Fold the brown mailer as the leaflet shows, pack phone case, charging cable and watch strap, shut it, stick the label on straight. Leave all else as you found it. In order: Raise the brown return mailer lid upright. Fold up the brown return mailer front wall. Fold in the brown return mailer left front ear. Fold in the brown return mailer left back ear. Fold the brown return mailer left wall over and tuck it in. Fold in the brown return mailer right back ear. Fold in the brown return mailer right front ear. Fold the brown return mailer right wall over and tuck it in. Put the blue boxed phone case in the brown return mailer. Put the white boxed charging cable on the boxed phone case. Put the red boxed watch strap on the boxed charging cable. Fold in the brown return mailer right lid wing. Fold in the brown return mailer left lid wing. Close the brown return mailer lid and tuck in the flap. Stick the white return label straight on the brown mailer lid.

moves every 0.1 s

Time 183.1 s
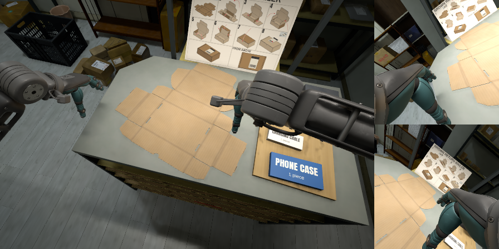C560 R535605321500600499524501597096t515488623i521606624m504606625r487607622e609559251 L418623344499600500477500403096t515512623i521394624m504394625r487393622e363598248 E514561

hold
B500504500
B500515500
B500529500
B500544500
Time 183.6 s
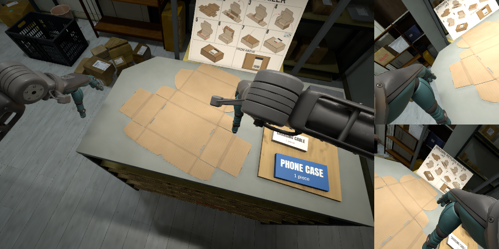C560 R536605321500600499524501597096t515488623i521606624m504606625r487607622e611559250 L418623344500600500477500403096t515512623i521394624m504394625r487393622e365598248 E514561

B500555500
B500562500
B500564500
B500563500
B500559499
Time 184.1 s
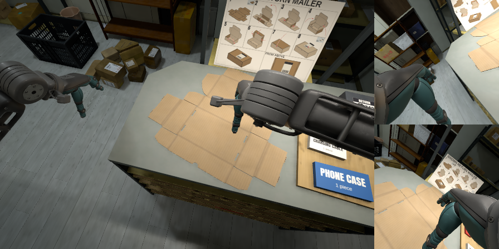C560 R535605321500600499524501597096t515488623i521606624m504606625r487607622e613559250 L418623345499600500477500403096t515512623i521394624m504394625r487393622e366598248 E514561

B500550499
B500538500
B500523500
hold
hold
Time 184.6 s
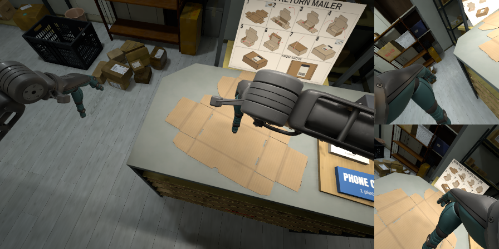C560 R535605321500600499524501597096t515488623i521606624m504606625r487607622e610559251 L418623345499600500477500403096t515512623i521394624m504394625r487393622e363598248 E514561

hold
hold
hold
hold
hold
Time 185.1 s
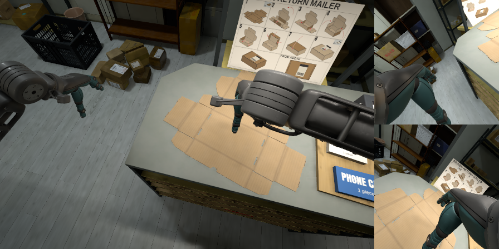C560 R535605321500600499524501597096t515488623i521606624m504606625r487607622e609559251 L418623344499600500477500403096t515512623i521394624m504394625r487393622e363598248 E514561

hold
hold
hold
R499501500500500501500
R496502499499500503500
R492504497497500506500
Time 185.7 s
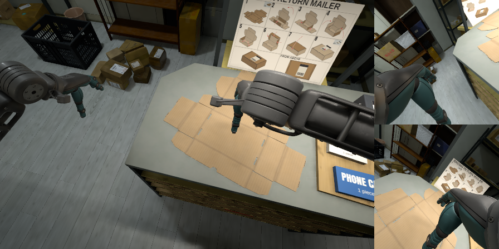C560 R535605321498600499524502597096t515488623i521606624m504606625r487607622e609559251 L418623344499600500477500403096t515512623i521394624m504394625r487393622e363598248 E514561

R488506496496500510500
R484507495494501514500e503506498
R480507494493501517500e503506498
R476506493492502519500e502509499
R472505492490503523500e503512498
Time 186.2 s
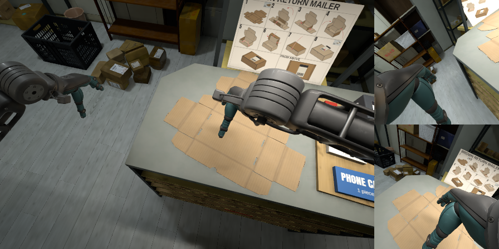C560 R525609317474596488523518596096t515488623i521606624m504606625r487607622e610563250 L418623345499600500477500403096t515512623i521394624m504394625r487393622e363598248 E514561

R469502491489504526500e502515499
R468497491488505529500e502515498
R467491492486507532500e504515496
R467485494484509535500e503518496
R469479498482511538500e502520496
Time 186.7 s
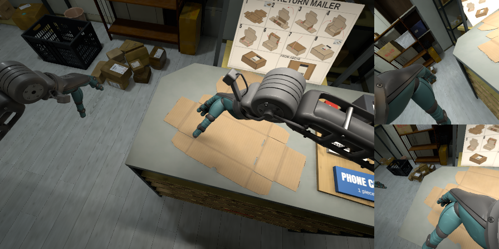C560 R507604313428565475515550585096t515488623i521606624m504606625r487607622e611571249 L418623345499600500477500403096t515512623i521394624m504394625r487393622e363598248 E514561

R474473503481513540500e504520494
R481466509479516542500e504520493
R490461516477518543500e504521492
R500458524475520545500e503523491
R512459532473522546500e503524490
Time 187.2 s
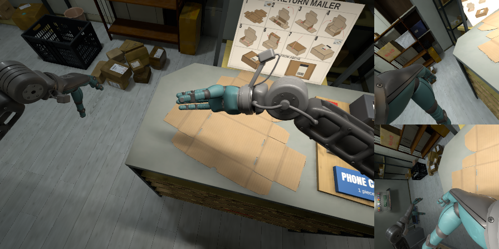C560 R497584319401491490486580559096t515488623i521606624m504606625r487607622e613581246 L418623345499600500477500403096t515512623i521394624m504394625r487393622e363598248 E514561

R527464540470523547500e503524489
R541471547469525548500e502525488
R549481549469525547500e500524489
R544491545470522544500e496522494
R533500540472518541500e490523500
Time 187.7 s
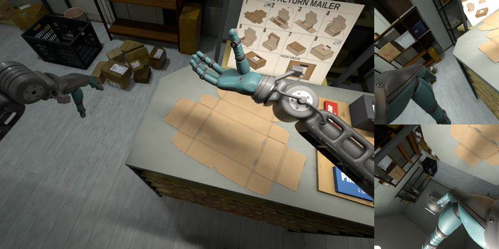C560 R518569344444433549439573530096t515488623i521606624m504606625r487607622e613593241 L418623344500600500477500403096t515512623i521394624m504394625r487393622e363598248 E514561

R522509535472516538500
R519520532471516535500
R527527531470516533500e486520502
R544530530469516532500e493514498
R560530528469517532500e501506494
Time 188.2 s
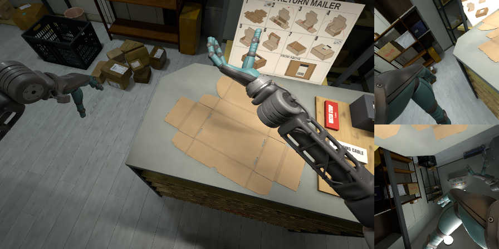C560 R535579363502454589411539523096t515488623i521606624m504606625r487607622e607602242 L418623344499600500477500403096t515512623i521394624m504394625r487393622e363598248 E514561

R568529523470517532500e506501493
R567531517470516532500e507500492
R561534509471515532500e507500492
R554534503472514532500e507499492
R546533497474513531500e506500493
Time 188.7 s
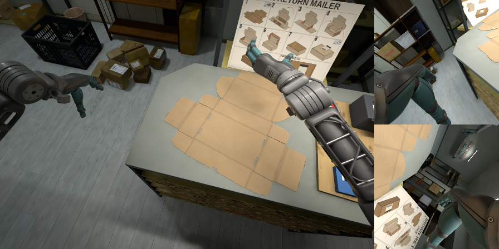C560 R568598371537516591407502538096t515488623i521606624m504606625r487607622e610603238 L418623345499600500477500403096t515512623i521394624m504394625r487393622e363598248 E514561

R539530492475511530500e506500493
R532528488476510529500e506500493
R525524486478508528500e505500493
R520521485479507527500
R515516484481506526500
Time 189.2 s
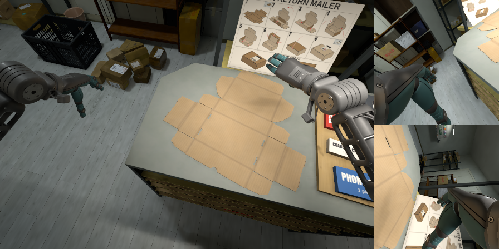C560 R583614364529567568421478556096t515488623i521606624m504606625r487607622e613603234 L418623345499600500477500403096t515512623i521394624m504394625r487393622e363598248 E514561

R511512483482505524500
R508508483484504523500
R506505483486502521500
R504503484488502519500
R503500486489501517500
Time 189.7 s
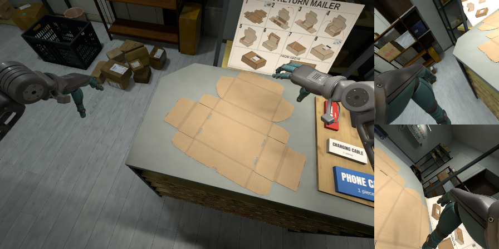C560 R586618354501589545436467569096t515488623i521606624m504606625r487607622e615602231 L418623344500600500477500403096t515512623i521394624m504394625r487393622e363598248 E514561

R502499488491501515500
R501497489492500513500
R501498490493500511500
R501497492495500509500
R500497495497500506500
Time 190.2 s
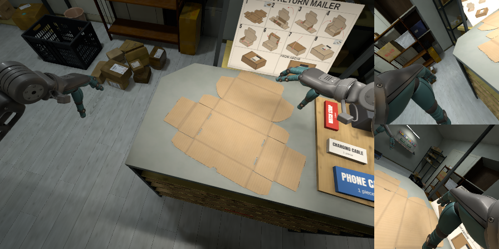C560 R586617348481593532444463574096t515488623i521606624m504606625r487607622e616603230 L418623344500600500477500403096t515512623i521394624m504394625r487393622e363598248 E514561

R500498497498500504500e503497499
R500498498
R501499499499500501500
R499500500
hold
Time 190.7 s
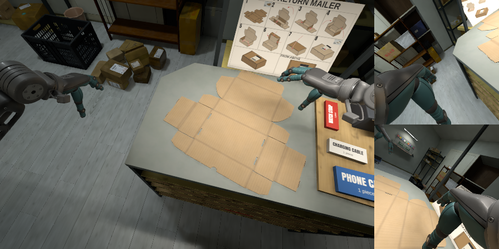C560 R586616347478593530445463575096t515488623i521606624m504606625r487607622e617601230 L418623344499600500477500403096t515512623i521394624m504394625r487393622e363598248 E514561

hold
R504524499 L504479501
R507547498 L511462504501501500500
R505562498 L528469512503501499500
R502557500 L547494518504502498500
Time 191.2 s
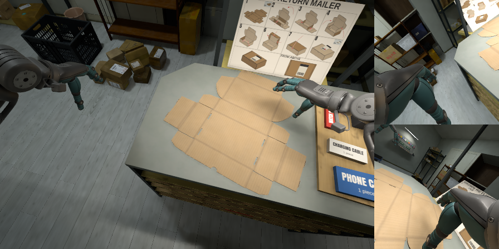C560 R588631347477593530445463575096t515488623i521606624m504606625r487607622e615607228 L423613347500600502476501403096t515512623i521394624m504394625r487393622e365596255 E514561

R502542500 L560508522505503498500
R502525500 L562509523506503498500
R501516500 L561509523506503498500
R499514500 L560509523506503498500
R499509500 L560509523506502498500
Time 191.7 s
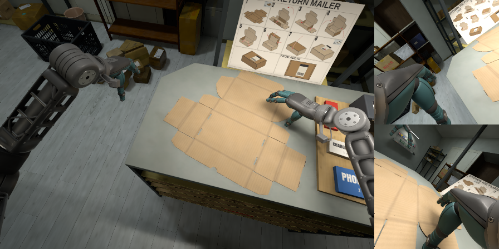C560 R588645347478593530445462575096t515487623i521606624m504606625r487607622e612612227 L454617359503599510471511405096t515512623i521394624m504394625r487393622e385608272 E514561

L560510523506502497500
L559510522506503497500
L559510522506503498500
Rt499502501 L559509522506503498500
Rt498502501 L559510522506502498500
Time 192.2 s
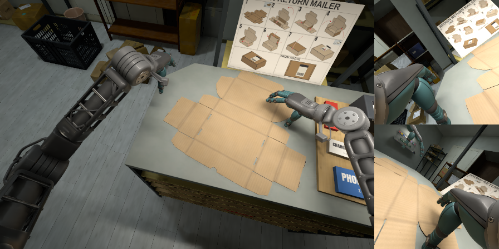C560 R588645347479593529445464575096t516487623i521606624m504606625r487607622e612611227 L485622371508598520467521408096t515512623i521394624m504394625r487393622e409613283 E514561

L559510522506502498500
L559510522506503498500
L559510523506503497500
L558510523506502497500
L558510523506502497500
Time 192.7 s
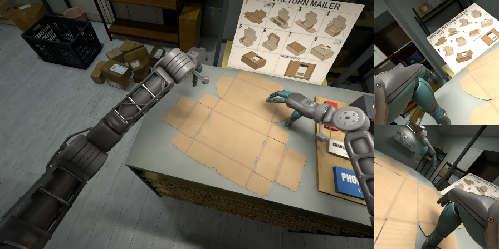C560 R588645347479593529445464576096t516487623i521606624m504606625r487607622e612611227 L515626383512595529464531412096t515512623i521394624m504394625r487393622e434611289 E514561

L555513521506502498500
Rt497502501 L538529515504502498500
L519544508502501499500
L503543503
R499508498 L499528500e503504496
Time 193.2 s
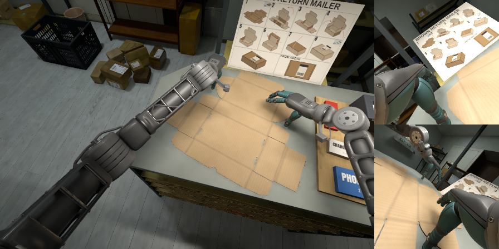C560 R588645347479593529445464576096t515488623i521606624m504606625r487607622e612611227 L533640390515593534462537415096t515512623i521394624m504394625r487393622e452608289 E514561

Rt498502501 L499518500e500502498
L498515500
L499511500
hold
hold
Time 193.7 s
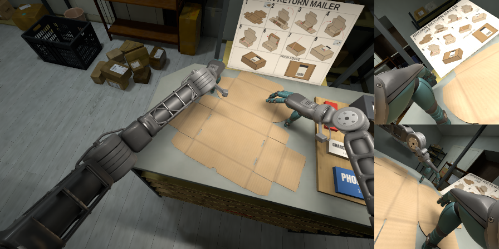C560 R588645347479593529445464576096t516487623i521606624m504606625r487607622e612612227 L533646390515593534462537415096t515513623i521394624m504394625r487393622e452609288 E514561

Rt496503500
R498508498 L499505497
R492506500 L503504492
R485504502 L509504487t501499500
R480502504t498505501 L513503483
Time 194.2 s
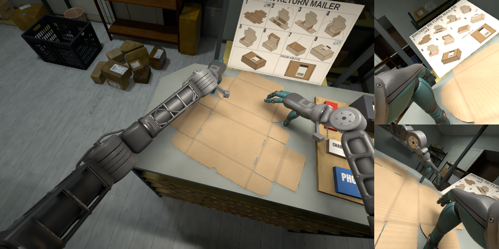C560 R586646348479593529445464575096t511486621i521606624m504606625r487607622e611612228 L535645388515593534462537415096t512511623i521394624m504394625r487393622e453610288 E514561

R479502504t501503501 L512503482t504501500
R482502501t502500500 L502504484t505502500
R485502496t501497499 L491504485
R485503493t503497499 L481504485t504503499
R483503491t505497500 L477504482
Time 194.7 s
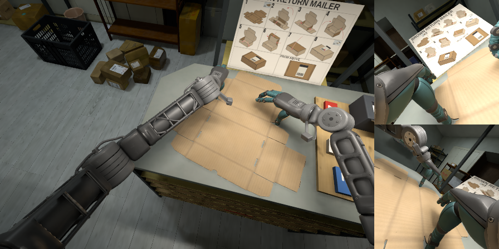C560 R577646348478593530445463575096t510485620i521606624m504606625r487607622e610614228 L535645381515593534462537415096t518509624i521394624m504394625r487393622e448615285 E514561

R481504491t506498500 L475504480t499505498
R479504490t507499501 L473504478
R477504489t507500501 L471505476t498505498
R475504487t507501501 L469505475t498505498
R474505487t508501501 L468505474
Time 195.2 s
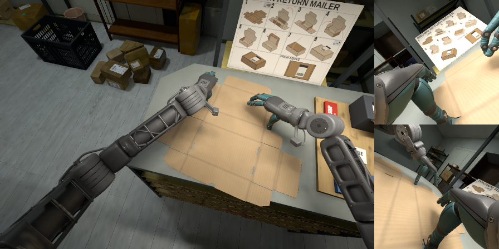C560 R568646344478593530445463575096t512482620i521606624m504606625r487607622e610615225 L522645370515593534463538415096t518511623i521394624m504394625r487393622e433624279 E514561

R474505487 L468505474t498506498
R474505487t507501501 L469505473
R474504487 L469505473t498506498
R474505487t507502501 L470504473t499505498
R475505487 L471504475t499504498
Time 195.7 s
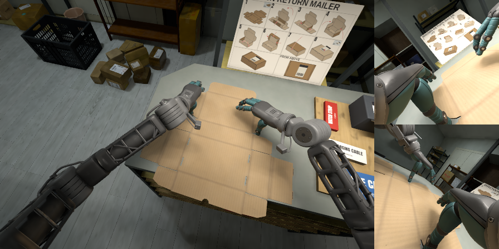C560 R556646339479593530445463575096t515481619i521606624m504606625r487607622e610617222 L508645358515593534463537415096t517512622i521394624m504394625r487393622e417629271 E514561

R476505488t506502501 L474504477t498503498
R478504489 L476504478t496501498
R478504489t507502501 L477504479t501501499
R480504489t506502501 L478503481t503500500
R486504492t505502501 L485503487t503500501
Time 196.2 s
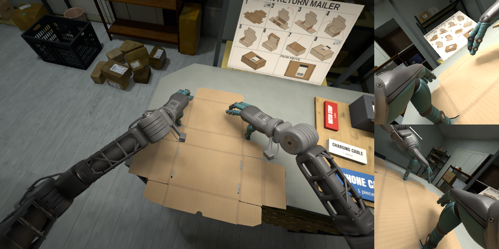C560 R547646334478593530445463575096t516482619i521606624m504606625r487607622e608619221 L497645348515593534463537415096t516511622i521394624m504394625r487393622e404630264 E514561

Lt498499500
Rt505501501 Lt501501500
Lt500501499
Rt504501501 Lt500501500
R497501498 L498500499
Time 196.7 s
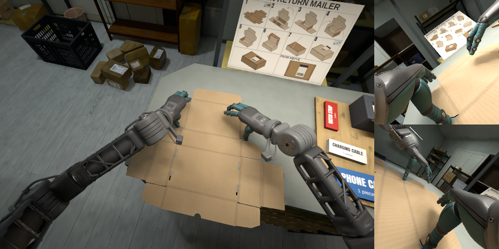C560 R545646333478593530445463575096t515482619i521606624m504606625r487607622e608620221 L496645347515593534463537415096t518509622i521394624m504394625r487393622e403630263 E514561

R498496498t504502501e499494498 L499495499t496500500e499492499
R498489498e499487498 L499487499t501500500e499485499
R499481500t501501500e499480498 L499480500t499501501e499479499
R500476501t497503502e500478500 L500476500t496502501e499478500
R500472501t496504503e501476501 L500473500t498502500e500477501
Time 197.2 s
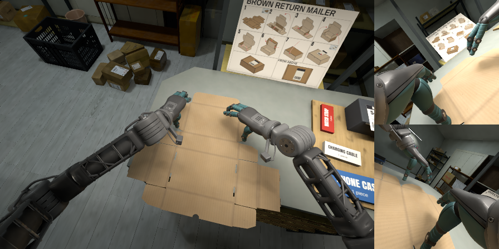C560 R545646333478593530445463575096t518484620i521606624m504606625r487607622e608620221 L495645347515593534463537415096t516511623i521394624m504394625r487393622e403629263 E514561

R500474500e501477500 L500474500t500502500e500477501
R500476500e500478500 L500476500e500478500
R500478500e500478500 L500478500e500478500
R500480500e500478500 L500480500e500478499
R500479500e500478499 L500479500t499500500e500478500
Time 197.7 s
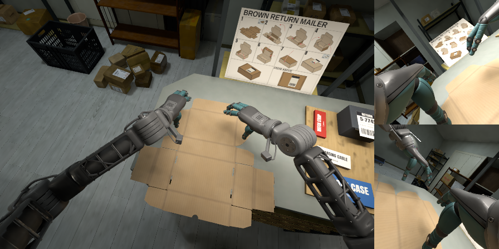C560 R545645333478593530445462575096t515488623i521606624m504606625r487607622e608620221 L495644347515593534463537415096t516513623i521394624m504394625r487393622e403629264 E514561

R500478500e500478500 L500478500e500478500
R500479500e500478500 L500479500e500478500
R500479500e500478500 L500479500e500478500
R500478500e500478500 L500479500e500478500
R500478500e500478500 L500478500e500478500
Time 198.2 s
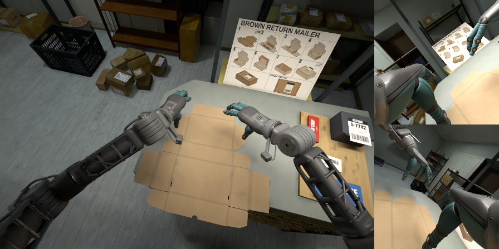C560 R545645333478593530445463575096t515488623i521606624m504606625r487607622e608620221 L495644347515593534463537415096t515513623i521394624m504394625r487393622e403629264 E514561

R501478500e500478500 L500478500e500478500
R500478500e500478500 L500478500e500478500
R500478500e500478500 L500479500e500478500
R500479500e500478500 L500479500e500478500
R500479500e500479500 L500479500e500478499
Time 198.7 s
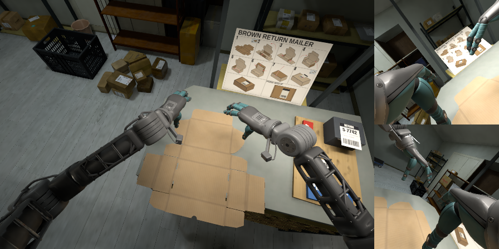C560 R545645333478593530445462575096t515488623i521606624m504606625r487607622e608620221 L495644347515593534463537415096t515513623i521394624m504394625r487393622e403629264 E514561

R500481500e499479499 L500480500e500479499
R500484500e499480499 L500484500e500479498
R500490500e499485499 L500489500e500485498
hold
hold
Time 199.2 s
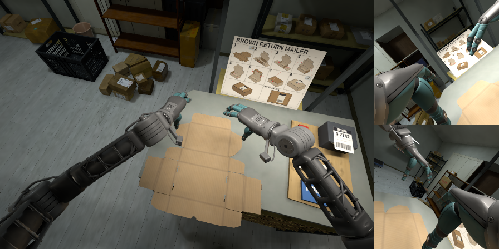C560 R545647333478593530445462575096t515488623i521606624m504606625r487607622e608620220 L495646347515593534463537415096t515513623i521394624m504394625r487393622e403630263 E514561

hold
R500498500
hold
R499501497500499499500 L499500500499499499500t500494501i500505501m500506500r500506500
R493511481500495496500 L495505502492496493500t500488501i500512501m500512500r500512500
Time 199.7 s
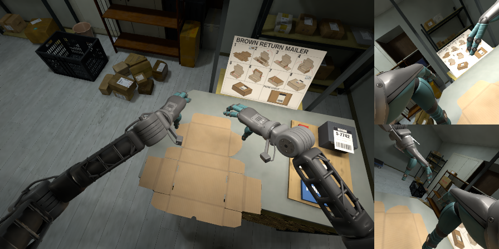C560 R545647333478593530445463575096t515488623i521606624m504606625r487607622e608620220 L495646347515593534463537415096t515512623i521395625m504395625r487394622e403630263 E514561

R485521462500490493500 L491510504484492487500t500487501i500514501m500512500r500512500
R481527451500487492500 L488513504479490484500t500487500i500512500m500512500r500512500
R481527451500486491500 L488513504479489483500t500487500i500511500m500512500r500512500
R481527451499486491500 L488513505479489483500t500488500i500511500m500512500r500512500
R480528451499486491500 L487514505479489483500t500493500i500504500m500505500r500505500
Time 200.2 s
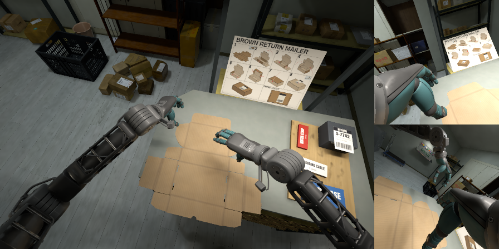C560 R537659310485595526426472561096t515488623i521606624m504606625r487607622e612620210 L491652348537593508486514402061t515491624i521416626m504415625r488414622e403631261 E514561

R481528451499487491500 L487515504479489483500t500496500i500504500m500505500r500505500
R481527451499487492500 L488515504479489483500t500492500i500504500m500502500
R481527450499486492500 L488515504479489483500t500499500i500502500m500503500
R480527451499486492500 L488515504479489484500t501490499i500506499m500503499
R480528451500487491500 L487515503479489484500t500503500i500499500m500501500
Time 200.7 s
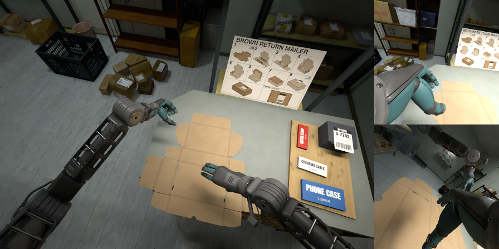C560 R527673285494597523410484541096t515488623i521606624m504606625r487607622e614621201 L485659349564576485504478403049t515484624i521421625m504420625r488419622e404633258 E514561

R481528451500487491500 L488515503479489483500
R481527450499486491500 L488516503480489483500
R481529453499487492500 L488516503480489483500
R483538463499491495500 L488516502479489484500
R487545474 L488517502479489484500
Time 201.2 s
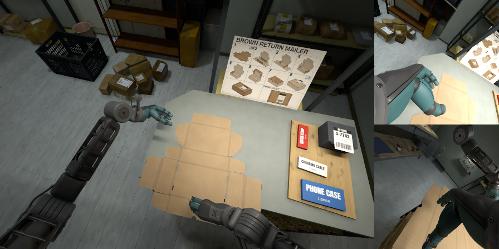C560 R518689261502597523402497521096t515488623i521606624m504606625r487607622e611625194 L480666350586546478510442419052t515487624i521420626m504420625r488419622e407636256 E514561

R494539487500499499500 L489517502479489483500
R498527496 L489516502479489483500
R501519501 L489516502479489483500
R501518503 L489516502480489483500
R501519503 L490517501480489484500
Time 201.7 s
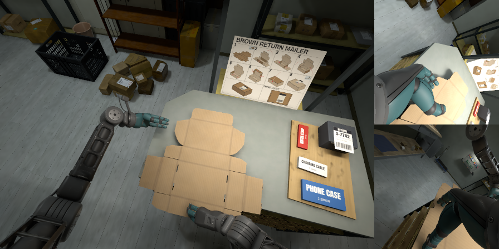C560 R516703258503597523402498520096t515488623i521606624m504607625r487607622e607628193 L475673351598510486501415447052t515487624i521420626m504420625r488419622e412638255 E514561

R501518502 L491516500481490485500
R501511501 L494510500487494490500
R500504500
hold
hold
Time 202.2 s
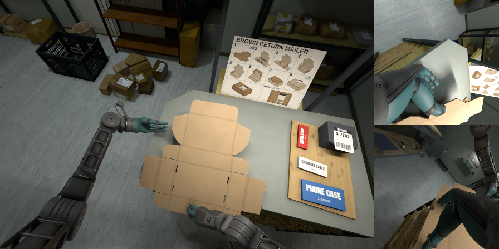C560 R517708259503597523402498520096t515488623i521606624m504607625r488607622e606629194 L473677351600493495492407464052t515487624i521420626m504420625r488419622e414638255 E514561

L515491492504500499500
L531483484507500498500
L544486481506500499500
Rm500499500 L548493485
L549497489
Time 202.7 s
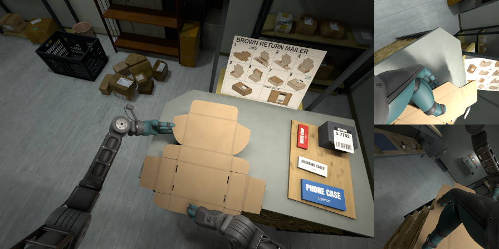C560 R517708259503597523402498520096t515488623i521606624m504607625r488607622e606629194 L488672345600493494491410457052t515487624i521420626m504420625r488419622e419642248 E514561

R500498501 L546499489
R500487501501500500500 L530506493503501500500
R501475502503500499500 L512512496506503500500
R501469507507500499500 L501516499508504501500e500499504
R502470515511500498500 L499515499507504501500e495497506
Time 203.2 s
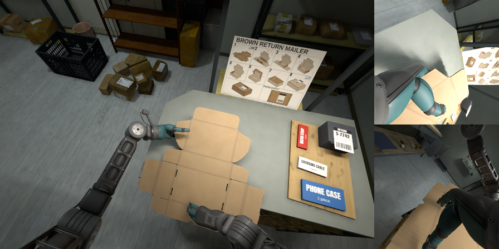C560 R517700260503596527402498520096t515488623i521606624m504606625r488607622e608628192 L501676342599494490490413451052t515487624i521419626m504420625r488419622e424643248 E514561

R506476530517500497500m500501500 L500510500e495498505
R510485543522499496500 L499504501502501500500
R512494551523499496500
R512501551520499497500
R507512535514499498500
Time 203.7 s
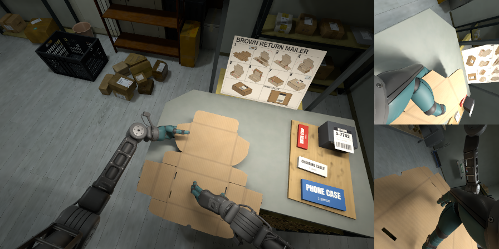C560 R522693282508581557402497518096t515488623i521606624m504607625r488607622e606629194 L501678342599494488489415448052t515487624i521419626m504420625r488419622e423643249 E514561

R504521516509500499500
R500522502
R500518499501500500500 L500500499
R501518500t504501501 Li500502500
R501519499
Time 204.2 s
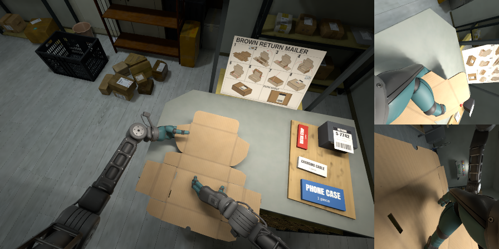C560 R522700287508576565402495517096t511486622i517606624m504607625r488607622e603632194 L501679341599494488489415448053t515487624i521418626m504419625r488419622e423643249 E514561

R501517499t506503501
Rt509504502 Li500503500
Rt512504503
Rt513505503i508499501
R503514500t515506503 L499498498501501500500i500503499
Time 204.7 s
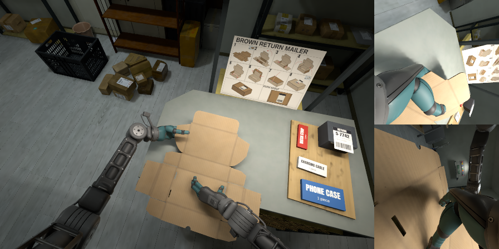C560 R522700287507575565402494517096t508485621i515606624m503607625r488607622e602632193 L501679342599494488489415448053t515487624i521419626m504419625r488419622e423643249 E514561

Rt516507503i509499501 L499494487506504500500
Rt517508503i510499501 L498490474512508501500
Rt518508503i510498501 L498490465515510501500
Rt519509503i510498501 L497489466516510500500
Rt519510503i511497501 L496489470517508499500
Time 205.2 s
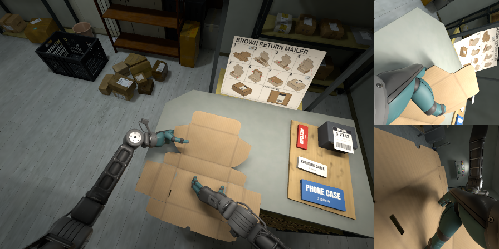C560 R522700287508575566402495518096t510485621i517607623m504607625r488607622e602632193 L500674329597499475482427434052t515487624i521420625m504419625r488419622e418645240 E514561

Rt520511504i511497502 L494488474518505499500i500502501
Ri512496502 L494490476518503498500
Rt520512504i512496502 L494491477518503497500
Rt520512504i512495502 L494493477518502498500i500501500m500501500
Rt520513504 L494496476519502498500
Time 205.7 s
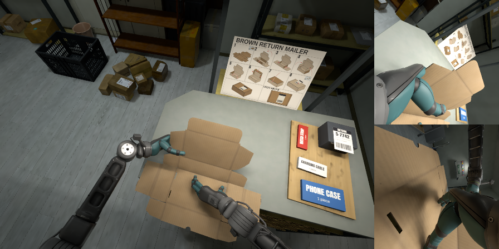C560 R522699288508575566402495518096t514485622i520607624m504607625r488607622e602632193 L497669318595506470476452416052t515487624i521420626m504419625r488419622e414646227 E514561

Rt519514504i511495502 L494497475519502499500
Rt518514504 L495498475519502499500m500502499
Rt517515504i511494502 L495500475518502499500r500501500
L495501475519502498500
Rt518516504 L495503475519501498500m499501500e499497477
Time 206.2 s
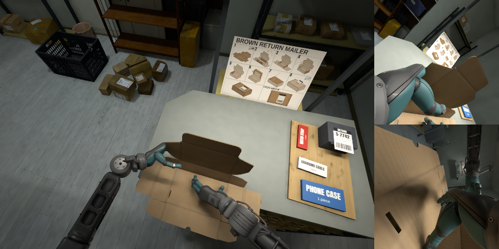C560 R522699288508575566402495518096t515485622i521607624m504607625r488607622e602632193 L494669307595514471473483405052t515487624i521420626m504420625r488419622e413646213 E514561

Rt518517504 L496505475519501498500e495496479
Ri510494502 L496507476519501499500i500500499e493495482
Rt519518504i510493502 L496508475519501499500e495496483
Rt519519504 L497509475519500499500m500501500e497496483
L498510476519500499500i499501500e500497485
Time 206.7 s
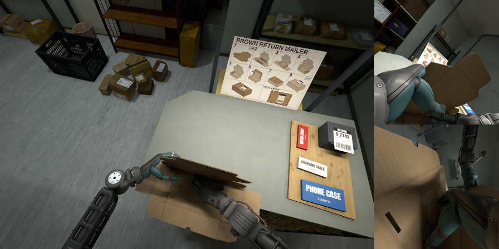C560 R522699288508575566402495518096t515485622i521607624m504607625r488607622e602632194 L491671296595520477473517405052t515487624i521420625m503420625r488419622e411643203 E514561

Rt519520504 L498511477518500499500e502497487
Rt518521504 L498512477519500499500m501501500e502497488
Ri509492502 L499513477519499499500e503498491
Rt518522504 L500514478519499499500e503499493
Ri509491503 L500515478519499499500m500502500e504500496
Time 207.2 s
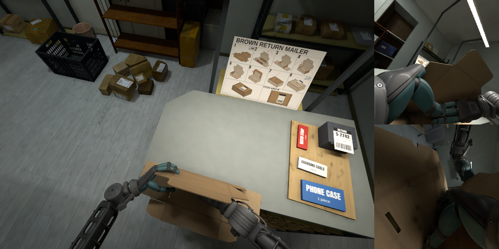C560 R522699288508575566402495517096t515485622i522608623m504607625r488607622e603632194 L488677287597522486477547415053t515487624i521420625m504419625r488419622e412642198 E514561

Rt519523504i509490503 L500516479519499499500i500501501e509502497
L501516482517500499500
Rt520523504i509489503 L501518483515500499500
Rt521524504r497499501 L501519483514500499500i500508500m500506499
Ri509488503r496499501 L501520483512500499500i501512500m500509499
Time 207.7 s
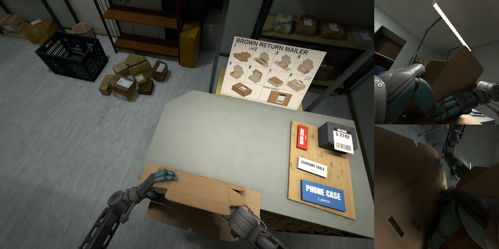C560 R522699287507573568402494516096t510488623i520608623m504607625r491609621e602632192 L486682282598519495482572432060t515487624i520410626m504413626r488416622e418644198 E514561

Rt525522504i510486504r496497501 L501516487507500501500i501515499m500511498r500505499
Rt528522504i510485504r495497501 L501511490500501502500i501518499m500513498
Rt530521504i511483505 L503501497489502504500i500521499m500514498r500506499
Rt532519503i511482505r494496501 L505491506479503505500i500522499m500515498r500506500
Rt533518503 L507485512473503506500i499520499m500514498r500505500
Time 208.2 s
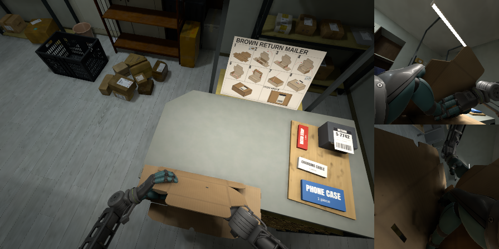C560 R522699288506572569401493516096t509491623i520608623m504607625r491608621e602632192 L487681282598521493480568429054t515487624i522418625m504419625r488420621e417643198 E514561

Rt532518502r494496501 L509482516472503506500i499516498r500502500e471494504
Rt531518502i510483504r493497501 L510482519473503506500r500498500
Rt528517502r493497501 L510484521473502506500i500504499m500501500
Rt528517501 L511486523473501505500i499500500m500494501r500497501
L512487524473501505500i500496501m500491502
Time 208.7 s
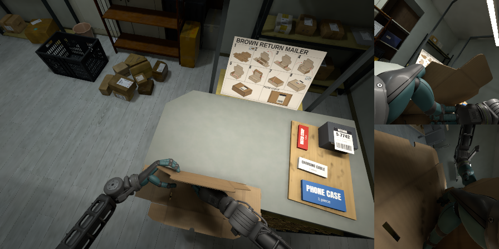C560 R522698288506574567401494515096t515490624i523606624m504607625r484605622e603631195 L490672293595522479474527407042t515487624i521432624m504428624r488420621e402640205 E514561

Rt526517501i507484503 L512489527474502505500i500494501r500499500
Rt526517501r501501500 L511492529474501505500i500493501
Rt526516501i505484503r504502499 L507497533474500505500i500493501
Rt526515501i505484504r505502499 L503499535474500504500i500494501m500499500e481483559
Rt527515501i504484504 L495499535478499504500
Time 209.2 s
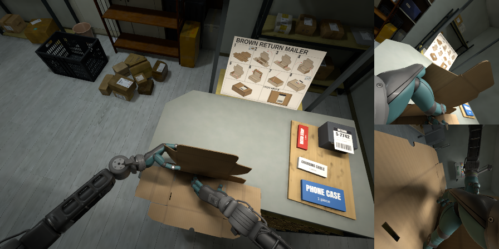C560 R522698288506575566401494515096t515490624i524607624m504607625r486606622e603632195 L493669309594516469472482406051t515487624i521422625m504420625r488419621e390635230 E514561

Rt526514501 L484498532483499503500
Rr500501500 L468498524
Rt525513501i503484504 L455497517498500501500
Rt524512501 L449496510503500500500
Rt524512502 L452496507505500499500
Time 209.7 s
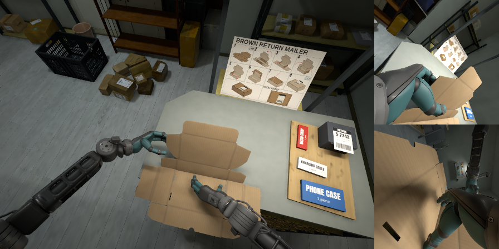C560 R522699288506575566401494515096t514490624i523607624m504607625r487607621e603632195 L477667321594513468473469409053t515487624i521420626m504420625r488419621e383629238 E514561

Rt523512502 L467497503i500500499
Rt523511502i504485504 L483500501502500499500
Ri504485504
Rt524510502
L499500498
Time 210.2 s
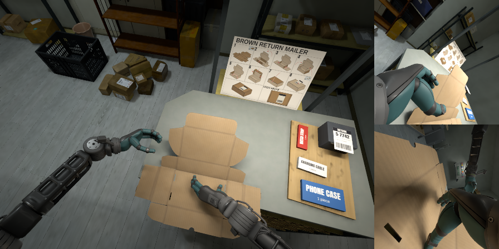C560 R521699288506575566401494515096t512490623i521606624m504607625r487607621e603632195 L469666322594513468473473408053t515487624i521420625m504420625r488419621e382629235 E514561

hold
Rt526509501
Rt526508501
hold
R504519496t527508500
R506519501
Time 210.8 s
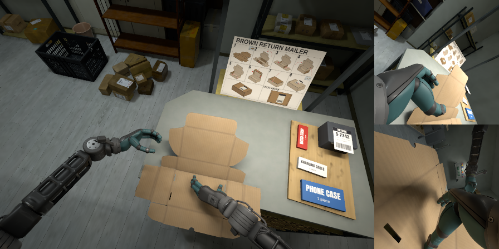C560 R521699288506575566401494515096t513489623i521606624m504607625r487607621e603632195 L469666322594513468473473408053t515487624i521420625m504420625r488419621e382628235 E514561

R507519507t528508500
R509520511
R511521514t526510500
R512521515t524511501
R512522515t521513502
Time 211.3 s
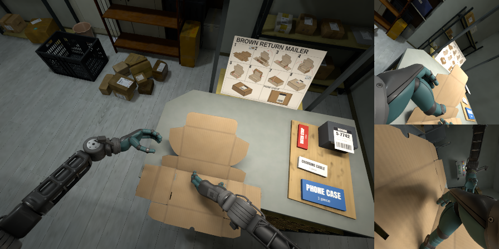C560 R522698293508576565402496517096t521484621i522603625m504607625r487607621e602632200 L468666322594513468473473408053t515487624i521420625m504420625r488419621e382628235 E514561

R512522515t518515502
R513522513t516517503
R512522507t514519504
R510523501t513521505i503488503
Rt511522505
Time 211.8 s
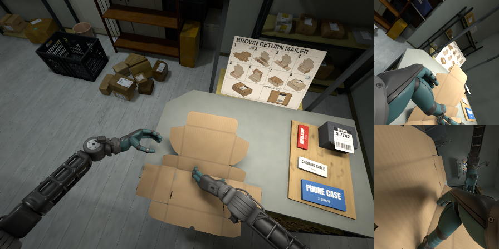C560 R523698297509576564402497518096t523481621i521603625m504607625r487607621e602631203 L468666322594513468473473408053t515487624i521420625m504420625r488419621e382628235 E514561

R508522499t511523505
Rt511524506
Rt510524506i504487503
Rt508525506
R507514500t507526506m500499500 L499500497505500505500t500512500i500488500m500488500r500488500
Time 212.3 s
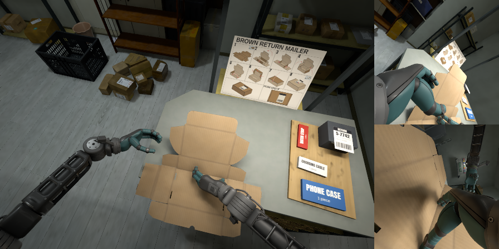C560 R523699297510576564402497519096t520483621i520605624m504607625r487607621e602632202 L468666322594513468473473408053t515487624i521420625m504420625r488419621e382628235 E514561

R507500500t507526506 L496502489515500513500t500521500i500477500m500476500r500479500e482486491
R506490491493499502500t506526505 L493503481522500519500t500522499i500477499m500476500r500476500
R504486475482500504500t504519503 L493505478525500522500t500515498
R505486462472501504500t501506500i500503499 L494505479525499522500i500495499
R507487458467501504500t493485497i497512497e522474512 L495505479525499522500t500503499
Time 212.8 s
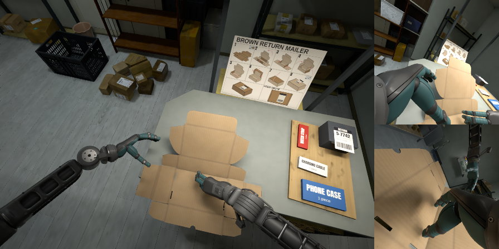C560 R526694288508588546402499520075t525510627i524592628m504606625r487607621e610624206 L465669314584551480478499403096t515511623i521395624m504394625r487394622e371618229 E514561

R508492469469500505500t491480496i497513497e515480513 L495505480522500520500e476467499
R509499487474500506500t492481496e505490514 L496503483519501516500e488484491
R512504503479500506500i499504499e496500513 L499503487516501512500e504510471
R511505507482500506500e492504513 L499503487515500512500
R507510505488499504500 L497505484518500515500
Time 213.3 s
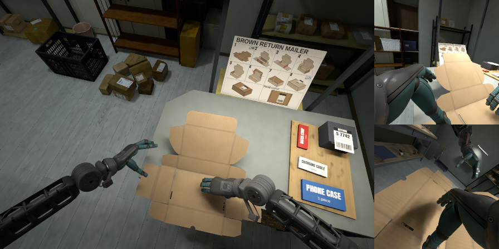C560 R531694280500600505402499521096t516488623i521606624m504606625r487607621e612620212 L463671307566575501474524406096t515512623i521394624m504394625r487393622e368615219 E514561

R503515504 L495506481522499519500
R501518501 L494508479525499522500
R500516499 L494509477526499523500
R500514500 L494508478526500523500
R501517499 L494508478525500522500
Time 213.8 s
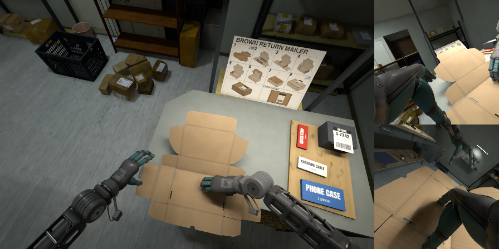C560 R531699282497600501402496520096t516487622i521606624m506605624r487607621e609622213 L459675297535586536461549422096t515512623i521394624m504394625r487393622e384623189 E514561

R501517498m498501502 L494510478525499522500
R502517497t498503501m497503502 L495510478525499522500
Rt497504501 L494511478525500522500
Rm496504502 L493510478525500521500
Rt496505501m495505503 L495513472520501516500e524490476
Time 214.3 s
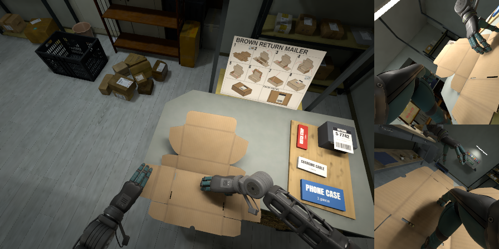C560 R530699282496600502402496520096t517485622i521606624m507604624r487607621e609622213 L455679288505569572440559447096t515512623i521394624m504394625r487393622e404620167 E514561

L498516465513503508500e508487484
Rt496506501m494505502 L500520457504507498500
Rm494505502 L503522450497509490500
Rt496506501m493506501 L504524446492511486500
Rt495507501 L504525445491511485500
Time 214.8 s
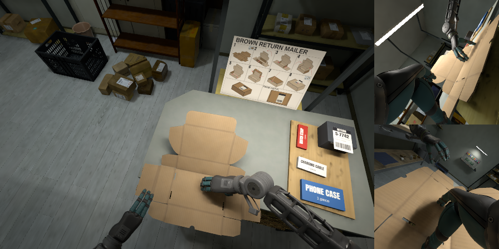C560 R531699282496600502402496520096t516487622i521606624m506605625r487607621e609622213 L457689265516564575437566458096t515512623i521394624m504394625r487393622e399613163 E514561

L503525445492511485500
Rt495506501m493506501 L505526446492511485500
Rm492505501 L515529456493510486500
Rm492505501 L526534469494508487500
Rt495506501m492506501 L536538478494507488500
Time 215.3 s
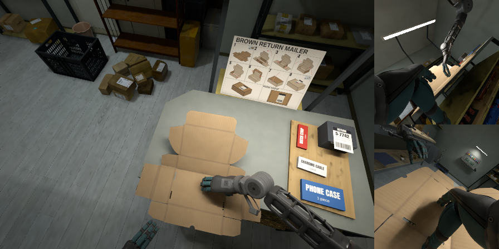C560 R531699282496600502402496519096t516487622i521606624m503608625r487607621e609622213 L466703240545564562449575459096t515512623i521394624m504394625r487393622e393616170 E514561

Rm494504501 L540540482494507489500
R501518498t494506501 L541540492496505492500
Rm497500501 L541537504498503495500
Rt493506500m498499501 L531523518
Rm498498501 L518506526
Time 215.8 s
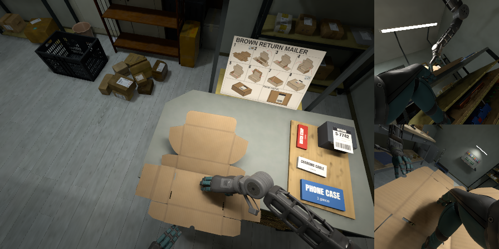C560 R531699282497600502402496520096t516487622i521606624m501611625r487607621e609622213 L487721238558560555456580458096t515512623i521394624m504394625r487393622e409634182 E514561

Rm499497502 L506489521497501503500
Rt492506501m499496502 L501476511495501505500
Rm499495502 L498468503492500508500
Rm500494502 L497466503490500511500
Rt492508501 L499466505488500513500
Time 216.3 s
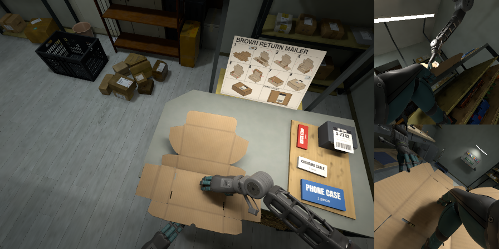C560 R531699282496600502402496521096t516485622i521606624m502609625r487607621e609622213 L488711244551572547448569451096t515512623i521394624m504395626r488396622e401627177 E514561

Rt491508501m500495502 L499467508488500514500m499498499r500497499
Rm500494503 L501468514488500513500r500495498
Rt491508501m501493503 L502470518489500512500m500499500
Rm501492503 L504476525492500509500m501500500r499492498
Rt490508501m501491503 L505484530495500507500r499491497
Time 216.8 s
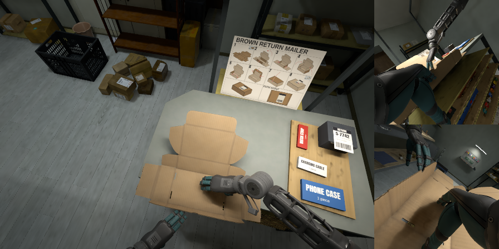C560 R531699282497600502402496521096t516485622i521606624m503610624r487607621e609622213 L488698250533589530435545439096t515512623i521394624m504393625r489399623e397620172 E514561

L506494535495500506500m500501500r498489497
Rm502490503 L506501536494500507500r497487496
L504503526496500505500r496485496
Rm503489504 L502502513
Rt489508501 Lr496491497
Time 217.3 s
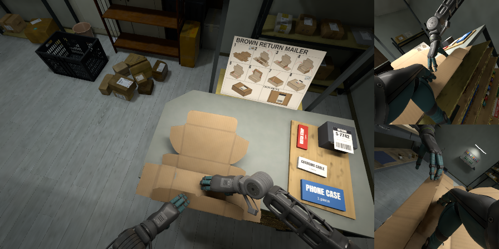C560 R531699283497600502402496522096t516485622i521606624m502609624r487607621e609622213 L490697262525594524432535436096t515512623i521394624m504394625r489393621e398627180 E514561

R503517495498498498500m503488504 Lr495492497
hold
Rt490509501m503488503 Lr495492498
Rt491509501m504487503 Lr495492498
Lr494492498
hold
Rt492508501m504486503
Rm504485503 Lr494492498
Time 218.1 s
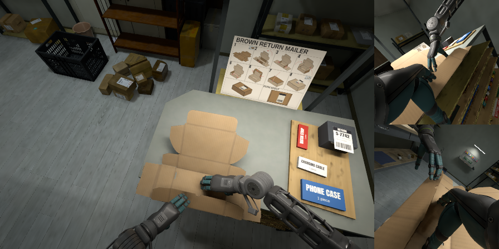C560 R531699283496600502403496522096t515485622i521606624m503609625r487607621e609622213 L490697262526594524431535436096t515512623i521394624m504394625r488393621e398627180 E514561

hold
Rt493508501m504484503 Lr494492498
Rm504484502
Rm504483502
Rt494508501m504483502 Lr494492497
Rm504482503
Rm504482503 Lr493492497
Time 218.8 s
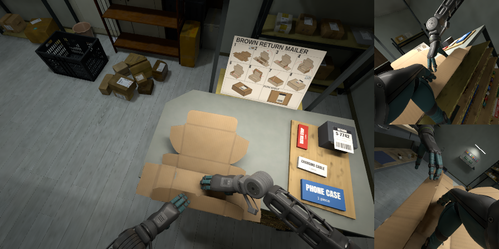C560 R531699283496600502403496522096t517485622i521606624m504609625r487607621e609622213 L490697262526594524431535436096t515512623i521394624m504394625r488393622e398627180 E514561

Rm504481503
Rt494508501
Rm504480503
hold
R502518493t494507501m503481503
Rt495507501
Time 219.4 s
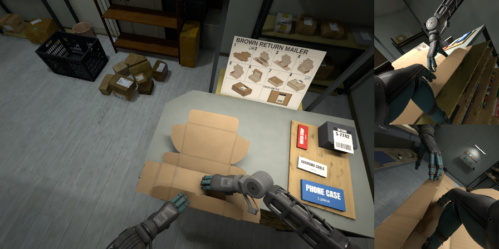C560 R531699283496600502402496522096t516486622i521606624m506602625r487607621e609622213 L490697262525594524431535436096t515512623i521394624m504394625r485391621e398628180 E514561

Rm501486503 L499502502r497494498
Rm501489503
Rm500491503 Lr498495498
Rm500492503
Rt495506501m500493503 Lr499495498
Rt496506501m500494503 Lr499496499
Rm499496503
Rm499497503 Lr499496499
Rm499498503 Lr499497499
Rm499500503 Lr500497499
Rm499501503
Rm499502503 Lr500497499
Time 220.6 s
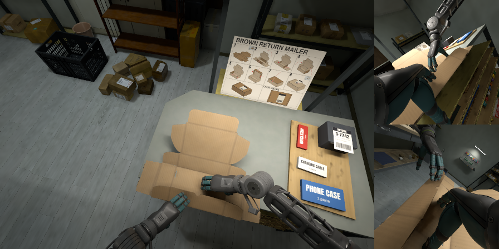C560 R531699283496600502402495521096t516487622i521606624m505601626r487607621e609622213 L490697262525594524432535436096t515512623i521394624m504394625r487392621e398628180 E514561

Rm498503503
Rm498504502 Lr500497499
Rm498505501 Lr500497499
Rm498506501
Rm498507501 Lr501498499
Rm498507501
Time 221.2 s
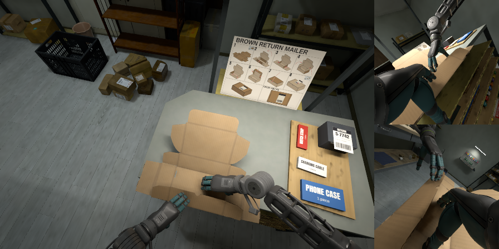C560 R531699283496600502402495521096t515488622i521606624m505602626r487607621e609622213 L490697263525594524432535436096t515512623i521394624m504394625r487392621e398628180 E514561

Rt497504500m498508500
Rm497509500
Rm497510500 Lr500498500
Rm497510500
Rm497510500
Rm497511500 Lr501498500
Rm497511499
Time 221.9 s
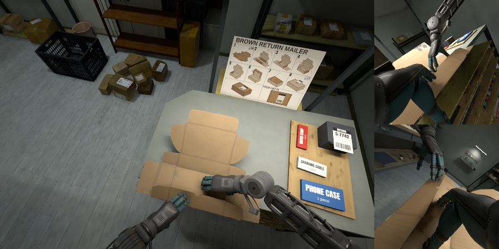C560 R531699283496600502402496520096t515489622i521606624m504603626r487607621e609622213 L490696263526594525432535436096t515512623i521394624m504394625r487393621e399628179 E514561

Rm497512499
Rm497513499
hold
hold
Rm498504500
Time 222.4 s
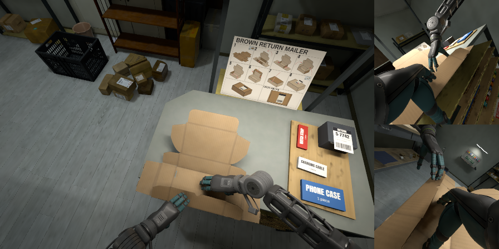C560 R531699283498600501402497521096t515488622i521606624m503613624r487607621e609622214 L490696263525594525432535436096t515512623i521394624m504394625r488393622e399628179 E514561

Rm499501501
Rm499499501
Rm500498501
Rm500497501 Lr500499499
Rm500495502 Lr499499499
Rm501494502
Rm501493502 Lr499499500
Rm501492503
Rm501491503
Rm501490503
Rm501488503
Ri499500500m501487503
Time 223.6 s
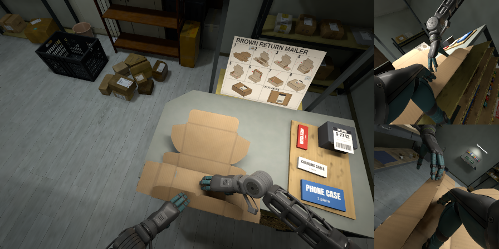C560 R531699283497600502402497521096t516487621i521606624m503612624r487607621e609622214 L490696263525594524432535436096t515512623i521394624m504394625r488393621e399628180 E514561

Rm501486504
Rm502486504
Rm502485504 Lr499499501
Rm502484504
Rt496506501i501500500m502483503
Rm501482503 Lr499500500
Rm501481503
Lr499500499
Rm502480503
L499503498
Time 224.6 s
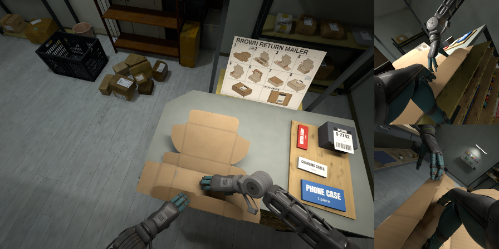C560 R530699283497600502402496521096t516485621i521605625m504610624r487607621e609622214 L490696263525594524432535436096t515512623i521394624m504394625r488393621e398628180 E514561

Rm502479503 L496500484502500498500
Rm502478504 L493498468504500495500r498500500
L491504457
Rm501477503 L490509460499501501500
Rt495508501m501476503 L479506475496509506500r501501500
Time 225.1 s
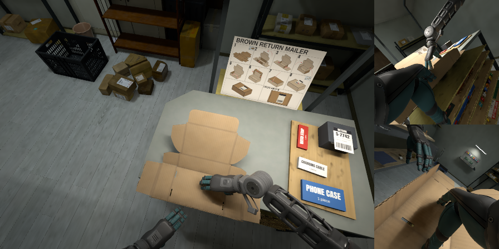C560 R530699283496600502402496521096t516485621i521605625m504610625r487607621e609622214 L487698247528592526432538438096t515512623i521394624m504394625r486393621e397619170 E514561

L466499491494518510500e438488547
Rt496507501m502476503 L456494504493524511500e425484574
Rm502477503 L458492506493525511500e432476585
L459492508494526511500e443467593
L459494515495528512500e457462598
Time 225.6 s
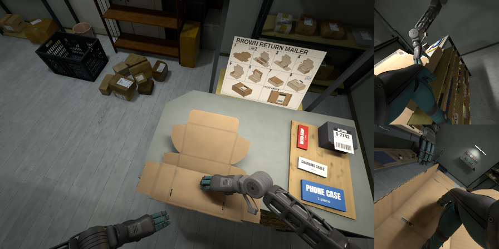C560 R530699283496600502402496521096t515486621i521605625m504606625r487607621e609623213 L466694249517598507406518470096t515512623i521394624m504394625r487393621e366609204 E514561

L458496521497530512500e472459593
Rm501479503 L459497525498530513500e485462575
L461497525498528512500e494472549
L477496531498523508500
L496496537499517503500
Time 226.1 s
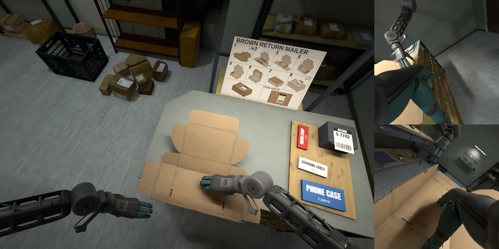C560 R530699283496600502402495521096t515486621i521605625m504606625r487607621e609622213 L449692264500600500401500516096t515512623i521394624m504394625r487393621e358594236 E514561

L515495540500509500500
L524495537
L533494529r500499500
Rm501480502 L540494522500500500500
L544497509
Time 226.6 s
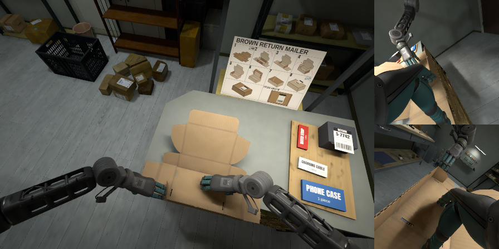C560 R530699283496600502402495521096t515485621i521605625m504606625r487607621e609622213 L463690280500600500402500521096t515512623i521394624m505398626r488394622e368612241 E514561

L540500500500499500500
L514501504500490500500m499494499
Rm501481503 L481500515500479500500i501495498m500498500
L458500523500472500500i501496499
Rm501482503 L458499523500469499500i500499499m500501500
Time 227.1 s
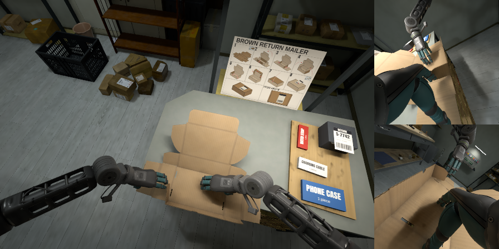C560 R530699283496600502402495521096t515486621i521605625m504605625r487607621e609622213 L460689287500600500400500492096t515512623i521395624m504393625r488393621e369613240 E514561

L467500533500468500500i500498499
L475501547500469500500
L490504558500475500500
Rm501483503 L503507558500481500500
L521509551500488500500
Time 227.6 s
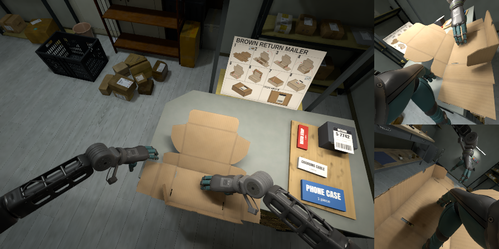C560 R530699283496600502402495521096t515486621i521605625m504605626r487607621e609622213 L454691313500600500414500449096t515512623i521394624m504394625r488393621e371616239 E514561

Rm501484502 L531511540500493500500
L527513510501497500500
L513513479
Rm500484503 L502501460500500501500
Rm500485503 L500485460i501502501
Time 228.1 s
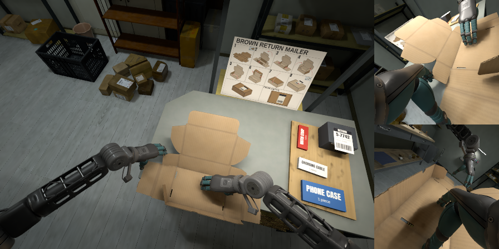C560 R530699283496600502402495521096t516486621i521605625m505605625r487607621e609623213 L462693312501600501417501444096t515512623i517390622m504394625r488393621e379625240 E514561

L507482457i503505502e487494479
L516483458i504504502
Rm500486503 L527487466i504502501
Rm500486503 L535490475i504501501
Rm500487503 L540498487
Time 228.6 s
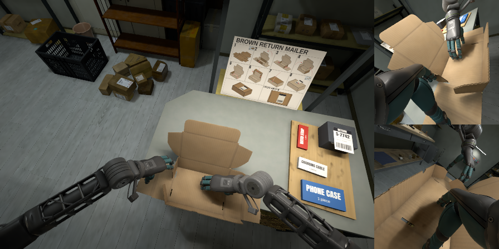C560 R530699283496600502402495521096t515487621i521605625m504605626r487607621e609622213 L474685297500600500416500445096t515512623i521396625m504394625r488393621e379626232 E514561

L541503496i503500500
Rm501487502 L528505501i502499499
Li501498499
Rm501487502 Li500495498
Li499494497
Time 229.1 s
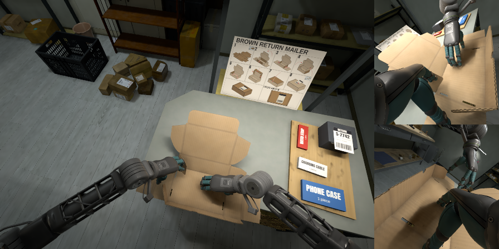C560 R530699283496600502402496521096t515487622i521605625m504605625r487607621e609622214 L483687297500600500416500445096t515512623i523399626m504394625r488393621e388633234 E514561

Li499493497
Rm501488503 Li499492497
L499501498i500492497
L499502497i500492497
hold
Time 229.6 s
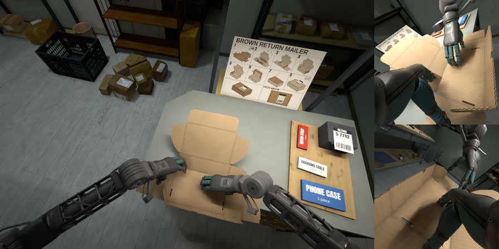C560 R530699283496600502402496521096t515487622i521605625m504606625r487607621e609622213 L483687297500600500416500445096t515512623i521393624m504394625r488393621e388633234 E514561

Rm500489503 Li500495498
hold
Rt497505501 Li500498499
hold
Li500499500
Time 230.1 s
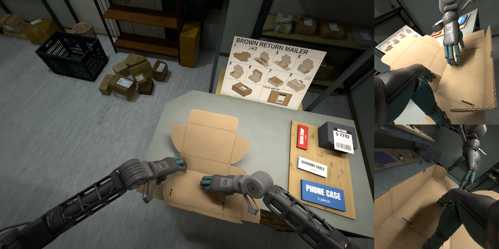C560 R530699283496600502402496521096t515487622i521605625m504605625r487607621e609622213 L483687297500600500416500445096t515512623i521392623m504394625r488393621e388633234 E514561

Li500499500
Rm501490503
Li500501500
Le498498503
Le491491514
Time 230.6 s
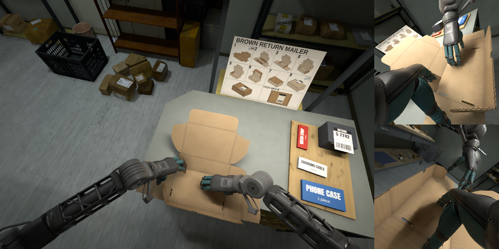C560 R530699283496600502402496521096t515487622i521605625m504606626r487607621e609622213 L483687296500600500416500445096t515512623i521396625m504394625r488393621e388633234 E514561

Le485483525
Rt498505501m501490503 Le484478530
Rm500491502 Le486478530
L499501498i500495498e488478529
Li500494498e491479527
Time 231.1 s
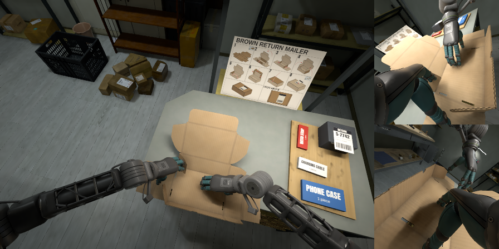C560 R530699283496600502402496521096t515487622i521605625m504606625r487607621e609622213 L483687297500600500416500445096t515512623i521397625m504394625r488393621e381623248 E514561

Li501493498e493479526
Le495479525
Le497480524
Rm501492503 Le498480522
L499501498e499483518
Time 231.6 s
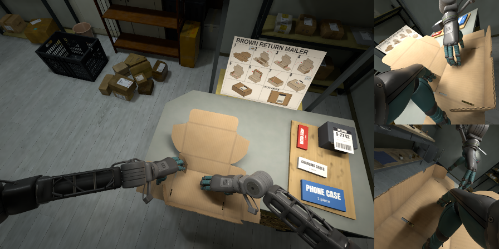C560 R530699283496600502402496521096t515487622i521605625m504606625r487607621e609623214 L483687297500600501416500446096t515512623i521393624m504394625r488393621e378613260 E514561

Li500498499e500490511
hold
hold
Rm500492502 Li500498499
hold
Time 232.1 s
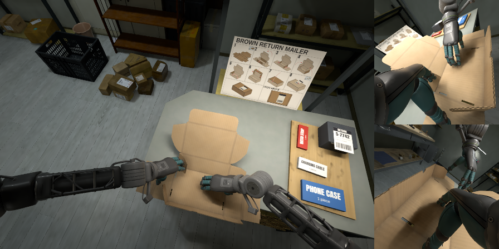C560 R530699283496600502402496521096t515488622i521605625m504606625r487607621e609622214 L483687297500600500416500446096t515512623i521395624m504394625r488393621e378610263 E514561

hold
Rm500493503
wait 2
L487497493i500495498
L469491483500502500500
L452489478
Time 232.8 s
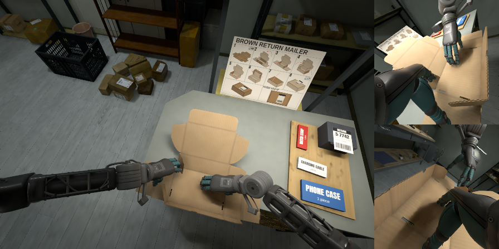C560 R530699283496600502402496521096t515488622i521605625m504606625r487607621e609622214 L478685294500600501416501446096t515512623i521394624m504394625r488393621e374606260 E514561

L446490480i500499500
L448494479
Rm500493502 L453498474499499500500i500501500
L460502465499497500500
L465506458499496500500
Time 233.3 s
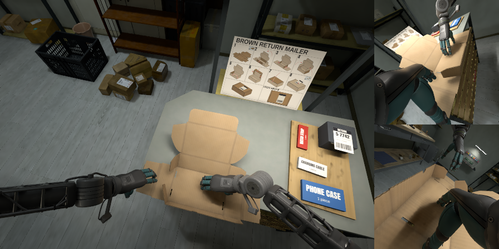C560 R530699283496600502402496521096t515488622i521605625m504606625r487607621e609622214 L454682282500600500416501446096t515512623i521395624m504394625r488393621e359586248 E514561

L475511459501494499500
L486515468504493496500
L495516475506493493500
L497516478506493492500
L498517477507492492500
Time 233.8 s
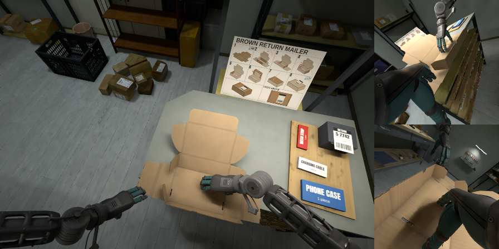C560 R530699283496600502402496521096t515488622i521605625m504606625r487607621e609622214 L447689266508599507423511437096t515512623i521394624m504394625r488393621e356583242 E514561

L499522475510487491500
L502527473513482489500
L506527477515478488500
Rm500494502 L509526483515476489500
L510525487515475491500
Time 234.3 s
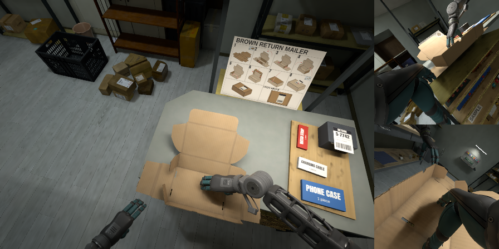C560 R530699283497600502402496521096t515488622i521605625m504606625r487607621e609622214 L449701256519592533450539422096t515512623i521394624m504394625r488393621e361604230 E514561

L510526488515476491500
L508528495520481491500
Rm500494503 L506531504525488492500
L504531509526493493500
L504529509525495493500
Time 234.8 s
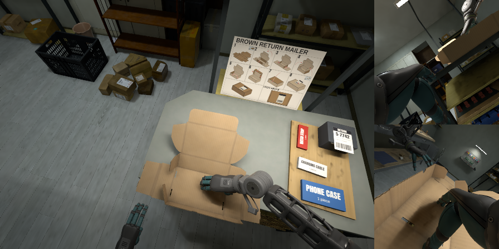C560 R530699283497600502402496521096t515488622i521605625m504606625r487607621e609622214 L454714257519569569481572433096t515512623i521394624m504394625r488393621e382630216 E514561

L505524516522496494500
L507517528518497496500
L507509535512498498500
L505502531
L502491519
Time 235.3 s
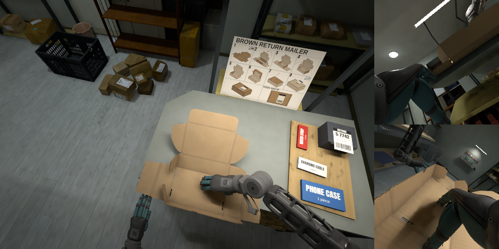C560 R531699283497600502402496521096t515488622i521605625m504607625r487607621e609622214 L458720271521546586490589455096t515512623i521394624m504394625r488393621e402642218 E514561

L499478508
L501466502498500501500
L505459504496500501500m500499500
L511456505494501501500m500498500
L517456501492501502500m500498500
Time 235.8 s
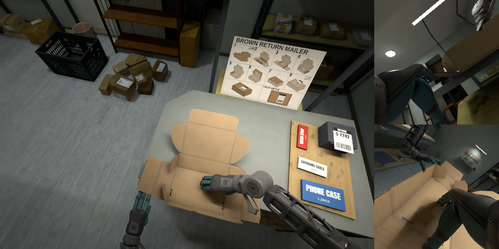C560 R531699283496600502402496521096t515488622i521605625m504606625r487607621e609622214 L460704275520551584488586450096t515512623i521396624m504394625r488393621e387634221 E514561

Rm500494502 L525459495490500502500
L532464491488500502500i501497499
L537472490486500503500
L539481491483500504500
L530489493486501503500
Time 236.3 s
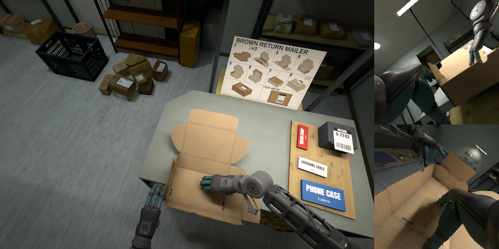C560 R530699283497600502402496521096t515488622i521605625m504606625r487607621e609622214 L476689271516570570485572432096t515512623i521394624m504393625r488393621e383631218 E514561

L515495496
L503499498i502500500
Li502501500
Li502503501
Li503504501
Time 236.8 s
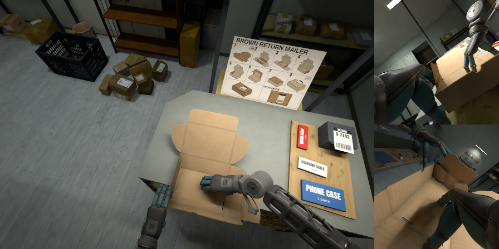C560 R530699283497600502402496521096t515488622i521605625m504606625r487607621e609622214 L480687271516574565483567428096t515512623i520396624m504393625r488393621e385632217 E514561

Li503504502
Li503507502
Li502507502
hold
Rm500495503 Li502506502
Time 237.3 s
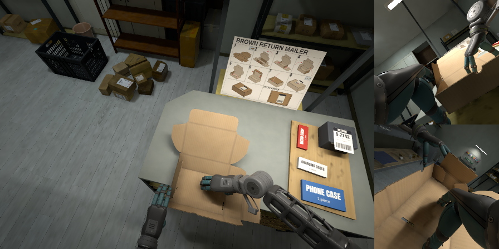C560 R530699283497600502402496521096t515488622i521605625m504606625r487607621e609622214 L480687271516574566484567428096t515512623i521399625m504393625r488393621e384632217 E514561

Li502507502
L499503497499500501500
hold
Li501507501
Rm500495502
hold
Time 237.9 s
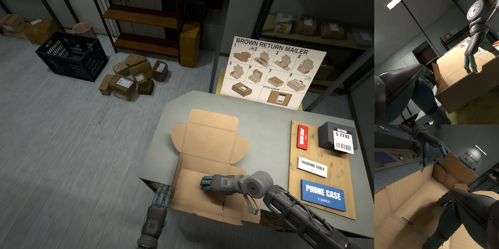C560 R530699283496600502402496521096t515488622i521605625m504606625r487607621e609622213 L480687271515574565484567428096t515512623i521401626m504393625r488393621e385632217 E514561

Li501507502
Li501508502
hold
Li501507501
Li501506501
Li500505501
Rm500496502
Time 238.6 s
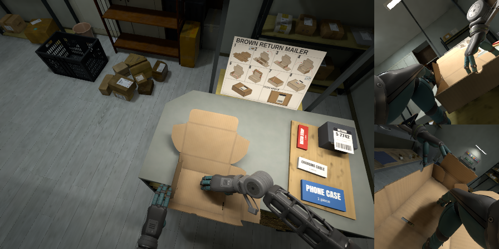C560 R530699283496600502402496521096t515488622i521605625m504606625r487607621e609622213 L480687271515574565484567428096t515512623i521403626m504393625r488393621e385632217 E514561

hold
Li501504501
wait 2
Li502504501
Li502503501
Rm499496502
Li501503500
Li501502500
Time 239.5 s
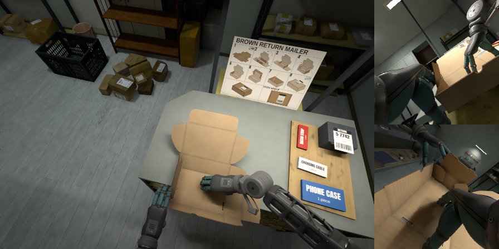C560 R530699283497600502402496521096t515488622i521605625m504606625r487607621e609622214 L480687271515574565483567428096t515512623i521402626m504393625r488393621e385632217 E514561

Li501501500
hold
Li501503501
Rm500496502 Li501503501
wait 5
Li502502500
hold
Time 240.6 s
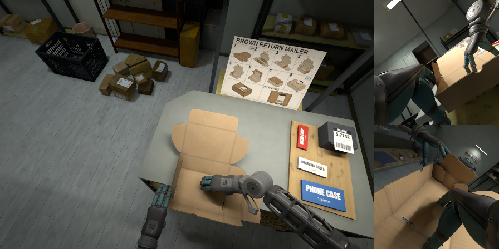C560 R530699283497600502402496521096t515488622i521605625m504606625r487607621e609622214 L480688271515574565483567428096t515512623i521401626m504393625r488393621e385632217 E514561

hold
Li501503501
hold
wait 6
Rt499515504i500493501m500491501r500492500 L481501501502500500500t500490502i500508502m500507500r500506500
R503516493t500521503i500488501m500487501r500487500 L463503505503500500500i500502500m500502500r500509500
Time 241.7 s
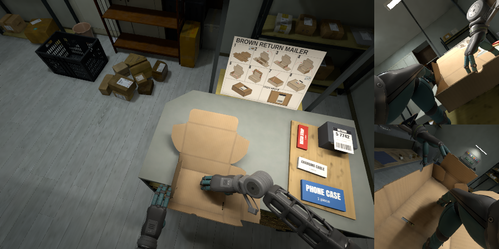C560 R530699283497600502402496521096t515488622i521603625m504607625r487606621e609622214 L478688271516574566484568428096t515511623i521402626m504395625r488394621e383631217 E514561

R502504493t500520502m500487500r500488500 L454509512504501500500t500479503i500507501m500505500
R505489494t500518502m500486501r500488500 L460513518505500499500t501468501i500513501m500507501r500505500
R515473497496500500500t501515501i500490500m501487501r500487500 L463517522505500499500t502460497i499520500m500512500
R526460502493501501500t501511500i500489500m500488500r500488500 L466516524505500499500t502469495i499517499m500511500
R539456503490502501500t500511500i500489500m500488500r500488500 L478511518t499517498i500494497m500507499r500508500
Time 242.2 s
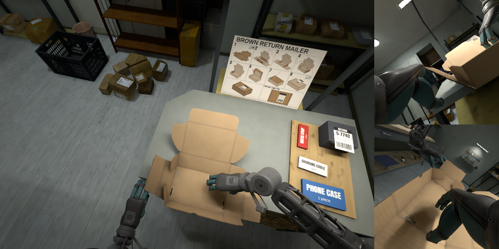C560 R536689282498600496402499521065t515509625i521587626m504590626r487584621e614617213 L458693280517568571484573434036t517467623i520424627m504408626r488403621e374623223 E514561

R544458502488503502500t500511500i500490500m500488500r500488500 Lt498536501i501480498m500496500r500501500
R540468506485509505500t500510500i500489500m500488500r500493500 Lr500499500
R531480513483516508500t501503499i500497499m500498499r500498500
R522492517481523510500t502519496i499488498m500494499r500498500
R519498518481526510500t500501500i500497500m500499500r500497500
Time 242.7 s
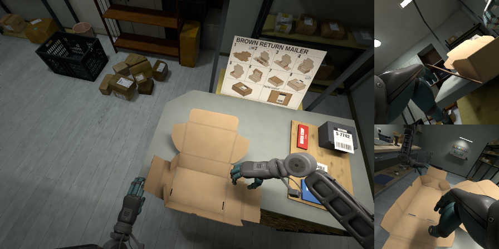C560 R553675285484595472409497541038t516523624i521575625m504577625r487575622e620610212 L456694282517567572484574435083t515502625i521404625m504404626r488404621e374623224 E514561

R518501517481527511500t501513497i500489498m500494499
R518501518481527511500t499493502i500501501m500497501
R517501517481528511500t500506499i500496499m500498500e499501501
R517501517481528511500t499493502i500504501m500499501
R518501516481528511500
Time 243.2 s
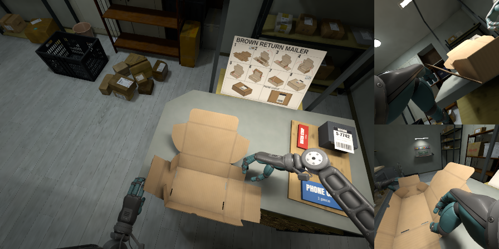C560 R561674294450576458439503579026t516529623i521568625m504572625r487571621e619612213 L456695282517567572484574434084t515503624i521404625m504404626r488404621e374623224 E514561

R518502516481527511500
R517501515481527510500
R517501515481527510500
R517501515481528511500t500499500
R517501514481528511500
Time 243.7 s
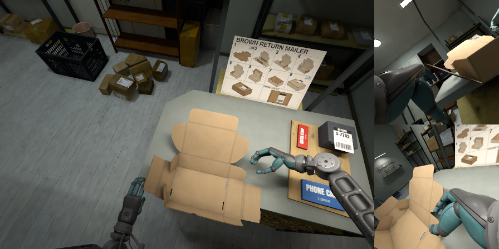C560 R569674302419550468479526594033t515523625i521571625m504571625r487571621e618613211 L456695282517567572484574434084t515503624i521404625m504404626r488404621e374623224 E514561

R517501514481528511500
R516501514481527511500e505495495
R515501514482527511500
R511502514481526510500
R491515518477518508500
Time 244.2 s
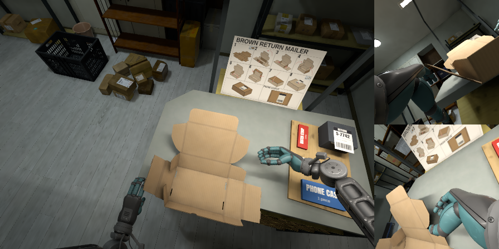C560 R576673311404527499515556581034t515523624i521571625m504571625r487571621e620611208 L456695282517567572484574434084t515503624i521404625m504404626r488404621e374623224 E514561

R468527523475507507500
R456524519483501505500 L499500501501500500500
R459515508493500501500
R465510498 L501501498
R465508499e495504505
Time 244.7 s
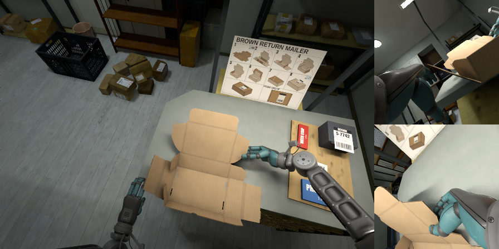C560 R559682317402521499515575564034t515523624i521571625m504571625r487571621e613616219 L456695282517567572484574435084t515503624i521404625m504404626r488404621e374623224 E514561

R463507501e494504507
R466507500
R479505499
hold
hold
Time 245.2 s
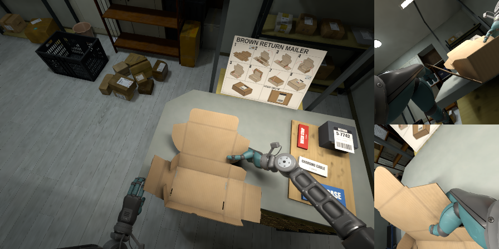C560 R545685317402521499515575565034t515523624i521571625m504571625r487571621e610617221 L456694282517567572484574435084t515503624i521404625m504404626r488404621e374623224 E514561

hold
R500500500
hold
hold
L501500501
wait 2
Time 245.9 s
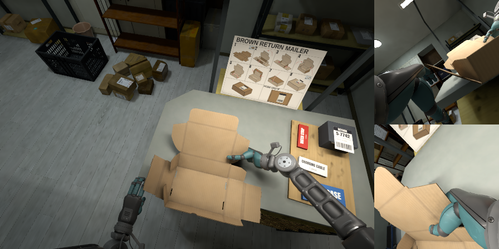C560 R545685317402521499515575565034t515523624i521571625m504571625r487571621e610617221 L456694282517567572484574435084t515503624i521404625m504404626r488404621e374623224 E514561

hold
Rt500506500i500496500m500495500r500495500
hold
Ri500496500m500494500r500495500
Rt500505500i500496500m500494500r500495500
Rt500504500i500496500m500494500r500495500
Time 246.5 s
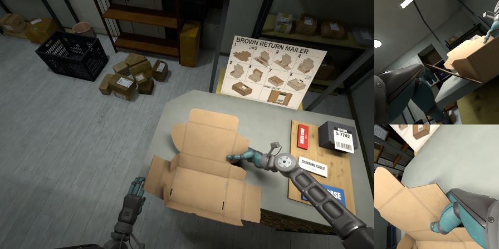C560 R545685317402521499515575565020t515530625i521566625m504564626r487565622e610617221 L456694282517567572484574435084t515503624i521404625m504404626r488404621e374623224 E514561

Rt500504500i500496500m500494500r500495500
Rt500505500i500496500m500494500r500495500
Rt500505500i500496500m500494500r500495500
Rt500505500i500495500m500494500r500495500
Rt500505500i500495500m500494500r500495500
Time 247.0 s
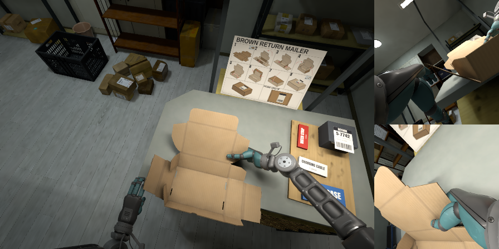C560 R545685317402521499515575565006t515536625i521559625m504554626r487557622e610617221 L456694282517567572484574435084t515503624i521404625m504404626r488404621e374623224 E514561

Rt500505500i500495500m500495500r500495500
Rt500505500i500495500r500495500
Rt500500499i500495500m500499499r500496500
Ri500495500
Rt501517494i499494497m501493497r501498499
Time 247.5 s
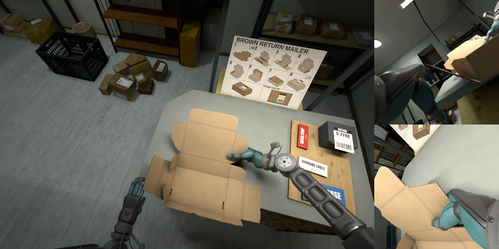C560 R545685317402521499515575565001t515536625i521552626m504552626r487552622e610617221 L456694282517567572484574435084t515503624i521404625m504404626r488404621e374623224 E514561

Rt503532487i499488494m501490496r501496498
Rt505541479i499483490m501487494r501495498
Rt505538480i499481490m501486492
Rt504536480i499479489
hold
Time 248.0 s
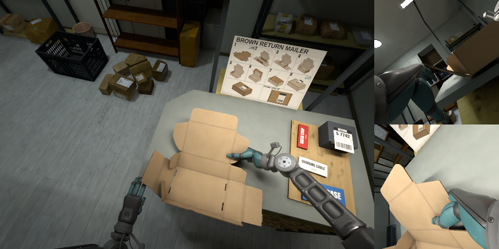C560 R545685317402521499515575565000t515542624i520554625m502551626r488549621e610617221 L456694282517567572484574435084t515503624i521404625m504404626r488404621e374623224 E514561

Ri500478489
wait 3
R500500501501500500500
R502499508506500499500
R504498516512500497500
R504496518517500496500
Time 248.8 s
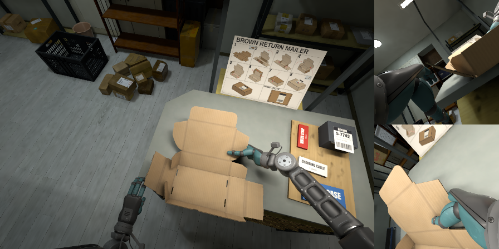C560 R547684321403523502517566573000t515541624i520554625m502551625r488549621e609619222 L456694282517567572484574435084t515503624i521404625m504404626r488404621e374623224 E514561

R503496514520500495500
R501495503522500495500
R499493494524500494500
R497492488525500494500
R496491486526500494500t502535480m503487492r500499500
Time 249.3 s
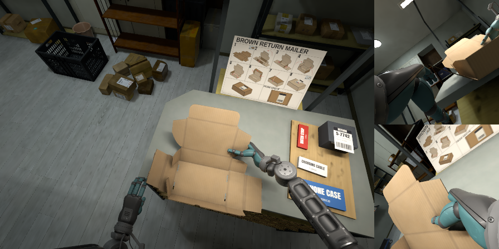C560 R546681321405529512522530593000t517542624i520555625m502550625r488547620e606626212 L456694282517567572484574435084t515503624i521404625m504404626r488404621e374623224 E514561

R495492484526500494500
R494492483526500494500t501534481i499477488r500498499
R494493481526500494500m500488493
R494494480526500494500
R494496479526500494500e460521471
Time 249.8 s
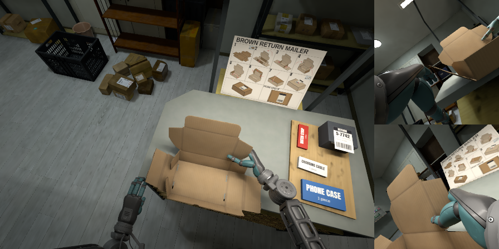C560 R545677313409531526522484596000t518542624i521556626m502549625r488546619e593638194 L456694282517567572484574435084t515503624i521404625m504404626r488404621e374623224 E514561

R495497480524500495500
R496499486516500497500t498533482m503489493r500499500
hold
hold
Rt497533482m500489494
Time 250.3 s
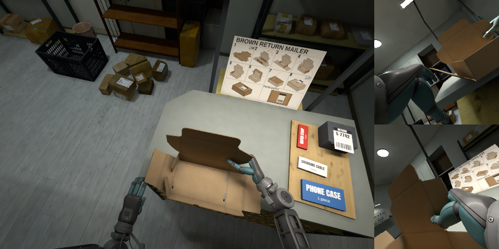C560 R544676309410529532522466592000t519542624i522556626m506550625r488545620e582643188 L456695282517567572484574435084t515503624i521404625m504404626r488404621e374623224 E514561

hold
R499502499
R499503500
hold
R498504499
Rt495532482i498475487r500499500
hold
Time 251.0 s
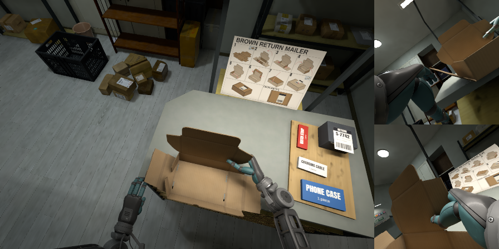C560 R544676309410529532522466591000t519543624i521556626m505550625r488545620e582643188 L456695282517567572484574435084t515503624i521404625m504404626r488404621e374623224 E514561

hold
L511490498498499500500
Rt495532482i499474487r501498499 L523480496495499501500
L531476495494500501500e504504501
L532479496493500502500
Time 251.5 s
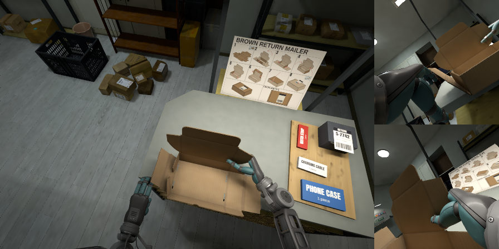C560 R544676309410529532522466591000t518543624i521556626m505550625r489544620e582643188 L465688281516571568484570430084t515503624i521404625m504404626r488404621e375624223 E514561

Rt494532482 L534482497493500502500
L536484497493500501500
L536489499495500501500
Rt493531483r500499499 L535493502496501501500
L527498505494507501500
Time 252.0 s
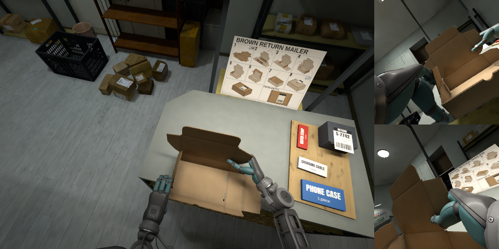C560 R544676309410529532522466591000t518543624i521556626m505550625r489544619e582643188 L483682281514578561482562424084t515503624i520405625m504404626r488404621e384631222 E514561

R498504498501500499500 L519501509492514500500
R497504494505500498500 L513503511490518500500
R496504489509500498500 L513504511489518500500
R495504486512500497500t492531482 L513505510489518502500t501499500i502500501e491488529
R495504486512500497500 L512505508490517505500t501498500e495490530
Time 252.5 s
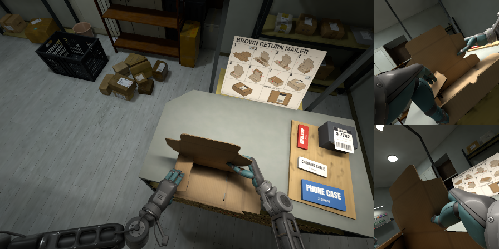C560 R543676306411527537521453586000t518543624i521557626m505550625r488544619e577645186 L490684285527587540459548423086t514504624i520403625m504404626r488404621e381628232 E514561

R496504490 L511505505493516509500i503501501e499492528
R497504495502499499500t491531483m500488493 L510505500495514513500e503495525
L508505497495513515500t501497500e506496526
L507506498494512515500i501502500
R498504498 L506507498492511516500t501497501i500502500
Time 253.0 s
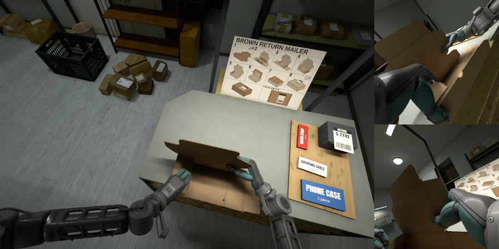C560 R543676304411526537520449584000t518543624i521556626m505550625r488544619e575645185 L494687285514596526433528431084t515502624i523405626m504403625r488404621e382625245 E514561

L506507498490509515500t500498501i499501500m500502500
L503509499486505512500
L500510501483499508500i499499499
L497510502482494505500t499500500m501502500
L497509501484489504500t499501500
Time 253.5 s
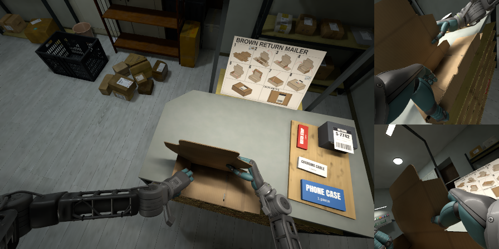C560 R543676304411526537520449584000t518543624i521556626m505550625r488544619e575645185 L495691285499600501430500429081t515501625i521405625m504405625r488402621e388625256 E514561

L499508492491484502500m500500499
L502505483499481500500t500501500m500499500r500502501
L500503480503487498500r499503501
L496502486504496499500r499504501e496502491
L492502496502509499500r499505501
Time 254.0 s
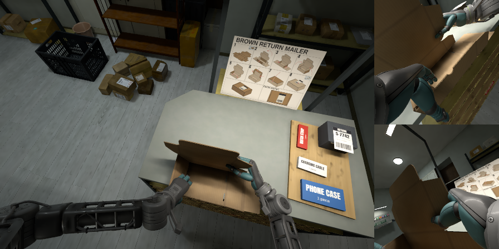C560 R543676304411526537520449584000t518543624i521556626m505550625r488544619e575645185 L495693278500600500444500417083t515502625i521404625m504404625r488401621e391630250 E514561

L490501501501518500500
L488501504500523500500r499505500
L488501504500525500500
L488501504499525500500
L488501503499523500500
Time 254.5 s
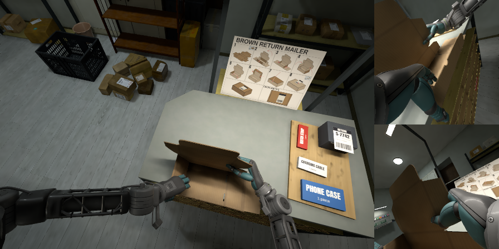C560 R543676304411526537520449584000t518543624i521556626m505550625r488544619e575645185 L490693280500600500416500446083t515502625i521404625m504404625r487405621e382619257 E514561

L492501502500515500500
L496501501500506500500r499502501
hold
hold
Lr500501500
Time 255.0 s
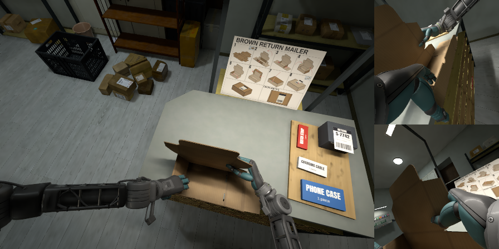C560 R543676304411526537520449584000t518543624i521556626m505550625r488544619e575645185 L488693281500600500411500454083t515502625i521404625m504404625r487405622e381615260 E514561

L499501501500502500500t500497500i500507501m500505500
L498501506502510501500r501500500
L498502511503519501500i500506500m500505500r500499500
L498502515504524501500t500497500i500504500m500505500r500499500
L498502516505525500500i500503500m499500500
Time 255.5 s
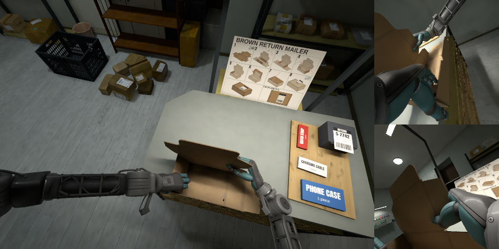C560 R543676304411526537520449584000t518543624i521556626m505550625r488544619e575645185 L488694285500600505402501479072t515498625i521412626m505409625r487404622e381611266 E514561

L498502516505525500500t500497500i500505500m499500500e509476530
L498502516505525501500
L498502517505524501500t500498500i500499500
L498502517505522501500t500498500i499498500
L500503520503514500500t500497500
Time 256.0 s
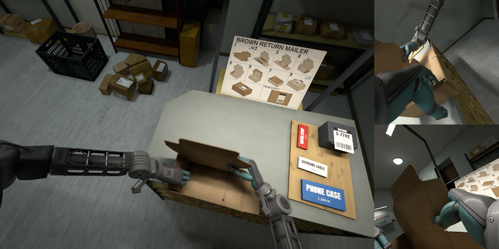C560 R543676304411526537520449584000t518543624i521556626m505550625r488544619e575645185 L487694294503599514402500520070t515495625i522411625m504409625r487404622e387599280 E514561

L503504522i499500500
L504506523t500498500
L503505521t500497500i500501500
L502503514i500501500
Li500501500
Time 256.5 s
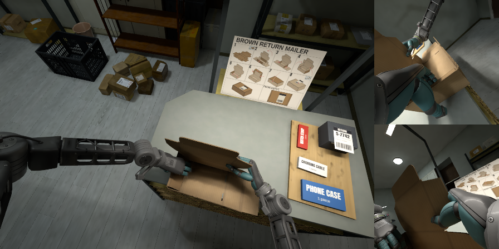C560 R543676304411526537520449584000t518543624i521557626m505550625r488544619e575645185 L489696304504599513402501522067t515491625i521410625m504409625r487404622e393598284 E514561

R499504499500500500500 Lt500498499
hold
Lt500497500
Lt500496500
hold
Lt500497500
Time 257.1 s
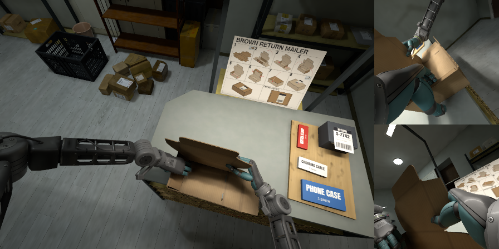C560 R543676304411526537520449583000t518543624i521556626m505550625r488544619e574645185 L489696304504599514402501522063t515487624i521410625m504409625r487404622e393598285 E514561

L499502500t500497500
Ri498474486m500489493r500498499 L499503500
L498503499t499498500
L498502499t499498500
L498503500
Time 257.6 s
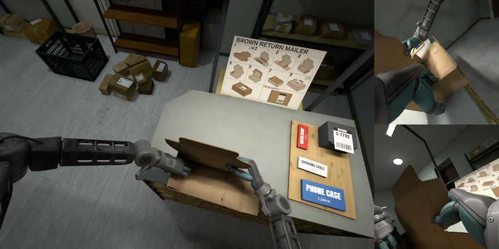C560 R543676304411526537520449583000t518542624i522557626m502549624r488543619e574645185 L488697304504599514402501522060t515484624i521410625m503408625r487404622e393598284 E514561

Rt491532482i497474487m503491495r501497499 L499503500t500498500
L499503500i500504500m501502500
L499502500t501486498i499511501m501506500r500502500
L499502500t502473493i499518499m500510499r500504500
R499504499 L498502500t503467489i499522498m500511499r500506500
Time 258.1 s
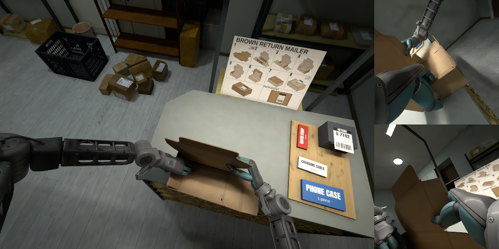C560 R543676304411526537520449583000t518543624i522557626m505549625r488543619e574645185 L489698304504599514402501522042t516471623i521415626m504413625r487407622e393599284 E514561

L497503499500500501500t503476491i500520498m500509499r500506500
Lt503473489i500524496m500514498r500506500
L499502499i500525496m500514498r500506500
Lt503472488i500524495m500511498r500506500
Lt503472488i500517497m500507499r500506500
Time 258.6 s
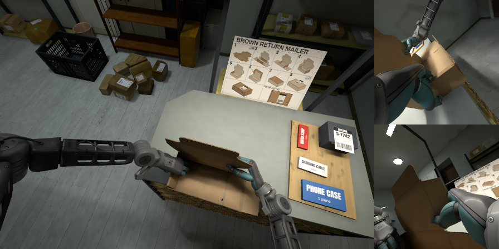C560 R543676304411526537520449583000t518543624i522557626m505549625r488543619e575645185 L487698304504599513402501522024t516466622i520427624m504426624r487416622e393599284 E514561

Lt503471487r500506500
Lt503470487i500517497m500506499r500506499
Li500517496m500506499r500506499
Lr500505499
Lr500505500
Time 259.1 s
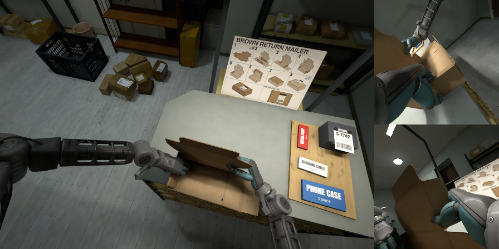C560 R543676304411526537520449583000t518543624i522557626m505549625r488543619e575645185 L487698304503599514402500522022t516465622i521428625m504427624r488425621e393599284 E514561

hold
Lr500504500
hold
Lt502472486r500504500
hold
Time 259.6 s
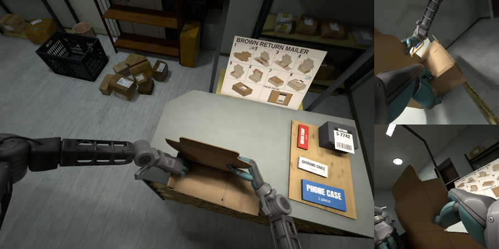C560 R543676304411526537520449583000t518543624i522557626m505549625r488543619e575645185 L487698304503599514402500522020t516464622i521430624m504429624r487429621e393599284 E514561

hold
Lt502472486r500504500
hold
hold
Li500513497r500502500
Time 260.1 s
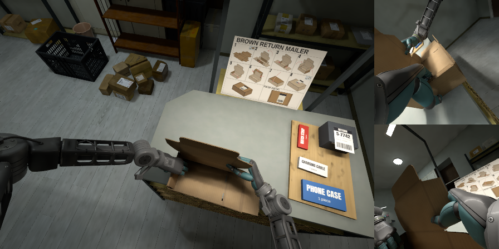C560 R543676304411526537520449583000t518543624i522557626m505549625r488543619e575645185 L487698304503599514402500522018t516463622i521431624m504429624r487430621e393599284 E514561

Lr500501500
hold
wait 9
Ri497474486m500491495r501497498
hold
hold
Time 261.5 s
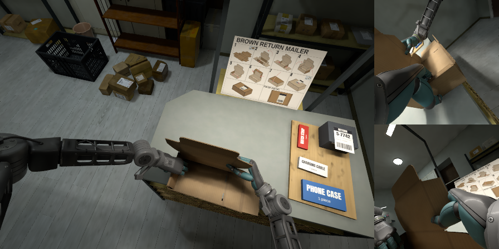C560 R543676304411526537520449583000t518543624i522557626m503549625r489543619e575645185 L487698304503599514402500522018t516463622i521431624m504429624r487430622e393599284 E514561

Rr500498499 Lt501473487i500512497m501504499r501502499
hold
hold
Lr500504499
Ri497473486r501497498
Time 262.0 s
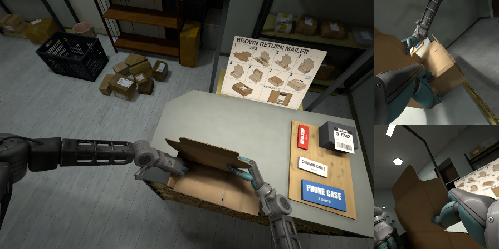C560 R543676304411526537520449583000t518543624i522557626m503549625r488543619e575645185 L487698304503599514402500522018t516463622i521431624m505430624r488430621e393599284 E514561

hold
hold
hold
Rr500498499 L504502496507500499500t500477490i500509498m500502499r500502499
L504502495514500497500t499485495i500504500m500499500r500501500e490510487
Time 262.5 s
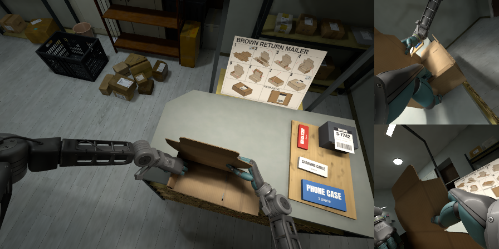C560 R543676304411526537520449583000t518543624i522557626m503549625r489543619e575645185 L487698304503599517402500522017t516463622i521432624m505431623r488431621e392599284 E514561

L504501494519501495500t498492497i500499500m499497500e482524472
L504501494522501495500t498496499i501496501m499496501e479535460
Rr501497498 L503501496523500495500t499496499i501496501m500496501r500498501e481536456
L503500496523500494500t499498499i500495501m500496501
L502500497523500494500t500498499i500494501
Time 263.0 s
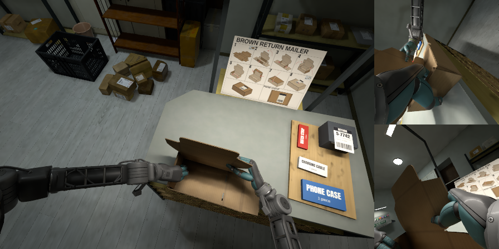C560 R543676304411526537520449583000t518543624i522557626m503549625r488543619e575645185 L488698303511586550403500522024t514468624i521432624m504426624r488430622e383612266 E514561

L502500497524500494500t500499499i500495501r500499500
L502502498523500495500t500499500
L501504498520500495500m500499501
L500505499514500497500t500499500
L498506498508499499500
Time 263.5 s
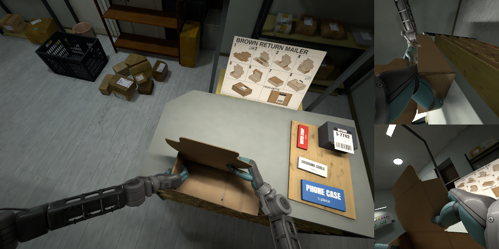C560 R543676304411526537520449583000t518543624i522557626m503549625r489543619e574645185 L488697304518565574403501523032t515471624i521426625m504424625r488429622e382626243 E514561

hold
Rt491532481r500498499
hold
L499508497
Ri497472485r501497499 L499510497
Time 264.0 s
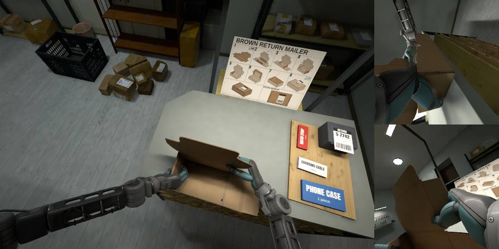C560 R543676304411526537520449583000t518543624i522557626m503549625r488543619e574645185 L488698304516565575402500522031t515471624i521426625m504423625r488429622e382626243 E514561

Lm500499500
L499510497t501499500
hold
hold
L499511497
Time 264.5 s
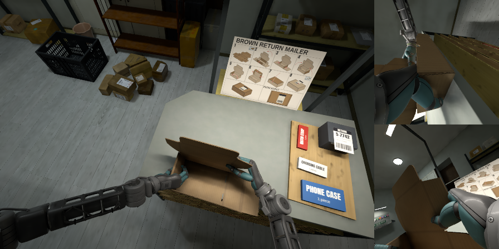C560 R543676304411526537520449583000t518543624i522557626m503549625r488543619e574645185 L488698304516566574402500521032t515471624i521426625m504423626r488429622e382626244 E514561

L499513497
hold
hold
L499512498
L499512498507501498500
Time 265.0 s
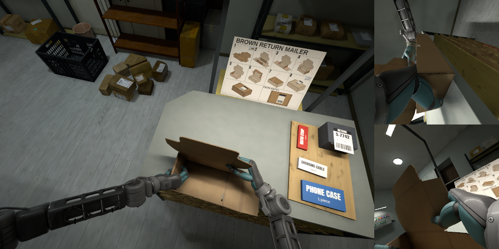C560 R543676304411526537520449583000t518543624i522557626m503549625r488543619e574645185 L488698303516566573402500521032t515471624i521426625m504423626r488429622e382625244 E514561

hold
L499511498506501498500
L500508499499501500500
L500505500491501502500
L501501501485501503500
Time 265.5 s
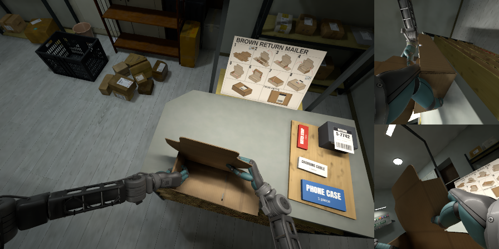C560 R543676304411526537520449583000t518543624i522557626m503549625r488543619e574645185 L488698304515574566402500522032t515471624i519426625m504423626r488429622e381622252 E514561

L500498501482500504500
L499496500480500505500i502499500
L499495500479500505500
L500497502479501505500i500501500m500501500
L500501502479501505500
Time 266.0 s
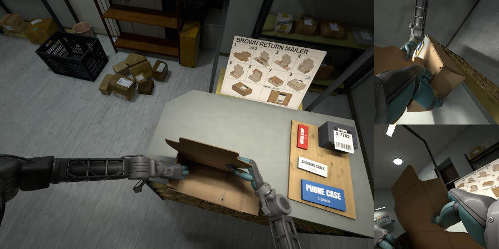C560 R543676304411526537520449583000t518543624i522557626m503549625r488543619e574645185 L488697303509593536403500523032t515471624i521425625m504423626r488429622e386606274 E514561

L500503503480500505500
L499504503481499505500e521480526
L500503502486499503500e514493513
L499503500492500502500
Lt500499500
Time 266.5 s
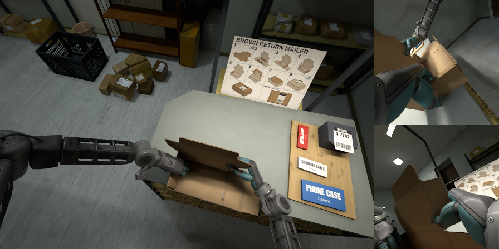C560 R543676304411526537520449583000t518543624i522557626m503549625r488543619e574645185 L488698304503599514403500523031t515470624i520426625m504423625r488429622e394597285 E514561

L499503498
hold
Lt500490497i501506499m500503499r500501500
Lt502478492i500513497m500506498r500503499
Lt504467485i500520495m500510497r500505499
Lt504467485r500505499
Li500517495m500506498r500505499
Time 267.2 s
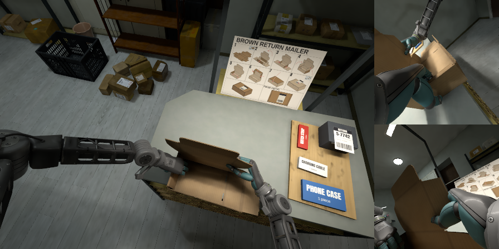C560 R543676304411526537520449583000t518543624i522557626m503549625r488543619e575645185 L487698304503599514403500523018t515464623i521432624m504431623r487431621e394597285 E514561

Lt504469485i500516496m500505499r500505499
Lt504469485i500516496m500505499
Lr501504499
Lr501504499
hold
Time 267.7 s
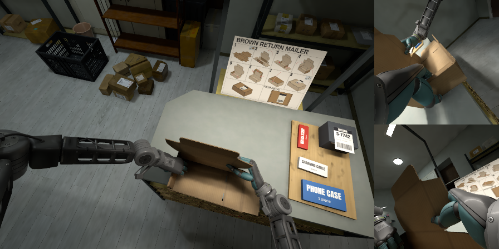C560 R543676304411526537520449583000t518543624i522557626m503549625r488543619e575645185 L487698304503599514403500522012t516462623i521436624m504434623r488434621e394597285 E514561

Rt491532482r501496498
Lt503469484i499514495m500504499r500503500
hold
hold
Lt503471485r500504499
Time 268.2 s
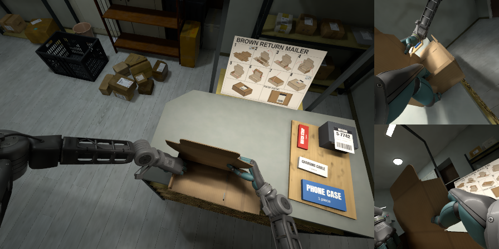C560 R543676304411526538520448583000t518543624i522556626m503549625r488543620e575645185 L487699304503599513403499522005t516458622i520439623m504437622r488437621e393597285 E514561

Li500513496m500503500r500504499
hold
hold
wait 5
L504501496507499498500t502474487i500510497m501501500
L504501495514500496500t501481492i500505499m500498501r500502500e488513485
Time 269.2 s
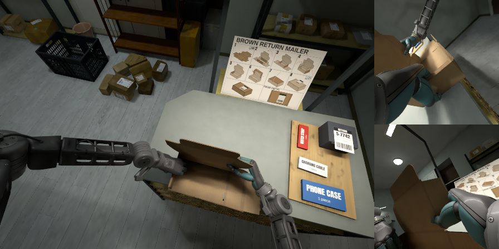C560 R543676304411526537520448583000t518543624i522556626m503549625r488543620e575645185 L487698304504598519402499522005t516459622i520440623m504438623r488438621e393597285 E514561

L505501493518500494500t500488496i500501500m500496501r500501500e480527470
L504500494521500494500t500491497i501498501e477537458
L504500495523500494500t500493498i501495502m500497501e480538454
L503500496523500494500t499494498i501494502m500498501r500499501
L503500496523499494500t499495499i500493502m500498501
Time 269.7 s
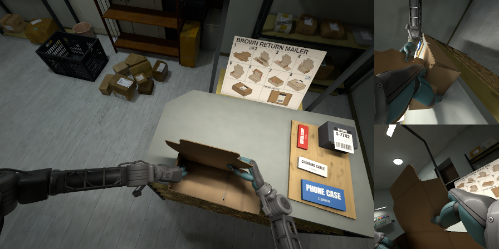C560 R543676304411526537520448583000t518543624i522556626m503549625r488543620e575645185 L487698304512584552403500523011t515463624i521440624m504434625r488438621e383612267 E514561

L503500497523499494500t499496498m500498500
L503501497523500494500t500496499i500496501r500499500
R497504499m502492496r501495497 L502503498521500494500m500499500
L500505498515500496500t499495498i500499500
L497508497509499499500t498493498m500499500
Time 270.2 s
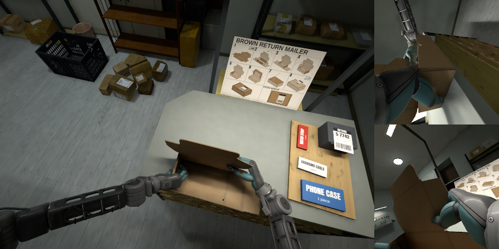C560 R543676304411526537520448583000t518542624i522556626m504549625r488542619e575645185 L489697304517565574403501522020t518468625i521435625m504432625r488437622e382626244 E514561

Rm501492496r502495496 Lt498493498i500499500
hold
hold
R499501498500500500500 L499501498500500500500
hold
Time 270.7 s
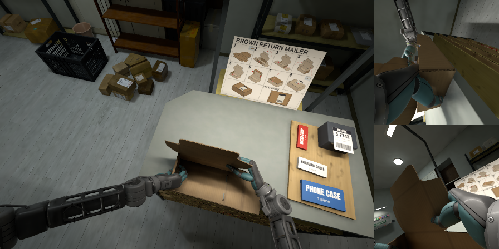C560 R543676304411526537520448583000t518542624i522556626m504549625r488543619e575645185 L488697303514568572402498521018t516466625i521435625m504431625r488437622e381624246 E514561

hold
Lt499496499
hold
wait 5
Rr501496498
hold
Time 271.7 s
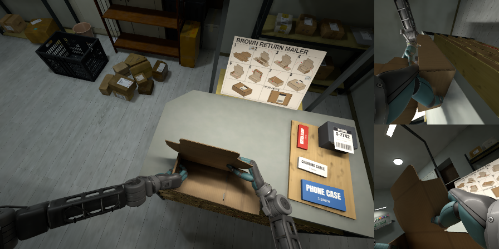C560 R543676304411526537520448583000t518542624i522556626m504549625r488543619e575645185 L488697303515567573402499521019t516467625i521435625m504431625r488437622e382625245 E514561

hold
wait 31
R500500499 L500500499500500500500
hold
hold
hold
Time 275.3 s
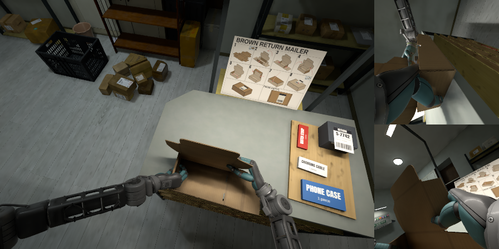C560 R543676304411526537520449583000t518542624i522556626m504549625r488542619e575645185 L488697303515567572402499521019t516466625i521435625m504431625r488437622e382624246 E514561

R500500500 L500500500500500500500
hold
hold
hold
hold
L500500500500500500500
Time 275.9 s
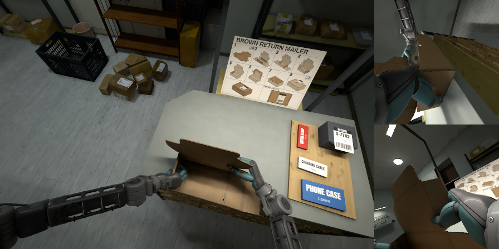C560 R543676304411526537520449583000t518542624i522556626m504549625r488542619e575645185 L488697303515568572402499521018t515466625i521435625m504431625r488437622e382624247 E514561

hold
hold
hold
Rt496530484i498475487r501497498
Rt495514494i499488495m501497498r501499499 Lt500502500i500495501m500496501r500495501
Rt500499500i500501500m500501500r500501500 Lt499518502i500483502m500485502r499482502
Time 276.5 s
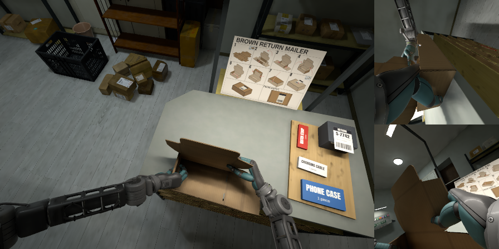C560 R543676304411526537520449583000t518542624i521557626m504549625r488543619e575645185 L488697303514568572402499521021t515467625i521432625m504429625r488434622e382624247 E514561

Rt500497500i501503500m500503500r500503500 Lt500533500i500473501m500477501r500475501
Rt499496500i500504500m499505500r499504501 Lt500533499i500475499m500478499r500473499
Rt498487500i500512500m500515500r498518502 Lm500486499
Rt497472499i500524499m500526501r498526502 Li500494499r500490499
Rt497465500i500530500m500529501r498534502
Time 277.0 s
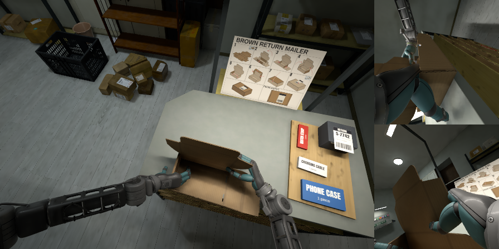C560 R543676304411526537520448583035t517523624i521575626m503569626r486564621e575645185 L488697303515568572402499521082t515501624i521404625m504404626r487404622e381624247 E514561

Rt498463500i500535499m500537500r501542501
Rt500475500i500526499m500530500r502537500
Rt500483498m501522499
Rr501511499
hold
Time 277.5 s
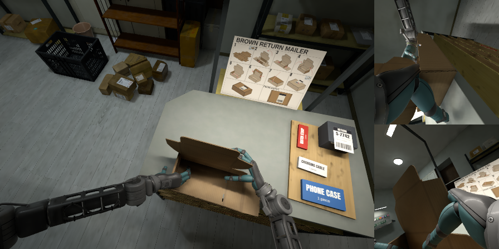C560 R543676304411526537520448583096t515489623i521604625m504605626r488606622e575645185 L488697303514568572402499521083t515502624i521404625m504404626r487403622e381624247 E514561

hold
hold
L500498500501500499500
L500495499503500499500
R500500500494501501500 L501493499503501499500
R500501502486501503500 L501492499
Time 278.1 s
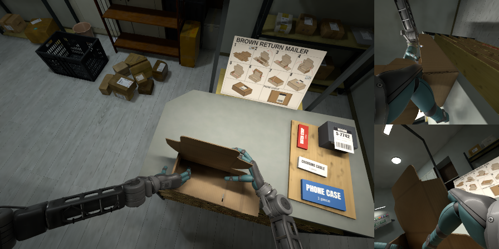C560 R543676304411527536521453586096t515488623i521604625m504606625r487607622e575645185 L488695303516566574402499522083t515502624i521404625m504404626r487403622e381624245 E514561

R500500502482502504500 L501485502495501501500
R500499503484502504500 L501477503486501503500e492472537
R500499502486501504500 L499470505480502505500e493464545
R500499503485501504500 L501469502477503506500e498463545
R501499502482501504500 L507468500476503506500
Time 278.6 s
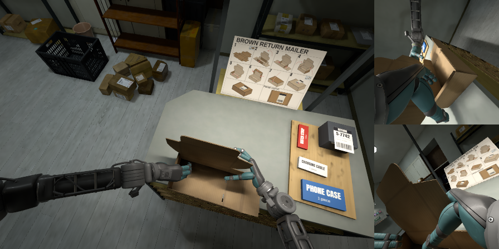C560 R543676305409530530525482595096t515488623i521604625m504606625r487607622e587641183 L489683303513584553403499525083t515502624i521404625m504404626r487403622e379612261 E514561

R510496500483501504500 L518473497477503505500
R530490494489501503500e539476497 L533484492483502504500
R546485487494501501500 L540503488489501502500
R553483484496500501500 L534524490494501499500
R546485488499497499500 L520531496497501497500
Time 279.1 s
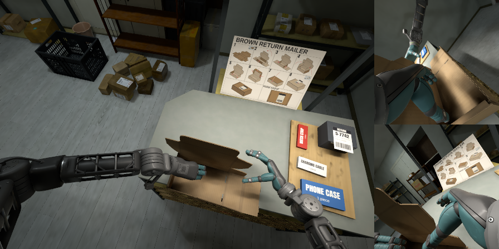C560 R561670300409531526527498596096t515488623i521604625m504606625r487607622e605629180 L504684299511594532404502527083t515502624i521404625m504404626r487403622e390611274 E514561

R533493494505493493500 L507520500
R522501499512488486500 L501506500
R515506503517484482500
R511509505520482480500e496507522
R509510505521482479500e497505524
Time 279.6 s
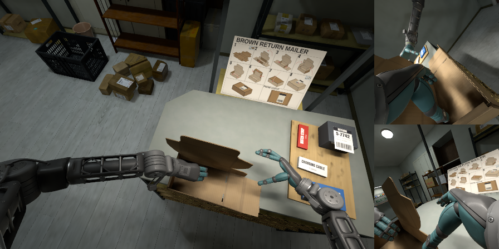C560 R571672300415550515499469595096t515488623i521604625m504606625r487607622e606629185 L505687299512594532404503528083t515502624i521404625m504404626r487403622e393614274 E514561

R508510504521482479500
R508510504520481479500
R508511504520481478500 L500505500
R508510504521481478500 L499516501
R508510503521482479500 L498525501
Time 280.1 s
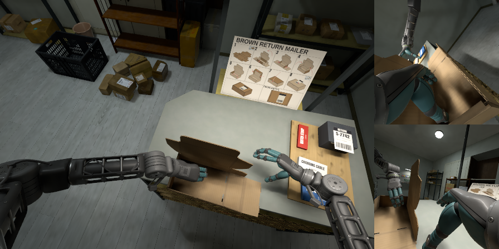C560 R576678302434574513454446571096t515488623i521604625m504606625r487607622e605630197 L504691299512594532404503528083t515502624i521404625m504404626r487403622e393615274 E514561

R508510503521482479500 L497529501
R508511503520482479500 L498525501
R508511503520481478500 L499520500
R508512502520481478500e505494511 L499516500
R508512502521482479500e505494508 L498519501
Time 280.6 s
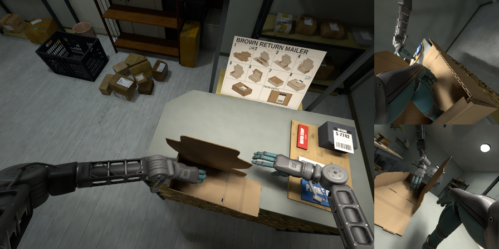C560 R581685304459587526418452530096t515488623i521604625m504606625r487607622e606628204 L505699299512594533404503527087t514506623i521404625m504404626r487403622e396618273 E514561

R503515503515486477500 L496521501
R493522504505494473500 L495522501t502495501
R488522504498501475500 Lt502494502
R492513502498503486500 Lt503493502
Lt504492502i502500501
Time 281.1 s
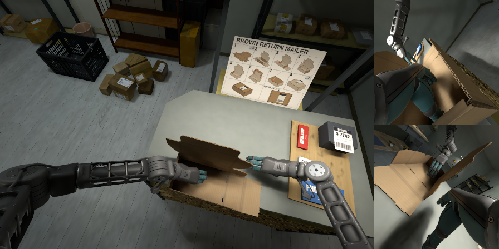C560 R579694305488595530404482521096t515488623i521604625m504606625r487607622e607627204 L505699299512594533404503527088t511507624i519403625m504404626r487403622e397619272 E514561

hold
Lt506493502
Lt506491502i502508501m500501500
R500499498 Lt508485503i502512502m500503500
R500499497 Lt509477503i501517502m500506500
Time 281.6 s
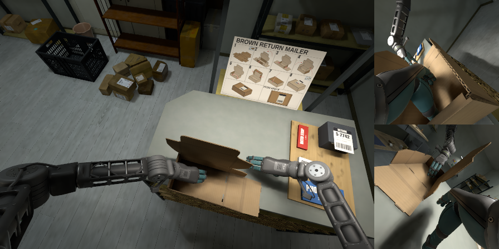C560 R579694305488595530404481521096t515488623i521604625m504606625r487607622e607627204 L505700300514593533404504528089t505506623i519399624m504406626r487403622e397618272 E514561

hold
R501500498 Lt510479503i502516502m500503500
Lt510482503i502514502m500499500
Lt510486503i502512502m500498500
R500500497 Lt510490503i503510502m500497500
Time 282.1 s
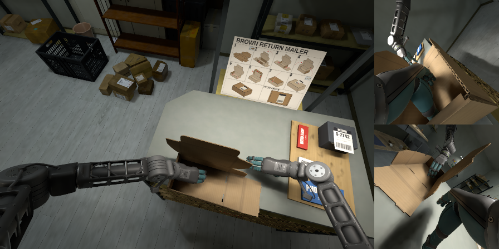C560 R579694305488595530404481521096t515488623i521604625m504606625r487607622e608627203 L505700300514593533404504528087t505506623i518399624m504408626r487403622e397619272 E514561

R494500485 Lt510492503i503509502m500497500
R487501471 Lt510492502
R480501463 L495518498t510490503i502509502m500499500
R476501464 Lt510486503i502511502m500501500
R470500470499500499500
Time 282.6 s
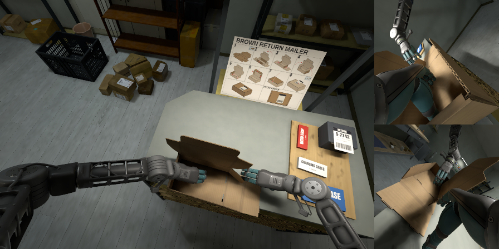C560 R571694291488595530404481522096t515488623i521604625m504606625r487607622e610626191 L505700300514593533404504528089t505506623i518399624m504406626r487403622e397618272 E514561

R466501476i500503499 L495518498499500502500
R462499485498500498500i500504499
R461499492496500498500 Lt510487503
R461496505493501496500i500501500
R466495513492502495500m500502500 Lt510488503i503510502
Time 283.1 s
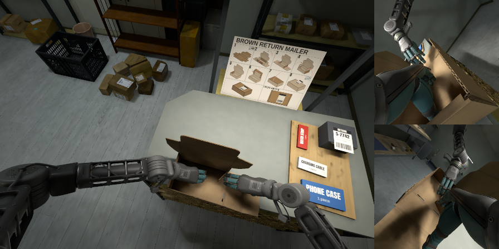C560 R552693287494597523404488524096t515488623i521606624m504606625r488605622e608627190 L505700300514593533404504528088t504506623i518399624m504407626r487403622e396619272 E514561

R493495500494501496500m500501500
R526497476496500499500r500503499
R550497462495500501500
R552497462492500502500r500501500 Lt510489503
R543498459490500503500 Lt510489503m500499500
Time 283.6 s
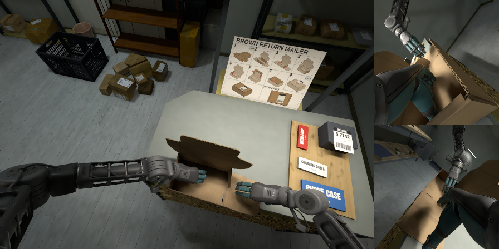C560 R567691275494599512404491526096t515488623i521606624m504607626r488608621e615620185 L505700300514593534404504528088t505506623i518399624m504407626r487403622e397619272 E514561

R532500450490500503500r500499500
R516502443492500502500
R502503441495500501500
R483504448 Lt510488503
R470503462 Lm500501500
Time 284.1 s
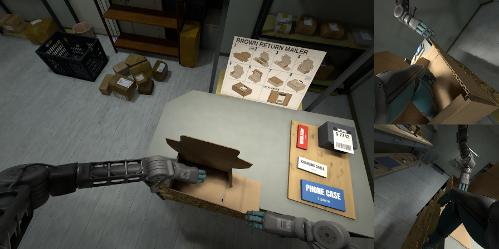C560 R569692248492600503404491527096t515488623i521606624m504607626r488607621e624603171 L505700300514593533404504528089t505506623i518399624m504406626r487403622e396619272 E514561

R475502495 Lt510487503
R490501527
R497500548
R493499549499500500500
R483499545r499501500 Lt510489503
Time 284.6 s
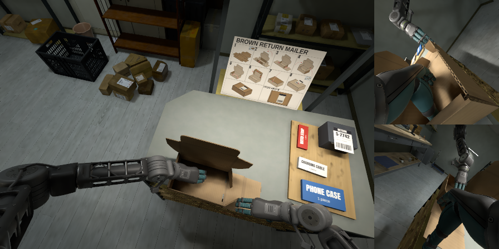C560 R562692263492600502404491526096t515488623i521606624m504607626r488606622e618615178 L505700300514593534404504528088t504506623i518399624m504407626r487403622e397619272 E514561

R474500541
R465500528
R462500515 Lm500499500
R471500504
R484501501
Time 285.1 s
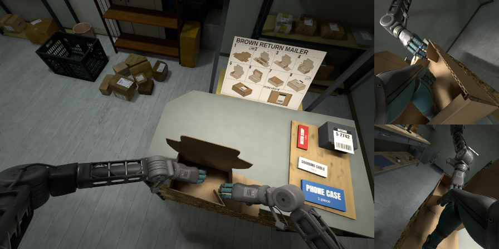C560 R547692274492600502404492526096t515488623i521604625m504606625r487607622e610626189 L505700300514593533404504528089t505506623i518399624m504406626r487403622e397619272 E514561

hold
Lt510488503m500501500
R500500498i501502499 Lt510487503
hold
Ri501502499e503498501
Ri501502499e510491506 Lt510488503
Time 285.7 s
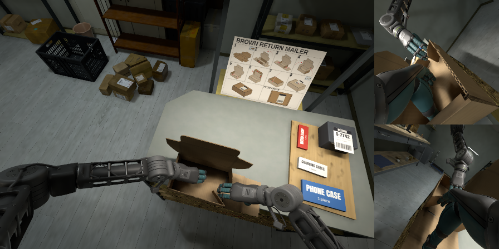C560 R546692274492600502404491527096t515488623i521605624m504606625r487607622e609626190 L505700300514593533404504528088t505506623i518399624m504407626r487403622e397619272 E514561

R500500499i501502499e516484511
Re519480514 Lt510489503m500499500
Ri500501500e518480515
Re516480515
Ri500497501e514481515
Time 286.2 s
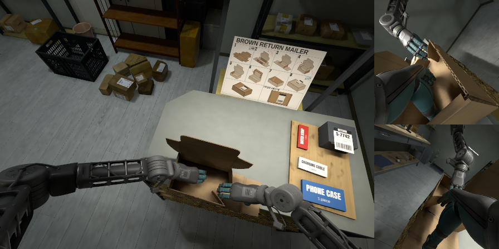C560 R546692274492600502404492527096t515488623i521606624m504606625r487607622e618617197 L505700300514593533404504528089t505506623i518399624m504406626r487403622e396619272 E514561

Re512481515 Lt510488503m500501500
Ri500496501e511482515 Lt510487503
Ri500496501e510482515
Ri500496501e507487511
Ri500496501 Lt510488503
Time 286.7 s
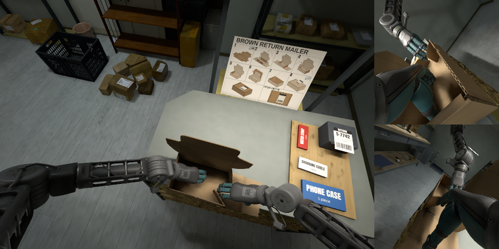C560 R546692274492600502404492527096t515488623i521600625m504606625r487607622e623608204 L505700300514593533404504528088t505506623i518399624m504407626r487403622e396619272 E514561

Ri501497501
Ri501497501 Lt510489503m500499500
hold
R500500499
R507490495499506497500i500507499
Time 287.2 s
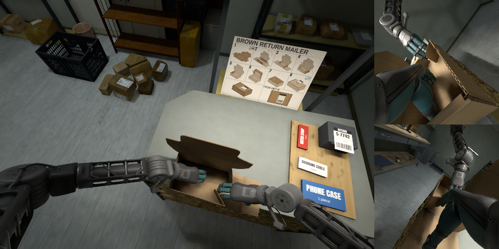C560 R546692274492600502404492527096t515488623i521596627m504606626r487607622e623608204 L505700300514593533404504528089t505506623i518399624m504406626r487403622e396619272 E514561

R517475489498515493500i500509498
R525470482497524493500i500509498 Lt510488503m500501500
R528476477498528496500i500506498 Lt510487503i502511503
R525489472499530499500i500503499
R520499468500530500500
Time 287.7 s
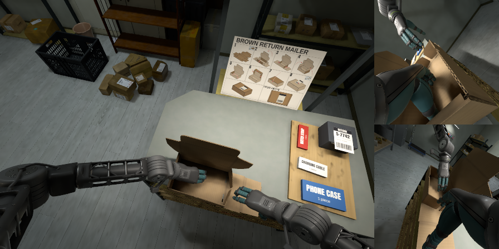C560 R558681264500600500425500566096t515488623i521607624m504606625r487607622e631594190 L505700300514593533404504528088t504506623i518399624m504407626r487403622e396618272 E514561

R515506466500529500500 Lt510486503
R513508466500528500500 Lt510484503i503513502m500501500
R510509469502526501500 Lt510482503
R503512473506519502500
R496515476509512503500 Lt510483503
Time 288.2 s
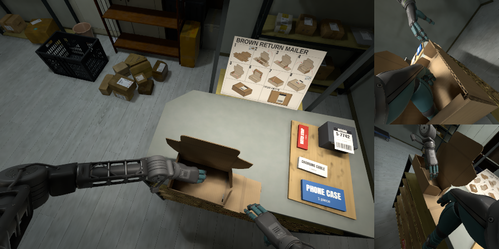C560 R562686248499600504458495590096t515488623i521606624m504606625r487607622e631587177 L505700300514593533404504528087t504505623i518399624m504408626r487403622e396618272 E514561

R492516477510509504500 Lt510485503
R492516477511510504500 Li502512502
R490518478513512504500e485522473 Lt510486503
R489521479515515504500e478531468 Lt510487503m500499500
R487523482516518503500 Lt510488503i503511502
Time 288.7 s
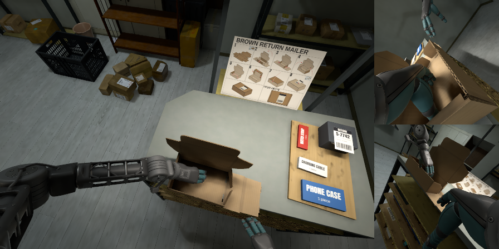C560 R557695239495596526479473594096t515488623i521606624m504606625r487607622e625596165 L505700300514593533404504528088t504506623i518399624m504408626r487403622e396618272 E514561

R486524488517522502500
R485524492517524501500 Lt510488503i503510502
R484525493517525500500
R488526496519522499500
R493529503524515497500
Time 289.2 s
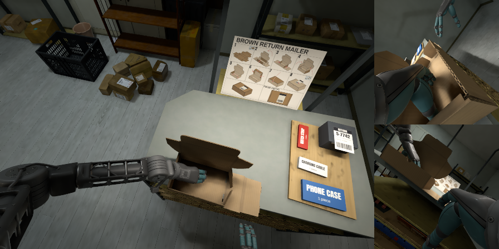C560 R551707237511583555516444582096t515488623i521606624m504606625r487607622e601619151 L505700300514593533404504528088t504506623i518399624m504407626r487403622e396618272 E514561

R498530508527509494500
R500529510526505493500
R501527511524504494500
R506521521520503495500
R509514531516502496500
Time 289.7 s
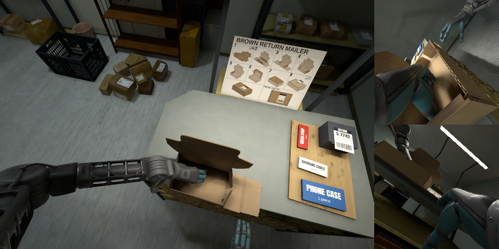C560 R552719247524551582515414549096t515488623i521606624m504606625r487607622e578639163 L505700300514593534404504528088t504506623i518399624m504407626r487403622e397619272 E514561

R512506533509501497500
R510498526
R506485514
R503473505
R499463505497500501500 L495518498
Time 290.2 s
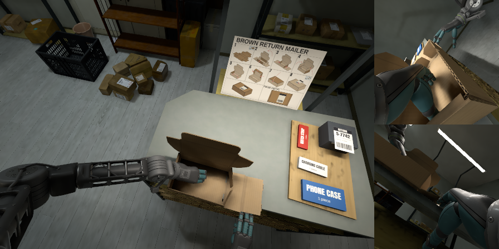C560 R555712256525547585514412545096t515488623i521606624m504604626r487607622e579641169 L505700300514593534404504528088t504506623i518399624m504407626r487403622e396619272 E514561

R497458509495500501500
R490455511493500502500e518482477
R481455511492500502500m500504499
R471462508490500503500i501505498m500502499
R469468508489499503500m500500499
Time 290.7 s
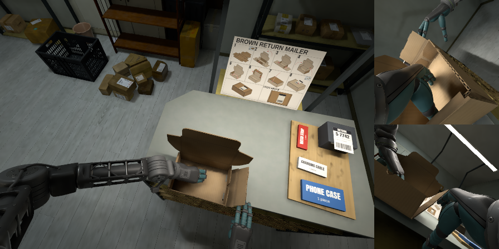C560 R547692261523560577517420558096t515488623i521604625m504607625r487607622e587633158 L505700300513593534404504527087t504505623i517399624m504407626r487403622e397619272 E514561

R478480505492499503500i501503499m500499500
Ri501505498
hold
Ri501504498
hold
hold
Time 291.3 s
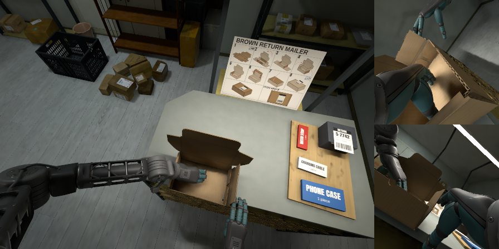C560 R543689262521564574518423562096t515488623i521605624m504606625r487607622e586633156 L505700300513593534404504527087t504505623i517399624m504407626r487403622e397619272 E514561

R499502499
Ri501505498
R499502499
hold
hold
hold
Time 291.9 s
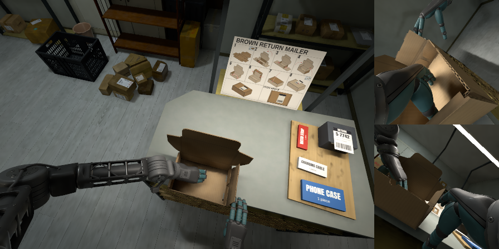C560 R543689262521564574518423561096t515488623i521607624m504606625r487607622e586633156 L505700300513593534404504527087t504505623i517399624m504407626r487403622e397619272 E514561

R495493503489499502500t500505501i500495501m500495500r500495500
R491486508479497504500
R489482511475494506500t500506501i500494501m500495500r500495500
R490484511476492505500t500507500m500495500r500495500
R492485511476490504500t500506500m500495500r500495500e513500511
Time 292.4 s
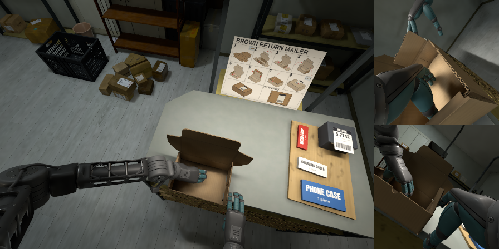C560 R539684265512585552518447583088t515495624i520595627m504600625r487601622e586631153 L505700300513593534404504527087t504505623i517399624m504407626r487403622e397619272 E514561

R494487512477488503500t500505500m500495500r500495500e522502525
R494490513478485503500t500506500m500495500r500495500
R493493512479483502500t500506500i503507498m500495500r500495500
R495498511483480500500t500506500i503511497m500495500r500495500
R497503510487476498500t500506500m500495500r500495500
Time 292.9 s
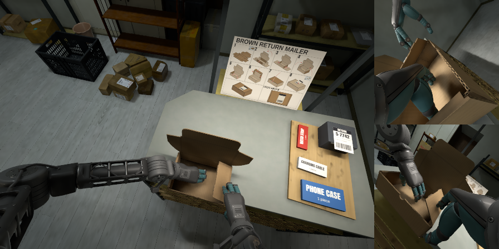C560 R536679271499598521495479598075t515504624i519595627m504593625r487593622e599631169 L505700300513593534404504527087t504505623i517399624m504407626r487403622e396619272 E514561

R499507509490474498500t500506500m500495500r500495500
R499507510491474498500t500505500m500495500r500495500
R499507510492475498500t500505500m500495500r500495500
R499507509493474498500t500505500m500495500r500495500
R500509508494474498500m500495500r500495500
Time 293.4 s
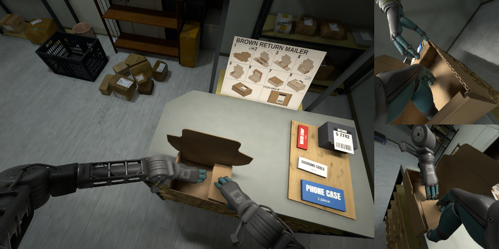C560 R535682275498600506451493587065t516512624i521599626m504583625r488585622e613623188 L505700300513593534404504527087t504505623i517399624m504407626r487403622e397619272 E514561

R501511508495474498500t499504500m500496501r500495500
R500512509496474499500m500496501r500495500
R501513509497473499500t500503500m500496501r500495500
R502514509499473498500t500503500m500496501r500495500
R503517508501474497500t500503500m500496501r500495500
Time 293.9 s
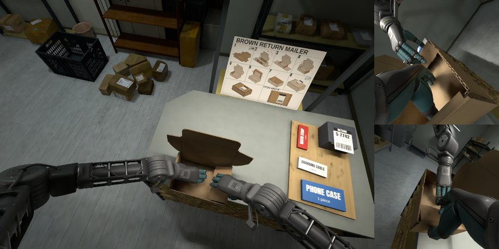C560 R536687280500600502417499556057t515516624i521599626m504575625r488578622e617617204 L505700300513593534404504527087t504505623i517399624m504407626r487403622e397619272 E514561

R503520507504475496500t500503500m500501501r500495500
R505521507505476496500t500498500r500495500
R509516510505484497500t500505499i500501500m500498499r500510500
R513510514504494498500m500497499r500511500
R515507516504499499500i501500500m500496499
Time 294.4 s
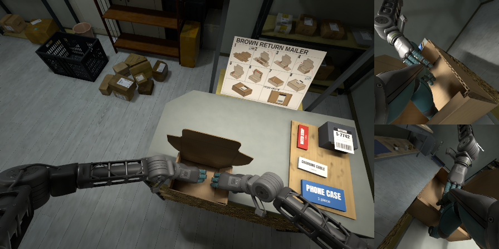C560 R539695286503599510404500527053t515521624i521600626m504576625r488581622e615617212 L505700300513593534404504527087t504505623i517399624m504407626r487403622e397619272 E514561

R514506517503500499500t500503500i500499500m500496500r500503500
R510505511r500499500
R505504503t500502500i500499500m500495500r500499500
R502503498t500503500i500498501
R502504498t500504499m500494499r500499500
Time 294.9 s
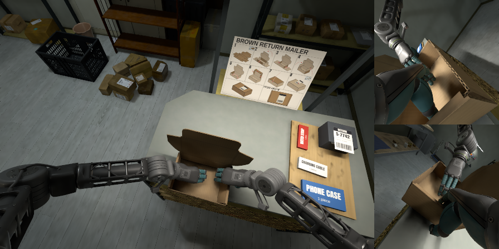C560 R543697291503599513404500527048t515524623i521598626m505575625r488583622e614617213 L505700300513593534404504527087t504505623i517399624m504407626r487403622e397619272 E514561

R503504498t501505499i500497500
R503505498t501505499i500497500m500494499r500498500
Rt500505499i500497500m500494499
R504506497t500505499i500497500m499493499r500498500
R504506497500501499500t500505499i500496500m499492499r500498500
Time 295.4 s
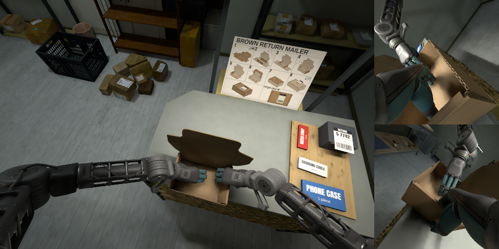C560 R543697291503599514404499526038t516531622i521593627m505574624r488581622e614617213 L505700300513593534404504527087t504505623i517399624m504407626r487403622e397619272 E514561

R504506497t500505499i500496500r500498500
R505506497t500504499r500497500
Rt501506498i500496500m500490499
Rt501507498i500496500r500497500
Rt501507498i500496500m501489499
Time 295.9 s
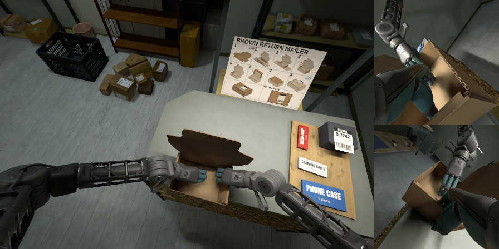C560 R543698291503599514404499527031t516535621i521587627m504574624r488577622e614618212 L505700300513593534404504527087t504505623i517399624m504407626r487403622e397619272 E514561

Rt501508498i500497500r500499500
Rm501488498r500502500
Rt501509497i500498500m500487498
Rt501510496i500497500
Rt501511496m500486497r500498500
Rt501512496i500497500r500496499
Rm500485497r500497499
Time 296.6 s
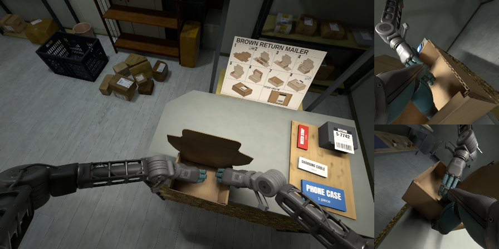C560 R543698291502599515404498527027t516536621i521582627m504574625r488576622e614617212 L505700300513593534404504527087t504505623i517399624m504407626r487403622e397619272 E514561

Rt501516494i500495499m500482496r500496499
Rt501517493i500494499r500497500
Rt502521492i500491498m501478496r500497500
Rt502522491m501477495r500497500
Rt503523490i500494499r500496500
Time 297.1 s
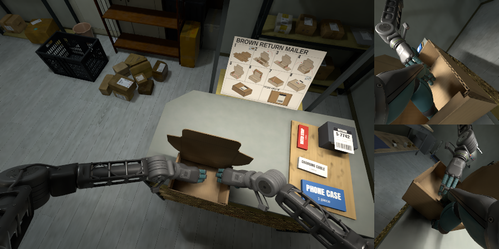C560 R543697291502599515404498526023t516537622i521575625m504573626r488573621e614617212 L505700300513593534404504527087t504505623i517399624m504407626r487403622e397619272 E514561

Rt503525489m500477494
Rt503526488r500496500
Rt503527487i500495499r500496499
hold
hold
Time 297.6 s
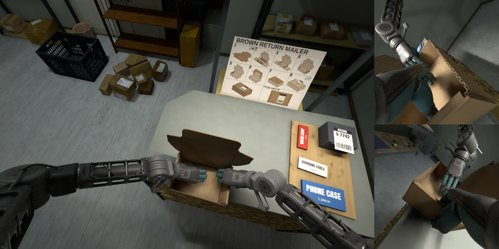C560 R543697291502599515403498526020t516537622i521573625m503571626r487570621e614617212 L505700300513593534404504527087t504505623i517399624m504407626r487403622e397619272 E514561

hold
hold
hold
Ri500498500m501480493r500497500
hold
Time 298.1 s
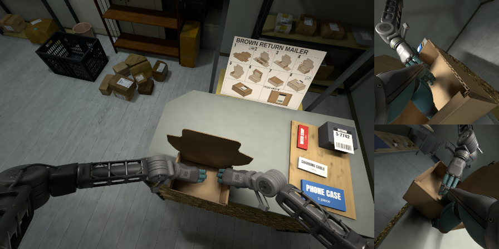C560 R543698291503599515403499526017t516539621i521572625m503569625r487569621e614617212 L505700300513593534404504527087t504505623i517399624m504407626r487403622e397619272 E514561

hold
Rt503529487i500495499m502477494r501497500
hold
Rt503528486m502477493r500496499
hold
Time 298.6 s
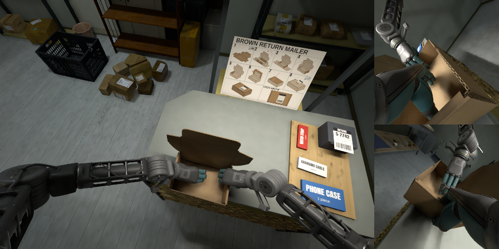C560 R544698291504599514404500527006t516544621i521567624m505563625r488566621e614617212 L505700300513593534404504527087t504505623i517399624m504407626r487403622e396619272 E514561

Rt503526486i500494498m500479492r500497500
hold
hold
Ri500498499r500497499
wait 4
Ri500499500m501479490
hold
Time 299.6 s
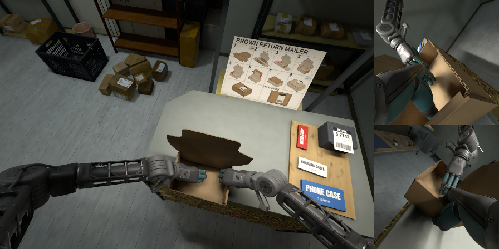C560 R544698291504599514404500526004t516544621i521564623m505562626r488563621e614617212 L505700300513593534404504527087t504505623i517399624m504407626r487403622e396619272 E514561

hold
hold
L494499496t510490503i502509503m500499500
Rm497478489 L494479496497500502500t511494502i502507502m500497500r500499500
L496456495496497502500t509502501i502502501m500495500r500498500
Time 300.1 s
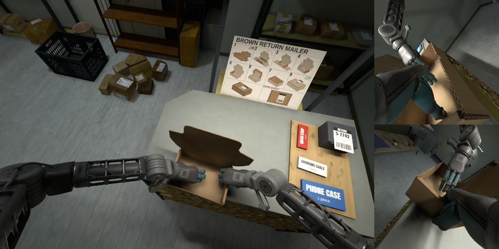C560 R544697291503599514404499527003t519545621i521565623m509562626r488562620e614617213 L503694299511594532404503527077t514498625i519406626m504405626r487403622e395617272 E514561

R499504500t501525487m497477489r500497500 L496441496494494503500t503508499i502495500m500495500r500497500
R503503509 L488443495492489503500
R506502518499501500500t496522488i499495498 L477453498491484502500i501498500
R508501525500502500500t497521489i500493499r500498500 L461470503490477500500
R508500525 L449483507490471499500
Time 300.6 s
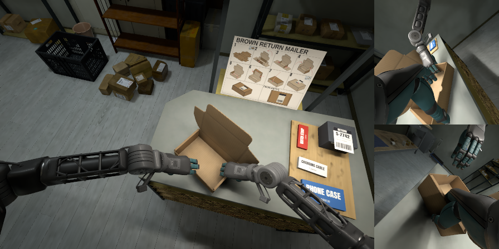C560 R547698299503599514404499528001t520547621i519568624m503559626r488559620e612618216 L492671298502598519400502499089t515505625i521401626m504401626r487400622e383608270 E514561

R505501516t496520489i501491498m502481490r500501500 L441491508489468498500
R501503506t496523488i501489497m502479490r500498500 L440492509489467498500
L440492509489467498500
R500503500t495523488 L444493509489469498500
R500504500499501499500 L463496506493480499500
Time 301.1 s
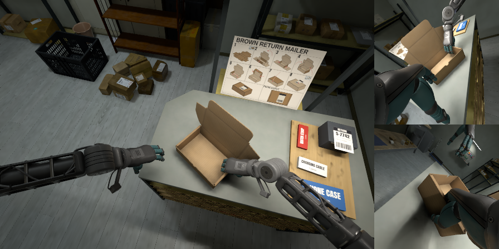C560 R547698302503599514404499528000t521547621i520567624m503557626r488557620e611618218 L462667302500600501416500445089t515505624i521401626m504401626r487400622e364592256 E514561

Rt493523487i501490497r500501500 L485499502
L500500500500499500500
hold
Rt492523487m502480488r500499500
R501504499501501499500
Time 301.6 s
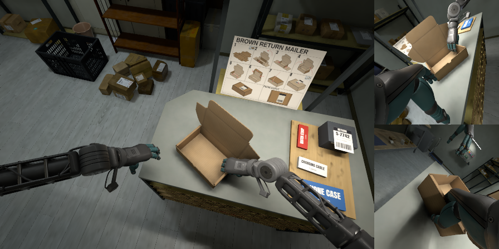C560 R547698302504599514404500529000t521547621i520567624m504557626r488558620e611618219 L461667302500600500418500443090t515505624i521401626m504401626r487400622e362589254 E514561

R499504498506506496500
R497504496511511492500t490523487r500501500
R496504495515514490500
R494503495516514490500t489523487i501492498m500478487r500502501
R493503496516515490500m500477487r500499500
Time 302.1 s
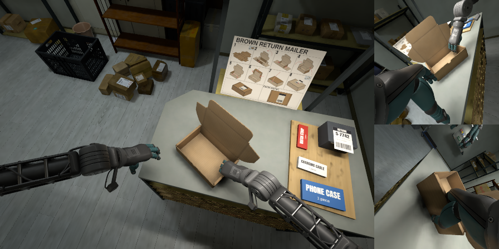C560 R546697301521592532412504547002t519547622i521567624m504560627r488559621e611621211 L461667302500600500418500443090t515505624i521401626m504401626r487400622e362589254 E514561

R493502497516515490500
R494501497517515490500t492523487i500493498m501475485r500500499
R495501497517515489500
R495501497517515489500
R495504497517514488500t493523487i500495499r501495499
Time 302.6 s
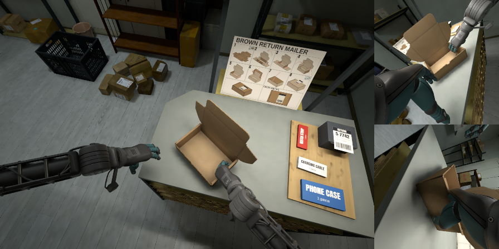C560 R544696301543577546427500569003t515545622i521565623m505562628r487562621e597636195 L461667302500600500418500443090t515505624i521401626m504401626r487400622e362589254 E514561

R497510497516510486500t504528484i499495499m500479491r501496499
R499516497514505484500
R500518497509502486500
R500519495506502488500
hold
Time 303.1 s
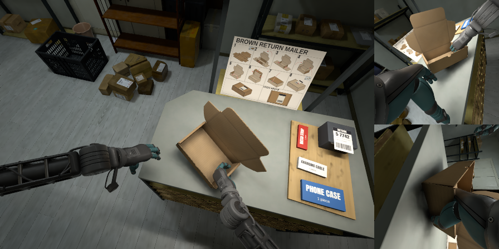C560 R544697301553567552431498573004t519545622i520565623m503561629r488558620e588641189 L461667302500600500418500443090t515505624i521401626m504401626r487400622e362589254 E514561

Rt501529483r500497499
R498507497503500494500
R499505498500497496500
R501502499497494499500r500501500
R502499499494492500500
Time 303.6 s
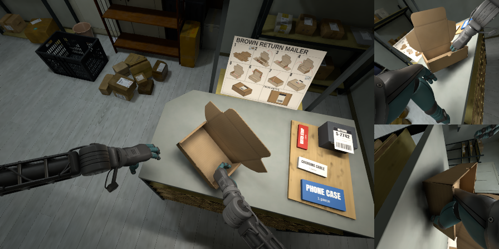C560 R545697301550569553426501568003t520545622i520565623m503560629r488557620e591639190 L461667302500600500418500443090t515505624i521401626m504401626r487400622e362589254 E514561

R502497500493491501500
R503496501491489501500i501494498r500499500
R503496502491488501500
R503496503490487501500
R503498502489487500500t498526485i500491498m502482491r500501500
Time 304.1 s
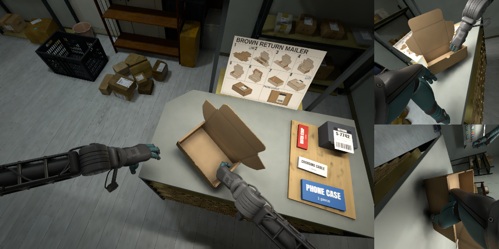C560 R546696302538578549414510550001t522547622i520567623m503559628r488557620e604631200 L461667302500600500418500443090t515505624i521401626m504401626r487400622e362589254 E514561

R503498502489487500500
R503498502489488500500
R503498502489489500500t497526485r500499500
R503499502489490500500
R502500502490491500500
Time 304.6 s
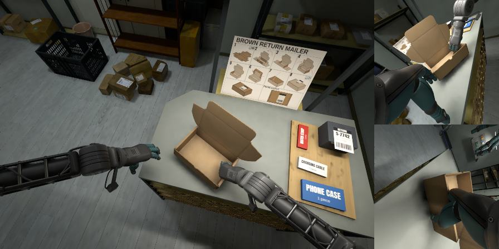C560 R547696302530586541406519529000t522547622i520567624m502558628r488557620e611620213 L461667302500600500418500443090t515505624i521401626m504401626r487400622e362589254 E514561

R501500502490491499500t496525485i501490497m502484492r500501500
R501501502491492499500
R501501502492494499500e500491516
R501502501493495499500
R501501501494495499500t495524486i501489496r500499500
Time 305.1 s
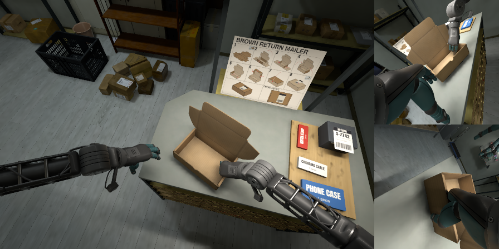C560 R547696303528591532404524514000t523548621i519568624m502557627r488558620e612615222 L461667302500600500418500443090t515505624i521401626m504401626r487400622e362589254 E514561

R501501500496497500500
hold
R500502499499500500500t493524486i501488497m502487494r500501500
hold
R500502500499499500500
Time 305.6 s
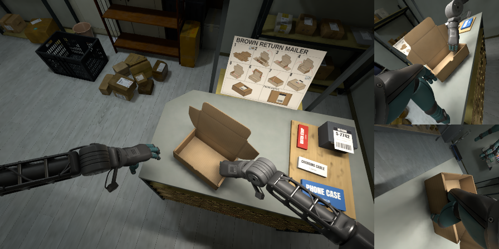C560 R547696303527591531404524512000t523548621i519568624m502557627r488557620e612615223 L461667302500600500418500443090t515505624i521401626m504401626r487400622e362589254 E514561

R501501500499496500500
R502501501499491500500t492523486r500499500
R502501501499489500500
R502501501499488500500i502487496m503488495
R501501501500488500500
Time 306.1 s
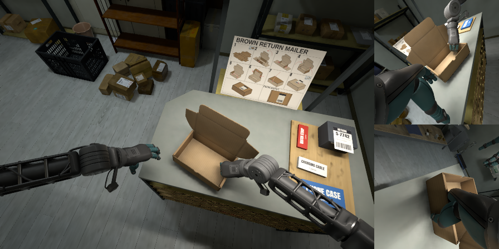C560 R548696303522591534403524496000t523548621i519568624m503556626r488557620e612613225 L461667302500600500418500443090t515505624i521401626m504401626r487400622e362589254 E514561

R501501502500488500500t491523486r500501501
R501501502499488500500
R501501502499488500500
R501502501499487500500t489523487m500489496r500502501
R501502501500488500500
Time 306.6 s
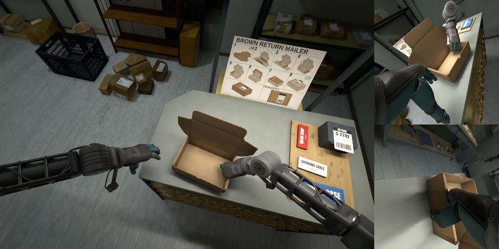C560 R549697304514591538406525476000t523548621i519568624m504556627r488558621e611612227 L461667302500600500418500443090t515505624i521401626m504401626r487400622e362589254 E514561

R500501500500492500500
R499501500t488523486i502486496r500502500
hold
R499501500499500500500
R500500500500500500500t487523486m501490496r500497499
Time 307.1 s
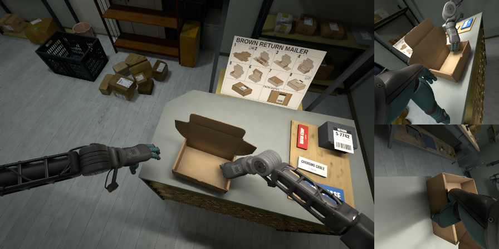C560 R549697304513591539407525472000t523548621i520568624m503555627r488561621e611612228 L461667302500600500418500443090t515505624i521401626m504401626r487400622e362589254 E514561

Rr500495498
hold
Ri501486495r500499500
R500500500500500500500
Rt486523485r500503501
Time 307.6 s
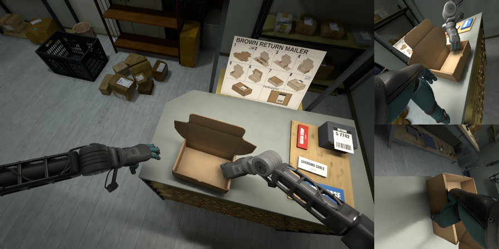C560 R549696305512591540407525472000t523548621i520568624m503556627r488557620e612612227 L461667302500600500418500443090t515505624i521401626m504401626r487400622e362589254 E514561

hold
hold
Rt489522487m501490496r500499500 L496500499
Rt495510495i501493498m501495498r500499500 L478500495
Rt500499500i500501500m500501500r500499500 L459501491
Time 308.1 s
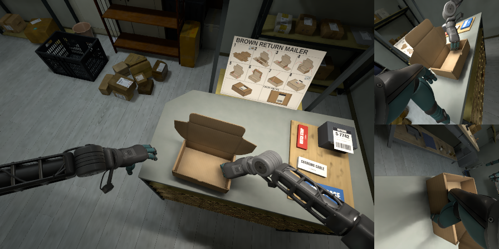C560 R549696305512591540407525472000t523547621i519568624m503556628r488558621e612612227 L455667301500600500418500443090t515505624i521401626m504401626r487400622e361586253 E514561

R498499500499500500500t500498500i500503500m500502500r500503500 L447501488
R499496500498500500500t499496500i500505500m500505500r500505500 L449500489
R499493501t496482502i500513501m500521501r500513500 L467499493
R500490500499501500500t493464502i501526501m500525497r500519501 L487500498
R499484497499511504500t493455502i501530501m501532497r500526502
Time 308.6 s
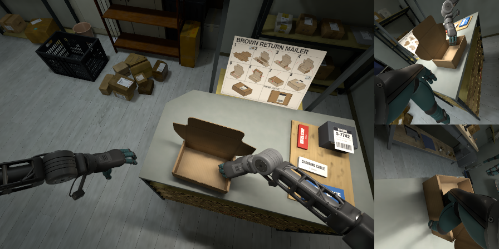C560 R549693304513592538407524473045t519523624i520589625m503578627r488574621e612611227 L439667297500600500418500443090t515505624i521401626m504401626r487400622e355568245 E514561

R497478494498522509500t495461501i501520500m501532497r500530502
R495475492497529512500t498477500r500523500
R495475492497530512500t499487499i501503499r500515498
R495474492497530512500r500509498
R495475491496530512500m500501500
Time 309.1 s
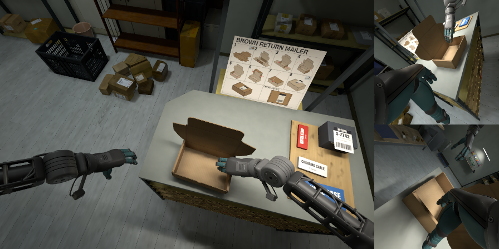C560 R546681300510596527402504522096t516490624i521603625m504605625r488604621e618609218 L439667297500600500418500443090t515505624i521401626m504401626r487400622e355568245 E514561

R500478489494530511500i500503499
R505482486492530509500
R509485483491530508500
R509485482490530508500
R510485483490530508500
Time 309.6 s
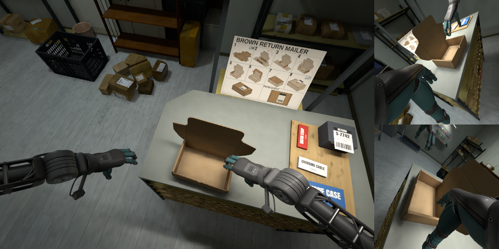C560 R549672292505600508426498568096t515489623i521604625m504606625r488606621e623607206 L439667297500600500418500443090t515505624i521401626m504401626r487400622e355568245 E514561

R509486484491528508500
R506492489494518505500
R502497495497507502500
hold
hold
R500501500
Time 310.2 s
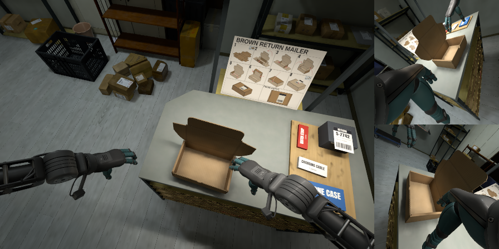C560 R551669288500600500443500582096t515489623i521604625m504606625r488606621e625606201 L439667297500600500418500443090t515505624i521401626m504401626r487400622e355568245 E514561

hold
B500497502
B500488510
B500475521
B500461532
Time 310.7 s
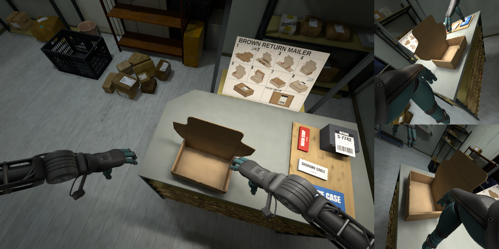C560 R551669288500600500442500582096t515489623i521604625m504606625r488606621e623606200 L439667297500600500418500443090t515505624i521401626m504401626r487400622e354568247 E514561

B499450541
B497441548
B495436552
B492433554
B490434554
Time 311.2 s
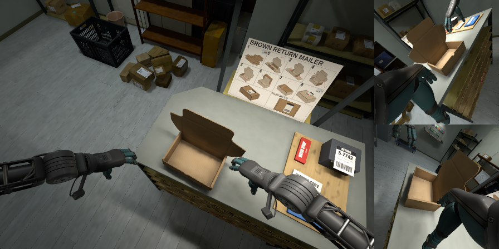C560 R551669288500600500442500582096t515489623i521604625m504606625r488606621e621606200 L439667297500600500418500443090t515505624i521401626m504401626r487400622e353568249 E514561

B488438552
B487446546
B488456538
B490468528
B493481517
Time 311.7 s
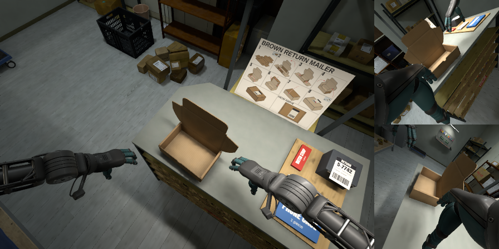C560 R551669288500600500442500582096t515489623i521604625m504606625r488606621e623606201 L439667297500600500418500443090t515505624i521401626m504401626r487400622e355568246 E514561

hold
hold
hold
hold
hold
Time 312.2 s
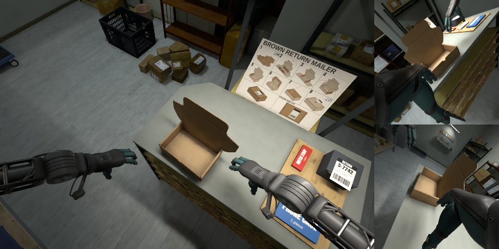C560 R551669288500600500442500582096t515489623i521604625m504606625r488606621e624606201 L439667297500600500418500443090t515505624i521401626m504401626r487400622e355568245 E514561

hold
hold
E496499
E479494
E456488
E442485
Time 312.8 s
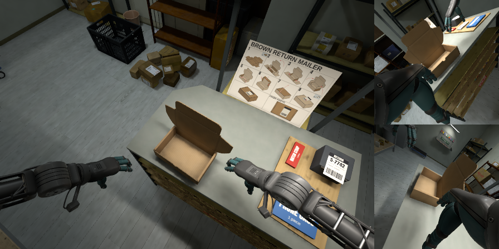C559 R546669292500600500435500576096t515489623i521604625m504606625r488606621e627607213 L433667291500600500423500436090t515505624i521401626m504401626r487400622e355568230 E508559

E448487
hold
hold
hold
hold
hold
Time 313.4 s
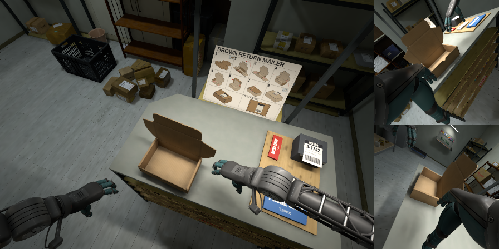C557 R537670297500600500424500565096t515489623i521604625m504606625r488606621e629607231 L426668279500600500434500425090t515505624i521401626m504401626r487400622e357569208 E500557

hold
R504500499500502500500
R524501493500514500500
R547501487500527500500
R561502482500534500500
R563501483501535500500
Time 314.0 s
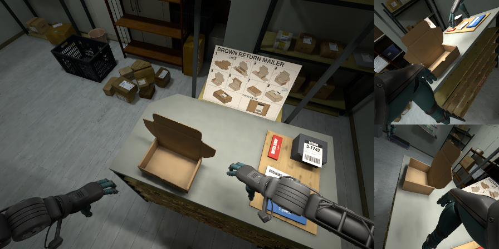C557 R552670293500600500448500585096t515489623i521604625m504606625r488606621e636599220 L426668279500600500434500425090t515505624i521401626m504401626r487400622e357569208 E500557

R561501483501535500500
R561501483500535500500
R561501483500535501500
R561501484500535501500
R558501484500534500500
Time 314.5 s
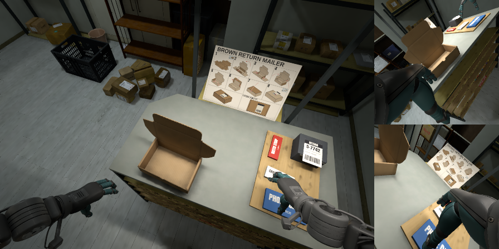C557 R584671284500600500506500600096t515489623i521604625m504606625r488606621e644575210 L426668279500600500434500425090t515505624i521401626m504401626r487400622e357569208 E500557

R552502486500531500500
R535501490500521500500
R519501495500511500500
hold
hold
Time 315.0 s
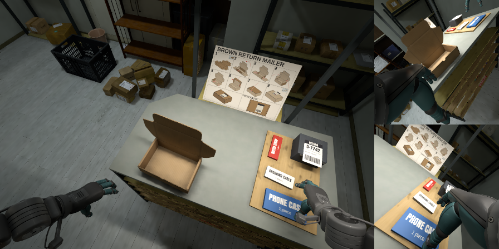C557 R600671280500600500538500593096t515489623i521604625m504606625r488606621e644566210 L426668279500600500434500425090t515505624i521401626m504401626r487400622e357569208 E500557

hold
hold
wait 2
R499499501
hold
R499499501
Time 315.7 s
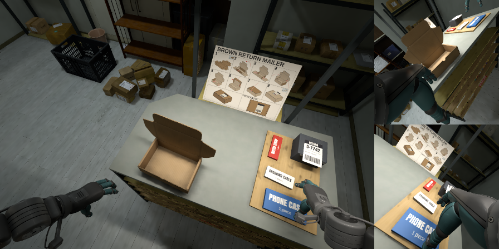C557 R599671280500600500537500593096t515489623i521604625m504606625r488606621e644566210 L426668279500600500434500425090t515505624i521401626m504401626r487400622e357569208 E500557

hold
hold
R501518500
R501537500
R500548499
R500545500
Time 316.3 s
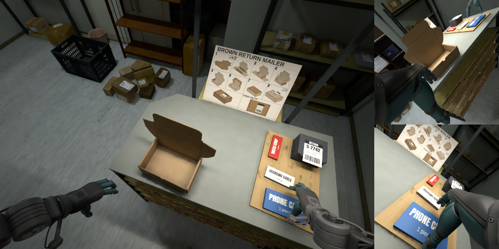C557 R599685280500600500537501593096t515489623i521604625m504606625r488606621e644578210 L426668279500600500434500425090t515505624i521401626m504401626r487400622e357569208 E500557

R501535500
R501524499
R501517500
R500515500
R499510500
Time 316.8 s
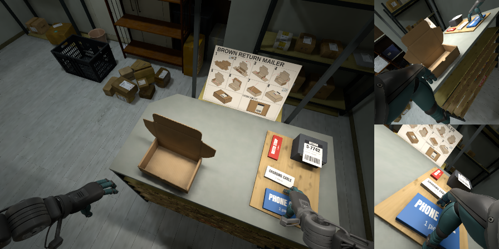C557 R599697280500600500537500593096t515489623i521604625m504606625r488606621e641589209 L426668279500600500434500425090t515505624i521401626m504401626r487400622e357569208 E500557

R500504500
hold
hold
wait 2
Rt500508501i500495501m500494500r500494500
Ri500495501
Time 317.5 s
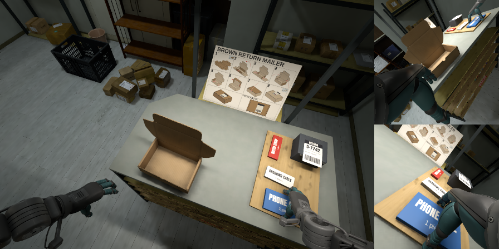C557 R600697280500600500537500593096t516490624i521603625m504605625r488605621e641590208 L426668279500600500434500425090t515505624i521401626m504401626r487400622e357569208 E500557

Ri500496500m500494500r500494500
Rt499505500m500494500r500494500
Rt499500500i500507498m500494500r500494500
Rm500494500r500494500
Rt500499500m500494500r500494500
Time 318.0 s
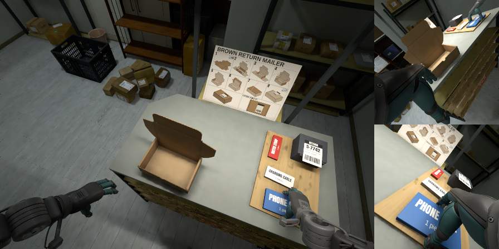C557 R600697280500600500537500593087t515496624i521600626m504595625r488595621e641590208 L426668279500600500434500425090t515505624i521401626m504401626r487400622e357569208 E500557

Rm500495500r500494500
Rt500503500m500500501r500500501
Rt500510501i500498500m500500501r500503500
Rt500516502i500495501m500499500
Rt500517502i500494502m500495500r500498500
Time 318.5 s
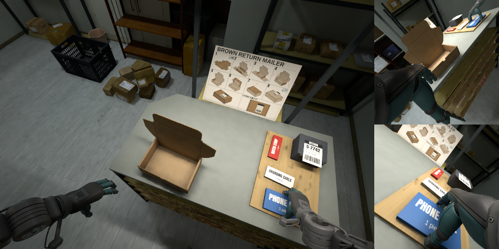C557 R600697280500600500537500593083t515498624i520598627m504594626r488595621e641590208 L426668279500600500434500425090t515505624i521401626m504401626r487400622e357569208 E500557

Rt499513501m500493499r500496500
Rt499513501m500492500r500495501
Ri500497501
hold
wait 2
R499495500
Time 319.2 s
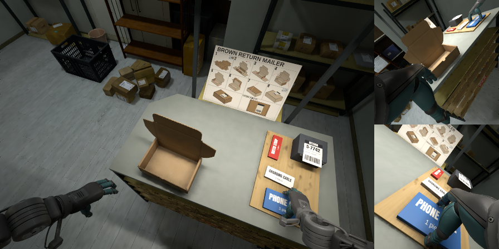C557 R600697280500600500537500593081t516499625i520596627m503594626r487593622e641590208 L426668279500600500434500425090t515505624i521401626m504401626r487400622e357569208 E500557

R499486500
R500469500
R501450501
R494443502t498513501m501493499r501497500
R482451504500501500500
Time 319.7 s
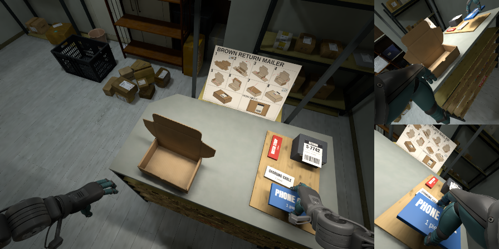C557 R598677281500600500537500593081t515499625i520596627m504593625r488593622e644575210 L426668279500600500434500425090t515505624i521401626m504401626r487400622e357569208 E500557

R464469506
R448486509500501500500
R437497512500502500500e484575511
R433501513
R434501514500502500500
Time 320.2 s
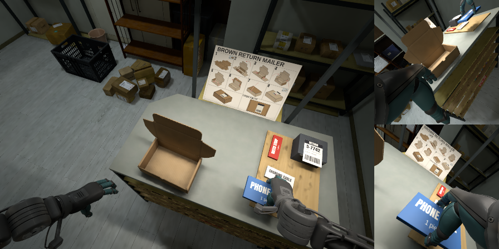C557 R570671286500600500540500592081t515499625i521596627m504593625r488593622e638598214 L426668279500600500434500425090t515505624i521401626m504401626r487400622e357569208 E500557

R435501513
R434500513500502500500
R434500514e445551532
R435501516e443541534
R436501518e442532533
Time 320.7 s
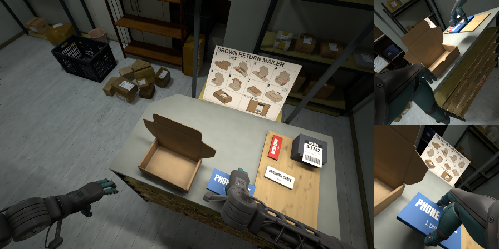C557 R537671294501600500542500591081t515499625i521596627m504593625r488593622e612628228 L426668279500600500434500425090t515505624i521401626m504401626r487400622e357569208 E500557

R436501519500500501500e440526531
R436501520e440518530
R438503523e440512529
R440505527e440505528
R442506531e441499526
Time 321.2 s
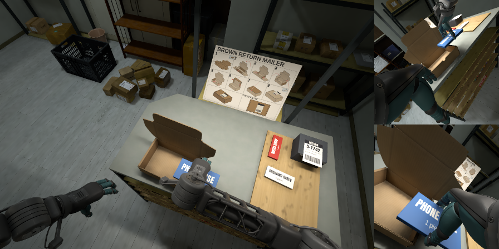C557 R505673305500600500542500591081t515499625i521596627m504593625r488593622e581637244 L426668279499600500434500425090t515505624i521401626m504401626r487400622e357569208 E500557

R443507533e441494524
R446509533e443490521
R449513532e447486520
R461512526e460483519
R478508516e479486514
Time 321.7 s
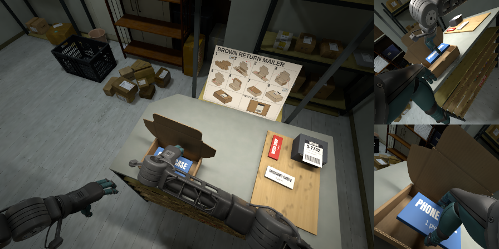C557 R481678320500600500542500591081t515499625i521596627m504593625r488593622e554631255 L426668279499600500434500425090t515505624i521401626m504401626r487400622e357569208 E500557

R493503507e494492508
hold
hold
hold
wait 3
R501500500
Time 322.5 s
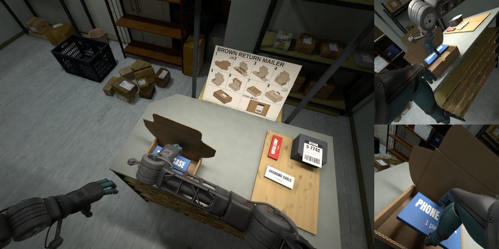C557 R480679321500600500542500591081t515499625i521596627m504593625r488593622e552629257 L426668279500600500434500425090t515505624i521401626m504401626r487400622e357569208 E500557

hold
hold
Rt498514501i500499500r500497500
hold
R500509501e500498503
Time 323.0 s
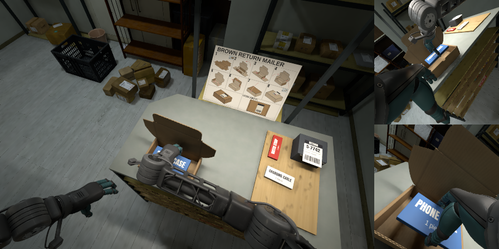C557 R480679321500600500542500591081t514499625i521596627m504593625r488593622e552629257 L426668279500600500434500425090t515505624i521401626m504401626r487400622e357569208 E500557

R502525503e501495506
R504538504e501493509
R505542505500501500500e498492509
R503535504e496493508
R501521502e496494505
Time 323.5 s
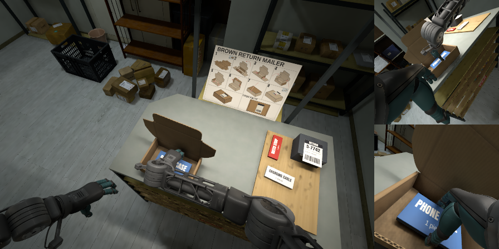C557 R482696323500600500542500591081t514499625i521596627m504593625r488593622e552626260 L426668279500600500434500425090t515505624i521401626m504401626r487400622e357569208 E500557

R500511501e498496504
R500508500t500514501m500494500e498496503
R500506500e499498502
R500502500e499498501
hold
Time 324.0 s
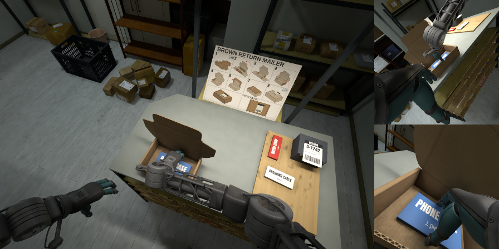C557 R482699323500600500543500590081t514498625i520596627m504593625r488593622e551625262 L426668279500600500434500425090t515505624i521401626m504401626r487400622e357569208 E500557

hold
hold
Rt500507501i500501500m500497500r500498500
Rt501500500i500501500m500499500r500500501
Rt500498500i500502500m500502500r500502500
Rt500497500m500503500r500503500
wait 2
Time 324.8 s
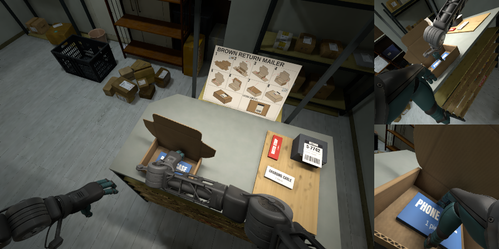C557 R482699323500600500543500590087t514494624i520597627m504596625r488596622e551624262 L426668279500600500434500425090t515505624i521401626m504401626r487400622e357569208 E500557

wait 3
Ri500502499
R499492499e504496505
R499476498e510492509
R499462498e513490512
R499458498t500499500i500506499m500505500r500505500e512487513
R506461492t501498500e519489511
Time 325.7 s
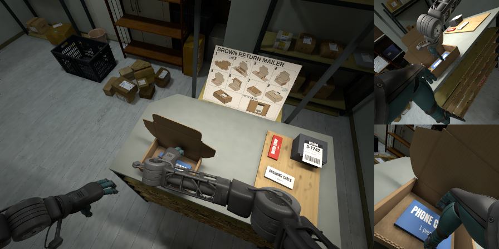C557 R481687322500600500542500591087t514494624i520595627m504597625r488597622e555621266 L426668279500600500434500425090t515505624i521401626m504401626r487400622e357569208 E500557

R521466485e533494507
R535475477e545500501
R543483472r500501500e550502495
R545489470i501501500e551502490
R546493469e551501487
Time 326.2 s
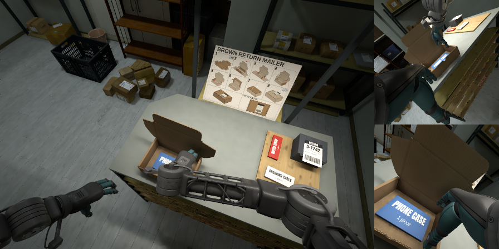C557 R498674311500600500542500591094t515492624i521601626m504601625r488602622e576620266 L426668279500600500434500425090t515505624i521401626m504401626r487400622e357569208 E500557

R547495469e550499484
R547495469e549496482
R550496478e549491481
R555498492e550486480
R559499504500501500500
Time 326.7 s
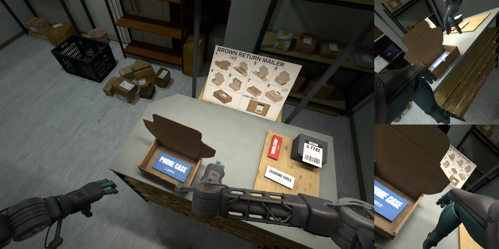C557 R523672299500600500542500591094t515492624i521601626m504601625r488602622e602617257 L426668279500600500434500425090t515505624i521401626m504401626r487400622e357569208 E500557

R560499508
R560499508500501500500
R560499508
R560500508500502499500
R560500508
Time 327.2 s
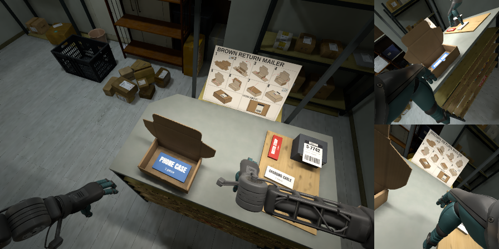C557 R554672303500600500544500590094t515492624i521601626m504601625r488602622e625605243 L426668279500600500434500425090t515505624i521401626m504401626r487400622e357569208 E500557

R560499509
R560499508500501500500
R560499508
R560499508500501500500
R558499508500501500500
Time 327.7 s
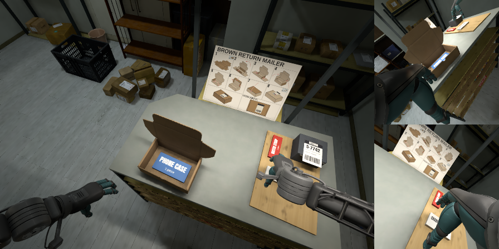C557 R584672307500600500546500589094t515492624i521601626m504601625r488602622e637591228 L426668279500600500434500425090t515505624i521401626m504401626r487400622e357569208 E500557

R556500507
R543500506500501500500
R526499504
R509500501
R503500500
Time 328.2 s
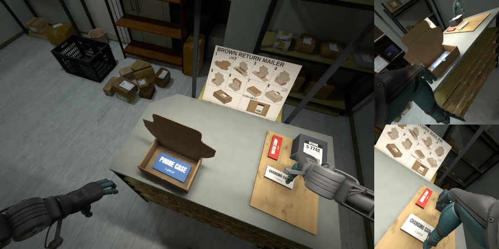C557 R602671310500600500547500588094t515492624i521601626m504601625r488602622e641583221 L426668279500600500434500425090t515505624i521401626m504401626r487400622e357569208 E500557

hold
hold
R499500500
hold
hold
R499500500
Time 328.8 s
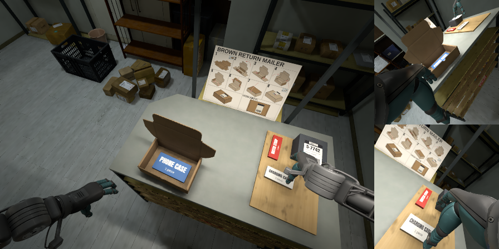C557 R602671310500600500547500588094t515492624i521601626m504601625r488602622e641583221 L426668279500600500434500425090t515505624i521401626m504401626r487400622e357569208 E500557

hold
R499500500
hold
hold
R500518500t500511500i500491500m500489500r500489500
R500537500e494515511
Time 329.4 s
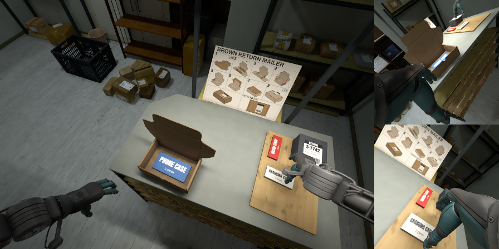C557 R602676310500600500547500588083t515498625i521596627m504596625r488597622e641585222 L426668279500600500434500425090t515505624i521401626m504401626r487400622e357569208 E500557

R500548499i500491499m500495500r500496500e492520513
R500544500t500501499i500499499m500497500r500497500e491520512
R500535500t500501500i500501500
R500524500t500506500i500498500m500496500
R500518500t500501500i500498500m500499500
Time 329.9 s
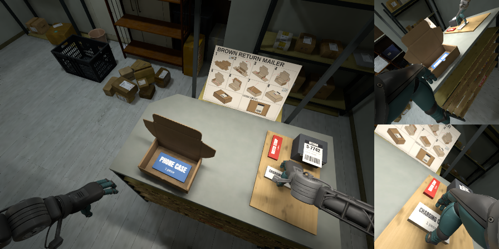C557 R602694310500600500547500588070t515506625i521591626m504590625r488591622e637594227 L426668279500600500434500425090t515505624i521401626m504401626r487400622e357569208 E500557

R501516500t500499500
R499511500
R500504500
hold
hold
hold
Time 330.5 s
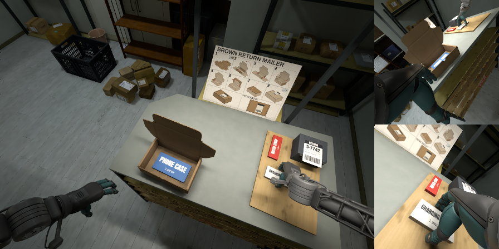C557 R602698310500600500547500588072t515503625i521590625m504590625r488591622e636596228 L426668279500600500434500425090t515505624i521401626m504401626r487400622e357569208 E500557

hold
hold
R501499500
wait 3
Rt500504500i500495500m500495500r500496500
hold
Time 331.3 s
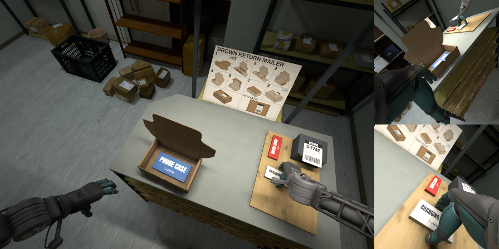C557 R602697310500600500547500588071t515504625i521589625m504589625r488590622e636596228 L426668279500600500434500425090t515505624i521401626m504401626r487400622e357569208 E500557

Rt500504500m500495500r500495500
Rt500504500i500495500m500495500r500495500
Rt500504500i500495500m500495500r500495500
Rt500504500i500495500m500495500r500495500
Rt500504500i500495500m500495500r500495500
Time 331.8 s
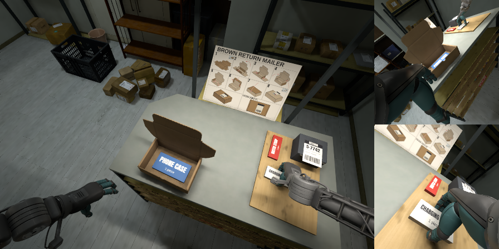C557 R602697310500600500547500588056t515510625i521581625m504581625r488582622e636596228 L426668279500600500434500425090t515505624i521401626m504401626r487400622e357569208 E500557

Rt500504500i500495500m500495500r500495500
Rt500499500i500495500m500495500r500495500
Rt500503500i500499500m500499500r500494500
Rt500510499i500497499m500499499
Rt501517498i500495499m500499499r500498499
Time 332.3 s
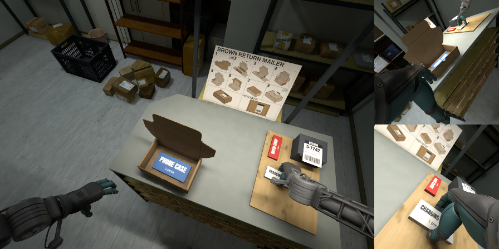C557 R602697310500600500547500588053t515510625i521577625m504577626r488576622e636596228 L426668279500600500434500425090t515505624i521401626m504401626r487400622e357569208 E500557

Rt500517498m500498499r500498499
Rt500516498i500492499m500495499
Ri499491499
hold
Rt499515498
hold
R500495500
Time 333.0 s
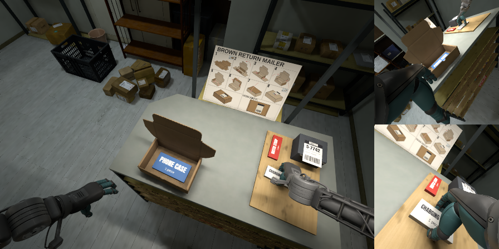C557 R602697310500600500547500588050t516513624i521577625m503577625r487577621e636596228 L426668279500600500434500425090t515505624i521401626m504401626r487400622e357569208 E500557

R500486500
R500469501
R500452501
R496446499
R488451496
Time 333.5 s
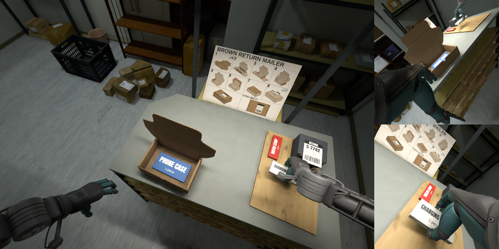C557 R602680310500600500547500588050t516513624i521577625m503577625r487577621e640587224 L426668279500600500434500425090t515505624i521401626m504401626r487400622e357569208 E500557

R472467492
R455484489500499500500
R442497486500498500500e490518519
R439501485e487523523
R439500485500499500500e483527525
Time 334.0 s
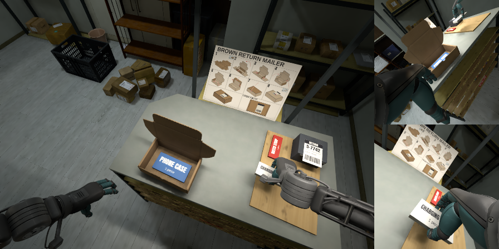C557 R580671304500600500545499589050t516513624i521577625m503577625r487577621e637591229 L426668279500600500434500425090t515505624i521401626m504401626r487400622e357569208 E500557

R439500485499498500500e479530526
R439501484e475530527
R440500485500498501500t498515498i501492499e470531527
R440500487e466532527
R440501489500499500500e460532529
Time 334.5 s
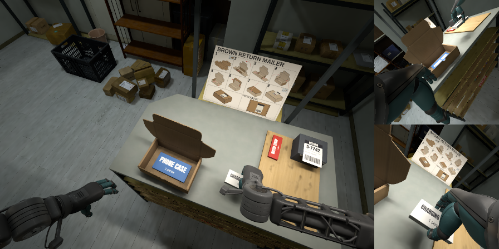C557 R549671296500600500543500590050t515513624i521577625m503577625r487577621e624607242 L426668279500600500434500425090t515505624i521401626m504401626r487400622e357569208 E500557

R440501497
R440501508500499500500
R440501516
R440502518e444516528
R442503521e444510526
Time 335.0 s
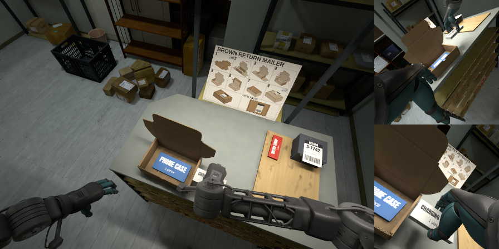C557 R519672299500600500542500591050t514513624i522577625m503577625r487577621e598620257 L426668279500600500434500425090t515505624i521401626m504401626r487400622e357569208 E500557

R445505526e444506522
R447507530e444504518
R447507531e444500515
R449509531500500501500e445497512
R454512531t500515498i499492499
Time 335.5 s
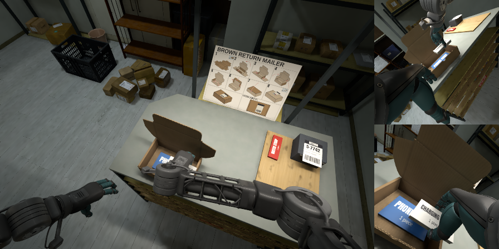C557 R491676314500600500542500591050t514513624i522577625m503577625r487577621e569621266 L426668279500600500434500425090t515505624i521401626m504401626r487400622e357569208 E500557

R465511525
R480507515
R493503506
R499501502
hold
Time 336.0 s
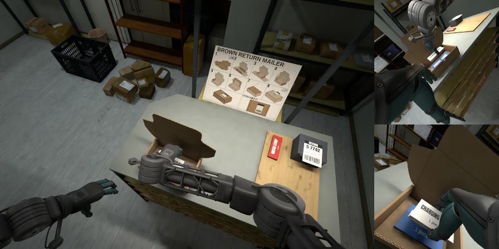C557 R481679321500600500542500591050t515513624i521577625m503577625r487577621e556620267 L426668279500600500434500425090t515505624i521401626m504401626r487400622e357569208 E500557

hold
R501513502
R501526503
R501534503
R500531503
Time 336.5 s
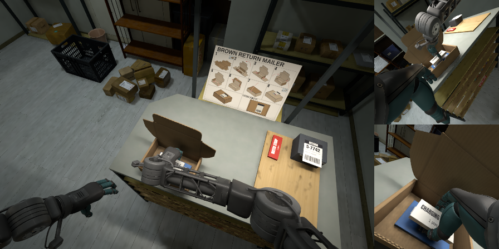C557 R481689322500600500542500591050t515513624i521577625m503577625r487577621e554622265 L426668279500600500434500425090t515505624i521401626m504401626r487400622e357569208 E500557

R500523503
R500514501t501516498e496501499
R500509500
R500507501
R500505500
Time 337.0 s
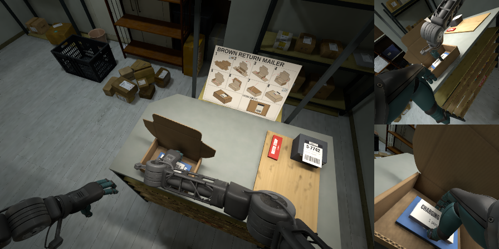C557 R481695323500600500542500591050t515513624i521577625m503577625r487577621e552623264 L426668279500600500434500425090t515505624i521401626m504401626r487400622e357569208 E500557

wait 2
Rt500512499i500494499m501497499r500498500
Rt500504500i500498500m500499500r500499500
Rt500499500i500501500m500501500r500501500
Rt500497500i500503500m500503500r500503500
Rt500495500i500505500m500505500r500506500
Rt500494500i500509500m500508500r500509500
Rt500497500i500507500
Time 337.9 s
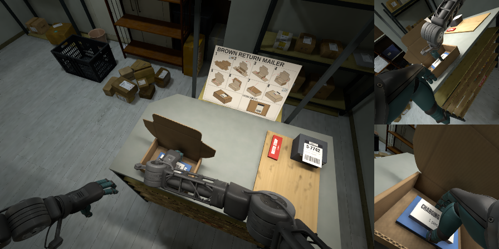C557 R481696323500600500542500591063t515506624i521585625m504584625r487584622e552623263 L426668279500600500434500425090t515505624i521401626m504401626r487400622e357569208 E500557

Ri500504500r500504500
Rt500501500
Rt500501500
R500497500
R499482498
R500465496
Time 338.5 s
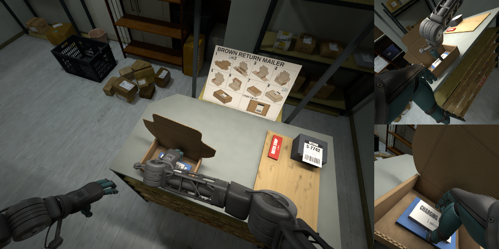C557 R481691322500600500542500591065t515507624i521587625m504587625r487587622e553623264 L426668279500600500434500425090t515505624i521401626m504401626r487400622e357569208 E500557

R507457492e520493509
R518461486e530494508
R532470477e542499502
R543478471e551502495
R550487466e555503489
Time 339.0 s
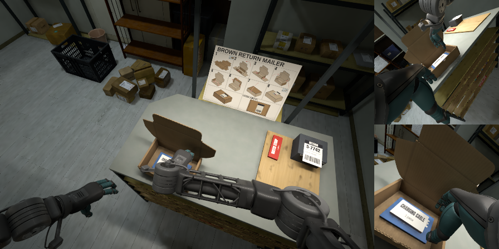C557 R495675312499600500542500591065t515507624i521587625m504587625r487587622e570621266 L426668279500600500434500425090t515505624i521401626m504401626r487400622e357569208 E500557

R552492466e556501486
R553495465e555499482
R553495469500499499500e555494480
R554496490500490497500e557482483
R555499514500480496500e559470485
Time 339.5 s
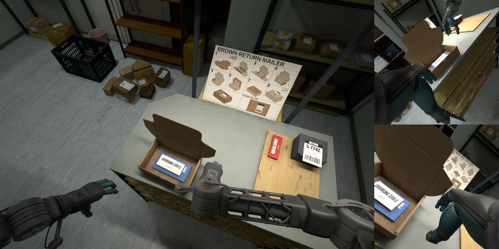C557 R522672301502600501534499594065t515507624i521587625m504587625r487587622e599618257 L426668279500600500434500425090t515505624i521401626m504401626r487400622e357569208 E500557

R556499529501474495500e558463484
R556499531501473495500e554461480
R556500529501472495500e548462476
R556499530502472496500e541462475
R556499529502473496500
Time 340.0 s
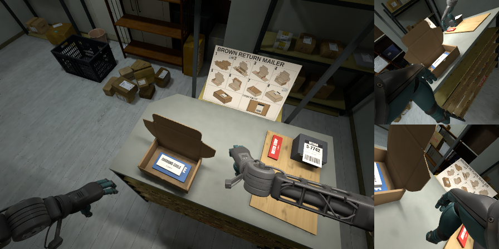C557 R550672316508599506486495599065t515507624i521587625m504587625r487587622e625599247 L426668279500600500434500425090t515505624i521401626m504401626r487400622e357569208 E500557

R556499529501473496500
R555500529501473495500
R554499529502473496500
R546499524502477496500e508477497
R538499520501481497500e504480502
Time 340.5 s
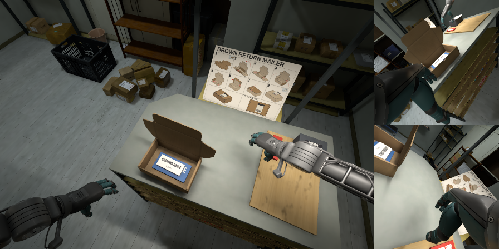C557 R577671330512599513445496583065t515507624i521587625m504587625r487587622e634585239 L426668279500600500434500425090t515505624i521401626m504401626r487400622e357569208 E500557

R531500517501483497500e500483507
R530500516501485498500e499487507
R529499515501486498500e498493507
R528500515500486497500e498501503
R527500514500486497500e497510502
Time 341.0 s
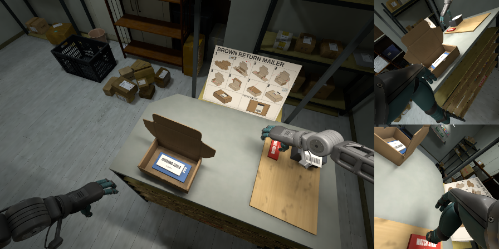C557 R592671339512598517426498567065t515507624i521587625m504587625r487587622e634580242 L426668279500600500434500425090t515505624i521401626m504401626r487400622e357569208 E500557

R531500516500484497500e495518502
R540500520501480497500
R538500519501481497500
R523499512502487499500
R510500505501494499500
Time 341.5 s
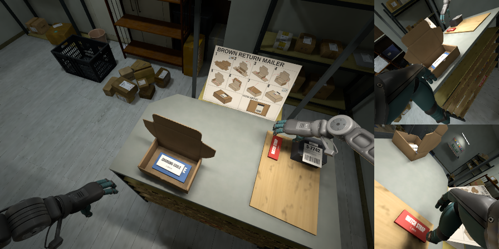C557 R607671346510597522411499545065t515507624i521587625m504587625r487587622e630588246 L426668279500600500434500425090t515505624i521401626m504401626r487400622e357569208 E500557

hold
hold
hold
hold
R500518500t500503500i500498500m500499500r500499500
R500536500t500508500i500496500m501498500
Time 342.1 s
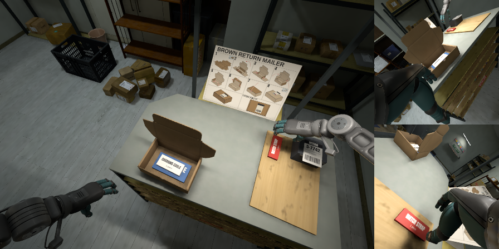C557 R608673347511597522410500544065t515507624i521587625m504586625r487587622e629590247 L426668279500600500434500425090t515505624i521401626m504401626r487400622e357569208 E500557

R499549499t500501500i500499500m500499500
R500546500
R501535500e484518509
R500524500
R500517500
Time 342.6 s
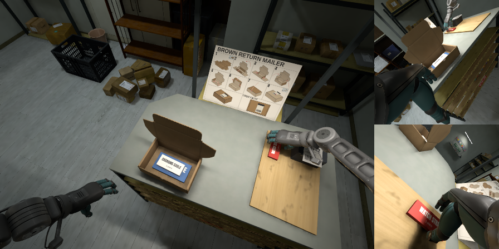C557 R608693347510597522410500544062t515509624i521585625m504585625r487586622e621601252 L426668279500600500434500425090t515505624i521401626m504401626r487400622e357569208 E500557

R500516500
R500510500
hold
hold
hold
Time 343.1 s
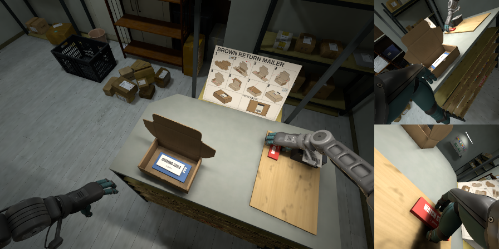C557 R608697347511597522410500544062t515509624i521586625m504585625r487586622e618603253 L426668279500600500434500425090t515505624i521401626m504401626r487400622e357569208 E500557

Rt500505500i500495500m500495500r500495500
hold
Rt500505500i500495500m500495500r500495500
Rt500504500i500495500m500495500r500495500
Rt500504500i500495500m500495500r500495500
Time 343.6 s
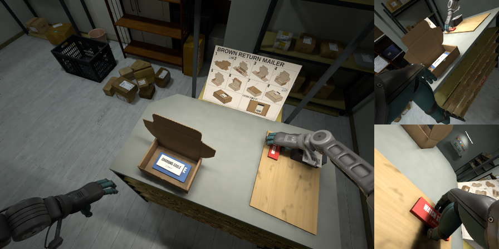C557 R608697347511597522410500544051t515514624i521580625m504579625r487579622e618603253 L426668279500600500434500425090t515505624i521401626m504401626r487400622e357569208 E500557

Rt500504500i500495500m500495500r500495500
Rt500504500i500495500m500495500r500495500
Rt500504500i500495500m500495500r500495500
Rt500499500i500495500m501500500r500495500
Ri500495500r500495500
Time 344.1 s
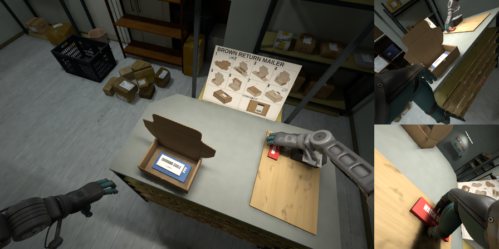C557 R608697347511597522410500544044t515516624i521575625m504575625r487571622e618603253 L426668279500600500434500425090t515505624i521401626m504401626r487400622e357569208 E500557

Ri500495500m500501500r500495500
Rt500505500i500499500m500498500r500498500
Rt501512498i500497499m500496499
Rt501517498i500494499m500495499
Ri500493499
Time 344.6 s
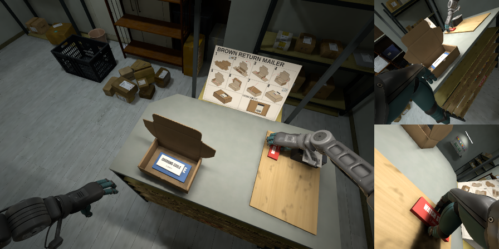C557 R608697347511597522410500544041t516519624i520574625m504574625r487569622e618603253 L426668279500600500434500425090t515505624i521401626m504401626r487400622e357569208 E500557

Rt500514498i500491499m500494499r500498500
hold
Rt500512498r500497499
Rt500514497i500491498r500497499
hold
R500500500t500510498i500494499m500496499
R500491500
R500479500r501498500
R501459501m500497499
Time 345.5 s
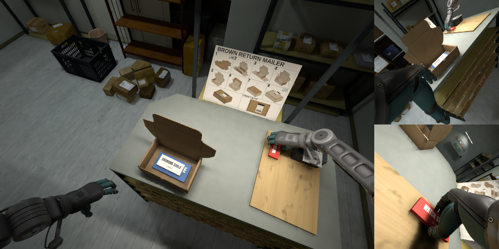C557 R607693347511597522410500544041t516518624i520573625m504573625r487568622e621601252 L426668279500600500434500425090t515505624i521401626m504401626r487400622e357569208 E500557

R500445499500501500500e527465486
R492445494500506500500
R482458486500512500500
R476478482500514500500t500513498i500493499m500496499r500498499
R477492483500514501500t500515498e511479489
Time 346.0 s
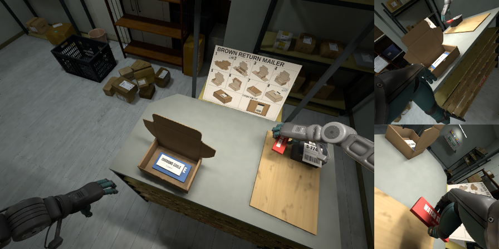C557 R602672342515597520417501556041t516518624i520573625m504573625r488568622e633585242 L426668279500600500434500425090t515505624i521401626m504401626r487400622e357569208 E500557

R478500484500514501500i500492499m500495499
R478500484500514501500
R477501483499514501500i500492498
R478500483499514501500
R478500484500515500500e502500496
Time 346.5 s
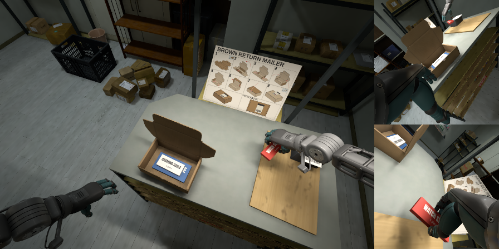C557 R591672333518597516433500574040t516518625i521573625m504573625r488568622e636580239 L426668279500600500434500425090t515505624i521401626m504401626r487400622e357569208 E500557

R477500483500515500500
R477500484500515500500
R473500480500518500500
R463500472500525500500
R453500465501531500500
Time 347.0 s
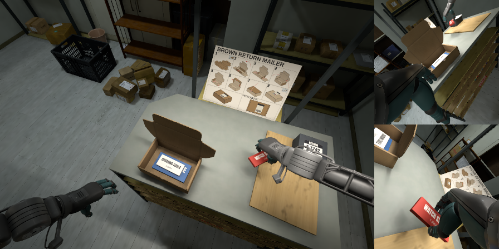C557 R578672322522597509459501591040t516518625i521573625m504573625r488568622e635584238 L426668279500600500434500425090t515505624i521401626m504401626r487400622e357569208 E500557

R448499462501534501500
R448499462501534501500e473528531
R448500461500534500500
R448500461500534500500
R448501461500534500500
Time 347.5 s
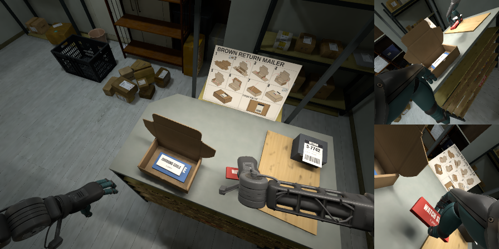C557 R552671302523597496517500599040t516518625i521573625m504573625r488568622e621599252 L426668279500600500434500425090t515505624i521401626m504401626r487400622e357569208 E500557

R446501470499529500500e441538530
R442502491499517499500e438529530
R438502510e437520529
R437502519e438514525
R437502521e438509520
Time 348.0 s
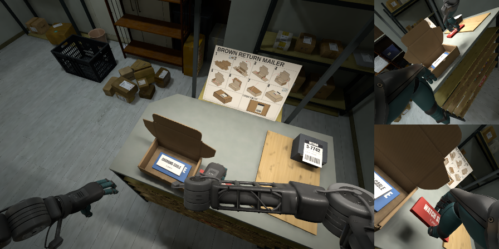C557 R522672299522597490542500591040t516518625i521573625m504573625r488568622e591613266 L426668279500600500434500425090t515505624i521401626m504401626r487400622e357569208 E500557

R440505525t499515497m501495499e439504516
R442507529e439501512
R444508533e439498509
R445509533e438495505
R449511533
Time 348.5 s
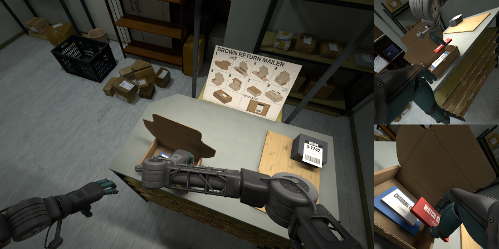C557 R493675313523597489542500591040t515518624i521573625m504573625r488568622e559613272 L426668279500600500434500425090t515505624i521401626m504401626r487400622e357569208 E500557

R459512528
R476509518
R490505509
Rt500513498i500494499m500496499
Rt500511498i500495499r500498500
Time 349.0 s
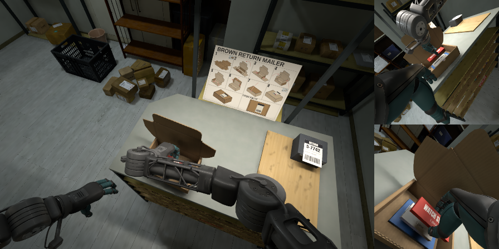C557 R481679321522597490542500591040t515518624i521573625m504573625r488568622e543611270 L426668279500600500434500425090t515505624i521401626m504401626r487400622e357569208 E500557

R500500500
hold
R500503500
R501512501
R501519502500501500500
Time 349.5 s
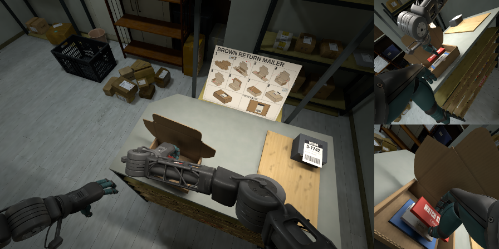C557 R481680322522597490542500591041t515518624i521573625m504573625r488568622e542612270 L426668279500600500434500425090t515505624i521401626m504401626r487400622e357569208 E500557

R501523503
R501520503
R502516502
R500511500
R500509500
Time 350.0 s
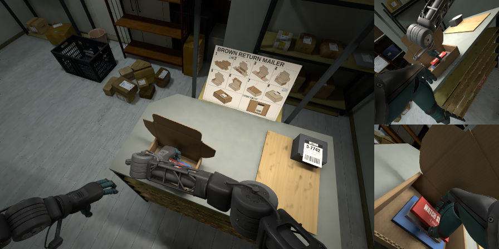C557 R481690322522597490543500590041t515518624i521573625m504573625r488568622e539614267 L426668279500600500434500425090t515505624i521401626m504401626r487400622e357569208 E500557

R500507500
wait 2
Rt500510499i500495500m500497499
Rt500504500i500498500m500499500r500499500
Rt500499500i500501500m500501500r500501500
Rt500497500i500503500m500503500r500503500
Rt500495500i500505500m500505500r500505500
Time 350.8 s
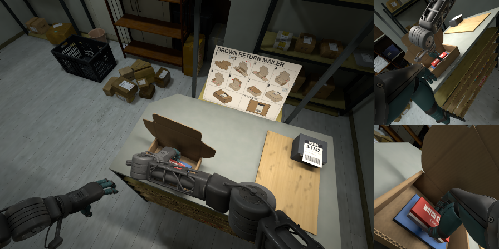C557 R481691322522597490543500590044t515516624i521575625m504575626r488569622e538615266 L426668279500600500434500425090t515505624i521401626m504401626r487400622e357569208 E500557

Rt500494500i500507500m500508500r500512500
Rt500497500i500505500m500506500r500511500
Rm500503500
hold
hold
R500499500
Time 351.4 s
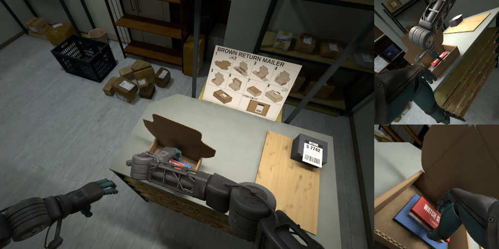C557 R481691322522597490543500590055t515512624i521581625m504582626r488582622e538615266 L426668279500600500434500425090t515505624i521401626m504401626r487400622e357569208 E500557

R499486498
R498469495e512491511
R504464490502499505500e532494514
R514470485504498510500e552501512
R525477480505497513500e564506506
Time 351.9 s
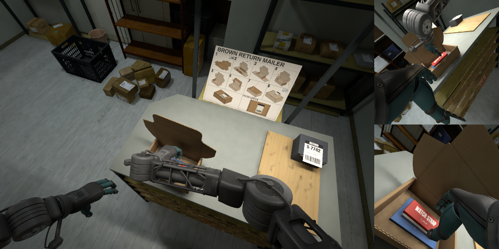C557 R483680319516599493542500591055t515512624i521581625m504582626r488582622e551613271 L426668279500600500434500425090t515505624i521401626m504401626r487400622e357569208 E500557

R534478475505495513500e572505500
R543480471505492512500e578501494
R550484468503490507500e576497489
R552486468501489503500e570491486
R551488470499488500500e565486483
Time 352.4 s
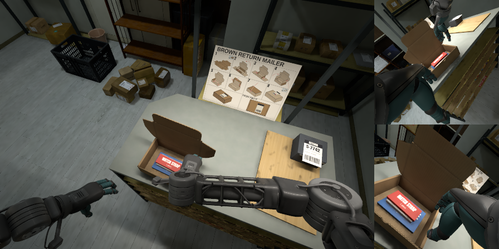C557 R504670305500600501529499596055t515512624i521581625m504582626r488582622e588613268 L426668279500600500434500425090t515505624i521401626m504401626r487400622e357569208 E500557

R553489474499487499500e564481479
R556490486499485499500e565474474
R558491500500483500500e565467468
R560492509500482500500e561462462
R561492510499482499500e555460458
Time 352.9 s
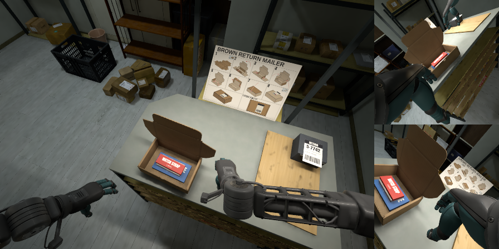C557 R532665300500600501501499600055t515512624i521581625m504582626r488582622e620599253 L426668279500600500434500425090t515505624i521401626m504401626r487400622e357569208 E500557

R561492510499482499500e548460454
R558492509500482500500
R539495506500488501500
R516498503
R500500501500499500500
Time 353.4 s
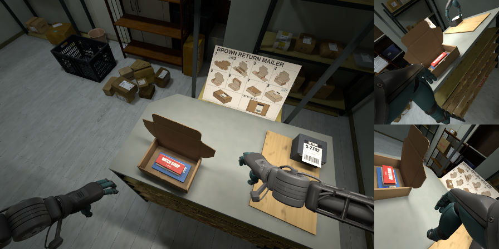C557 R555662303500600500478500598055t515512624i521581625m504582626r488582622e636585236 L426668279500600500434500425090t515505624i521401626m504401626r487400622e357569208 E500557

R499500500
B501501499
B502505495
B505514485
B509526473
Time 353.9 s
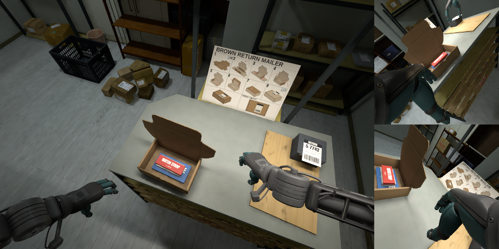C557 R555662303500600500478500598055t515512624i521581625m504582626r488582622e636585236 L426668279500600500434500425090t515505624i521401626m504401626r487400622e357569208 E500557

B514538462
B516548453
B517556444
B516563438
B514567435
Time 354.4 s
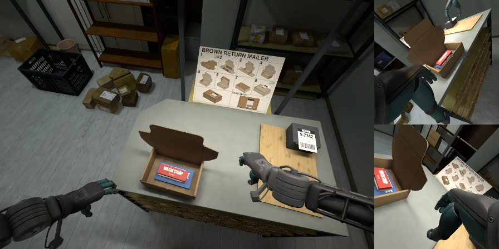C557 R555662303500600500478500598055t515512624i521581625m504582626r488582622e636585236 L426668279500600500434500425090t515505624i521401626m504401626r487400622e357569208 E500557

B511569434
B508568435
B505564439
B502558445
B499549453
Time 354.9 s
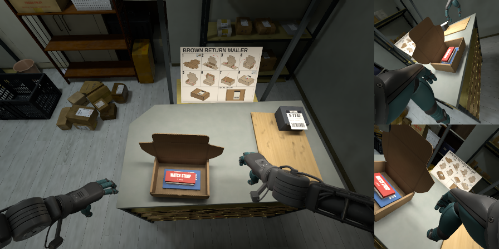C557 R554662303500600500478500598055t515512624i521581625m504582626r488582622e636585236 L426668279500600500434500425090t515505624i521401626m504401626r487400622e358569208 E500557

B498538462
B498527473
B498515485
hold
hold
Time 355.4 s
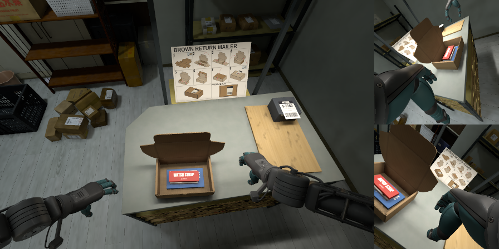C557 R554662303500600500478500598055t515512624i521581625m504582626r488582622e636585236 L426668279500600500434500425090t515505624i521401626m504401626r487400622e358569208 E500557

hold
hold
hold
hold
hold
Re500505497
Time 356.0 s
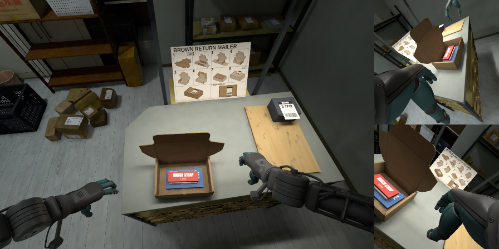C557 R555662303500600500478500598055t515512624i521581625m504582626r488582622e636585236 L426668279500600500434500425090t515505624i521401626m504401626r487400622e357569208 E500557

Re500510494
Re500513492
Re499513492
Re499513492
Re499514491
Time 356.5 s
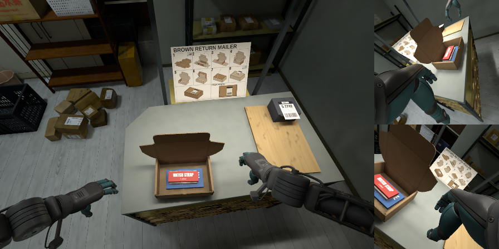C557 R554662303500600500478500598055t515512624i521581625m504582626r488582622e636591232 L426668279500600500434500425090t515505624i521401626m504401626r487400622e357569208 E500557

Re498515491
Re498515491
Re497515491
Re497515491
hold
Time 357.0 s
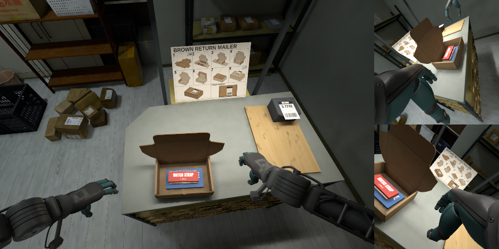C557 R554662303500600500478500598055t515512624i521581625m504582626r488582622e635598228 L426668279500600500434500425090t515505624i521401626m504401626r487400622e357569208 E500557

Re499507496
hold
hold
R500500500
hold
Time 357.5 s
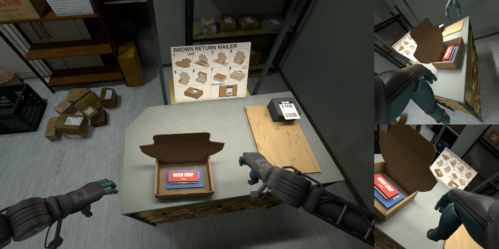C557 R554662303500600500478500598055t515512624i521581625m504582626r488582622e634600227 L426668279500600500434500425090t515505624i521401626m504401626r487400622e357569208 E500557

R499502509499501506500t500504500i500498500m500499500r500498500 L511501500499497500500t500488500i500511500m500511500r500510500
R496504526497502518500t500509499i500496499m500497499 L532503501499491500500
R494505540496504528500t500504500i500498500m500499500 L550504504499487500500t500489500i500510500m500511500r500510499
R494505546495505533500t500499500m500499500 L558503505499484501500t500492500i500508500r500509499
R492506547495505535500 L557502505499483501500t499496500i500503500m500505500r500504500
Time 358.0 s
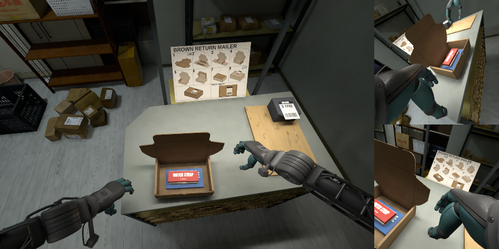C557 R550664319462592494484499599049t515516624i521579625m504580625r488580622e633602229 L445669281499600498449498414063t515492625i521415626m504414626r487414621e360585214 E500557

R492506547495505534500e483520515 L556502504499484500500t500497500i500503500m500504500r500505500
R492507546496505533500e473535512 L554503505499484500500t500498500m500502500
R491509547496506534500e458552509 L555504504499484501500t501485498i500508499m500504499
R487512543496506532500e447555510 L557504504498484501500t500495499i500503499m500503499
R474517528497504524500e450543511 L558504504498484501500t501484498i500509499m500506499
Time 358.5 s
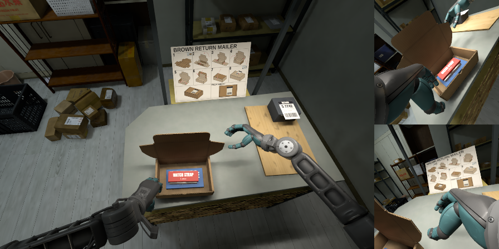C557 R543667342418556494493501600050t515514624i521579625m504580625r488580622e616621236 L474671283500600495476495403047t516481624i521421625m504419625r487417621e379618227 E500557

R463520512499502513500 L558503505499483501500t499508500i500497500m500499500
R472515503500501505500 L559504504499483501500t499508501e569541522
R489506500 L558506504499484500500t499511501
L550513504499487500500
L537522502499490500500
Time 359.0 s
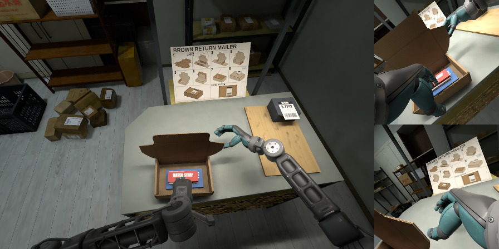C557 R534671343414550495494501600050t515514624i521579625m504580625r488580622e605629238 L501676285500600493503493400056t515488624i521418625m504418625r487417621e412638237 E500557

L518529501
L506532501
L500532500e499502495
L500532499e499502496
L500532500e500502496
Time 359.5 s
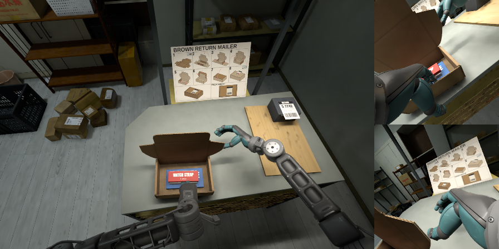C557 R534671343414550495494501600050t515514624i521579625m504580625r488580622e605628238 L504692285500600493505493400056t515489624i521418625m504418625r487417621e418640235 E500557

L500531500e502502495
L500523500e502502496
L499516500e502502497
L500512500e501501498
R500500497 L499514499e502501498
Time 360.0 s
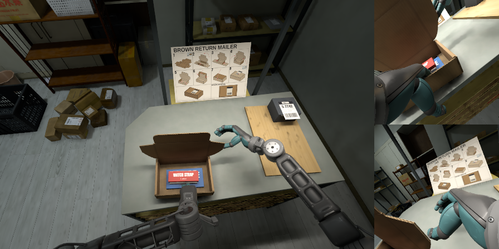C557 R534672343414550495494501600050t515514624i521579625m504580625r488580622e605629238 L505700286501600495505495400053t515489624i520421624m504421624r487417621e419641233 E500557

R499501486501500500500 Li500497501m500497501e501501499
R498502475503500500500 Lm501495502
R497502469504500500500 Li501493502m501493502
R494501469504500501500 Li502492502m501493502
R487500471 L498513496496500501500i502491502m501492502
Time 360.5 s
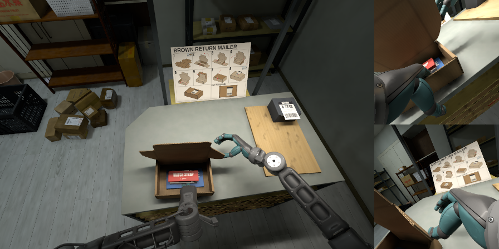C557 R532672331413550498495495600047t514518624i521579625m504580625r488580622e610630229 L505700286501600496506496400052t515489624i520423625m504421624r487417621e419641233 E500557

R481499475500500500500 Li502490501m500492502
R476495484497500500500t502495501 Li502489501m500491502
R472491493495500500500t503493501e506490515 Li502488501
R471487502494500500500t504493501e501490522 Li503487501m500491502
R475487507495500500500t504495500e497494521 Li503487501m500490502
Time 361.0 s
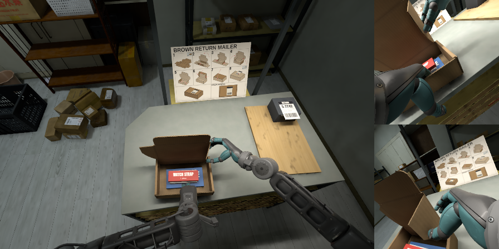C557 R520668327414550495494501600052t513512625i521579625m504580625r488580622e613627230 L505700286502600497506497400054t515489624i520421625m504419625r487417621e419641233 E500557

R485491505t504497500e496498513 Li503486501m500490503
R494496502t504499500
Rt504501500 Li503485501m499490503
Rt504502500 Li504485500
R500500500500500501500t502500500i500495500m500495500r500495500 L498514498m500490502
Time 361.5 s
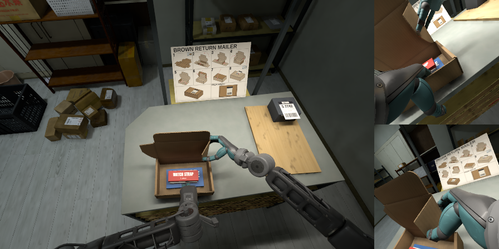C557 R517666327414550494494503600054t516511624i521579625m504580625r488580622e612626234 L505699286501600497506497400058t515489624i522415626m503417625r487417621e419641233 E500557

R499500499501500503500t500501500
R499499498502500506500i500495500m500495500r500494500
R498499497502500507500i500495500m500495500r500494499 Li500495500
R498500498502500508500i500495500m500495500r500494499 Li499497500
R498500498502499508500t501500500i500495500m500495500r500494500 Li499499500
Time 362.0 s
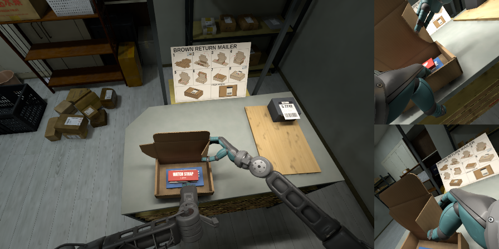C557 R516666327409540495494499600045t514511624i521570625m504571625r488570621e609630230 L505699286501600497506497400061t515489624i523410626m503416625r487417621e419641233 E500557

R498500498502500508500i500495500m500495500r500495500 Li498501500m501493503
R498500498502500507500i500495500m500495500r500496500 Li498502500
R498500498502500507500i500495500m500495500r500495500 Li498503500m501493503
R498499497502500508500i501500500m500495500r500495500 Li497504500
R498500497502500508500m500495500r500495500 Li498505500m502493503
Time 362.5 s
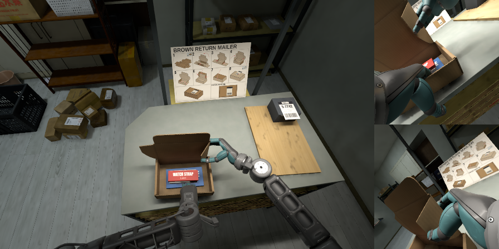C557 R516665326404528496494494600041t513510624i521566626m504564626r488563622e601637224 L505699287501600497506497400059t515489624i522412626m503418625r487417621e419641233 E500557

R497500497502500508500t502504500i500498499m500500499r500495500 Li498506500
R497500497502500507500t502520498i499489497m500496498r500498499 Li498506500
Rt504534493i499482494m500493496r500496499 Li498506500
Rt504540489i499479492m500490496r501494498 Li499507500m501491503
Rt503528491i499482493r500496499 Lm501491503
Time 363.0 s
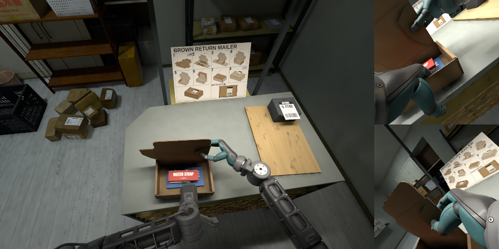C557 R515664326402521496494491599004t516538620i520555622m504557622r488557620e595641221 L505699287501600497506497400057t515489624i520416625m504419625r487417621e420641233 E500557

Rt501518494i499480492m500491498r500497499 Li500506499
R502500498500500500500t500512496m500491498
Rt500507498i500483494m500492499r500499500 Li500506500m501490503
Rt500510497i498484494m501493498 Li500500501
R500500499t500516495i497484494m501493498 Li501497501
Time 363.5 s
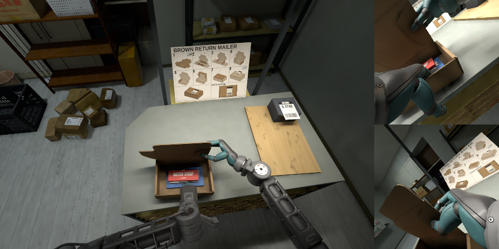C557 R515664326402521496494491599003t516533622i525549623m504552623r488556620e595641221 L505699287501600497506497400054t515489624i520421625m504418625r487417621e420641233 E500557

Rt501522492i495485493m501493497r500499500 Li501496500
Rt501526489i495484492m500493496r500498499
Ri496483490m500492495 Li501495500m500490503
Rt502529488i496478490m501487495r500498500 Li501495501
Rt503528488i497477489 Li500496501
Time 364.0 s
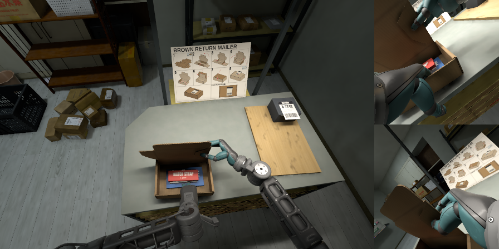C557 R515664326402521496495491599002t514534622i521550625m502551624r488554620e595641221 L505699286501600497506497400056t515489624i521419625m504417625r487417621e420641233 E500557

Li500496501
Rt503529487m503487493r500498500
Li501495500
Lm500491503
Rr501498499
R500500499
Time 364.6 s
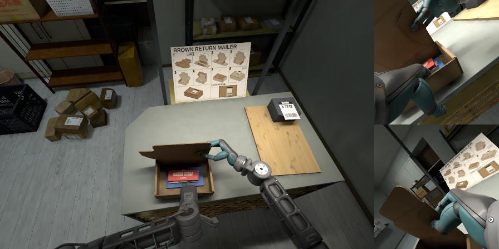C557 R515664326402521496494491599002t514533623i521548625m506550625r488552620e595641221 L505699286501600497506497400057t515489624i521418625m504417625r487417621e419641233 E500557

Lm501491504
hold
hold
Rt502530487i497480489m500487492r500499500 Li500497500
Li499498500
hold
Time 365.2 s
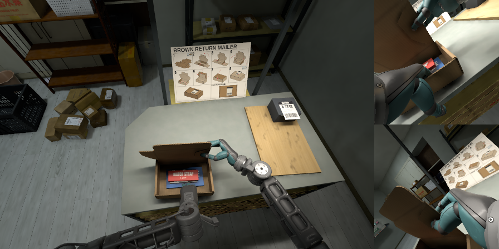C557 R515664326402521496494491599002t514533623i521548625m503550625r488552620e595641221 L505699287501600497506497400057t515489624i522415625m504418625r487417621e420641233 E500557

Rm502486491r500498499 Li499500500
Rt502527490i497482491m503487492 Lt500498500m500495503r500502500
Rt501513496i499492496m501494496r500499500 L497501494t500497500i500505500m500501501r500503500
Rt500499500i500501500m499500500r500501500 L498482494m500502500
R501502497501500500500t500498500i500503500m500503500r500503500 L498465496t500499500i500501500m500502499
R502503498503500500500t499496500i500504500m500505500r500505500 L500453501t501491499i500503500m500504499
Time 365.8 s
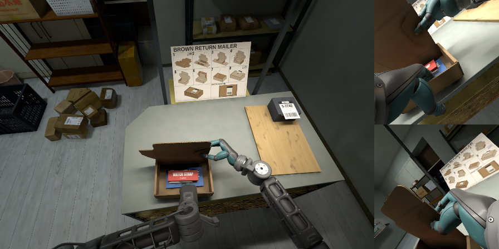C557 R515664326402521496494491599006t514531623i522551625m502551625r488553620e595640221 L505692285500600494506494400052t515486624i521419625m504419625r488420621e419641234 E500557

R504504498503500500500t500488500i500518500m500517500r499514501 L499452501t500499500i500501500m500501500e499494512
R505504497503499500500t500475500i500529499m498534500r500525501 L499453499t500496500i500504500m500502500e500494513
R506502498504499500500t501471499i500534497m500526500r499521501 L483463503501501500500t500504500i500501500m499500500e485492507
R505501499504500501500t501475498i499521498m502517499r501513501 L460477507502503500500e461487497
R510501498503500500500t501492500i499506501m503503500r500508500 L441487509503504501500t500503500e443480490
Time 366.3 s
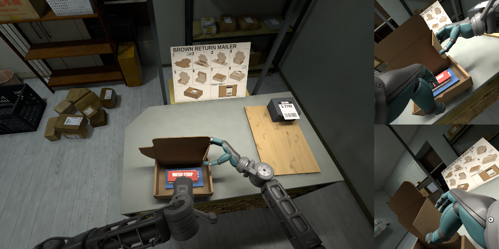C557 R518665325402521497494484599069t515501623i522586623m502582625r487578622e593642219 L497672287501600495504495400049t515485624i521421625m504421625r488420621e411637237 E500557

R518501499502500497500t500504501i499497502 L437489509504505501500e439474486
R534497501501502490500t500508502i500496502 L440489511504505500500m501500500e439468484
R543493501501503482500t500508501i500497500 L441489513504506500500e441461482
R535493494505501475500t500508500 L440490514505508500500e443454480
R518497486509498472500 L441490516505510499500
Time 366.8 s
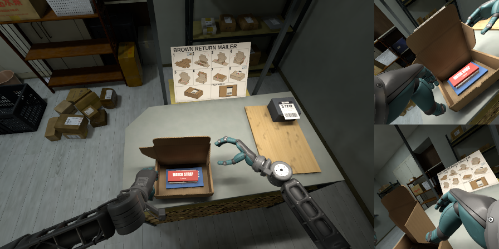C557 R534664324409542501492482598061t515507624i521582625m504583625r487583622e609634217 L466667293500600502493502400050t515486624i521421625m504421625r487420621e381620228 E500557

R504501480511495471500 L443490518505510497500
R501502478512494471500 L448491521505508494500
R502502479512493472500 L464495526504504487500
R501503480511494474500e512487494 L481499530502500479500
R500503480511494474500e501502486 L493501534500498473500
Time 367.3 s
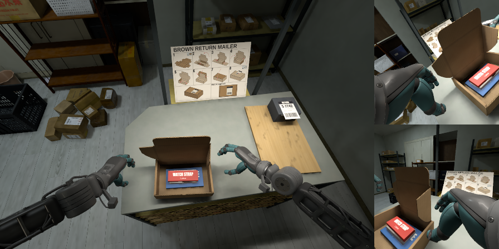C557 R536666314440580506471471591057t515511624i521582625m504583625r487583622e625619217 L446663305518598509484512402050t515486624i521421625m504421625r487420621e364598219 E500557

R500504479511494473500 L495503537500497469500
R501504481511495474500 L496502535501497470500
R501503487508497481500 L497501525501498478500
R501502492505498488500 L498501516501498487500
R501502494503498491500 L499501511500499491500
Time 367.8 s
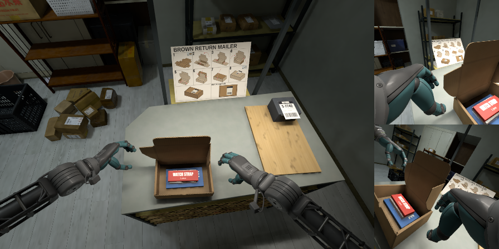C557 R537668306471594516454472584057t515511624i521582625m504583625r487583622e623623210 L445663319556582510494517402050t515486624i521421625m504421625r487420621e365598222 E500557

R500501494503498492500 L500502510500499491500
R499502494503498493500 L499501511500499491500
R499502494503498493500 L501502510500499491500e501489517
R500502494503499492500 L500501511500499491500
R497502494501501494500 L499501511500499491500
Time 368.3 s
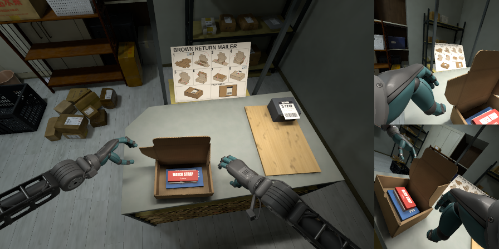C557 R538669303484596521448474581057t515511624i521582625m504583625r487583622e622624209 L446664324568572511498517402050t515486624i521421625m504421625r487420621e366594229 E500557

R492502492498504496500 L496502511500498491500e504478528
R489501492496507498500 L497502511500499491500e505482524
R488501492495508498500 L496502511500499492500e506490519
R488501492495508498500 L498503510500499491500e507497516
R488502492496508498500 L499503510500499491500e507501513
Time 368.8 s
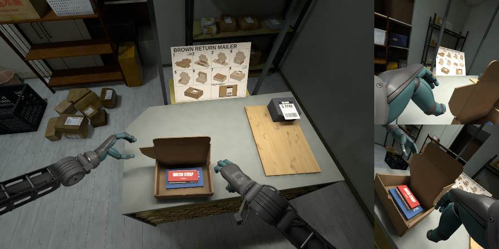C557 R533670299491598516455481588057t515511624i521582625m504583625r487583622e614631206 L445664330578561513503518402050t515486624i521421625m504421625r487420621e368586240 E500557

R489502492496508499500 L499502511500499491500
R482503488493512498500 L509506511500499492500
R471505480489519496500 L527515511500500493500
R458505477488522495500 L532517508500500495500
R449503481490517496500 L518511504
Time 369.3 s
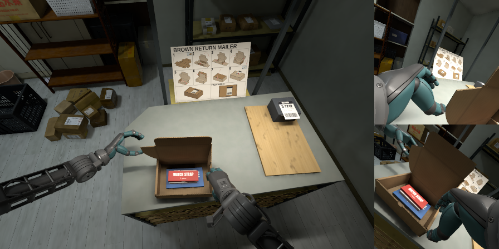C557 R522672291498600503479496598057t515511624i521582625m504583625r487583622e594643205 L453668335586550514506517402050t515486624i521421625m504421625r487420621e375593248 E500557

R443502487493511498500 L505504501
R440502491495507499500e449511522
R444508493496505499500e465504530
R455516495497504499500e474501525
R470525496e482500510
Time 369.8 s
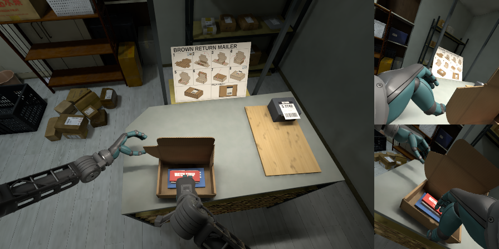C557 R494675286501600494493506600057t515511624i521582625m504583625r487583622e570648215 L454669336586549514506517402050t515486624i521421625m504421625r487420621e376594248 E500557

R486530497
R497532499499500501500
R501533500
R501533500
R501533500
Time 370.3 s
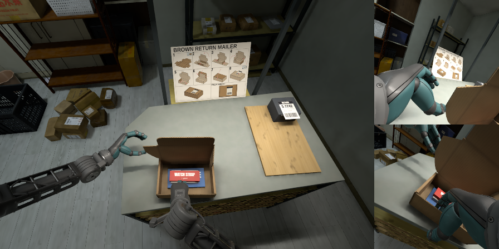C557 R490691285500600493494507600057t515511624i521582625m504583625r487583622e568649213 L454669336586549514506517402050t515486624i521421625m504421625r487420621e376594248 E500557

R501528501
R500520500
R500514500
R501515499
R501516498 L501501494
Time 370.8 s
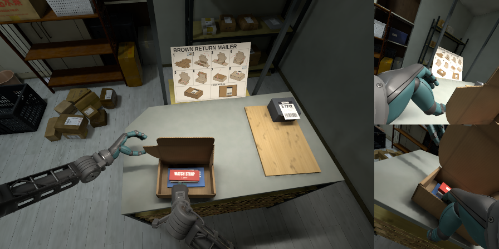C557 R490699286499600495494505600053t515511624i520579624m504578624r487583622e568649212 L454669336586549514506517402050t515486624i521421625m504421625r487420621e376594248 E500557

Ri501504501m500505501 L503504482502500500500
R502515495i501507502m500507502 L506506472503500500500
Ri501508502m500509502 L507506469504499500500
Ri501509502m500509502 L511505473504500500500e495507487
Ri502511502m500510502 L516505476501500500500e498506492
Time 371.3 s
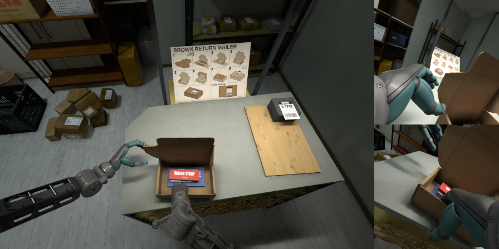C557 R490699286499600497494503600052t515511624i520577624m504578624r487583622e569649212 L457672324586549517507522403050t515486624i521421625m504421625r487420621e373598241 E500557

Ri502512502m500511502 L523500483498500500500
R502515495 L526495490496500500500
Ri503513502m500510502 L527490499495500500500
Ri503514501m500510502 L526486504495501500500
Ri503515501 L520487505
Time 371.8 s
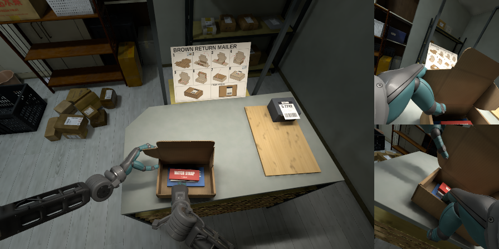C557 R490699286499600497494503600054t515511624i520578625m504582625r487583622e569649212 L470669321586549514507516402050t515486624i521421625m504421625r487420621e374601241 E500557

Ri503516501m499509502 L510492503499500500500
Ri504516500
Ri504517500
Ri504518499
hold
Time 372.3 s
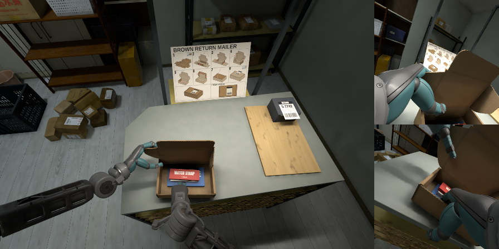C557 R490699286499600497494503600057t515511624i522582626m504584625r487583622e569649212 L473667322586550513506516401050t515486624i521421625m504421625r487420621e375601242 E500557

Rm500507501
Rm500506502 L498501500
L497501500
Ri500507500
Ri499504500m501506502
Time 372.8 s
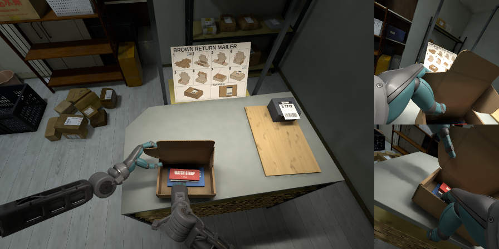C557 R490699286499600498494502600061t515511624i523590625m503583625r487583622e569649212 L472667322586550513507515401050t515486624i521421625m504421625r487420621e375601242 E500557

Ri499502500
Ri498500500 L500499499500500499500t500495500i500505500m500505500r500505500
Ri498498501m502506503 L501496500499500497500
Ri498497501m502506503 L501493500499501494500i500505500m500505500r500505500
Ri497495500m502506503 L501492501499501493500t500496500i500505500m500505500r500505500
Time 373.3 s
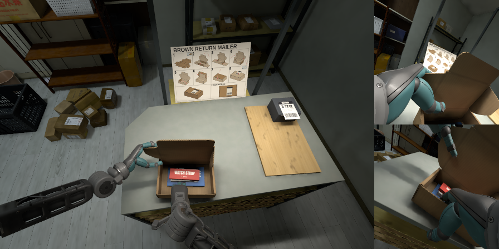C557 R490699286499600498494502600061t515511624i523589626m504583625r487583622e569649212 L473665322588546513507514401041t515481624i521425625m504426625r488425621e375601242 E500557

Ri497495500 L501492500499501492500t500496500i500505500m500505500r500505500
Ri498494500m501505503 L502492500499501492500i500505500m500505500r500505500
Ri498494500 L502492500499501492500t500496500i500505500m500505500r500505500
Ri499494500 L502492500499501493500t500496500i500505500m500505500r500505500
Ri499494500 L501493499499501493500t500496500i500505500m500505500r500505500
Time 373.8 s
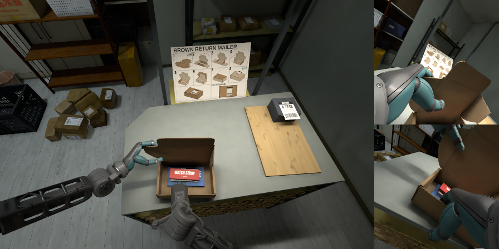C557 R490699287499600498494502600058t515511624i520585625m505582625r487583622e568649212 L474661322593534510507512401029t515476624i521433626m504433625r488432621e375600243 E500557

L502492499499501493500t500496500i500505500m500505500r500505500
Ri500494500 L502493499498501492500t500496500i500506500m500505500r500505500
Ri500493500m500507502 L502493499498501492500t500496500i500506500m500505500r500505500
L502493499499501493500t499495500i500506500m500505500r500505500
Rm500508502 Lt499495500i500507500m500506500r500505500
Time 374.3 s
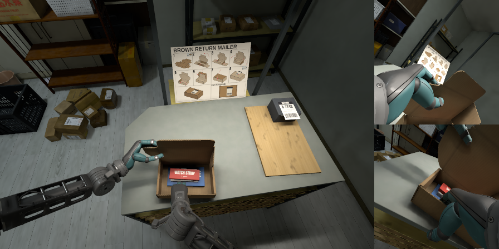C557 R490699287499600498494502600058t515511624i520585625m505581625r487583622e568649212 L475656323597522508506509401016t515470624i521440626m504440626r488440622e376599245 E500557

Ri500492499 L501499498500500498500t500495500i500507500m500506500r500505500
Lt500495500i500507499m500506499r500505500
Ri500491500m499508503 Lt500495500i500501499m500506499r500505500
Rm499508503 Lt500495500r500505500
Rm499508503 L500501498t500495500m499500500
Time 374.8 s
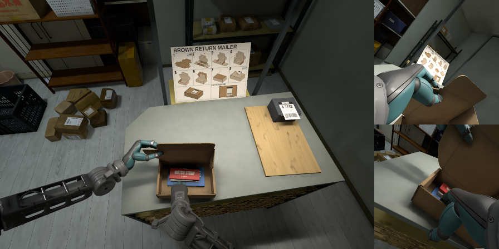C556 R489699287499600498494502600056t515511624i520582625m504582625r487583622e568649212 L475655323598520508507509401002t515464625i521446625m504447626r487446622e376599245 E500557

Ri501494500 Lt501494498i500503499m500502499r500502499
Rm499509503 Lt502480492i499512496m500506497r501504498
Lt504469484i499519492m501511494r501507497
Lt505466481i498519490m501512493r501507497
Ri501495500m499510503 Li500519490m501513493
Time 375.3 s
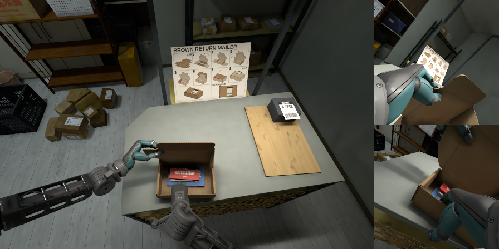C556 R489699287499600498494502600056t515511624i520581625m504582625r487583622e568649212 L475655323598520508506510401000t515460624i518448624m504447625r487447622e376599245 E500557

Lt505467482r501507497
Rm498510503 Li499519491
Ri502495501
Lt503474488i500514494m503510495r501505498
Lt501491497i500505498m501503499r501502499
Ri502496500m498511502 Lt500501500i500499500m500499500r500499500
Lt500503500i499497500m499497500r500497500
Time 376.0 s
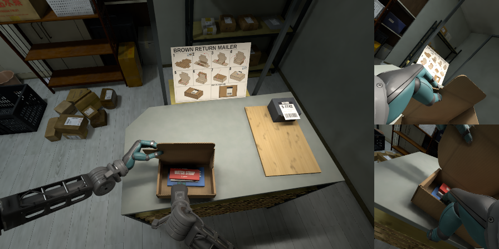C557 R489699287499600498494502600056t515511624i521581626m504582625r487583622e568649212 L475655323598520508506510401000t515462624i520448625m502447626r487446622e376599245 E500557

Lt500504500i500495500m499495500r500495500
Ri501497500 Lt500516500i500483500m498480501r500485500
Lt500523500i500474499m501474500r500476500
Lt500519500i500475498m502481500r499480500
Li501486500m502491499r500489499
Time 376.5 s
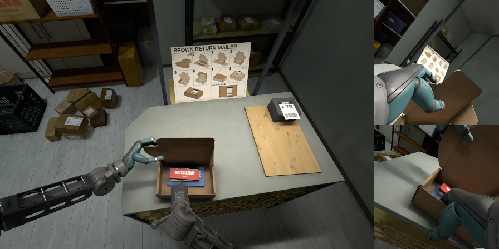C557 R489699287499600498494502600057t515511624i521582625m504583625r487583622e568649212 L475656323598520508506509401044t515482624i520423624m501423626r486424622e376599245 E500557

Li501497501m502498499r501496499
Ri501497500
Lr501499500
Lm501500500
L498501498501502500500
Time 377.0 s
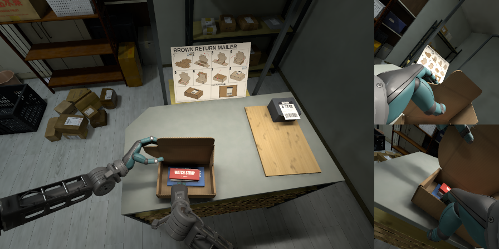C557 R489699287499600497494502600057t515511624i521582625m504583625r487583622e568649212 L475655323598520508506509401050t515486624i521420625m503421625r487420621e376599245 E500557

L496502498502503500500
L495502498503503500500
L493502497503503501500
Rm498510503 L483502497502502504500
L471503498501500508500
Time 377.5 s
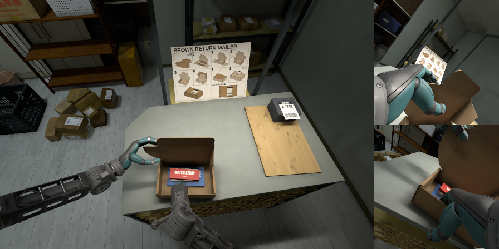C557 R489699287499600497494502600057t515511624i521582625m504583625r487583622e568649212 L471656322597522504501513401050t515486624i521420625m504421625r487420622e375597245 E500557

Ri501497501 L463506500500499513500
L461508504500498516500
Rm498510503 L463511511499498517500e491482495
Ri501498500 L469514517499498516500e498486504
L481514529500499510500
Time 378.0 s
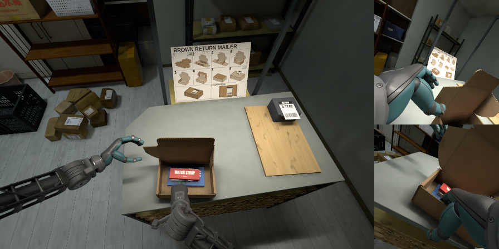C557 R489699286499600498494502600057t515511624i521582626m504583625r487583622e568649212 L452662326588547507501513401050t515486624i521420625m504421625r487420622e370588242 E500557

L495515535
L516516528
L530517512
L527515491501499500500
L514510477503499500500
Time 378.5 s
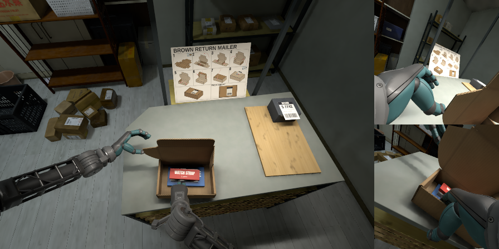C556 R489699286499600497494502600057t515511624i521582625m504583625r487583622e568649212 L459669336587549508501514401049t514485624i521420625m504421625r487420622e378595250 E500557

Ri501499500 L506507469504499501500
L508505469505500500500t501501500
L514504472
L519504476500500500500t501505501e498509490
L525500484496500500500
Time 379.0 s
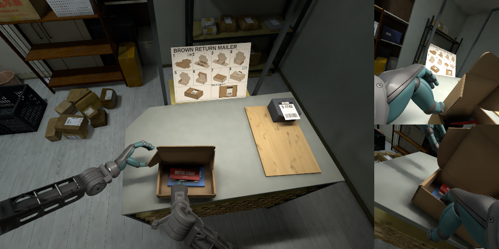C557 R489699286499600497494502600057t515511624i522582625m504583625r487583622e568649212 L463671323586549511501519402045t514481624i521420625m504421625r487420622e374601241 E500557

Rm499509502 L528496492495500500500t502508501
L529490499495500499500t502507501
Ri500500501 L526488503495500499500t503506500
Rm500509503 L517490504
Lt503501500
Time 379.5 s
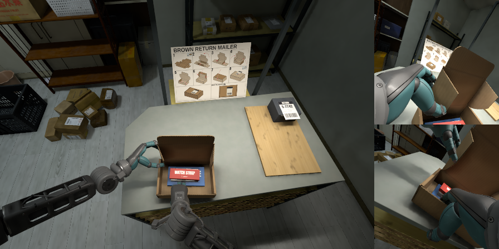C557 R489699286499600497494502600057t515511624i522582625m503583625r487583622e568649212 L475667323587550507501512401054t514490624i521420625m504421625r487420622e376605241 E500557

R505516494495500498500 L501500499500500500500t503499500
Rm500508503 Lt503498500
Lt503497500
Ri499500500 L500500500t501495500i500505500m500504500r500505500
L501497500500500497500t500495500
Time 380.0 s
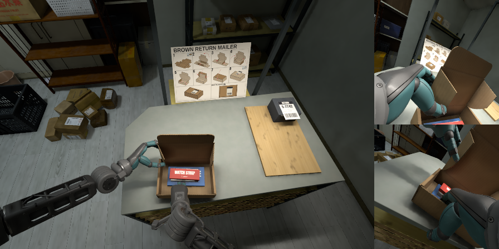C557 R489699286499600498493502600057t515511624i522582626m504583625r487583622e569649212 L476667323587550507501512401052t515488624i521421625m504421625r487421622e377606241 E500557

L501494500499500494500t500495500i500505500m500504500r500505500
L502493499499501493500t501495500i500505500m500504500r500505500
Rm500507502 L502492499499501492500t501495500i500499500m500504500r500505500
Ri499500499 L503492499499501492500t501495500i500499500m500504500r500505500
Rm501507502 L502492499499500492500t501500500m500504500r500505500
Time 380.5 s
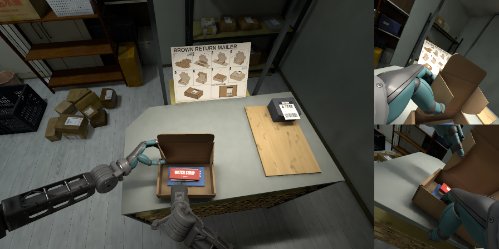C557 R489699286499600498493502600057t515511624i521582625m503584625r487583622e569649212 L476663323592539505501510401043t513484624i521424625m504427625r487429622e377602244 E500557

L502492500500500493500t502493499i500505499m500501499r500502500
Rm501506503 L503493499499501493500t502492499
L503492499499501493500t503491499i500505500m500501500r500501500
Ri499499501 L503492499499501492500i500504500r500502499
Rm500506504 L502492498499500492500t502496500i500505500m500502500
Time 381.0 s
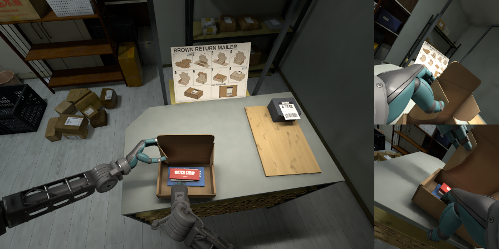C557 R489699286499600498493502600057t515511624i521582625m504583625r487583622e568649212 L477658323596527504501509400035t514478624i521428625m504429625r487431622e377600246 E500557

L503493499500501493500t501496500i500505499m500503500r500503499
L502496499500500495500t501495500i500505500m500503500r500501500
L501498499500500498500t501493499i500505499m500503500r500501500
Lt502492499i500505499m500503499
Rm500506503 Lt502491498i500507498m500504499
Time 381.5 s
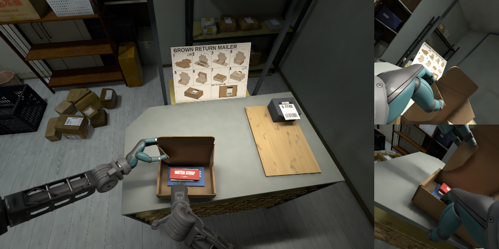C557 R489699286499600498493502600057t515511624i521582625m504583625r487583622e568649212 L478656323598521503501509400028t514475624i521432625m504432625r487433621e377600247 E500557

Lt502491498i500507499m500505499
Lt501491498i500507499
Lt501491498i500507498m500504499r500501500
Ri499501500 Lt501490498i500508498m500504499
Lt501490498i500508498m500505499
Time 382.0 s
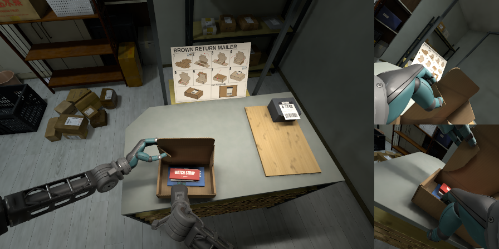C557 R489699286499600498493502600057t515511624i521582625m504583625r487583622e568649212 L478656323598521503501509400018t515469623i521436624m504436624r487433621e377600247 E500557

L500501499t500490498i500508498r500501500
Ri500501501 Lt500490497i500509498m500505499
Lt500489497i500509498m501506499r500502500
Lt500489496i499510497m501506498
Lt500488496i499509497m500506498
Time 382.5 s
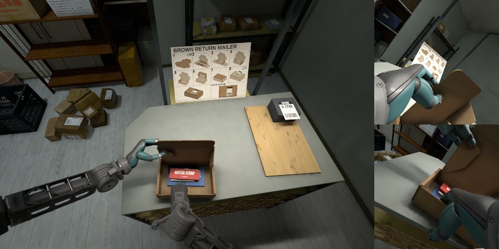C557 R489699286499600498493502600057t515511624i521582626m504583626r487583622e568649212 L478656323598521503501509400005t515462622i521443624m504442624r487435621e378600247 E500557

Lt501488496i499509497m500505498r500502500
Rm500505503 Li500509497m500505499
R504516494e505499510 Lt501487495i500510496m500506498r500502500
Re514496524 Lt501485495i500512496m500507498r500502500
R504516495i500502499m500505502e519492535 Lt501484494r500502499
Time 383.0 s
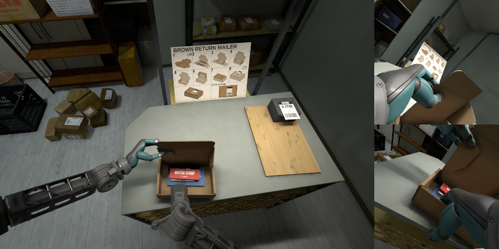C557 R489699286499600498493502600057t515511624i521582626m504583626r487583622e571648216 L478656323598521503501509400002t514461622i521444623m504444624r487438621e378600247 E500557

Re519489539 Lr500502499
R504515495e517487539 Lt501483493i499513495m501508497r500502500
Re515486538
Ri500503501e512484538
Re510482537 Lt501482493r500502500
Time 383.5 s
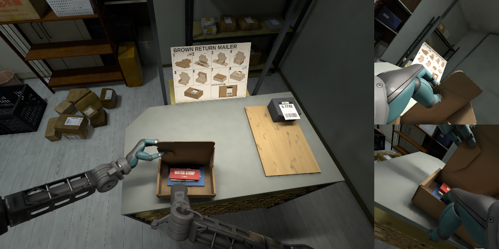C557 R489699286500600498493502600057t515511624i521582625m504582625r487583622e579641235 L478656323598521503501509400002t514461622i522445624m505445624r487440621e377600247 E500557

Re507480536
R504514495495500499500e504479535
R503514495e501478535 Lm500508496r500502500
Rm501506503e499477534
Ri500504500e496475533
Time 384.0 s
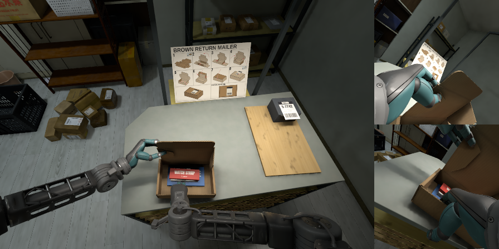C557 R489699286499600498493502600056t515511624i521581625m504582625r487583622e581630253 L478656323598521503501509400002t514461623i522445624m504445624r487443621e377600247 E500557

Re495477527 Lr501502499
Ri501505501
Rm501507503
hold
R503514495i500506500
hold
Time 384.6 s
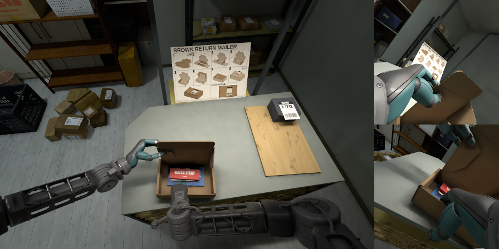C557 R490699286500600497493503600056t515511624i521581625m504582625r487583622e580624261 L478656323598521503501509400002t514461623i522445624m504445624r488443620e377600247 E500557

R503514495495500499500 L500499499501500504500t500490496i499507497m500505498r500501500
L500497500505500514500t500499500i500501500m500501500r500501500
Rm500507503 L500496501509501517500t500502500i500498500m500498500r500498500
L500497502513503511500t500504500i500496500m500496500r500495500
L501497502515505504500t500509500i500490500m500490500r500490500
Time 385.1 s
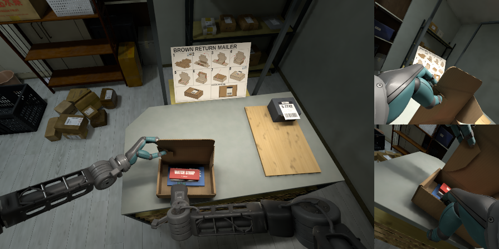C557 R490699286500600497494503600057t515511624i521582625m504583625r487583622e580624261 L478655324593537505496523403010t514466623i522441625m504442625r488441620e376600245 E500557

Ri500506500 L501497502516506501500t501524500i500477500m500483500r500481501
L501497502516506501500t501530500i500474500m500478501r500483501
L502498501515506501500t501528499i499479500r500487501
Ri501506501 L502497500515507501500t501519498i499493500m500489500r499490500
L501496500515507501500t502510499i499501501m500496500
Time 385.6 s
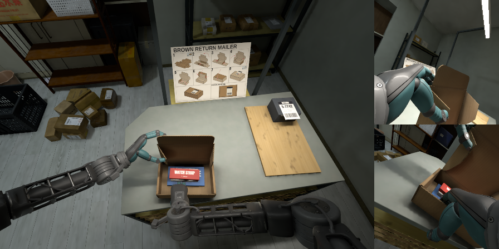C557 R490699286500600497494503600057t515511624i521583626m504583625r487583622e580624261 L479653325593538505485548414070t516501622i521414625m504418625r488419622e379600249 E500557

L501496501516506501500t501504500
L502496500516506500500t500497500i500502500
L502496500516506500500t499494501
L502496499515506501500t499492501
Rm500506502 L502496499515506501500t498492501e507499509
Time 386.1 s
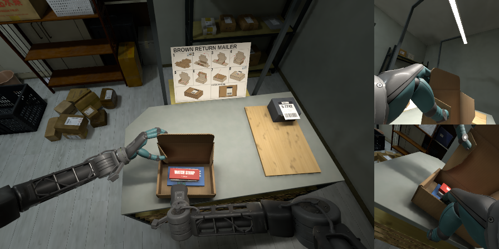C557 R490699286499600497494503600057t515511624i521583626m504583626r487583622e580624261 L480651325593537505476569432066t516498623i521417625m504417625r487417621e382601252 E500557

L502495498515506501500t499491501i500505500m500502499r500506500
Ri501505499 L502495498516506501500
L502495497516506501500t500493501i500507500m500504500r500508500
L502496498513506500500t499493500i500505499m500504500r500505500
L501497499507503500500t499493500i500504500m500504500r500504500
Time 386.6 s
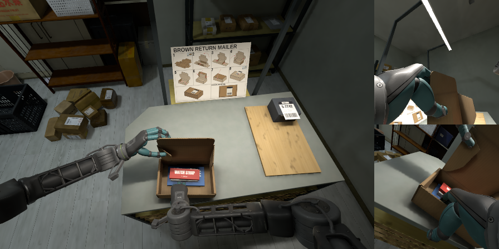C557 R490699286500600497494503600057t515511624i521583625m504583625r487583622e580624261 L480649325593537505469583454053t516491624i520425625m504422625r487425621e385601256 E500557

Lt499491500i500503500m500504500r500503500
Lt499490500i500504500m500504500r500504500
Ri500504501 L500500499t499493500i501503500
Rm500505503 Lt499496500m500503500r500504500
L500501499502501500500t499495499i501505499m500503500r500504500
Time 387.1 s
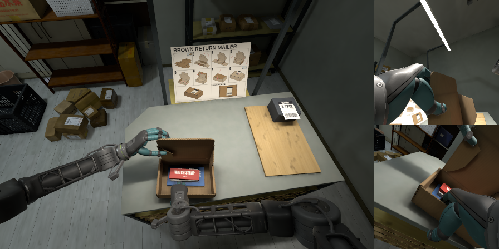C557 R490699286500600497494503600057t515511624i521583625m504583625r487583622e580624261 L480649325593537505469584455045t516486625i521427625m504427625r487430621e385601256 E500557

L500501496511505500500t500487498i500509498m500505499
L500502492522509501500t500486498i500510498
L499503489529511502500t500483497i500510498m500505499r500502500
L499503489532512502500t499485497i500510498m500505499r500503500
L499504491532513502500t497484497i500512498m500505500r500503500
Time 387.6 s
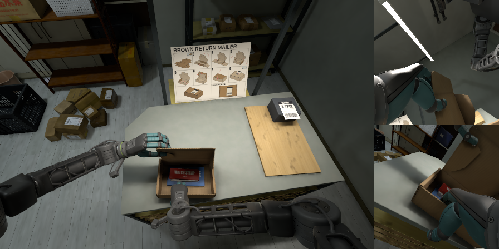C557 R490699286499600497494503600057t515511624i521583625m504583625r487583622e580624261 L480649321593537506463593498031t523478624i520429625m504434624r487434621e390603259 E500557

L499504492532513502500t495484497i500513498m500504500r500503500e516498515
L498505494531513502500t493483496i501516497m500504500r500503500
L498506495529512502500t492484496i501518496m500504499r500503500
Rm500505503 L498506497523510502500t491485496i502520495m500504499
Ri501504500 L498505499518508502500
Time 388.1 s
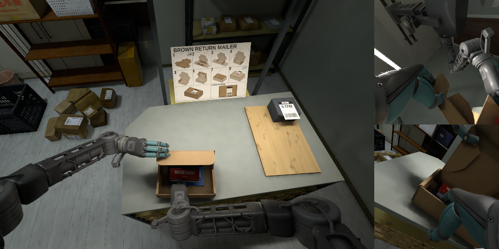C557 R490699286499600497494503600057t515511624i521583625m504583625r487583622e580624261 L480651318593536506465582545012t526462620i519431626m504440623r487438621e396603264 E500557

L497504501512505502500t492489497i502521495m500504500r500503500
L498505501507503502500t493491497i501520495m500505499r500504500
Ri501504501 L498505500503502501500t495492497i500518495m500505499r500505500
Rm500506503 L498505500t496491497i499518494m500507499r500505500
L498505500t497490496i499519494m501507498
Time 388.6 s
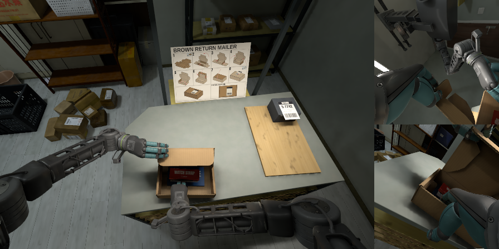C557 R490699286500600497494503600057t515511624i521582626m504582625r487583622e580624261 L479652319593536505467578553000t521455619i520439625m504442624r487444621e398603266 E500557

Lt497488495i500520493m501508498r500503500
Lt497491496i500518494r500502500
Lt496497499i500514495m500506498
Lt496502501i499510497m500504499
Lt496505502i500507498m500503499
Lt496508503i500506499m500502500
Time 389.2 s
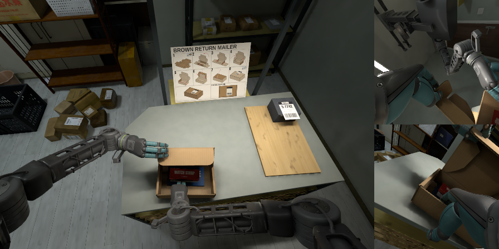C557 R490699286499600497494503600057t515511624i521582626m504582625r487583622e580624261 L479652319593536505467578554001t521457620i521439626m504443625r487447621e399603266 E500557

Ri500505500m500507502 Lt496509503i500505499m500501500
Rt500505500i500498500m500499502r500495500 Lt497507502i500504499
Rt500508500i500497500m500498500 L499506499496499501500t500502501i500501500m500500499
Rt501521497i500489499m500493499r500496500 L498507500492497501500t501500500i500499500m500499500r500499500
Rt502533492i499481497m500489498 L497506499489496501500t501503500i500497500m500497500r500497500
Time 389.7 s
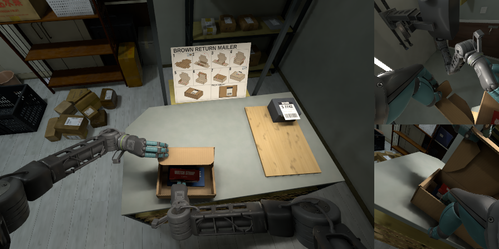C556 R490699287499600497494503600046t515519624i521580625m504579625r487578622e580624261 L479652319593536505466580550002t520456620i520437627m504441625r487447621e399603265 E500557

Ri499481497m500489498 L496503497489495502500t500507501i500497499m500496500r500494500
Rt499486503i500499501m500502501 L493501495489495503500t497525503i500487498m500486499r500484500
R504511489t498474506 L488501493489495504500t495535504i501485497m501486498r500479500
R504497490t499472505e502496503 L482501493490495506500t493540504i501486498m501485500
R503480492t500489501i500500501e505491507 L478500493490494507500t494534502i502492498m500493501r500489500
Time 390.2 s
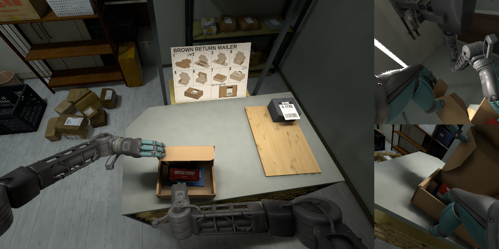C557 R490699286499600495494505600046t515517625i521580626m504577625r487578622e581624261 L474652318591542506459585532047t517483623i521418624m504425624r487426622e391601261 E500557

R501463497t500498499e506487510 L473497496490494508500t497508500i501498499r500496500
R499454501t500502500e506486511 L467497502489493511500t500493501i501502500
R499454500e505486510 L470504519487492516500t501488501i500504501m500501500
R500455499e504486510 L478512537484491520500i500506501
R501451500501501500500e502486510 L484516550483490522500i499505501
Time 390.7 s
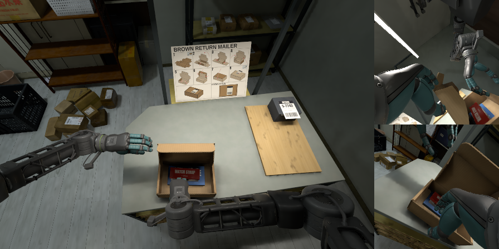C557 R490678285500600493493507600047t515516625i521578626m504578625r487578622e584617266 L460654324578563506437577507051t515486624i522418624m504422625r487422622e383592259 E500557

R502447500503503500500e500486510 L486518550484490523500
R501445498504503500500e498486510 L493519538486493525500t500499500i500502501
R501445499504503500500e496485511 L504521525488497527500
R501446504503502500500e494484512 L515522512490500529500
R499448509502502500500e493482513 L521524504491503529500
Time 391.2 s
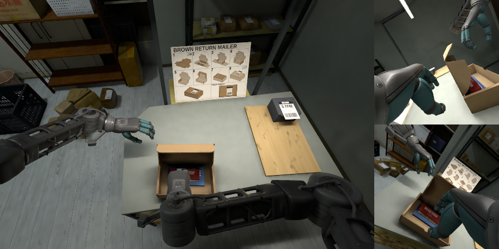C557 R491650285500600499498501600047t515516625i521578626m504578625r487578622e583610272 L458665340543590493410541485047t515484624i521422626m504422625r487422622e396584271 E500557

R498453517500501500500 L523524500492504529500
R498461526 L523525499493504529500e539492521
R498478537497500499500 L522531498495503521500
R497493543496500500500 L521537497497502511500
R498500533496500500500 L514529496499501505500
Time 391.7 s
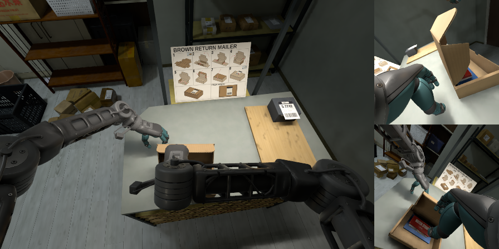C557 R490634300500600496499504600047t515516625i521578626m504578625r487578622e581602276 L467680339504598481401502488047t515484624i521422626m504422625r487422622e414584280 E500557

R499501518 L507515498500500502500
R499501506 L501505500
hold
hold
hold
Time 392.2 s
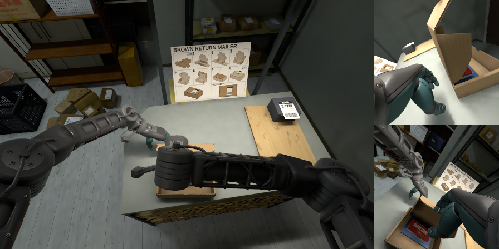C557 R490635305500600495499505600047t515516625i521578626m504578625r487578622e580601277 L469684339502598481401500488047t515484624i521422626m504422625r487422622e417586281 E500557

hold
R500500500
L501500500
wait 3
R500500514498500500500 L520512489
R499501529496500500500e497492504 L537522480
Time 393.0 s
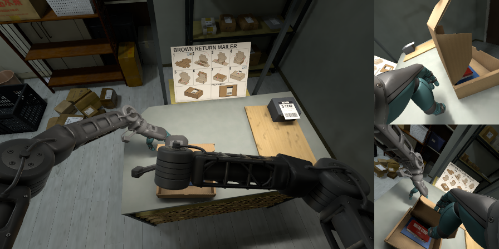C557 R490635306500600494499506600047t515516625i521578626m504578625r487578622e580601277 L471685338502598482401500488047t515484624i521422626m504422625r487422622e418587281 E500557

R500500537495500500500 L536521478
R500500537495500500500 L518510486
R498501537495500500500 L505504490
R499502534495500500500 L504502490
R500508521 L504501493
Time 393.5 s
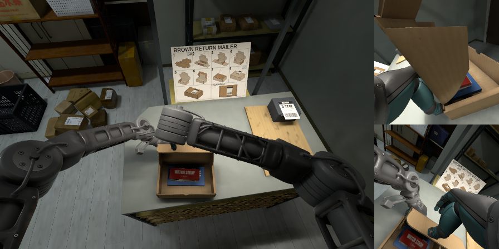C557 R489635324501599484499516599047t515516625i521578626m504578625r487578622e576598279 L482691330502598481401500488047t514484624i521422626m504422625r487422622e420588281 E500557

R500515506498500501500
R500518489
R500515481
R500513476e507507496
R500514476
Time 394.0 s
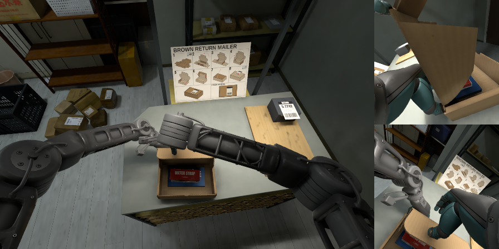C557 R489642320500598483499517598047t515516625i521578626m504578625r487578622e577601277 L482691329502598481401500488047t514484624i521422626m504422625r487422622e420588281 E500557

R501517479
R500520481
R500523484
R500524486
R500526487503500499500
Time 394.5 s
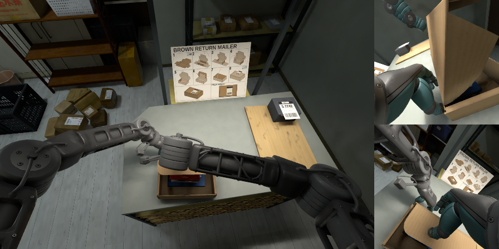C557 R489652311500598482499518598047t515516625i521578626m504578625r487578622e579606274 L482691329502598481401500488047t515484624i521422626m504422625r487422622e419588281 E500557

R500525487506500499500t501500499
R501526486510500500500
R501526486513501500500e506511492
R501526485516500500500t501504500e504511492
R500525486517500500500t501506500e502512491
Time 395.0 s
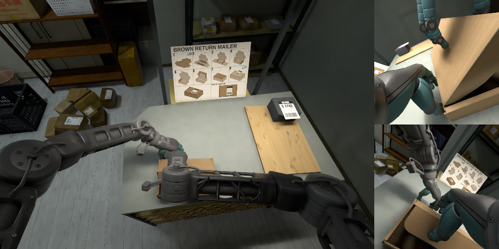C557 R489664304500600500499500600052t515511624i521578626m504578625r487578622e581612270 L482691329502598481401500488047t514484624i521422626m504422625r487422622e419588281 E500557

R501523487519500500500t501507501e500513490
R501522488520500500500t501509501e498513490 Lt501500500
R500521489521500500500t501509500e495514491
R500522491522500500500t502510500e492515491 Lt502500500
R500522492522500500500t502511500e490515490
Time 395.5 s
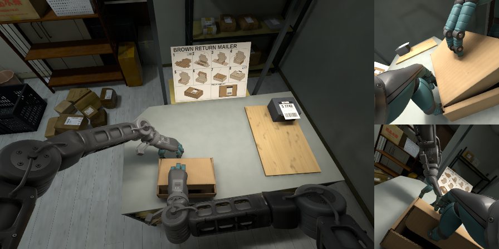C557 R489674298500595532499468595051t514512625i521578626m504578625r487578622e580619266 L482691330502598482401500488047t514484624i521422626m504422625r487422622e419588281 E500557

R501520494521500500500t502511500e489514490
R501513498514501500500t502511499e492509494 Lt503500500
R500506501
Li501500499
R501500504501500500500 Lt504500500
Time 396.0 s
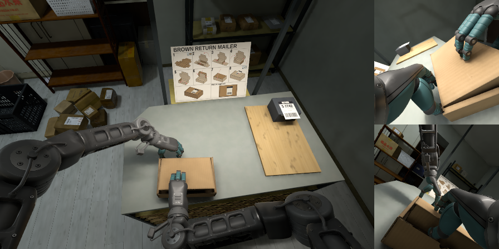C557 R489679296500587549499451587046t515517624i521578626m504578625r487578622e577623263 L482691330502598482401500488047t513484624i520422625m504422625r487422622e419588281 E500557

Rt502508499
R501499505500500500500t502502500i500505500m500505500r500505500 Li501500500
R502498503495500500500t502495500i500510500m500510500r500510500 Lt505500501
R504496501488500500500t502492500m500510500r500510500
R505495499484499500500t502492500
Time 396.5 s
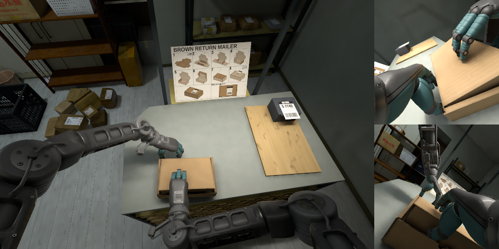C557 R490679296499591542499458591059t516512624i521586626m504586625r487587622e579622263 L482691330502598482401500488048t515485625i521423625m504422625r487422622e419588281 E500557

R504496498483499500500t501493500 Li501500501
R503498498485499500500t500496500e507492504 Lt502499500
R501499497487500500500t499498500 Li500500501
R500500498488500499500t498499500 Li499500500
R500503497488500499500 Lt499499500
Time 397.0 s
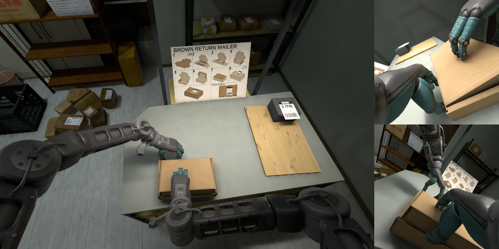C557 R491678294499598518497482598069t516505624i521588626m504590625r487589622e583619264 L482691329502598481401500488047t518484625i522422626m504422625r487422622e419588281 E500557

R500510496492500500500t499500500 Lt498499500
R500517495i500500499m500498500
R500519496499500500500m500497500
R500515498m500496500
R500509500m500496500
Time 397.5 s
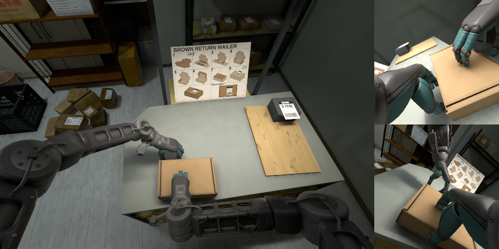C557 R491684292500599511497489599069t515505624i521588625m504590625r487589622e582621263 L482691329502598481401500488046t516484625i521422626m504422625r487422622e419588281 E500557

Rm500496500
Ri500500501m500497501
hold
R501501498t500507500i500492500m501493501r500494500 L499499501t499499500i500501500r500503500
R502483499498501501500t500513500i500488500m501487501r500488500e505492506 L496494510t500492498i500505499m500502499
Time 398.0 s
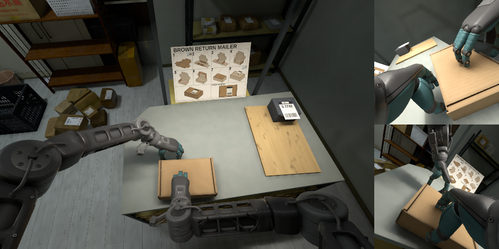C557 R491684292500599511498489599063t515508624i521585625m504587625r487586622e582621263 L482691330502598481401500488046t515483625i521423626m504422625r487423622e420588281 E500557

R506465503497503503500i500489500m500488500r500488500e511486508 L490487519t499497500i500504500m500504500
R518465516494510509500t500511500i500494500m500489500r500489500 L478477520500499500500t500489498i500506499m500503499
R531481527489517515500t500503500i500495500m500495500r500495500 L464470514500498500500t499502500i500500501m500502500e472485496
R538494531487522519500t500502500i500495500m500496500r500496500 L454467508500497500500i500499500
R538495531487522520500t500498500i500499500m500499500 L455467503500496500500t500505501
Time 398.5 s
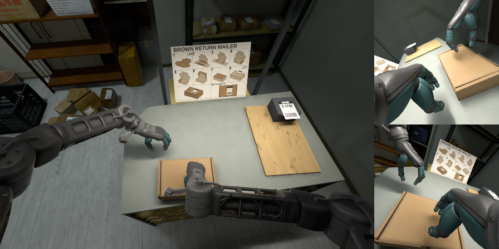C557 R503673302479598499523506597039t515519624i521573625m504573625r487573622e595617261 L466678337503598482401500485038t515479624i521426626m504426625r487425622e411582279 E500557

R536496529488521519500t500508499i500496499m500497499r500499500e533492484 L465474488504496501500
R534496527489519517500t500502500i500499500m500499500e528491486 L475484469507496502500e450470477
R533497525489519517500t500508499i500495499m500498499e525492486 L481488454510496503500e444475467
R535497527489520518500t500499500i500501500m500501500e524493485 L481487448511496503500e443479458
R538496529488522519500i500501500e523492486 L487488456510497501500e457485463
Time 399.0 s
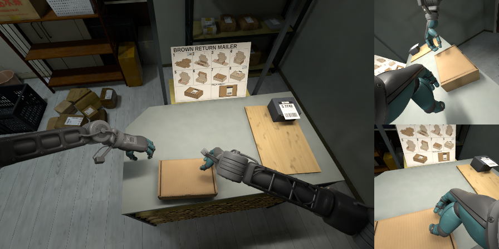C557 R519670316448585493548537580032t515524624i521570625m504571625r487572622e610613253 L454669320500600497403499478040t515480625i521426625m504426625r487425622e386569266 E500557

R539497530488523520500e520492486 L494494476e479493480
R539497530487523520500 L500498493501500500500e495499495
R539497530488522520500
R537497528487522520500
R537497528487522520500 L500501500
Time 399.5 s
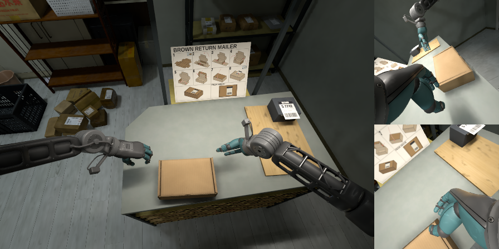C557 R537668331420560502554571545035t515522624i521572625m504572625r487572622e618610247 L453668316500600500403500477040t515480625i521426625m504426625r487425622e380567261 E500557

R537497529487522520500
R537498528488522520500
R536498527488523520500
R536497527487523520500
R535497527487522520500
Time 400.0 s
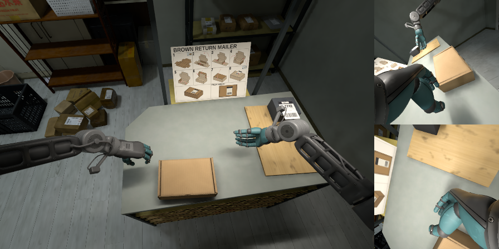C557 R556665347409532527536593508035t515522624i521572625m504572625r487572622e618611246 L453668316500600500403500477040t515480625i521426625m504426625r487425622e380567261 E500557

R535497527487522520500
R527498521490518515500
R514498511495509508500
hold
hold
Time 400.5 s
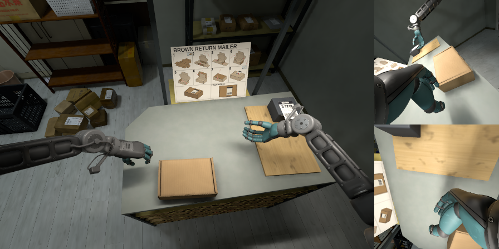C557 R564664354411520541518598491035t515522624i521572625m504572625r487572622e616612248 L453668317500600500403500477040t515480625i521426625m504426625r487425622e380567261 E500557

hold
B501498500
B502491501
B502481503
B504470504
B506460505
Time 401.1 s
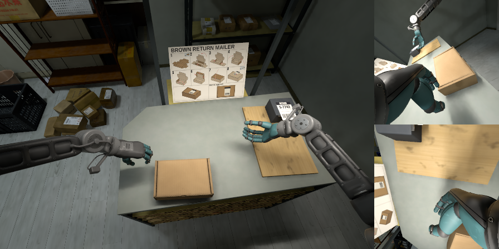C557 R564664354411520541518598491035t515522624i521572625m504572625r487572622e616612248 L453668316500600500403500477040t515480625i521426625m504426625r487425622e380567261 E500557

B507451506
B507444508
B507438509
B508433509
B508429509
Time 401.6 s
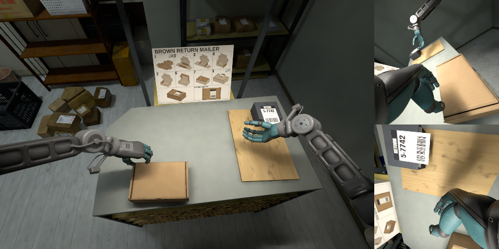C557 R564664354411520541518598491035t515522624i521572625m504572625r487572622e616612248 L453668316500600500403500477040t515480625i521426625m504426625r487425622e380567261 E500557

B508427510
B507427510
B507429510
B506432509
B505437509
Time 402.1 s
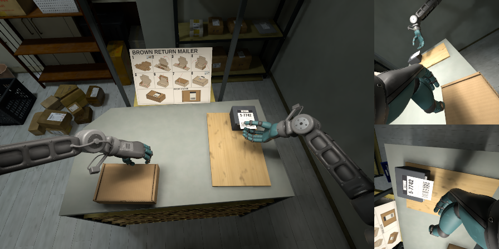C557 R565664354411520541519598491035t515522624i521572625m504572625r487572622e616612248 L453668317500600500403500477040t515480625i521426625m504426625r487425622e380567261 E500557

B504443508
B503450507
B502458505
B502467504
B502478503
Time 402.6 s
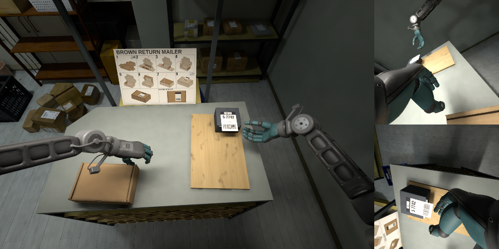C557 R565664354411521541519598491035t515522624i521572625m504572625r487572622e616612248 L453668316500600500403500477040t515480625i521426625m504426625r487425622e380567261 E500557

B501489502
hold
hold
hold
hold
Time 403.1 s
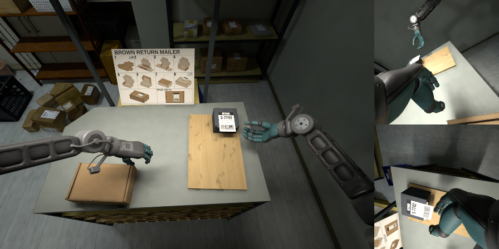C557 R564664354411520541518598491035t515522624i521572625m504572625r487572622e616612248 L453668317500600500403500477040t515480625i521426625m504426625r487425622e380567261 E500557

hold
hold
R494522503
R488541506
R483545506
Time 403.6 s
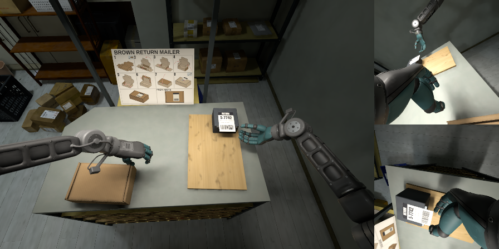C557 R561674356411520541518598492035t515522624i521572625m504572625r487572622e611615250 L453668316500600500403500477040t515480625i521426625m504426625r487425622e380567261 E500557

R486531506
R493517504
R497508502
hold
hold
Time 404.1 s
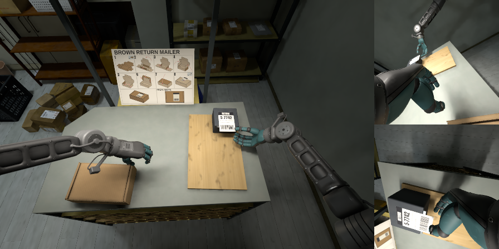C557 R558681357411520541518598492035t515522624i521572625m504572625r487572622e605618253 L453668317500600500403500477040t515480625i521426625m504426625r487425622e380567261 E500557

hold
R490503504t500504500i500496500m500496500r500495500
R480506509500501500500
R475505511i500496500m500496500r500495500
R480503509t500503500i500496500m500496500r500495500
R489501505i500496500m500496500r500495500
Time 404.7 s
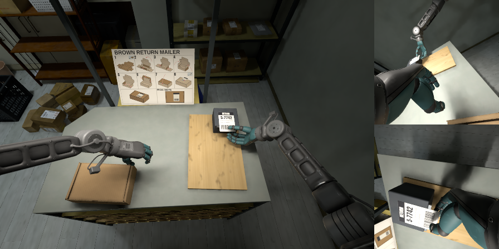C557 R550683361411520542518598491026t515526624i521567625m504567625r487567622e599619256 L453668317500600500403500477040t515480625i521426625m504426625r487425622e380567261 E500557

Rt500503500i500496500m500496500r500495500
Rt500503500i500496500m500496500r500495500
Rt500503500i500496500m500496500r500495500
Rt500503500i500496500m500496500r500495500
Rt500503500i500496500m500496500r500495500
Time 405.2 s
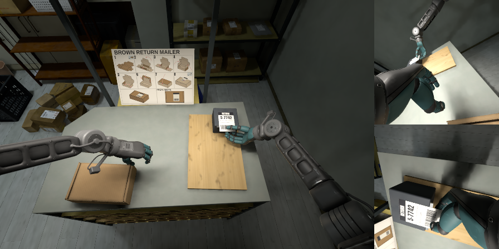C557 R549683361411520542518598491016t515530624i521561625m504561625r487559622e598619257 L453668317500600500403500477040t515480625i521426625m504426625r487425622e380567261 E500557

Rt500503500i500496500m500496500r500495500
Rt500503500i500496500m500496500r500495500
Rt499498500i500496500m500496500r500495500
Ri500495500m500496500
Ri500495500m500496500
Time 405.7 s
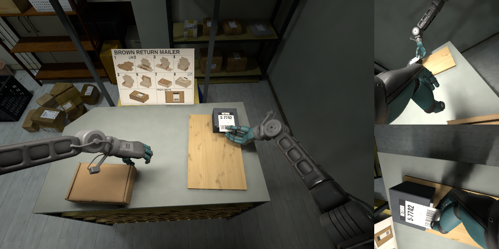C557 R549683361411520542518598491009t515531624i521555625m504555625r487552622e598619257 L453668317500600500403500477040t515480625i521426625m504426625r487425622e380567261 E500557

Ri500495500m500496500
Rt500503500i500499500m499500500
R500499500t501509498i500497498m500499499
R500493500t500506500i500499500m500498500
R501486500t500504500
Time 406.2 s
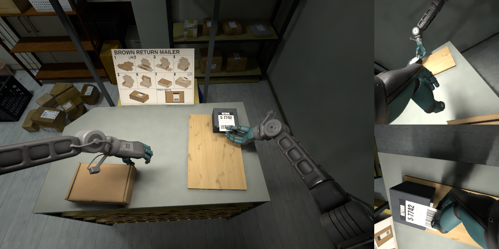C557 R549682361412520542518598491001t515536623i521551625m504552625r487551622e599619257 L453668317500600500403500477040t515480625i521426625m504426625r487425622e380567261 E500557

R502474500t500499500i500501500m500501500r500497500
R502464499t500504499i500496498m500501500e521488496
R504458498t501505498i500497498m500501499
R505461498
R502473499t500505499i500497499m500498499r500499500
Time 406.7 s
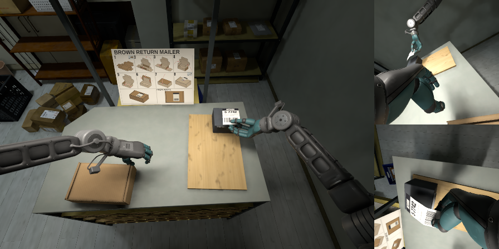C557 R551665361412521542519598491000t515538623i521550625m504552624r487548622e608614255 L453668316500600500403500477040t515480625i521426625m504426625r487425622e380567261 E500557

R501486499t500506499i499496499
hold
Rt501507498i499494498m500497499
hold
Rt501508497
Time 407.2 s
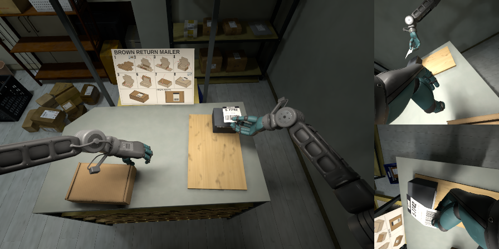C557 R551661360411520542519598491000t515538624i521550625m504551624r487547622e609613254 L453668317500600500403500477040t515480625i521426625m504426625r487425622e380567261 E500557

Ri500493497
hold
Rt501509497 B499502500
Ri499494498m500497499 B499508500
R499500500t501510497 B500516499
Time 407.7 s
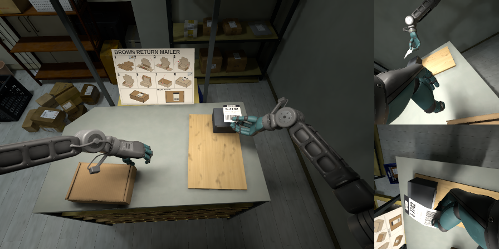C557 R551661360411521542519598491000t515538623i521549625m504551625r487547622e609613254 L453668316500600500403500477040t515480625i521426625m504426625r487425622e380567261 E500557

B499526499
Ri499493497m501497499 B498534498
Rt501511496i499492497m501496499 B498543498
B498550497
Rt501512496 B497556497
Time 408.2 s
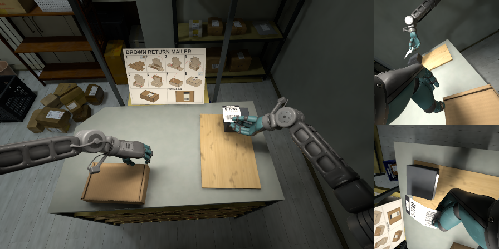C557 R551661361411520542519598491000t515538624i520549625m504550625r487547622e609613254 L453668317500600500403500477040t515480625i521426625m504426625r487425622e380567261 E500557

B497561497
B496566497
B496570497
B496573496
B495575496
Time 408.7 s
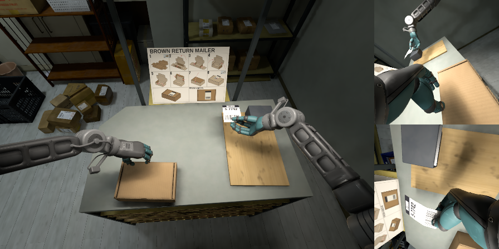C557 R551661360411520542518598491000t515539624i520549625m504550625r487547622e609613254 L453668316500600500403500477040t515480625i521426625m504426625r487425622e380567261 E500557

B495576496
B495575496
B495573496
B495570497
B495567497
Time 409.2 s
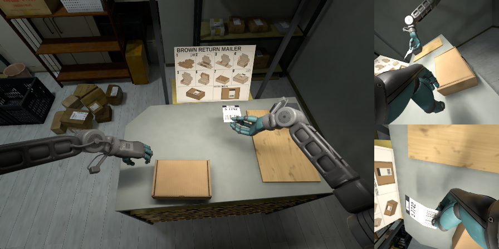C557 R551661360411520542518598491000t515539624i520549625m504550625r487547622e609613254 L453668316500600500403500477040t515480625i521426625m504426625r487425622e380567261 E500557

B495562497
B495557497
B496550498
B497543498
B497535498
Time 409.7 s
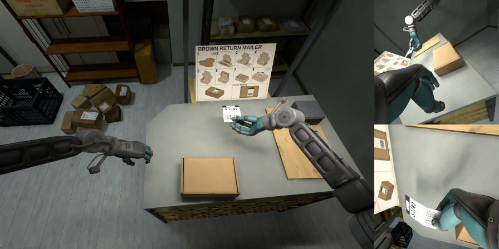C557 R551661360411520542518598491000t515539624i520549625m504550625r487547622e609613254 L453668316500600500403500477040t515480625i521426625m504426625r487425622e380567261 E500557

B497526498
B498517499
B500509500
hold
hold
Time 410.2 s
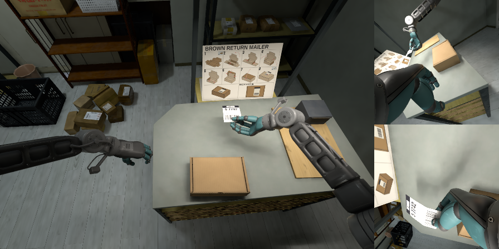C557 R551661361411520542518598491000t515539624i520549625m504550625r487547622e609613254 L453668317500600500403500477040t515480625i521426625m504426625r487425622e380567261 E500557

hold
hold
hold
R495498477495500501500 L521500502500501500500e510504510
R491497454490500502500 L543500505500502500500e523505522
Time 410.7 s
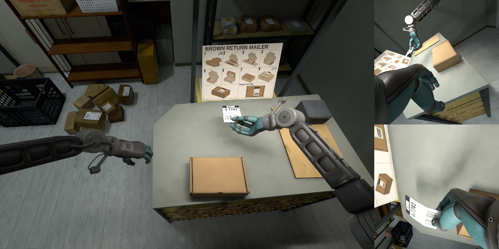C557 R550661358411521541518598489000t515539624i520549625m504550625r487547622e611613253 L455668317500600500403500478040t515480625i521426625m504426625r487425622e381568262 E500557

R490496441487499503500 L557500506500502500500
R489495442487499504500 L556500507500502500500
R487495442488499504500 L554500507500502500500
R488496441488499504500 L551500506500502500500
R489496442487499504500 L534500503
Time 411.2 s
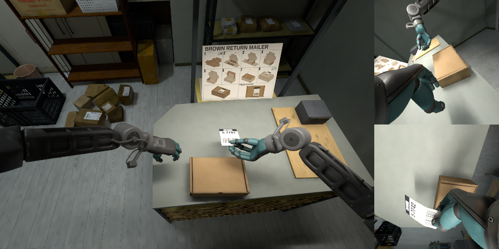C557 R545659328410524536513594468000t515539624i520549625m504550625r487547622e624611238 L483668320500600499402500481040t515480625i521426625m504426625r487425622e400567276 E500557

R488495443487499504500
R487496445488498503500
R489497449489498503500e516485482
R494497466492499502500e511488489
R497498484
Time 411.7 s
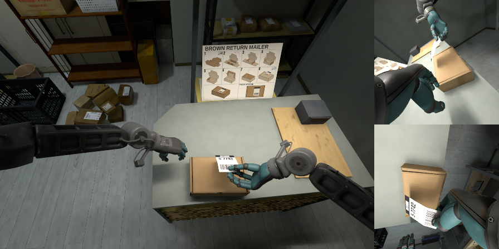C557 R540657302408526530509587451000t515539624i520549625m504550625r487547622e632604227 L487668321500600500402500482039t515480625i521426625m504426625r487425622e403567277 E500557

R499500496 L500500500
R499500499
hold
hold
R500520503500499500500 L523505501502505500500
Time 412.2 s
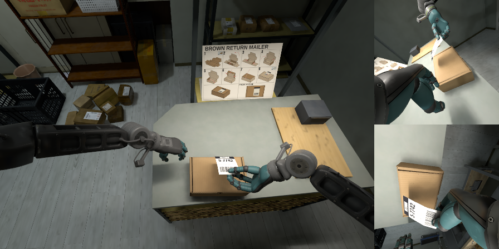C557 R539657301408526529509586450000t515539624i520549625m504550625r487547622e632604227 L487668320500600500402500482039t515480625i521426625m504426625r487425622e403567277 E500557

R501538505501498500500 L547510502504510501500
R501538504 L563512501505513501500
R501523502 L558510502505512501500
R500515499500500499500 L537507501504507501500
R500513495 L517503500
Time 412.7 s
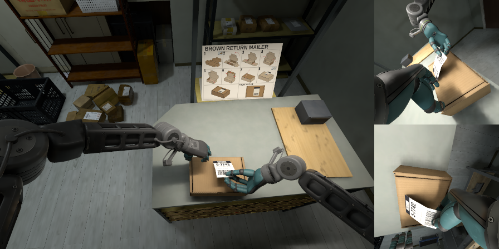C557 R540671302408526528510587451000t515539624i520549625m504550625r487547622e628610228 L511673321499600507400499499039t515480625i521426625m504426625r487425622e423574284 E500557

R499513493 L518502500
R500512492 L533504501
R502508495 L544505500
L544506500
L542510501
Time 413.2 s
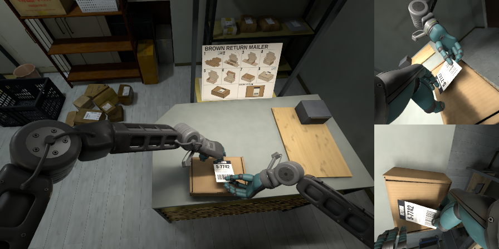C557 R540676299408527528510587451000t515539624i520549625m504550625r487547622e628611226 L527675322498600507400499499039t515480625i521426625m504426625r487425622e438576285 E500557

L539514500e533527495
L526515499e520526494
L509515500
L499513502
L499512501
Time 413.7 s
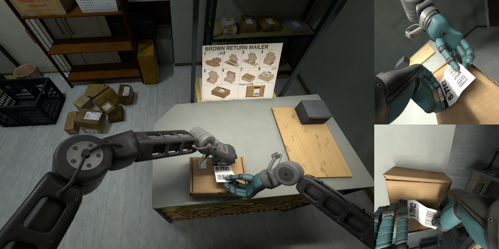C557 R540676299408527528510587451000t515539624i520549625m504550625r487547622e628611226 L538682322499600507400499499039t515480625i521426625m504426625r487425622e448587283 E500557

Rt502512496i500490496m500496498 L500508499500501500500
L498507499
hold
Li500497501
Rt500509497i498493497m500498499
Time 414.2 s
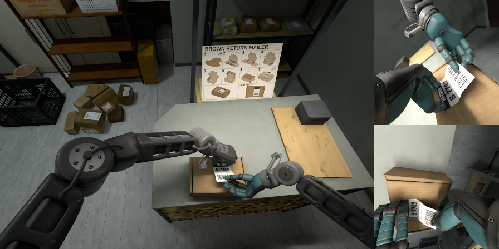C557 R540676300408527528510586451000t516538624i522549625m504549625r487547622e628611226 L538682322499600507400499499039t515481625i521428625m504426625r487425622e448588283 E500557

Rt500503499i499498499m500499500
Rt500499500i500501500m500501500r500501500 Li500496501
Rt500497500i501503500m500503500r500504500 Lt499499499
Rt500495500i501505500m500506500r500506500 Li500495501
Rt499490500i500510499m500512500r500513500
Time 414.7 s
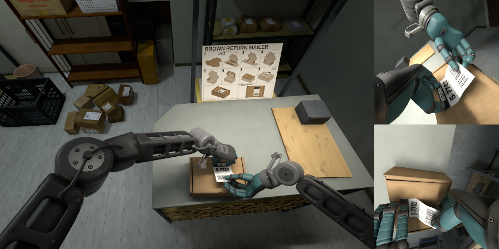C557 R540676299408527528510587451002t516536624i522552625m504552625r487550622e628611226 L538682322499600507400500499038t515480624i521428625m504426625r487425622e448588283 E500557

Rt499494500i500515499
Rt499498500i500514499r500509500 Lt500501501i500495502
Ri499511500r500505500 Li500494502
Ri498507500
R500500498i499498501
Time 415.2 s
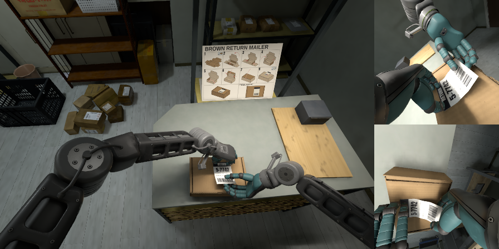C557 R540676300408527528510587451020t515531624i521569624m504563625r487563622e628611226 L538682322500600507400500499039t515481625i521428626m504426625r487425622e447588283 E500557

R499498492i500494501 Li500493501
R500497485
R501497481i500496500 Li500492501
R502495480
R511488477
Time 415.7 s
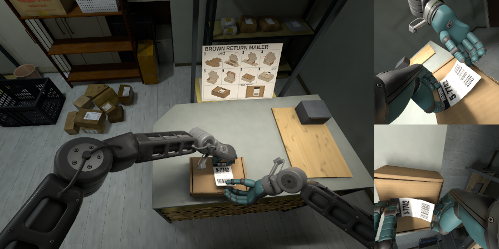C557 R540674293408527528510587451017t515531624i521563625m504563625r487563622e631608223 L538682322500600507400500499039t515480625i521427626m504426625r487425622e447588283 E500557

R524480476 Li500492500
R541479487 Li500492500
R552481501 L499506498t501500499e501505499
R558483511 L499500498
R560484513 L497494496i500492501
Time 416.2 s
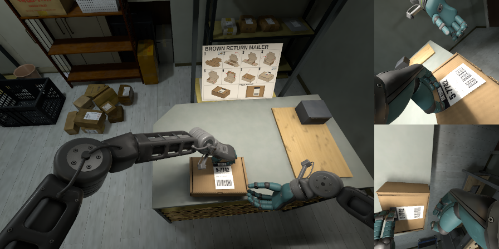C557 R560665289408527528510586451017t515531624i521563625m504563625r487563622e640590215 L538682322499600507400499499041t515480624i521424625m504426625r487425622e447588283 E500557

R561484515 L487494483
R557484515 L476498473t500500501i500504500
R536490509 L479508476i500507500
L491514489
L499511498
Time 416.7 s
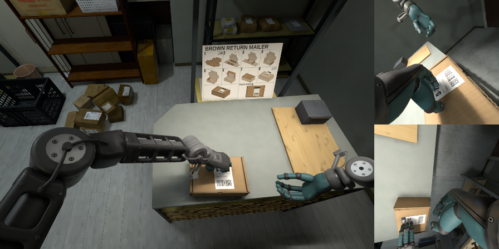C557 R582659295408527528510586451017t515531624i521563625m504563625r487563622e642583214 L531682314500600507400500499040t515481625i521425626m504426625r487425622e440581284 E500557

L498508499i500501500
R499501500 L497501499
L499495497
L512494490
L524497485
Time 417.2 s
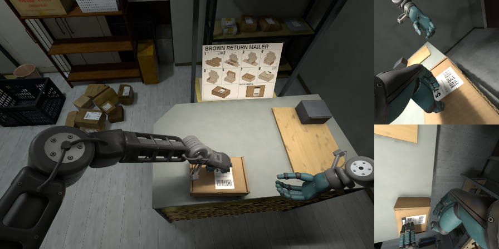C557 R582659295408527528510586451017t515531624i521563625m504563625r487563622e643583214 L532681312499600507400499499040t515481625i521426626m504426625r487425622e441579285 E500557

L521507487
L508513494e510512498
L499511500e500512498
L497507500e499507499
L497501499t499500500i500497501e497502500
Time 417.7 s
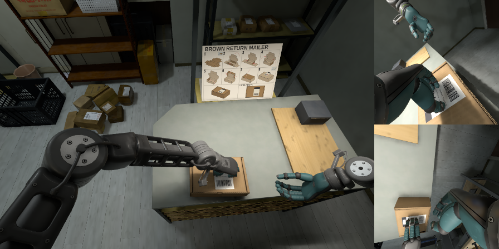C557 R582659295408527528510587451017t515531624i521563625m504563625r487563622e642583214 L538683309499600507400500500039t516481625i521428625m504426625r487425622e446581284 E500557

L495495497
L485494487
L477497478
L480507481i500501500
L491513491
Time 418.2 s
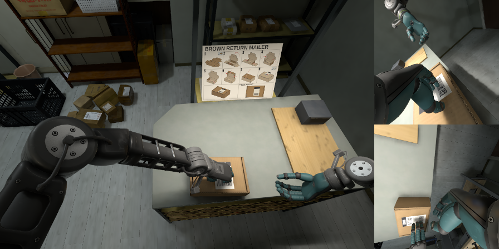C557 R582659295408527528510587451017t515531624i521563625m504563625r487563622e642583214 L531682302499600507400499500040t515481625i521425626m504426625r487425622e444572285 E500557

L500511498
L498508499i500499500
L497501499i500497500
L499495498
L512494492i500498500e514489499
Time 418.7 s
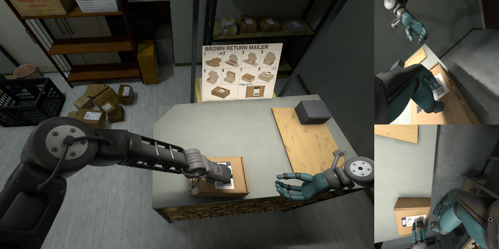C557 R582659295408527528510586451017t515531624i521563625m504563625r487563622e642583214 L531682302499600507400499499040t515480625i521426625m504426625r487425622e444572285 E500557

L524497488i500499500e528489497
L520506490i500501500e525499497
L509513496i500501500e512510498
L499512500e500511499
Le498508500
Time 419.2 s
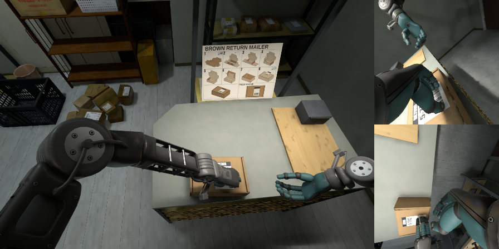C557 R582659295408527528510587451017t515531624i521563625m504563625r487563622e642583214 L539683298499600507400499500040t515481625i521427625m504426625r487425622e452572284 E500557

Lt501499500i500498501
hold
hold
Li500497501
Lt501498499
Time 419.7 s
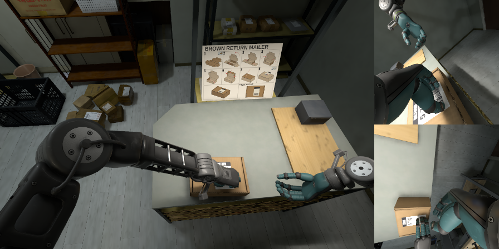C557 R582659295408527528510587451017t515531624i521563625m504563625r487563622e642583214 L538683298500600507400500500040t515481624i521427625m504426625r487425622e451572285 E500557

hold
R500500498
R500501498 Lt500499500i500496501
hold
Li500495502
Lt500500501
hold
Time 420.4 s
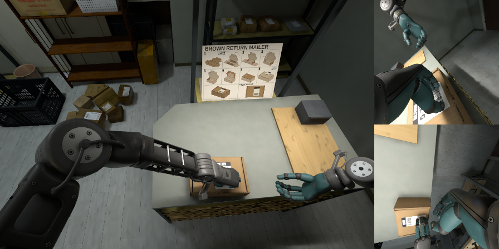C557 R582659295408527528510587451017t515531624i521563625m504563625r487563622e642583214 L539683298501600507400501500038t515480624i521428625m504426625r487425622e450572285 E500557

Rt500487500i500513500m500513500r500511500 L497501499t500513500i500480500m500487500r500488500
Rt500475500i500525500m500523500r500525500 L497488499t500529499i500464497m500476500r501480501
Rt500465500i500535500m500530501r500528501 L488479502500497501500t500534497i500457492m500473501r501474501
Rt500469499i500532498m500532500r500533500 L471475508499494501500t500522498i500480496m500479500r500479499
Ri500520498m500523499r500522499 L453479511499491500500i500498501r500487499
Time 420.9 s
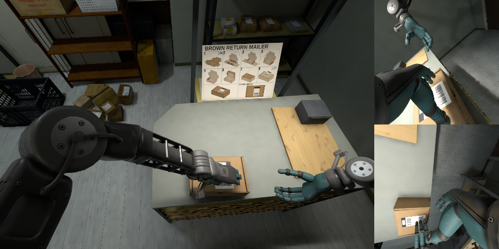C557 R582659295408527528510587451082t515499625i521597626m504593626r487593623e642582214 L533676299499600507400499496096t515511623i521388621m504399626r488399623e451560284 E500557

Rt500489498m500513499 L445483511498490500500
Rt500495499 L445483511498490500500
L445484512497491499500i500502501
L445483512497491499500
L444484511497490500500
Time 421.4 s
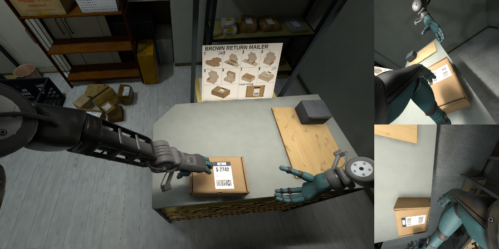C557 R582659295408527528510587451096t515488623i521606624m504606625r487606621e643582214 L505667305500600503402500479096t515513623i521394624m504394625r488393622e429548283 E500557

L446483510498490500500
L446484510498490499500e439498481
L457488507499492500500e449501483
L478494503e474502490
L496499501500499500500e495501498
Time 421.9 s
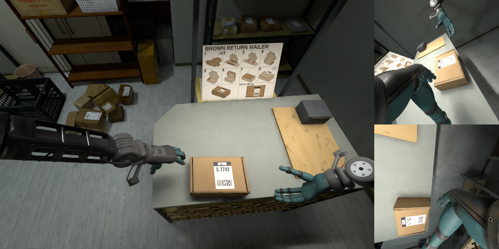C557 R582659294408527528510587451096t515488623i521606624m504606625r487606621e643583214 L482660309500600500406500465096t515513623i521394624m504394625r488393622e405546275 E500557

Le499501500
hold
hold
hold
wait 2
L501500501
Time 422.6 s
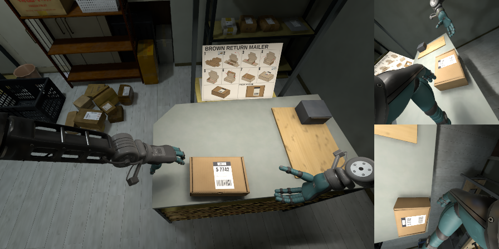C557 R582659295408527528510587451096t515488623i521606624m504606625r487606621e642583214 L483661309500600500406500465096t515513623i521394624m504394625r488393622e405546275 E500557

hold
hold
hold
hold
hold
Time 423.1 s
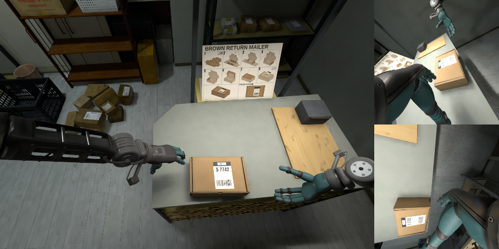C557 R582659295408527528510587451096t515488623i521606624m504606625r487606621e642583214 L483661309500600500406500465096t515513623i521394624m504394625r488393622e405546275 E500557

hold
hold
hold
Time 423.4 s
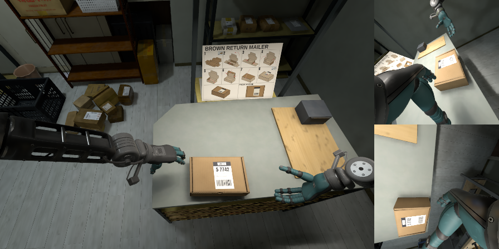C557 R582659295408527528510587451096t515488623i521606624m504606625r487606621e642583214 L483661309500600500406500465096t515513623i521394624m504394625r488393622e405546275 E500557

hold
hold
hold
hold
hold
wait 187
done
